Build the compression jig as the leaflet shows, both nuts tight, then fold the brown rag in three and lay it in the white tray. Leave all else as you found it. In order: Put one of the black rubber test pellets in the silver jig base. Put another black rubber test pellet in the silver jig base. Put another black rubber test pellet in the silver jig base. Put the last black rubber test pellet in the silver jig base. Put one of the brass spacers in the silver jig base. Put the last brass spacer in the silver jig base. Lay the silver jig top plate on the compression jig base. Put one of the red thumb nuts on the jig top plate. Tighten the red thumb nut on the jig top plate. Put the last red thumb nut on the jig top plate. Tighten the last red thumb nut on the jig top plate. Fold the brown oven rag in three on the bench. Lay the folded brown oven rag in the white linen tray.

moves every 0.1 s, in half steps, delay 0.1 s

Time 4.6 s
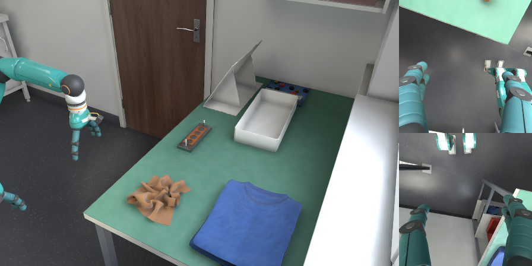C535 R377670387501600500524500597126t500425646i512574647m488574647e362624314 L402682487500600499476499403126t500575645i512426647m488426647e331622512

hold
R500496500e504504501 L500496500
R500484500e511510502 L500484500e497486501
R500470500e513504506 L500468500e496474502
R497456501499500497500e510492507 L500456500499500497500e497466505
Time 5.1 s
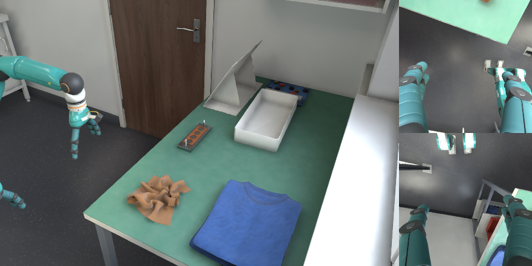C535 R377667387501600500524500597126t500425646i512574647m488574647e363625314 L401680487500600499476499403126t500575645i512426647m488426647e331620512

R497444501e503480509 L499446502e496460507
R497444501e499474509 L497444501e498460506
R500450500e496470507 L498450499e500464507
R500456500e494468506 L500456500e502468511
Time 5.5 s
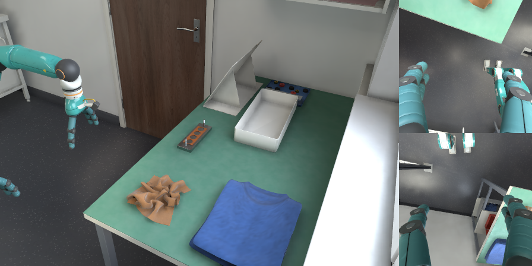C535 R377656387502600499524500597126t500425646i512574647m488574647e364621316 L401668487502600499476499403126t500575645i512426647m488426647e330612513

R499456502498500499500e491464506 L500456500e501468513
R499458502499500497500e488462504 L499458502499500497500e502472516
R497456501e485462505 L499456502e504476517
R498454499e482462505 L498454499e508484517
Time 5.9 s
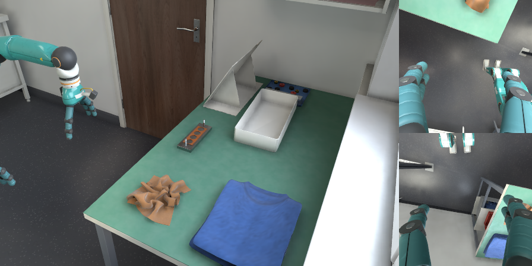C535 R376646387503600499524500597126t500425646i512574647m488574647e362613317 L401658487503600499476499403126t500575645i512426647m488426647e330606516

R500460500e482466505 L498460499e513494520
R500464500e478468507 L500464500e519510522
R500464500e476470508 L502464501e528530523
R503474499501500503500e473478509 L502474501501500503500e536548518
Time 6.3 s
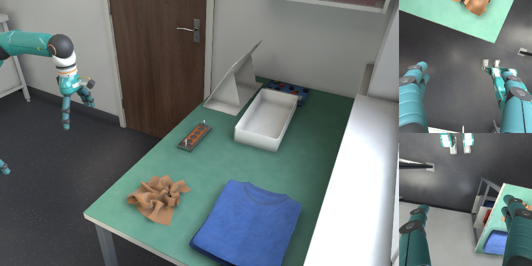C535 R376637387503600499524500597126t500425646i512574647m488574647e358605318 L401649487503600499476499403126t500575645i512426647m488426647e333604520

R506488499e475492510 L503490499501500506500e535548508
R508504498501500503500e488510507 L505504496e527532499
Re502516501 L504510498501500503500e514516497
hold
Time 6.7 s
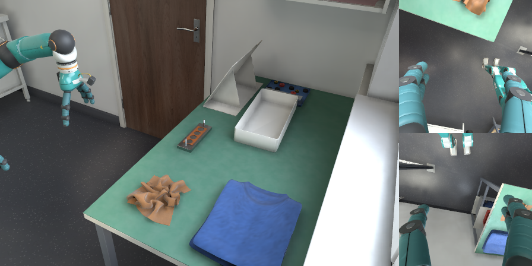C535 R377635387501600500524500597126t500425646i512574647m488574647e353603321 L401647487500600499476499403126t500575645i512426647m488426647e339613522

hold
R497492501500500500500 L497492501501500498500
R498500499 L497500501
R506518499501500503500e518536502 L503518499501500503500e504506501
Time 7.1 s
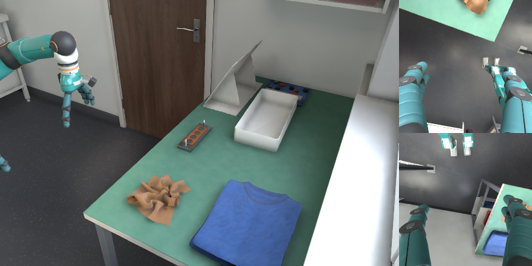C535 R377635387500600500524500597126t500425646i512574647m488574647e354604320 L401647487500600499476499403126t500575645i512426647m488426647e340613522

R508538498501500503500e538574503 L506536499501500506500e503506499
R506550499e548586503 L506548499e491490496
R497532501e538554501 L500530500499500497500e464444486
R491508503499500494500e522518500 L493508500499500494500e454420475
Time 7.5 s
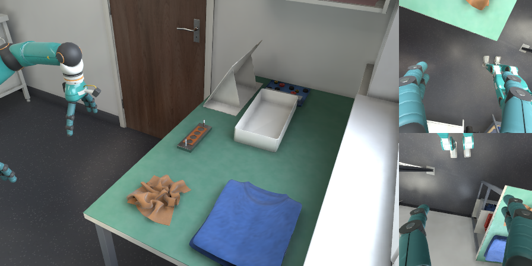C535 R379645386498600500524500597126t500425646i512574647m488574647e360617321 L403657487497600500476499403126t500575645i512426647m488426647e340614522

R489490502499500494500 L491490499499500494500e466438478
R494490501 L497488501498500496500
hold
hold
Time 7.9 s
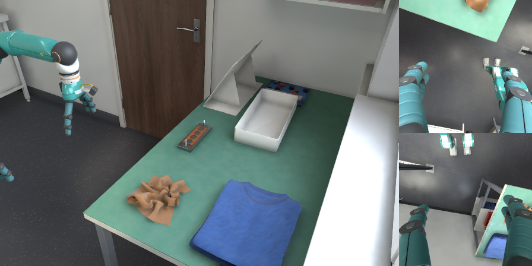C535 R377643387501600500524500597126t500425646i512574647m488574647e363619321 L401655487500600499476499403126t500575645i512426647m488426647e333602518

hold
hold
hold
R500500500
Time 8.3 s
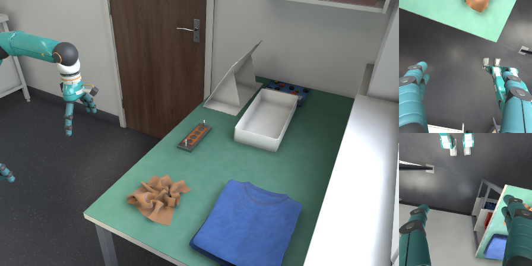C535 R377644387501600500524500597126t500425646i512574647m488574647e363619321 L401656487500600499476499403126t500575645i512426647m488426647e333602518

hold
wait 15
L500504500500502500500
L501508498500504500500
L502516497498506499500e504512505
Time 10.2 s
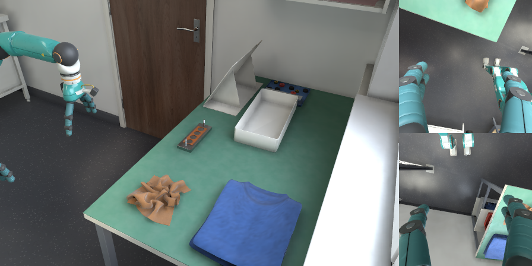C535 R377644387501600500524500597126t500425646i512574647m488574647e363619321 L402656487500600499476499403126t500575645i512426647m488426647e333602518

L503524495496508499500e506520509
L505532492494512501500e512524508
L505538484494518501500e513528509
L508544477496522499500e519532508
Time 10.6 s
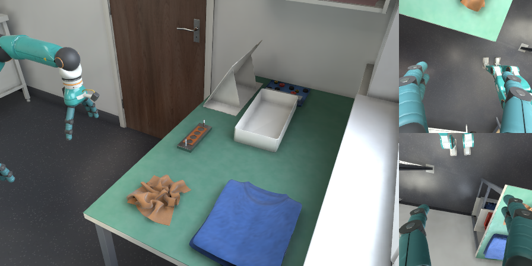C535 R377644387501600500524500597126t500425646i512574647m488574647e363619321 L402661486500600497470497405126t500575645i512426647m488426647e335606519

L509546468496526499500
L509550461494528501500
L509550453494532501500e534532499
L509546446497534498500e539526492
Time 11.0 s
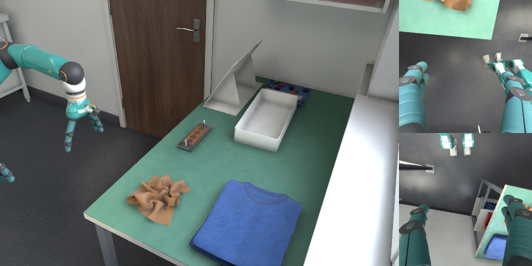C535 R377644387501600500524500597126t500425646i512574647m488574647e363619321 L404671479498600493453493412126t500575645i512426647m488426647e340614520

L509542439499538497500e542520487
L504542438500540500500e544518483
L504532438499540497500e542510480
L500530441502538497500e541506477
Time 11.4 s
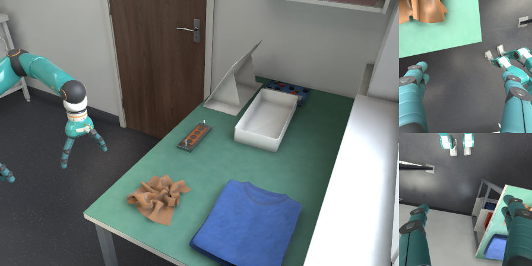C535 R377644387501600500524500597126t500425646i512574647m488574647e363619321 L406680466497600493430493429126t500575645i512426647m488426647e349618518

L500526445505536496500e541502474
L499518450505534496500e534498474
L500514457504532498500e530494479
L499512466504526498500e525492480
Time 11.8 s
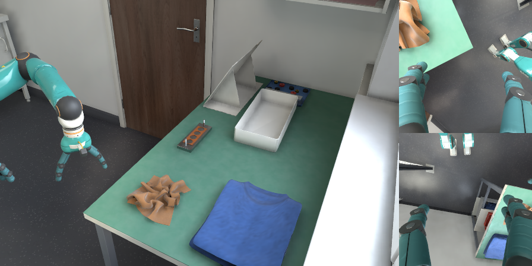C535 R377644387501600500524500597126t500425646i512574647m488574647e363619321 L406685455498600497413497450126t500575645i512426647m488426647e358619513

Re499498497 L498508475505520496500e518490483
L498508482504516498500e514492490
L498504489501510498500
hold
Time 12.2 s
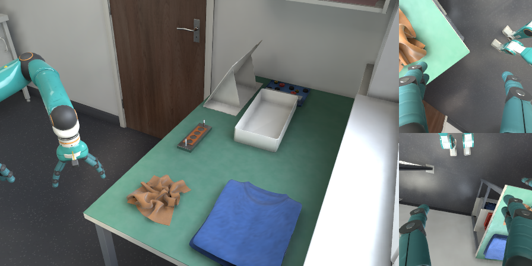C535 R377644387500600500524500597126t500425646i512574647m488574647e363619320 L405688449499600500406500465126t500575645i512426647m488426647e362617509

hold
hold
hold
hold
B500501500
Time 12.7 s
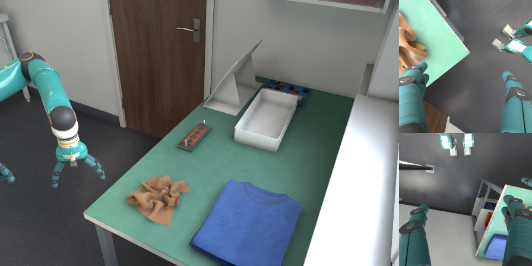C535 R377644387501600500524500597126t500425646i512574647m488574647e363619320 L405688448500600500406500467126t500575645i512426647m488426647e362617509

B500503499
B500504498
L502500501 B501506497
B501508497
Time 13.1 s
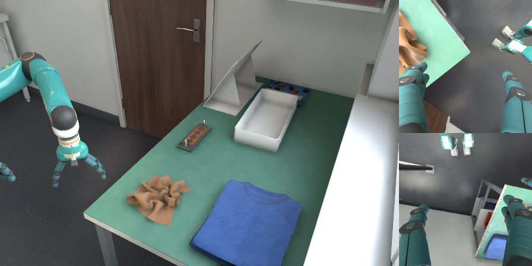C535 R378644387501600500524500597126t500425646i512574647m488574647e363619321 L406688449500600500406500467126t500575645i512426647m488426647e363617510

B501509496
B500511496
B500512495
B501514494
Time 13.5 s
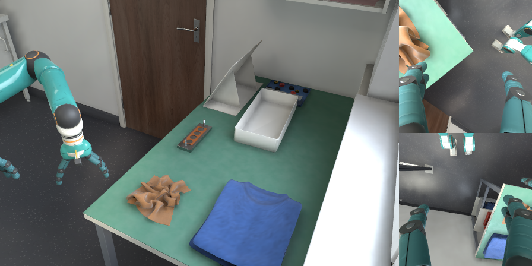C535 R379644390501600500525500597126t500425646i512574647m488574647e363619324 L408688451500600500405500468126t500575645i512426647m488426647e365617512

B502515494
B501517493
B501519492
B501520492
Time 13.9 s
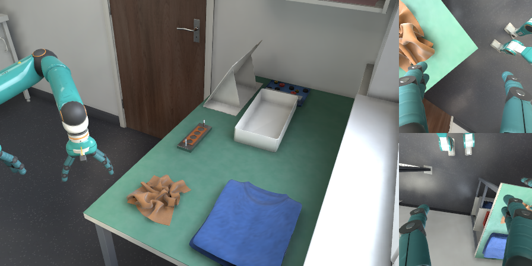C535 R381644395501600500527500596126t500425646i512574647m488574647e364619329 L411688455500600500405500470126t500575645i512426647m488426647e370617517

B502521492
B502523491
B502524490
B502526489
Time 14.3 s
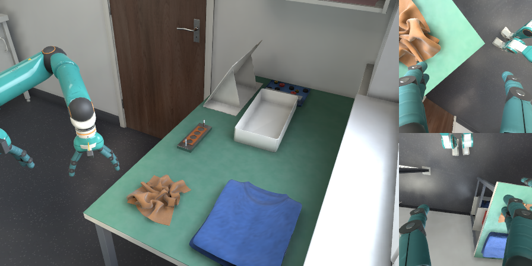C535 R384644401501600500530500595126t500425646i512574647m488574647e365619335 L416687461500600500404500473126t500575645i512426647m488426647e376617523

B502527489
B502528488
B502529488
B502530487
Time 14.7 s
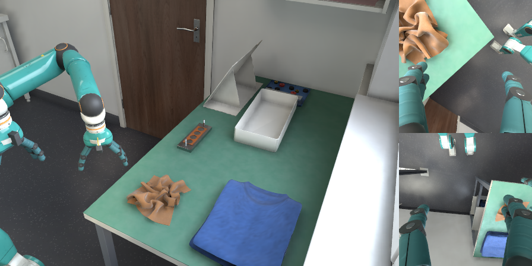C535 R388644409501600500533500594126t500425646i512574647m488574647e367619344 L421688468500600500403500476126t500575645i512426647m488426647e383617531

B502531487
B503532487
B503534487
B503535486
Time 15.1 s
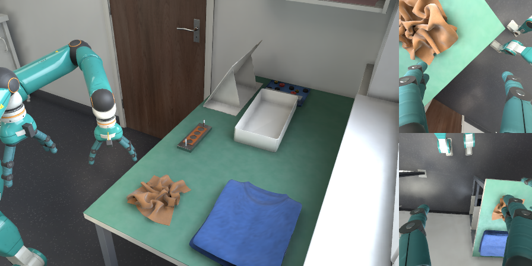C535 R392644418501600500537500593126t500425646i512574647m488574647e369619353 L428687475500600500402500480126t500575645i512426647m488426647e393617540

B503535485
B503536485
B503537485
B503538484
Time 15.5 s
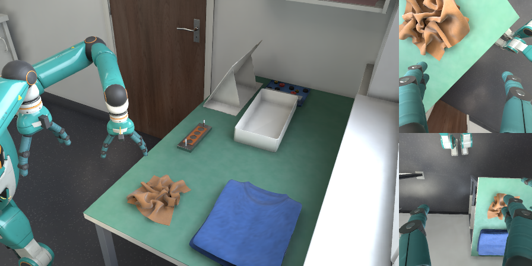C535 R398644428501600500541500591126t500425646i512574647m488574647e372619364 L437687484500600500401500484126t500575645i512426647m488426647e404617550

B503538484
B503539484
B503540484
B503540484
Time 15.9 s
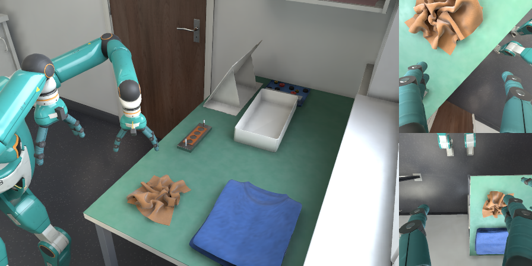C535 R405644438501600500545500589126t500425646i512574647m488574647e376619376 L446687492500600500401500489126t500575645i512426647m488426647e417617559

B503541483
B503541483
B503541483
B503541483
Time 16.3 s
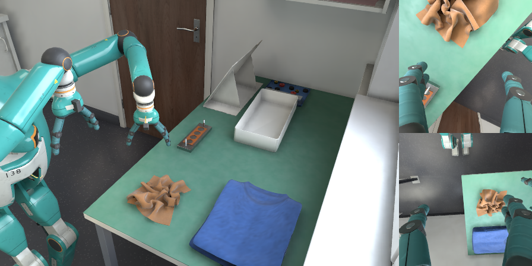C535 R413644449501600500550500587126t500425646i512574647m488574647e380619388 L457688501500600500400500494126t500575645i512426647m488426647e430617569

B504541483
B504542483
B503542483
B503542483
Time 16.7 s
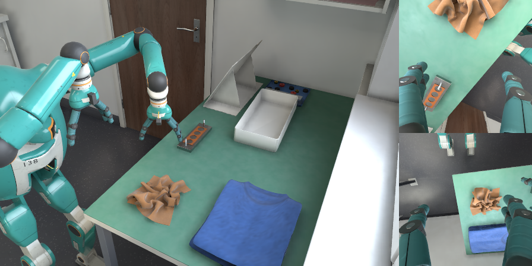C535 R422644459501600500554500584126t500425646i512574647m488574647e386619400 L468687508500600500400500499126t500575645i512426647m488426647e445617579

B503541483
B503541483
B504541483
B504541483
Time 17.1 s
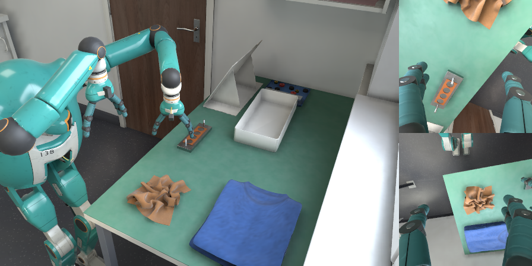C535 R430644469501600500558500581126t500425646i512574647m488574647e391619412 L479687516500600500400500504126t500575645i512426647m488426647e460617587

B503541483
B503540483
B503539484
B503539484
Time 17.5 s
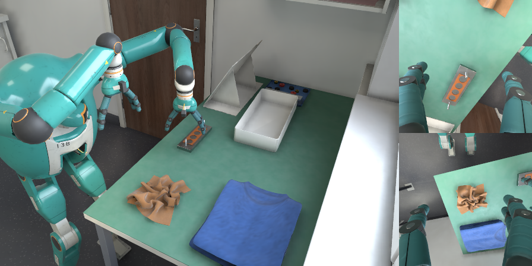C535 R439644478500600499562500578126t500425646i512574647m488574647e398619423 L491688523500600500400500509126t500575645i512426647m488426647e475617595

B503539484
B503538485
B503537485
B503536485
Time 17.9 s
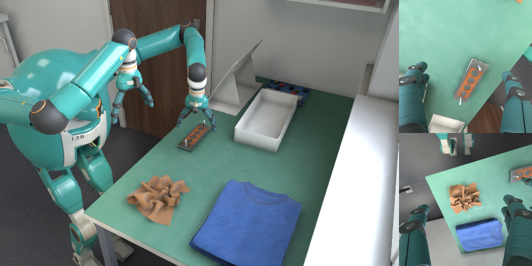C535 R449644487500600500566500575126t500425646i512574647m488574647e405619433 L502688529500600500401500514126t500575645i512426647m488426647e490617601

B503535485
B503534486
B502533486
B502533487
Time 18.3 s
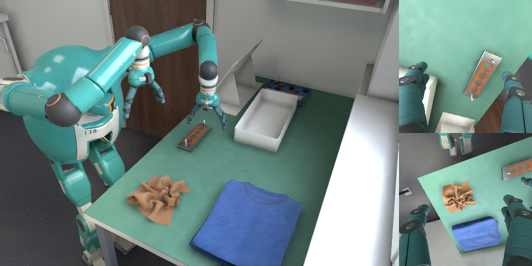C535 R457644494500600500569500572126t500425646i512574647m488574647e411619442 L512688533500600500402500518126t500575645i512426647m488426647e504617606

B502532487
B503531488
B502529488
B502528488
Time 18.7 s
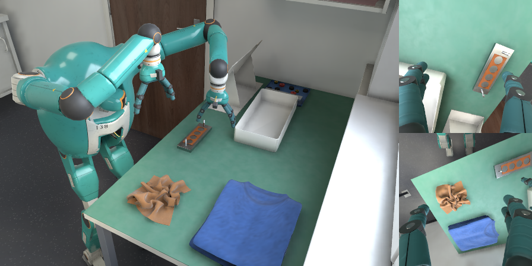C535 R465644500500600499572500570126t500425646i512574647m488574647e417619451 L522688537500600500402500522126t500575645i512426647m488426647e516617611

B502527489
B502526490
B502524490
B502522490
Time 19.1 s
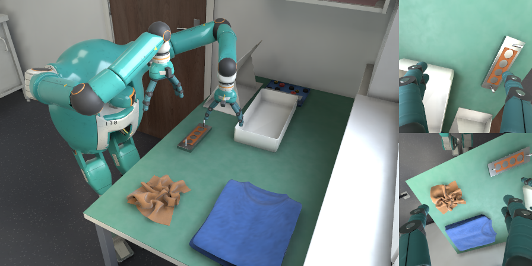C535 R472644505500600499574500567126t500425646i512574647m488574647e423619457 L530688540500600500403500525126t500575645i512426647m488426647e527617614

B502521491
B501520492
B501519493
B501517493
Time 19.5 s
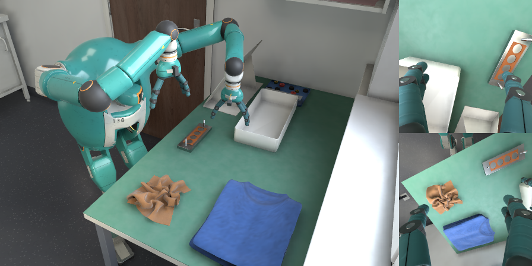C535 R478644508500600500576500565126t500425646i512574647m488574647e427619462 L536688542500600500404500528126t500575645i512426647m488426647e536617616

B501515493
B501514494
B501513495
B501511496
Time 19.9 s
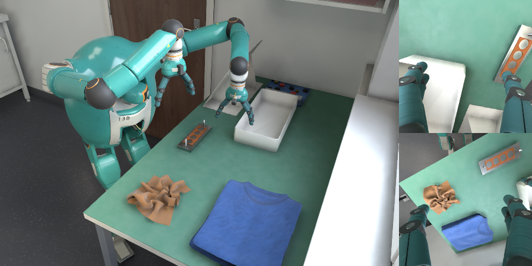C535 R482644511500600499577500564126t500425646i512574647m488574647e430619466 L541688544500600500404500530126t500575645i512426647m488426647e542617618

B501509496
B500507497
B500506497
B500505498
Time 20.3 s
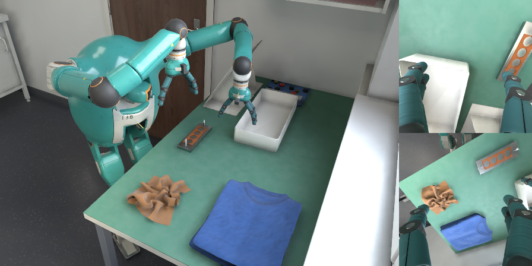C535 R484644512500600499578500563126t500425646i512574647m488574647e433619468 L544688545500600500405500531126t500575645i512426647m488426647e546617619

hold
hold
B500502500
B498506500
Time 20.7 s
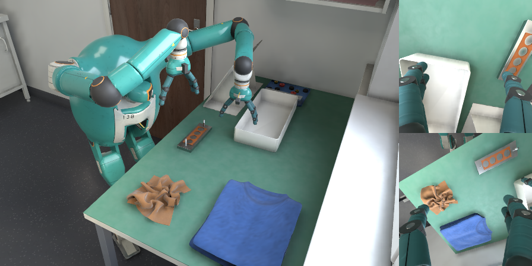C535 R485644513500600499578500563126t500425646i512574647m488574647e433619469 L544688545500600500405500531126t500575645i512426647m488426647e547617619

B496511500
B494516500
B493520500
B491524500
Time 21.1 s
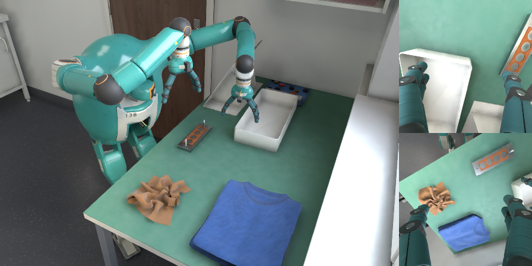C535 R488644517500600500578500563126t500425646i512574647m488574647e436619473 L547687550500600500405500531126t500575645i512426647m488426647e549617623

B490527500
B489530499
B489533499
B488535500
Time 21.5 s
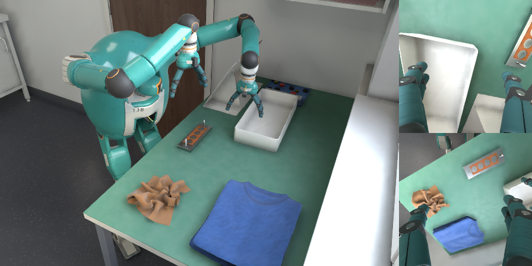C535 R494644528500600500578500563126t500425646i512574647m488574647e442619483 L554687560500600500405500531126t500575645i512426647m488426647e556617633

B487536500
B486537500
B486538500
B486538500
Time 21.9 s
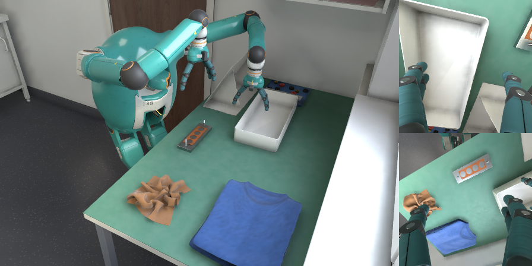C535 R503644543500600499578500563126t500425646i512574647m488574647e450619497 L562688575500600500405500531126t500575645i512426647m488426647e564617647

B487537499
B487536499
B487535500
B488533500
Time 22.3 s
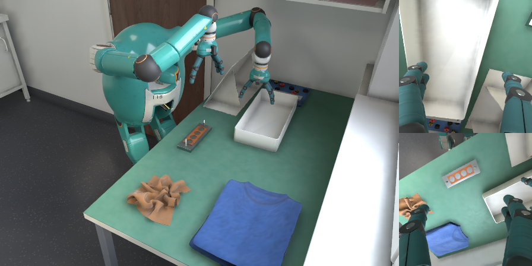C535 R512644557500600500578500563126t500425646i512574647m488574647e459619512 L571688589500600500405500531126t500575645i512426647m488426647e573617662

B489530500
B490527500
B492523500
B493519500
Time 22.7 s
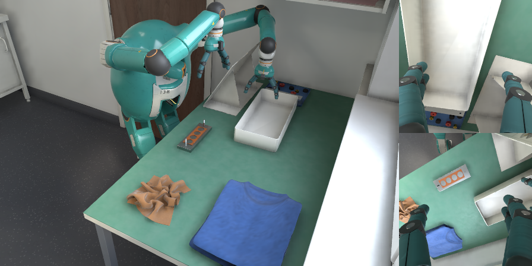C535 R519644569500600499578500563126t500425646i512574647m488574647e466619524 L578688601500600500405500531126t500575645i512426647m488426647e580617674

B494515500
B496511500
B498507500
hold
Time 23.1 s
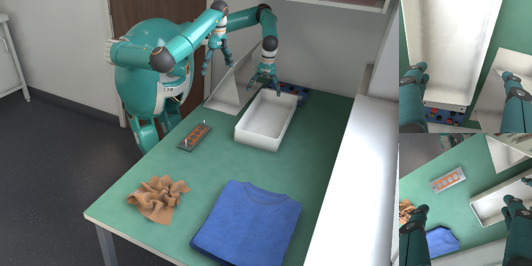C535 R522644575500600499578500563126t500425646i512574647m488574647e470619530 L581687606500600500405500531126t500575645i512426647m488426647e584617680

hold
hold
hold
hold
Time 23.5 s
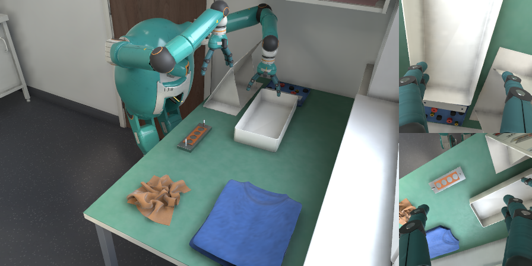C535 R522644574500600499578500563126t500425646i512574647m488574647e470619531 L581687606500600500405500531126t500575645i512426647m488426647e584617680

hold
hold
R485506489500496500500t500501500i500499500m500499500e481494485 L509500511500492500500t500498500i500502500m500502500
R466514477500490500500t500510500i500490500m500490500e460488469 L520502525500484500500t500490500i500510500m500510500
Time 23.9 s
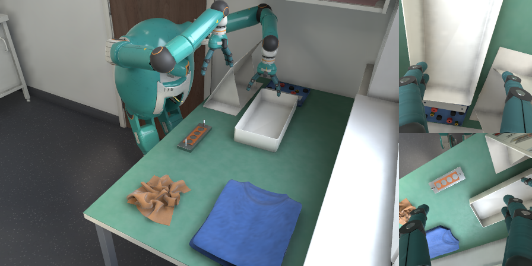C535 R522644574500600500578500563126t500425646i512574647m488574647e470619531 L582688606500600500405500531126t500575645i512426647m488426647e584617680

R447522462500484500500t500512500i500488500m500488500e432482453 L529504536500478500500t500488500i500512500m500512500
R430530451500480500500t500511500i500489500m500489500e410476445 L535506543500472500500t500489500i500511500m500511500
R415534440500474500500t500508499i500490499m500490499e383468443 L544504555500466500500t500492500i500511500m500511500
R403540433500470502500t500506500i500489500m500489500e370476448 L551506564500460500500t500494500i500509500m500509500
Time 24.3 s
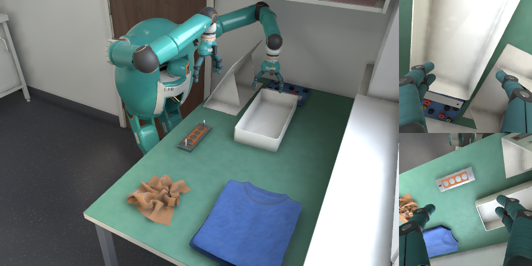C535 R509649565501600499569500572106t500437646i512561647m488561647e457615522 L589688615500600500401500513106t500562646i512439647m488439647e582617687

R398540430500470500500t500506500i500489500m500489500e366504452 L555506570500456500500t500494500i500504500m500504500
R396544428502470502500t500506500i500488500m500488500e371530460 L560508574502452500500i500499500m500499500
R398544428502470502500t500507500i500489500m500489500 L562508575502452500500t500497501i500506500m500506500
R398540428500470502500t500508500i500489500m500489500 L564506577500452498500t500502500i500502500m500502500
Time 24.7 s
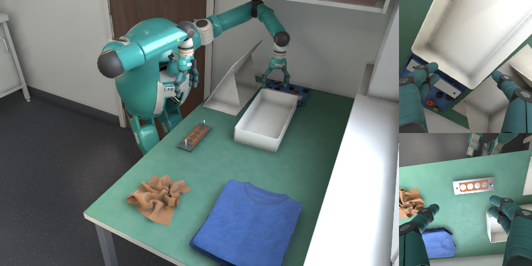C535 R488659550501600500551499586086t500445646i512548647m488548647e429615511 L601690630500600500402500479094t500556646i512444647m488444647e578615698

R398542428498470502500t500508500i500488500m500488500 L562506577500452498500t500499500i500501500m500501500
R398542428498470502500t500509500i500488500m500488500 L562508577500450500500t500485499i500510500m500510500
R398542428500470500500t500509500i500488500m500488500 L560508574500452500500t500498499i500500499m500500499
R398542430500468500500t500509500i500489500m500489500 L558506572502454498500t500493500i500506500m500506500
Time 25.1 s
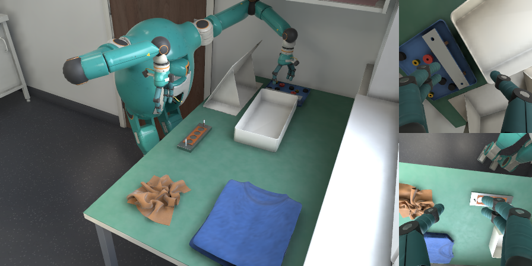C535 R466668534501600500531500595063t500454646i512535647m488535647e399622511 L615692646499600499416499446081t500550646i512451647m488451647e573614705

R400542429500468502500t500510500i500495500m500495500 L553506566502458498500t500506500i500495500m500495500
R403540433498470502500t500512500i500495500m500495500 L549506560500462500500t500504500i500496500m500496500
R413536438498474502500t500512500 L544506553500468500500
R426530446500476500500t500503499i500495499m500495499 L537504543500472498500
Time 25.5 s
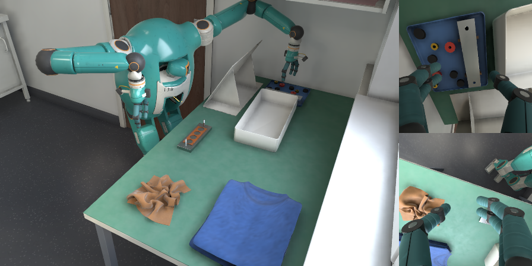C535 R445677519500600500509500600043t500467646i512527647m488527647e372619523 L626693660499600500436499423087t500553646i512448647m488448647e572614707

R438526455500480500500t500512496i500489497m500489497 L531504536502476498500
R449520464498484500500t500504499i500498499m500498499 L524502530502480500500
R464514475498490502500t500512497i500494498m500494498 L518502523500486500500
R477510484500494502500t500498502i500506502m500506502 L513502517500490500500
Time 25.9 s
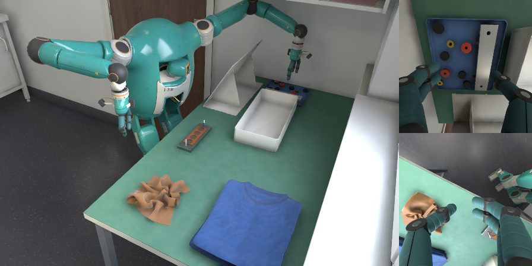C535 R432682510500600500496500600026t500476644i512520645m488520645e362613533 L632694667500600500450500413089t500554646i512447647m488447647e572614707

R487506491500496500500
Rt500495502 L502500502
hold
Ri500501500m500501500 L500500500
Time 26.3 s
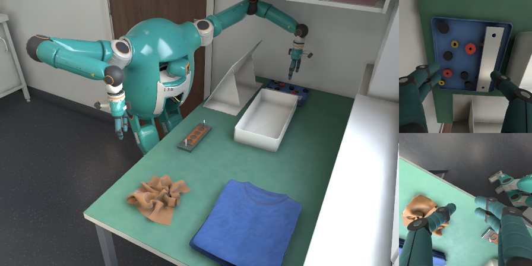C535 R430683509500600500493500600033t500474645i512525647m488525647e361611535 L633694669500600500453500412089t500554646i512447647m488447647e572615707

Lt500495500i500504500m500504500
L496506502500496500500t500487500i500512500m500512500
L492510505500492500500
L490512505500492500500i500512500m500512500
L488512505500490498500i500512500m500512500
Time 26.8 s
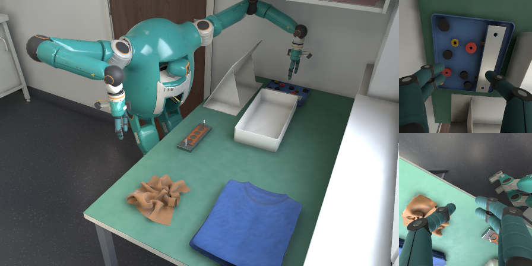C535 R430683509500600500493500600033t500474645i512525647m488525647e361611535 L632695669500600500456500410068t500543646i512457647m488457647e572614707

L486514507500488500500t500497500i500512500m500512500
L485518509500486500500t500495500i500512500m500512500
L483522509500484500500t500489500i500505500m500505500
L481524511500484500500t500488500i500505500m500505500
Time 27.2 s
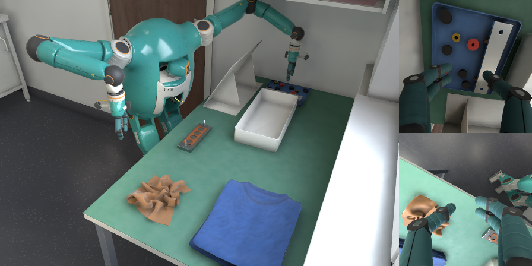C535 R430683509500600500493500600033t500474645i512525647m488525647e361611535 L629699671500600500465500406051t500538646i512470647m488470647e571614709

L481522511500484500500t500492499i500507499m500507499
L481522510500484500500i500502500m500502500
L481522510500484500500t500491498i500506499m500506499
L483522511500484500500t500499500i500498500m500498500
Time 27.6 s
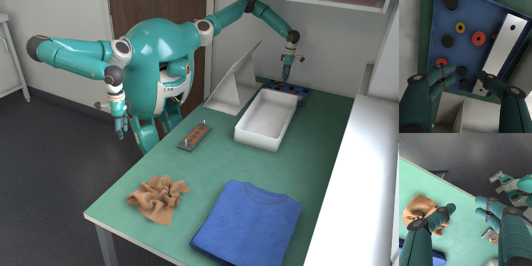C535 R430683509500600500493500600033t500474645i512525647m488525647e361611535 L625704673500600500476500403036t500529645i512475646m488475646e569613710

L483520509500484500500
L485518507500486500500
L486518507500488500500
L488516507500490500500
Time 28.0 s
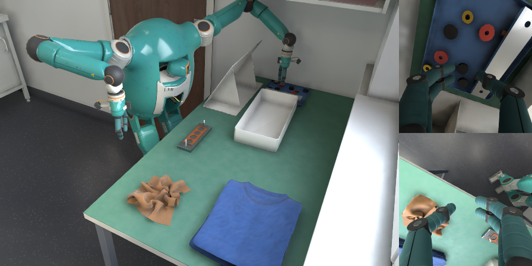C535 R430683509500600500493500600033t500474645i512525647m488525647e361611535 L622708675500600500487500401036t500527645i512474646m488474646e568612712

L488514507500490500500
L488512507500490500500e495504508
L492510505500492500500
L494506500
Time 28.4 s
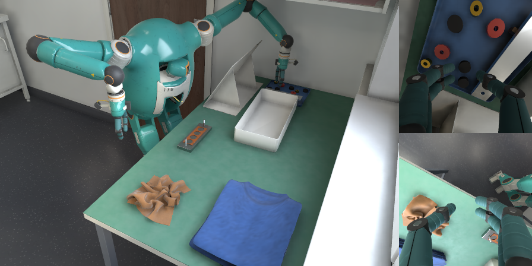C535 R430683509500600500493500600033t500474645i512525647m488525647e361611535 L619711676500600500495500400037t500527645i512473646m488473646e567613713

L494506502500496500500
L494506504
L496504504500496500500
hold
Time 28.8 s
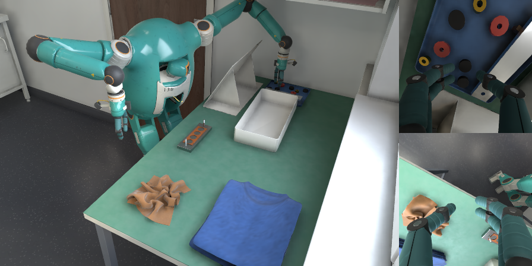C535 R430683509500600500493500600033t500474645i512525647m488525647e361611535 L618712677500600500497500400037t500527645i512473646m488473646e567613713

hold
L500512500
L500524500
L500532500
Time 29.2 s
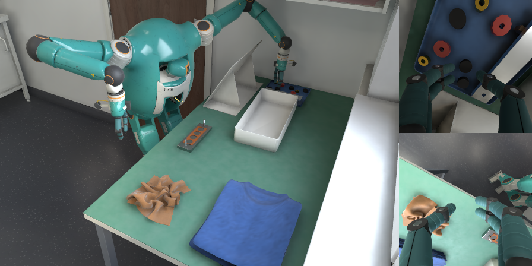C535 R430683509500600500493500600033t500474645i512525647m488525647e361611535 L618714677500600500498500400037t500527645i512473646m488473646e567613713

L500532500
L500526500
L500518500
L500510500
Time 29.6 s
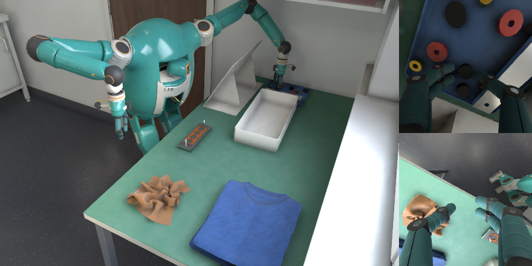C535 R430683509500600500493500600033t500474645i512525647m488525647e361611535 L618720677500600500498500400037t500527645i512473646m488473646e569615711

hold
hold
Lt500496500i500504500m500504500
hold
Lt500496500i500504500m500504500
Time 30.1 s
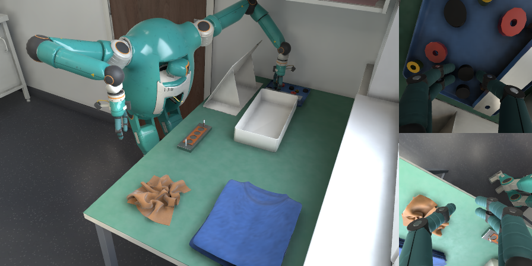C535 R430683509500600500493500600033t500474645i512525647m488525647e361611535 L618721677500600500498500400034t500526645i512475646m488475646e570615710

Lt500496500i500504500m500504500
Lt500496500i500504500m500504500
Lt500496500i500504500m500504500
Lt500493498i500505499m500505499
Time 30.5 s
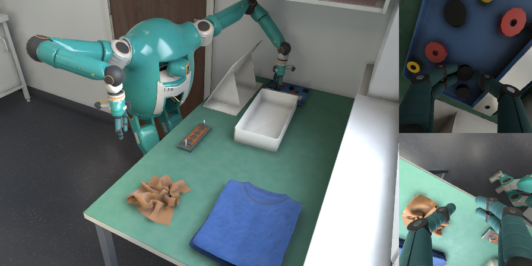C535 R430683509500600500493500600033t500474645i512525647m488525647e361611535 L618721677500600500498500400024t500521645i512479646m488479646e570615710

Lt500484494i500512496m500512496
Lt500478490i500517494m500517494
Lt500481492i500515495m500515495
Lt500484493
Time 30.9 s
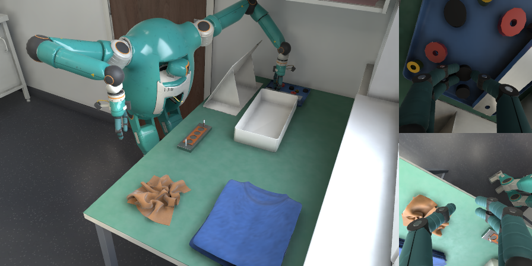C535 R430683509500600500493500600033t500474645i512525647m488525647e361611535 L618721677500600500498500400018t500517644i512482646m488482646e570615710

Lt500486494i500513496m500512496
Lt500487495i500511496m500511496
L500498500t500489496i500510497m500510497
L500482500t500490496m500509497
L500460500500502500500i500509497m500508497
L500434500500510500500t500491497m500508498
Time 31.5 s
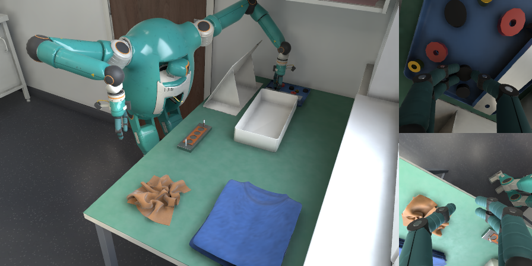C535 R430683509500600500493500600033t500474645i512525647m488525647e361612535 L618719677500600500498500400018t500518644i512482646m488482646e569615711

L498416494500522500500i500508498m500507498
L484412471500534500500
L468420442500542500500t500491497i500507498
L453446413500542502500t500492497m500506498
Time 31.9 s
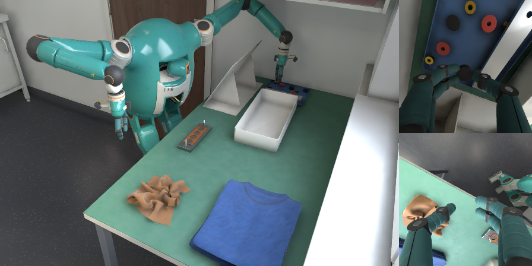C535 R430683509500600500493500600033t500474645i512525647m488525647e361611535 L617703675500600500483500401019t500518645i512482646m488482646e563610716

L444474394500540502500i500506498
L439494386500538502500t500493498m500505498
L437498386500538500500
L437500386500536500500t500494498
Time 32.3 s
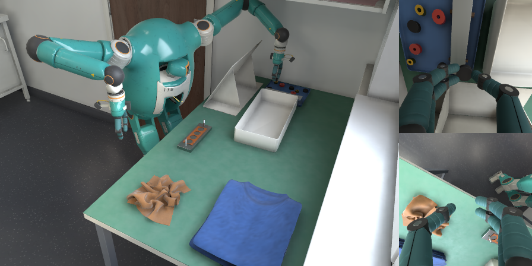C535 R430683509500600500493500600033t500474645i512525647m488525647e361612535 L605695654500600500454500411019t500518645i512482646m488482646e566611713

L437500386498536502500i500505498m500505499
L435500387498536502500
L435500389500536500500e548520420
L431500391500536500500
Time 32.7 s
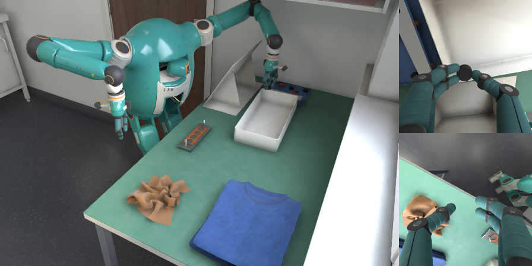C535 R430683509500600500493500600033t500474645i512525647m488525647e361612535 L591695630500600500432500427019t500519645i512482646m488482646e576616701

R500500500 L428498391498538500500
L424502396498538502500
L422500398500538502500
L416500402500536500500e517516384
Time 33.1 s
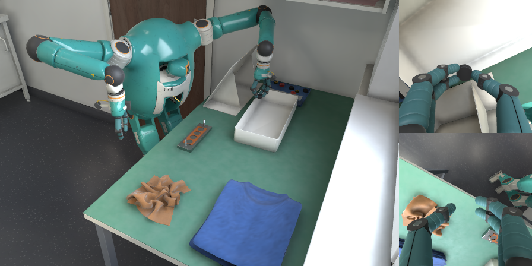C535 R430683509500600500493500600033t500474645i512525647m488525647e361612535 L576695607500600500414500449019t500519645i512482646m488482646e585620680

L412500404498536500500e505510379
L407500409498538500500e497510382
L405500413500538500500e487512381
L402502419500538502500e477514381
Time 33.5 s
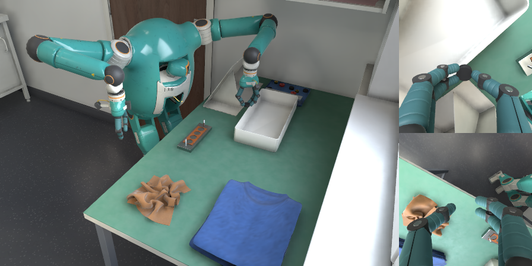C535 R430683509500600500493500600033t500474645i512525647m488525647e361611535 L557695586500600500403500474019t500519645i512482646m488482646e587623654

L398500422498538502500e467512386
L394502428498536500500e457512387
L391502432498536500500e447510390
L389502434498536500500e438508394
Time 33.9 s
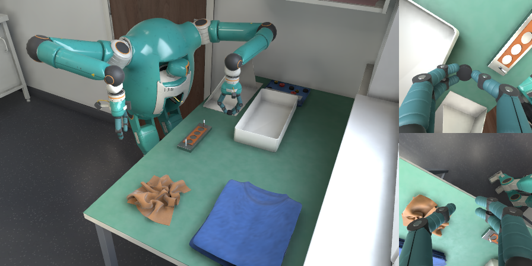C535 R430683509500600500493500600033t500474645i512525647m488525647e361612535 L535695570500600500400500502019t500519645i512482646m488482646e580626628

L389500434498536500500
L393502436500536500500
L397506440500536502500
L410516449498532502500
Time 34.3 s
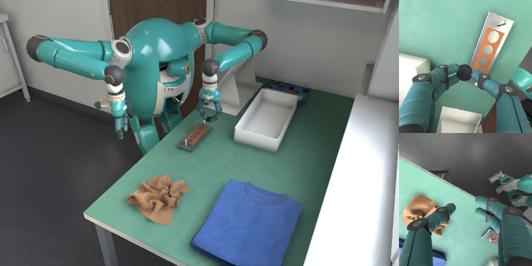C535 R430683509500600500493500600033t500474645i512525647m488525647e361612535 L511696556500600500404500529019t500519645i512482646m488482646e565628606

L427528457498528500500
L452540472498518500500
L473546484
L489542493
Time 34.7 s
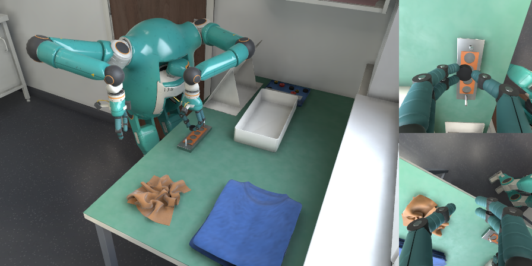C535 R430683509500600500493500600033t500474645i512525647m488525647e361612535 L495701546500600500412500548019t500519645i512482646m488482646e552633595

L496530498
L500514500
hold
hold
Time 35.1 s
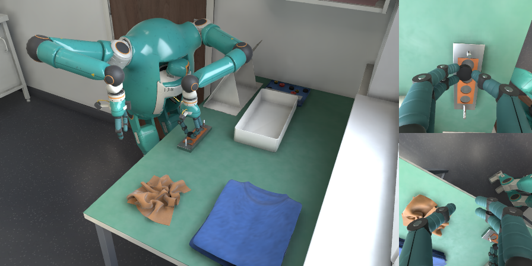C535 R430683509500600500493500600033t500474645i512525647m488525647e361612535 L493708545500600500412500548019t500519645i512482646m488482646e550637594

L496516504
L494528506
L494530506
L496522504
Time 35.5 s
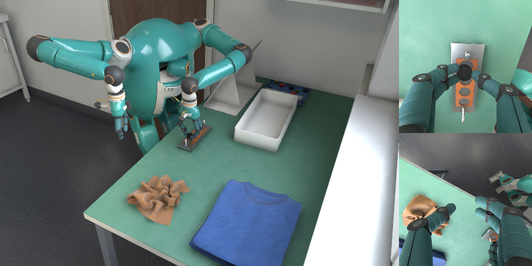C535 R430683509500600500493500600033t500474645i512525647m488525647e361612535 L493711546500600500412500548019t500519645i512482646m488482646e550638594

L496512504
L498504502
hold
hold
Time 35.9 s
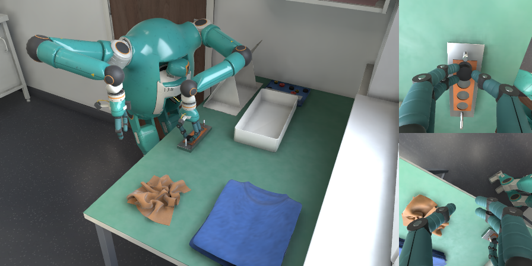C535 R430683509500600500493500600033t500474645i512525647m488525647e361612535 L492714547500600499412500548019t500519645i512482646m488482646e549640593

L500506498
L500510496
L500512498
L500510500
L500508500
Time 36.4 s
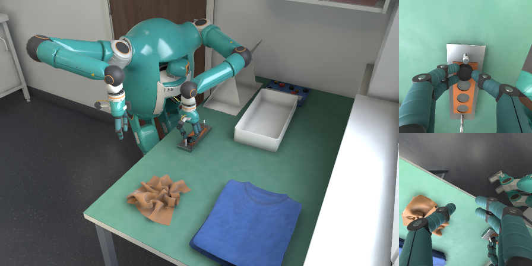C535 R430683509500600500493500600033t500474645i512525647m488525647e361612535 L492715546500600499412500548019t500519645i512482646m488482646e549641593

L500506500
L500504502
L500502504t500496499i500503499m500504499
L502502502502500500500t500499500i500501500m500501500
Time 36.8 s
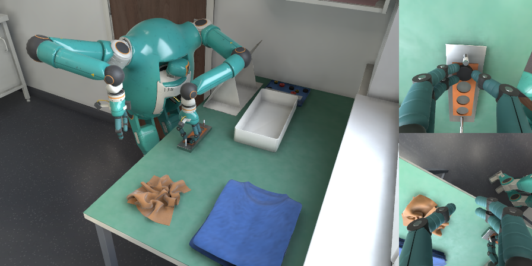C535 R430683509500600500493500600033t500474645i512525647m488525647e361612535 L492717547500600499412500548019t500519645i512482646m488482646e549642593

Lt500501500i500499500m500499500
Lt500502500i500498500m500498500
Lt500503500i500496500m500496500
Lt500504500i500495500m500495500
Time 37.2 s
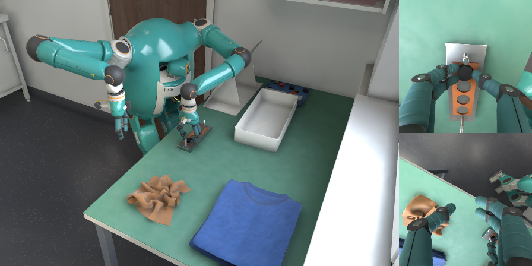C535 R430683509500600500493500600033t500474645i512525647m488525647e361612535 L492717547500600500412500548022t500520645i512480646m488481646e549642593

Lt500506500i500494500m500494500
L500500500t500504500i500494500m500493500
Li500495501m500494501
Li500496501
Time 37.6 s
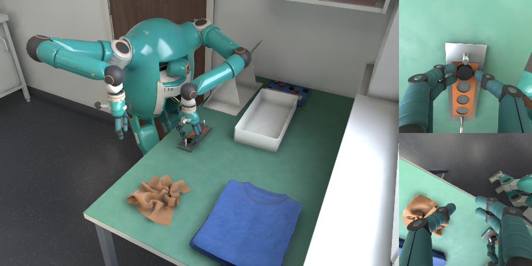C535 R430683509500600500493500600033t500474645i512525647m488525647e361612535 L492717547500600500412500548032t500525645i512476646m488476646e549642593

Lm500497501
Li500501500
Li500502500m500501500
Lm500502500
Li500502500m500503500
L500498500t500502500i500499500m500501500
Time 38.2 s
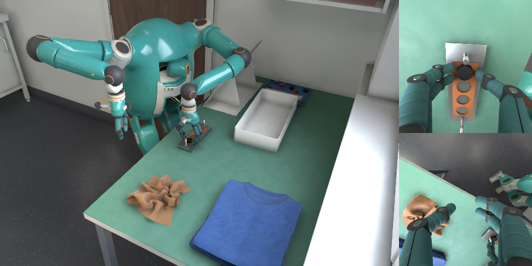C535 R430683509500600500493500600033t500474645i512525647m488525647e361612535 L492717547500600500412500548035t500526645i512474647m488473647e549642593

L500480500i500499500
L500458500
L500434500500498500500
L508418503500494500500
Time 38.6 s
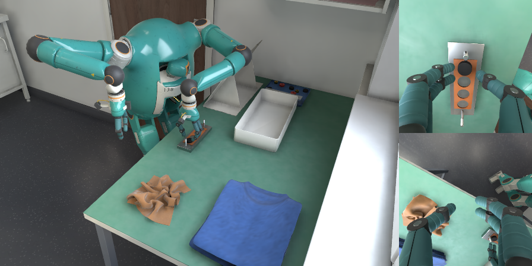C535 R430683509500600500493500600033t500474645i512525647m488525647e361612535 L492711547500600500412500548036t500528645i512473647m488474647e549639593

L542422521500490500500
L577438542500486500500
L601464556500486500500e584468572
L611486564502488500500
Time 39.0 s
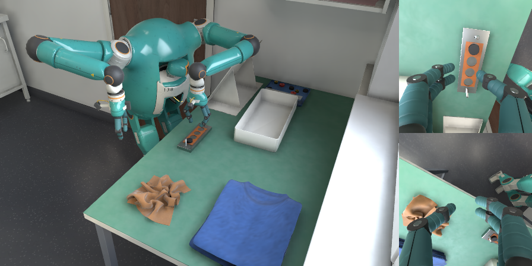C535 R430683509500600500493500600033t500474645i512525647m488525647e361611535 L503696553500600499409500540037t500528645i512473647m488474647e558630600

L613498566502488500500
L615500563502488500500
L615498563502490500500
L611498566502490500500
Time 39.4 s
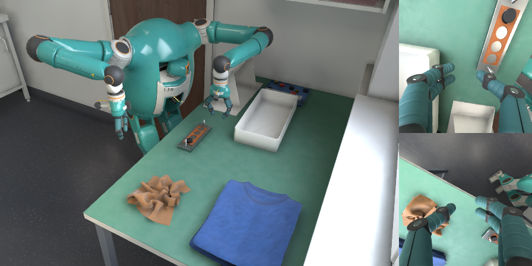C535 R430683509500600500493500600033t500474645i512525647m488525647e361611535 L528695566500600500405500532037t500528645i512473647m488474647e576628620

L610500570500488498500e545486613
L608500572500488498500e533484614
L606500576502490500500e525486616
L604500580502490500500e515486617
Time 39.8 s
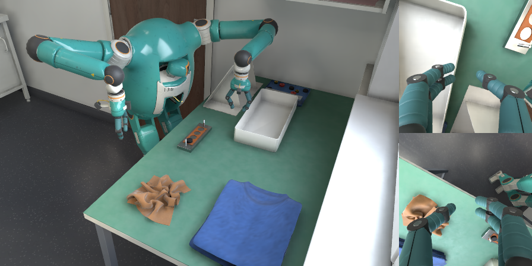C535 R430682509500600500493500600033t500474645i512525647m488525647e361611535 L551695581500600499403500524037t500528645i512473647m488474647e586625644

L601502585502488500500
L597498587500488500500
L593502591502488500500
L593500591500488498500
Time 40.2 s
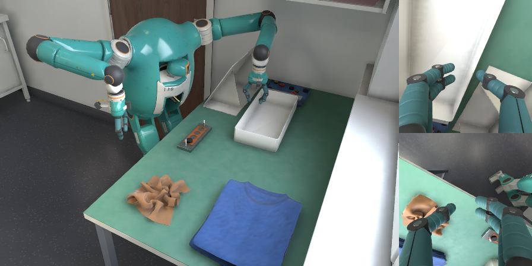C535 R430683509500600500493500600033t500474645i512525647m488525647e361611535 L573695600499600500401499516037t500528645i512473647m488474647e587623669

L589498593500490498500
L588500598502490500500
L584500600502488500500
L582500602500488500500
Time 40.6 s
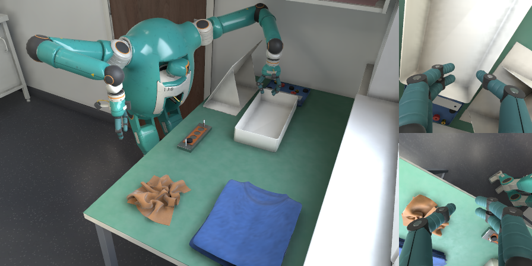C535 R430683509500600500493500600033t500474645i512525647m488525647e361611535 L592695620500600500400500508037t500528645i512473647m488474647e582619690

L580500604500488500500
L578502604502488498500
L578502604502490498500
L580502604500490500500
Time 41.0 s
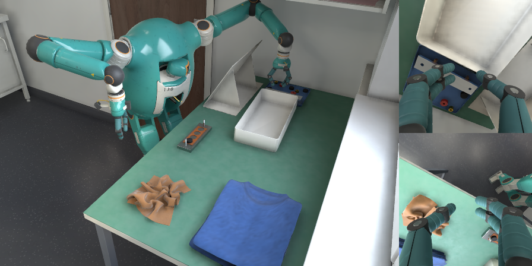C535 R430683509500600500493500600033t500474645i512525647m488525647e361611535 L610695642500600500400500499037t500528645i512473647m488474647e575615703

L580500604500488500500
L578502602500488500500
L576506601502488498500
L574514597502490498500
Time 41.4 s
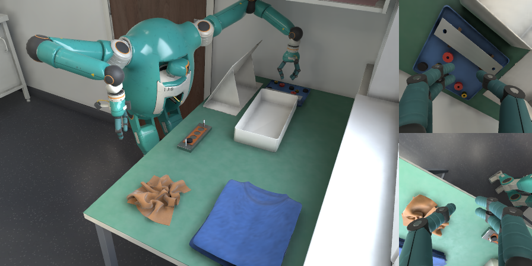C535 R430683509500600500493500600033t500474645i512525647m488525647e361611535 L627696664499600499400499490037t500528645i512473647m488474647e571613708

L560532580500492500500
L545548559500494500500
L529556536502496498500
L513556517
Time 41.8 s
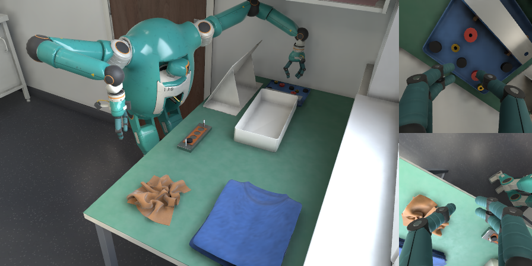C535 R430683509500600500493500600033t500474645i512525647m488525647e361611535 L639704680499600500401499485037t500528645i512473647m488474647e574616706

L504544506
L502530502
L500514500
L498504500
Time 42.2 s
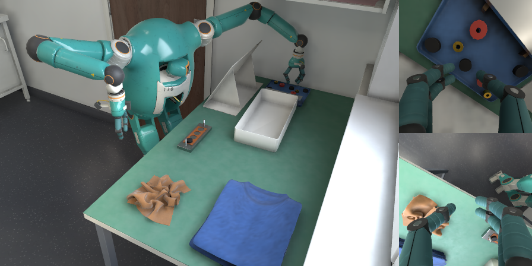C535 R430683509500600500493500600033t500474645i512525647m488525647e361611535 L640712681500600500401500484037t500528645i512473647m488474647e576620703

hold
hold
L502512498
L504526498
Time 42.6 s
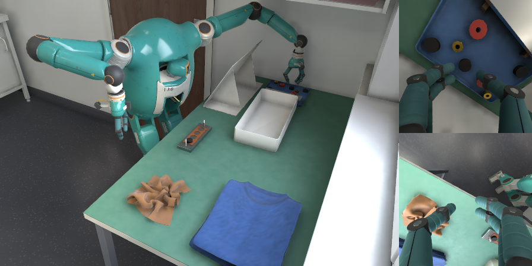C535 R430683509500600500493500600033t500474645i512525647m488525647e361611535 L640712681500600500401500484037t500528645i512473647m488474647e576620703

L504534498
L502532500
L500526500
L500518498
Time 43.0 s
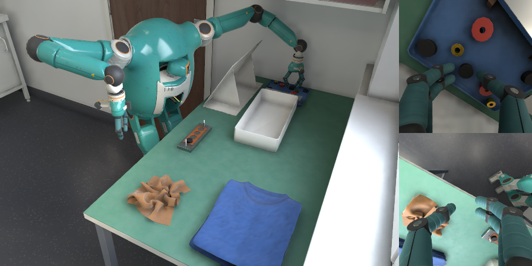C535 R430683509500600500493500600033t500474645i512525647m488525647e361611535 L640719681500600500401500484037t500528645i512473647m488474647e578623701

L500508500
hold
L500500500
Lt500496500i500505500m500505500
Lt500495500m500506500
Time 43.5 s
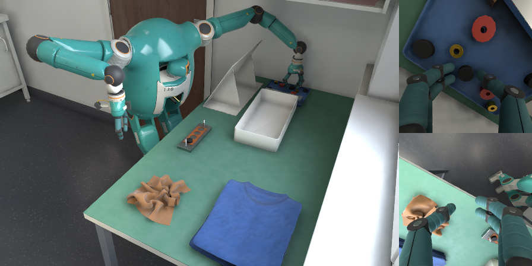C535 R430683509500600500493500600033t500474645i512525647m488525647e361611535 L640721681500600500401500484037t500528645i512473647m488474647e579624701

Li500505500
Lt500495500i500506500m500505500
Lt500499500i500501500m500501500
Lt500492498i500507498m500507498
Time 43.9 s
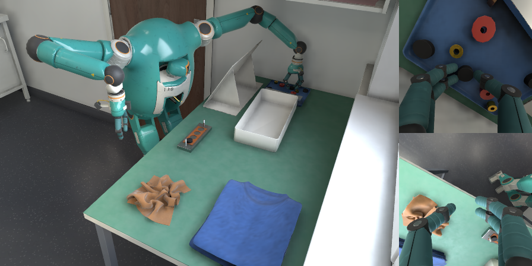C535 R430683509500600500493500600033t500474645i512525647m488525647e361611535 L640721681500600500401500484025t500522645i512479647m488480647e579625701

Lt500483494i500513496m500514495
Lt500481493i500514495m500516494
Lt500485494i500510496
Lt500490496i500506498m500511496
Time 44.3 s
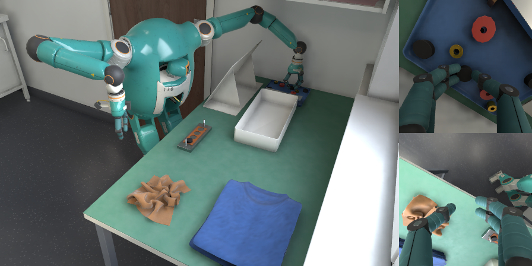C535 R430683509500600500493500600033t500474645i512525647m488525647e361611535 L640721681500600500401500484018t500518645i512484646m488482646e579625701

Lt500492498i500505499m500509498
Lt500493498i500504499m500508498
Lt500494498i500504499
Lt500495498i500502499m500506498
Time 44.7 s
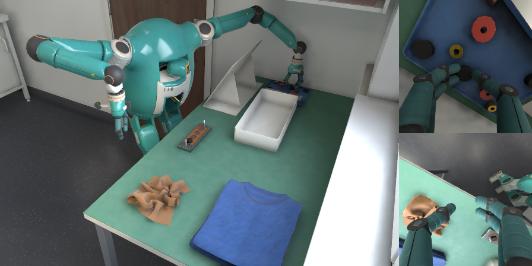C535 R430683509500600500493500600033t500474645i512525647m488525647e361611535 L640721681500600500401500484019t500519645i512483646m488482647e579625701

Lt500496499i500501500m500505499
Lt500497499m500504499
Li500501500m500505499e502494494
Lt500497499
Li500501500m500504499
Lt500498499
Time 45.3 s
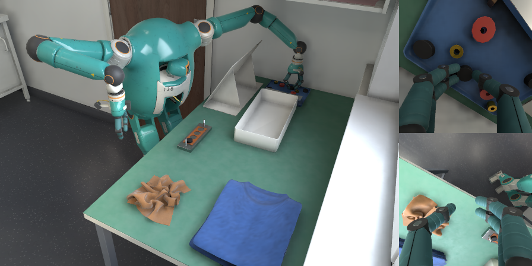C535 R430683509500600500493500600033t500474645i512525647m488525647e361611535 L640721680500600500401500484020t500520645i512483646m488482647e579624700

hold
hold
L500482500t500497499
L500460500t500496499m500505498
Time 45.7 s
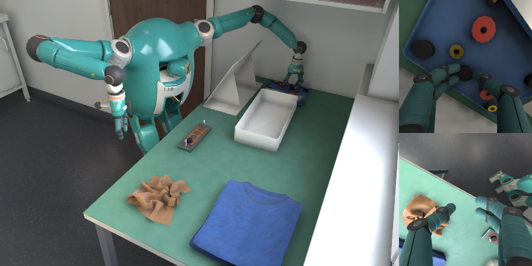C535 R430683509500600500493500600033t500474645i512525647m488525647e361611535 L640721681500600500401500484021t500521645i512483646m488482647e579624700

L500432500500504500500
L496416494500508502500
L480410473500510500500
L460420449500512500500t500495498i500502499
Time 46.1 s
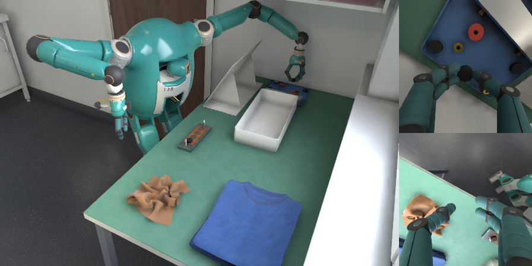C535 R430683509500600500493500600033t500474645i512525647m488525647e361611535 L640705680500600500401500488020t500520645i512483646m488482647e576619704

L440446424500512500500
L429474405500512502500t500494498i500503499m500506498
L424492398500512502500
L422498396498512502500
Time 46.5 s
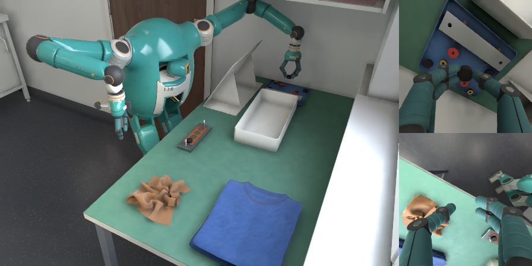C535 R430683509500600500493500600033t500474645i512525647m488525647e361611535 L626695663500600500400500497020t500520645i512483646m488482647e571613708

L420500398498512502500
L420500398500512500500
L422500398500510500500
L422500398498510502500
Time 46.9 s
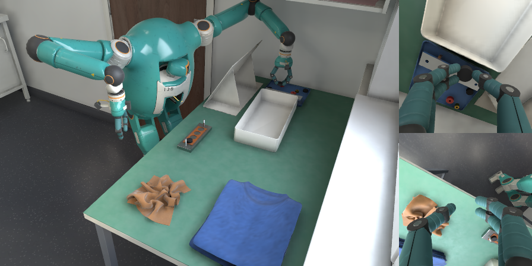C535 R430683509500600500493500600033t500474645i512525647m488525647e361611535 L609695641501600500400501506020t500520645i512483646m488482647e574614705

L420500398498512502500e532514445
L418500398500512500500
L418498400500512500500
L414502402500510502500
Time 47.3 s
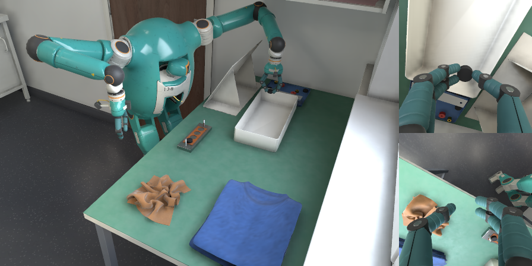C535 R430683509500600500493500600033t500474645i512525647m488525647e361611535 L591695619501600500401501514020t500520645i512483646m488482647e581618693

L412500404498510502500
L409502409498512502500e521512404
L407500413498512500500e514512397
L403500415500512500500e508514389
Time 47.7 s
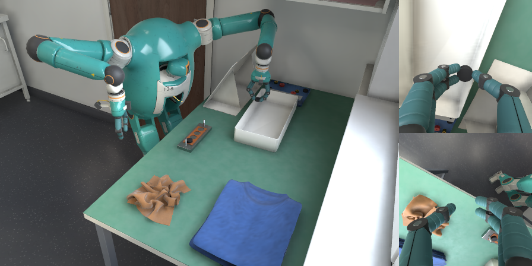C535 R430683509500600500493500600033t500474645i512525647m488525647e361611535 L572695599500600500403500523020t500520645i512483646m488482647e587622674

L399502417500512500500
L398500422498512500500
L394502428498512502500
L390502430500512502500
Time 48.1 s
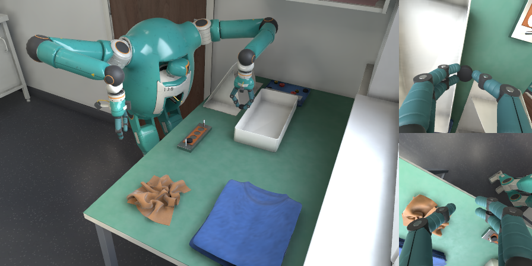C535 R430683509500600500493500600033t500474645i512525647m488525647e361611535 L550695582500600500405500531020t500520645i512483646m488482647e587626650

L389502434500510500500e461506385
L385502439498510500500e451502387
L385502443498512500500
L385502445500512500500
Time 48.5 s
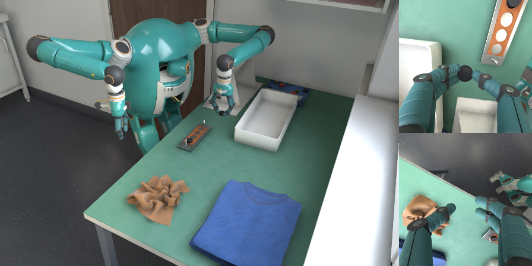C535 R430683509500600500493500600033t500474645i512525647m488525647e361612535 L526696568500600500408500539020t500520645i512483646m488482647e579628625

L387506444498512500500
L394518450498510502500
L417540460498508502500
L444558472500506500500t500493498i500504499m500508498
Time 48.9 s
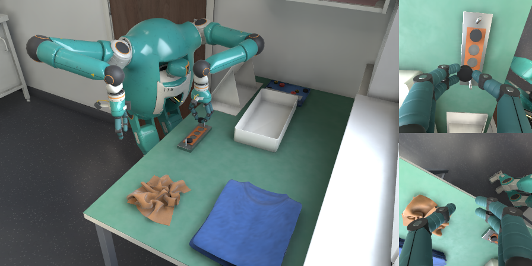C535 R430683509500600500493500600033t500474645i512525647m488525647e361612535 L502698557500600500411500546020t500520645i512483646m488482647e564631604

L471566486t500492497i500505498
L488560495t500493498
L498544500
L500528500t500495499i500502499m500506498
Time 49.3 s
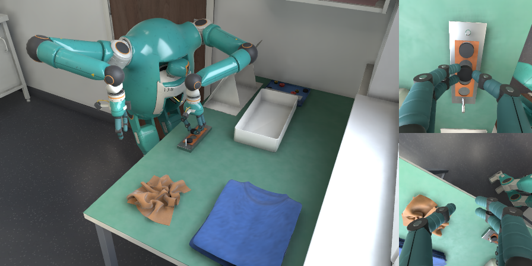C535 R430683509500600500493500600033t500474645i512525647m488525647e361612535 L497711555500600501412500548019t500520645i512484646m488482647e556639598

L500514500m500505498
Lt500495499i500501500
hold
hold
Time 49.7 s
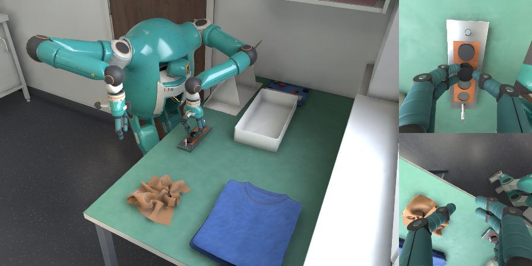C535 R430683509500600500493500600033t500474645i512525647m488525647e361612535 L497714554500600500412500548020t500520645i512483646m488482647e556641598

L500504498t500496499
L500508498m500505499
L500510498t500497499m500504499
L500510500i500501500
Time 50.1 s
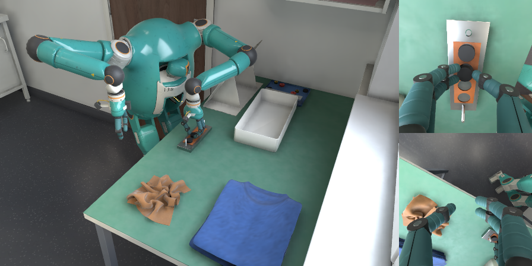C535 R430683509500600500493500600033t500474645i512525647m488525647e361612535 L497715554500600500412500548020t500520645i512483646m488482647e556641598

L498508500
L498506500t500497499
L500502502m500504499
L502502504t500498499m500503499
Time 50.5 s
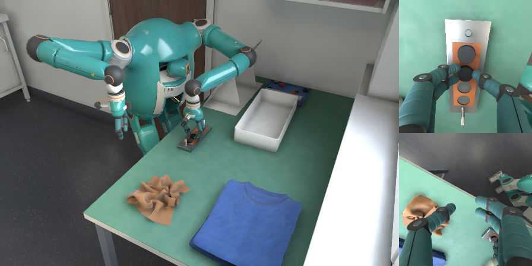C535 R430683509500600500493500600033t500474645i512525647m488525647e361612535 L496717554500600500412500548020t500520645i512483646m488482647e556642598

Lt500499500i500501500m500501500
Lt500501500i500499500m500499500
Lt500502500i500497500m500497500
Lt500503500i500496500m500496500
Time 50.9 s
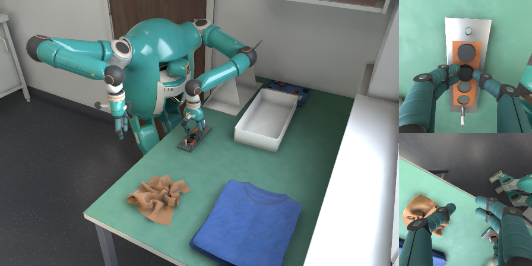C535 R430683509500600500493500600033t500474645i512525647m488525647e361612535 L497717555500600500412500548022t500521646i512483646m488481647e556643598

Lt500504500i500495500m500495500
Li500495500m500493500
Li500496500m500493500
Li500497500m500494500
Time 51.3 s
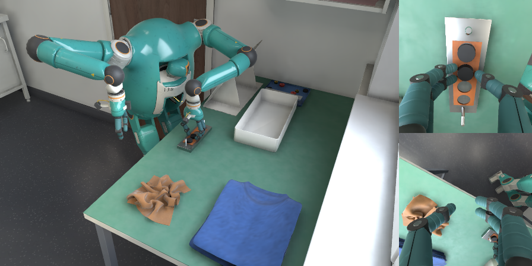C535 R430683509500600500493500600033t500474645i512525647m488525647e361612535 L497717555500600500412500548031t500525646i512477646m488477647e556643598

hold
Lm500501500
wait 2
Le496482496
Li500499501m500501500e491460493
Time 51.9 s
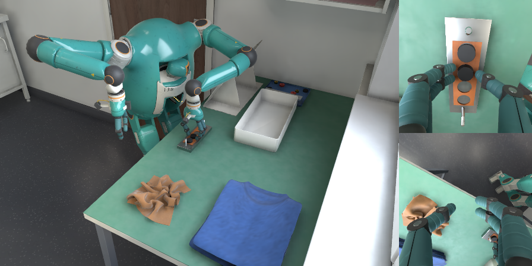C535 R430683509500600500493500600033t500474645i512525647m488525647e361612535 L497717555500600500412500548033t500526646i512476646m488474647e556643598

Le489450491
Le487452491
hold
Li500501499
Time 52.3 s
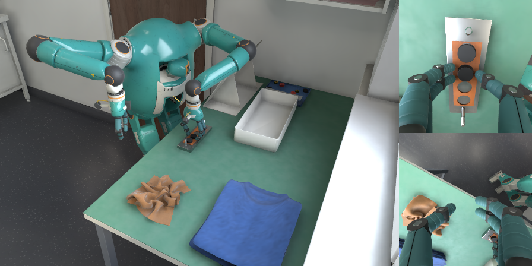C535 R430683509500600500493500600033t500474645i512525647m488525647e361612535 L497717555500600500412500548034t500526646i512474647m488475647e554633596

L500500500
hold
hold
L500480500
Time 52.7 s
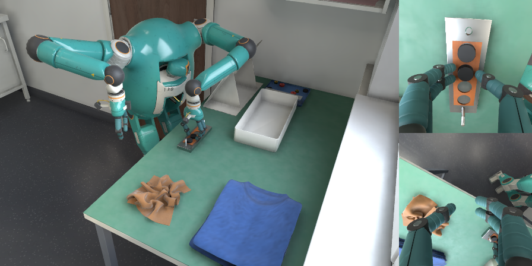C535 R430683509500600500493500600033t500474645i512525647m488525647e361611535 L497717555500600500412500548033t500526646i512475646m488475647e554632596

L500458500
L502434500500496500500
L508420503500490500500e511446515
L540422519500484500500e535444537
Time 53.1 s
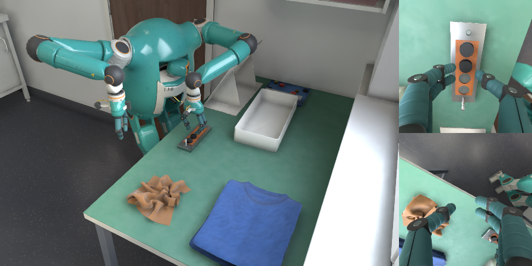C535 R430683509500600500493500600033t500474645i512525647m488525647e361611535 L497706555500600500411500546033t500526646i512475646m488475647e555628597

L577438538500480500500e563454563
L604466550500482500500e579472582
L615486555502484500500e577486590
L619496557502484500500e572492599
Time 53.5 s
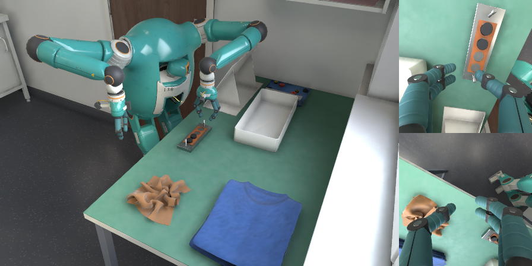C535 R430683509500600500493500600033t500474645i512525647m488525647e361612535 L514695563500600499406500534033t500526646i512475646m488475647e566618609

L617498557502484500500e562492604
L613500560502484500500
L613500566502484500500
L608502572502484498500
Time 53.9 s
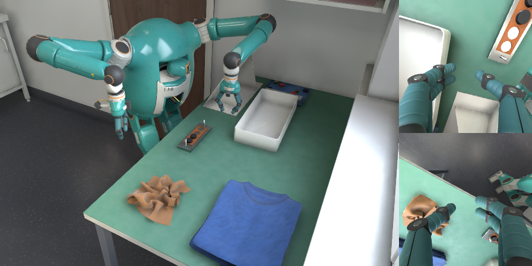C535 R430683509500600500493500600033t500474645i512525647m488525647e361611535 L539695575499600500403499523033t500526646i512475646m488475647e580616632

L602500578500482498500
L597500587500482500500e515494621
L591500591500482500500e503490618
L586500598502484500500
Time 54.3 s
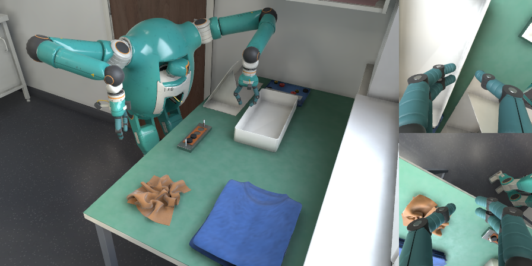C535 R430683509500600500493500600033t500474645i512525647m488525647e361611535 L561695593500600499400500510033t500526646i512475646m488475647e586616658

L580500602502484500500
L572502607502482500500
L569500609500482498500
L563500614500484498500
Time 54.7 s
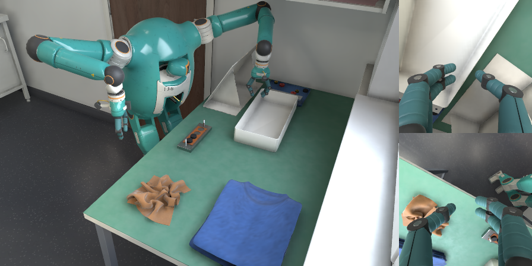C535 R430683509500600500494500600033t500474645i512525647m488525647e361611535 L578695615500600500400500497033t500526646i512475646m488475647e583615684

L557500616502484500500
L555500618502484500500
L553502618502484500500e440496585
L551502618500484500500e438498577
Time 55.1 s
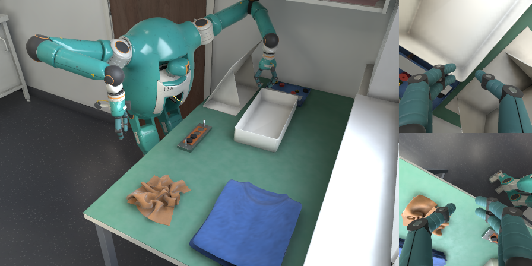C535 R430683509500600500494500600033t500474645i512525647m488525647e361611535 L591695640500600500401500485033t500526646i512475646m488475647e572613706

L549502617500484500500e441500565
L549506617502484500500e448496550
L547516611502484500500e459498537
L539532591502486498500
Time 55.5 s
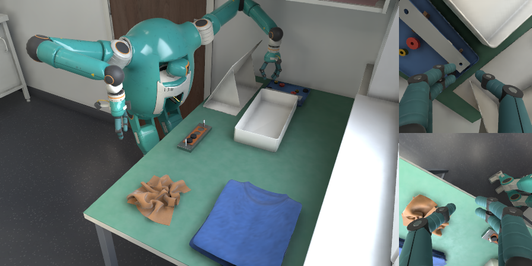C535 R430683509500600500493500600033t500474645i512525647m488525647e361611535 L601697665499600500404499473033t500526646i512475646m488475647e560613720

L529548570500490498500
L517558541
L510554519
L502542506502500500500
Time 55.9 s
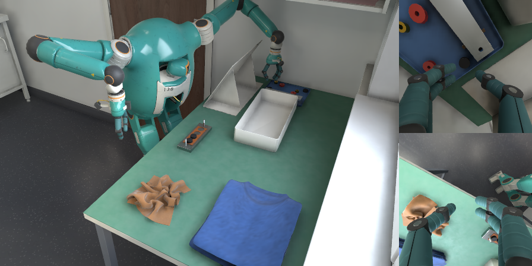C535 R430683509500600500493500600033t500474645i512525647m488525647e361611535 L607707678500600499405500467033t500526646i512475646m488475647e557613723

L500530502
hold
L500504500
hold
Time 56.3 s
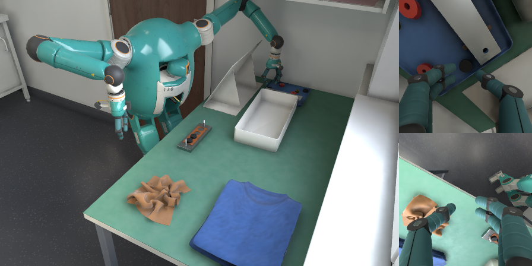C535 R430683509500600500493500600033t500474645i512525647m488525647e361611535 L607712678500600500406500467033t500526646i512475646m488475647e560613720

hold
L500512500500496500500
L502526500500494500500
L502532500500494500500
L502532500500494500500
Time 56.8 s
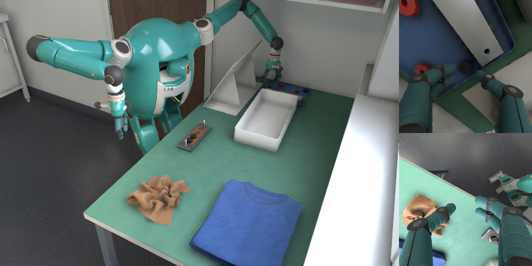C535 R430683509500600500493500600033t500474645i512525647m488525647e361611535 L607715678500600500406500465033t500526646i512475646m488475647e561613719

L500524500
L500518500
hold
hold
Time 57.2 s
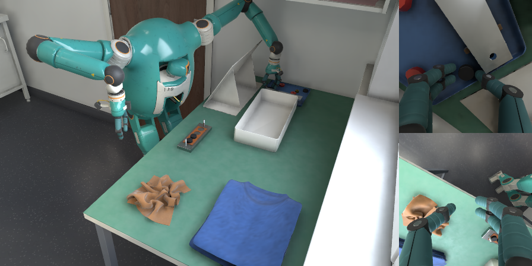C535 R430683509500600500493500600033t500474645i512525647m488525647e361611535 L607720678500600500407500462033t500526646i512475646m488475647e564614717

hold
Lt500495500i500504500m500505500
hold
Lt500495500i500504500m500505500
Lt500497500i500504500m500504500
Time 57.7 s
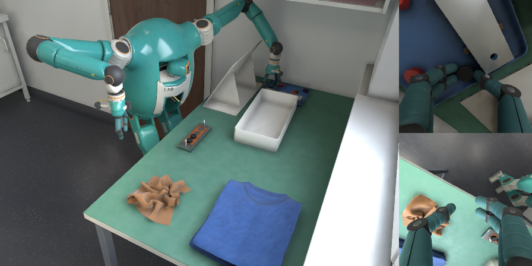C535 R430683509500600500493500600033t500474645i512525647m488525647e361611535 L607721678500600500407500462026t500522646i512478646m488479647e564614716

Lt500492498i500505499m500505499
Lt500485494i500510497m500511496
Lt500487495i500508497m500509497
Lt500490497i500508498
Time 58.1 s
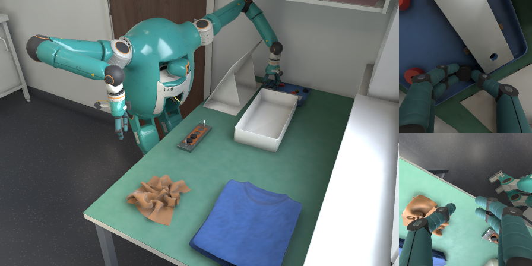C535 R430683509500600500493500600033t500474645i512525647m488525647e361611535 L607721678500600500407500463019t500518645i512481646m488481646e564614716

Lt500492498i500507498m500508498
Lt500493498m500507498
Li500506498m500506498
Lt500494498i500504499m500505499
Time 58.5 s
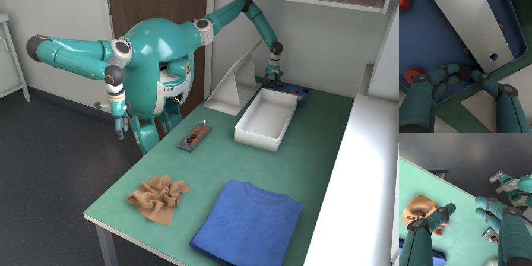C535 R430683509500600500493500600033t500474645i512525647m488525647e361611535 L607721678500600500407500462019t500518645i512481646m488481646e564614716

Lt500495498m500504499
L500490500t500496498i500503499
L500472500t500497499m500504499
L500448500500502500500i500503499e472498526
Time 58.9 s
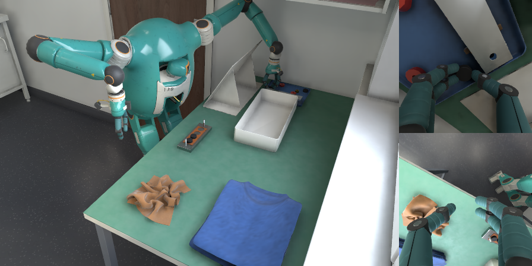C535 R430683509500600500493500600033t500474645i512525647m488525647e361611535 L607719678500600500407500463020t500519645i512481646m488481646e564614717

L500426500500508500500t500495499
L493414483500514500500
L481412455500518500500t500494498i500504499m500505499
L468430424500520502500t500494498
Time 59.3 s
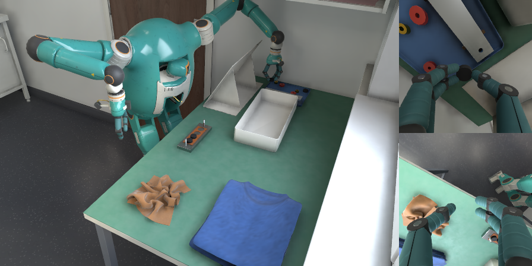C535 R430683509500600500493500600033t500474645i512525647m488525647e361611535 L606703676500600500405500469020t500519646i512481646m488481647e558613722

L458460399500520502500
L451486385500518500500t500495498m500504498
L451496381500516500500t500496499i500503500m500503499
L449500380500518502500t500498499i500502500
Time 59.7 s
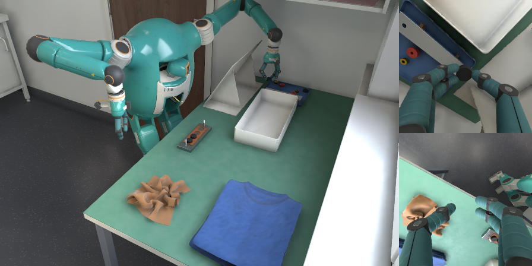C535 R430683509500600500493500600033t500474645i512525647m488525647e361612535 L597695654501600500401501483020t500519645i512481646m488481647e562612718

L449500380500518502500t500497499
L447500382498518500500m500503499
L447500384498516500500e553504408
L441500384498516500500
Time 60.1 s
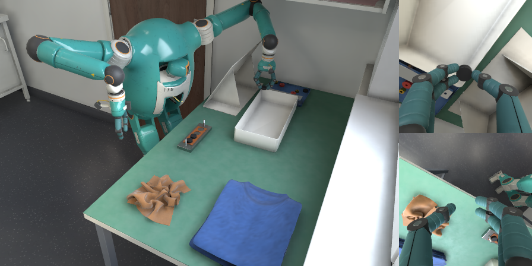C535 R430683509500600500493500600033t500474645i512525647m488525647e361612535 L585695629500600500400500496021t500519645i512481647m488481647e575614702

L439498386500518500500
L429502391500518502500
L426500395498518500500
L420500400498518500500
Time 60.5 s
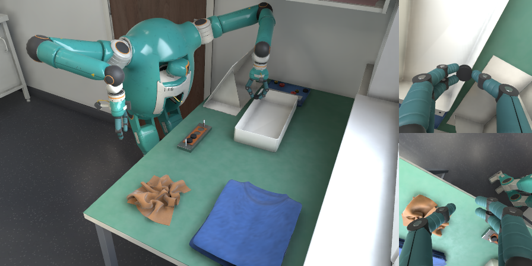C535 R430683509500600500493500600033t500474645i512525647m488525647e361612535 L571695605500600501400500509021t500519645i512481647m488481646e584615679

L412500404498518500500e503500379
L405500411498520500500e493498380
L402500421498520500500e483500385
L392504430500518502500e475504386
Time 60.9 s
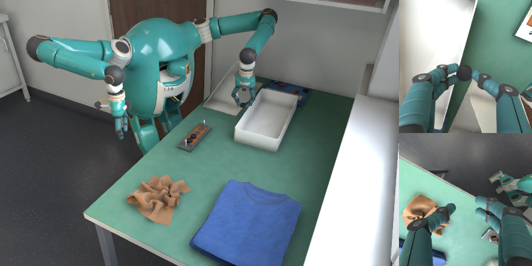C535 R430683509500600500493500600033t500474645i512525647m488525647e361611535 L552695585500600500403500523021t500519645i512481647m488481646e585616653

L387502438500518502500
L383500445498518500500
L382502451498518500500
L384506453498516500500e440504398
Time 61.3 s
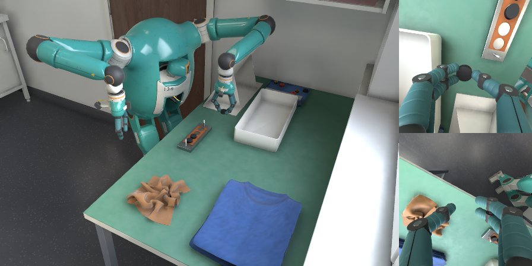C535 R430683509500600500493500600033t500474645i512525647m488525647e361611535 L528696573500600500407500536021t500519645i512481647m488481646e578617628

L386512455500516500500e432506403
L403526461500516500500e438518419
L428548471498512502500e449530440
L457564483e469542460
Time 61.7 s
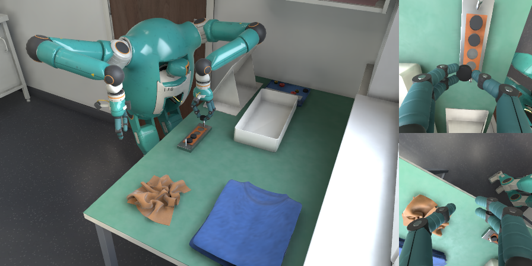C535 R430683509500600500493500600033t500474645i512525647m488525647e361611535 L505700564501600500412500547021t500519645i512481647m488481646e565619608

L481562491
L494552498t500497499i500503499m500502499
L500536500
L500522500
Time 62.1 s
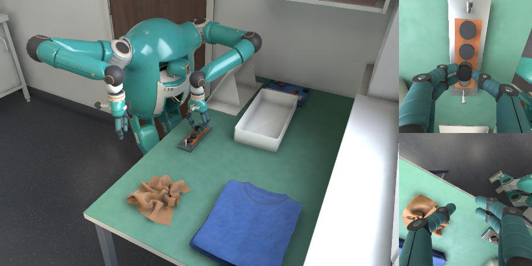C535 R430683509500600500493500600033t500474645i512525647m488525647e361612535 L501712562500600500412500548021t500519645i512481647m488481646e560627601

Lm500503500
Lt500496499i500503499
Lm500504499
hold
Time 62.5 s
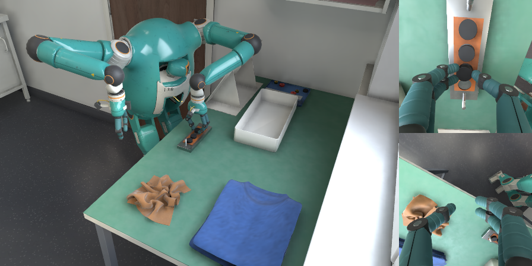C535 R430683509500600500493500600033t500474645i512525647m488525647e361611535 L501714562500600500412500548021t500519646i512481646m488481647e560629601

L502502502t500497499m500503499
L502506506i500502499m500502499
L503510508
L502510504
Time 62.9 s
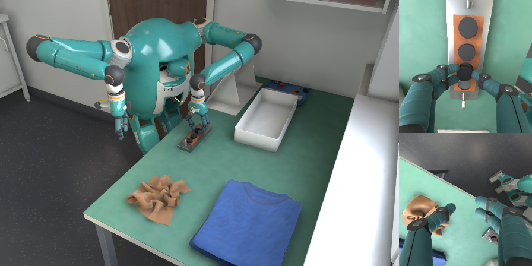C535 R430683509500600500493500600033t500474645i512525647m488525647e361611535 L501715563500600500412500548021t500519646i512481646m488481646e560630601

L502510500
L500508500t500496499i500503499m500503499
L500504502t500495498i500504499
L502502504m500504499
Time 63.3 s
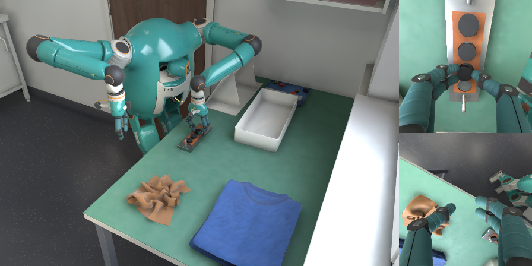C535 R430683509500600500493500600033t500474645i512525647m488525647e361611535 L502717563500600500412500548021t500519646i512481646m488481646e560631602

Lt500498499i500502499m500502499
Lt500501500i500499500m500500501
Lt500502500i500498500m500498500
Lt500503500i500497500m500497500
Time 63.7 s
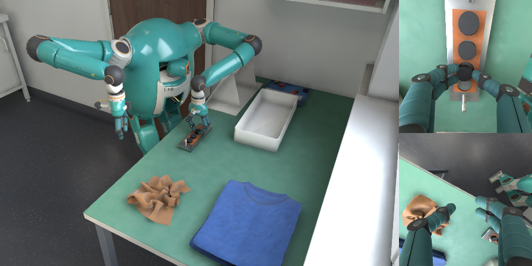C535 R430683509500600500493500600033t500474645i512525647m488525647e361611535 L502717564500600500412500548022t500520645i512481646m488481647e561631602

Lt500504500i500496500m500496500
Lt500505500i500495500m500495500
Li500497500m500497500
Lm500498500
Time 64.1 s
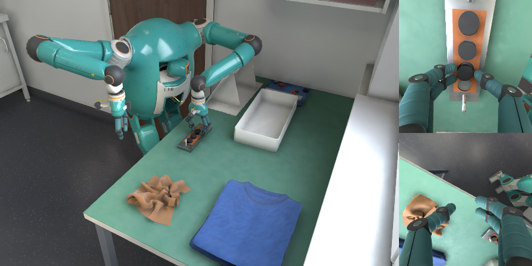C535 R430683509500600500493500600033t500474645i512525647m488525647e361611535 L502717564500600500412500548031t500525645i512476646m488476647e561631602

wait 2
Lt500495500i500504500m500505500
hold
Lt500495500m500505500
Lt500499500i500501500m500501500
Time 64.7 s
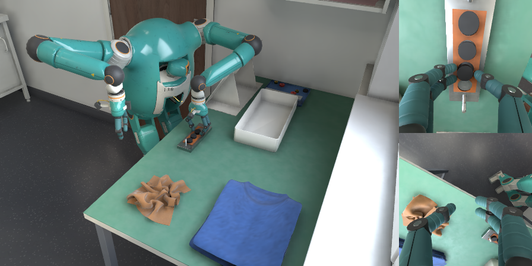C535 R430683509500600500493500600033t500474645i512525647m488525647e361611535 L502717564500600500412500548027t500523645i512478646m488478647e561631602

Lt500493498i500504499m500505499
Lt500486495i500510497m500511497
Lt500481493i500514496m500514495
Lt500485494
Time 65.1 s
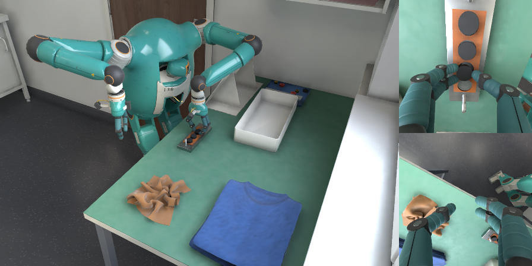C535 R430683509500600500493500600033t500474645i512525647m488525647e361611535 L502717564500600500412500548020t500519645i512480646m488482646e561631602

Lt500487495i500512497m500512496
L498500500t500490496i500509497m500509497
L498500498t500492497i500507498m500507498
Lt500493498i500506498m500506498
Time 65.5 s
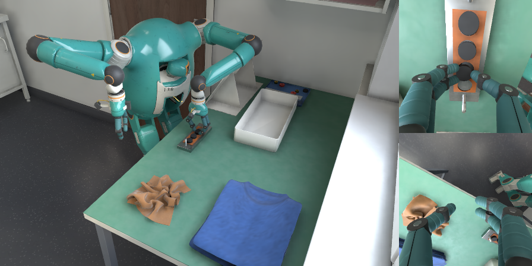C535 R430683509500600500493500600033t500474645i512525647m488525647e361611535 L502717564500600500412500548018t500518645i512481646m488482646e561631602

Lt500496499i500503499m500503499
Lt500499500i500501500m500501500
Lt500501500i500499500m500499500
Lt500502499i500497500m500497500
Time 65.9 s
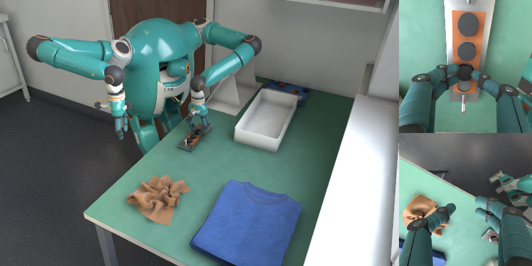C535 R430683509500600500493500600033t500474645i512525647m488525647e361611535 L502717563500600500412500548020t500519645i512481646m488482646e561631602

Lt500503499i500496500m500496500
Lt500505500i500495500m500494500
hold
Li500498500
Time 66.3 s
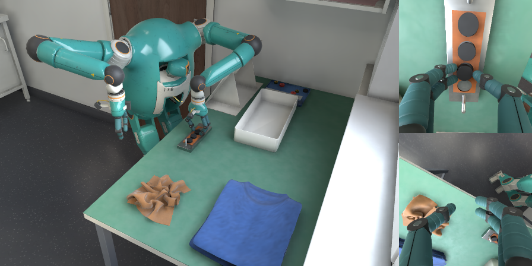C535 R430683509500600500493500600033t500474645i512525647m488525647e361611535 L502717563500600500412500548027t500522645i512477646m488478646e561631602

Lt500502500
hold
Lt500501500
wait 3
L500498500t500497500i500504500m500504500
Lt500496500m500505500
Li500505500
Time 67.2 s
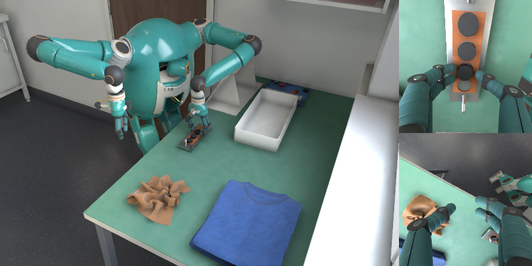C535 R430683509500600500493500600033t500474645i512525647m488525647e361611535 L502717563500600500412500548032t500525645i512475646m488475646e561631602

Lt500496500i500505500m500505500
Lt500498500i500502500m500502500
Lt500488496i500509497m500509497
Lt500480491i500516494m500515494
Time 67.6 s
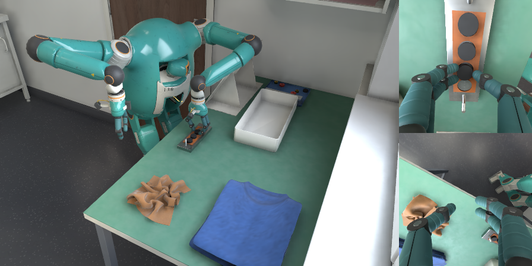C535 R430683509500600500493500600033t500474645i512525647m488525647e361611535 L502716563500600500412500548023t500521645i512480647m488481646e561631602

Lt500486495i500512496m500511496
Lt500489496i500510497m500508497
L500496500
L500490500m500507498
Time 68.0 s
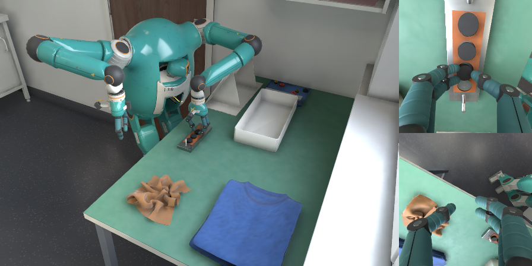C535 R430683509500600500493500600033t500474645i512525647m488525647e361611535 L502717563500600500412500548018t500518644i512482646m488484645e561631602

L500484500i500510497m500508498
L500484500
L498490500
hold
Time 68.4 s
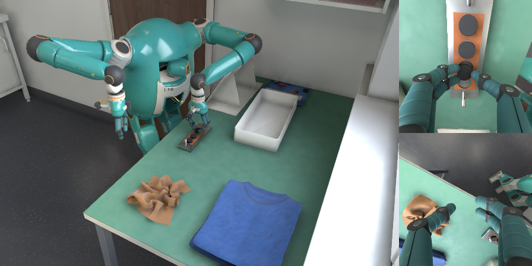C535 R430683509500600500493500600033t500474645i512525647m488525647e361611535 L502714564500600500412500548018t500518644i512482646m488484646e561629602

Li500509497
L500500500t500490497m500507498
Li500508498
L498506498
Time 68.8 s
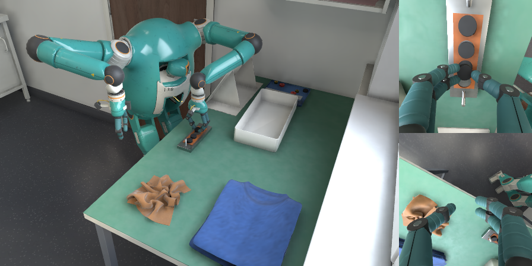C535 R430683509500600500493500600033t500474645i512525647m488525647e361611535 L501713564500600500412500548018t500519645i512482646m488484646e561629602

L496512496m500506498
L496514496t500491497i500507498m500505498
L500510498t500492497i500506498
L500508500t500493498m500504499
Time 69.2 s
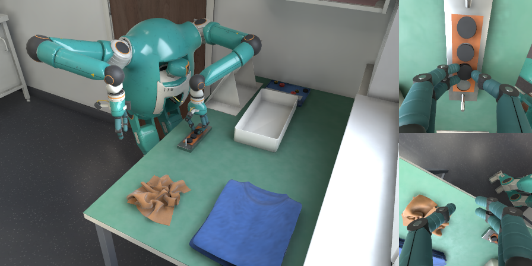C535 R430683509500600500493500600033t500474645i512525647m488525647e361611535 L501716563500600500412500548018t500519645i512482646m488484646e560630601

L500506500t500494498i500505498m500503499
L500504502
L502504504t500496498i500504499m500502499
Lt500499500i500501500m500501500
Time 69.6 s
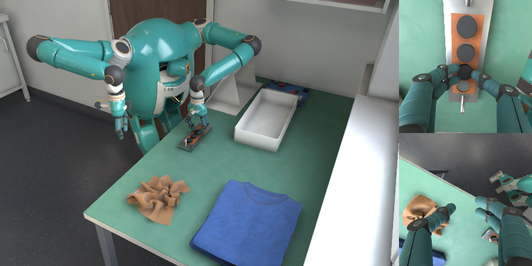C535 R430683509500600500493500600033t500474645i512525647m488525647e361611535 L501716563500600500412500548019t500519645i512482646m488483646e560631601

Lt500501500i500499500m500499500
Lt500502500i500498500m500498500
Lt500504500i500497500m500497500
Lt500505500i500496500m500496500
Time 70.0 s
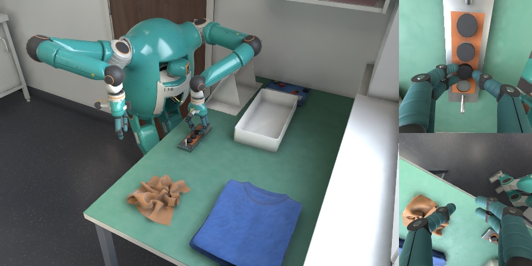C535 R430683509500600500493500600033t500474645i512525647m488525647e361611535 L501717563500600500412500548023t500521645i512479646m488482646e560631601

Lt500505500i500495500m500495500
Li500495500m500495500
Li500496500
Li500499500
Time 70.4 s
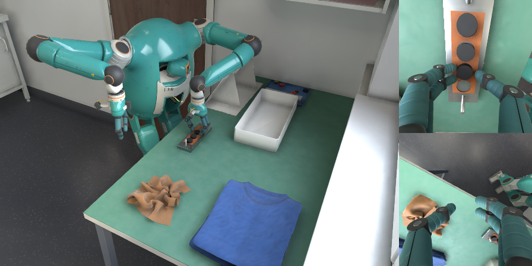C535 R430683509500600500493500600033t500474645i512525647m488525647e361611535 L501717563500600500412500548032t500526645i512475646m488477646e560631601

hold
hold
L500480500t500499500i500501500m500501500
L500458500500498500500t500495499i500504499m500504499
L500434500500480500500t500498500i500502500m500502500
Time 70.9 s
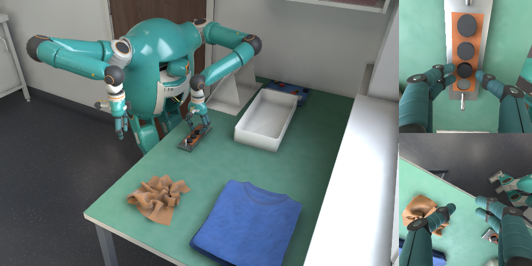C535 R430683509500600500493500600033t500474645i512525647m488525647e361612535 L501714563500600500412500548033t500526645i512475646m488476646e560630602

L506420502500458500500t500494499i500505499m500505499e505444514
L533424512500440500500t500502501i500499501m500498501e523442534
L564440525502428500500t500503501
L593464537502422500500
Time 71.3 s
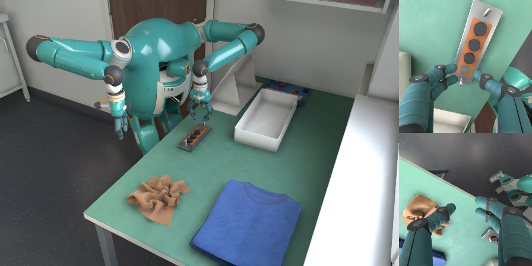C535 R430683509500600500493500600033t500474645i512525647m488525647e361611535 L506699565500600499401500516027t500522645i512477646m488478646e563620606

L612484544500422500500
L620494547500424500500
L620498547502426500500e550488600
L618500549502426500500
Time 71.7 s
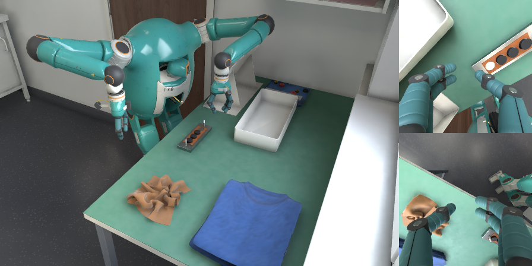C535 R430683509500600500493500600033t500474645i512525647m488525647e361611535 L530695574500600499409500459032t500525645i512476647m488476647e577616625

L618500551500426500500
L617500557500428500500
L615500561502426498500
L609500566502426498500e507492596
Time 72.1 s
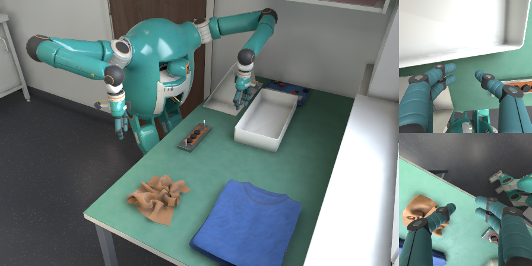C535 R430683509500600500493500600033t500474645i512525647m488525647e361611535 L555695586499600499444499417032t500526645i512476647m488476647e585615649

L608500570502426498500
L606500572500426500500
L604502576500426500500
L600500579500428498500
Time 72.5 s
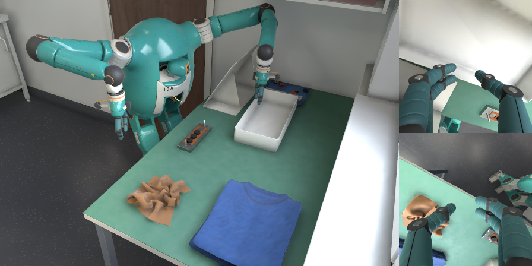C535 R430683509500600500493500600033t500474645i512525647m488525647e361611535 L578695601499600500497500400032t500526645i512476647m488476647e585614670

L599500583502426498500
L597500585502426500500
L597502587500426500500
L595502587500428498500
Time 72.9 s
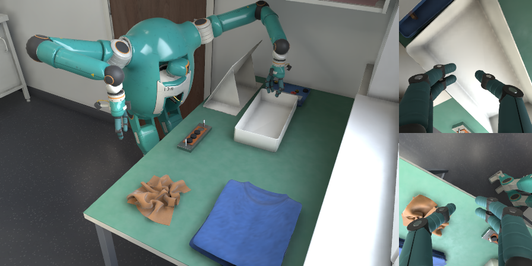C535 R430683509500600500493500600033t500474645i512525647m488525647e361611535 L600695618499600500550500413032t500526645i512476647m488476647e582615686

L593502587502428498500
L593500589502426500500
L593500587500426500500
L593502587500428498500
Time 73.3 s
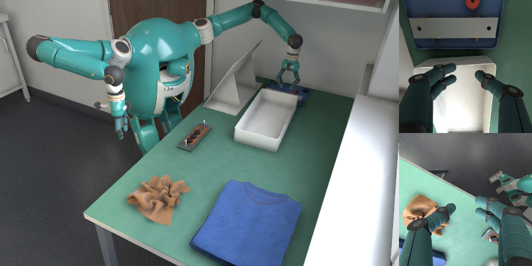C535 R430683509500600500493500600033t500474645i512525647m488525647e361611535 L620695637499600500588501453032t500526645i512476647m488476647e579616696

L593502587502428498500
L593500589502428498500e507506487
L591502587500428498500e512504475
L588506581500426498500e519516464
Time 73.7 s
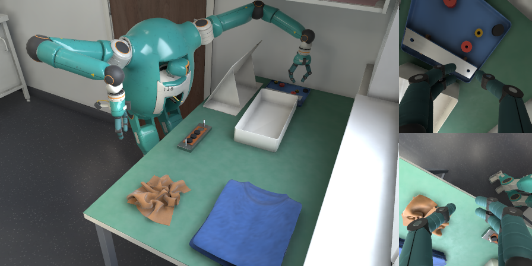C535 R430683509500600500493500600033t500474645i512525647m488525647e361611535 L640696656499600500600501505032t500526645i512476647m488476647e579617696

L582516576502430498500
L565534563502446498500
L550546546502464498500
L530554528502482498500
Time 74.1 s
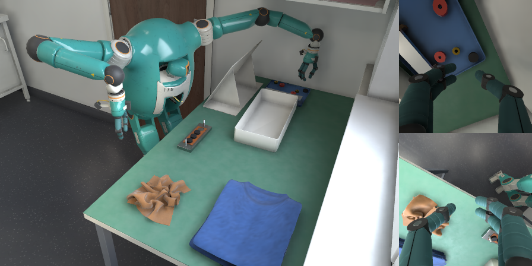C535 R430683509500600500493500600033t500474645i512525647m488525647e361611535 L656701671500600500587501549032t500526645i512476647m488476647e584623687

L515554513
L506542506
L502528502500500500500
L500514500
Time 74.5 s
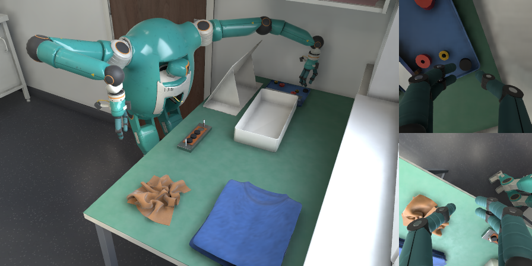C535 R430683509500600500493500600033t500474645i512525647m488525647e361611535 L659711673500600500585500553032t500526645i512476647m488476647e587633681

hold
L500500500
hold
L500502500
L498512498500504500500
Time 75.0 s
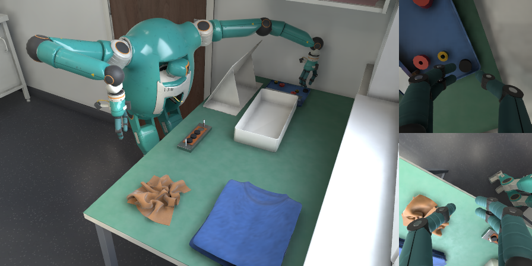C535 R430683509500600500493500600033t500474645i512525647m488525647e361611535 L659712673500600500585500553032t500526645i512476647m488476647e587634680

L496524496500508500500
L496530496500508500500
L498530498
L500526500500502500500
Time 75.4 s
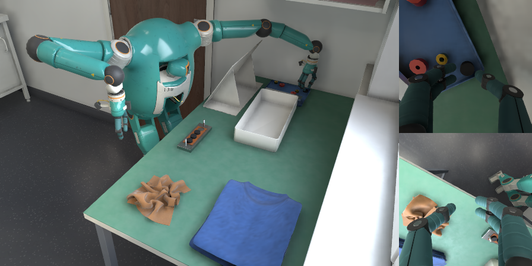C535 R430683509500600500493500600033t500474645i512525647m488525647e361611535 L658717673500600500587500549032t500526645i512476647m488476647e587636680

L500518502
L500510500
hold
hold
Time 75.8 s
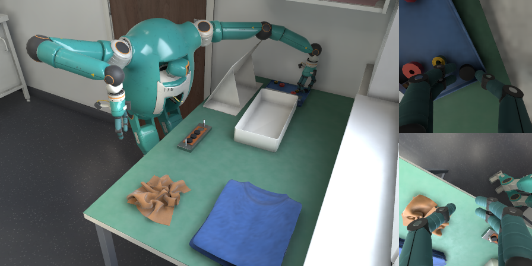C535 R430683509500600500493500600033t500474645i512525647m488525647e361611535 L658721673500600500587500549032t500526645i512476647m488476647e587639679

Lt500496500i500505500m500505500
Lt500495500
Lt500495500i500506500m500505500
Lt500497499i500503499m500503499
Lt500489496i500509497m500509497
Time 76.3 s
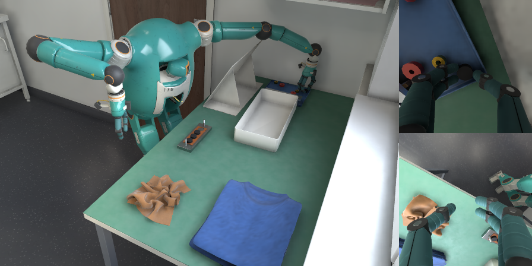C535 R430683509500600500493500600033t500474645i512525647m488525647e361611535 L658721673500600500587500549023t500521646i512480647m488481647e587639679

Lt500484494i500512496m500512496
Lt500489496i500509497m500508497
Li500509497m500507498
Lt500492497m500506498
Li500508498
Lt500493498
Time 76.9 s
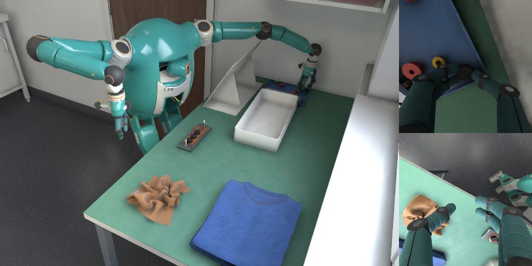C535 R430683509500600500493500600033t500474645i512525647m488525647e361611535 L658721673500600500587500549019t500519645i512482646m488483646e587639679

L500496500i500507498m500505499
L500480500
L500460500t500493498
L498432500i500506498m500504499
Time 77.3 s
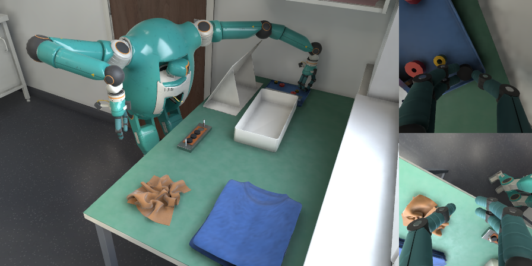C535 R430683509500600500493500600033t500474645i512525647m488525647e361612535 L658718673500600500587500549019t500519645i512482646m488483646e587637679

L496414496t500494498i500505498
L478408478m500503499
L454416455t500495499i500505499
L431446435500506500500
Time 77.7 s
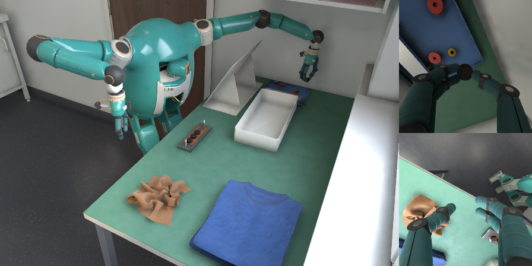C535 R430683509500600500493500600033t500474645i512525647m488525647e361612535 L655700670500600500587500548019t500519645i512482646m488483646e585626685

L416480422500514500500t500494498i500506498m500504498
L413498416498540502500
L415500416498568502500t500494498i500505498m500504499
L414502418500582502500t500495499i500504499m500503500
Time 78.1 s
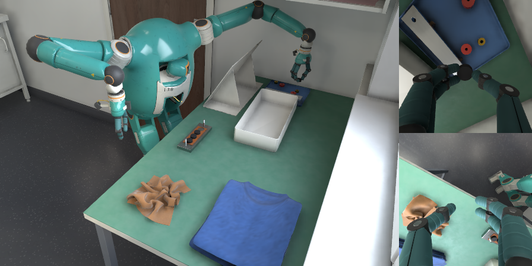C535 R430683509500600500493500600033t500474645i512525647m488525647e361612535 L638695654501600500596499529019t500520645i512482646m488483646e579617696

L414500418500582502500i500505499e498488496
L416500418500582502500m500504499
L416498418500584502500i500504499m500503499
L416502420500582502500t500497499i500503499m500502499
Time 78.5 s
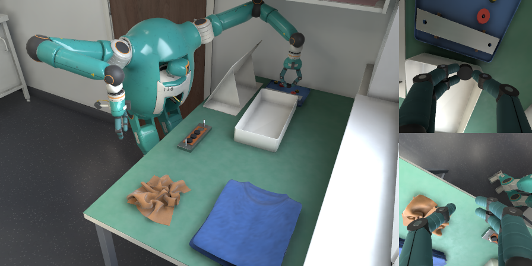C535 R430683509500600500493500600033t500474645i512525647m488525647e361611535 L619695636501600500595499468020t500520646i512482647m488483646e578615696

L418500420498582502500
L416500420500582502500
L416500420500582502500t500498499m500501499
L414500420500582502500i500502499e516494443
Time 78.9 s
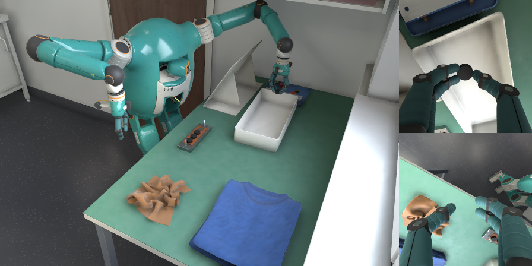C535 R430683509500600500493500600033t500474645i512525647m488525647e361611535 L601695619501600500559500419020t500520646i512481647m488483646e581615690

L412500424500582502500t500497499i500503499e515494439
L410498427500582502500t500496499m500502500e513494435
L408500431500582502500t500494498i500505499m500504499e511494431
L409500433498582500500t500493498i500506499
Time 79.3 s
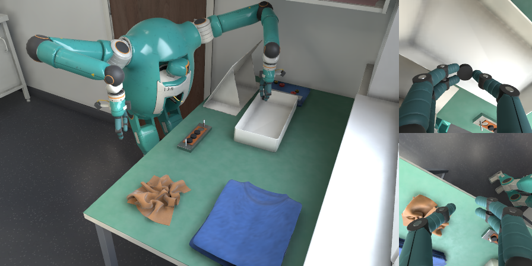C535 R430683509500600500493500600033t500474645i512525647m488525647e361611535 L582695604500600501501501400021t500520646i512481647m488483646e584614677

L407502435498582500500t500494498
L405500439500580502500i500505498
L403500443500582502500t500496499i500504499
L400500447500582502500t500497499i500503499m500502500e489498411
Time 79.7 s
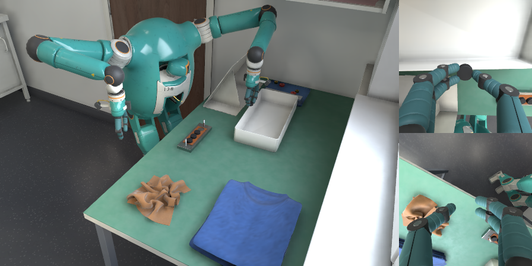C535 R430683509500600500493500600033t500474645i512525647m488525647e361611535 L561695590500600500443501418020t500520645i512482647m488483646e585614659

L396502452498582500500e483496409
L394502456498582500500e477500409
L393502460500582502500e473504410
L389502464500582502500e465506406
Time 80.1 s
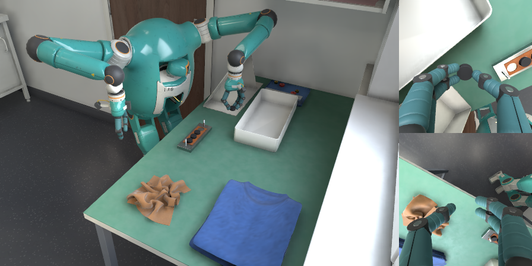C535 R430682509500600500493500600033t500474645i512525647m488525647e361611535 L539695580501600500406501466020t500520645i512481647m488483647e582613640

L389506466500582502500e459508407
L397506468498580500500t500497499
L408516473500576500500
L426534480500558502500
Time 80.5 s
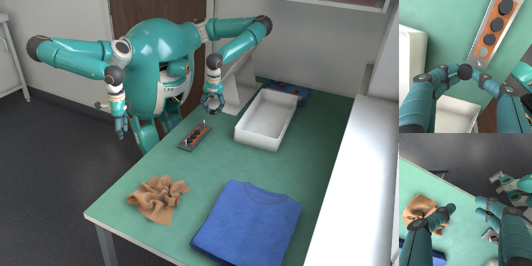C535 R430683509500600500493500600033t500474645i512525647m488525647e361612535 L516697573501600500403501526020t500520645i512481647m488483647e573615620

L447554484500536502500
L469562492498518500500
L486558497498506500500
L496546500
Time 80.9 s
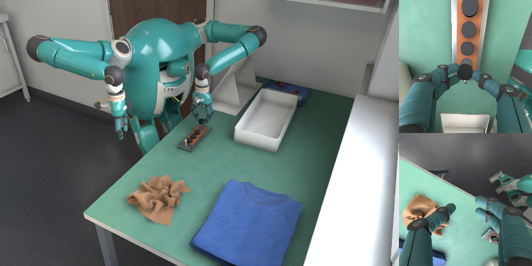C535 R430683509500600500493500600033t500474645i512525647m488525647e361612535 L506708571500600500413500549020t500520645i512481647m488483647e566623608

L500534500
L502518500
hold
L500500500
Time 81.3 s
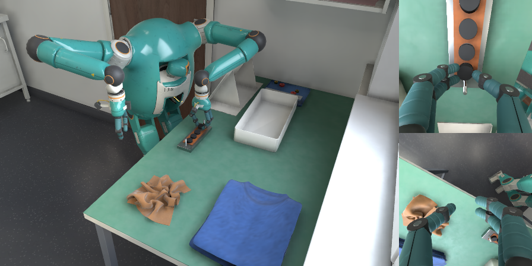C535 R430683509500600500493500600033t500474645i512525647m488525647e361612535 L506714571500600500412500548020t500520645i512481647m488483647e566628607

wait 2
L500504502
L498508504
L498510504
L500510500e496500498
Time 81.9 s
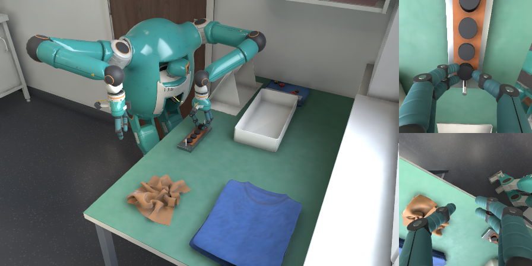C535 R430683509500600500493500600033t500474645i512525647m488525647e361612535 L506715571500600500412500548020t500520645i512481647m488483647e566628607

L500508500
L500506500
L500506502
L502502502t500498499i500502499m500501499
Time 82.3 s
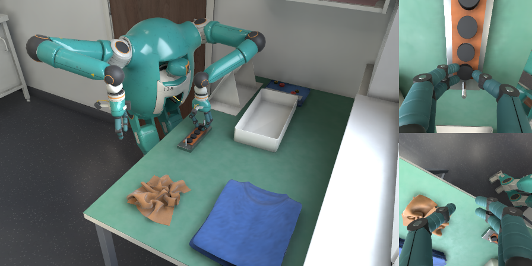C535 R430683509500600500494500600033t500474645i512525647m488525647e361611535 L506717571500600500412500548020t500520645i512481647m488483647e565629606

Lt500499500i500501500m500501500
L500502502t500501500i500499500m500499500
Lt500502500i500498500m500498500
Lt500503500i500496500m500496500
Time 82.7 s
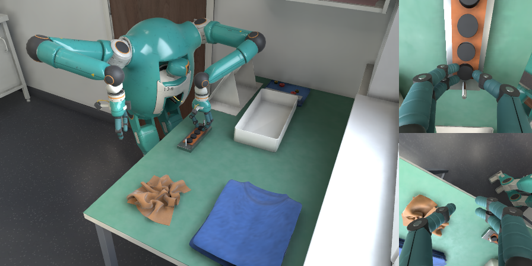C535 R430683509500600500493500600033t500474645i512525647m488525647e361611535 L506717571500600500412500548021t500521646i512481647m488483647e565629606

Lt500504500i500495500m500495500
Lt500504500i500493500m500494500
Li500494500m500495500
Li500495500m500495500
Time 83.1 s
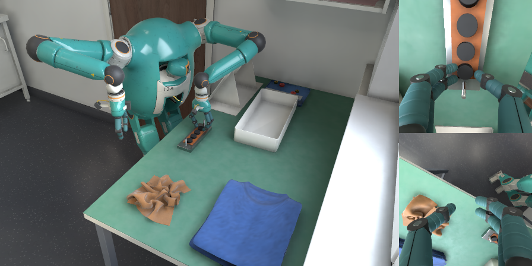C535 R430683509500600500493500600033t500474645i512525647m488525647e361611535 L506717572500600500412500548030t500525646i512477647m488478646e565629606

hold
Lm500497500
Li500501500
Li500502500m500499500
Lm500501500
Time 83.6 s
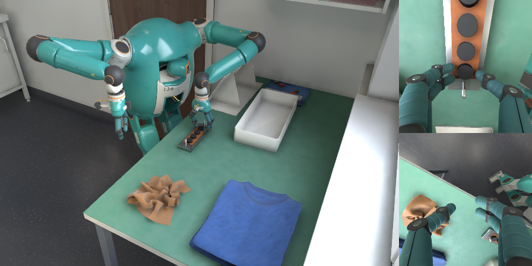C535 R430683509500600500493500600033t500474645i512525647m488525647e361611535 L506717571500600500412500548035t500526646i512474646m488473646e565629606

hold
L500496500t500497500i500503500m500503500
L500482500t500496499i500502500m500502500
L500462500t500487496i500509498m500509498
L502436500500494500500t500478491i500517495m500516495
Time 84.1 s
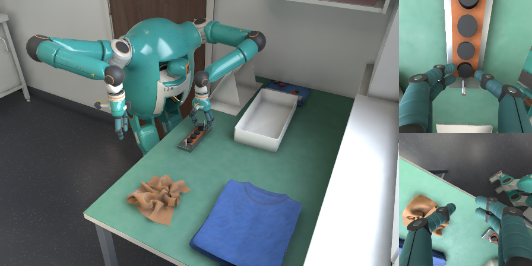C535 R430683509500600500493500600033t500474645i512525647m488525647e361611535 L506714572500600500412500548030t500524645i512476646m488476646e565628607

L506416502500490500500t500499500i500501500m500501500
L541420511500486500500t500508503m500496502
L582436524502482500500
L613462533502480502500e560472600
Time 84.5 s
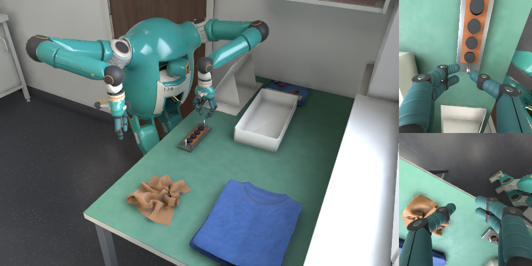C535 R430683509500600500493500600033t500474645i512525647m488525647e361611535 L512698573500600499409500541021t500519644i512481646m488480646e569619612

L623484537500482500500t500503501e556484606
L625496537500484500500e548496607
L623500539502484500500e538502601
L622500545502482498500e530500604
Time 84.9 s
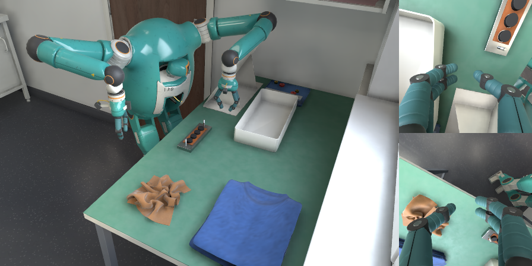C535 R430683509500600500493500600033t500474645i512525647m488525647e361611535 L538695581499600499404499528027t500523645i512479646m488478647e581615635

L621500555502482498500e522502607
L617498561500484500500e512498605
L611500568500484500500
L610502574500482498500
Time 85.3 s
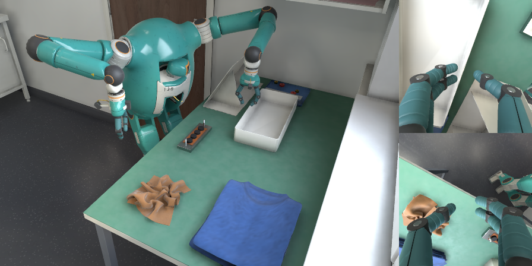C535 R430683509500600500493500600033t500474645i512525647m488525647e361611535 L563695592499600500401499516027t500523645i512479646m488478647e586615658

L606500578500482498500
L603502584502484500500
L597500587502484500500
L595500589500482498500
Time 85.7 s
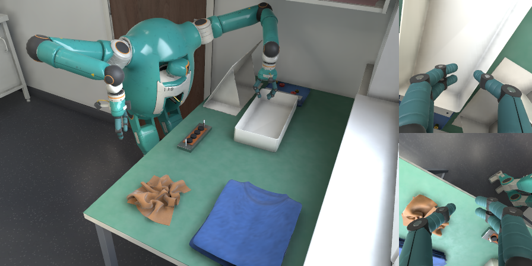C535 R430683509500600500493500600033t500474645i512525647m488525647e361611535 L586695610499600500400499503027t500523645i512479646m488478647e584616680

L593502591500482498500
L589502593502484500500
L590500595502484500500
L588500596500484498500
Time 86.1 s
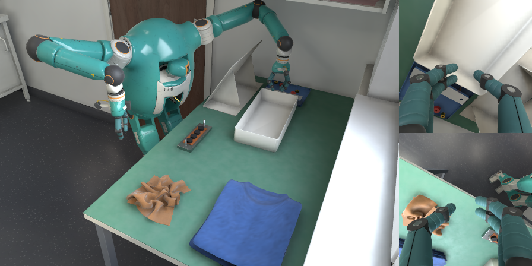C535 R430683509500600500493500600033t500474645i512525647m488525647e361611535 L606695629499600500400499490027t500523645i512479646m488478647e579616695

L590502597500484498500
L590502597502484500500
L588502596502484500500
L588506596500482498500
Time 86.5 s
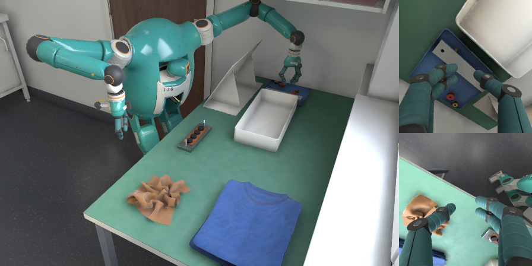C535 R430683509500600500493500600033t500474645i512525647m488525647e361611535 L625695650499600500402499478027t500523645i512479646m488478647e576616702

L583512592500482498500
L570530575502486500500e514510475
L555546558502490500500
L537554533
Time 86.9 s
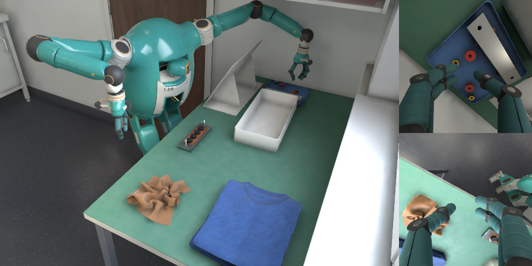C535 R430683509500600500493500600033t500474645i512525647m488525647e361611535 L642700668499600500405499467027t500523645i512479646m488478647e578618700

L515558519
L507546508500500498500
L502532502
L500516500
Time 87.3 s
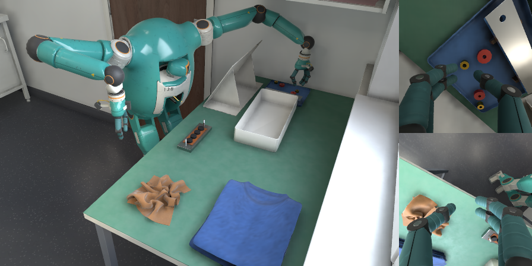C535 R430683509500600500493500600033t500474645i512525647m488525647e361611535 L645711671499600500406499466027t500523645i512479646m488478647e581622694

L498506500
hold
hold
L502512500
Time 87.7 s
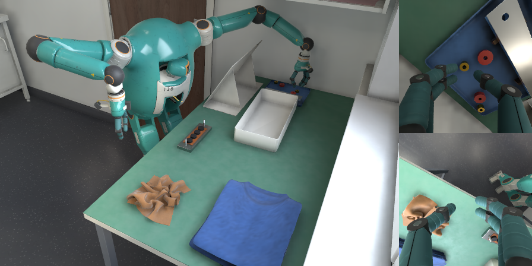C535 R430683509500600500493500600033t500474645i512525647m488525647e361611535 L645712671500600500406500466027t500523645i512479646m488478647e581623694

L504524500
L504532500
L502534500
L502528502
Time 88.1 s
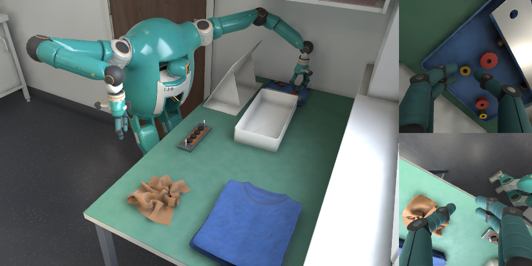C535 R430683509500600500493500600033t500474645i512525647m488525647e361611535 L646718671499600500406499466027t500523645i512479646m488478647e582625692

L500520500
hold
L500502500
Lt500496500i500503500m500504500
Lt500495500i500504500m500505500
hold
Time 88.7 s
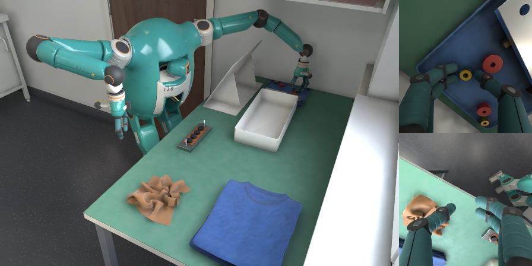C535 R430683509500600500493500600033t500474645i512525647m488525647e361611535 L646721671500600500406500466027t500523646i512479646m488478647e583627691

Lt500495500i500504500m500505500
Lt500495500i500504500m500505500
Lt500496500
Lt500495498i500503499m500504498
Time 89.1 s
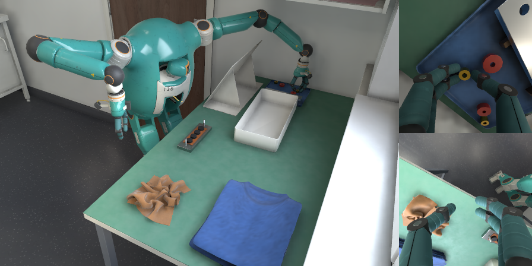C535 R430683509500600500493500600033t500474645i512525647m488525647e361611535 L646721671500600500406500466016t500517646i512484646m488484647e583627691

Lt500488494i500508497m500510496
Lt500483491i500512495m500514494
Lt500487494i500508497m500512496
Lt500485493i500510496m500515494
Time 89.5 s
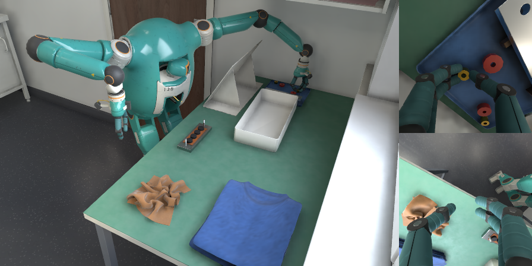C535 R430683509500600500493500600033t500474645i512525647m488525647e361611535 L646721671500600500406500466010t500513644i512487645m488485646e583627691

Lt500484492i500511495m500516493
Lt500489495i500507497m500513495
L500498500t500490496m500512495
L500480500t500489496
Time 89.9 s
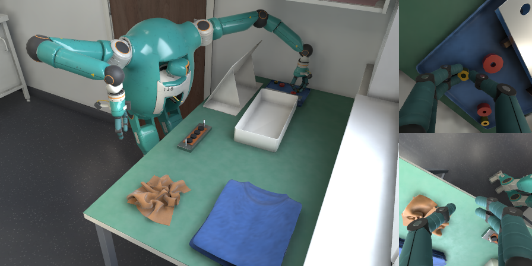C535 R430683509500600500493500600033t500474645i512525647m488525647e361611535 L646721671500600500406500466009t500513644i512487645m488485646e583627691

L500458500
L500432500500504500500
L496414494500508500500
L476410474500512500500
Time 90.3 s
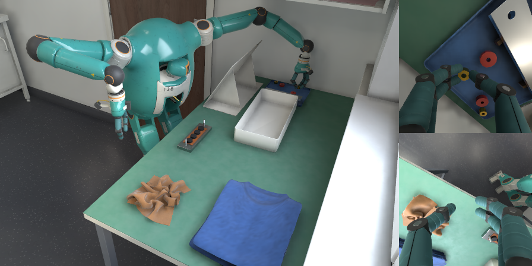C535 R430683509500600500493500600033t500474645i512525647m488525647e361611535 L646713671500600500406500467010t500514644i512487645m488486646e582623694

L452418450500516500500
L430446425500518500500t500486494i500508497m500513495
L417476408500516502500t500485493i500509497m500515494
L412494402500514502500t500484492i500510496
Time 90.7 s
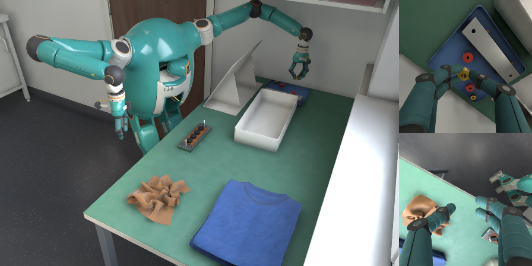C535 R430683509500600500493500600033t500474645i512525647m488525647e361611535 L637696662501600500402501478010t500514644i512487645m488485646e576616701

L412498402500514502500t500485493
L410500403500514502500t500490496i500505498m500511496
L410500403500514500500t500491497
L410500403498514500500e515494463
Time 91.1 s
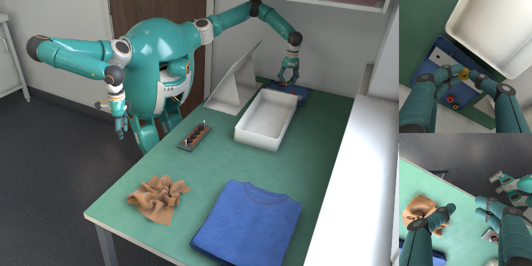C535 R430683509500600500493500600033t500474645i512525647m488525647e361611535 L617695641500600500401500488009t500513644i512487645m488485646e577616700

L408500401498514502500t500490496
L408498401500514502500
L406500405500514502500t500491496i500504499m500510496
L406500405498516500500
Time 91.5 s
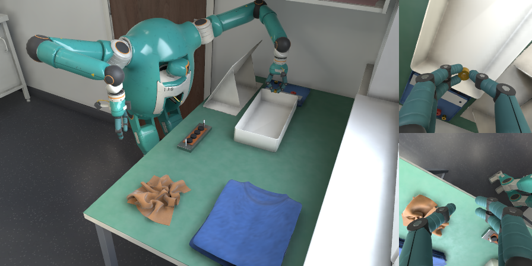C535 R430683509500600500493500600033t500474645i512525647m488525647e361611535 L598695620500600500400500499010t500514645i512487645m488486646e581615690

L405500407498516500500m500509496
L401498409500514502500t500492496e515494405
L401498411500514502500
L399498413498514500500
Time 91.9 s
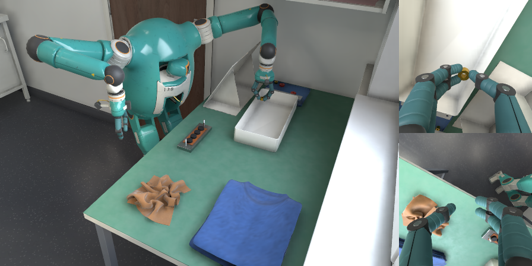C535 R430683509500600500493500600033t500474645i512525647m488525647e361611535 L577695600500600500401500510010t500514645i512487645m488485646e585615672

L397502418498514500500t500490496i500506498m500511496
L395498418500514500500t500488495i500507497m500512495e485496385
L395498418500514502500e475496382
L394498420498514502500i500507497m500513495e465500384
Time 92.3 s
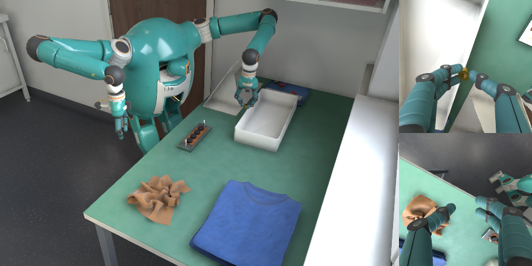C535 R430683509500600500494500600033t500474645i512525647m488525647e361611535 L555695582501600500402501520010t500514644i512487645m488485646e584615648

L392498424498514500500t500488495
L388498426498514500500
L386500428500514502500
L388498430500514502500t500487494i500508497m500513495e428504399
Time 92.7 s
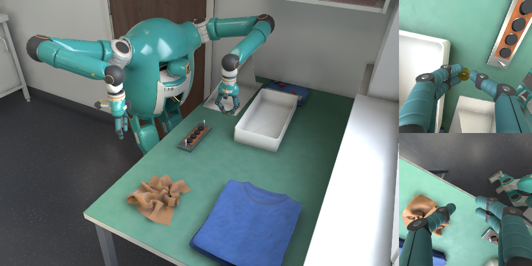C535 R430683509500600500493500600033t500474645i512525647m488525647e361611535 L531694566501600500405500531010t500514644i512488645m488486646e575616623

L390498430498514500500t500488495i500507498
L388498430498514500500
L395502434498514500500t500487494
L405512441498514500500t500488495
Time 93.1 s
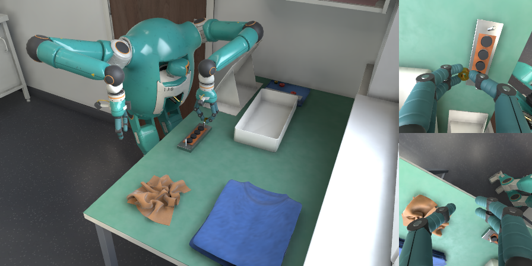C535 R430683509500600500493500600033t500474645i512525647m488525647e361612535 L507694551500600501409500540010t500514644i512488645m488486646e559617602

L420524452498512500500t500486495i500508497m500514495
L447538468500508500500t500484493i500510496m500515494
L471548482t500483492i500511495m500517493
L489542493t500486493i500509496m500515494
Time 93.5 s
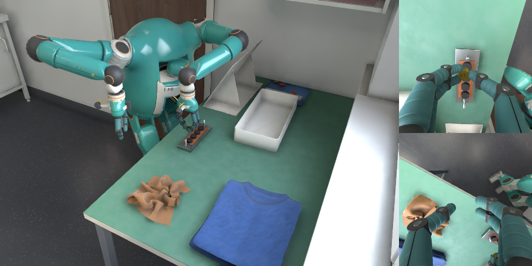C535 R430683509500600500493500600033t500474645i512525647m488525647e361611535 L490699541501600501412500548009t500513645i512488645m488486646e543623591

L498530498t500491496i500505498m500511496
L502516498t500492497i500504499
L500506500498500500500
Lt500491496m500510496
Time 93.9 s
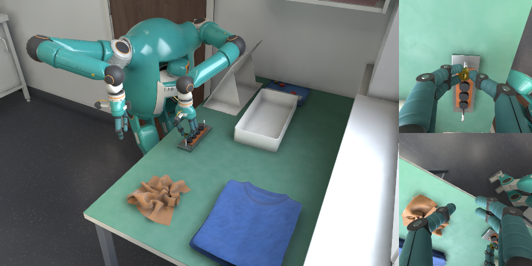C535 R430683509500600500493500600033t500474645i512525647m488525647e361611535 L489706540500600501412500548010t500514645i512488645m488486646e541628589

hold
Lt500491496
L498500500t500491497m500510497
L496504500
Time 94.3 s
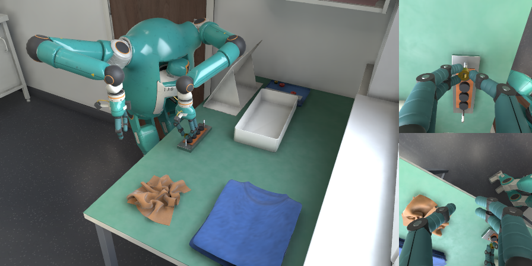C535 R430683509500600500493500600033t500474645i512525647m488525647e361611535 L489706540500600500412500548010t500514645i512487646m488486646e541627589

L496508500
L498510500
L500512500t500492497i500504498m500509496
L500512500t500493498i500503499m500508497
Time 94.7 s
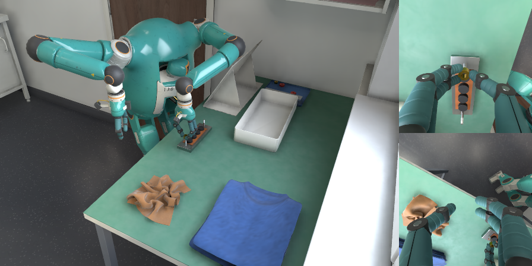C535 R430683509500600500493500600033t500474645i512525647m488525647e361611535 L488707540500600500412500548010t500514645i512487646m488486646e541628589

L500512500t500494498i500502499
L500512500
L500512500m500507497
L500510500t500494497
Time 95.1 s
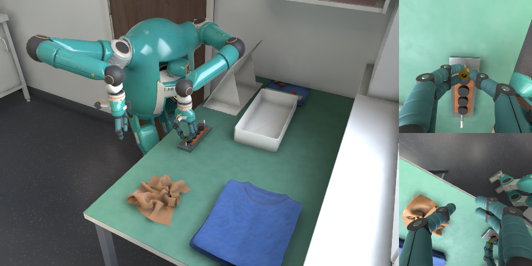C535 R430683509500600500493500600033t500474645i512525647m488525647e361611535 L488710540500600500412500548011t500515645i512487645m488486646e540630589

L500510502i500502499
L500512502
L500512500t500492497i500503499m500508497
L500510498t500490496i500505498m500510496
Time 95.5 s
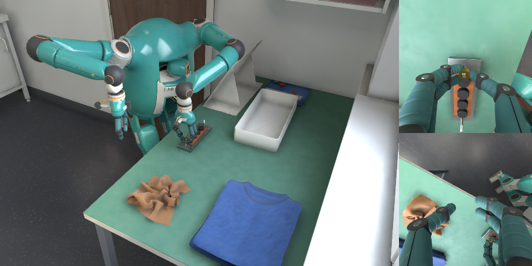C535 R430683509500600500493500600033t500474645i512525647m488525647e361611535 L488713540500600500412500548011t500515645i512487645m488486646e540631589

L500510500t500488495i500507497m500512495
L500512500
L500512500t500488495
L500510500t500491497i500505499m500509497
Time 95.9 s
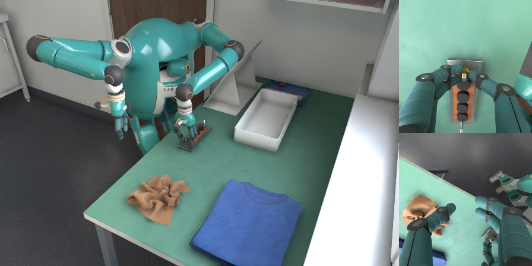C535 R430683509500600500493500600033t500474645i512525647m488525647e361611535 L488715540500600500412500548010t500514645i512488645m488486646e540633589

L500506500t500497499i500502500m500503499
Lt500501500i500499500m500499500
Lt500502500i500498500m500498500
Lt500503500i500496500m500497500
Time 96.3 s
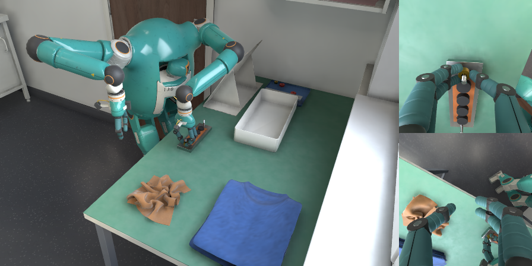C535 R430683509500600500493500600033t500474645i512525647m488525647e361611535 L488716540500600500412500548012t500515645i512487645m488485646e540634588

Lt500504500i500496500m500496500
hold
Lt500503500i500497500
Lt500502500i500497501
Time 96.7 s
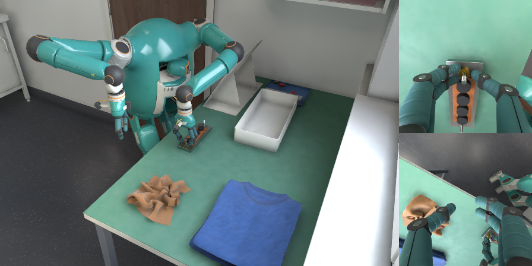C535 R430683509500600500493500600033t500474645i512525647m488525647e361611535 L488716540500600500412500548019t500519645i512483645m488481646e540634589

Lt500502500i500497501m500499500
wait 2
Li500499500m500499500
Le504512502
hold
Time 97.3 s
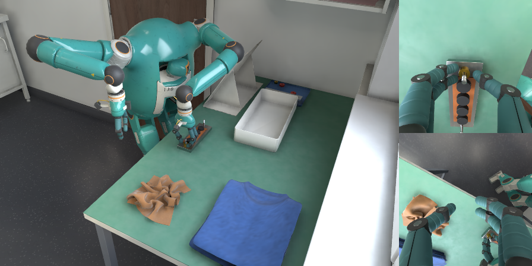C535 R430683509500600500493500600033t500474645i512525647m488525647e361611535 L488716540500600500412500548024t500522645i512480646m488479646e540634588

hold
hold
L500482500t500501500i500498500m500499500
L500460500500496500500
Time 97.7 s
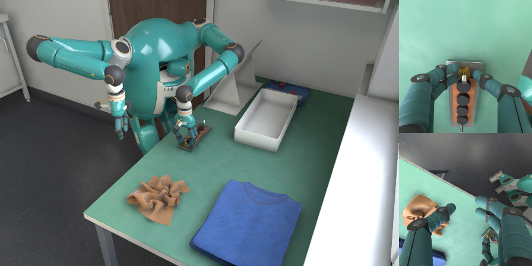C535 R430683509500600500493500600033t500474645i512525647m488525647e361611535 L488716540500600500412500548025t500522645i512479646m488479646e540635589

L502434500500478500500
L506420504502456502500t500501500
L529426518502436500500
L557444536502424500500
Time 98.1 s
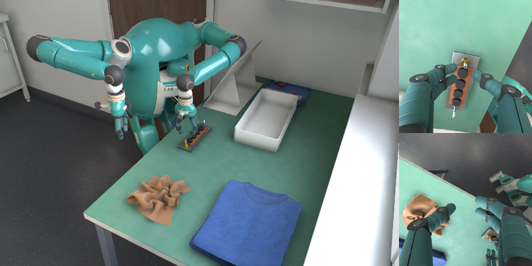C535 R430683509500600500493500600033t500474645i512525647m488525647e361611535 L489702541500600500404500527027t500523645i512478646m488478646e542628590

L584468552502422500500
L601484562502420500500
L607496566502420500500
L609498568504420500500
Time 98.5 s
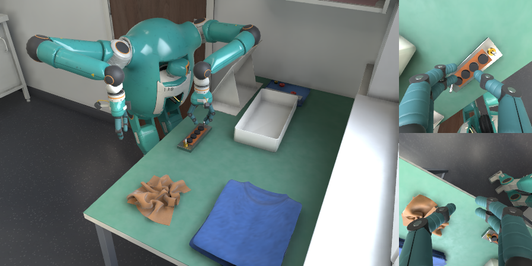C535 R430683509500600500493500600033t500474645i512525647m488525647e361611535 L508695552500600501405500470028t500523645i512478646m488478646e557620601

L611500568504422498500e571482587
L612500570504422498500e563478593
L608498572504420498500
L604498574504420498500
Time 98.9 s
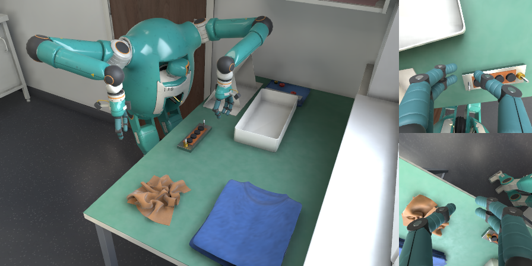C535 R430683509500600500493500600033t500474645i512525647m488525647e361611535 L532695567499600502438501422028t500523645i512478646m488478646e574616620

L602500578502420496500
L599502583502420496500
L595500587504420496500e525488612
L591500589504420496500e514490609
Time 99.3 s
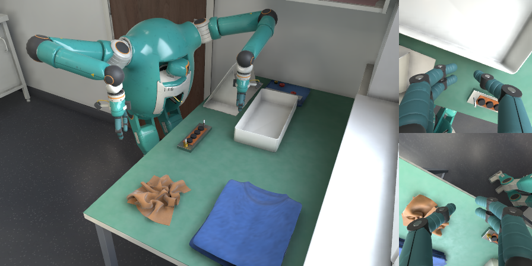C535 R430683509500600500493500600033t500474645i512525647m488525647e361611535 L553695584500600503493503400028t500523645i512478646m488478646e583614644

L585500594502420496500e507494612
L582502598502420494500e499496612
L578500602504420494500e489498613
L572498605502420494500e480498612
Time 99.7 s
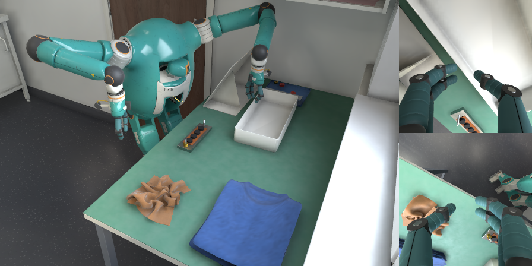C535 R430683509500600500493500600033t500474645i512525647m488525647e361612535 L572695604501600504551503414028t500523645i512478646m488478646e585613668

L569502609502420496500
L567500611502420494500
L561502616502422494500
L557502616502422494500
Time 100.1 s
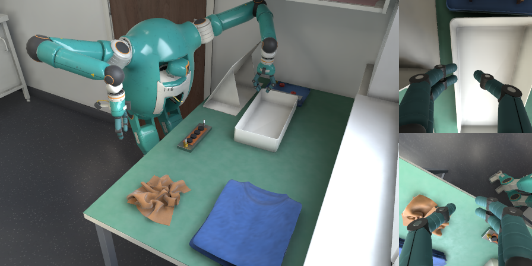C535 R430683509500600500493500600033t500474645i512525647m488525647e361611535 L587695628501600505591501458028t500523645i512478646m488478646e579613693

L555500616502422494500
L555500616502422494500
L555502616501424492500
L555502618501422492500e448508560
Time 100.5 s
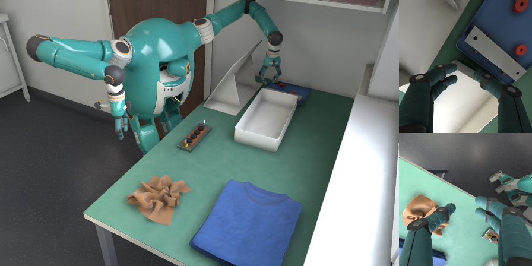C535 R430683509500600500493500600033t500474645i512525647m488525647e361611535 L599696653502600506599498515028t500523645i512478646m488478646e568615712

L555500618499422492500e454510550
L553502614499422492500e459506539
L550510608499424492500e470502526
L546518597499428492500e481502515
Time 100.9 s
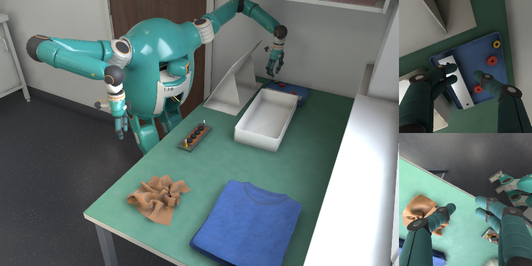C535 R430683509500600500493500600033t500474645i512525647m488525647e361611535 L611696678503600507574493567028t500523645i512478646m488478646e558616723

L536532579500444494500
L527546560500464496500
L517552535500482498500
L509554515
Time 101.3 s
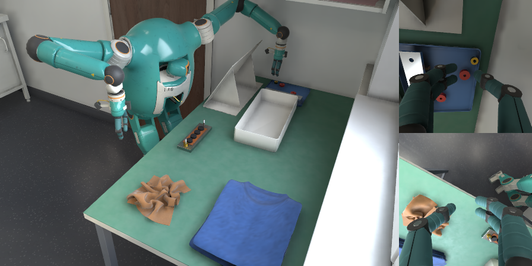C535 R430683509500600500493500600033t500474645i512525647m488525647e361611535 L618704693503600507545492589028t500523645i512478646m488478646e556616724

L504544504
L500530502
L498514500
L498504500
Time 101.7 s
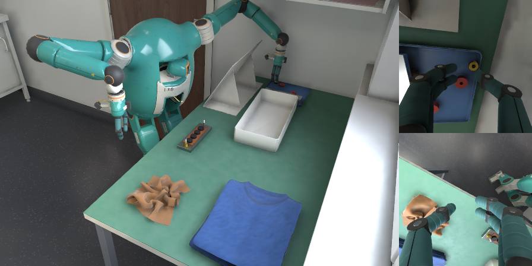C535 R430683509500600500493500600033t500474645i512525647m488525647e361611535 L619713694503600507544492590028t500523645i512478646m488478646e560616721

hold
hold
L502504502
L502510504
L502514506
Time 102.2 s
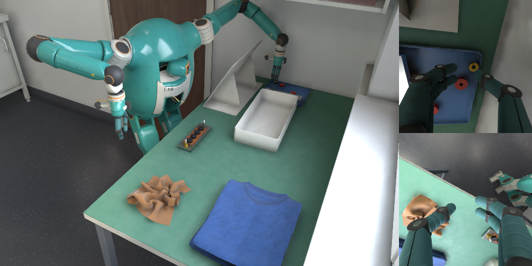C535 R430683509500600500493500600033t500474645i512525647m488525647e361611535 L619713695503600507544492590028t500523645i512478646m488478646e560616721

L502516504
L500516502
L500514502
L500510502
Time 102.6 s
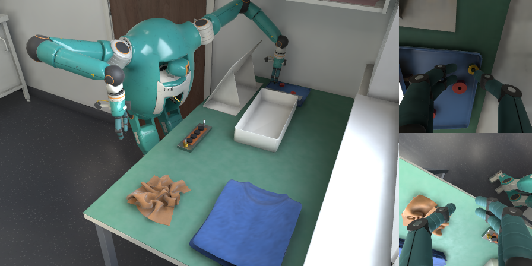C535 R430683509500600500493500600033t500474645i512525647m488525647e361611535 L619717695503600507544492590028t500523645i512478646m488478646e562616720

L500506500502500498500
L500504500
L500502500500500500500
L500502500
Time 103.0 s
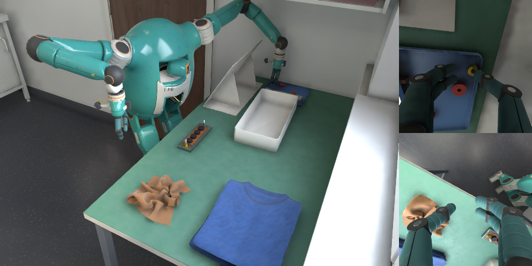C535 R430683509500600500493500600033t500474645i512525647m488525647e361611535 L619718695504600508544491589028t500523645i512478646m488478646e562616719

L500502500
L500502500
L500502500
L500502498
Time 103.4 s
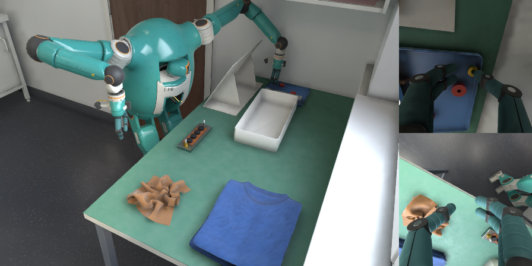C535 R430683509500600500493500600033t500474645i512525647m488525647e361611535 L619718695504600508544491590028t500523645i512478646m488478646e563616719

L500502498
L498502494
L495502492
L495502488
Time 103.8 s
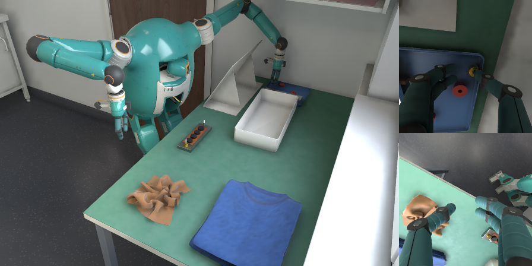C535 R430683509500600500493500600033t500474645i512525647m488525647e361611535 L619719695504600508544491589028t500524645i512478646m488478646e563616719

L493502486
L493502485t500499500
L493502486
L493502486t500498500
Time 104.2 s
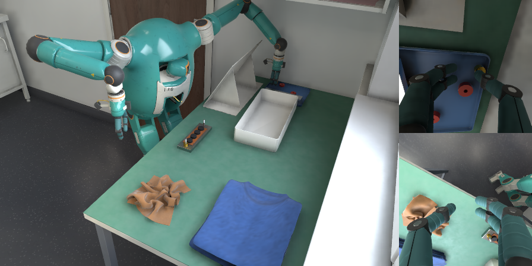C535 R430683509500600500493500600033t500474645i512525647m488525647e361611535 L617719692504600508544491590029t500524645i512478646m488478646e563616718

L493502488
L495502490
L497502492
hold
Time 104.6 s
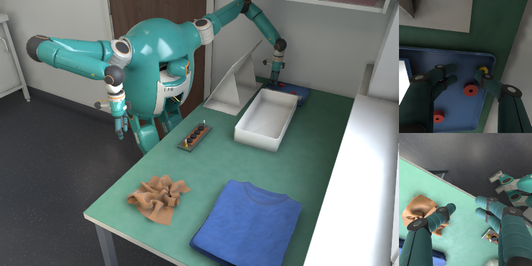C535 R430683509500600500493500600033t500474645i512525647m488525647e361611535 L616719690504600508544491589028t500523645i512478646m488478646e563616718

hold
hold
hold
L500498500
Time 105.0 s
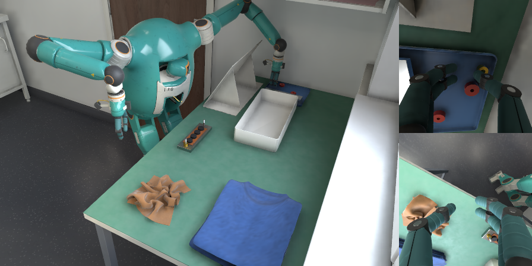C535 R430683509500600500493500600033t500474645i512525647m488525647e361611535 L616719689504600508544491589027t500523645i512478646m488478646e563616718

L500494502
L503494512
L508496519t500501500
L510500525
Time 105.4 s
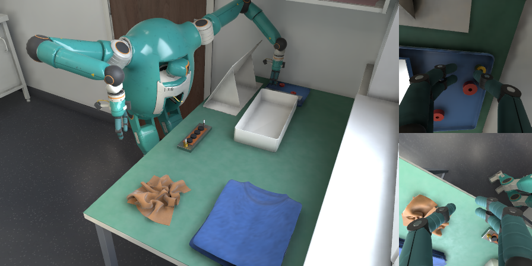C535 R430683509500600500493500600033t500474645i512525647m488525647e361611535 L617718691504600508544491590027t500522645i512478646m488478646e563616719

L510502523
L505502516
L502504506
L500508500
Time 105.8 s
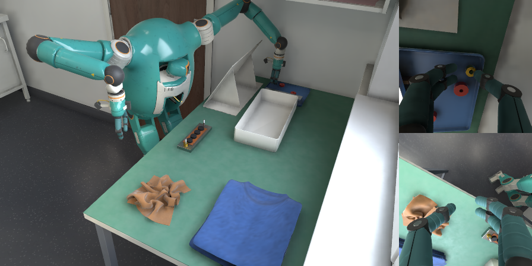C535 R430683509500600500493500600033t500474645i512525647m488525647e361611535 L618718695504600508544491590028t500523645i512478646m488478646e562616719

L500510498
hold
L500502500
L498502496
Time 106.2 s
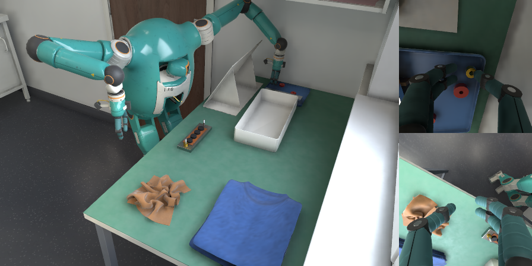C535 R430683509500600500493500600033t500474645i512525647m488525647e361611535 L618719695504600508544491590028t500523645i512478646m488478646e563616718

L495502490
L495502488
L495502488
L495502488
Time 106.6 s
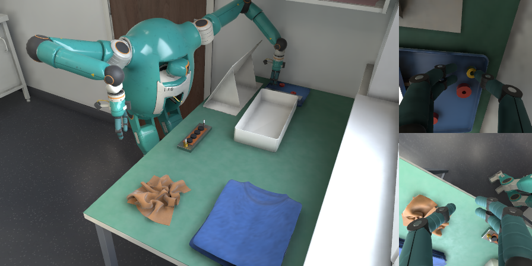C535 R430683509500600500493500600033t500474645i512525647m488525647e361611535 L618719693504600508544491590029t500524645i512478646m488478646e563616718

L493502486t500499500
L493502486
L495500490t500498500
L500488500496500502500
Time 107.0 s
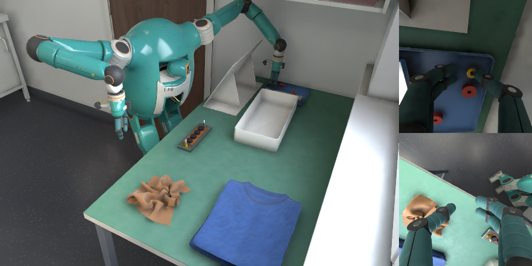C535 R430683509500600500493500600033t500474645i512525647m488525647e361611535 L616719691504600508544491590029t500524645i512478646m488478646e563616718

L505476508492500505500
L507474514488500505500
L505480514488500507500t500501500
L503490510492500505500
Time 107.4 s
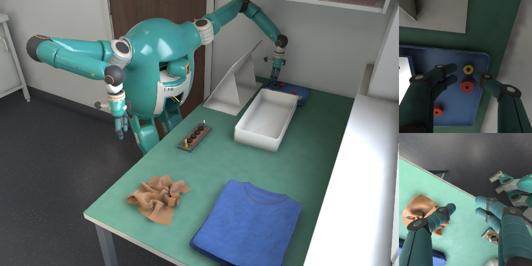C535 R430683509500600500493500600033t500474645i512525647m488525647e361611535 L617715692501600502544498590027t500522645i512478646m488478646e561615720

hold
L502500500
hold
L500502500
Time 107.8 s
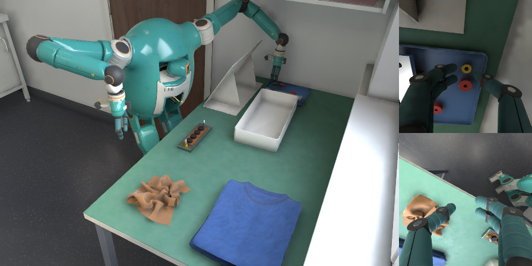C535 R430683509500600500493500600033t500474645i512525647m488525647e361611535 L618714693500600500544500590028t500523645i512478646m488478646e561615721

L500518498
L502532498
L502534498
L500528500
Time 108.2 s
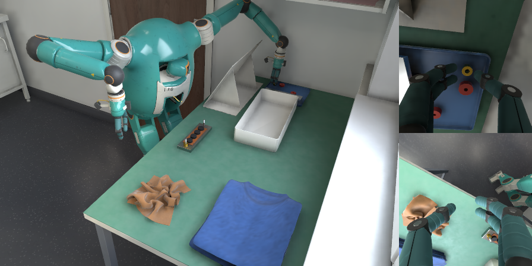C535 R430683509500600500493500600033t500474645i512525647m488525647e361611535 L618718693499600500544500590028t500523645i512478646m488478646e563616719

L500516500
hold
hold
Lt500496500i500503500m500503500
Li500504500m500504500
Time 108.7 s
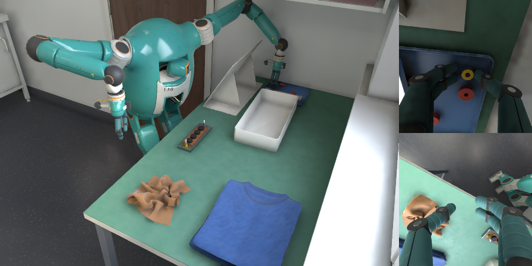C535 R430683509500600500493500600033t500474645i512525647m488525647e361611535 L618721692500600500544500590028t500523645i512478646m488478646e564616717

Lt500495500
Lt500495500i500504500m500504500
Lt500495500i500504500m500504500
Li500504500m500504500
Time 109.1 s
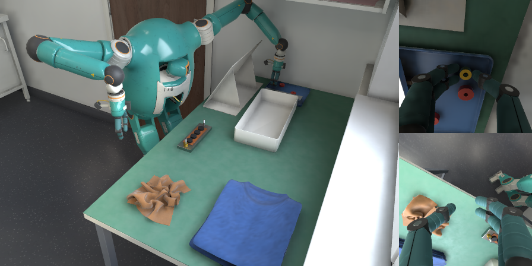C535 R430683509500600500493500600033t500474645i512525647m488525647e361611535 L618721692500600500544500590020t500519645i512482646m488482646e564616717

Lt500499500i500499500m500499500
Lt500489496i500508498m500507498
Lt500479490i500515494m500515494
Lt500475487i500520492m500520492
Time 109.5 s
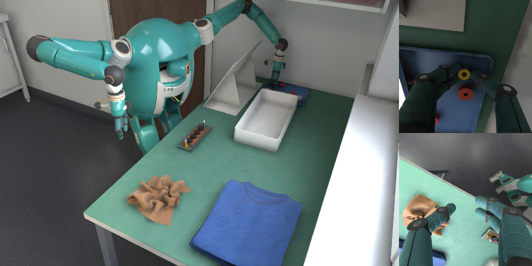C535 R430683509500600500493500600033t500474645i512525647m488525647e361611535 L618721693500600500544500590014t500516645i512484646m488484646e564616717

Lt500479489i500518492m500517493
Lt500481491i500518493m500516494
Lt500483492i500517493m500514494
Li500516494m500513495
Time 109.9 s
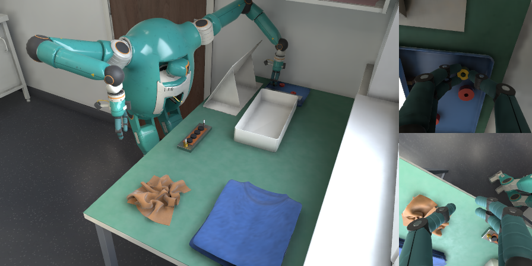C535 R430683509500600500493500600033t500474645i512525647m488525647e361611535 L618721692500600500544500590009t500512644i512485646m488487645e565616717

Lt500484493i500515494m500512495
L500496500t500485494i500514495
L500480500t500486494m500511496
L500460500500504500500i500513495m500510496
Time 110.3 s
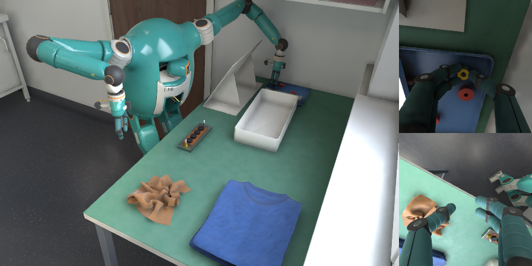C535 R430683509500600500493500600033t500474645i512525647m488525647e361611535 L618721692500600500544500590009t500513644i512485646m488487646e564616717

L500438500500524500500t500487494i500512495
L498422496500548500500t500488495i500511496m500509497
L493418485500566500500t500489495m500508497
L486424469500578502500i500510496
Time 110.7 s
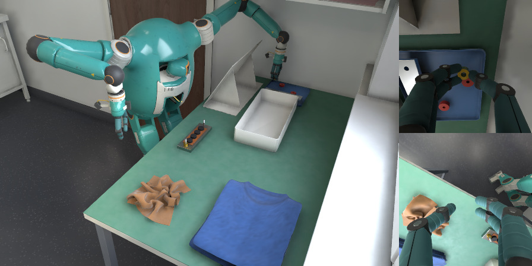C535 R430683509500600500493500600033t500474645i512525647m488525647e361611535 L618708692500600500559500581009t500513645i512485646m488487646e559614722

L476444444500582502500t500490496
L466466422500582502500m500507497
L457484407500582502500e513504491
L452494399500582500500e523508484
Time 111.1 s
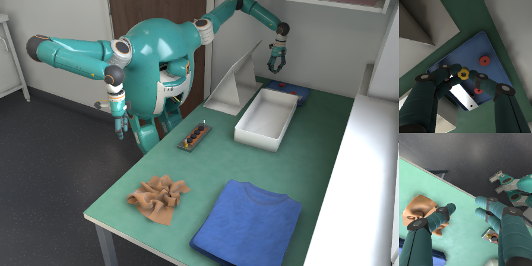C535 R430683509500600500493500600033t500474645i512525647m488525647e361611535 L613696681500600500594500534010t500514645i512485646m488487646e556613724

L452498393498582500500i500509497e530504476
L452500393498582502500t500490496e539502465
L450500392500584502500
L450500394500582500500
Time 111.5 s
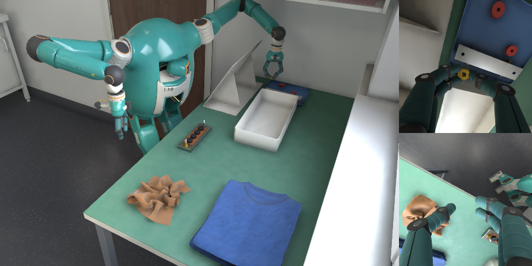C535 R430683509500600500493500600033t500474645i512525647m488525647e361611535 L602695659500600500596500472010t500514645i512485646m488487646e562614719

L450500394498582500500
L450500394498582502500
L448500394500582502500
L448500396500582500500
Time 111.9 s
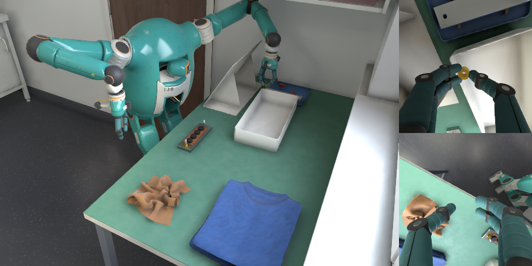C535 R430683509500600500493500600033t500474645i512525647m488525647e361611535 L591695636500600500562500422010t500514645i512485646m488487646e573614706

L444498400498582500500
L442498402498582502500e533496407
L439498406498582502500
L437498411500582500500
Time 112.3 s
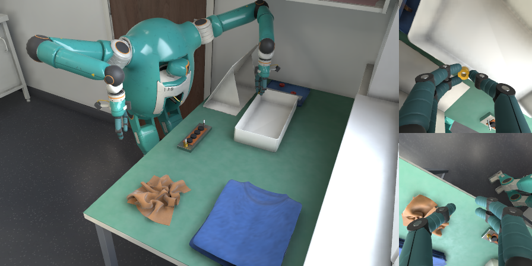C535 R430683509500600500493500600033t500474645i512525647m488525647e361611535 L579695615500600500505500400010t500514645i512485646m488487646e582614686

L432500419500582500500
L426498421498582500500
L420498430498582500500
L415498438498582500500e495500408
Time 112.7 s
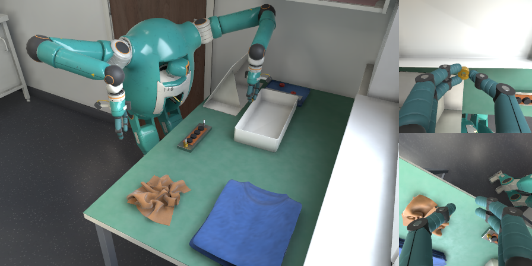C535 R430683509500600500493500600033t500474645i512525647m488525647e361611535 L564694597500600500446500416010t500514645i512485646m488487646e586615665

L408498445500582502500e489496407
L402498453500582502500
L395498464500582500500
L388498472498584500500
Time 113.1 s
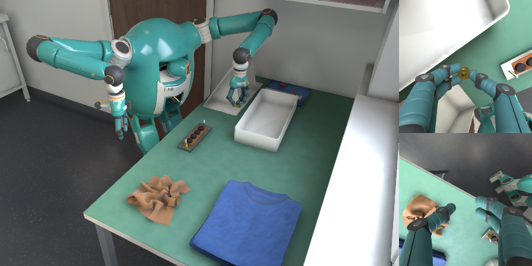C535 R430683509500600500493500600033t500474645i512525647m488525647e361612535 L545694585500600500408500462010t500514645i512485646m488487646e584615645

L390500476498580502500e467500414
L396504478500578502500
L412512483500570500500
L431522487500558500500
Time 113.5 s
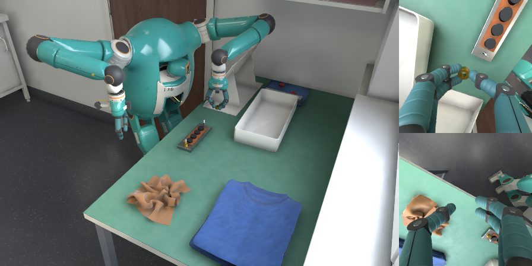C535 R430683509500600500493500600033t500474645i512525647m488525647e361611535 L521694579500600500402500522010t500514645i512485646m488487646e577616626

L453536492500534502500
L471546494
L486542497
L496530498
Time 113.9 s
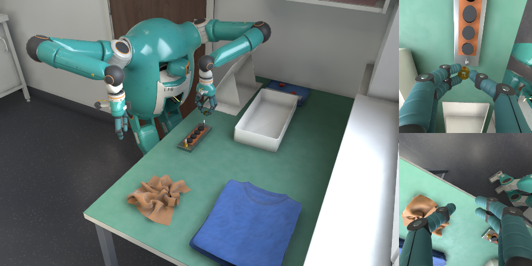C535 R430683509500600500493500600033t500474645i512525647m488525647e361612535 L510701577500600500412500548010t500514645i512485646m488487646e571621615

L500516500498500500500
hold
hold
hold
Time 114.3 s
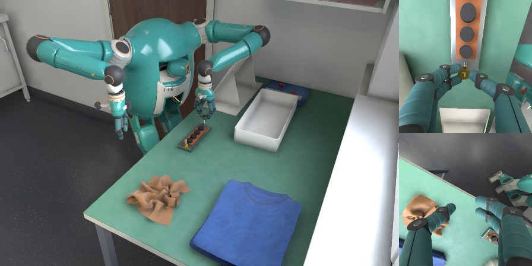C535 R430683509500600500493500600033t500474645i512525647m488525647e361611535 L509705577500600500412500548010t500514645i512485646m488487646e571624614

L500502502t500491496i500510496m500506498
L498504504
L498506506
L498510504
L500512500e496500496
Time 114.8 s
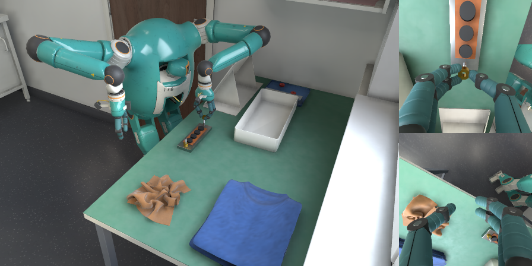C535 R430683509500600500493500600033t500474645i512525647m488525647e361611535 L509706578500600500412500548010t500514645i512486646m488487646e571625614

L500510500
L500508498t500489496i500511496m500507498
L500512500
L500510500
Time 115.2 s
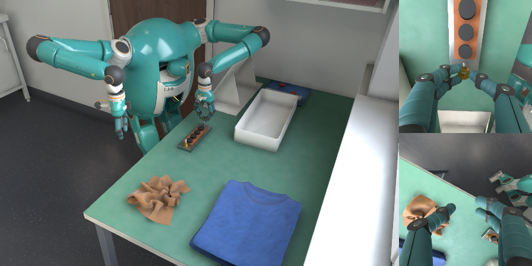C535 R430683509500600500493500600033t500474645i512525647m488525647e361611535 L509709578500600500412500548010t500514645i512486646m488487646e571625613

L500510500
L500510500t500491496i500510496m500506497
L500512500t500492497i500509497m500506498
L500510500t500493497i500508497m500505498
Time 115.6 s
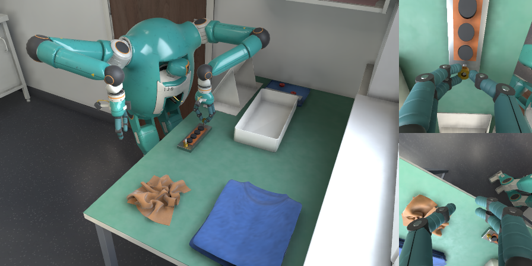C535 R430683509500600500493500600033t500474645i512525647m488525647e361611535 L509711578500600500412500548010t500514645i512486646m488487646e571627613

L500510500
L500510500
L500510500t500492497
L500510500
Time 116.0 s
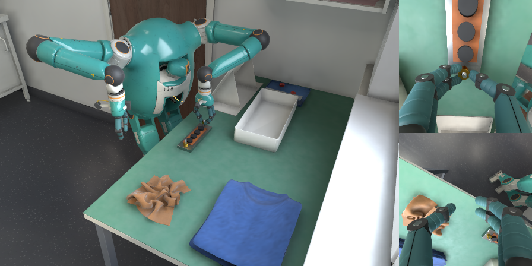C535 R430683509500600500493500600033t500474645i512525647m488525647e361611535 L509713578500600500412500548010t500514645i512486646m488487646e571628613

L500512500
L500512500
L500510502
L500508502t500496498i500504498m500503499
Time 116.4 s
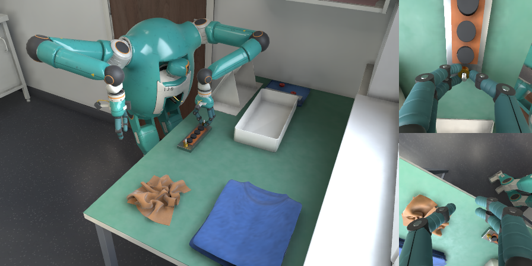C535 R430683509500600500493500600033t500474645i512525647m488525647e361611535 L509716578500600500412500548010t500514645i512486646m488487646e570630612

L500504500t500501500i500501500m500501500
Lt500502500i500498500m500498500
Lt500502500i500497500m500497500
Lt500503500i500496500m500495500
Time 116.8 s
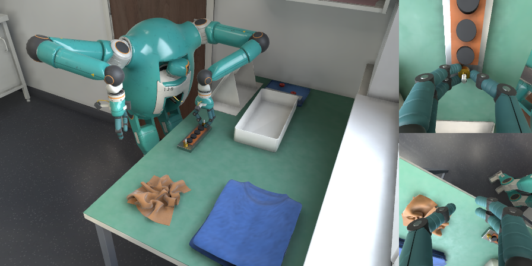C535 R430683509500600500493500600033t500474645i512525647m488525647e361611535 L509717578500600500412500548013t500516645i512485646m488486646e570631612

Lt500505500i500495500m500494500
hold
hold
hold
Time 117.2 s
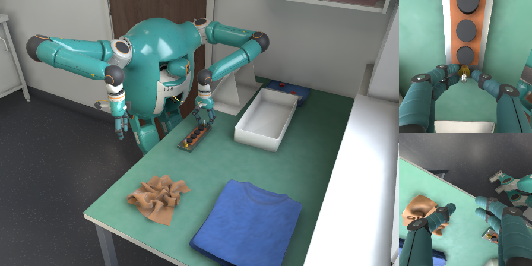C535 R430683509500600500493500600033t500474645i512525647m488525647e361611535 L509717578500600500412500548023t500521645i512480646m488481646e570631612

hold
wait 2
L500480500t500509500i500492500m500491500
L500460500500498500500t500515500i500485500m500485500
L500436500500490500500t500514500
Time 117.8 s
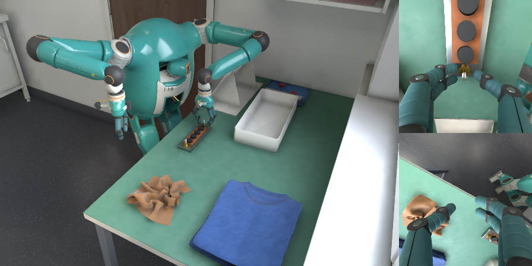C535 R430683509500600500493500600033t500474645i512525647m488525647e361611535 L509714578500600500412500548032t500525646i512476646m488476646e571630612

L508422501502480500500i500491500m500491500
L543422507502468500500
L581438516500460500500e540450579
L610462522500458500500
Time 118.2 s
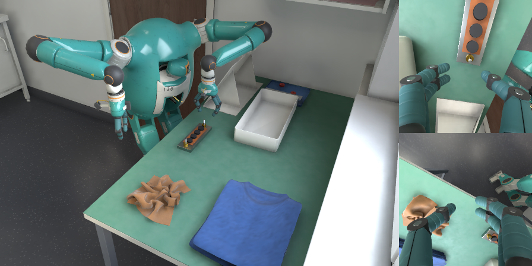C535 R430683509500600500493500600033t500474645i512525647m488525647e361611535 L515698579500600500405500532054t500537645i512465646m488465646e573620618

L622484525502462500500
L624496527502464500500
L625498529500464500500
L623498537500464498500
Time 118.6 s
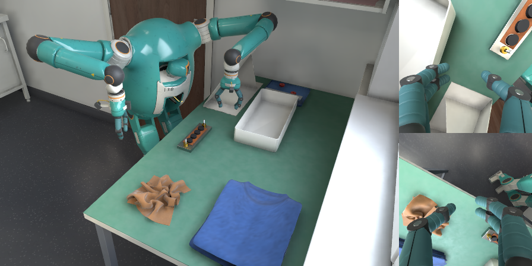C535 R430683509500600500493500600033t500474645i512525647m488525647e361611535 L541695584499600500400499503055t500537645i512464646m488465646e583617640

L620498545502464498500e513494597
L615498555502464498500e505492594
L609498562500464500500e499494594
L606498572500462500500
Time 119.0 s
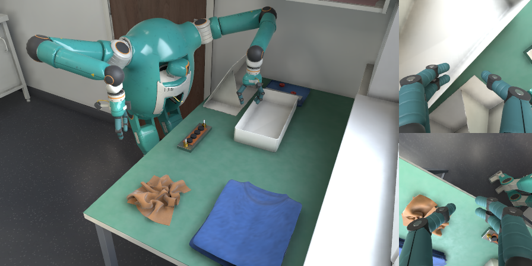C535 R430683509500600500493500600033t500474645i512525647m488525647e361611535 L566694594500600500403500476055t500537645i512464646m488465646e586616661

L602496576500462498500
L599494583502464498500
L593496585502466500500
L591496589500464500500
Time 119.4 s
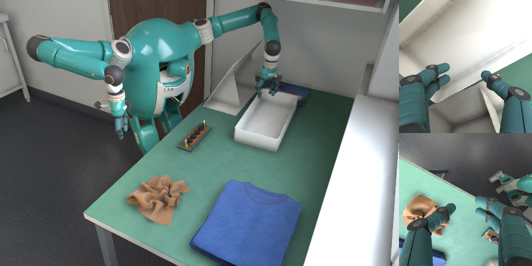C535 R430683509500600500493500600033t500474645i512525647m488525647e361611535 L588693611499600500413499451055t500537645i512464646m488465646e584616681

L587496592500464498500
L585496592502464498500
L585496592502466498500
L583498590500466500500
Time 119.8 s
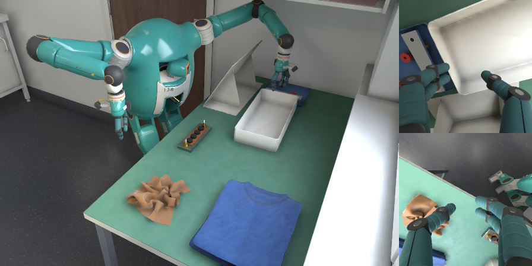C535 R430683509500600500493500600033t500474645i512525647m488525647e361612535 L607693631500600500429500429055t500537645i512464646m488465646e579616696

L579502586500466500500
L568516577502470498500
L555530560502476498500
L537544539500484500500
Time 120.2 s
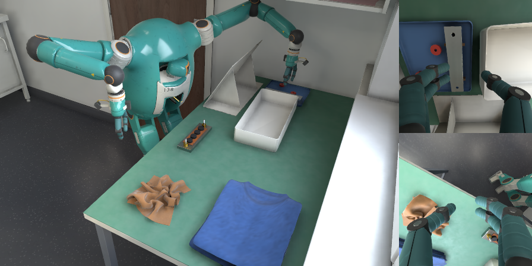C535 R430683509500600500493500600033t500474645i512525647m488525647e361612535 L623695648500600500448500415055t500537645i512464646m488465646e575616702

L520548521500494500500
L507542508
L500528502
L500514500
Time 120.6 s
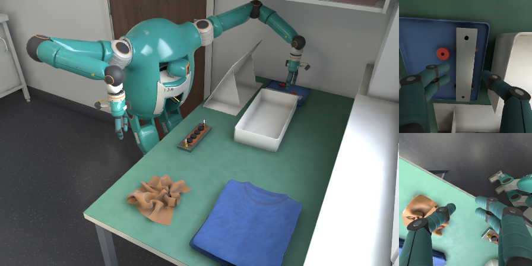C535 R430683509500600500493500600033t500474645i512525647m488525647e361612535 L627704652499600500452499412055t500537645i512464646m488465646e577617701

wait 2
L500500500
L498502500
L492512505
L485524509
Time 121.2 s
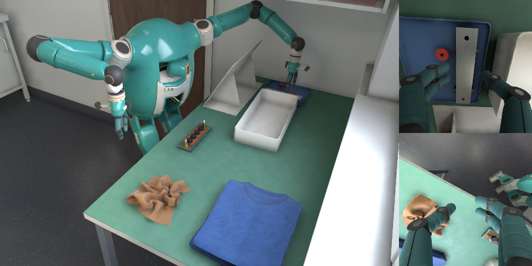C535 R430683509500600500493500600033t500474645i512525647m488525647e361612535 L627705652500600500452500412055t500537645i512464646m488465646e577618700

L479532514
L477534514
L481536511
L485536509
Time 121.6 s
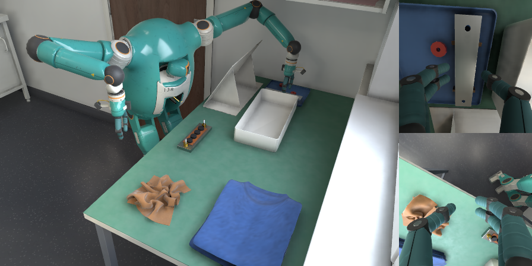C535 R430683509500600500493500600033t500474645i512525647m488525647e361612535 L623711654500600500452500412055t500537645i512464646m488465646e576618702

L492532505
L498522502
L500512500
hold
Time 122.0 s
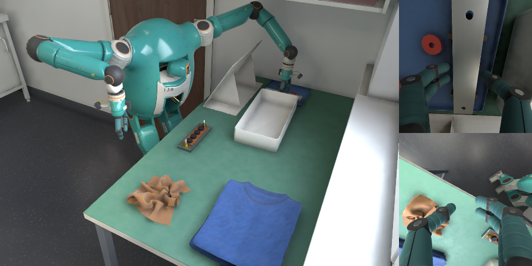C535 R430683509500600500493500600033t500474645i512525647m488525647e361612535 L621718656500600500452500412055t500537645i512464646m488465646e577619701

hold
Lt500496500i500504500m500504500
Lt500488500i500512500m500512500
Lt500488500
Lt500488500i500512500m500512500
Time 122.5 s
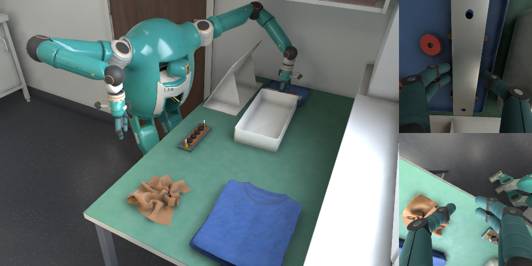C535 R430683509500600500493500600033t500474645i512525647m488525647e361612535 L621718656500600500452500412048t500533646i512468646m488468646e577619701

Lt500493498i500505499m500505499
Lt500480493i500513496m500514496
Lt500469486i500522492m500522492
Lt500469486i500523492m500523492
Lt500467485i500526491m500526491
Lt500468486
hold
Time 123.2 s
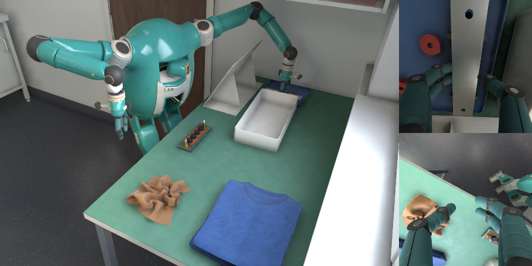C535 R430683509500600500493500600033t500474645i512525647m488525647e361612535 L621719655500600500452500412037t500527645i512473646m488473647e577619701

hold
L500480500
L500456500500502500500
L502426498500508498500
L498404494500516500500
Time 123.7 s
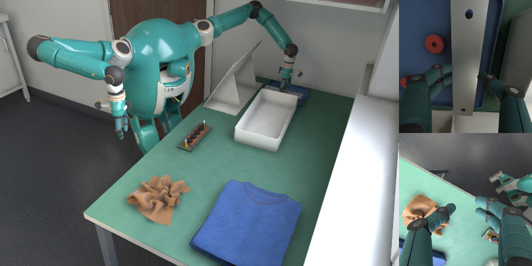C535 R430683509500600500493500600033t500474645i512525647m488525647e361612535 L621713656500600500451500413037t500527645i512473647m488473647e576618702

L484400477500528500500
L467416456500534500500
L449446434500536500500
L438474419500534502500
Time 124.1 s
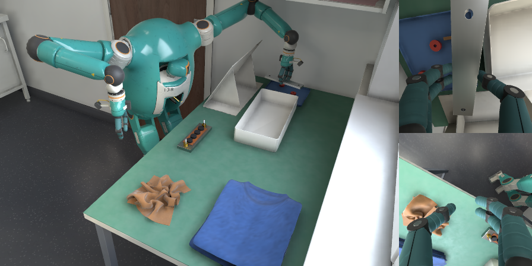C535 R430683509500600500493500600033t500474645i512525647m488525647e361612535 L616695650501600500434501425037t500527645i512473647m488473647e572614707

L431492409500532502500
L431498409500530500500
L429498409498530500500
L429498411498530502500
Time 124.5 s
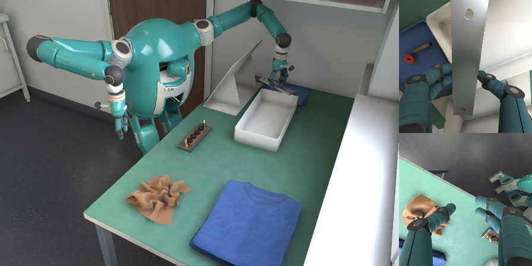C535 R430683509500600500493500600033t500474645i512525647m488525647e361612535 L601694631501600500418501443037t500527645i512473647m488473647e576616700

L431498413500530502500e529508436
L429498411500530500500e529506428
L427498411498528500500e526506422
L425498415498528502500e522510418
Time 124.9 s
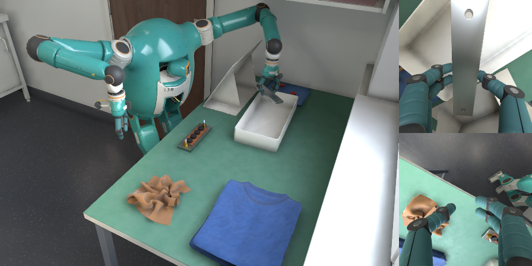C535 R430683509500600500493500600033t500474645i512525647m488525647e361611535 L586694612500600500407500463037t500527645i512473647m488473647e583618687

L425496417500530500500e517508410
L423496418500530500500
L422496420498530500500
L420498422498530502500
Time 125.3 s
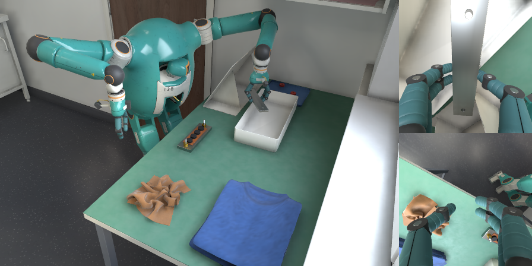C535 R430683509500600500493500600033t500474645i512525647m488525647e361611535 L570694594500600500401500484037t500527645i512473647m488473647e587620668

L418496422498530500500e495506402
L416494424500530500500e486504397
L412494428500530500500e480508399
L410492431498530500500e473504404
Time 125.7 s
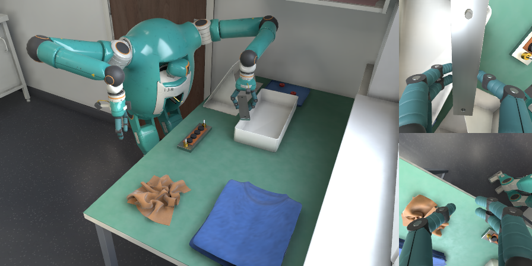C535 R430683509500600500493500600033t500474645i512525647m488525647e361612535 L552694578500600500400500507037t500527645i512473647m488473647e586623646

L411496433498530500500e464504402
L411494433500530500500e456504403
L409494435500530502500e451504407
L409496437498530502500e445506412
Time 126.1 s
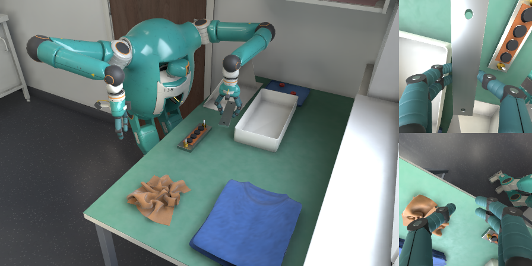C535 R430683509500600500493500600033t500474645i512525647m488525647e361612535 L533694563500600500404500529037t500527645i512473647m488473647e579624625

L417510442498528500500e444514422
L430526451498526500500e447522434
L453540467500516500500e462526455
L475550484500506500500e480530473
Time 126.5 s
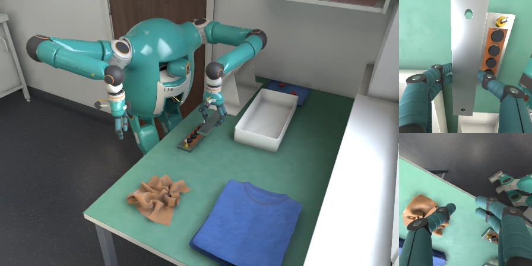C535 R430683509500600500493500600033t500474645i512525647m488525647e361611535 L516698552500600500412500547037t500527645i512473647m488473647e567627608

L492542495e493524488
L498526500e498514498
L500510500e500506500
L500500500e500502502
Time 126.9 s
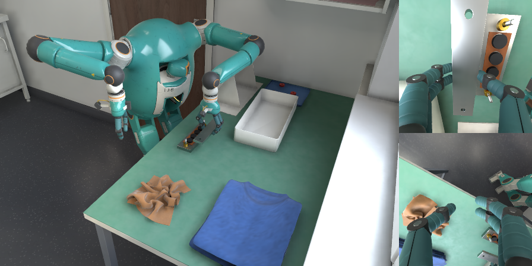C535 R430682509500600500493500600033t500474645i512525647m488525647e361612535 L514706550500600500412500548037t500527645i512473647m488473647e564632604

hold
hold
L485496509
L469496516
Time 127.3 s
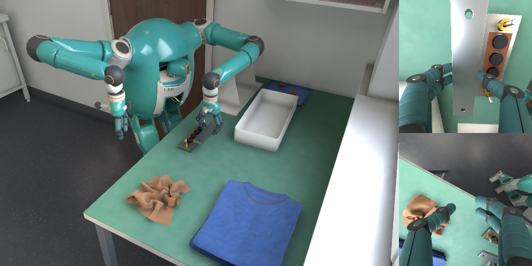C535 R430683509500600500493500600033t500474645i512525647m488525647e361611535 L514707550500600500412500548037t500527645i512473647m488473647e564633605

L456496523
L450496526
L450496528
L458496523
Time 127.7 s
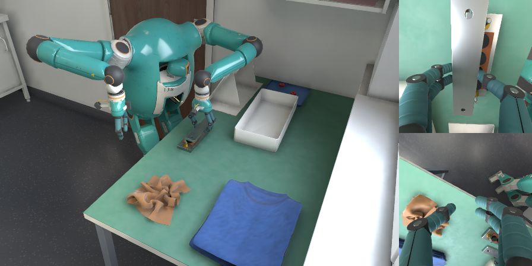C535 R430683509500600500493500600033t500474645i512525647m488525647e361612535 L504707555500600500412500548037t500527645i512473647m488473647e562633603

L471500516
L483506509
L492504505
hold
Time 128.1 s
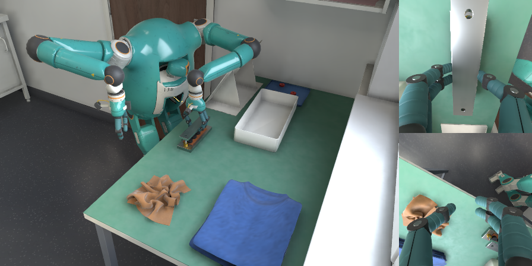C535 R430683509500600500493500600033t500474645i512525647m488525647e361612535 L499708559500600500412500548037t500527645i512473647m488473647e559633600

L500496500
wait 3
L500496500498500498500
L500500500
L500504500500500500500
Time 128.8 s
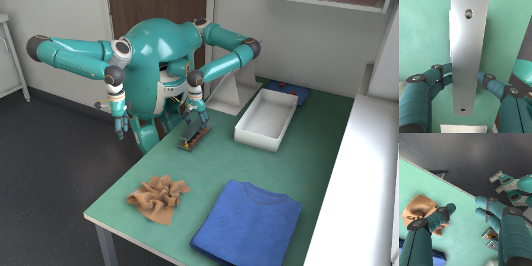C535 R430683509500600500493500600033t500474645i512525647m488525647e361612535 L499708559500600499412501548037t500527645i512473647m488473647e559634600

L500506502
L500506500
L500506500
L500506500
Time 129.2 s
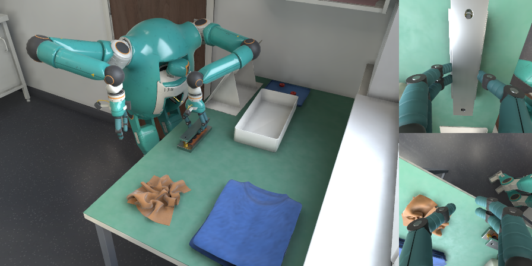C535 R430683509500600500493500600033t500474645i512525647m488525647e361612535 L499710559500600500412501548037t500527645i512473647m488473647e559635600

L500504500
L500504500
L498506500
L498506500e498500496
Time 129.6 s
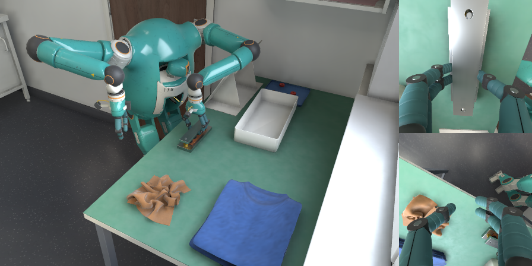C535 R430683509500600500493500600033t500474645i512525647m488525647e361612535 L499712559500600499412501548037t500527645i512473647m488473647e559636600

L498506500e498498496
L500506500e498502498
L500496500t500469487m500527490e500502502
Le500502500
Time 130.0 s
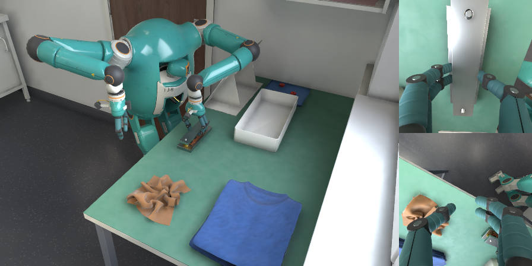C535 R430683509500600500493500600033t500474645i512525647m488525647e361612535 L499714559500600499412501548037t500527645i512473646m488473647e559636600

hold
hold
hold
hold
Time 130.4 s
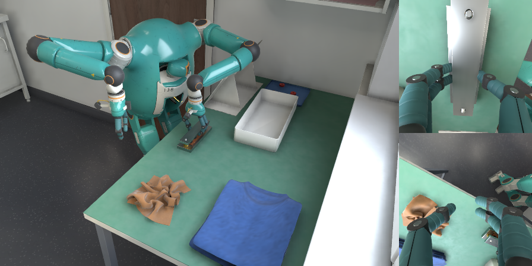C535 R430683509500600500493500600033t500474645i512525647m488525647e361612535 L499713559500600499412501548037t500527645i512473647m488473647e559637600

hold
L500498500
hold
L500500500
hold
L500498500
L500496500
hold
L502494500
L500492498
L498494498
L498498498
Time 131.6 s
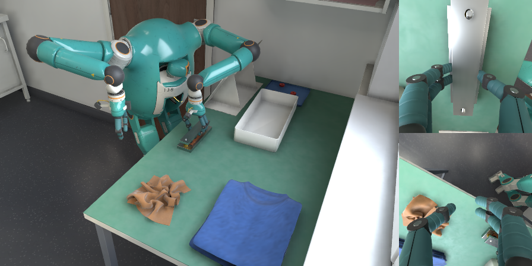C535 R430683509500600500493500600033t500474645i512525647m488525647e361612535 L499713559500600500412501548037t500527645i512473647m488473647e559637600

L498500498
L498500498
L498502500
hold
L500502500
hold
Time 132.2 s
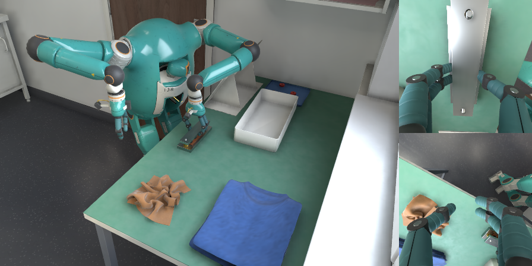C535 R430683509500600500493500600033t500474645i512525647m488525647e361612535 L499714559500600499412501548037t500527645i512473646m488473647e559637600

L500500502
hold
L500500500
L496498500
L496496502
L496496502
L498494502
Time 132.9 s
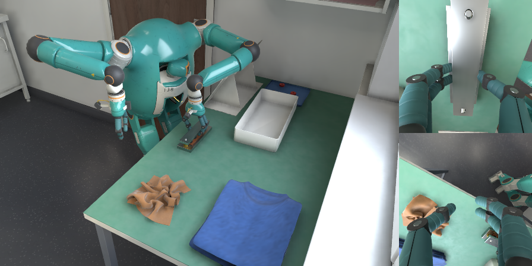C535 R430683509500600500493500600033t500474645i512525647m488525647e361612535 L499714559500600499412501548037t500527645i512473647m488473647e559637600

L500494502
hold
L498498500
hold
L498500500
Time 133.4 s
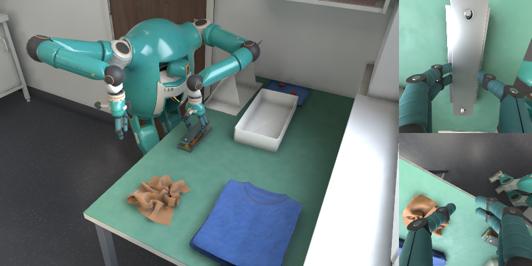C535 R430683509500600500493500600033t500474645i512525647m488525647e361612535 L499714559500600499412501548037t500527645i512473647m488473647e559637600

L500502500
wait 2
L500498500
L502498500
L504496500
L506494498
hold
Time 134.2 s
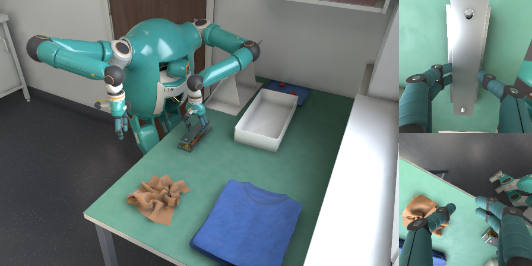C535 R430683509500600500493500600033t500474645i512525647m488525647e361612535 L499714559500600500412501548037t500527645i512473647m488473647e559637600

L500492496
L500492494
L500494498
L502498502
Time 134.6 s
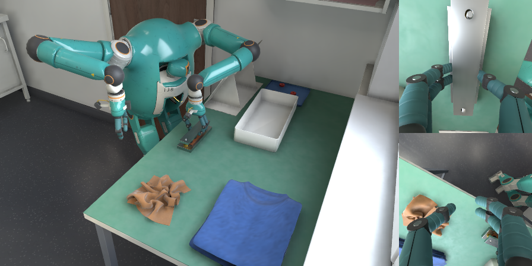C535 R430683509500600500493500600033t500474645i512525647m488525647e361612535 L499713558500600500412500548037t500527645i512473647m488473647e559637600

L502500502
L500500500
L500502500
hold
L500500498
L500498496
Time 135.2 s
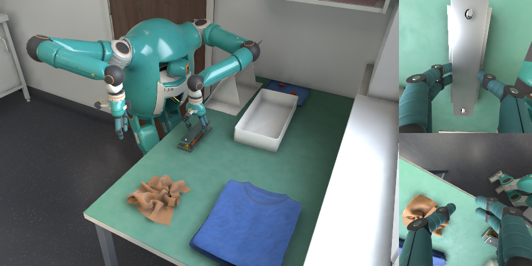C535 R430683509500600500493500600033t500474645i512525647m488525647e361612535 L499714559500600499412501548037t500527645i512473646m488473646e559637600

L498496494
L498498500
hold
hold
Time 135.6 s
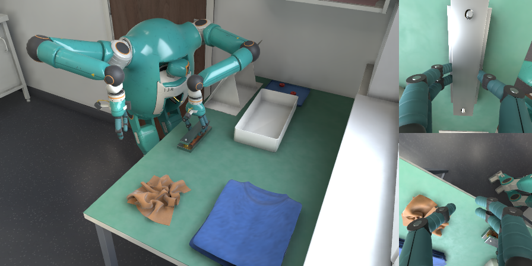C535 R430683509500600500493500600033t500474645i512525647m488525647e361612535 L499714559500600500412501548037t500527645i512473647m488473646e559637600

hold
L500500500
L498498500
L496496498
L494496498
L494494496
L496490498
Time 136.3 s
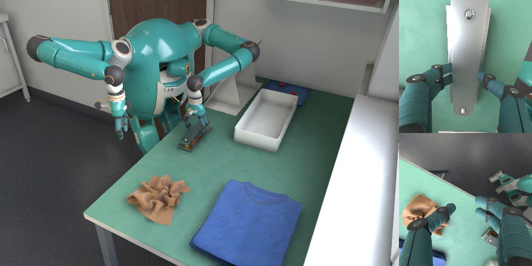C535 R430683509500600500493500600033t500474645i512525647m488525647e361612535 L499714559501600500412501548037t500527645i512473647m488473647e559637600

L498492500
L500494500
L500498500
L500500498
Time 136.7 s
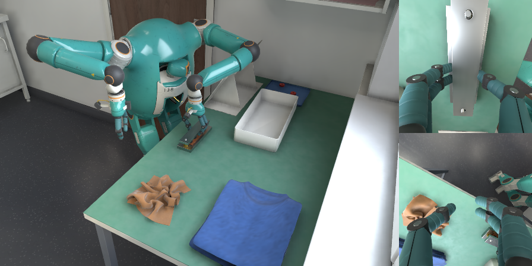C535 R430683509500600500493500600033t500474645i512525647m488525647e361612535 L499713559500600500412501548037t500527645i512473647m488473646e559637600

L500502500
hold
L498500498
L500500498
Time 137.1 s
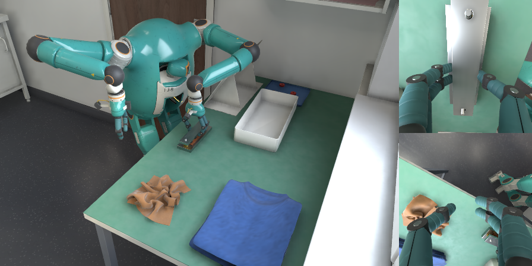C535 R430683509500600500493500600033t500474645i512525647m488525647e361612535 L499714559500600499412501548037t500527645i512473647m488473646e559638600

L500500500
L500500500
L500500500
L500500500
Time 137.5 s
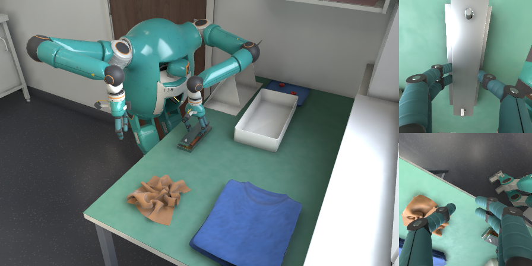C535 R430683509500600500493500600033t500474645i512525647m488525647e361612535 L499715559500600499412501548037t500527645i512473647m488473646e559638600

L500500500
L500500500
L500500500
L500502500
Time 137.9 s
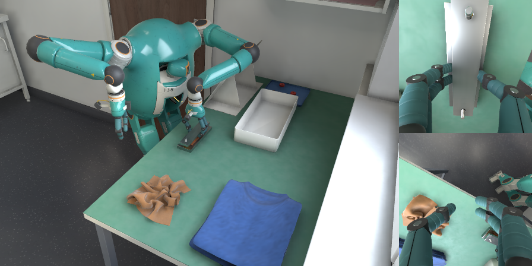C535 R430683509500600500493500600033t500474645i512525647m488525647e361612535 L499716559500600499412501548037t500527645i512473646m488473646e559639600

hold
L500502500
hold
L500500500
hold
L500498502500500498500
R500500500 L500496500500500500500
hold
Lt500469488i500527490
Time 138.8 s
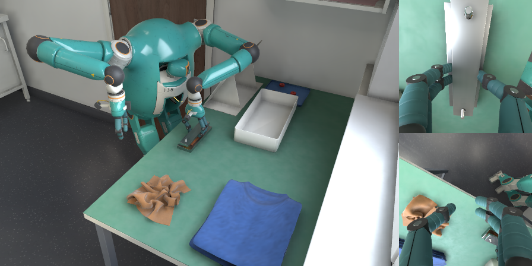C535 R430683509500600500493500600033t500474645i512525647m488525647e361612535 L499716559501600499412501548037t500527645i512473647m488473646e559638600

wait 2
L500500500t500475491i500522493m500522493
Lt500490497i500508498m500509498
Lt500501500i500499500m500499500
Lt500502500i500498500m500498500
Lt500503500i500497500m500497500
Lt500503500i500496500m500496500
Lt500505500i500495500m500495500
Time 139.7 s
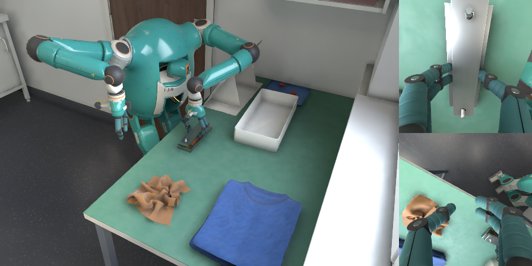C535 R430683509500600500493500600033t500474645i512525647m488525647e361612535 L499716559500600499412501548043t500530646i512470647m488470647e559639600

hold
Li500498500m500498500
Lt500501500
hold
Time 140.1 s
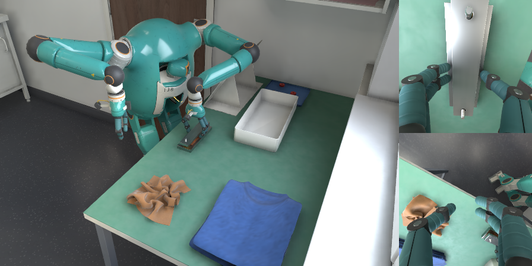C535 R430683509500600500493500600033t500474645i512525647m488525647e361612535 L499716559500600499412501548051t500535646i512466647m488466647e559639600

hold
L500480500t500495500i500505500m500505500
L500458500500496500500
L502432500500478500500t500495500i500505500m500505500
L508418503500456500500t500496499m500503499
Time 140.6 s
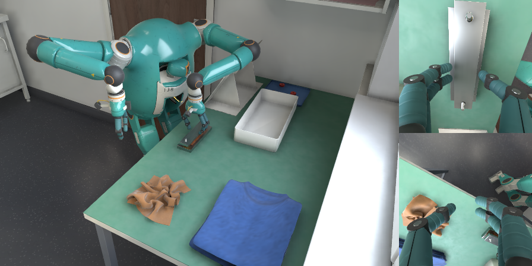C535 R430683509500600500493500600033t500474645i512525647m488525647e361612535 L499710559500600499411501545044t500531646i512470647m488470647e559636600

L541426517500436500500t500488497i500509498m500509498
L577448534500424502500t500499500i500501500m500501500
L604472546500420502500
L618488551500422500500e572482597
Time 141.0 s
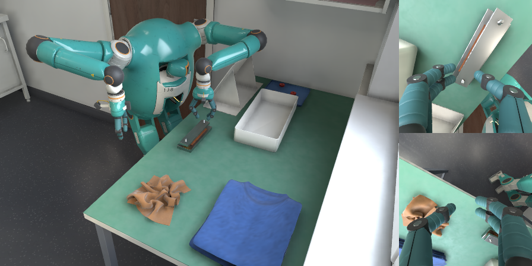C535 R430683509500600500493500600033t500474645i512525647m488525647e361612535 L510696564500600499400500498033t500525644i512475646m488475646e567627608

L622496553502424500500e566484605
L621498555502426500500e557486610
L619500557500426500500e547490613
L619498559500426500500e537490616
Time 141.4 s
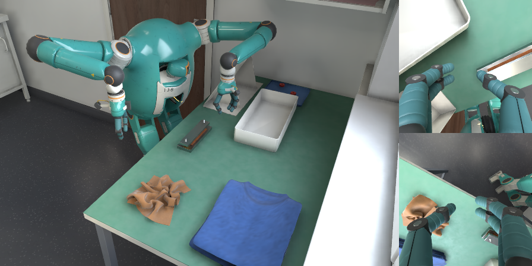C535 R430683509500600500493500600033t500474645i512525647m488525647e361612535 L536695575500600499417500445039t500528645i512472647m488472646e581624630

L615500565502426500500e527490614
L611498568502426500500e517488613
L610500574502424500500e509490614
L608500578500424500500e498488608
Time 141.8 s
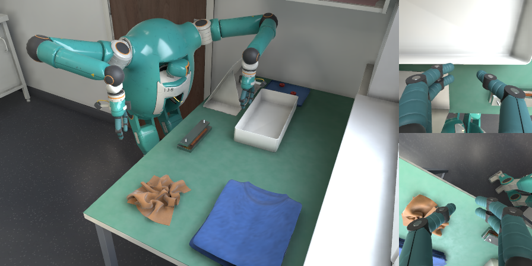C535 R430683509500600500493500600033t500474645i512525647m488525647e361612535 L561695589499600499459499409039t500529645i512472647m488472646e587622655

L605502582500426500500
L603500584502426500500
L599502587502426500500
L597500591502426498500
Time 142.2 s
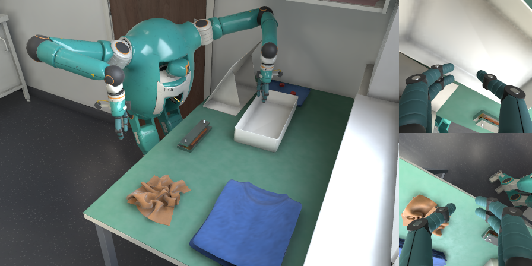C535 R430683509500600500493500600033t500474645i512525647m488525647e361612535 L583695607499600499514500401039t500529645i512472647m488472646e586620678

L596500595502426498500
L593500593500426500500
L592502595500426500500
L592502597502426498500
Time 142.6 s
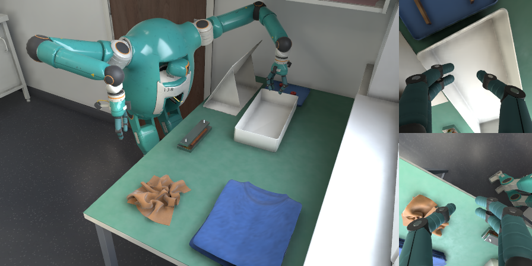C535 R430683509500600500493500600033t500474645i512525647m488525647e361612535 L604695626499600499565500424039t500529645i512472647m488472646e580618694

L590500595502426498500
L590502595502426500500
L588508596500426500500
L581516590500428498500
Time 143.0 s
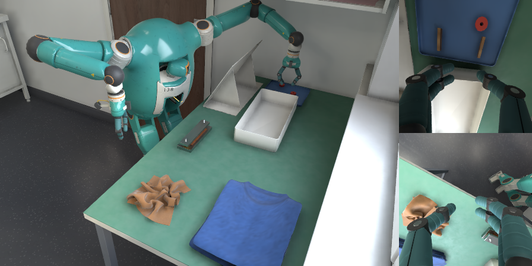C535 R430683509500600500493500600033t500474645i512525647m488525647e361612535 L623696647499600500595501469039t500529645i512472647m488472646e576617701

L566530571502442498500
L550546550502460498500
L531556532502478498500
L515556517
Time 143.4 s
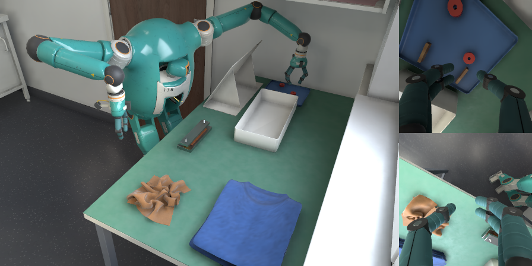C535 R430683509500600500493500600033t500474645i512525647m488525647e361612535 L637704661500600500600500508039t500529645i512472647m488472646e578619700

L504544506e509508485
L500530500
L500514498
hold
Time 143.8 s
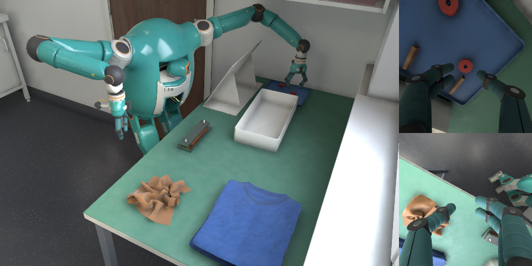C535 R430683509500600500493500600033t500474645i512525647m488525647e361611535 L638712662500600500600500509039t500529645i512472647m488472646e580621697

hold
hold
L500512498
L498524498
L496532498
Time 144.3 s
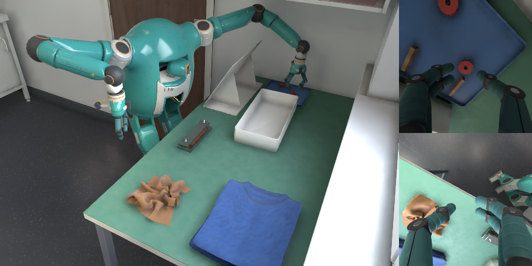C535 R430683509500600500493500600033t500474645i512525647m488525647e361612535 L638713662500600500600500509039t500529645i512472647m488472646e580622697

L498530500
L500526500
L500518500
L500510500
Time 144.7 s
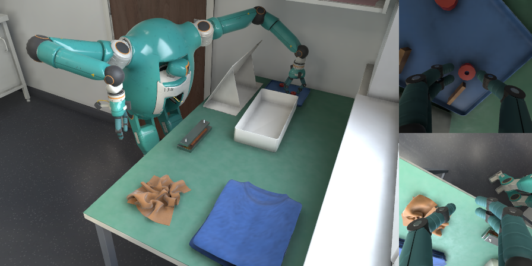C535 R430683509500600500493500600033t500474645i512525647m488525647e361612535 L637720662500600500600500509039t500529645i512472647m488472646e581624695

hold
hold
Lt500496500i500504500m500504500
Lt500495500i500505500m500505500
Lt500495500i500505500
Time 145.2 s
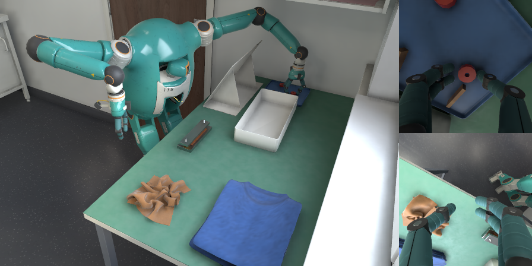C535 R430683509500600500493500600033t500474645i512525647m488525647e361612535 L637721662500600500600500509036t500527645i512474647m488474646e581625695

Lt500495500i500505500m500505500
Lt500496500i500505500m500505500
Lt500492498i500506499m500506499
Lt500483493i500513495m500512496
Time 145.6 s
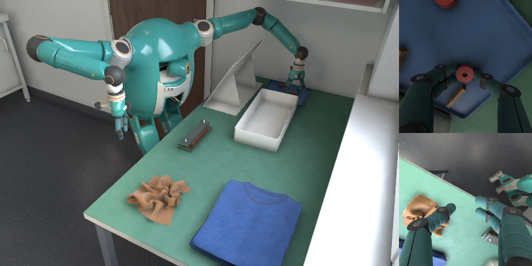C535 R430683509500600500493500600033t500474645i512525647m488525647e361612535 L637721662500600500600500509026t500522646i512478647m488479646e581625695

Lt500476489i500519493m500516494
Lt500481492i500516494m500513495
Lt500485494i500514495m500512496
Lt500489497i500511497m500508498
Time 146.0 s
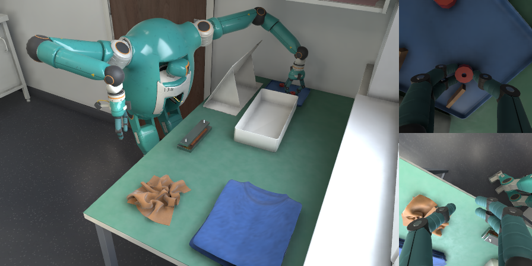C535 R430683509500600500493500600033t500474645i512525647m488525647e361612535 L637721662500600500600500509022t500519644i512479646m488481646e581625695

Lt500490497
hold
L500496500t500490497i500509497m500507498
L500480500t500491497m500506498
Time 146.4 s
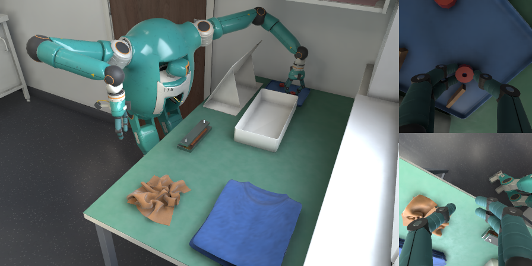C535 R430683509500600500493500600033t500474645i512525647m488525647e361612535 L637721662500600500600500509022t500520645i512479646m488481646e581625695

L500460498m500505498
L500436498t500492497i500508498
L496420496500502500500i500507498m500505499
L478412480
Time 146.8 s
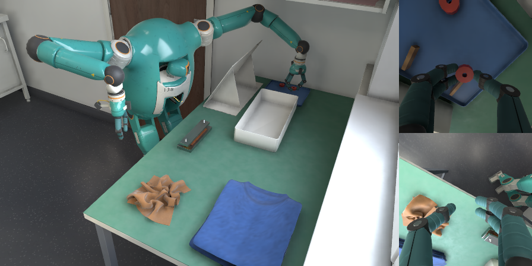C535 R430683509500600500493500600033t500474645i512525647m488525647e361612535 L637711662500600500600500509023t500521645i512479646m488481646e580622697

L458416455500504502500t500491497i500508498
L437442431
L421474414500502500500t500490496i500509497m500507497
L415492406500502500500i500510497
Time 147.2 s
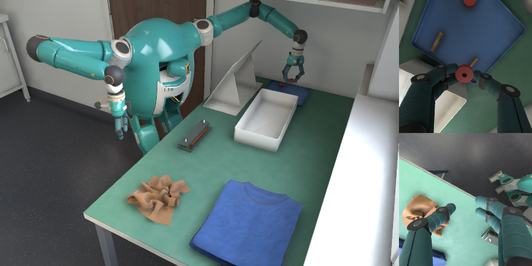C535 R430683509500600500493500600033t500474645i512525647m488525647e361612535 L627696651500600500600500506023t500520645i512479647m488481646e576617702

L415498406t500490497m500507498
L412500404500504502500i500509497m500506498
L412500404e521504458
L413500406498502502500e522502450
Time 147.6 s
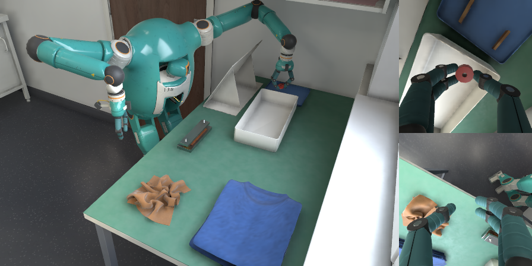C535 R430683509500600500493500600033t500474645i512525647m488525647e361612535 L608695631501600501600499504023t500520645i512479646m488481646e578617698

L413500406498502500500t500491497
L411500409500502500500i500508498m500505499
L409500409500502502500
L409500411500504502500
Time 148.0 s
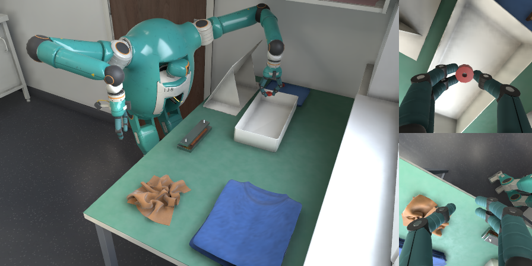C535 R430683509500600500493500600033t500474645i512525647m488525647e361612535 L588695611501600501600499503023t500520645i512479646m488481646e583618686

L409500413t500492498e517508410
L405500413498502500500e511504403
L403500415498502500500t500493498i500508498m500505499e504504399
L401496415i500507498m500504499e496504392
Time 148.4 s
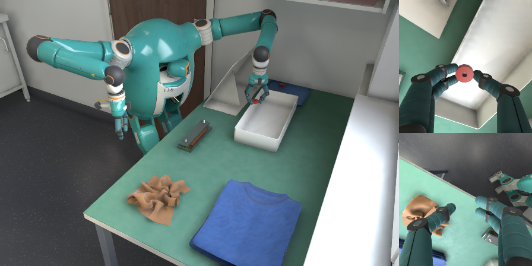C535 R430683509500600500493500600033t500474645i512525647m488525647e361612535 L568695592501600500600499501023t500521645i512479647m488481646e587620666

L402500419500502502500t500494498e487508389
L402498419500504502500i500506498m500503499e480506391
L400502421t500495498e469506388
L398500424498502500500
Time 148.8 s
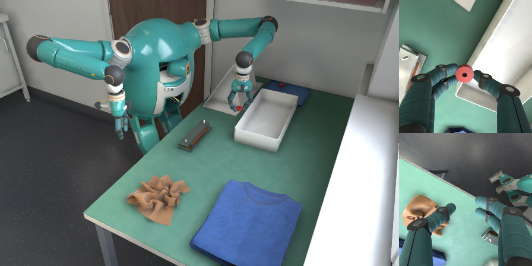C535 R430683509500600500493500600033t500474645i512525647m488525647e361612535 L547695575500600501600500498023t500521645i512479647m488481646e585621641

L396498426498502500500i500505498
L396498426498504500500t500493498i500506498
L396500426t500492498i500507498m500504499
L396500428t500490497i500508498m500505498
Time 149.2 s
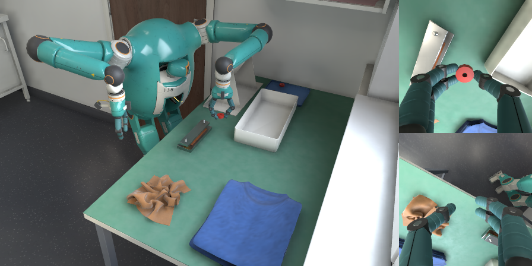C535 R430683509500600500493500600033t500474645i512525647m488525647e361612535 L524695559500600500600500497023t500521645i512479646m488481646e574623618

L394500430500502500500i500509498m500506498
L396500430498504500500t500489496i500510497m500507498
L400502431
L415514440498502500500t500490496i500509497m500506498
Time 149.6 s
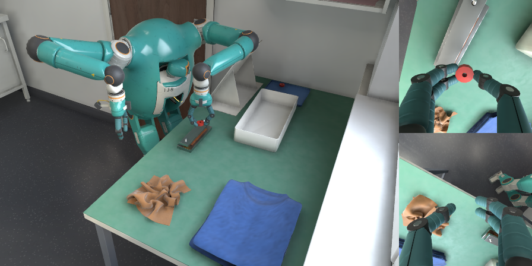C535 R430683509500600500493500600033t500474645i512525647m488525647e361612535 L502695544500600501600500495023t500520645i512479647m488481646e556625598

L430526451t500491497
L456540469
L477546484498502502500
L491542493t500493498i500508498m500505499
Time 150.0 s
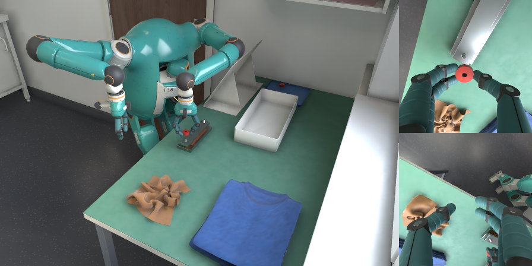C535 R430683509500600500493500600033t500474645i512525647m488525647e361612535 L489701535500600501600500494023t500520645i512479646m488481646e540630589

L498530498t500494498i500506498m500503499
L500514500
L500504500
hold
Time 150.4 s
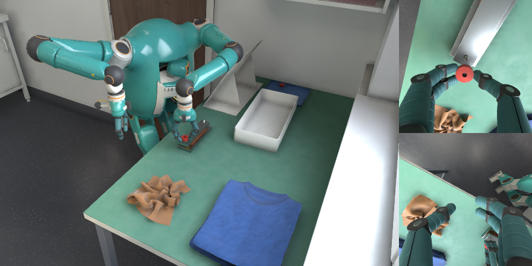C535 R430683509500600500493500600033t500474645i512525647m488525647e361612535 L488706534500600500600500494023t500521645i512479646m488481646e539634588

hold
L502500502t500493498i500507498m500504499
L502500506
L501502510
L501502510
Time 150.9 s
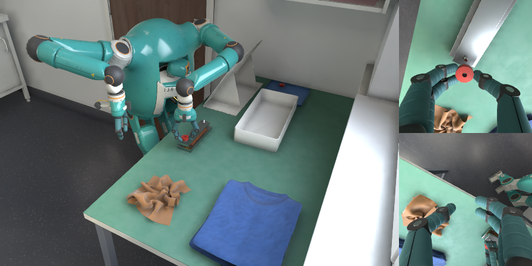C535 R430683509500600500493500600033t500474645i512525647m488525647e361612535 L488706535500600500600500494023t500521645i512479646m488481646e540634588

L501502510
L501500510
L501500510
L503500510
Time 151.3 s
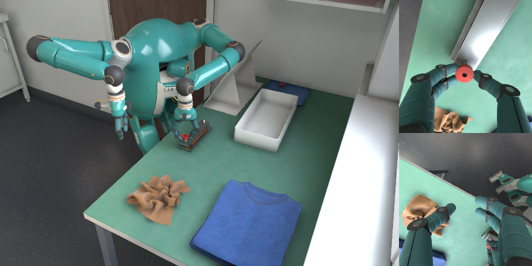C535 R430683509500600500493500600033t500474645i512525647m488525647e361612535 L488707537500600500600500494023t500521645i512479646m488481646e541634589

L501502510
L501502510
L501504508
L500506504
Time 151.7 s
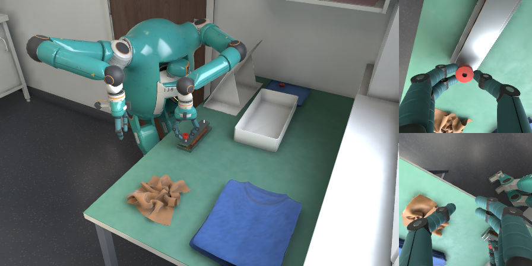C535 R430683509500600500493500600033t500474645i512525647m488525647e361612535 L489707539500600500600500494023t500521645i512479646m488481646e543633590

L500510502
L500510500
L500510500
L500510500
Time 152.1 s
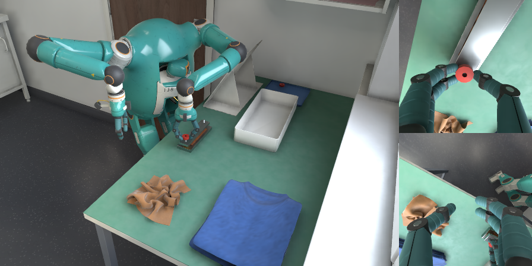C535 R430683509500600500493500600033t500474645i512525647m488525647e361612535 L489709540500600500600500494023t500521645i512479646m488481646e543634590

L500510500
L500510500
L500508500
hold
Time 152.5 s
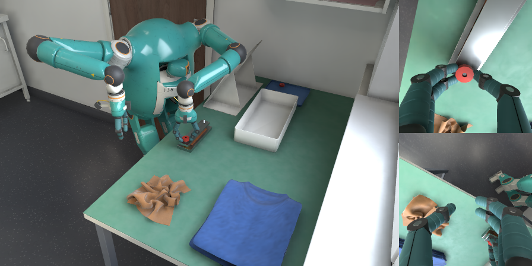C535 R430683509500600500493500600033t500474645i512525647m488525647e361612535 L489711540500600500600500494023t500521645i512479646m488481646e543636590

Lt500492498i500508498m500505499
L500500500t500490496i500509497m500506498
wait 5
L494500502t500488496i500511497m500508498
L492500503500506498500t500487496
L492500503500544500500t500486495m500508497
L492500503502586500500t500486495m500507498
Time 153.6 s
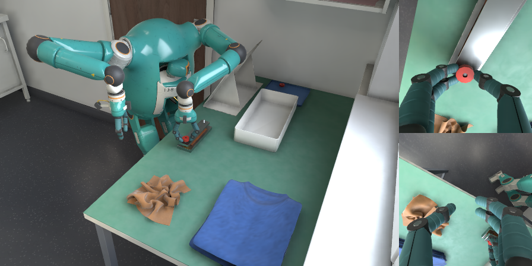C535 R430683509500600500493500600033t500474645i512525647m488525647e361612535 L489711540500600500600500492022t500521645i512481646m488482646e542636589

L494500502502606500500t500487495i500508497m500505498
L494500502500610500500t500488496i500508498
L496500502500608502500i500507498m500504499
L496500502502608502500
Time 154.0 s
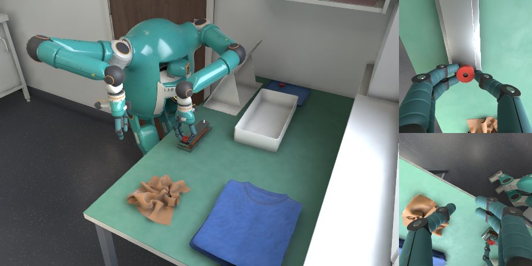C535 R430683509500600500493500600033t500474645i512525647m488525647e361612535 L488711540501600500571499430022t500522645i512481646m488482646e542636589

L496500500502610500500t500489496
L496500500500610500500
L498500502500610502500m500504499
L498500500500610502500
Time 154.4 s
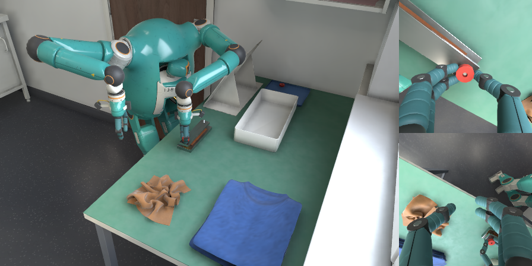C535 R430683509500600500493500600033t500474645i512525647m488525647e361612535 L488711540501600500500500400023t500521645i512480646m488482646e542637589

L498500500500610500500i500509497m500505498
L498500500500608500500
L498500500500608500500
L498500498500608500500t500489497i500511497m500507498
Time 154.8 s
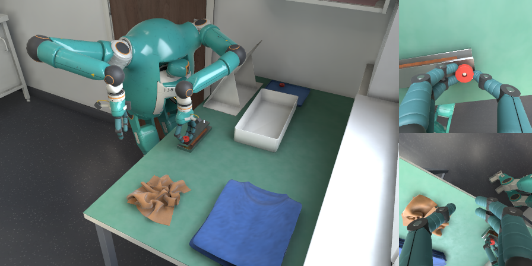C535 R430683509500600500493500600033t500474645i512525647m488525647e361612535 L488711540500600500428500431023t500520645i512479646m488481646e542638589

L498500498500608500500t500488496i500512496m500508497
L500500498500608502500m500509497
L500500498500608502500t500490496
L498500496500608500500i500511497m500508498
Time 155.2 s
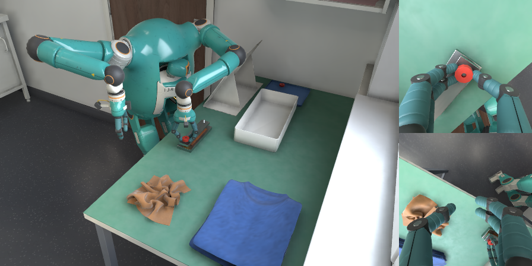C535 R430683509500600500493500600033t500474645i512525647m488525647e361612535 L488711540500600500400500504022t500519645i512479646m488480646e542638589

L498500496500608500500t500491497
L498500496500608502500i500510497
L498500496500608502500t500490497
L496500496500610502500
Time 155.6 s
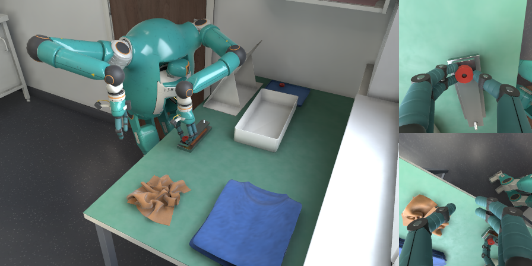C535 R430683509500600500493500600033t500474645i512525647m488525647e361612535 L488711540500600500433500574022t500520645i512480646m488480646e543638589

L496500496500608502500
L494500496500608502500t500491497i500508498m500506499
L494500496500608500500i500507498m500505499
L494502496500602500500t500493498i500504499m500503499
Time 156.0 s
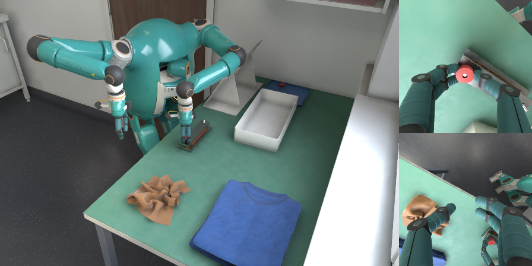C535 R430683509500600500493500600033t500474645i512525647m488525647e361612535 L489711540500600500506499600022t500521646i512481646m488481646e543639590

L494502498500564502500t500497499i500501499m500501499
Lt500499500i500498500m500499500
Lt500501500i500497500m500497500
L496500498500500500500t500502499i500495500m500496500
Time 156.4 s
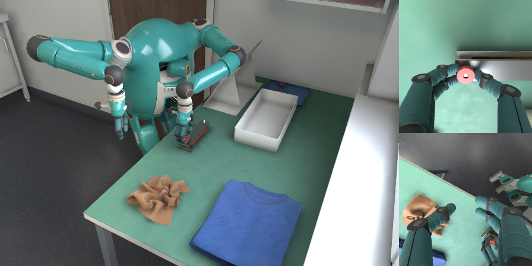C535 R430683509500600500493500600033t500474645i512525647m488525647e361612535 L488711540500600500553500585024t500523646i512481646m488481646e543639589

Lm500496500
Lt500500499
hold
L500500500500492500500t500499500
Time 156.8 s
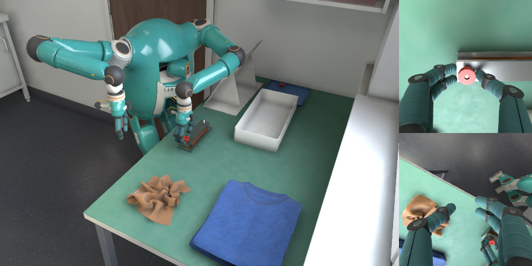C535 R430683509500600500493500600033t500474645i512525647m488525647e361612535 L488711540500600500553500585032t500526645i512477646m488477646e542639589

L500500500500452500500
L500500500500410500500
L500500500498392500500
L500500500500388500500
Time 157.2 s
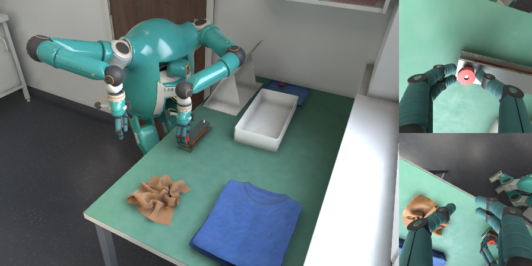C535 R430683509500600500493500600033t500474645i512525647m488525647e361612535 L488711540500600500522500598032t500526645i512476646m488477646e542639589

L500500502500386500500
L500500500500386500500i500500501
L502500500500386500500m500499500e498492498
L500502500500386500500
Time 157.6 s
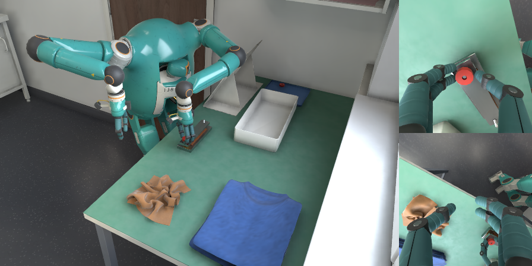C535 R430683509500600500493500600033t500474645i512525647m488525647e361612535 L488711540500600500442500582032t500525645i512476646m488476646e542639589

L500500500500386498500
L500500500500388500500
L500500500500388500500
L500500500500386500500i500499500
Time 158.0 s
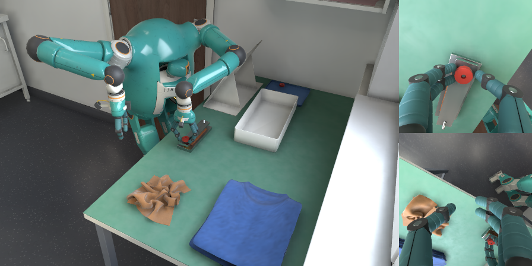C535 R430683509500600500493500600033t500474645i512525647m488525647e361612535 L488711540500600500401500512032t500525645i512476647m488476646e542638589

L500500500500386500500
L500500500498386500500
L500500500500388498500
L500500500500386498500
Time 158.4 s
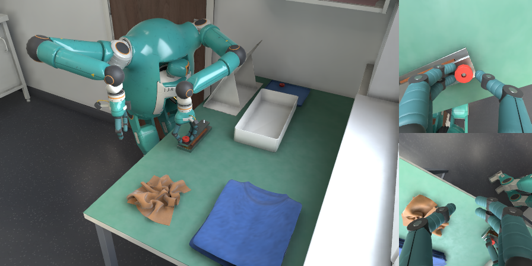C535 R430683509500600500493500600033t500474645i512525647m488525647e361612535 L488712540500600500425500434032t500525645i512475647m488476646e542638589

L500500500500386500500
L500500500500388500500
L500500500500386500500
L500500500500386500500
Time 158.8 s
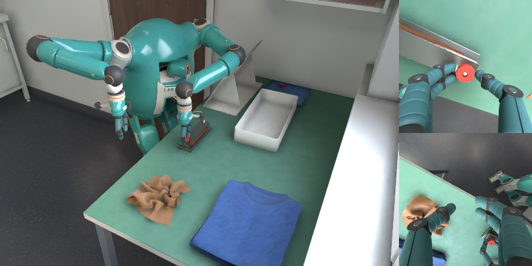C535 R430683509500600500493500600033t500474645i512525647m488525647e361612535 L488712540500600500498500400032t500525645i512475647m488476646e542638589

L500500500500388500500e500492500
L500500500500386500500
L500500500500386500500
L500500500500388500500
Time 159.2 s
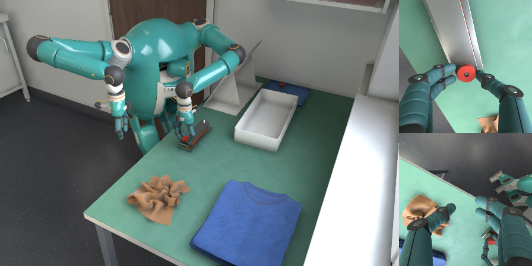C535 R430683509500600500493500600033t500474645i512525647m488525647e361612535 L488711540500600500574500432033t500526645i512475647m488476646e542637589

L500500500500388500500
L498500500500394500500
L498500500500432500500
hold
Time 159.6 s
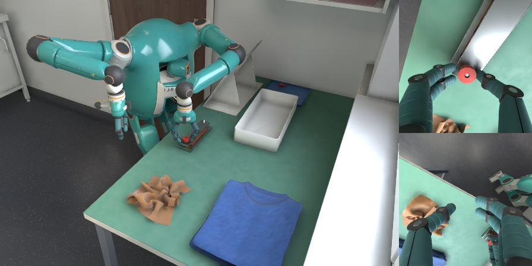C535 R430683509500600500493500600033t500474645i512525647m488525647e361612535 L488712540500600500600500507033t500526646i512475647m488476646e542636589

hold
L498500502500500500500
hold
hold
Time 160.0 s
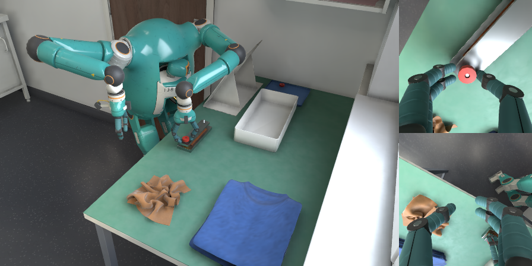C535 R430683509500600500493500600033t500474645i512525647m488525647e361612535 L488712540500600500598500518034t500527646i512475647m488476646e542636589

L502498498t500499500i500505500m500503501
L502498498500508500500m500504501
L502498498500546500500i500505500m500504500
L502500500500588500500t500495499i500502499m500502499
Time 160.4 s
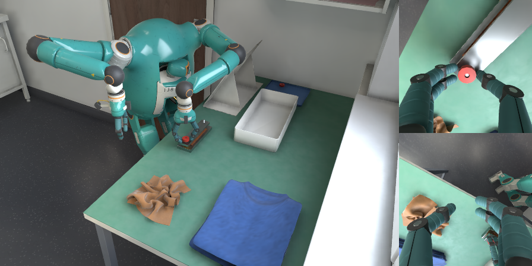C535 R430683509500600500493500600033t500474645i512525647m488525647e361612535 L488711540500600500599500512031t500527646i512479647m488478647e542636589

L502500500500608500500t500486496i500508497m500508497
L500500500500612500500t500475490i500517494m500517494
L500500500500614500500t500473488i500521492m500519493
L498500500500614500500t500475489
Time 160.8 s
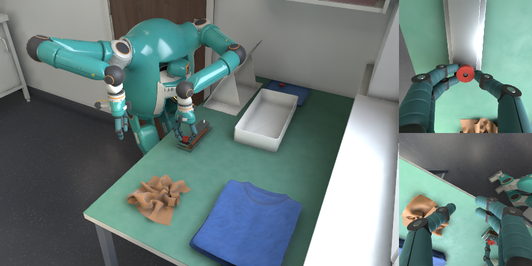C535 R430683509500600500493500600033t500474645i512525647m488525647e361612535 L488711539500600500579500438022t500521645i512481646m488483645e542637589

L500500500500614500500t500478491i500520493m500514495
L500500500500612500500t500480492i500518493m500512495
L500500500500612500500t500482493i500517494m500511496
L500500500500614500500t500483494
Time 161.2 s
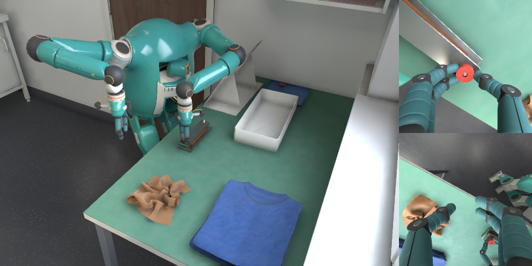C535 R430683509500600500493500600033t500474645i512525647m488525647e361612535 L488711540500600500506500400021t500521644i512480646m488483645e542638589

L500500498500614500500t500484494i500516494m500510496
L500500498500614500500i500516495m500510497
L502500498500614500500t500485495i500515495
L500500496498612500500
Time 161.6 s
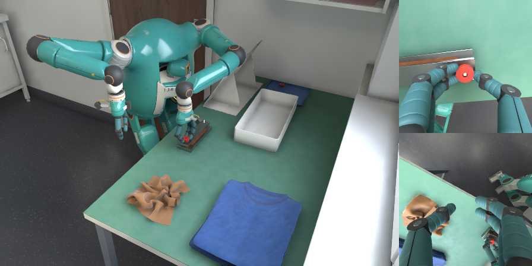C535 R430683509500600500493500600033t500474645i512525647m488525647e361612535 L488711540500600501430501429022t500521645i512480646m488482645e542638589

L500500496498614502500t500486495
L500500496500614502500t500487495i500515495
L500500496500614500500t500488496i500514496m500510497
L500500494500614500500i500513496m500509497
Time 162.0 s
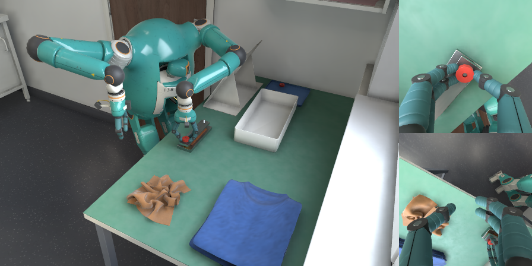C535 R430683509500600500493500600033t500474645i512525647m488525647e361612535 L488711540500600501400500504022t500521645i512480646m488482646e543638590

L498500494500614502500t500489496
L498500494500614502500i500512496m500508497
L498500496498614502500t500489496i500511496
L496500496498614502500i500510497m500507498
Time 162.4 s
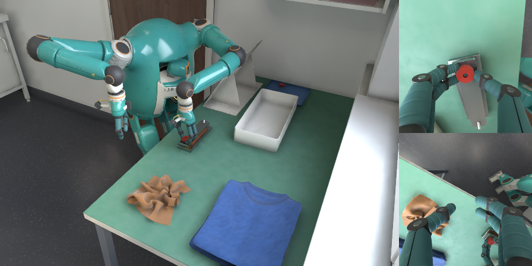C535 R430683509500600500493500600033t500474645i512525647m488525647e361612535 L489711540500600501436500577022t500522645i512481646m488482646e543639590

L496500496500614500500
L494500496500612500500
L494500498500614500500t500487495i500511496m500507497
L494500498500606502500t500490497i500508498m500505499
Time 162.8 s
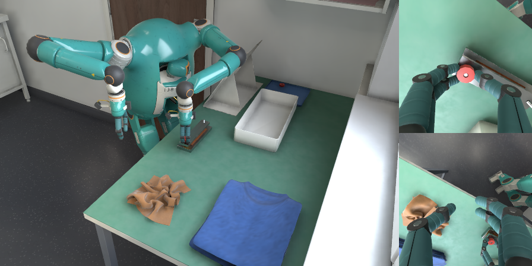C535 R430683509500600500493500600033t500474645i512525647m488525647e361612535 L489712540501600500514500599023t500522645i512482646m488483645e543639590

L494500498500568502500t500496499i500503499m500502499
Lt500501500i500499500m500499500
L496500500500504500500t500502500i500497500m500497500
Lt500502500i500496500m500496500
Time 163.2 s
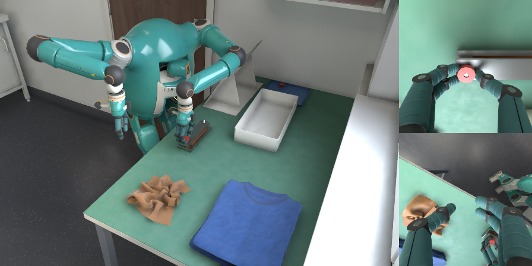C535 R430683509500600500493500600033t500474645i512525647m488525647e361612535 L488711539500600500553500585025t500525646i512481646m488482645e543639590

L498502500i500497500m500497500
L498502500500492500500
L500500500500452500500
L500500500500410500500t500500499
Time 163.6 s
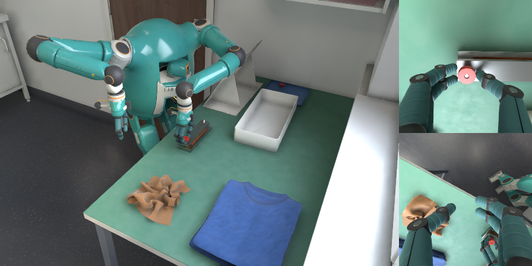C535 R430683509500600500493500600033t500474645i512525647m488525647e361612535 L488712539500600500548500588030t500526646i512478646m488479646e542639589

L500500500500390500500
L500500500500388500500
L500500500500388500500
L500500500500386500500t500499500i500498500m500498500e500492500
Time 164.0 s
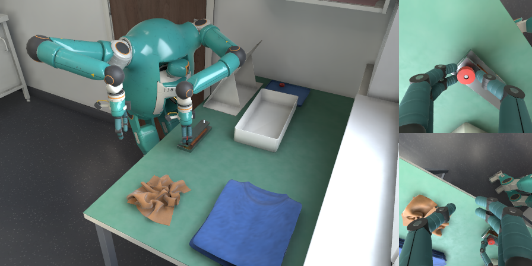C535 R430683509500600500493500600033t500474645i512525647m488525647e361612535 L488712539500600500470500595030t500526645i512478646m488479646e542639589

L500500500500386500500t500499501m500497501
L500500500498388500500
L500500500498388500500
L500500500500388500500
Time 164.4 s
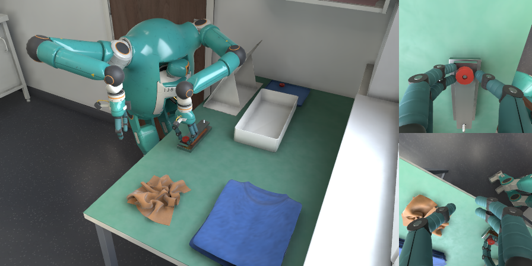C535 R430683509500600500493500600033t500474645i512525647m488525647e361612535 L488712540500600500409500542032t500526646i512476646m488477646e542638589

L500500500500386500500
L500500500500388500500
L500500500500386500500m500499500
L500500500500386500500
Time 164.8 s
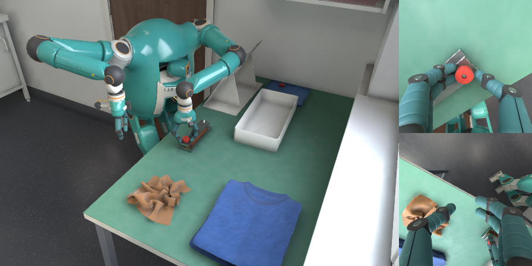C535 R430683509500600500493500600033t500474645i512525647m488525647e361612535 L488712540500600500408500461032t500525646i512476646m488476646e542638589

L500500500500386500500
L500500500500388500500
L500500500500388500500
L500500500500386500500
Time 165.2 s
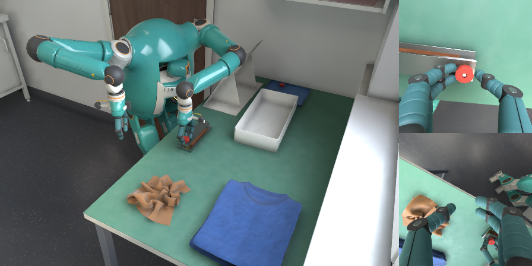C535 R430683509500600500493500600033t500474645i512525647m488525647e361612535 L488712540500600500468500405032t500525646i512476646m488475647e543638589

L500500500500386500500e498492498
L500500500500386500500
L500500500500386500500
L500500500500388500500
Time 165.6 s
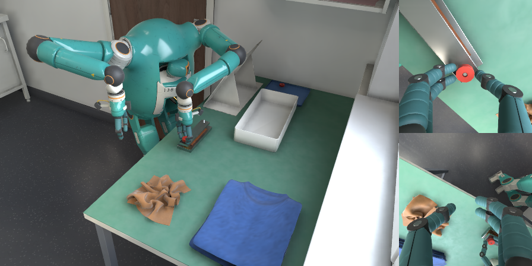C535 R430683509500600500493500600033t500474645i512525647m488525647e361612535 L488712539500600500549500413032t500525646i512476646m488475647e542637589

L500500500500388500500
L500500500500386500500
L500500500500386500500
L500500500500394500500
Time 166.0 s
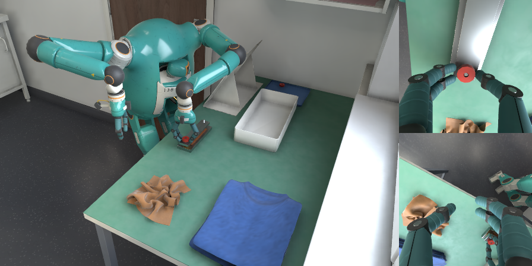C535 R430683509500600500493500600033t500474645i512525647m488525647e361612535 L488712539500600500598500478032t500525646i512476646m488475647e542637589

L500500500500432500500
hold
hold
hold
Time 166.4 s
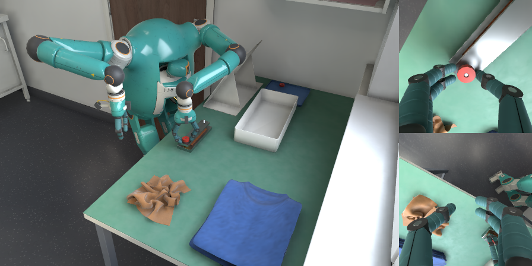C535 R430683509500600500493500600033t500474645i512525647m488525647e361612535 L488712539500600500598500518032t500526646i512476646m488475647e542637589

Li500504500m500505500
L498500500
Li500504500
Lt500491498i500503499m500503499
Lt500480493i500510496m500510496
Lt500471487i500518493m500517493
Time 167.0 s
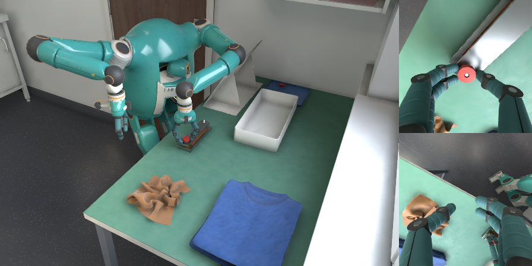C535 R430683509500600500493500600033t500474645i512525647m488525647e361612535 L488712539500600500598500518028t500526646i512480646m488480646e542637589

Lt500475489i500516494m500514494
Lt500477491m500512496
L496498500500524500500t500478491
L496498500500568500500
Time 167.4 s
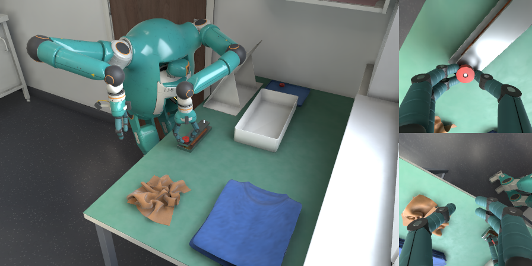C535 R430683509500600500493500600033t500474645i512525647m488525647e361612535 L489712539500600500598500518022t500522645i512481645m488484645e542637589

L496498500500602502500
L496498500502614500500t500479492i500515495m500511496
L496498500500614500500
L498500500500614500500t500480492m500510496
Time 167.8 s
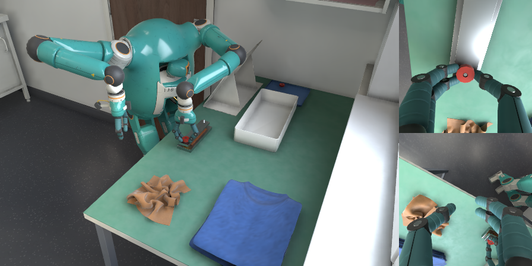C535 R430683509500600500493500600033t500474645i512525647m488525647e361612535 L488712539500600500590500456022t500521645i512481645m488484645e542637589

L498500500500616500500i500515495m500510497
L498500500500614500500t500482493m500509497
L500500500500614500500i500514495
L500500500500614500500t500483494m500509497
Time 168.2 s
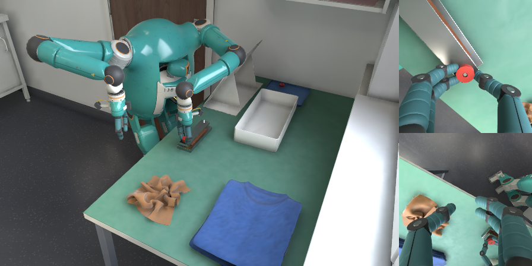C535 R430683509500600500493500600033t500474645i512525647m488525647e361612535 L488712540500600500527500404022t500521645i512480646m488483645e542638589

L500500498500612500500t500484494
L500500498500614500500t500489497i500510497m500505499
L500500498500614500500i500511497m500506498
L502500498500612500500t500488496i500512496m500508497
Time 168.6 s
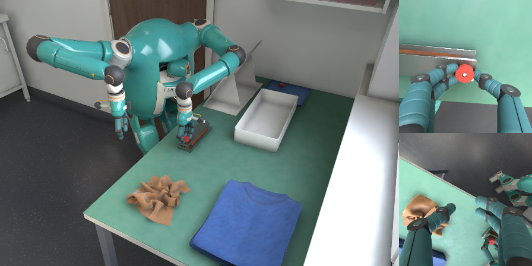C535 R430683509500600500493500600033t500474645i512525647m488525647e361612535 L488712540500600501446500416022t500521645i512480646m488482646e542638589

L502500496500614500500t500487495i500513496m500509497
L500500496498614502500
L500500496498614502500t500488496
L500500496500614500500i500512496m500509497
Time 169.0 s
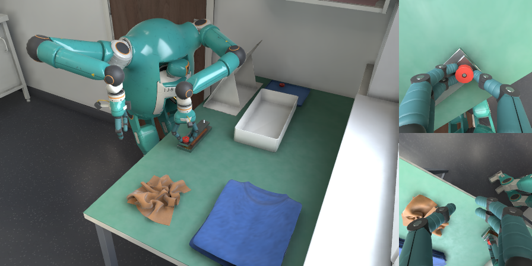C535 R430683509500600500493500600033t500474645i512525647m488525647e361612535 L488712540500600500401500483022t500520645i512479646m488481646e542639589

L500500494500614500500
L500500494500612502500
L498500494500614502500t500489496i500511497m500508498
L498500494498614500500i500510497
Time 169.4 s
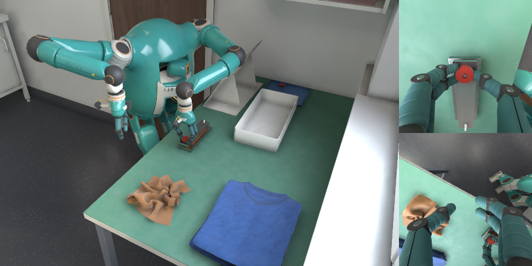C535 R430683509500600500493500600033t500474645i512525647m488525647e361612535 L488712540500600501422500562023t500521645i512480646m488482646e543639589

L496500494498614500500
L496500496500614502500i500508498m500506498
L496500496500614502500
L496500496500614502500
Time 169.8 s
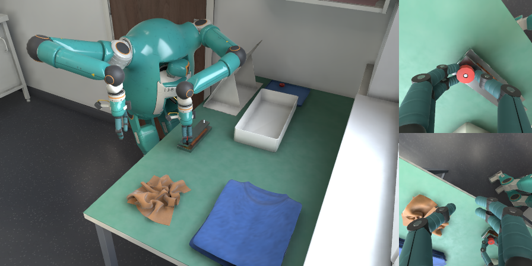C535 R430683509500600500493500600033t500474645i512525647m488525647e361612535 L489712540500600500493500600023t500522646i512481646m488483646e543639590

L494500498500588500500t500493498i500504499m500503499
L494500498500546500500t500499500i500500499m500499500
Lt500501500i500498500m500498500
Lt500502500i500497500m500496500
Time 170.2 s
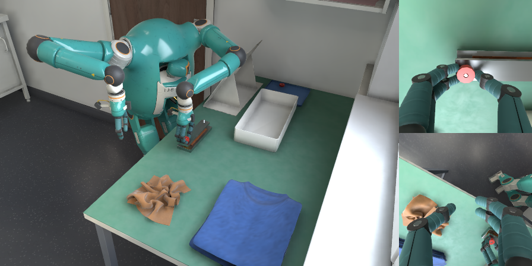C535 R430683509500600500493500600033t500474645i512525647m488525647e361612535 L489712540500600500552500585024t500524646i512481646m488483645e543639589

Lt500502499i500497500
hold
hold
Lt500499500
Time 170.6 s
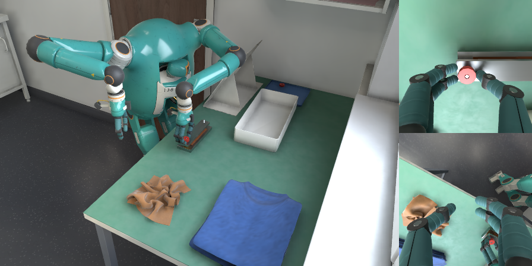C535 R430683509500600500493500600033t500474645i512525647m488525647e361612535 L488712539500600500553500585031t500527645i512478646m488479646e542639589

L500500500500474500500
L500500500500430500500
L500500500500400500500
L500502500500388500500
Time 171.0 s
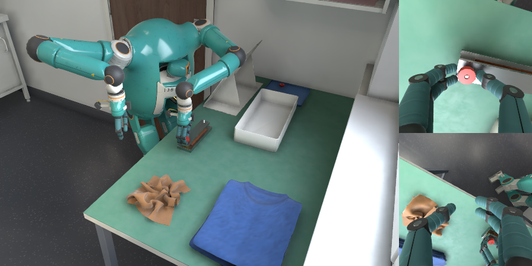C535 R430683509500600500493500600033t500474645i512525647m488525647e361612535 L488712539500600500522500598031t500527646i512478646m488479646e542639589

L500500500500386500500
L500500500500386500500i500499500m500498500e500492500
L500500500500386500500m500498501
L500500500500386498500
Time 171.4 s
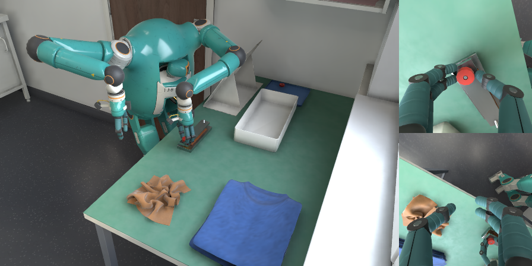C535 R430683509500600500493500600033t500474645i512525647m488525647e361612535 L488712539500600500442500581031t500526646i512478646m488478646e542639589

L500500500500388498500
L500500500498386500500i500499501m500499500
L500500500498386500500
L500500500500388500500
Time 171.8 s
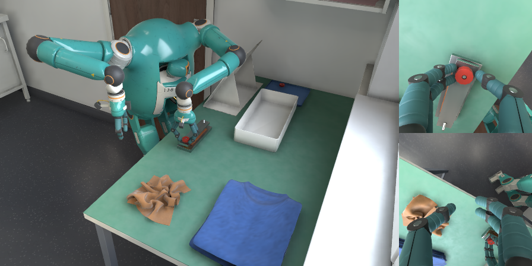C535 R430683509500600500493500600033t500474645i512525647m488525647e361612535 L488712539500600500401500512032t500526646i512476646m488476646e542638589

L500500500500386500500
L500500500500386500500
L500500500500386500500
L500500500500386500500
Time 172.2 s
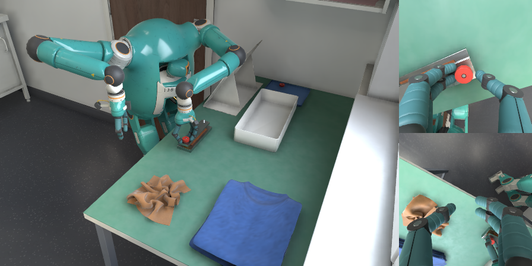C535 R430683509500600500493500600033t500474645i512525647m488525647e361612535 L488712539500600500425500434032t500526646i512476647m488476646e542638589

L500500500500388500500
L500500500500388500500
L500500500500386500500
L500500500500386500500
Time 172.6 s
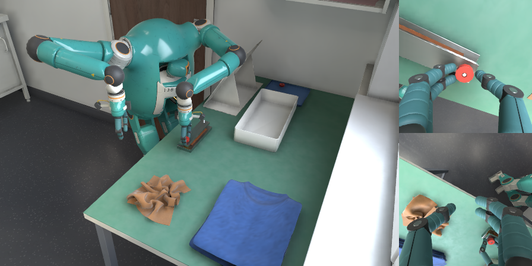C535 R430683509500600500493500600033t500474645i512525647m488525647e361612535 L488712539500600500498500400032t500526646i512476647m488476646e542638589

L500500500500386498500
L500500500500388498500
L500500500500388500500e498492500
L500500500500388500500
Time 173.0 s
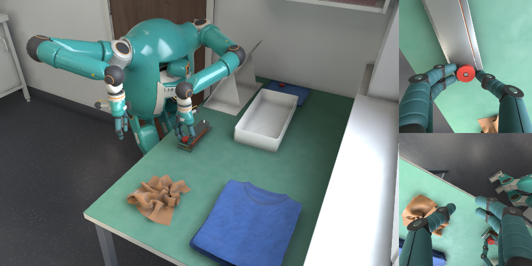C535 R430683509500600500493500600033t500474645i512525647m488525647e361612535 L488712540500600500573500432032t500526646i512476647m488476646e542638589

L502500500500386500500i500499500
L500502500500386500500
L500500500500410500500
L500500500500456500500
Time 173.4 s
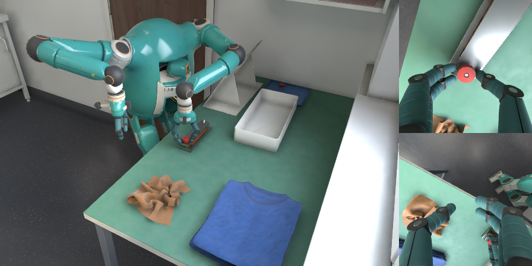C535 R430683509500600500493500600033t500474645i512525647m488525647e361612535 L488712539500600500600500508033t500526646i512476647m488476646e542637589

hold
hold
Lt500496500i500504500m500504500
Lt500495500i500505500
Lt500498500i500505500m500504500
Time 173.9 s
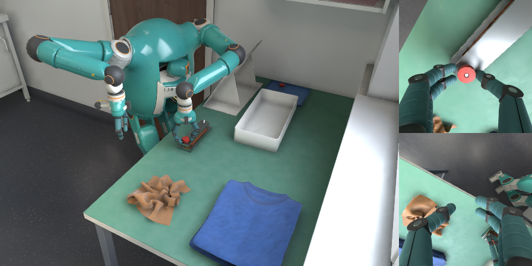C535 R430683509500600500493500600033t500474645i512525647m488525647e361612535 L488712539500600500598500518031t500525646i512476647m488477646e542637589

Lt500500499i500500499m500504500
Li500500499m500504500
Lt500492498i500506498m500503499
Lt500480494i500516496m500511496
Lt500470487i500523492m500519492
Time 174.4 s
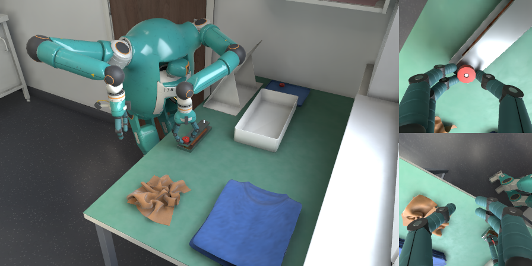C535 R430683509500600500493500600033t500474645i512525647m488525647e361612535 L488712539500600500598500518028t500525645i512477646m488482646e542637589

L496500500500508500500m500519492
L496500498500546500500t500470485i500521491m500521491
L496500498500588500500
L496500500500610502500
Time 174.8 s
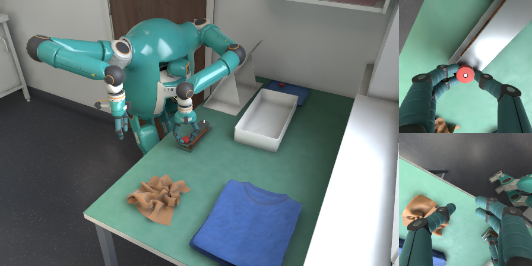C535 R430683509500600500493500600033t500474645i512525647m488525647e361612535 L489712539500600500600500505021t500521645i512482646m488484645e542637589

L496500500500614502500
L498500498500616500500
L498500498500616500500
L498500498500614500500
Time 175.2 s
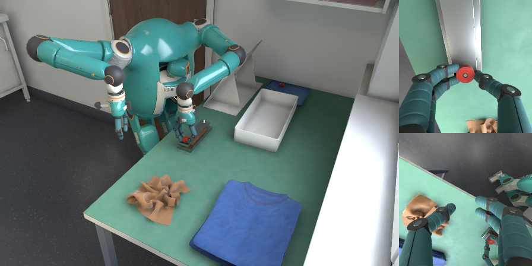C535 R430683509500600500493500600033t500474645i512525647m488525647e361612535 L488712539500600500572500430021t500521645i512482646m488484646e542638589

L498500498500614500500
L498500498500616500500
L500500498500616500500
L500500498500616500500
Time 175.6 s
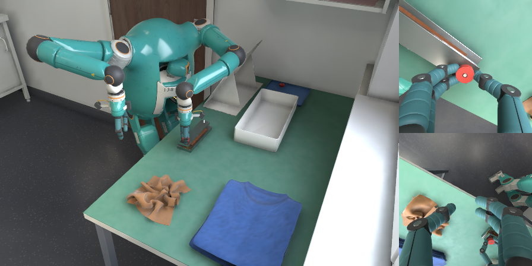C535 R430683509500600500493500600033t500474645i512525647m488525647e361612535 L488712540500600500497501400020t500520644i512481646m488483646e542638589

L500500498498614500500
L500500496498616502500
L500500496500616502500
L500500496500616500500t500473486i500523490m500522490
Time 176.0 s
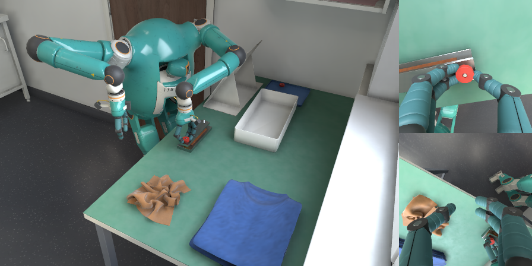C535 R430683509500600500493500600033t500474645i512525647m488525647e361612535 L488712540500600500423500436021t500520644i512481646m488483646e542639589

L500500496498616500500
L500500494498614500500
L500500494500614502500
L498500494500616502500
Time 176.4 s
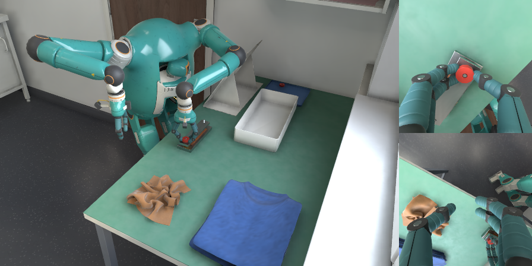C535 R430683509500600500493500600033t500474645i512525647m488525647e361612535 L488712540500600500401500514020t500520644i512481646m488483646e542639589

L498500494500616502500
L496500494498616502500
L496500494498610500500
L496500494500584500500
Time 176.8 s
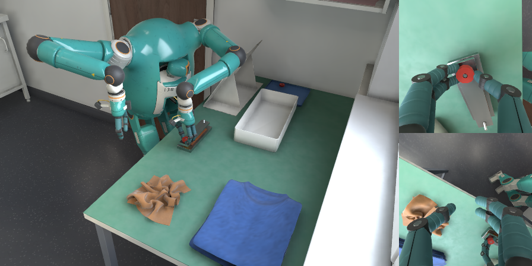C535 R430683509500600500493500600033t500474645i512525647m488525647e361612535 L489712540500600500444500583021t500521644i512482645m488483645e543639590

L500500500500470500500
hold
hold
L498500498i500521492
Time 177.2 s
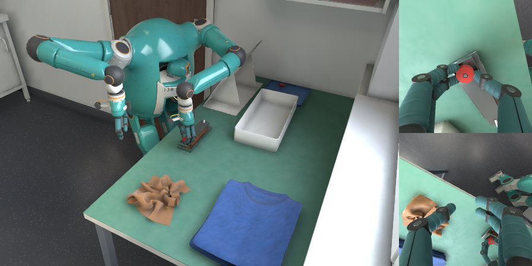C535 R430683509500600500493500600033t500474645i512525647m488525647e361612535 L489712540500600500449500586021t500521644i512482645m488483645e543639590

hold
Lt500482493i500513495m500513495
Lt500497499i500502499m500502499
Lt500501500i500499500m500499500
L496502496t500501500i500499500m500499500
L496502494t500493498i500504499m500505499
Lt500481493i500513496m500514496
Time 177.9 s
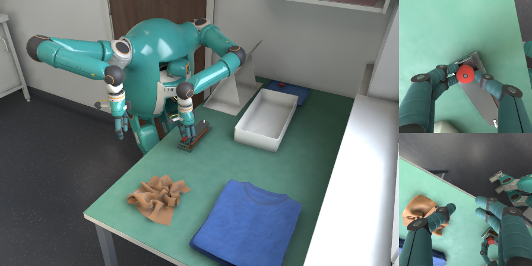C535 R430683509500600500493500600033t500474645i512525647m488525647e361612535 L489712540500600500449500586024t500523645i512481646m488481646e542639590

L496502496t500470486i500521492m500522491
Lt500470486i500520492m500522491
L498502496500508500500m500522490
L498502496500528500500
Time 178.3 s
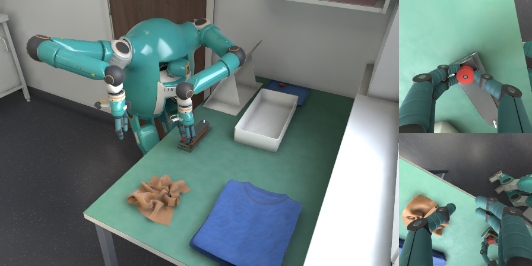C535 R430683509500600500493500600033t500474645i512525647m488525647e361612535 L488712540500600501449500586021t500521644i512483645m488482646e542639589

L498502496500544502500m500522491
L498502496500552502500
L498500496498554500500
L496500496498554500500
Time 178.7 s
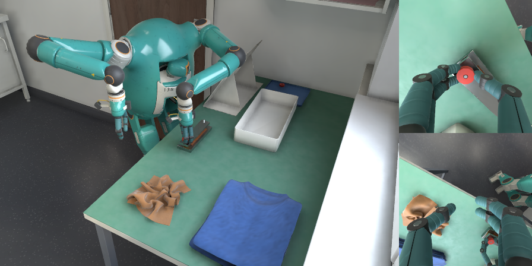C535 R430683509500600500493500600033t500474645i512525647m488525647e361612535 L488712540500600501473499596021t500521644i512483645m488483645e542639589

L498502496500548500500
L498502496500528500500
L496500496500512500500
hold
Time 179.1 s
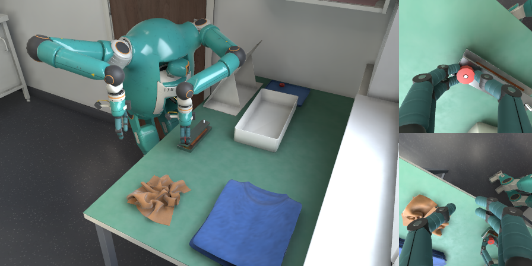C535 R430683509500600500493500600033t500474645i512525647m488525647e361612535 L488712540500600501501499600021t500522644i512483645m488484645e542639589

hold
L500500500500500500500
hold
hold
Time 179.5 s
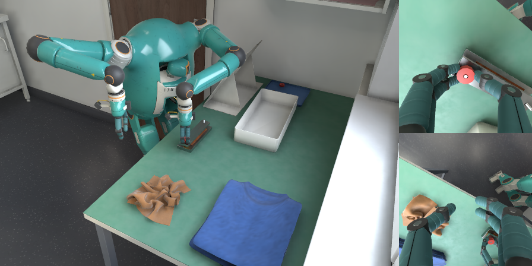C535 R430683509500600500493500600033t500474645i512525647m488525647e361612535 L489712540501600501501499600021t500521644i512483645m488484645e542639589

hold
L500500500500500500500
hold
hold
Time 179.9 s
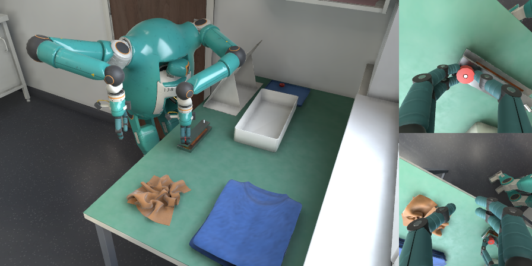C535 R430683509500600500493500600033t500474645i512525647m488525647e361612535 L489712540501600501499499600021t500521644i512483645m488483645e542639589

hold
Lt500476489i500517493m500517493
Lt500490497i500507498m500507498
Lt500501500i500499500m500499500
Lt500502500i500498500m500498500
Lt500503500i500497500m500497500
Lt500503500i500497500m500496500
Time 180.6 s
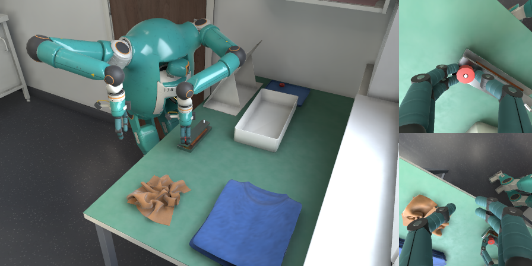C535 R430683509500600500493500600033t500474645i512525647m488525647e361612535 L489712540501600501500499600026t500524645i512480646m488481646e542639589

Lt500505500i500493500m500492500
Li500494501m500490501
Lm500490501
Lt500500501m500492501
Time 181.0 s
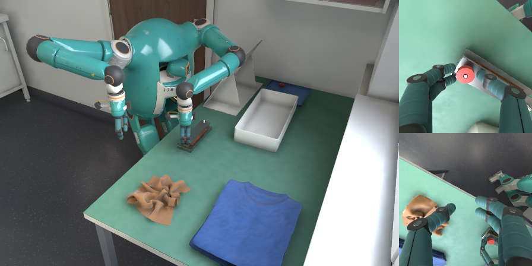C535 R430683509500600500493500600033t500474645i512525647m488525647e361612535 L489712540501600501500499600036t500529645i512474646m488475646e542639589

L500500500t500500501i500498500m500493501
L500484498500506500500
L498464496498508502500m500501500
L504438500498496502500m500504500
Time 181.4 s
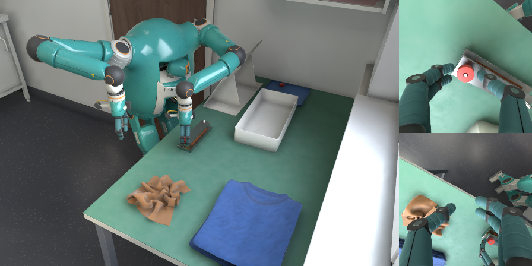C535 R430683509500600500493500600033t500474645i512525647m488525647e361612535 L488710540500600501503499600041t500529646i512473646m488468647e542639589

L517426509500484500500
L550438530500476500500
L586462552500470500500
L609484564502468500500
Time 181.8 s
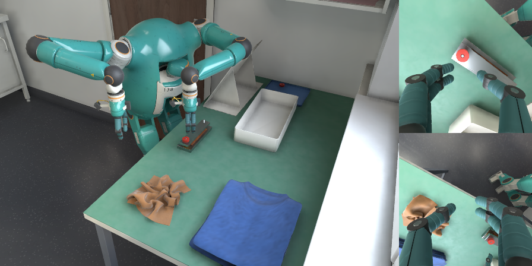C535 R430683509500600500493500600033t500474645i512525647m488525647e361612535 L496697544500600500490500600040t500529646i512472646m488472647e549631593

L613494568502470500500
L611500568502472500500
L611502568502472500500
L611500568500472500500e570488601
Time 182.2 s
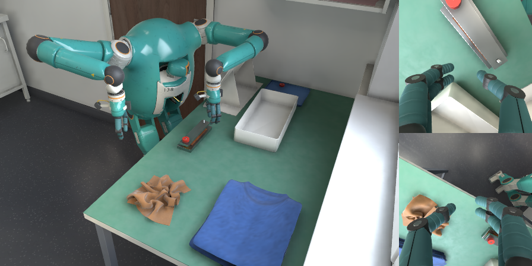C535 R430683509500600500493500600033t500474645i512525647m488525647e361612535 L520695558500600500468500595039t500529646i512472646m488472647e569628610

L612500570500472500500e560486606
L610500572502470500500e550488608
L606502576502470500500
L602500580502472500500
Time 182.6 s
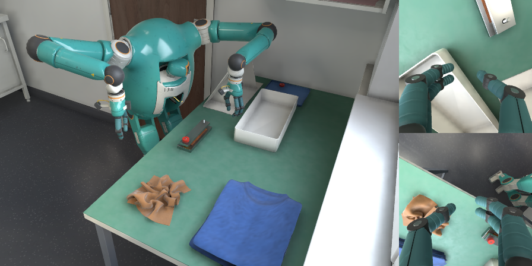C535 R430683509500600500493500600033t500474645i512525647m488525647e361611535 L544695573499600500448500586039t500529646i512472646m488472647e582626633

L599500583502472500500
L597500587500472500500
L595502591500472498500
L590502595502470498500e492480611
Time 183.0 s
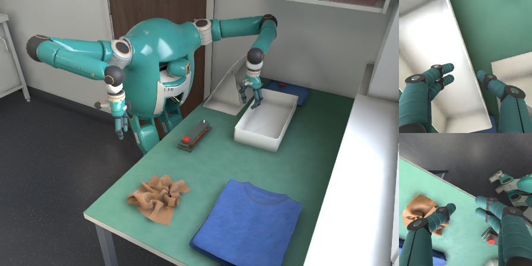C535 R430683509500600500493500600033t500474645i512525647m488525647e361611535 L565695591499600499432500573039t500529646i512472646m488472647e588624659

L586500598502470500500e484478608
L582500600500472500500e476478604
L578502602500472500500e469482599
L576498606500472500500e463478591
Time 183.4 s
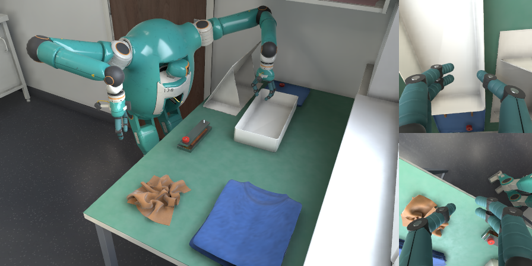C535 R430683509500600500493500600033t500474645i512525647m488525647e361612535 L584696612500600499417500556039t500529646i512472646m488472647e585620683

L573504611502472500500
L571502609502472498500
L569502611500470500500
L569502611500472500500
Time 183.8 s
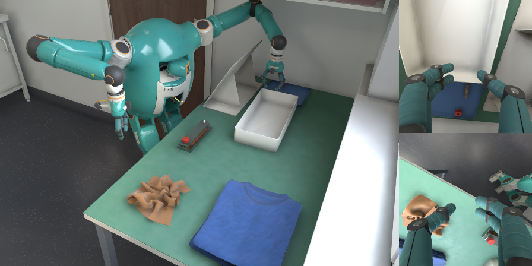C535 R430683509500600500493500600033t500474645i512525647m488525647e361612535 L599696636500600500407500538039t500529646i512472646m488472647e576616701

L569502611500472500500
L567502611502472500500
L567502611502472500500e476494526
L567506609500472498500e483500519
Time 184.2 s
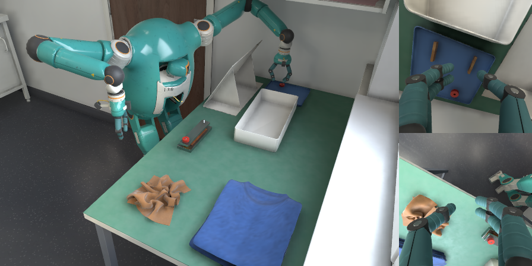C535 R430683509500600500493500600033t500474645i512525647m488525647e361611535 L614697660499600500401499517039t500529646i512472646m488472647e568612711

L564512603500472498500e493502511
L553530588502476500500
L541548567502482500500
L527558542
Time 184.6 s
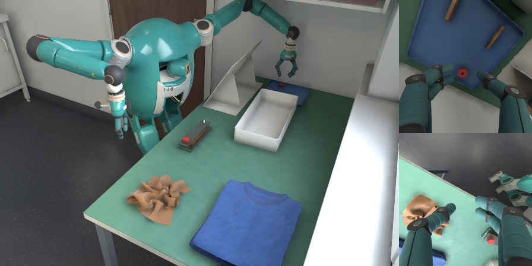C535 R430683509500600500493500600033t500474645i512525647m488525647e361611535 L627702680499600499400499498039t500529646i512472646m488472647e566612713

L513554519500496498500
L505544508
L500532502
L500516500
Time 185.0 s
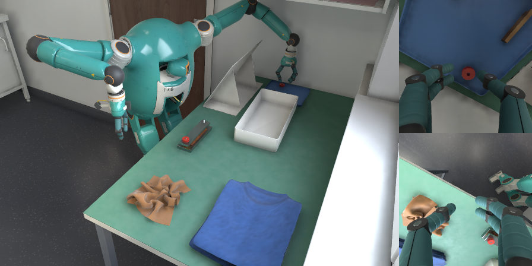C535 R430683509500600500493500600033t500474645i512525647m488525647e361612535 L630712684499600499400499495039t500529646i512472646m488472647e570615710

L498506500
hold
hold
L497508508
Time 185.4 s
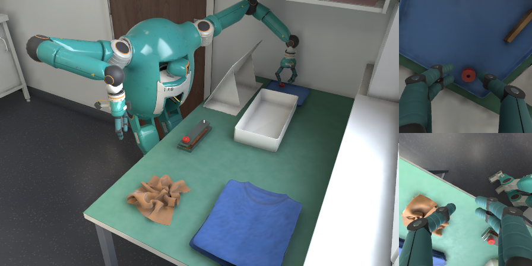C535 R430683509500600500493500600033t500474645i512525647m488525647e361611535 L629714684500600499400499495039t500529646i512472646m488472647e571615709

L491516517
L491524519502500498500
L493526517
L495526508
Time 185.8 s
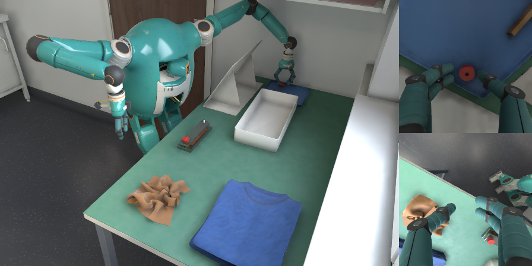C535 R430683509500600500493500600033t500474645i512525647m488525647e361611535 L628718687500600500400500495039t500529646i512472646m488472647e571615710

L498520502
L500510500
hold
hold
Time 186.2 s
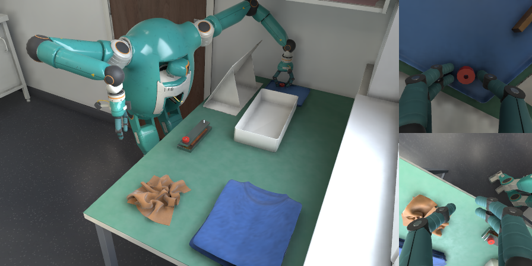C535 R430683509500600500493500600033t500474645i512525647m488525647e361611535 L628721688500600500400500495039t500529646i512472646m488472647e572617709

Lt500495500i500504500m500504500
Lt500494500m500505500
Li500504500m500505500
Lt500495500i500504500m500505500
Li500504500m500505500
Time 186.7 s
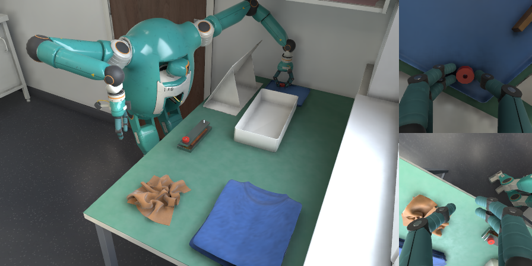C535 R430683509500600500493500600033t500474645i512525647m488525647e361611535 L628721688500600500400500495030t500524646i512476646m488476647e572617709

Li500504500
Lt500495498m500503499
Lt500488496i500506498m500508497
Lt500485494i500508497m500510496
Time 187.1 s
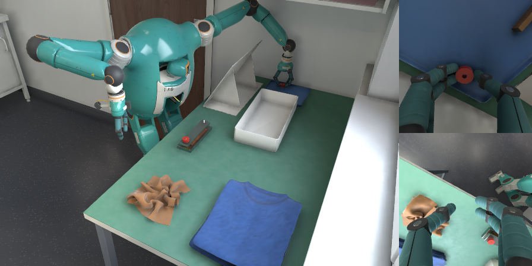C535 R430683509500600500493500600033t500474645i512525647m488525647e361611535 L628721688500600500400500495025t500521646i512479646m488479647e572617709

Lt500489496i500507498m500509497
Lm500510497
Lt500491497
Lm500509497
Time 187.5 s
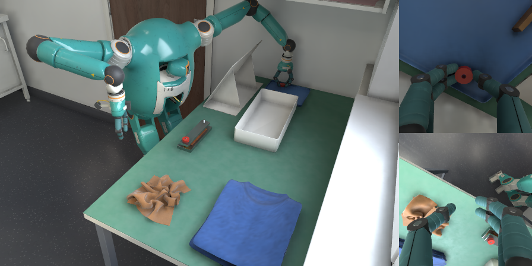C535 R430683509500600500493500600033t500474645i512525647m488525647e361611535 L628721688500600500400500495022t500519645i512480646m488479646e572617709

L500498500m500509498
L500480500i500506498
L500458500t500491497
L500434498
L498414494t500492498m500508498
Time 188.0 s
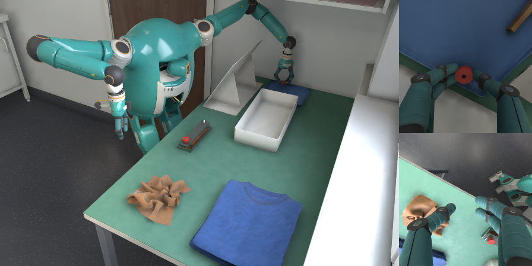C535 R430683509500600500493500600033t500474645i512525647m488525647e361611535 L627715688501600500400501495023t500519645i512480646m488479647e570615710

L482410471i500505499
L465416440e472486522
L449446414500500502500t500491497m500508497
L440478394
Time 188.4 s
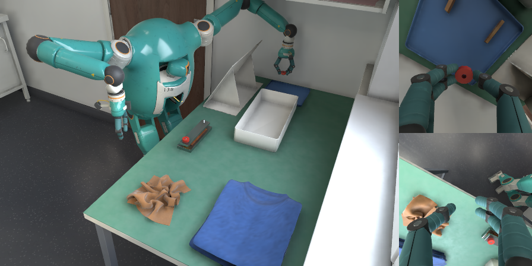C535 R430683509500600500494500600033t500474645i512525647m488525647e361612535 L622697680501600500400501495023t500520645i512480646m488479647e563610716

L435494387500494502500
L435500387498486500500t500495498i500503499m500505498
L435500387498462500500m500505499
L433500385498438500500
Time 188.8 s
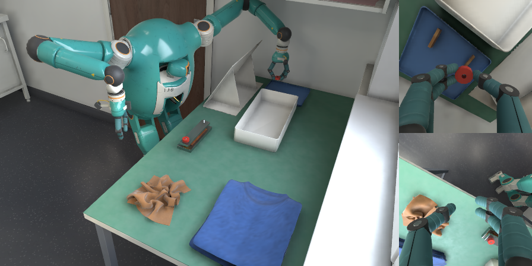C535 R430683509500600500493500600033t500474645i512525647m488525647e361612535 L608695656501600500401501487023t500520645i512480646m488479646e565610713

L431502385500426500500t500493498i500504499m500507499
L431502385498422500500t500491497i500506498m500509497
L433500387498422500500t500490497i500507498
L433498387498422500500m500509497e548524418
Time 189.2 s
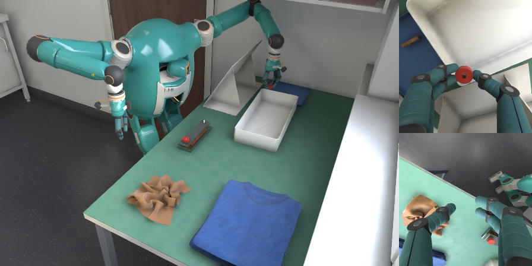C535 R430683509500600500493500600033t500474645i512525647m488525647e361612535 L593695631501600500421501438023t500520645i512480646m488479647e575615703

L429500389498422502500i500506498e545522408
L425498389498420500500e540520399
L418502396500420500500
L412500400500418500500
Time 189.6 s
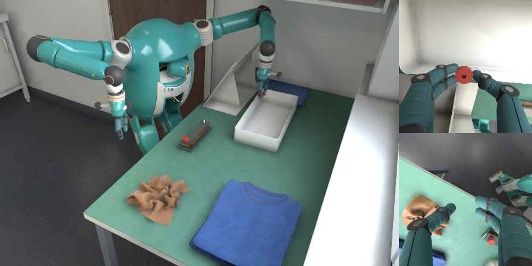C535 R430683509500600500494500600033t500474645i512525647m488525647e361612535 L578695608500600500467500405022t500520645i512480646m488479646e584620684

L405496409498418500500t500492497i500505499m500508498
L399500417498418500500
L390500426498416500500m500507498e493508384
L385500435500416500500e485504385
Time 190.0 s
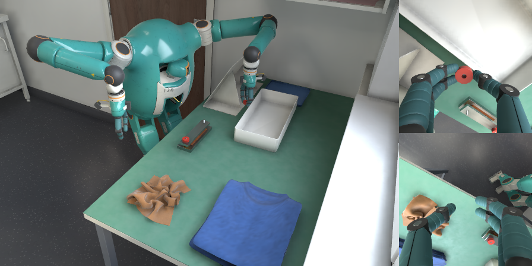C535 R430683509500600500493500600033t500474645i512525647m488525647e361612535 L557695589500600500526500404023t500520645i512480646m488479646e588625660

L380498447498420500500e475502388
L376502457500422502500e470506392
L377498463498422502500e460502395
L381502467498426502500
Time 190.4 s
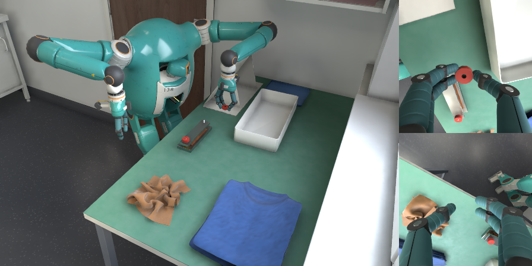C535 R430683509500600500493500600033t500474645i512525647m488525647e361612535 L531694578500600500575500434023t500520645i512480646m488479646e583626635

L398514472500432502500
L420526476500442500500
L447540484498464500500
L469546492
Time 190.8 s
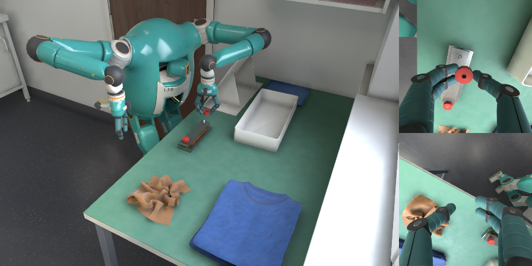C535 R430683509500600500493500600033t500474645i512525647m488525647e361612535 L511698573501600500597499474023t500520645i512480646m488479646e573628615

L488540497t500494498i500504498m500507498
L496530500t500495499i500503499m500506499
L500516500
Lt500493498i500504499m500506498
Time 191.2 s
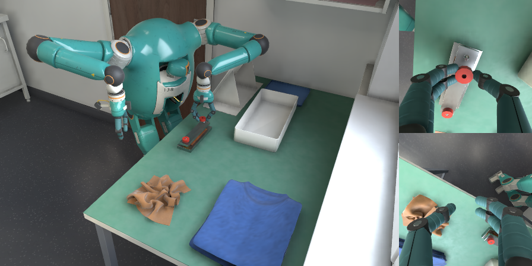C535 R430683509500600500493500600033t500474645i512525647m488525647e361612535 L508706572500600499597500476023t500520646i512480646m488479647e570633612

Lt500493498
L500500502t500494498i500503499
Lt500495498i500502499m500505498
L502500504502500500500m500505499
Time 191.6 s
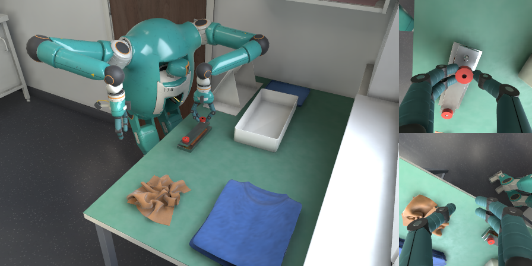C535 R430683509500600500493500600033t500474645i512525647m488525647e361612535 L508706572500600499597500476023t500520646i512480646m488479646e571634612

L503500508
L503502510t500493498i500504499m500506498
L503502512t500492498i500505499m500508498
L505502512
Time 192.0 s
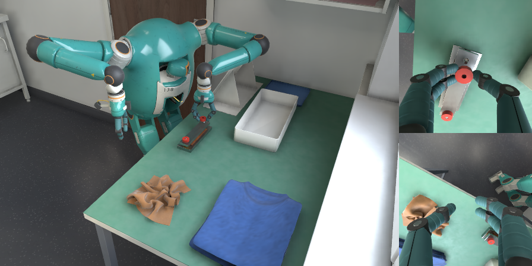C535 R430683509500600500493500600033t500474645i512525647m488525647e361612535 L509707574500600500597500476023t500520645i512480646m488479646e571634612

L505500510
L503500510m500507498
L503502510t500493498i500504499
L503502510t500494498i500503499m500506498
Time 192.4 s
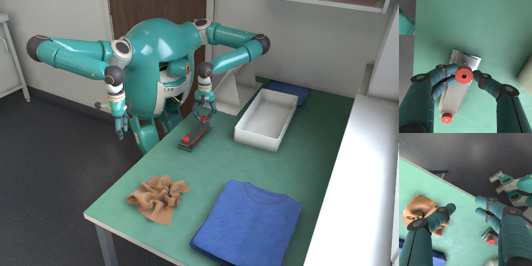C535 R430683509500600500493500600033t500474645i512525647m488525647e361612535 L509707576500600500597500476023t500520646i512480646m488479647e572634614

L503502510t500495498
L502504506i500502499m500505498
L502508502m500505499
L500508500t500494498i500503499
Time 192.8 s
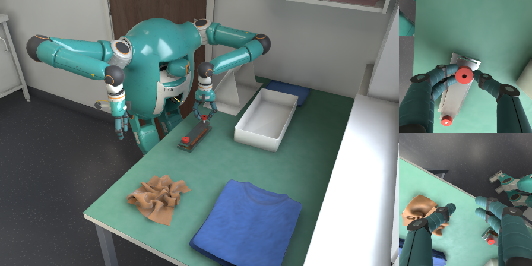C535 R430683509500600500493500600033t500474645i512525647m488525647e361612535 L510708578500600500597500476023t500520646i512480646m488479646e573634615

L500508500t500492497i500504499m500507498
L500510500i500505499m500508498e500498498
L500510500
L500508500
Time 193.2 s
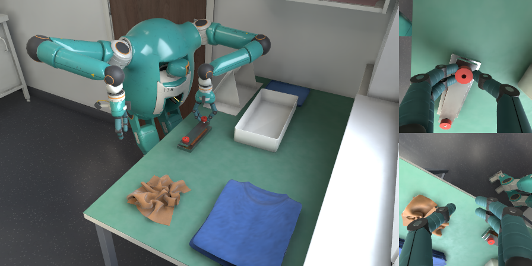C535 R430683509500600500493500600033t500474645i512525647m488525647e361612535 L510710578500600500597500476023t500520645i512480646m488479647e573635615

L500508500
hold
hold
hold
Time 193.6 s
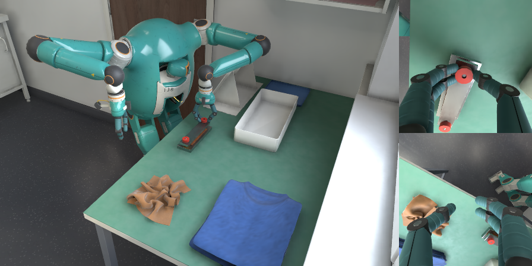C535 R430683509500600500493500600033t500474645i512525647m488525647e361612535 L510711578500600500597500476023t500520645i512480646m488479647e573636615

L496500498
L492500497500508500500
L492500497500546500500
L494500496500586500500t500490497
L494500496500606500500t500488496i500504499m500507498
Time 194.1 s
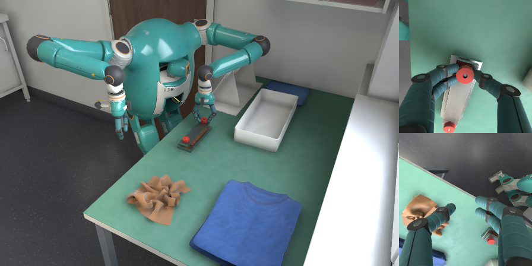C535 R430683509500600500493500600033t500474645i512525647m488525647e361612535 L510711578500600500593500463023t500521645i512481646m488481646e572636614

L494500498500610502500t500486496i500505499e498488498
L494500498500610502500
L494500498500610502500t500487496
L494500500500612502500t500489496
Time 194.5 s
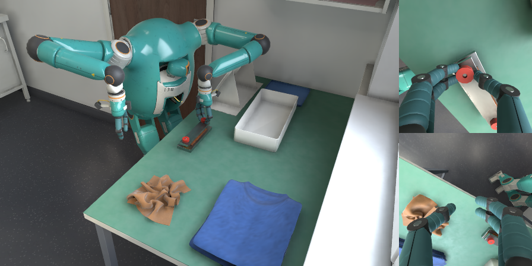C535 R430683509500600500493500600033t500474645i512525647m488525647e361611535 L510711577501600500541500409022t500520646i512481646m488481646e572634613

L494500500500612502500t500491497i500504499m500506498e498488496
L496500500500612500500t500493498i500503499m500505498
L496500500500610500500
L496500502500612502500t500494498
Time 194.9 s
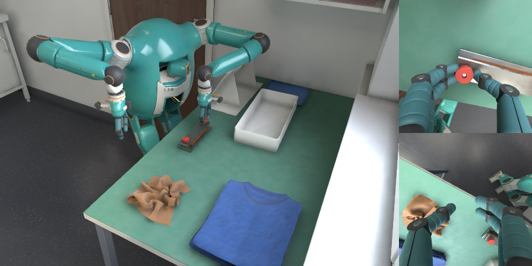C535 R430683509500600500494500600033t500474645i512525647m488525647e361612535 L509711577501600500462500408023t500520645i512480646m488480646e571632613

L498500502500610502500
L498500502500610500500t500493498i500505499m500507498e498488498
L498500500500610500500i500505498
L498500500500610500500
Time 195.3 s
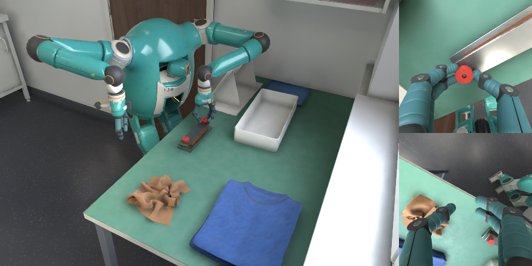C535 R430683509500600500493500600033t500474645i512525647m488525647e361612535 L509711577500600500406500465023t500520645i512480646m488479646e571631613

L500500500500610502500t500495498i500503499m500506498
L500500500500610500500e498490498
L500500498500608500500t500494498
L500500498500608500500t500492498i500504499
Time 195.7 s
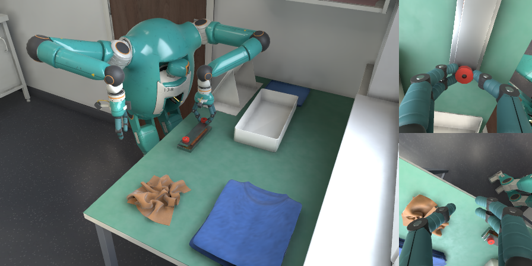C535 R430683509500600500493500600033t500474645i512525647m488525647e361612535 L509711578500600500410500543023t500521646i512480646m488479646e571629612

L500500498500608500500t500490497i500505499m500508498
L500500496500610500500t500489496i500506498m500509497e498490498
L500500496500610500500t500488496i500507498
L500500496500610500500
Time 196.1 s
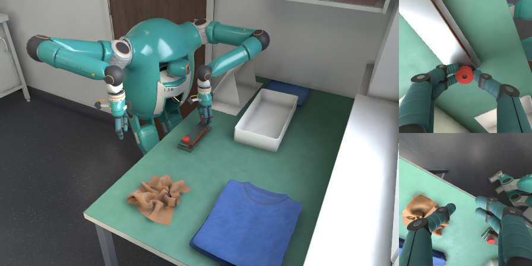C535 R430683509500600500493500600033t500474645i512525647m488525647e361612535 L509711578500600500469500595023t500521646i512481646m488480646e571628612

L498500496500608500500t500488496i500505499m500508498
L498500496500610502500i500504499m500507498e498492498
L498500496500602502500t500491497i500503499m500505499
L498500494498564500500t500497499i500501500m500502500
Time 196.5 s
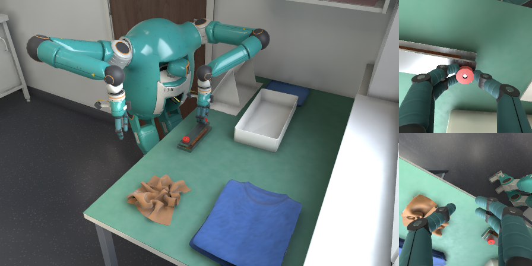C535 R430683509500600500493500600033t500474645i512525647m488525647e361612535 L509711578500600501547499588022t500521646i512481646m488481646e570627612

L498500494498526500500t500501500i500499500m500499500
Lt500501500i500497500m500497500
L498500496t500502500i500496500m500495500
L498500498500498500500i500497500m500497500
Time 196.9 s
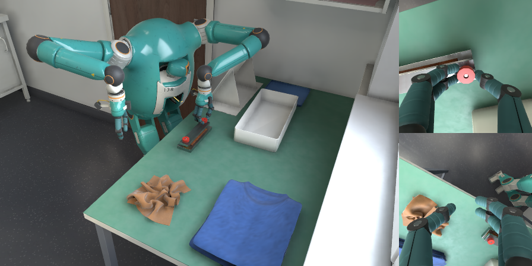C535 R430683509500600500493500600033t500474645i512525647m488525647e361612535 L509711578500600500571500571026t500524646i512481646m488480646e570626612

Lm500499500
Lt500499499
L500500500500492500500
L500500500500454500500
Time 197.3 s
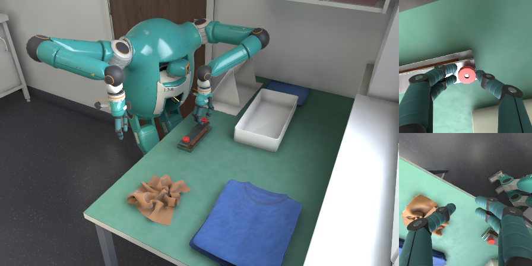C535 R430683509500600500493500600033t500474645i512525647m488525647e361612535 L509711577500600500570500571031t500526646i512478646m488477646e570626612

L500500500500412500500
L500500500500390500500e502502502
L500500500500386500500t500498500
L500500500500386500500
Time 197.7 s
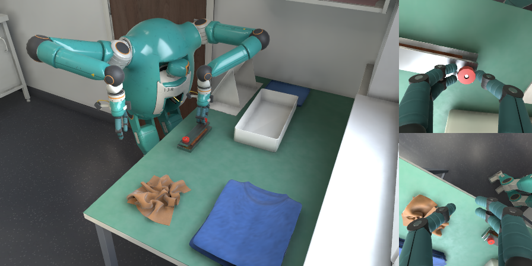C535 R430683509500600500493500600033t500474645i512525647m488525647e361612535 L509711577500600500524500597030t500526645i512478646m488477646e570627612

L500502500500388500500
L500500500500388500500t500499500e500502500
L500500500498386500500t500501500
L500500500500386500500t500502500
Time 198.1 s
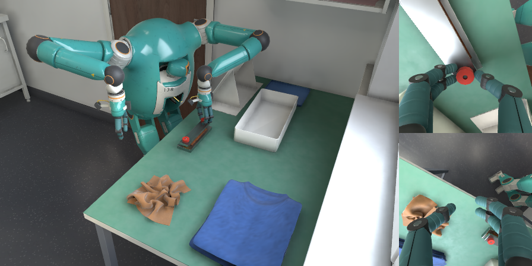C535 R430683509500600500493500600033t500474645i512525647m488525647e361612535 L509711577500600500444500583029t500524646i512478646m488477646e571629612

L500500500500388500500i500499500m500499500
L500500500500388500500t500501500e500502500
L500500500500386500500
L500500500500386500500
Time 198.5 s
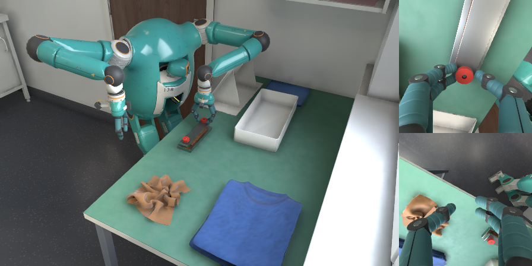C535 R430683509500600500493500600033t500474645i512525647m488525647e361612535 L509711577500600500401500514031t500526646i512477646m488477646e571630613

L500500500500386500500
L500500500500386500500e500504500
L500500500500388500500
L500500500500386500500
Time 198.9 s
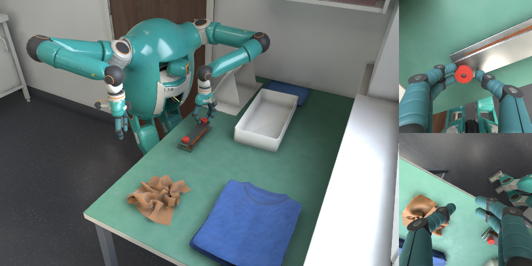C535 R430683509500600500493500600033t500474645i512525647m488525647e361612535 L509711577500600500424500435032t500526646i512477646m488476646e572631613

L500500500500386500500i500499501
L500500500500388500500e500506500
L500500500500388500500
L500500500500386500500m500499500
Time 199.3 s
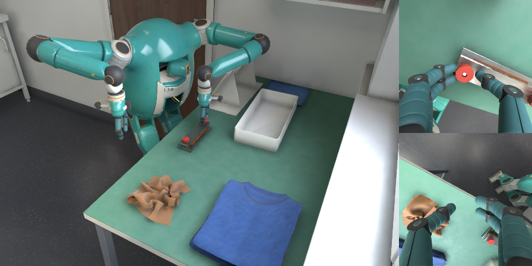C535 R430683509500600500493500600033t500474645i512525647m488525647e361612535 L509711577500600500497500400032t500526646i512476646m488476646e572633613

L500500500500388500500e500508500
L500502500500388500500
L500500500500386500500
L500500500500386500500e500508500
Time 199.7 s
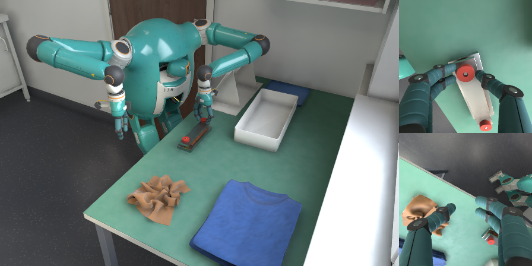C535 R430683509500600500493500600033t500474645i512525647m488525647e361612535 L509711577500600500572500431033t500526646i512476647m488476646e572635614

L500500500500394500500
L500500502500434500500
L500500502500474500500
hold
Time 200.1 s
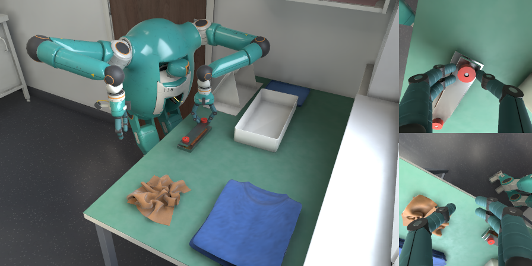C535 R430683509500600500493500600033t500474645i512525647m488525647e361612535 L509711577500600500600500494033t500526646i512476647m488475646e573637614

hold
Lt500495500i500504500m500503501
Li500505500m500504501
L500500498t500499500m500504500
L498500498t500496498i500502499m500502499
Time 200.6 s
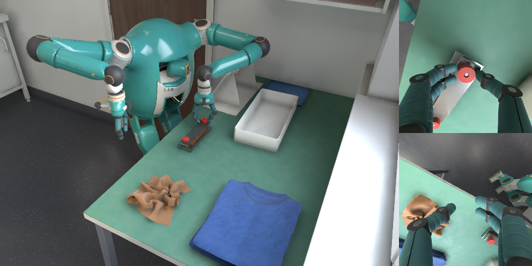C535 R430683509500600500493500600033t500474645i512525647m488525647e361612535 L509711577500600500600500496029t500524646i512478647m488477647e573637614

Lt500489496i500506498m500506498
Lt500482493i500510496m500510496
L498500500500508500500t500477491i500515495m500514495
L498500500500548500500t500476490i500517494m500513495
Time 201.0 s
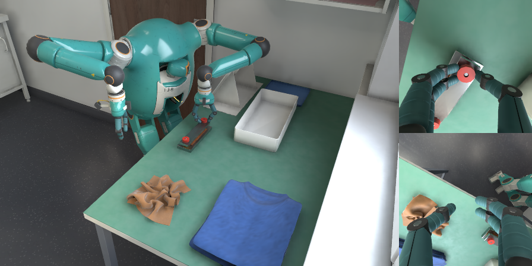C535 R430683509500600500493500600033t500474645i512525647m488525647e361612535 L509711577500600500600500496024t500523645i512481646m488482645e573637614

L496500500500590500500t500476490m500513495e498488498
L496500500502610500500t500477491m500512496
L498500500502612500500t500479491i500516494m500511496
L498500500500614502500t500480492i500515494
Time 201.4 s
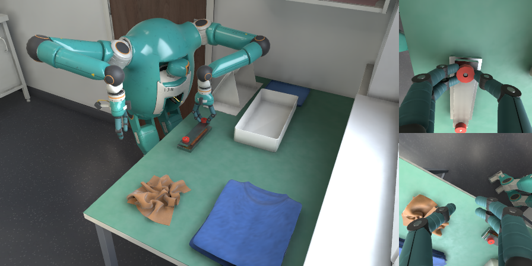C535 R430683509500600500493500600033t500474645i512525647m488525647e361611535 L509712577501600500584500445021t500521645i512481646m488483645e572635614

L498498500500616502500t500481493i500515495m500510497e498488498
L498498498500614500500
L498500498500614500500t500482493
L498500498500614500500t500483494i500515495
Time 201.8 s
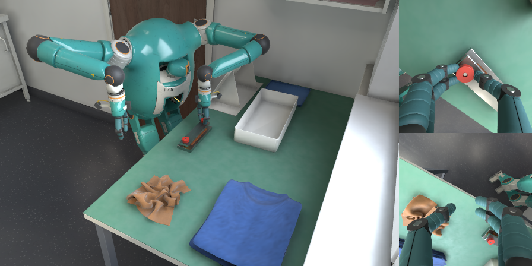C535 R430683509500600500493500600033t500474645i512525647m488525647e361612535 L509712577500600500515500401022t500521645i512480646m488482645e572634613

L500500498498614500500t500485495i500514495m500509497e498488498
L500500498498614500500t500486495
L500500498500612500500t500487495i500513495m500509497
L500500496500612500500t500489496i500512496m500508497
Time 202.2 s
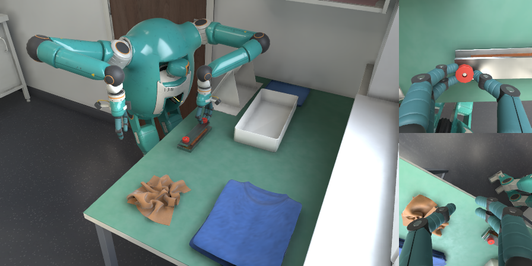C535 R430683509500600500493500600033t500474645i512525647m488525647e361612535 L509712578500600500436500423022t500520645i512480646m488481646e571632613

L500500496500612500500e498490498
L500500496500614500500
L500500496500614502500m500509497
L500500494500614502500t500488496i500513496e500492498
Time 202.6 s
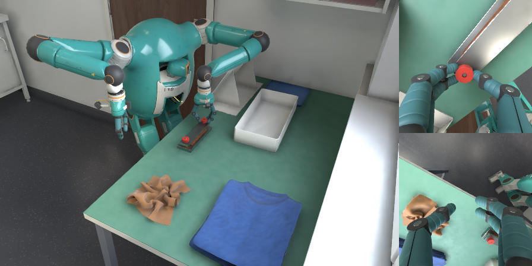C535 R430683509500600500493500600033t500474645i512525647m488525647e361611535 L509712578501600501400501495022t500520645i512480646m488481646e571630612

L498500494498612502500
L498500494498614500500
L498500494498614500500
L498500494500614500500e496490496
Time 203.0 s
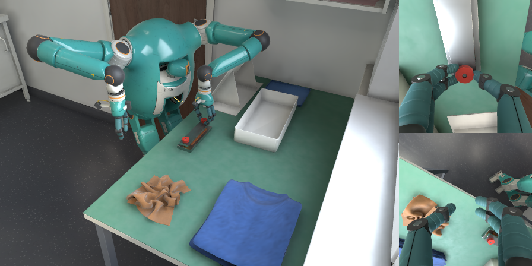C535 R430683509500600500493500600033t500474645i512525647m488525647e361612535 L509712578500600500430500571022t500521645i512481646m488481645e571629612

L496500494500612502500i500511497
L496500494500614502500
L496500496500614502500t500488496i500509497m500507498e496492496
L494500496500614500500
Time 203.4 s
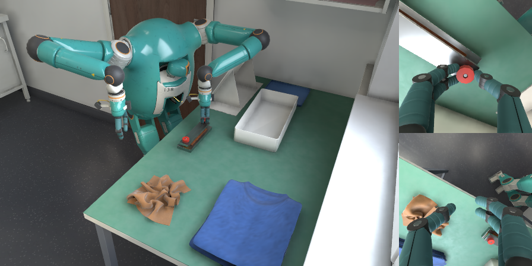C535 R430683509500600500493500600033t500474645i512525647m488525647e361612535 L509712578500600500506500600022t500522645i512482646m488482645e571628612

L494500496498606500500t500491497i500506498m500504499
L496500498498566502500t500497499i500502500m500501500
L496500498500526502500t500500499i500499500m500499500
Lt500501500i500497500m500497500
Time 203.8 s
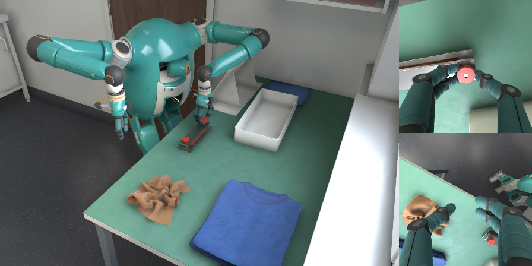C535 R430683509500600500493500600033t500474645i512525647m488525647e361612535 L509712577500600500569500573023t500523646i512482646m488483645e570626612

Lt500502500i500496500m500496500
hold
L498500500500490500500m500498500
L500500500500452500500
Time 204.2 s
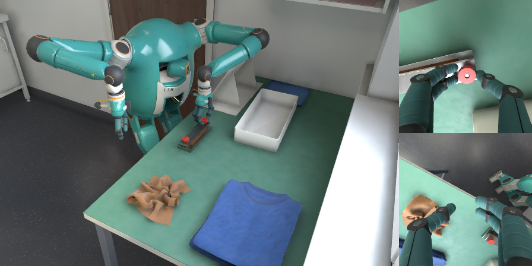C535 R430683509500600500493500600033t500474645i512525647m488525647e361612535 L509712577500600500571500571030t500526646i512479646m488479645e570627612

L500500500500412500500e500502500
L500500500500392500500
L500500500500388500500
L500500500500386500500
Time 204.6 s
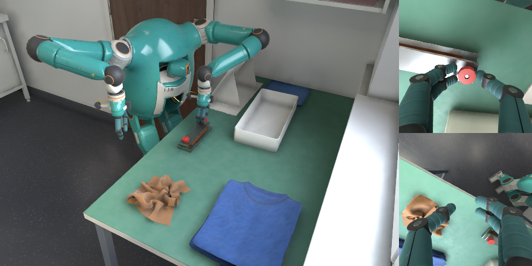C535 R430683509500600500493500600033t500474645i512525647m488525647e361612535 L509712577500600500524500597031t500527646i512478646m488479645e570627612

L500500500500386500500t500499500i500499500e500502500
L500502500500388498500i500498500m500498501
L500500500500386498500
L500500500500386500500m500498501
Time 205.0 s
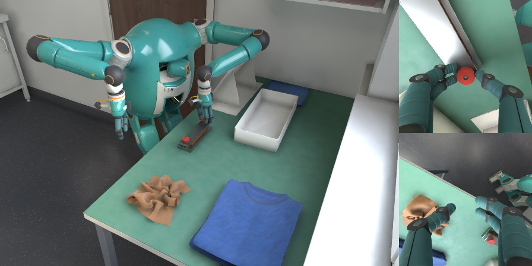C535 R430683509500600500493500600033t500474645i512525647m488525647e361612535 L509712577500600500444500583031t500526646i512477646m488478645e570628612

L500500500498386500500e502504504
L500500500500386500500
L500500500500388500500
L500502500500386500500e502506502
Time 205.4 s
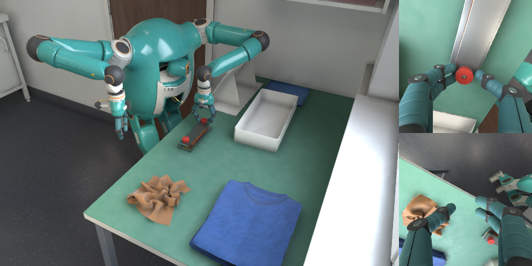C535 R430683509500600500493500600033t500474645i512525647m488525647e361611535 L509711577500600500401500513032t500526646i512476646m488476646e571630612

L500500500500388500500
L500500500500388500500
L500500500500386500500
L500500500500386500500e502504500
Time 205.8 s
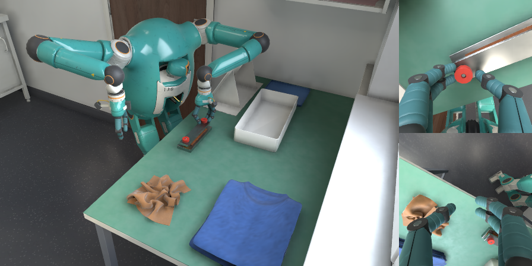C535 R430683509500600500493500600033t500474645i512525647m488525647e361611535 L509712577500600500424500436032t500526646i512476646m488476646e571632613

L500500500500386500500
L500500500500386500500
L500500500500386498500
L500500500500386498500e500506500
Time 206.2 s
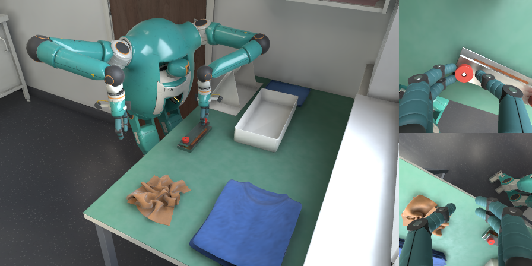C535 R430683509500600500493500600033t500474645i512525647m488525647e361612535 L509712577500600500497500400032t500526646i512476646m488476646e572633613

L500500500500388500500
L500500500500388500500
L500502502500386500500e502508502
L500500500500386500500
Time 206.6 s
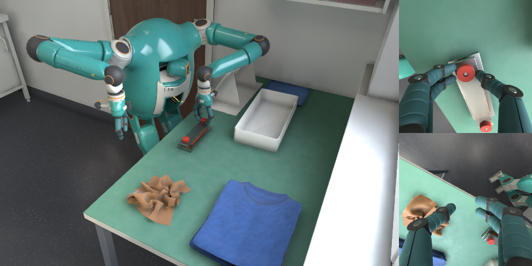C535 R430683509500600500493500600033t500474645i512525647m488525647e361612535 L509712577500600500572500431032t500526646i512476646m488476646e572636613

L500500500500396500500m500499500
L500500500500434500500
hold
L500500500500496500500
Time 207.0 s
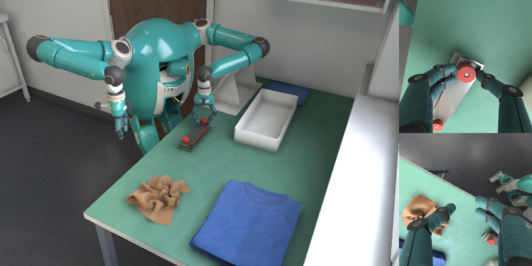C535 R430683509500600500493500600033t500474645i512525647m488525647e361612535 L509712577500600500600500494033t500526646i512476646m488476647e572637614

hold
Lt500499499i500504500m500504500
Lm500505500
L500498502t500499500i500504500
Lt500496499i500501499m500501499
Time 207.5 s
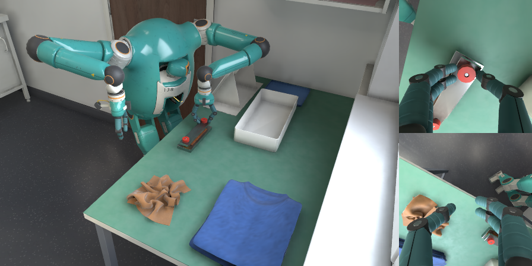C535 R430683509500600500493500600033t500474645i512525647m488525647e361612535 L509712577500600500600500496030t500526645i512478646m488478647e572638614

Lt500486496i500507497m500507497
L498500500t500475490i500515494m500515494
Lt500469485i500521492m500520492
Lt500471486
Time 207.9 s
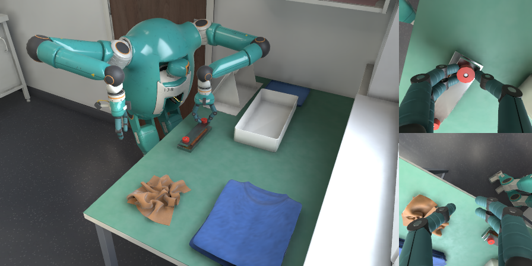C535 R430683509500600500493500600033t500474645i512525647m488525647e361612535 L509712577500600500600500496023t500523645i512481645m488482645e573637614

L496498500500508500500i500521492
L496498500500546500500t500472487i500520492m500516494
L496498502500588500500t500473488i500519493m500515495e498488496
L496498502500610500500t500474489m500514495
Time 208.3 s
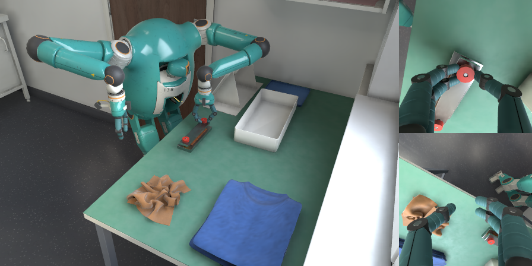C535 R430683509500600500493500600033t500474645i512525647m488525647e361612535 L509712577500600500598500482021t500522644i512482645m488484644e572637614

L496500500500614500500t500475489i500518493
L498500500500616500500t500476490i500518494m500513495e498486498
L498498500500616500500t500477491i500517494
L498500500500614500500t500478491m500512496
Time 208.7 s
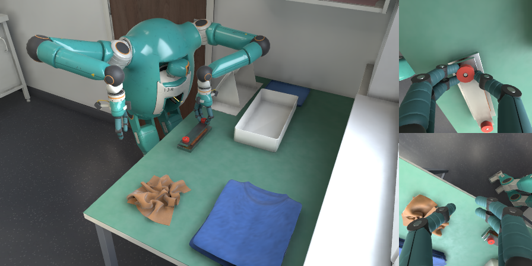C535 R430683509500600500493500600033t500474645i512525647m488525647e361612535 L509712577500600500554500416021t500521644i512481645m488484645e572635613

L498500500500614500500t500479492i500517494m500512496
L500500500500614500500t500481492i500516494m500511496
L500500498500614500500m500511496e498486496
L500500498500614500500t500483493i500515495m500510496
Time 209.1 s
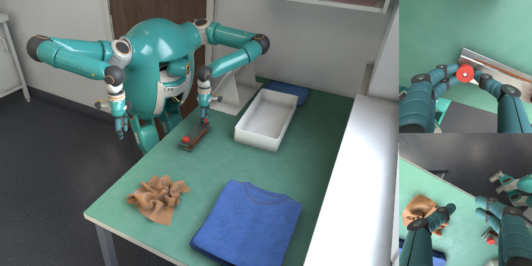C535 R430683509500600500493500600033t500474645i512525647m488525647e361612535 L509712578500600500474500404022t500521645i512481646m488483645e572633613

L500500498500612500500
L500500498500614500500
L500500496500614502500e498490498
L500500496500614502500
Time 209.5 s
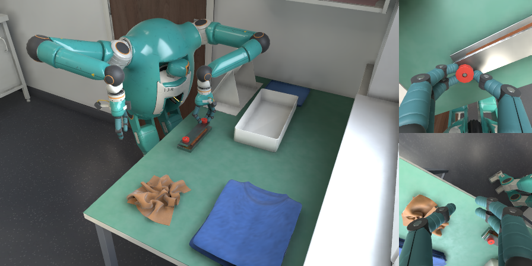C535 R430683509500600500493500600033t500474645i512525647m488525647e361612535 L509712578500600500411501455022t500521645i512480646m488482645e571631612

L498500496498614500500
L498500496498614500500
L498500496500614502500t500482493i500516494m500513496e496490498
L498500494500612502500
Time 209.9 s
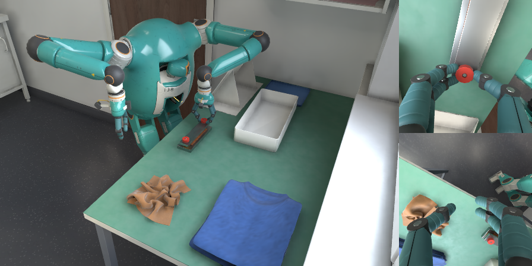C535 R430683509500600500493500600033t500474645i512525647m488525647e361612535 L509712578501600500407501537022t500521645i512480646m488482645e571630612

L498500494500612502500
L496500494500614502500
L496500496500614502500e496492496
L494500496498614500500
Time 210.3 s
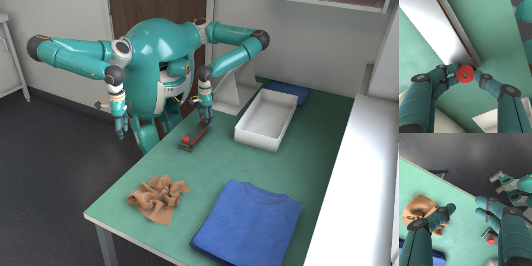C535 R430683509500600500493500600033t500474645i512525647m488525647e361612535 L509712578500600501465500593022t500521645i512481645m488482645e571628612

L494500496498614500500
L494500496500614502500t500482493i500514495m500510496
L494500498502608502500t500486495i500510497m500508497
L494500498500568500500t500495498i500504499m500502499
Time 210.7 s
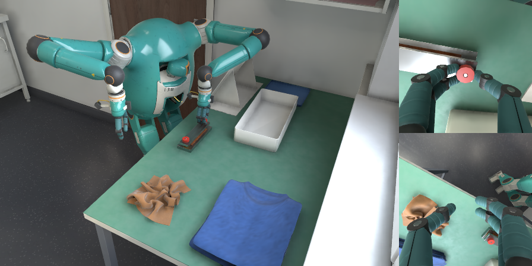C535 R430683509500600500493500600033t500474645i512525647m488525647e361612535 L510712577500600500546500589022t500522645i512481645m488483645e570627612

Lt500501500i500499500m500499500
Lt500501500i500498500m500497500
Lt500501500i500497500m500497500
hold
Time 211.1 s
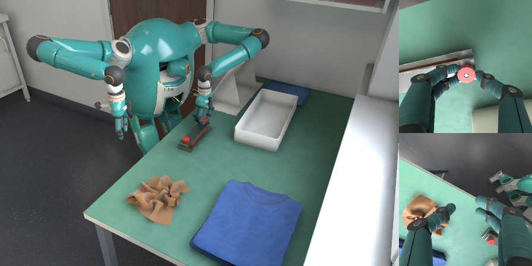C535 R430683509500600500493500600033t500474645i512525647m488525647e361612535 L509712577500600500570500571026t500525646i512481645m488482645e570627612

L498500500500492502500
L498500500500454502500e498496498
L500500500500412500500t500498499
L500500500500390500500
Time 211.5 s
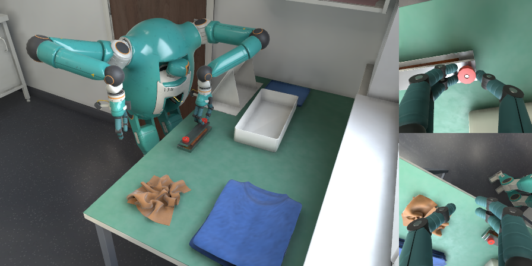C535 R430683509500600500494500600033t500474645i512525647m488525647e361612535 L509712577500600500560500580029t500526646i512478645m488480645e570627612

L500500500500386500500t500498499
L500500500500386500500e500504500
L500500500500388500500
L500500500500386500500
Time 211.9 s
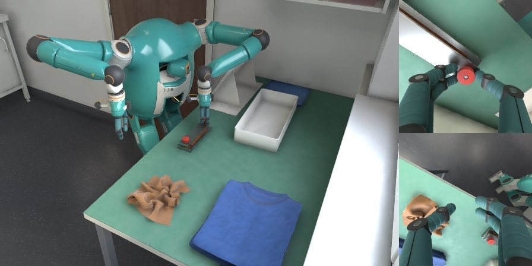C535 R430683509500600500493500600033t500474645i512525647m488525647e361612535 L509712577500600500482500598028t500525645i512478645m488480645e570628612

L500502500500386500500
L500500500500388500500m500501500e500502500
L500500502500386500500
L500500502500386500500m500502500
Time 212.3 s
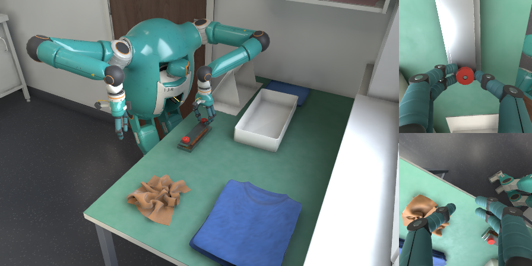C535 R430683509500600500493500600033t500474645i512525647m488525647e361612535 L509712577500600500415500553028t500524645i512478645m488478646e571629612

L500500500500388500500
L498500500500386500500m500503500e500504500
L498500500500386500500
L498500500500388500500m500504499
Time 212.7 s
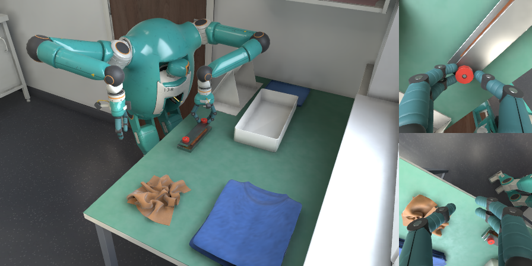C535 R430683509500600500493500600033t500474645i512525647m488525647e361612535 L509712577500600500404500471029t500524645i512478645m488478646e571631613

L500500500500388500500
L500500500500386500500i500501500e502506500
L500500500500386500500
L500500498500386500500
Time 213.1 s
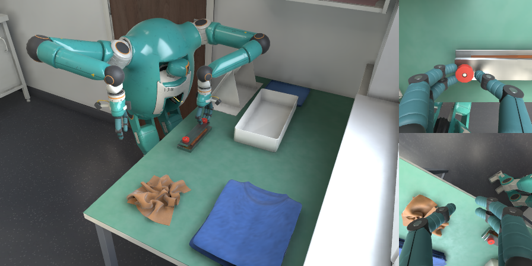C535 R430683509500600500494500600033t500474645i512525647m488525647e361612535 L509712577500600500456500410028t500524645i512478645m488480646e572633613

L500500498500386498500
L500500500500386498500m500499500e498504500
L500500500500386500500
L500500500500386500500t500500501
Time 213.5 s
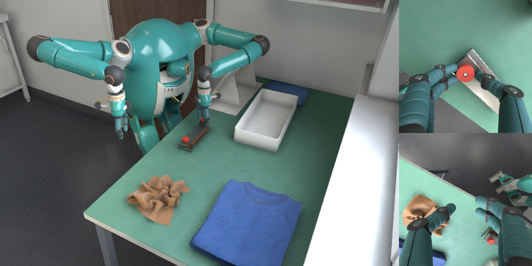C535 R430683509500600500493500600033t500474645i512525647m488525647e361612535 L509712577500600500538500408027t500524645i512478645m488481645e572635613

L500502500500386500500
L500500500500388500500e502506500
L500500502500396500500
L500500502500432500500
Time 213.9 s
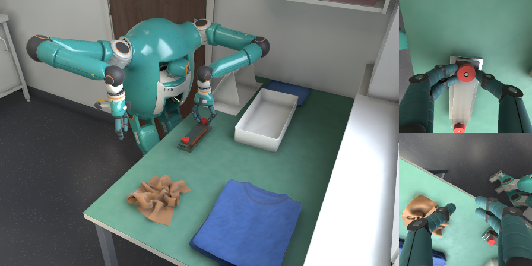C535 R430683509500600500494500600033t500474645i512525647m488525647e361612535 L509712577500600500594500466028t500525646i512479645m488480645e572637614

Lt500499499
L500500500500496500500t500498499
hold
Lt500499500i500502501m500502501
Lt500501500
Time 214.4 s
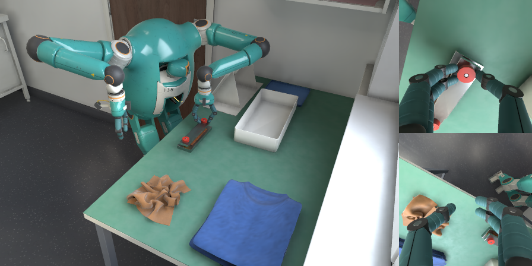C535 R430683509500600500493500600033t500474645i512525647m488525647e361612535 L509712577500600500600500496028t500525645i512479646m488481646e573637614

L498500498i500503501m500503501
Li500504500m500503500
Lt500496499i500501499m500501499
Lt500486496i500508497m500508497
Lt500476491i500515494m500515494
hold
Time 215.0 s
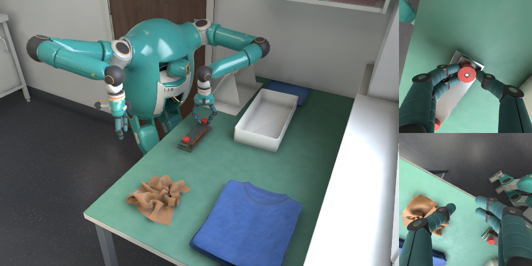C535 R430683509500600500493500600033t500474645i512525647m488525647e361612535 L509712577500600500600500496024t500525645i512482646m488484646e572638614

L498498500500508500500t500477490i500517493m500516493
L498498500500546500500t500474488i500519492m500518492
L498500500500588500500t500471486i500521491m500520491
L498498500500610500500e498486498
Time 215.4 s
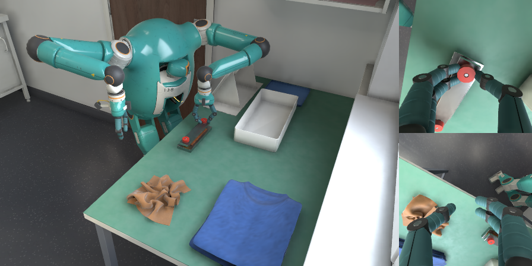C535 R430683509500600500493500600033t500474645i512525647m488525647e361612535 L509712577500600500598500482021t500523645i512483645m488485645e572637614

L500498500500614500500t500472487
L500498498500614500500
L500498498500614500500e498486496
L500498498500614500500
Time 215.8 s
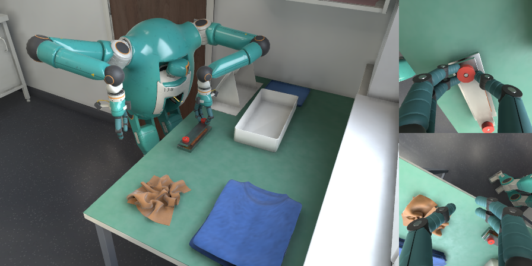C535 R430683509500600500493500600033t500474645i512525647m488525647e361612535 L509712577500600500554500416021t500522644i512483646m488485645e572635613

L500498496500614500500
L500498496498614500500
L500498496498614500500e498486498
L500498496498612500500i500523490m500521490
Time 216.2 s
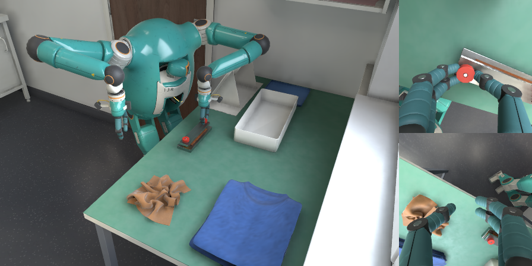C535 R430683509500600500493500600033t500474645i512525647m488525647e361612535 L509712578500600500473500404021t500521644i512482646m488484645e572634613

L500498494500614500500
L500498494500614500500
L498498494498614502500e496488498
L498498494498614502500
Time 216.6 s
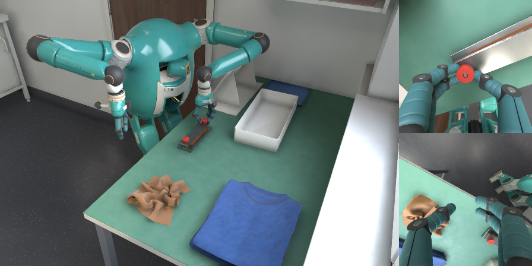C535 R430683509500600500493500600033t500474645i512525647m488525647e361612535 L509712578501600501411501455021t500521644i512482646m488484645e571632612

L498498494498614500500
L496498494500612500500
L496498494500612502500
L496498494500616502500e498490496
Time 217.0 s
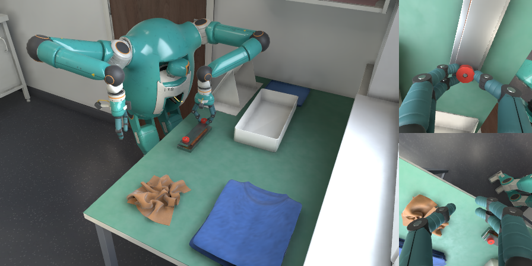C535 R430683509500600500493500600033t500474645i512525647m488525647e361612535 L509712578501600500407501536021t500521644i512482646m488484645e571630612

L496498494500610502500
L498500500500476500500
L498500500
hold
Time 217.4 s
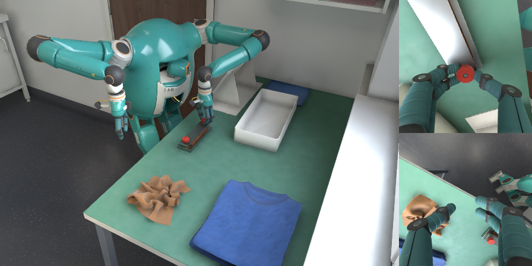C535 R430683509500600500493500600033t500474645i512525647m488525647e361612535 L510712578501600500435500576021t500521644i512482646m488484645e571629612

Lt500474488m500523490
hold
Lt500481492i500516494m500517493
Lt500494498i500505498m500505498
Lt500501500i500499500m500499500
L496500498t500501500i500499500m500499500
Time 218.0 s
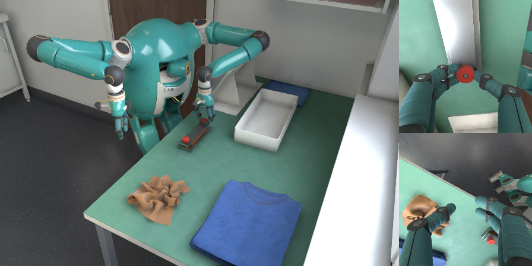C535 R430683509500600500493500600033t500474645i512525647m488525647e361612535 L509712578501600500423500564022t500522644i512482646m488483646e571629612

L496500496t500496500i500503500m500503500
L496500496t500484495i500513496m500513496
Lt500473488i500521492m500522491
L498500498t500471485i500523490m500525489
L498500498500504500500i500523490m500525489
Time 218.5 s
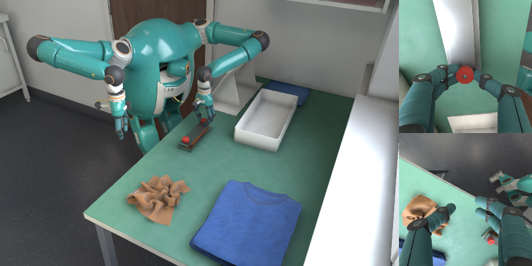C535 R430683509500600500493500600033t500474645i512525647m488525647e361612535 L509712578501600501422500563021t500521645i512482646m488481646e571629612

L498498498500522500500t500472486
L498498498500542500500
L498498498500552502500
L498498496500554502500
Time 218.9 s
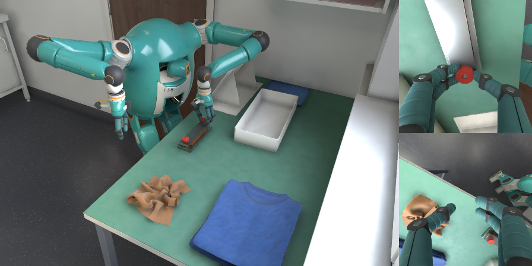C535 R430683509500600500493500600033t500474645i512525647m488525647e361612535 L509712578501600501433500574020t500520644i512482646m488482646e570629612

L498498496500554500500
L498498496500550500500
L498498496500532500500
hold
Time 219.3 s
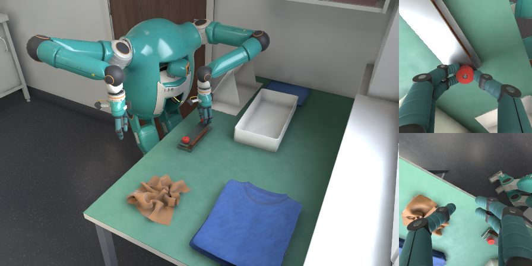C535 R430683509500600500493500600033t500474645i512525647m488525647e361612535 L509712578501600501463500593021t500521644i512482646m488483646e570629612

hold
L500500500500500500500
hold
hold
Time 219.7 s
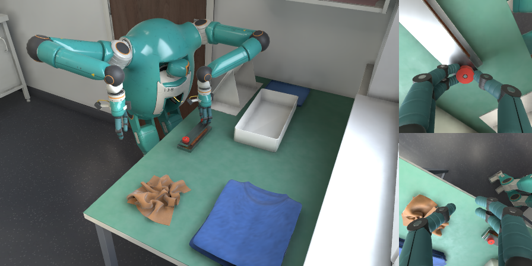C535 R430683509500600500493500600033t500474645i512525647m488525647e361612535 L509712578501600501466500594021t500521644i512482646m488483646e571629612

hold
L500500500500500500500
hold
hold
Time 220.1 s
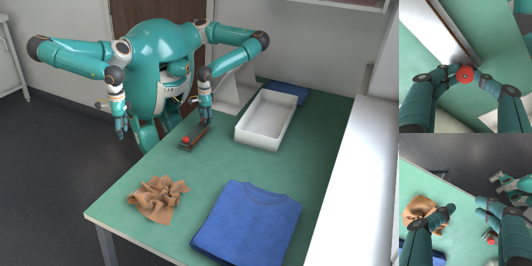C535 R430683509500600500493500600033t500474645i512525647m488525647e361612535 L509712578501600501464500593020t500521644i512482646m488483646e571629612

hold
Lt500474488i500521491m500521491
Lt500488496i500510497m500510497
Lt500501500i500500501m500499500
Lt500502500i500498500m500498500
Lt500502500i500497500m500497500
Lt500503500i500496500m500496500
Lt500505500i500493500m500493500
Lt500506500i500492500m500492500
Lt500503500i500491500m500495500
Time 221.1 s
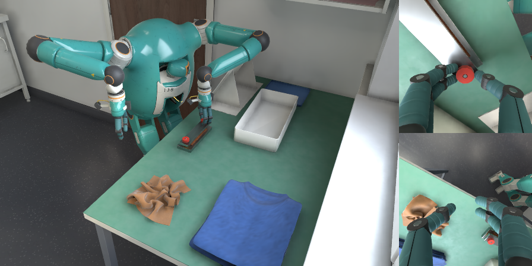C535 R430683509500600500493500600033t500474645i512525647m488525647e361612535 L509712578501600501465500594030t500526645i512478646m488478646e571629612

Li500493501
Li500495501
L500486498500506500500
L498466496500508500500t500500501
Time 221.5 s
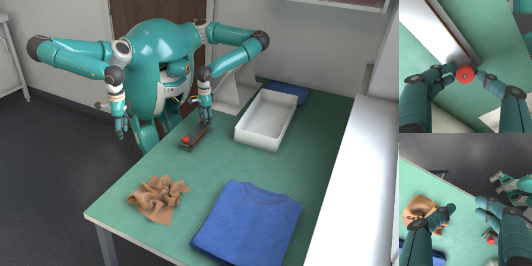C535 R430683509500600500493500600033t500474645i512525647m488525647e361612535 L509712578501600501465500594039t500529645i512471646m488473646e571629612

L498450496i500501500
L498444500500502502500i500503500
L498450500
L500464500
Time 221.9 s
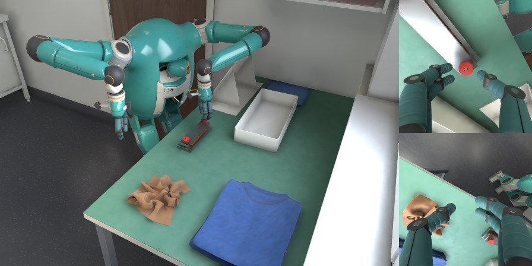C535 R430683509500600500493500600033t500474645i512525647m488525647e361612535 L509703577501600500469500595040t500529646i512470647m488473646e571624613

L500478500
Li500501500
hold
hold
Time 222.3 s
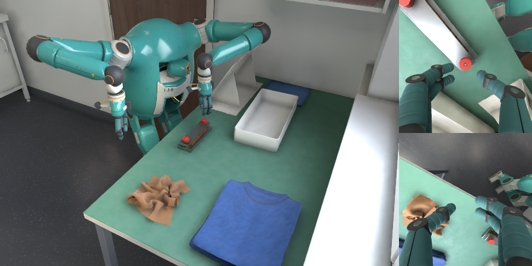C535 R430683509500600500493500600033t500474645i512525647m488525647e361612535 L509697577500600501469500595039t500529646i512472647m488473646e571621614

Lt500501500i500499500m500499501
Lt500509503i500491503m500491503
Lt500523504i500475504m500478504
Lt500536502i500466502m500463502
Lt500539497i500467498m500463498
Lt500526496i500474496m500473496
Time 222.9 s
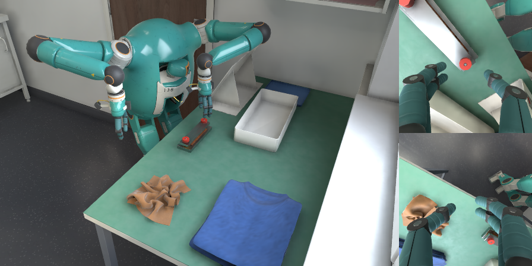C535 R430683509500600500493500600033t500474645i512525647m488525647e361612535 L509697577500600501469499595079t500549650i512452651m488453651e571621614

Lt500513496
hold
hold
E496500
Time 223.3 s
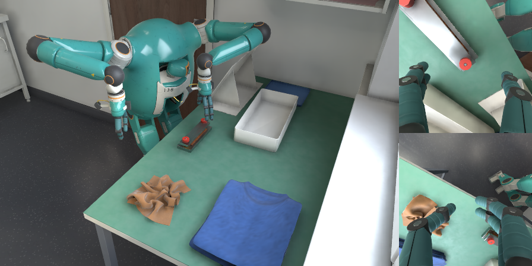C535 R430683509500600500493500600033t500474645i512525647m488525647e361612535 L509698577500600501469499595126t500574646i512427647m488427647e571621614

E477502
E446506
E411510
E385513
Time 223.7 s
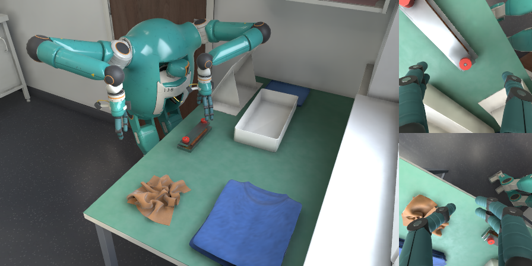C535 R430683509500600500493500600033t500474645i512525647m488525647e361612535 L509698577500600501469499595126t500575645i512426647m488427647e571621614

E373514
E378513
E399510
E434507
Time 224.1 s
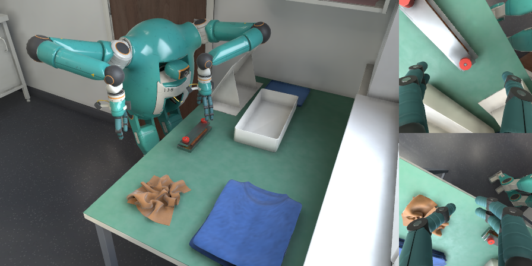C535 R430683509500600500493500600033t500474645i512525647m488525647e361612535 L509698577500600501469499595126t500575645i512426647m488427647e571621614

hold
hold
hold
hold
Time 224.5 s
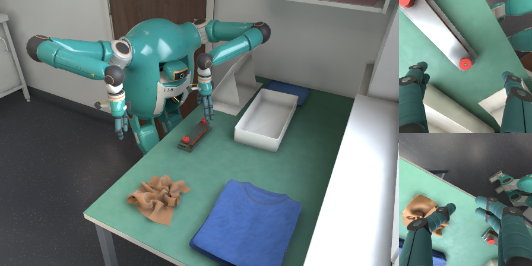C535 R430683509500600500493500600033t500474645i512525647m488525647e361612535 L509698577500600501469499595126t500575645i512426647m488427647e571621614

hold
hold
R510502503500498500500 L504500498500488500500t500497501i500502500m500502500
R521502506500494500500 L509498495500472500500t500488501i500511500m500510500
R526502506500492500500 L515498491500458500500t500488500i500511500m500511500e502490507
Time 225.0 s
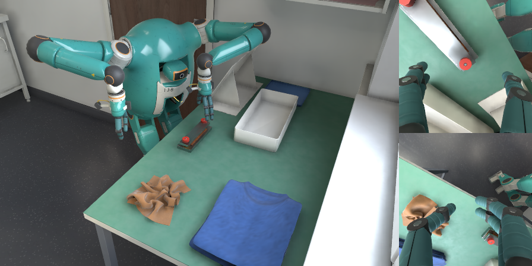C535 R431683509500600500493500600033t500474645i512525647m488525647e361612534 L509697577500600501466500594126t500575645i512427647m488427647e571621615

R531504507500492500500 L518496491498446499500t500490499i500510499m500511499
R537504509500492500500 L522494489498432499500t500493499i500509499m500510499
R545506511500490500500 L523494488500422500500t500494500i500510500m500511500
R551506513500486500500 L524494486500420500500t500494500i500511500m500512500
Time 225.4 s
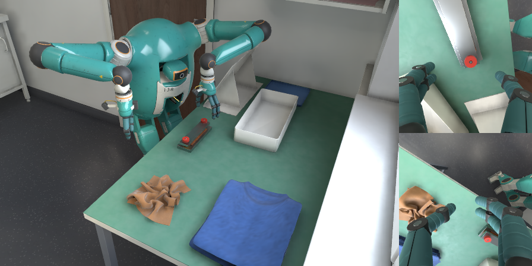C535 R437684511500600500487500599033t500474645i512525647m488525647e365616529 L513697575501600500432500574103t500562646i512440647m488441647e572619616

R556506514500484500500 L527494486498418499500t500494500i500512500m500512500e504486511
R560506515500484500500 L527494486498416499500t500493500i500511500m500512500
R564506516500484500500 L524492486498416499500t500493500i500511500m500512500
R566508517501484498500 L526494487500418500500t500492500i500512500m500512500
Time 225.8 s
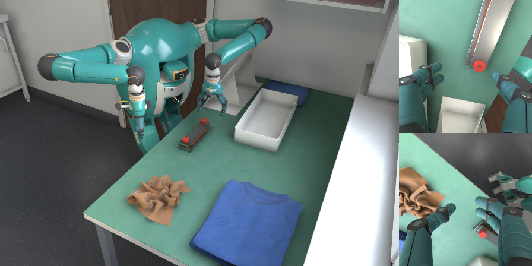C535 R449685514500600500476500597034t500474645i512525647m488525647e375624520 L518695572501600500402501522083t500554646i512453647m488455647e573617619

R569508517501482498500 L527494486500418500500t500491500i500512500m500512500
R569508517500482500500 L526496487500418500500t500491500i500512500m500512500e502492507
R567508518500482500500 L526494487498418499500t500491500i500512500m500510500e501486508
R566508517498482499500 L524492486498418499500t500490500i500506500m500505500e502486510
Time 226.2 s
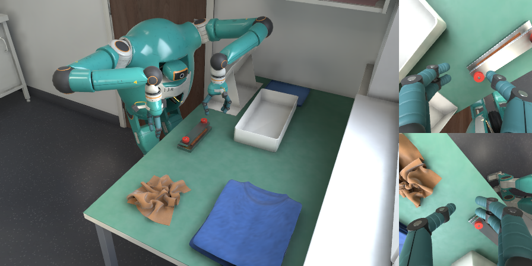C535 R464686517500600500464500593034t500474645i512525647m488525647e389632512 L524694569500600501408501461059t500544646i512466647m488468647e574616621

R561508516498484499500 L524492486498418499500t500488500i500505500m500504500e502490507
R560508515500484500500 L526496487500418500500t500488500m500502500e504492508
R558506514500484500500 L527494486499418502500t500497499i500505499m500504499e502494507
R556504514501486498500 L525492484499418502500t500488496i500511497m500511497e499492504
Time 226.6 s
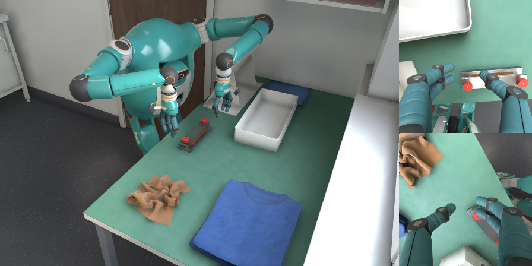C535 R477688521499600500452500588034t500474645i512525647m488525647e404638508 L529693566501600500447501415040t500532646i512474647m488474647e574614622

R548506513501488498500 L524496489500418500500t500496499i500503499m500502499e499490504
R541504510500490500500 L523494488498420499500t500487497i500507498m500507498
R535506510500490500500 L523494488500422500500t500502502i500494502m500494502
R534504509498490499500 L523494488500428500500
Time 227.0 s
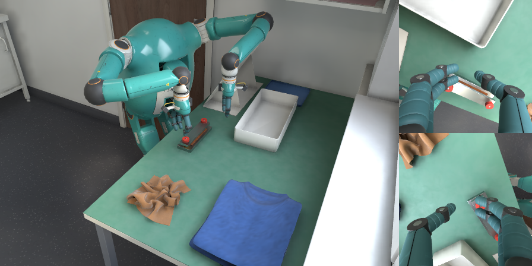C535 R488689524499600500444499583034t500474645i512525647m488525647e415640508 L534691563500600500504500400025t500523644i512480645m488480645e574612623

R532504508498492499500 L522496489500438500500
R525504507500494500500 L516496493500450500500i500497500
R519502505500496500500 L512496494500460500500
R515500504501496498500 L508498496500470500500
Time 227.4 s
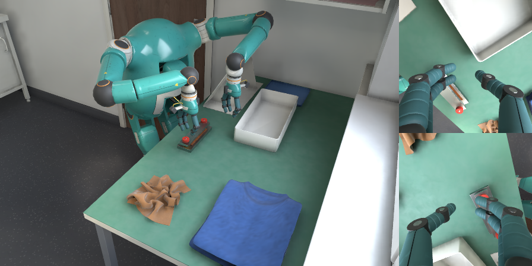C535 R494690525499600500439500579034t500474645i512525647m488525647e422642508 L539690561500600500549500413033t500526645i512475647m488475647e574611624

R513502503 L505500497500480500500
R507502501500498500500 L503500497500490500500
R503500500
hold
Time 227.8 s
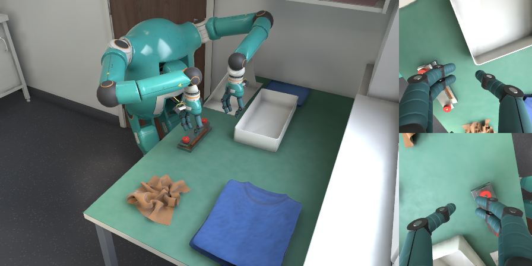C535 R497690526500600500437500578034t500474645i512525647m488525647e425642508 L540690560500600500563500422034t500526646i512475646m488475647e574611624

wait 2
B500499500
B501496501
L500500500 B501493503
B501491504
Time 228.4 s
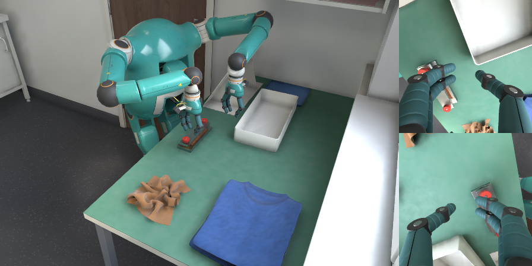C535 R497690526500600500437500578034t500474645i512525647m488525647e424642508 L540690560500600500563500422034t500526646i512475646m488475647e574611623

B501489505
B502486506
B503483508
B503481509
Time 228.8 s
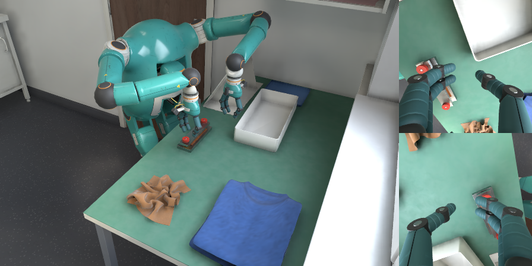C535 R495690523500600500436500577034t500474645i512525647m488525647e423642504 L537690558500600500564500423034t500526646i512475646m488475647e571611622

B503479509
B503477510
B503475511
B504472512
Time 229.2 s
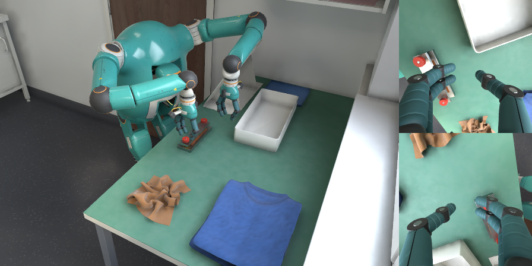C535 R492690517500600500434500575034t500474645i512525647m488525647e421642496 L533690554500600500566500425034t500526646i512475646m488475647e565611618

B505470513
B505469514
B505467515
B505466515
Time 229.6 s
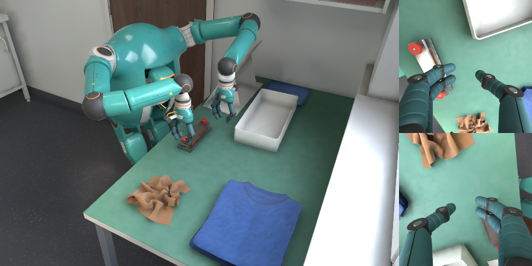C535 R488690509500600500431500572034t500474645i512525647m488525647e418642486 L528690547500600500569500427034t500526646i512475646m488475647e557611613

B505465515
B505464516
B506462517
B506461517
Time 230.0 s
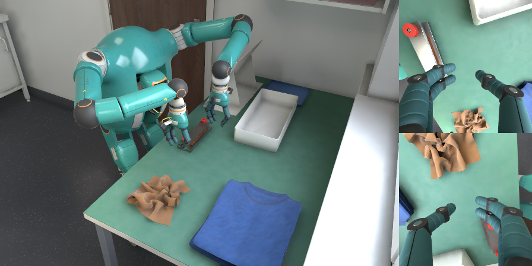C535 R484690500500600500428500569034t500474645i512525647m488525647e414642473 L522690540500600500572500431034t500526646i512475646m488475647e548611607

B506461517
B506460518
B506460518
B506460518
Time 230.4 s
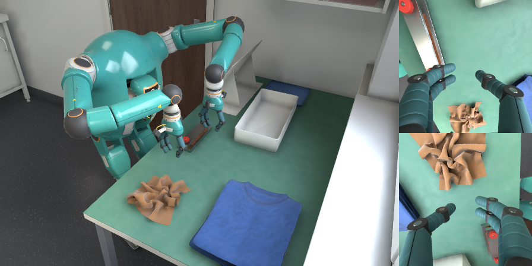C535 R480690489500600500424500565034t500474645i512525647m488525647e412642458 L515690531500600500576500435034t500526646i512475646m488475647e538611599

B506460517
B506459518
B506459518
B506460518
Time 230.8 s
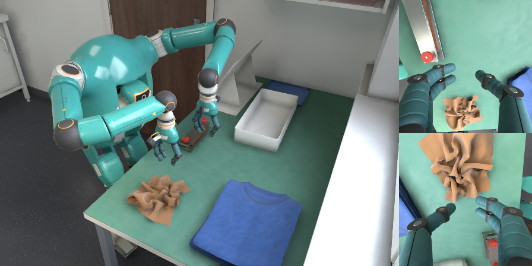C535 R476690478500600500421500561034t500474645i512525647m488525647e409642443 L509690521500600500579500439034t500526646i512475646m488475647e528611591

B506461517
B506462517
B506463516
B505464516
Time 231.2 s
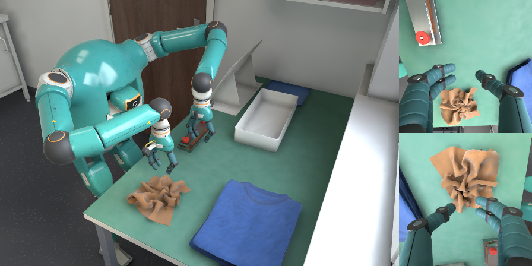C535 R472690466500600500418500557034t500474645i512525647m488525647e408642429 L504690511500600500582500443034t500526646i512475646m488475647e519611582

B505466515
B505467515
B505468514
B504470513
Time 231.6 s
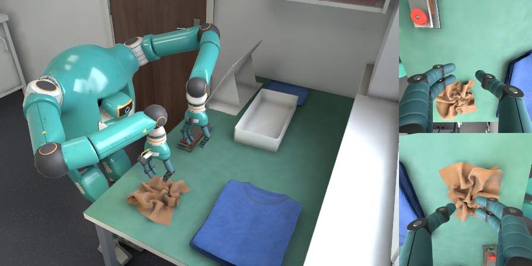C535 R470690456500600500415500553034t500474645i512525647m488525647e408642416 L499690503500600500585500447034t500526646i512475646m488475647e511611574

B504472512
B504474511
B503476511
B503478510
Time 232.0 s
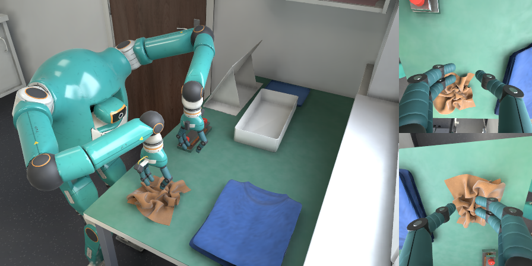C535 R468690447500600500413500550034t500474645i512525647m488525647e408642405 L496690495500600500587500450034t500526646i512475646m488475647e505611567

B503481509
B503483507
R501500502 B502485506
B501487505
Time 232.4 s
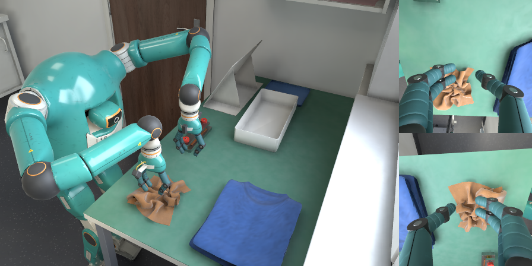C535 R468690442500600500412500548034t500474645i512525647m488525647e408642397 L494690490500600500588500452034t500526646i512475646m488475647e501611562

B501490505
B501493503
B501496502
hold
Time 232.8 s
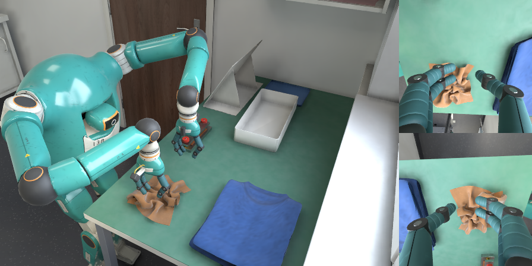C535 R467690438500600500411500546034t500474645i512525647m488525647e408642393 L493690487500600500588500453034t500526646i512475646m488475647e499611559

hold
hold
R507518501 L503518489501500497500
R515540503 L509538477504500495500
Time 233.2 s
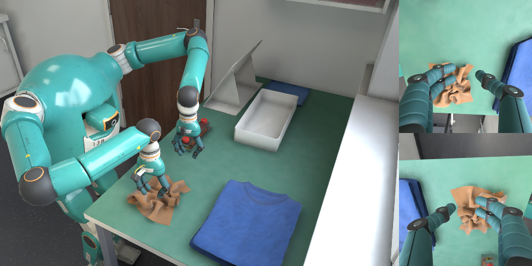C535 R467690438500600500411500546034t500474645i512525647m488525647e408642393 L493690487500600500589500454034t500526646i512475646m488475647e499611559

R524562503 L511560465505500493500
R530572505500502500500 L516570458506500490500
R528572506 L514570459506502490500
R525560505 L513558464504502491500
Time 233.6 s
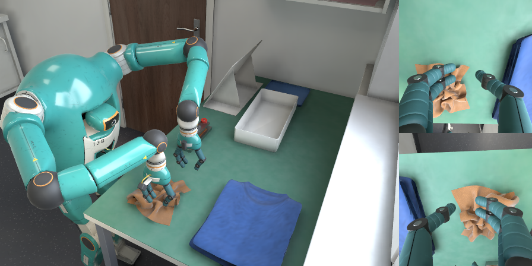C535 R472702439499600500412499547034t500474645i512525647m488525647e411648396 L495701480505600504588498453034t500526646i512475646m488475647e499617548

R517544502 L509542475503500494500
R511528503 L505530484502500495500
R505514502499500498500 L503516492
hold
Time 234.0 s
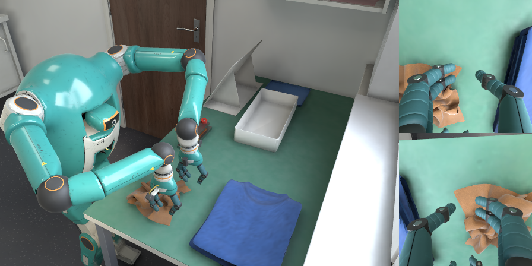C535 R476712440499600500412499547034t500474645i512525647m488525647e414654398 L498711474510599507588495453034t500526646i512475646m488475647e497624539

hold
R500500500
L500502500
L500512500
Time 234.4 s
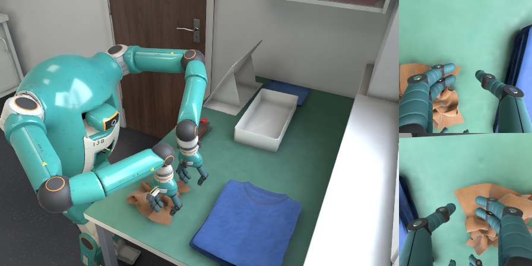C535 R476713440500600500412500547034t500474645i512525647m488525647e414654398 L498712474510599506588494453034t500526646i512475646m488475647e497624539

L502526499
L502534499
L501534502
L501528502
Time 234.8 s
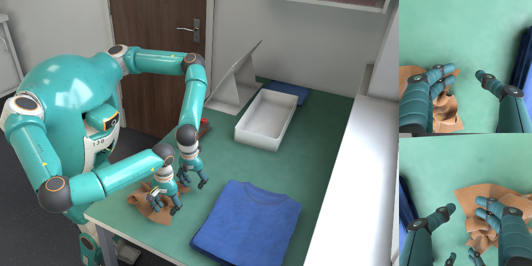C535 R476713440500600500412500547034t500474645i512525647m488525647e414654398 L498718474510599506588494453034t500526646i512475646m488475647e497627538

L500522500
hold
L500504500
hold
hold
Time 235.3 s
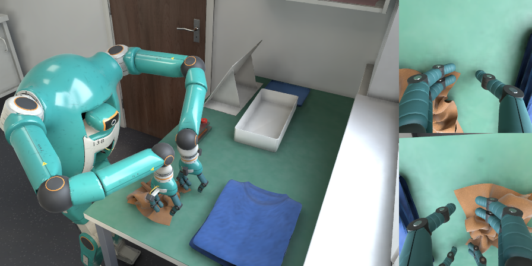C535 R476713440500600500412500547034t500474645i512525647m488525647e414654398 L498721474510599506588494453033t500526646i512475646m488476646e497630537

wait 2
L502502499m500499501
hold
L503502501
L508502503m500499501
L515502508
L524502515
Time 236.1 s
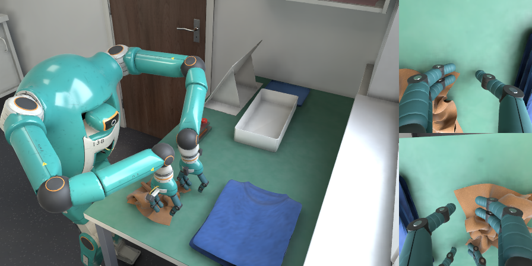C535 R476713440500600500412500547034t500474645i512525647m488525647e414654398 L499721474510599506588494452034t500526646i512475646m488474647e497630538

L530502518
L533502519
L536502522m500501500
L536500522502500499500
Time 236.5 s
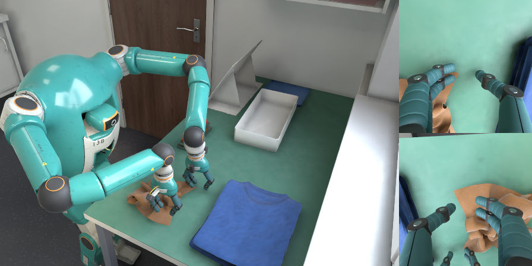C535 R476713440500600500412500547034t500474645i512525647m488525647e414654398 L504721477510599506588494453034t500526646i512475646m488474647e499630541

L536500522
L535500520
L529500516m500501499
L523500513
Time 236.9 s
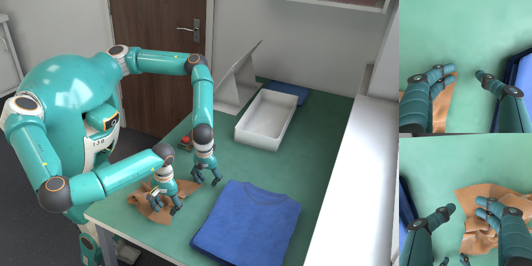C535 R476713440500600500412500547034t500474645i512525647m488525647e414654398 L512721482510599507588495453034t500526646i512475646m488474647e500630545

L516500510m500501499
L512502505
hold
hold
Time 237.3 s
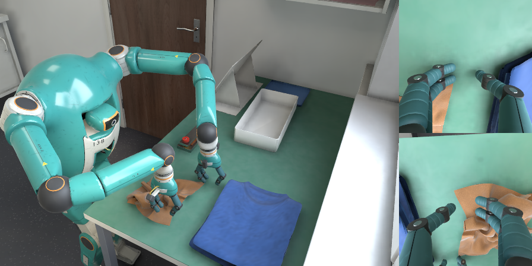C535 R476713440500600500412500547034t500474645i512525647m488525647e414654398 L515721484510599507588494453034t500526646i512475646m488475646e501631547

Lm500500501
hold
L500496500
L500478500499500503500
L495458498497500504500
L469446492495498507500
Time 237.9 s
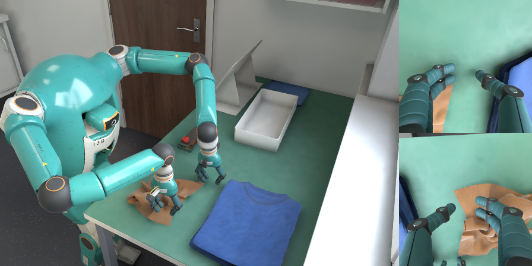C535 R476713440500600500412500547034t500474645i512525647m488525647e414654398 L515719483509599507588495453034t500526646i512475646m488475647e501630547

L443450487494500510500
L435474484494500510500
L438502485493500508500
L456522489495500507500
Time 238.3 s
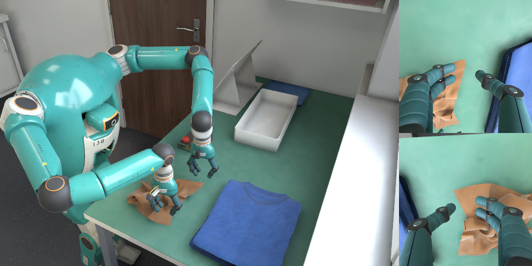C535 R476712440500600500412500547034t500474645i512525647m488525647e414654398 L505709481504600502588498453034t500526646i512475646m488475647e501624550

L480526497
L495518498499500503500
L500506500
hold
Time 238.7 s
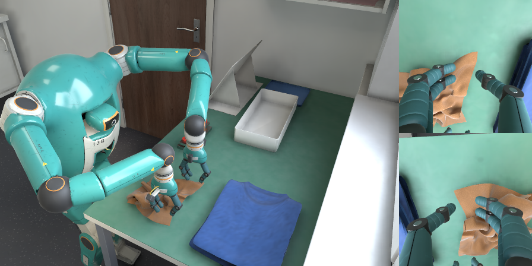C535 R476713440500600500412500547034t500474645i512525647m488525647e414654398 L499714480500600500588500453034t500526646i512475646m488475647e501627549

hold
R500508500 L500506500
R500522500 L499518498
R500530500 L498526496
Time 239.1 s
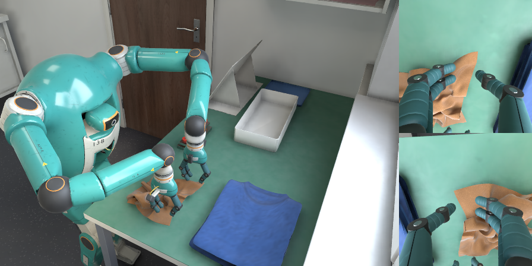C535 R476714440500600500412500547034t500474645i512525647m488525647e414654399 L499715480500600500588500453034t500526646i512475646m488475647e501627549

R502530499 L498526496
R502528499 L499524498
R500526500 L499522498
R500520500 L500518500
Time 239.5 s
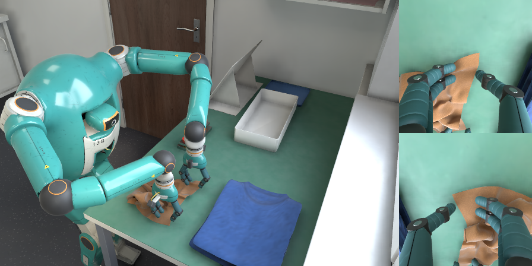C535 R477720440500600500412500547034t500474645i512525647m488525647e414657399 L499720479500600500588500453034t500526646i512475646m488475647e501631548

R500514500 L500512500
Rt500505500i500495500m500495500 Lt500495500i500504501m500506500
R500508500
L502506499t500495500i500504501
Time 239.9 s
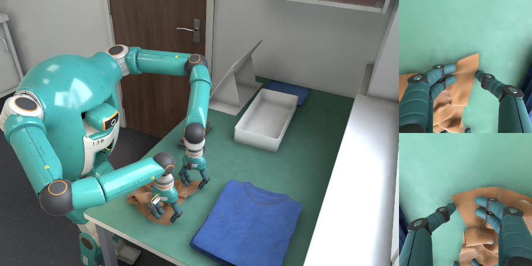C535 R476721440500600500412500547032t500475646i512524646m488524647e413658400 L498721479500600500588500453030t500524646i512476646m488477647e501632547

R502506499t500505500i500495500m500495500 Lt500495500i500505500m500506500
Rt500505500i500495500m500495500 L504504498t500495500i500505500m500506499
R504504498t500505500i500495500m500495500 Lt500495500i500505500m500507499
Rt500505500i500494500m500499500 L505502497t500495500i500505500m500501499
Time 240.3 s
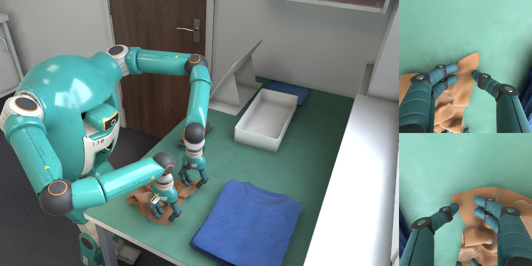C535 R476721440499600500412499547024t500481646i512522647m488522647e413658400 L498721479499600500588501453021t500518646i512479647m488480647e501632547

Rt500505500 Lt500495500i500501500
Rt500505500i500498500 Lt500495500
R504502498t500505500i500498499 L504504500t500495500
Rt500505500 Lt500495500
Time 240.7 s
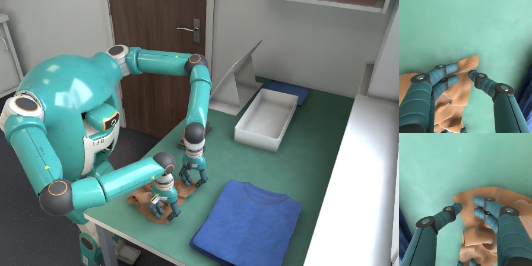C535 R476721440499600500412499547018t500486646i512522648m488522647e414658400 L498721479500600500588500453016t500513646i512478647m488481646e501632547

R504504498t500505500 Lt500495500i500501500
Rt500505500 Lt500495500
R502504499t500505500 Lt500495500
Rt500506500 Lt500495500
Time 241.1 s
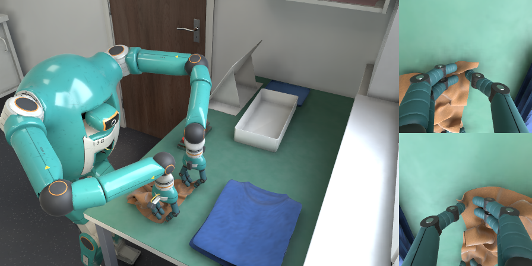C535 R477721440500600500412500547012t500492646i512520647m488523647e414658400 L498721479500600500588500453011t500507646i512477647m488480646e501632547

R500506500t500506500 Lt500498499
Rt500502499i500498500m500497500 L502506499t500496498i500505499m500504499
Rt500505497i500494499m500493499 Lt500493496i500509498m500507498
Rt500508495i500491498m500490498 Lt500491495i500511497m500509497
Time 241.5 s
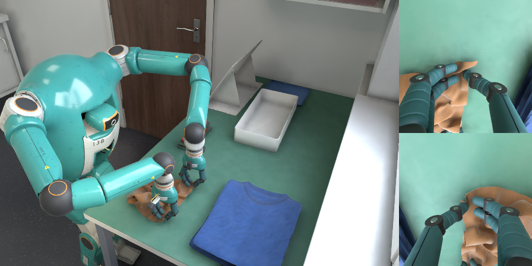C535 R476721440500600500412500547007t500497645i512520647m488522647e413658400 L498721479500600500588500453005t500503645i512478647m488482646e501632547

Rt500509495i500490497m500489497 Lm500507498
hold
Lt500496498
hold
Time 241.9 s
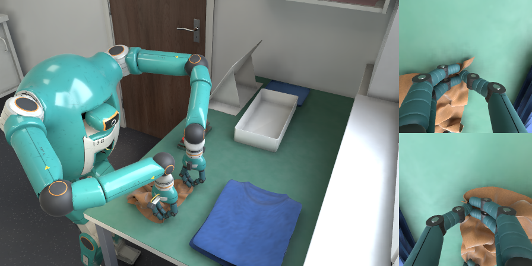C535 R476721440500600500412500547000t500503642i512514645m488515645e413659400 L498722479500600500588500453000t500498642i512483645m488486645e501632547

hold
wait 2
R494486497 L499484507
R484468495502502499500 L495466516
R476444497 L489442522
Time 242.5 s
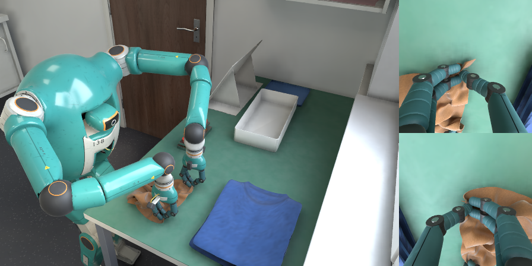C535 R476721440500600500412500547000t500503641i512514645m488513644e413658399 L498721480500600500588500453000t500498642i512484645m488486645e501631548

R469426501t500503499 L482426525t500496498
R466408504 L479408529
R464400505 L475398531
R467392506t500503499i500496499 L478390532
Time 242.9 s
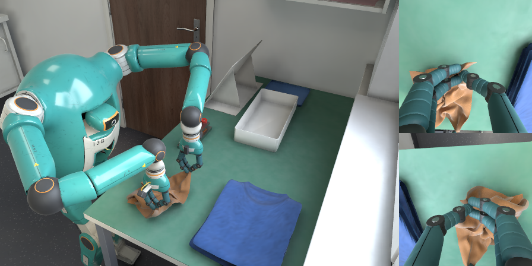C535 R470705440501600500412501548000t500504641i512512645m488513644e409651395 L495705485501600500588499453000t500498642i512484645m488487645e501621556

R470390507m500497499 L479390533e486434546
R476410506t500495504i500499502m500500502 L484410526
R488456502t500490504 L492456511
Rt500491503i500498501m500499502 L499492503
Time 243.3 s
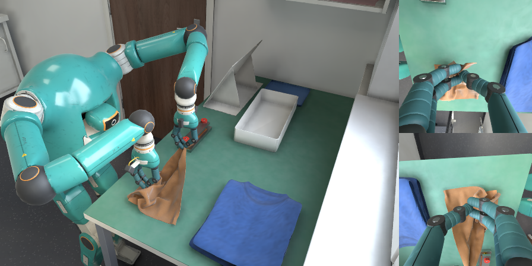C535 R463683441501600500412501548000t500504642i512512645m488513645e407640392 L491683492501600499588499453000t500498642i512484645m488487645e499608565

Ri500496500m500496500
Ri500495500m500495500
Rm500495500
Ri500495500m500496500
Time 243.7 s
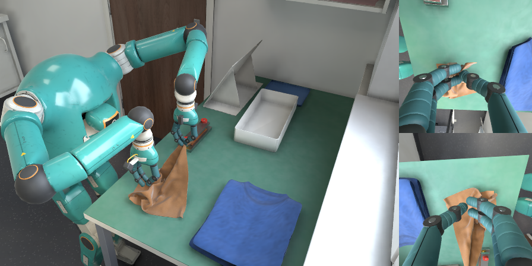C535 R463682441500600501412500548000t500495645i512509646m488510646e407639392 L491682492500600500588500453000t500498642i512484645m488487645e498608565

R500500500m500495500 L500500500
R503504501i500501500m500499500
R513516504500496500500t500493500i500507500m500506500
R527532508500494500500t500485500i500515500m500514500
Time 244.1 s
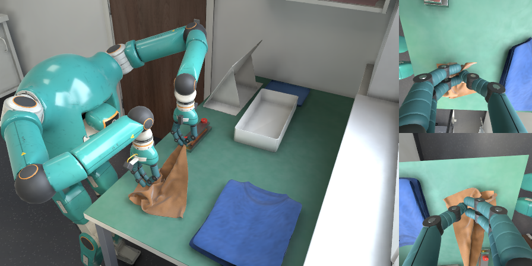C535 R463682441500600501412500548000t500494646i512505647m488506647e407639392 L491682492500600500588500453000t500498642i512484645m488487645e498608565

R540548511500490500500t500481500i500518500m500518500
R549560513500488500500t500485500
R556566516500488500500
R558568517499486498500
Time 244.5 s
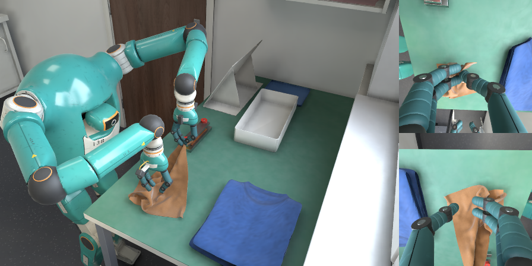C535 R471691443500600501409500541027t500477646i512522647m488522647e413645396 L491682492500600500588500453000t500498642i512484645m488487645e498608565

R556566516499486498500
R545562513499488498500
R535556511499490498500
R524546508500492500500
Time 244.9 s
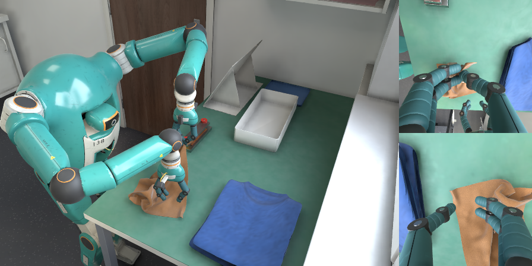C535 R483706447500600500405500532033t500474646i512525647m488525647e421652404 L491681492500600500588500453000t500498642i512484645m488487645e498608565

R513536502500494500500
R505524502499496498500
R503512501
hold
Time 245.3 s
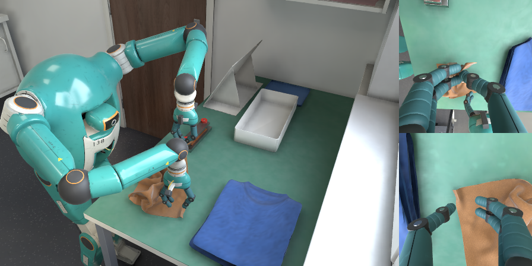C535 R486714448500600500404500528033t500474646i512525647m488525647e423655407 L491682492500600500588500453000t500498642i512484645m488487645e498608565

hold
hold
R497508499
R497520499
R500528500
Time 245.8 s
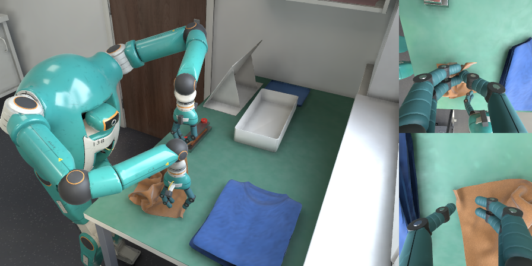C535 R486715448500600500404500528033t500474646i512525647m488525647e423656407 L491681492500600500588500453000t500498642i512484645m488487645e498608565

R500528500
R500524500
R500520500
R500516500
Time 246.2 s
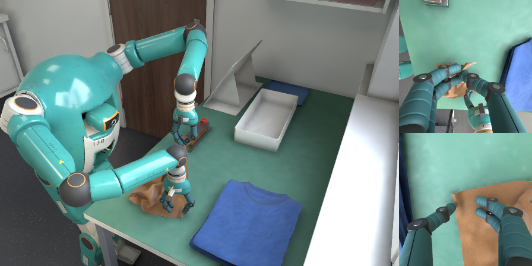C535 R486720448500600500404500528033t500474646i512525647m488525647e423659407 L491682492500600500588500453000t500498642i512484645m488487645e498608565

R500512500t500502500i500498500m500498500
Rt500505500i500495500m500495500
R500508500m500496500
Rm500495500
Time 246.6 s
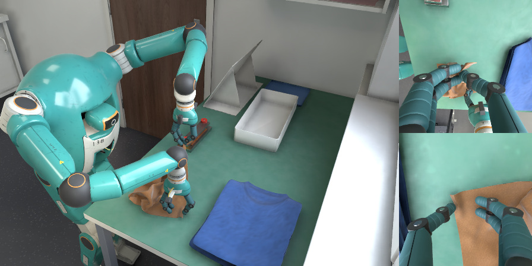C535 R486721448500600500404500528033t500474646i512525646m488525646e423659408 L490681492500600500588500453000t500498642i512484645m488487645e498608565

R500506500t500506500i500495500m500495500
Rt500506500i500499500m500495500
R500504500t500506500m500495500
Rt500507500m500495500
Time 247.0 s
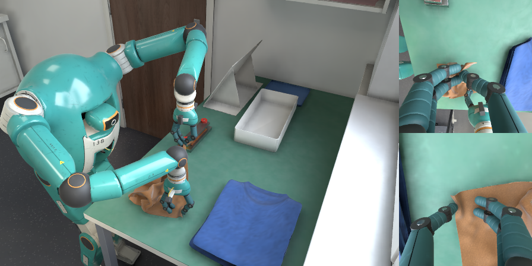C535 R486721448500600500404500528027t500478646i512524647m488521647e423659408 L491682492500600500588500453000t500498642i512484645m488487645e498608565

Rt500507499m500495500
Rt500507499m500495500
Rt500507499m500495500
Rt500506500m500495500
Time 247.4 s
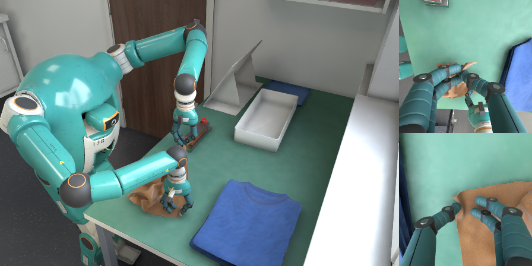C535 R486721448500600499404500528018t500484646i512524647m488516647e423659408 L491682492500600500588500453000t500498642i512484645m488487645e498608565

R502506499t500505500m500494500
Rt500505500m500499500
R502506499t500506500
Rt500505500
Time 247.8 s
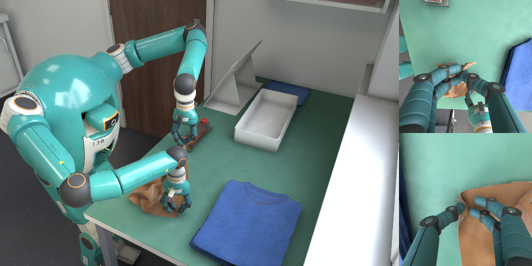C535 R486721448500600500404500527010t500491646i512523647m488514647e422659408 L490681492500600500588500453000t500498642i512484645m488487645e498608565

Rt500505500
R502504499t500503498i500497499m500496499
Rt500508496i500492498m500492497
R500504500500500500500t500511494i500489497m500488496
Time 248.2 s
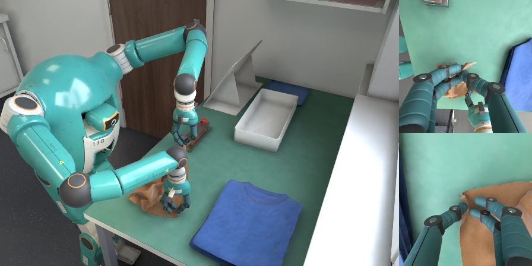C535 R486721448500600500404500527006t500496646i512524647m488515647e423659408 L491682492500600500588500453000t500498642i512484645m488487645e498608565

R502504499t500510494i500490497m500488496
Rt500508496
hold
Ri500496499
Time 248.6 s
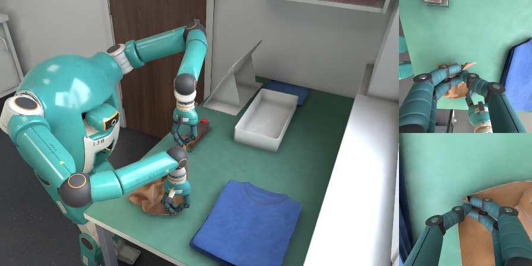C535 R486721448500600500404500527000t500502643i512516645m488511646e423659408 L491681492500600500588500453000t500498642i512484645m488487645e498608565

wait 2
R496490500500502500500
R493476504
R489458506500504500500i500496499m500491497
R486444507500504500500
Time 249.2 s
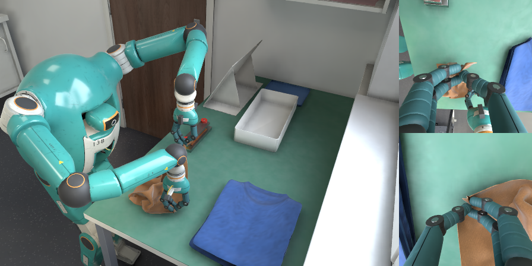C535 R485718448500600500404500528000t500502643i512515645m488510646e422659407 L491682492500600500588500453000t500498642i512484645m488487645e498608565

R481430507500504500500
R476418506500506500500t500507497i500495499 L500500500
R471414504500508500500t500507496 L498494501
R464412501501508502500t500507497m500494498 L496484505
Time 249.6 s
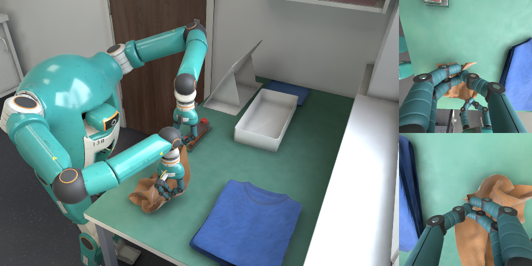C535 R481702450501600500405501532000t500503642i512515645m488506645e421652404 L491681492500600500588500453000t500498642i512484645m488487645e498608565

R461412498501506502500e487450480 L494472505
R461414495499506503500i500494498e483430480 L492464506
R461414494498508501500m500493497e479424482 L489454510
R460412496500508500500t500507496e475420482 L488446511
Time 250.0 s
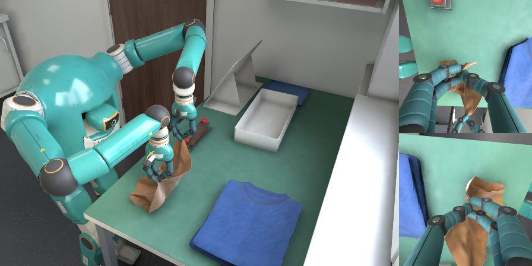C535 R472683449500600500407500537000t500503643i512515645m488507645e418641400 L489675493501600500588500453000t500498642i512484645m488487645e497605567

R457416495501506502500e474430484 L486444512501500502500
R461414494501506502500e472430490 L486438512
R463418494501506502500e469432493 L486436512
R466426495501506502500e473444496 L486440512
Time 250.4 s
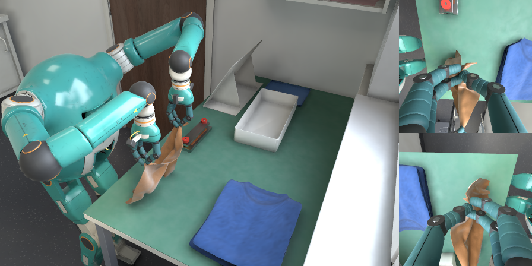C535 R463664448501600500409501542000t500503643i512515645m488507645e412625396 L486662496500600500588500453000t500498642i512484645m488487645e495599570

R470436495501506502500e476454497 L488444511
R474444498e475452500 L489448510
R478454498498504501500e478458500 L491454509
R483462498 L492462506
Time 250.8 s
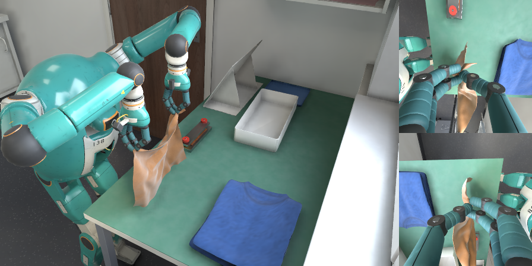C535 R457651447500600500411500546000t500503643i512515645m488507645e406613396 L484650498500600500588500453000t500498642i512484645m488487645e492594573

R487474498501502502500 L494478505
R492478497 L496484502
L498494501
R498496501 L500498500
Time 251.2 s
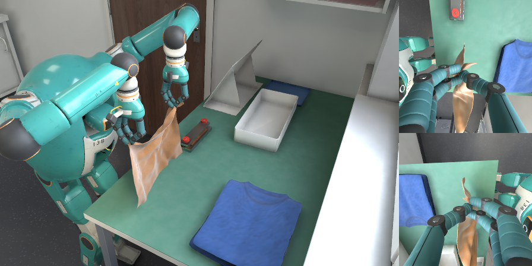C535 R454646447500600500412500547000t500503643i512515645m488507645e404609396 L482645499500600500588500453000t500498642i512484645m488487645e491592574

hold
hold
hold
hold
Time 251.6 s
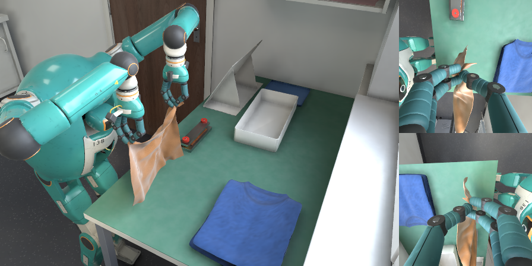C535 R454646447500600500412500547000t500503643i512515645m488507645e404609396 L483645499500600500588500453000t500498642i512484645m488487645e491592574

hold
hold
hold
hold
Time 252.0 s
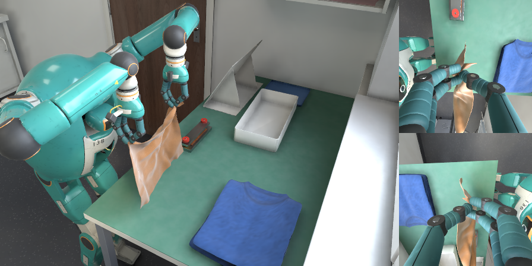C535 R454646447500600500412500547000t500503643i512515645m488507645e404609396 L483645499500600500588500453000t500498642i512484645m488487645e491592574

hold
hold
hold
hold
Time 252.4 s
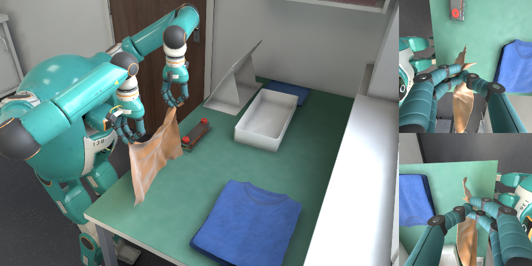C535 R454646447500600500412500547000t500503643i512515645m488507645e404609396 L483645499500600500588500453000t500498642i512484645m488487645e491592574

hold
hold
hold
hold
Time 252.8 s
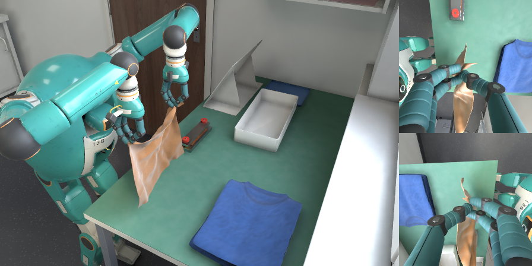C535 R454646447500600500412500547000t500503643i512515645m488507645e404609396 L483645499500600500588500453000t500498642i512484645m488487645e491592574

hold
hold
hold
hold
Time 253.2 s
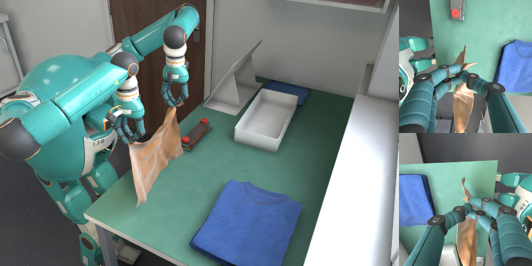C535 R454646447500600500412500547000t500503643i512515645m488507645e404609396 L483645499500600500588500453000t500498642i512484645m488487645e491592574

hold
hold
hold
hold
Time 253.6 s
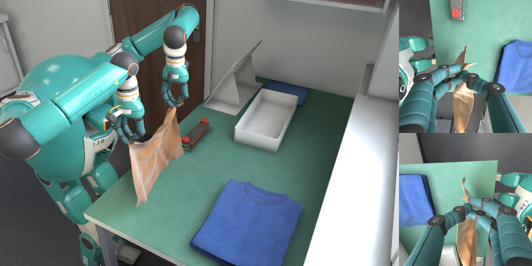C535 R454646447500600500412500547000t500503643i512515645m488507645e404609396 L483645499500600500588500453000t500498642i512484645m488487645e491592574

hold
hold
hold
hold
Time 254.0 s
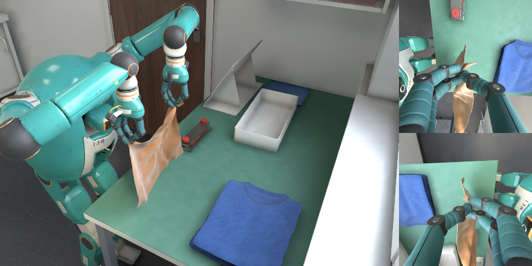C535 R454646447500600500412500547000t500503643i512515645m488507645e404609396 L483645499500600500588500453000t500498642i512484645m488487645e491592574

hold
hold
hold
R502516499 L500516500
R503530496 L501534502
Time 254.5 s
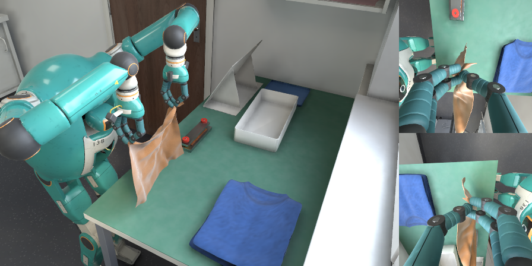C535 R454646447500600500412500547000t500503643i512515645m488507645e404609396 L483645499500600500588500453000t500498642i512484645m488487645e491592574

R510540493 L501550502
R519542488 L504556500
R528544485 L515558494
R533540481 L528552488
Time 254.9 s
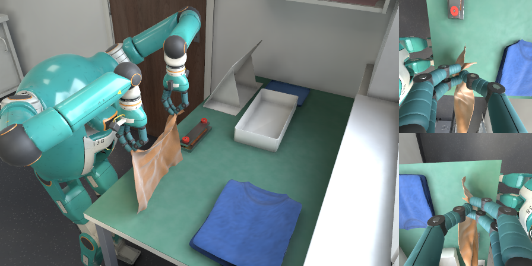C535 R456653446500600500412499547000t500503643i512515645m488507645e404613395 L483655500500600500588500453000t500498642i512484645m488487645e493596574

R536538479 L537546481
R539536480 L541540479e510518484
R537538481 L541540479e508516480
R535538481 L543540478
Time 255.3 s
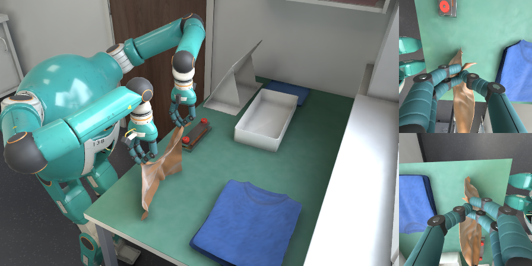C535 R464662441499600500412499547000t500503643i512515645m488507645e407618395 L490665496500600500588500453000t500498642i512484645m488487645e496601570

R535538481 L541542479
R535540480 L539544480
R535538481 L541544479499500498500
R534536482e514512506 L540542481
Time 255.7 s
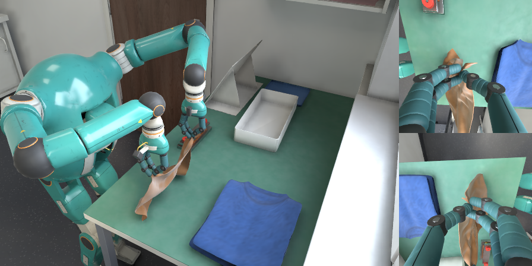C535 R472670437499600500412499547000t500503643i512515645m488507645e410623396 L499674491500600500588501453000t500498642i512484645m488487645e498606565

R532536483 L538540482
R528532485 L534538482
R522526486 L526530484
R517520489 L520522490
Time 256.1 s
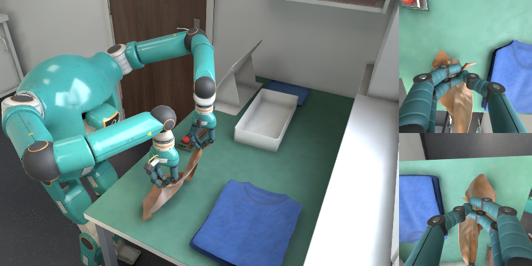C535 R479677434499600500412499547000t500503643i512515645m488507645e414626397 L507683487500600500588500453000t500498642i512484645m488487645e500612561

R509512495 L511510494
L504504498
R500500500
hold
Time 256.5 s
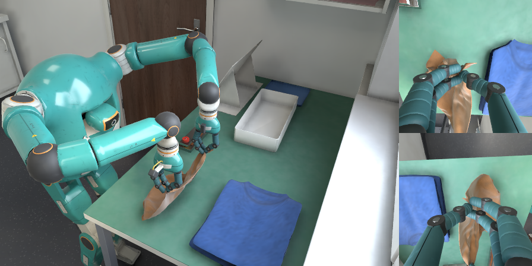C535 R481680432500600500412500547000t500503643i512515645m488507645e415628398 L510686485500600500588500453000t500498642i512484645m488487645e500614559

hold
hold
R502484499 L503486501
R504468498 L504470500
R505458497 L506458499
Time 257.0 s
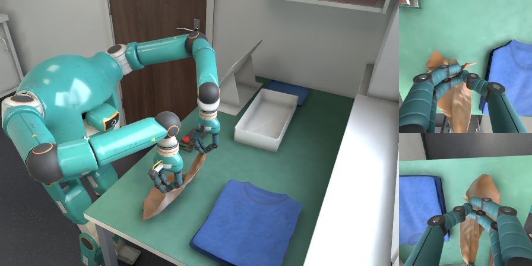C535 R481679432500600500412500547000t500503643i512515645m488507645e415627398 L510685486500600500588500453000t500498642i512484645m488487645e500614559

R504456495 L506456499
R506458495 L506458499
R504462495 L506462499
R504470498 L505470497
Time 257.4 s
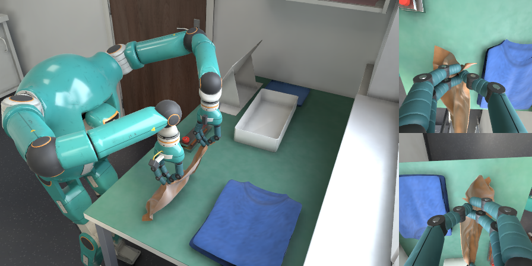C535 R482670431500600500412500547000t500503643i512515645m488507645e415623399 L511676485500600500588500453000t500498642i512484645m488487645e499610559

R504476498 L504478498
hold
L500496500
hold
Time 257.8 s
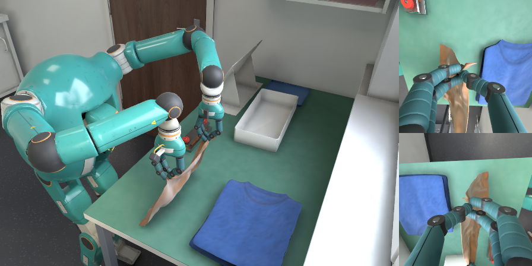C535 R483665431500600500412500547000t500503643i512515645m488507645e416621400 L512671485500600500588500453000t500498642i512484645m488487645e498609559

hold
hold
hold
hold
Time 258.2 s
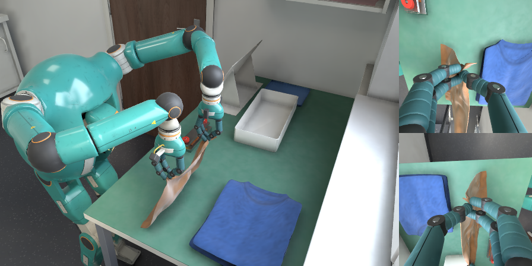C535 R483665431500600500412500547000t500503643i512515645m488507645e416621400 L512671485500600500588500453000t500498642i512484645m488487645e498609559

hold
R499512498 L500514500
R499526498 L500528500
R499540498 L500540500e503508496
R499542498e495512494 L501542497e503512496
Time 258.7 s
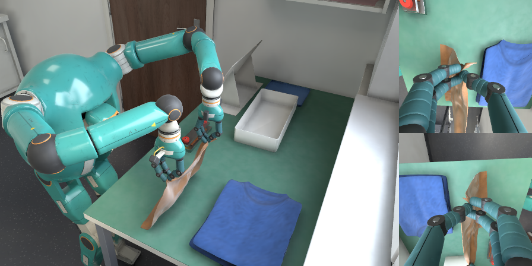C535 R483668430500600500412500547000t500503643i512515645m488507645e416623399 L512674485500600500588500453000t500498642i512484645m488487645e499610559

R497542499 L499540498
R497536499 L500538500
R499532498 L500532500
R499522498 L499522498
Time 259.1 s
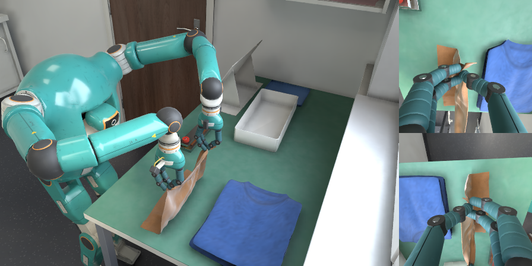C535 R483677430500600500412500547000t500503643i512515645m488507645e415626398 L512683485500600500588500453000t500498642i512484645m488487645e500613558

R500512500 L499510498
L500504500
hold
hold
hold
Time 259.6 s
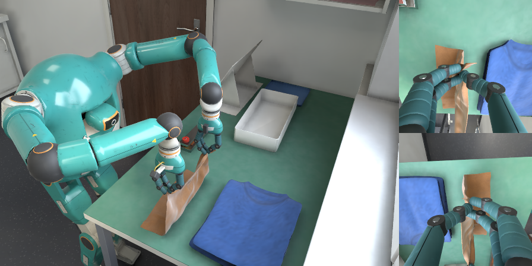C535 R483680430500600500412500547000t500503643i512515645m488507645e415628398 L512686485500600500588500453000t500498642i512484645m488487645e500614558

R486510507 L488512506
R473522514 L473524514
R465532519 L463532519
R459536521 L461534520
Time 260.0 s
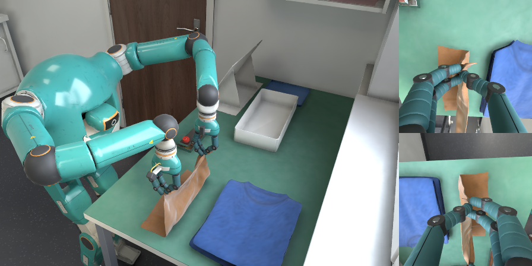C535 R479683432500600500412500547000t500503643i512515645m488507645e413629397 L508689487500600500588500453000t500498642i512484645m488487645e500615559

R458538524500502500500 L459536521
R457536522 L457536522
R457536522500500500500 L457538522
R457538522 L457538522
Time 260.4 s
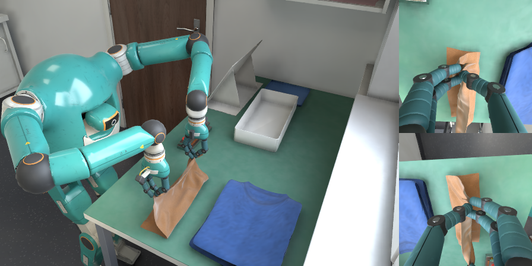C535 R470691437500600500412500548000t500503643i512515645m488507645e409632394 L499697491500600500588499453000t500498642i512484645m488487645e501617563

R458538524e486510491 L457538522e502506508
R458536524 L457536522
R459534521 L459534521
R461534520 L461534520
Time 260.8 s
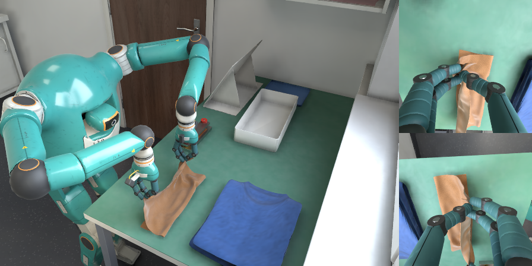C535 R461699442500600500412500547000t500503643i512515645m488507645e406635392 L490705496500600500588500453000t500498642i512484645m488487645e502619565

R470528516 L470528516
R480520513 L479520511
R488510506 L488510506
hold
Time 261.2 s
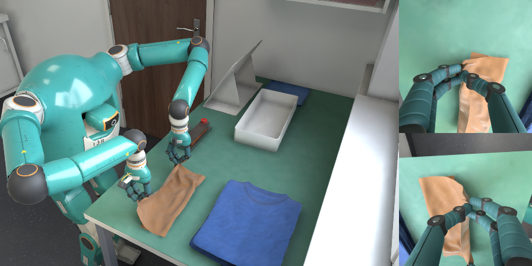C535 R455704445500600500412500547000t500503643i512515645m488507645e404638391 L484710499500600500588500453000t500498642i512484645m488487645e502621565

hold
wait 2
R512506494 L509504495
R526510484 L516508492
R532514479 L520512490
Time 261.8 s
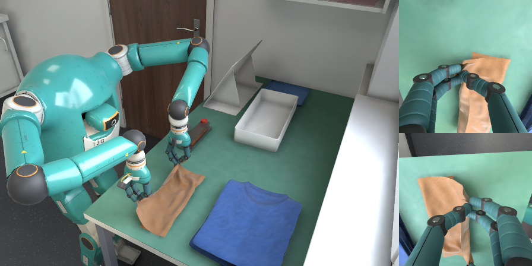C535 R456705444500600500412500547000t500503643i512515645m488507645e404638391 L485711499500600500588500453000t500498642i512484645m488487645e502622565

R535516477 L520512490
R535520477 L521512489
R535522477 L523514488
R534526478 L521516489
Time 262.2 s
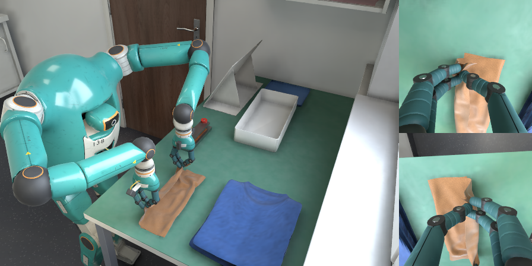C535 R463708440500600500412500547000t500503643i512515645m488507645e406641392 L489713497500600500588500453000t500498642i512484645m488487645e502624564

R530528480 L520516490
R527530482 L516514492
R523530483 L514512493
R519526488 L513510495
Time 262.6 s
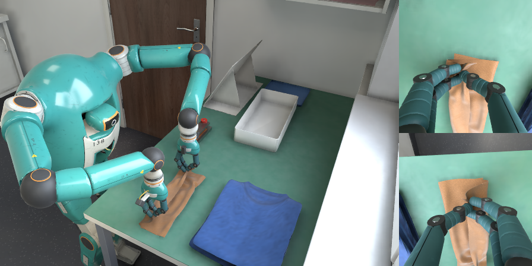C535 R470714435500600500412500547000t500503643i512515645m488507645e409644393 L493716494500600500588500453000t500498642i512484645m488487645e503626562

R513518491 L510508497
R506508495t500500499i500496499m500497498 L504506498t500502500i500503500m500502500
Rt500487502i500500501m500505500 Lt500513503i500500501m500498501
Rt500480503i500503501m500511501 Lt500520503i500498501m500496501
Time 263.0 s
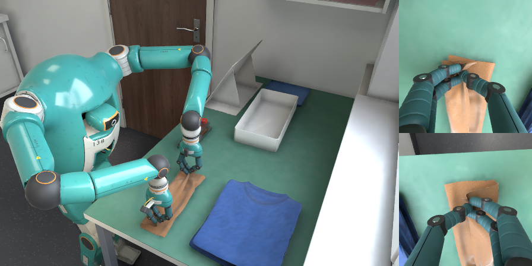C535 R473718433500600500412500547000t500503643i512515645m488507645e410646394 L495718494500600500588500453000t500498642i512484645m488487645e503628561

R500500500t500478503 Lt500519503m500495502
Rt500486502i500503501 Li500497501
Rt500494500 Lm500498501
Lt500501500
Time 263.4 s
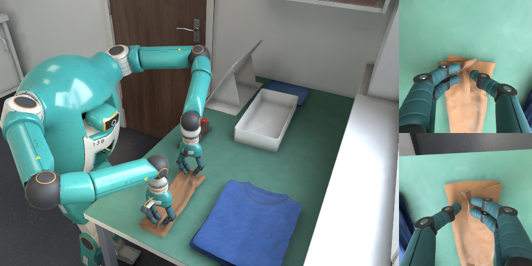C535 R473718433500600500412500547017t500482646i512517646m488517646e410646394 L495718494500600500588500453018t500518646i512483646m488483647e503628561

Rt500496500i500504500m500504500 L502498499t500504500i500496500m500496500
R504498495t500493500i500507500m500507500 L509498495t500507500i500493500m500493500
R508496489m500507500 L517500489m500493500e498496488
R508494489 L519500485
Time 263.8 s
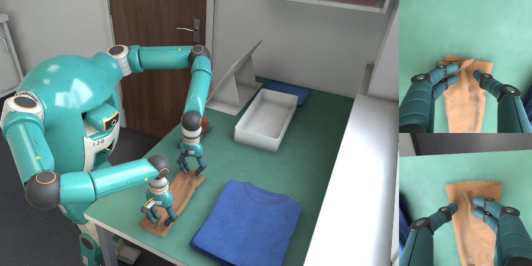C535 R473718432500600500412500547028t500477646i512522647m488522646e410646395 L496718493500600500588500453028t500524646i512478647m488478647e503628561

R505492488 L521496484
R505492488 L519492488
R505490488 L516488487
R503490492 L514486488
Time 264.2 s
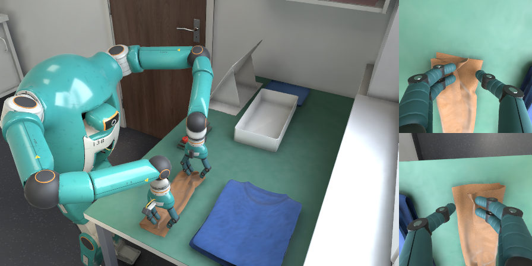C535 R475716430500600500412500547033t500474645i512525647m488525647e410646394 L500717490500600500588500453034t500526646i512475647m488475647e502628559

R501490493 L511486490
R502494495 L506492495
R501498497
hold
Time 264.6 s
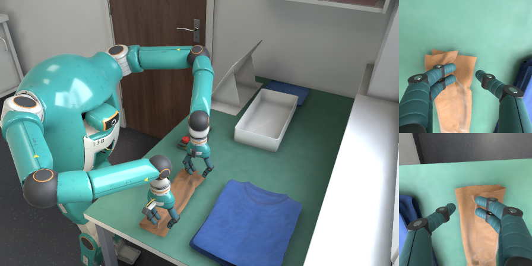C535 R475715429500600500412500547033t500474645i512525647m488525647e409645394 L502715488500600500588500453034t500526646i512475647m488475647e502627557

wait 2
R498500501499500498500 L498498501
R489500508495500491500 L488498504496500493500
R481498516492500484500 L478496509492500484500
R476500519491500482500 L468494512490500480500
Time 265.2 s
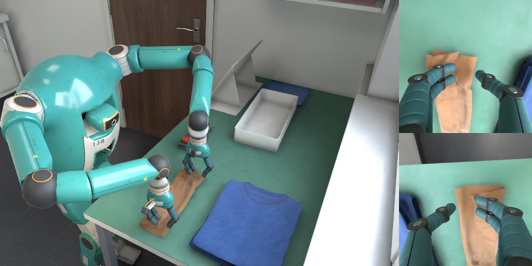C535 R474715429503600499412503547033t500474645i512525647m488525647e408644393 L502715488502600499588498453034t500526646i512475647m488475647e502626558

R478504518491500482500 L466496513490500480500
R481510515492500484500 L472508512492500484500
R486514512494500488500 L480516508494500488500
R492518506 L489522506
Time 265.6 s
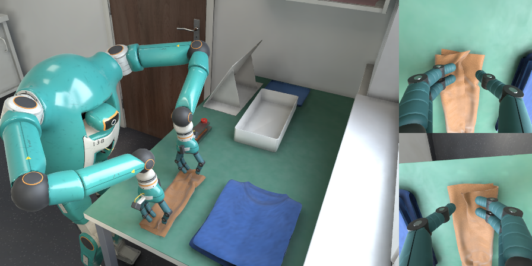C535 R470716433516598492413518546033t500474645i512525647m488525647e404645391 L495714491516598491587482454034t500526646i512475647m488475647e502623561

R496518502499500498500 L496520500
R500514500 L502514499
hold
R502502499 L500502500
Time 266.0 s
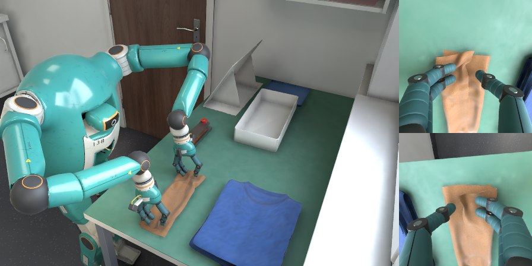C535 R469719434518598490414521546033t500474645i512525647m488525647e403647391 L494718491518598490586479454034t500526646i512475647m488475647e502626560

R500502500
R500504500 L500502500
R502504499 L500502500
R504504498 L504504498
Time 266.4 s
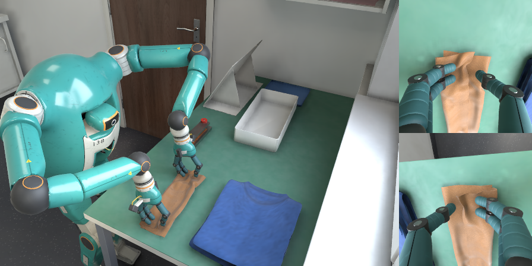C535 R469720434518598490414521546033t500474645i512525647m488525646e403647391 L494719492518598490586479454034t500526646i512475647m488475647e502626560

R507504496 L507504496
R512502494 L514502493
R516500492 L520502490
R518500491 L520502490
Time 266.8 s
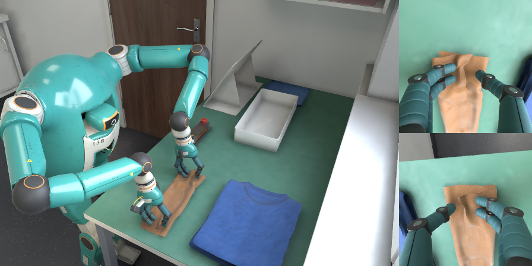C535 R471720433518598490414521546034t500474645i512525646m488525646e404647391 L496719490518598490586479454034t500526646i512475647m488475647e502626560

R515500490 L520502490
R511500492 L514502493
R509500495 L511502494
hold
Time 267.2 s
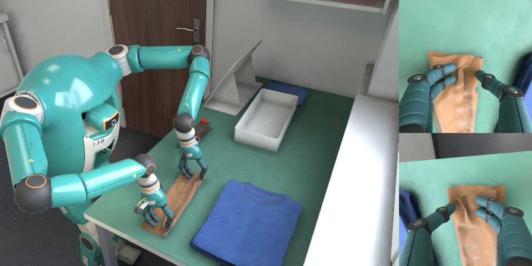C535 R473719431518598490414521546034t500474645i512525647m488525646e405647392 L500720489518598490586479454034t500526646i512475647m488475647e502627559

R502500499
hold
Ri500499500
Rt500497500i500502500m500503500 Lt500502500i500498500m500498500
R504502498i500503500 L504502498
R507504496t500496500i500505500m500504500 Lt500503499i500495500m500496499
R507506496502500504500t500496500i500506500m500504500 L505504497501500502500m500496499
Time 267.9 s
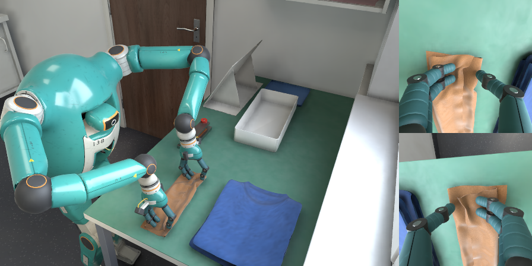C535 R474719431519598490414521546037t500472645i512526647m488527646e405647392 L500720488518598490586479454036t500528646i512474646m488474647e502627559

R509506495504500507500t500496500i500506500m500505500 L507506496504500507500t500502500i500496501m500496500
R509508495507500514500i500506500 L507508496507500514500
R507510496511500521500m500503500 L505508497511500521500i500497501
R505510497514500527500i500504501 L505510497514500527500
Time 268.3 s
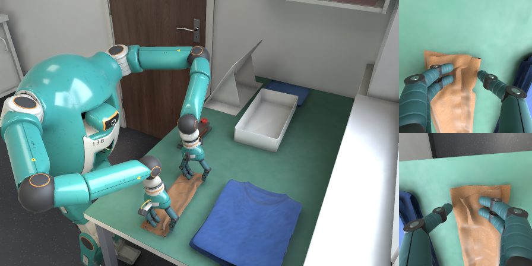C535 R475720430513599493413514547046t500468645i512531646m488531646e407647393 L501720488513599493587485454042t500530645i512471646m488470646e502628558

R505510497514500527500m500502501 L505508497514500527500
R502506499509500518500 L502506499509500518500
Rt500502500i500499501m500498501 L498502501t500498500i500502500m500502500
R495504503t500504500i500497500m500497500 L495502503t500496499
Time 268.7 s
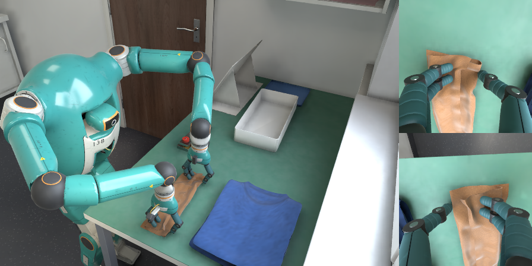C535 R476721430496600502412496547048t500468645i512534647m488533647e412649396 L502721487496600502588504453043t500530646i512470647m488470646e502632555

R495504503t500509499i500493499m500493499 L495504503t500491498i500506499m500506499
R493506504t500513497i500491498m500491498 L495504503t500488497i500508498m500508498
R493506504t500512497i500491498m500491498 L495502503t500489497i500508498m500508498
R493504504t500510498i500492499m500492499 L495502503t500492498i500508499m500507499
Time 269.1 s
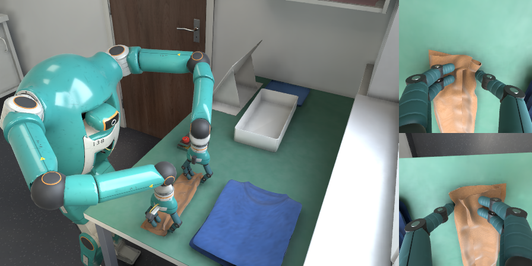C535 R476721430496600502412495547037t500473645i512529646m488527646e412649396 L501721488496600502588505453032t500524644i512474646m488474646e502632555

R494502501t500507499i500493499m500494499 L496502502t500494499i500507499m500506499
R494504501t500506499i500494499m500494499 L496502502m500505500
R495504503t500505499i500494499m500495499 L496504502t500496500i500505500m500505500
R495504503t500504500i500495500m500495500 L495504503t500496500i500505500m500504500
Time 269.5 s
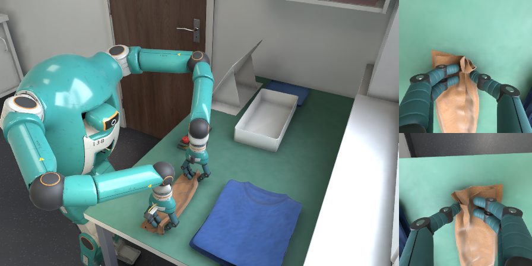C535 R474721431495600502412495547019t500484642i512521645m488520645e411649396 L500722488496600502588505453016t500515642i512481644m488481644e502632555

R495504503t500503500i500495500m500496500 Li500505500m500504500
R495506503t500503500i500496500m500496500 L496504502t500496500i500505500m500504500
R495506503t500504500i500496500m500496500 L495504503t500496499
R495504503i500496500 L495504503t500496499i500504500m500504500
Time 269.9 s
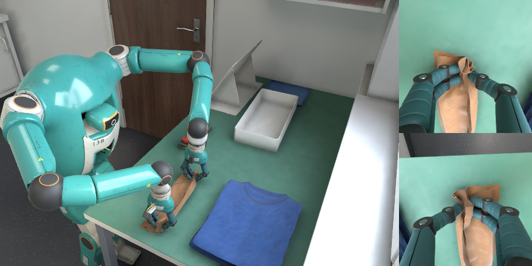C535 R473722432495600502412495547010t500487642i512516644m488515644e411649395 L499722489496600502588505453009t500512643i512486644m488485645e502632556

R495504503t500504499m500497500 L495506503t500495499i500504500m500504500
R495506503t500504499i500496500m500497500 L496506505
R495506503m500497500 L494504505i500504499m500503499
R493504504t500505499 L493504504t500494498m500504499
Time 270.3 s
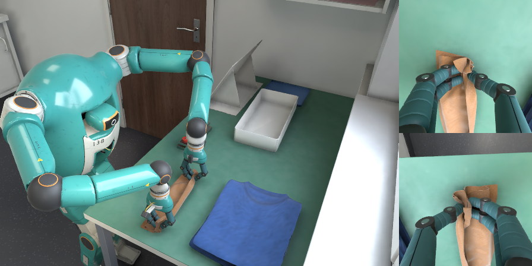C535 R472722432496600502412495547005t500489643i512512644m488511644e410649395 L498722489496600502588504453006t500511643i512489645m488488645e502632556

R492506502i500497500m500498500 L493504504t500494498i500503499
Rt500506498m500498500 Li500503500
R495506503t500507498i500497500m500497500
hold
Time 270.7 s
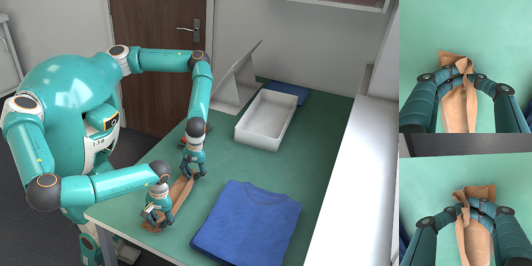C535 R471721432496600502412496547004t500489644i512511644m488510644e410649395 L497722490496600502588504453002t500510643i512490644m488490644e502631556

Lt500494498m500503499
Rt500508497i500496499m500497499 Li500503499
hold
R494504501
R488492504500498500500 L491490505
R486474507500496500500m500497499 L486472507500498500500
R482450509499496498500t500506498m500497499 L481448507499496498500t500494498
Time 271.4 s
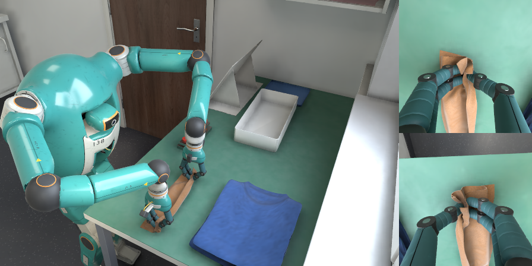C535 R470721433496600502412496547001t500491643i512509644m488508645e409648394 L497721490496600502588505453001t500509643i512491645m488490644e503631557

R483432511499496498500m500496499 L480432510499496498500i500504499m500503499
R489422513499496498500t500506498i500496499 L486422512499496498500
R498416514499496498500 L498416513499496498500t500494498m500504499
R515416517499496498500 L515416515499496498500
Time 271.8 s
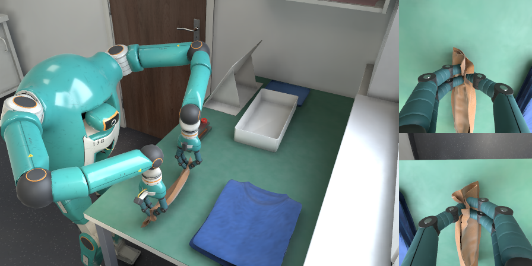C535 R467707435498600501410497544000t500492643i512509644m488508645e407642392 L493707492498600501590502456001t500509643i512490645m488490644e502623561

R533424516499496498500m500495499 L532422517499496498500
R554438521500496500500i500495499 L551436523500496500500i500505498
R568450526500496500500t500506497e556474538 L565448525500496500500t500494497e493476531
R569466525t500507497m500495498 L569464525
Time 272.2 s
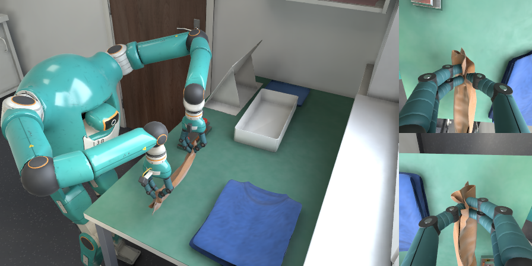C535 R474691439499600500409499541000t500492644i512509645m488508645e413635396 L499691496499600500591501458001t500508644i512490645m488490645e501614569

R563474521 L564474523
R555482519i500495498 L553482520m500505499
R546486514 L544486515
R532492510 L532492510
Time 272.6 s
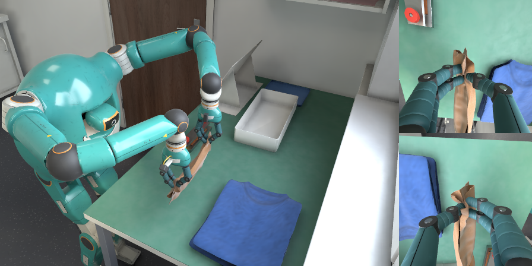C535 R487684444499600500409499540000t500492644i512508645m488508645e424631405 L513684501499600500591501459001t500508644i512490645m488490645e500613574

R522494507 L523494509t500493497i500506498
R511496503 L512496505
hold
hold
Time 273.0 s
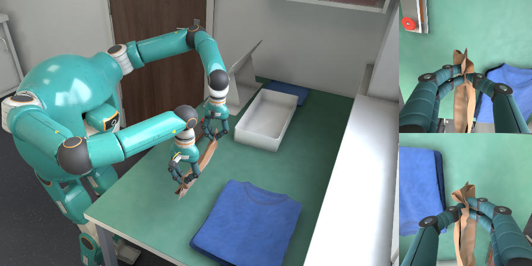C535 R492683446499600500409499540000t500492644i512508645m488508645e428631409 L518682503499600500591501459001t500509644i512491645m488491645e500613575

R500502500
hold
R500502500500498500500
hold
R500500500
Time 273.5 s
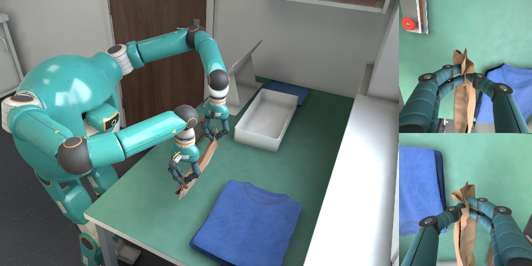C535 R492683446499600500408499540000t500492644i512508645m488508645e428631409 L518682503499600500591501459001t500509644i512491645m488491645e500613575

R500496500
R499486498 L500498500
R501478497 L501496502
R501478497 L501496502
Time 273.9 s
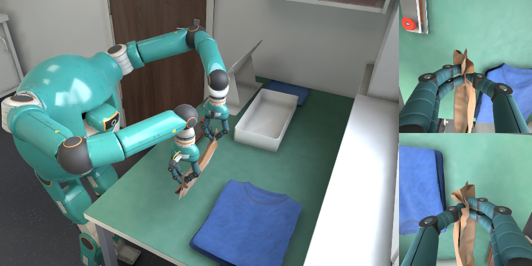C535 R492682445499600500408499540000t500492644i512508645m488508645e428630409 L518682503499600500591501459001t500509644i512491645m488491645e500613574

R500486500 L501496502
R500494500
hold
hold
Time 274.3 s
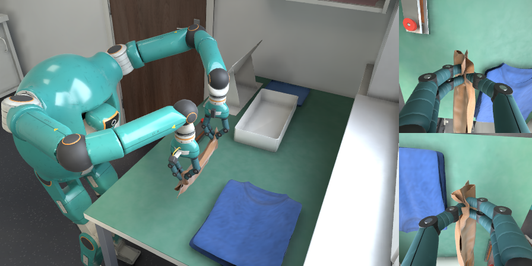C535 R492678445499600500408499540000t500492644i512508645m488508645e428629409 L518681503499600500591501459001t500509644i512491645m488491645e500612575

hold
B500501500
B500503500
R500500500 B500506500
B500508500
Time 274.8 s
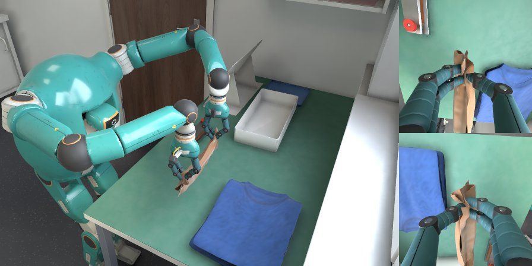C535 R493678446499600500408499540000t500492644i512508645m488508645e428629409 L518681504499600500591501459001t500509644i512491645m488491645e500612575

B501511500
B501513500
B501515500
B501518500
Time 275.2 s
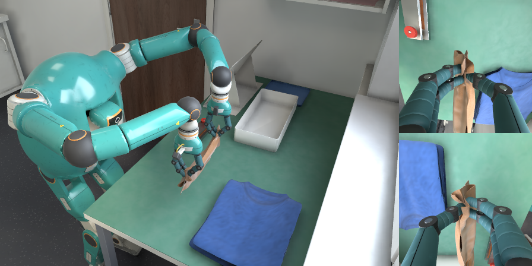C535 R495678450499600500408499540000t500492644i512508645m488508645e430629413 L521682508499600500591501459001t500509644i512491645m488491645e502612579

B501520500
B501523500
B501525500
B501526500
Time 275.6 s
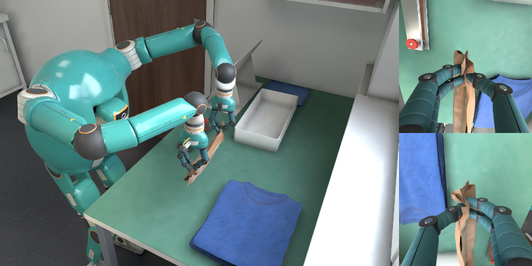C535 R500678458499600500408499540000t500492644i512508645m488508645e434629420 L525681516499600500591501459001t500509644i512491645m488491645e506612586

B501528500
B501530500
B501532500
B501534500
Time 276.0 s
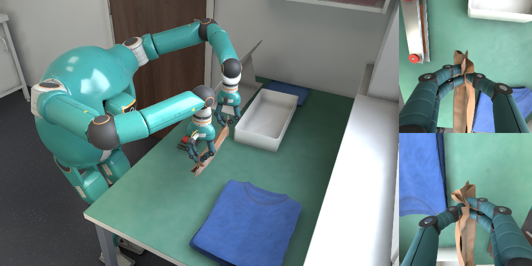C535 R506678469499600500408499540000t500492644i512508645m488508645e440629431 L531681526499600500591501459001t500509644i512491645m488491645e512612597

B501535500
B502536500
B502537500
B502538500
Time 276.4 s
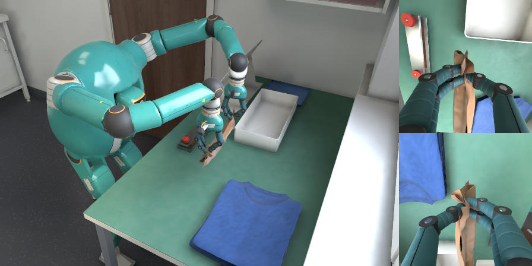C535 R513678482499600500408499540000t500492644i512508645m488508645e448629444 L539681540499600500591501459001t500509644i512491645m488491645e520612610

B501539500
B501539500
L500500500 B502540500
B502540500
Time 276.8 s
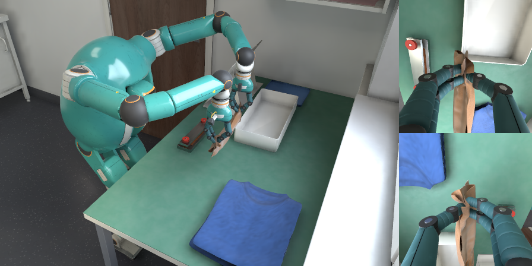C535 R522678497499600500408499540000t500492644i512508645m488508645e456629458 L547681555499600500591501459001t500509644i512491645m488491645e528612624

B502541500
B502541500
B502541500
B501540500
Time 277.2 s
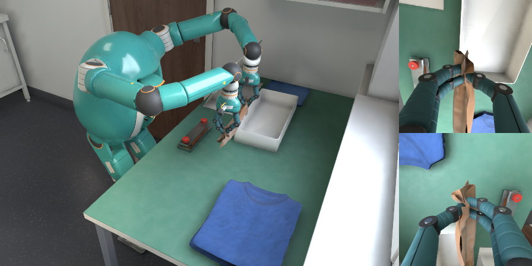C535 R531678512499600500408499540000t500492644i512508645m488508645e465629474 L556682570499600500591501459001t500509644i512491645m488491645e537612640

B501539500
B502539500
B502539500
B502538500
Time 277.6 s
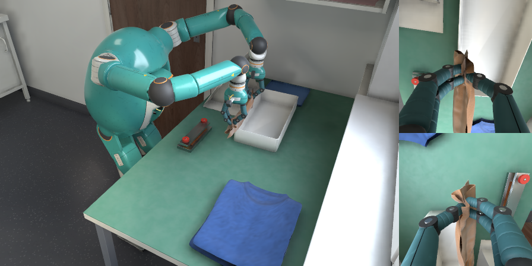C535 R539678527499600500408499540000t500492644i512508645m488508645e473629488 L565681584499600500591501459001t500509644i512491645m488491645e545612654

B501537500
B501535500
B501534500
B502532500
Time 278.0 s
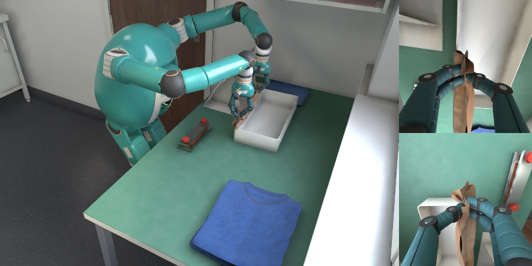C535 R547678540499600500408499540000t500492644i512508645m488508645e481629502 L573682598499600500591501459001t500509644i512491645m488491645e553612668

B502530500
B501529500
B501527500
B501525500
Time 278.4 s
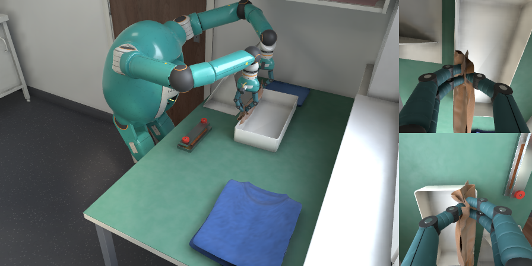C535 R554679551499600500408499540000t500492644i512508645m488508645e488629514 L579682609499600500591501459001t500509644i512491645m488491645e560612680

B501523500
B501521500
B501519500
B500516500
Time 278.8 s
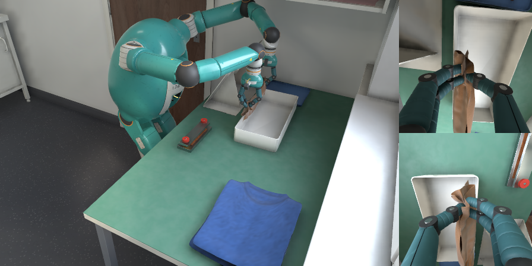C535 R558678560499600500408499540000t500492644i512508645m488508645e493629523 L584682618499600500591501459001t500509644i512491645m488491645e565612689

B500514500
B500511500
B501509500
B501506500
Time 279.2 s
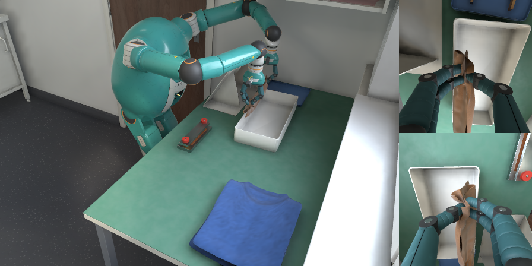C535 R561678565499600500408499540000t500492644i512508645m488508645e496629528 L587682623499600500591501459001t500509644i512491645m488491645e568612694

B500504500
hold
hold
hold
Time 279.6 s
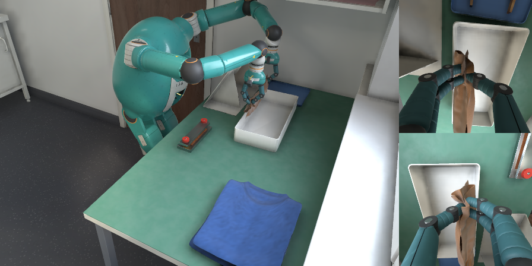C535 R562678566499600500408499540000t500492644i512508645m488508645e497629530 L587682624499600500591501459001t500509644i512491645m488491645e569612696

hold
hold
hold
hold
hold
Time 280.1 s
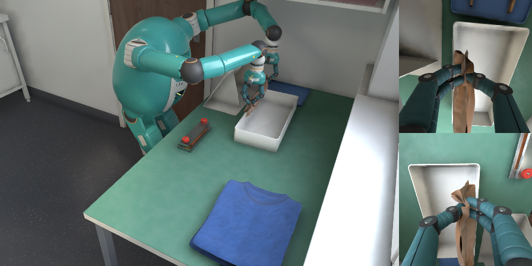C535 R562678566499600500408499540000t500492644i512508645m488508645e497629530 L587682624499600500591501459001t500509644i512491645m488491645e569612696

R502522499500502500500 L502518499
R502544499499502498500 L502538499499500498500
R503562501 L504556500
R504566500 L504560500
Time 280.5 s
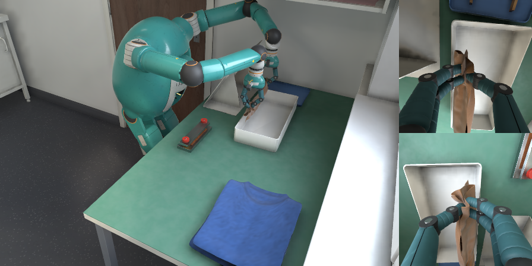C535 R562685566500600500409500540000t500492644i512508645m488508645e497631529 L588687624500600500591500459001t500509644i512491645m488491645e569614695

R504572498 L506564499
R507572496 L509564495
R522562491 L522554491
R536554483 L537546485499500498500
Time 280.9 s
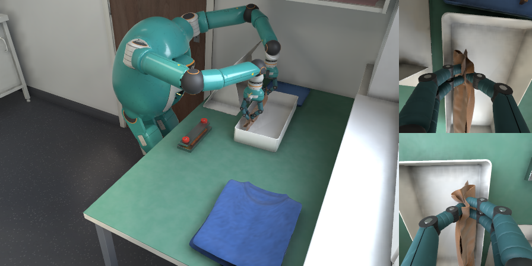C535 R564700565500600500409500540000t500492644i512508645m488508645e497640530 L589700623500600500591500459001t500509644i512491645m488491645e571621693

R543548480498502492500 L546542480495500491500
R545546479494502485500e508516511 L546544480494500485500
R542544480493500481500 L542542480493500481500
R537540485491500482500 L535540484493500481500
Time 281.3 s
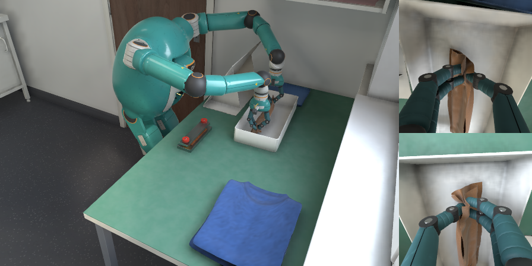C535 R573710561506600497409507541000t500492644i512508645m488508645e500645534 L599710619507600497591493459001t500509644i512491645m488491645e572627688

R528534488493500486500 L528532488493500486500
R519522493496500488500 L519522493495500491500
R509510495 L510512497
R502504499499500498500
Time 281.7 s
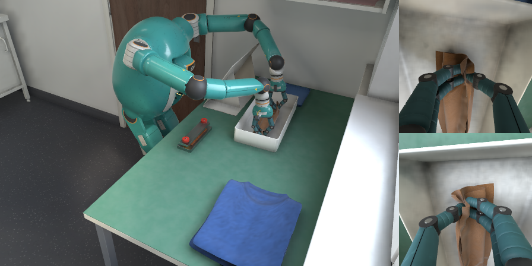C535 R579716559516599493410517540000t500492644i512508645m488508645e501648535 L605716616515599493590483460001t500509644i512491645m488491645e573631687

R500500500 L500500500499500498500
hold
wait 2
L502498499t500493497
R504500498499500498500t500504498i500498499m500498499 L504500498499500498500t500496498i500503499m500502499
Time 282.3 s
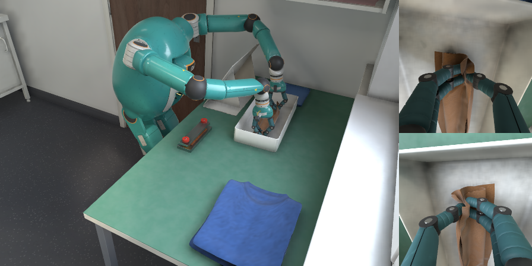C535 R579716558516598493410517540000t500492644i512508645m488508645e501649535 L605716616516598493590482460001t500509644i512491645m488491645e573631687

R516506492495500491500t500496501i500504501m500504501 L516504492497500490500t500503501i500497501m500497501e499496494
R528508488491500482500t500491501i500507501m500508501 L528508488493500481500t500508501i500494501m500494501e500496496
R523490488491500482500t500491501i500508501m500508501 L526488489491500482500t500508501i500493501m500493501
R514464493494500488500t500493501i500505501 L513466495494500488500t500507501i500494501
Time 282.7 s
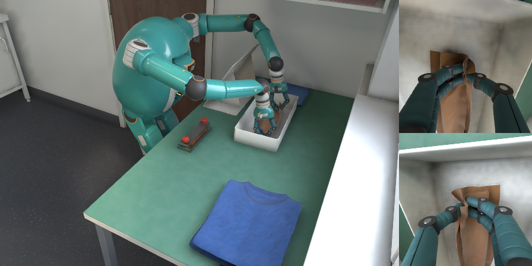C535 R582717557522597490412525540004t500489644i512511646m488511646e500649535 L608717615523597490588475461005t500511644i512489646m488489646e573631686

R504442500498500492500t500489501i500511501m500511501 L502442499t500511501i500489501m500489501
R493438504m500510500 L492438502m500490500
R485436506504500507500t500492500i500508500 L485436506504500507500i500492500
R480438508507500519500 L480438508508500516500
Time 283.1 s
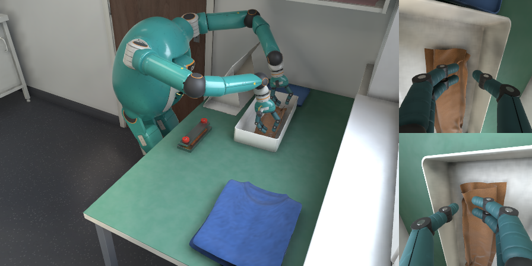C535 R583707556529595487413531539026t500477646i512521647m488521647e499644532 L609707614528595487587469462027t500523646i512479647m488479647e572625689

R479442511509500522500 L476444510509500522500
R477450512509500522500 L476452510509500522500
R480462510507500517500 L480462508507500517500
R486474507506500511500e505480506 L485474506506500512500
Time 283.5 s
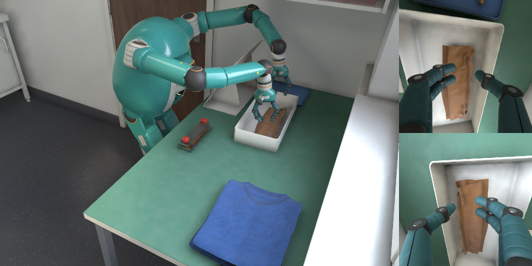C535 R578695559515599493410516540034t500474645i512525647m488525646e500638533 L604694616515599493590483460033t500526646i512475647m488475646e571620690

R493488504504500507500 L493488504504500507500
hold
L500500500
hold
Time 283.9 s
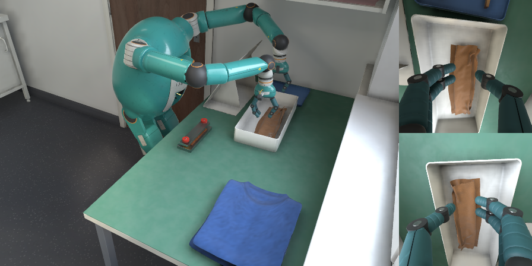C535 R576691560509599496409510541034t500474645i512525647m488525646e501635534 L602691617510599496591489459033t500526646i512475647m488475646e571619689

hold
hold
R495488503501500502500t500491500i500509500m500509500 L495494503501500502500t500508500i500492500m500492500
R489478506503500505500t500489500i500511500m500511500 L489486506503500505500t500511500i500489500m500489500
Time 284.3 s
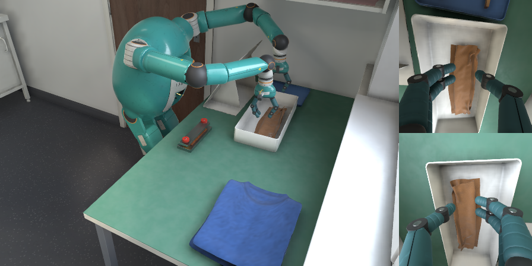C535 R576691560509600496409510541034t500474645i512525647m488525646e501635534 L602691617510599496591489460034t500526646i512475647m488475646e571619689

R485470506504500507500 L486480507504500507500
R485470506504500507500 L485482506502500508500
R486468507502500508500 L487482505502500508500m500498500
R488470506502500508500 L488482506504500507500
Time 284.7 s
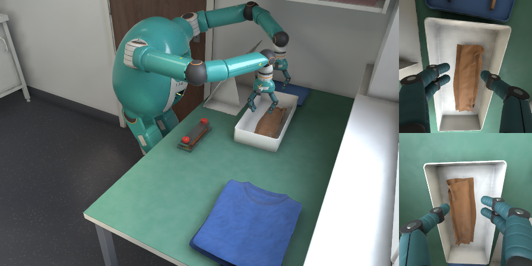C535 R573685561504600498409505541054t500463645i512535647m488535646e501633534 L599687619505600497591495459054t500536646i512465646m488464646e570617690

R489476506503500505500 L489486506504500507500
R490484503503500505500 L490490503503500505500
R494490501
L498498501
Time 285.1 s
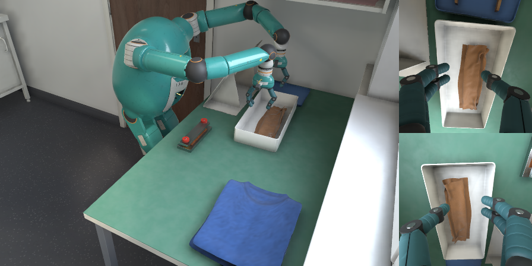C535 R570680562500600500409500541055t500463645i512535647m488536646e501630534 L597684620500600500591499459055t500536646i512464646m488464646e570616690

hold
L500500500
hold
hold
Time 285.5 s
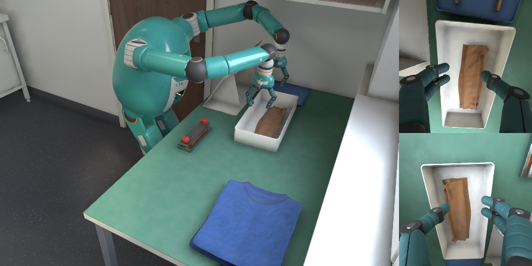C535 R570680562500600500409500541055t500463645i512535647m488536646e501630535 L597684620500600500591500459055t500536646i512464646m488464646e570616690

hold
hold
hold
hold
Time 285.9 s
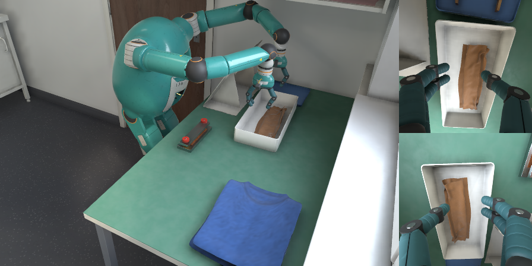C535 R570680562500600500409500541055t500463645i512535647m488536646e501630535 L597684620500600500591500459055t500536646i512464646m488464646e570616690

done
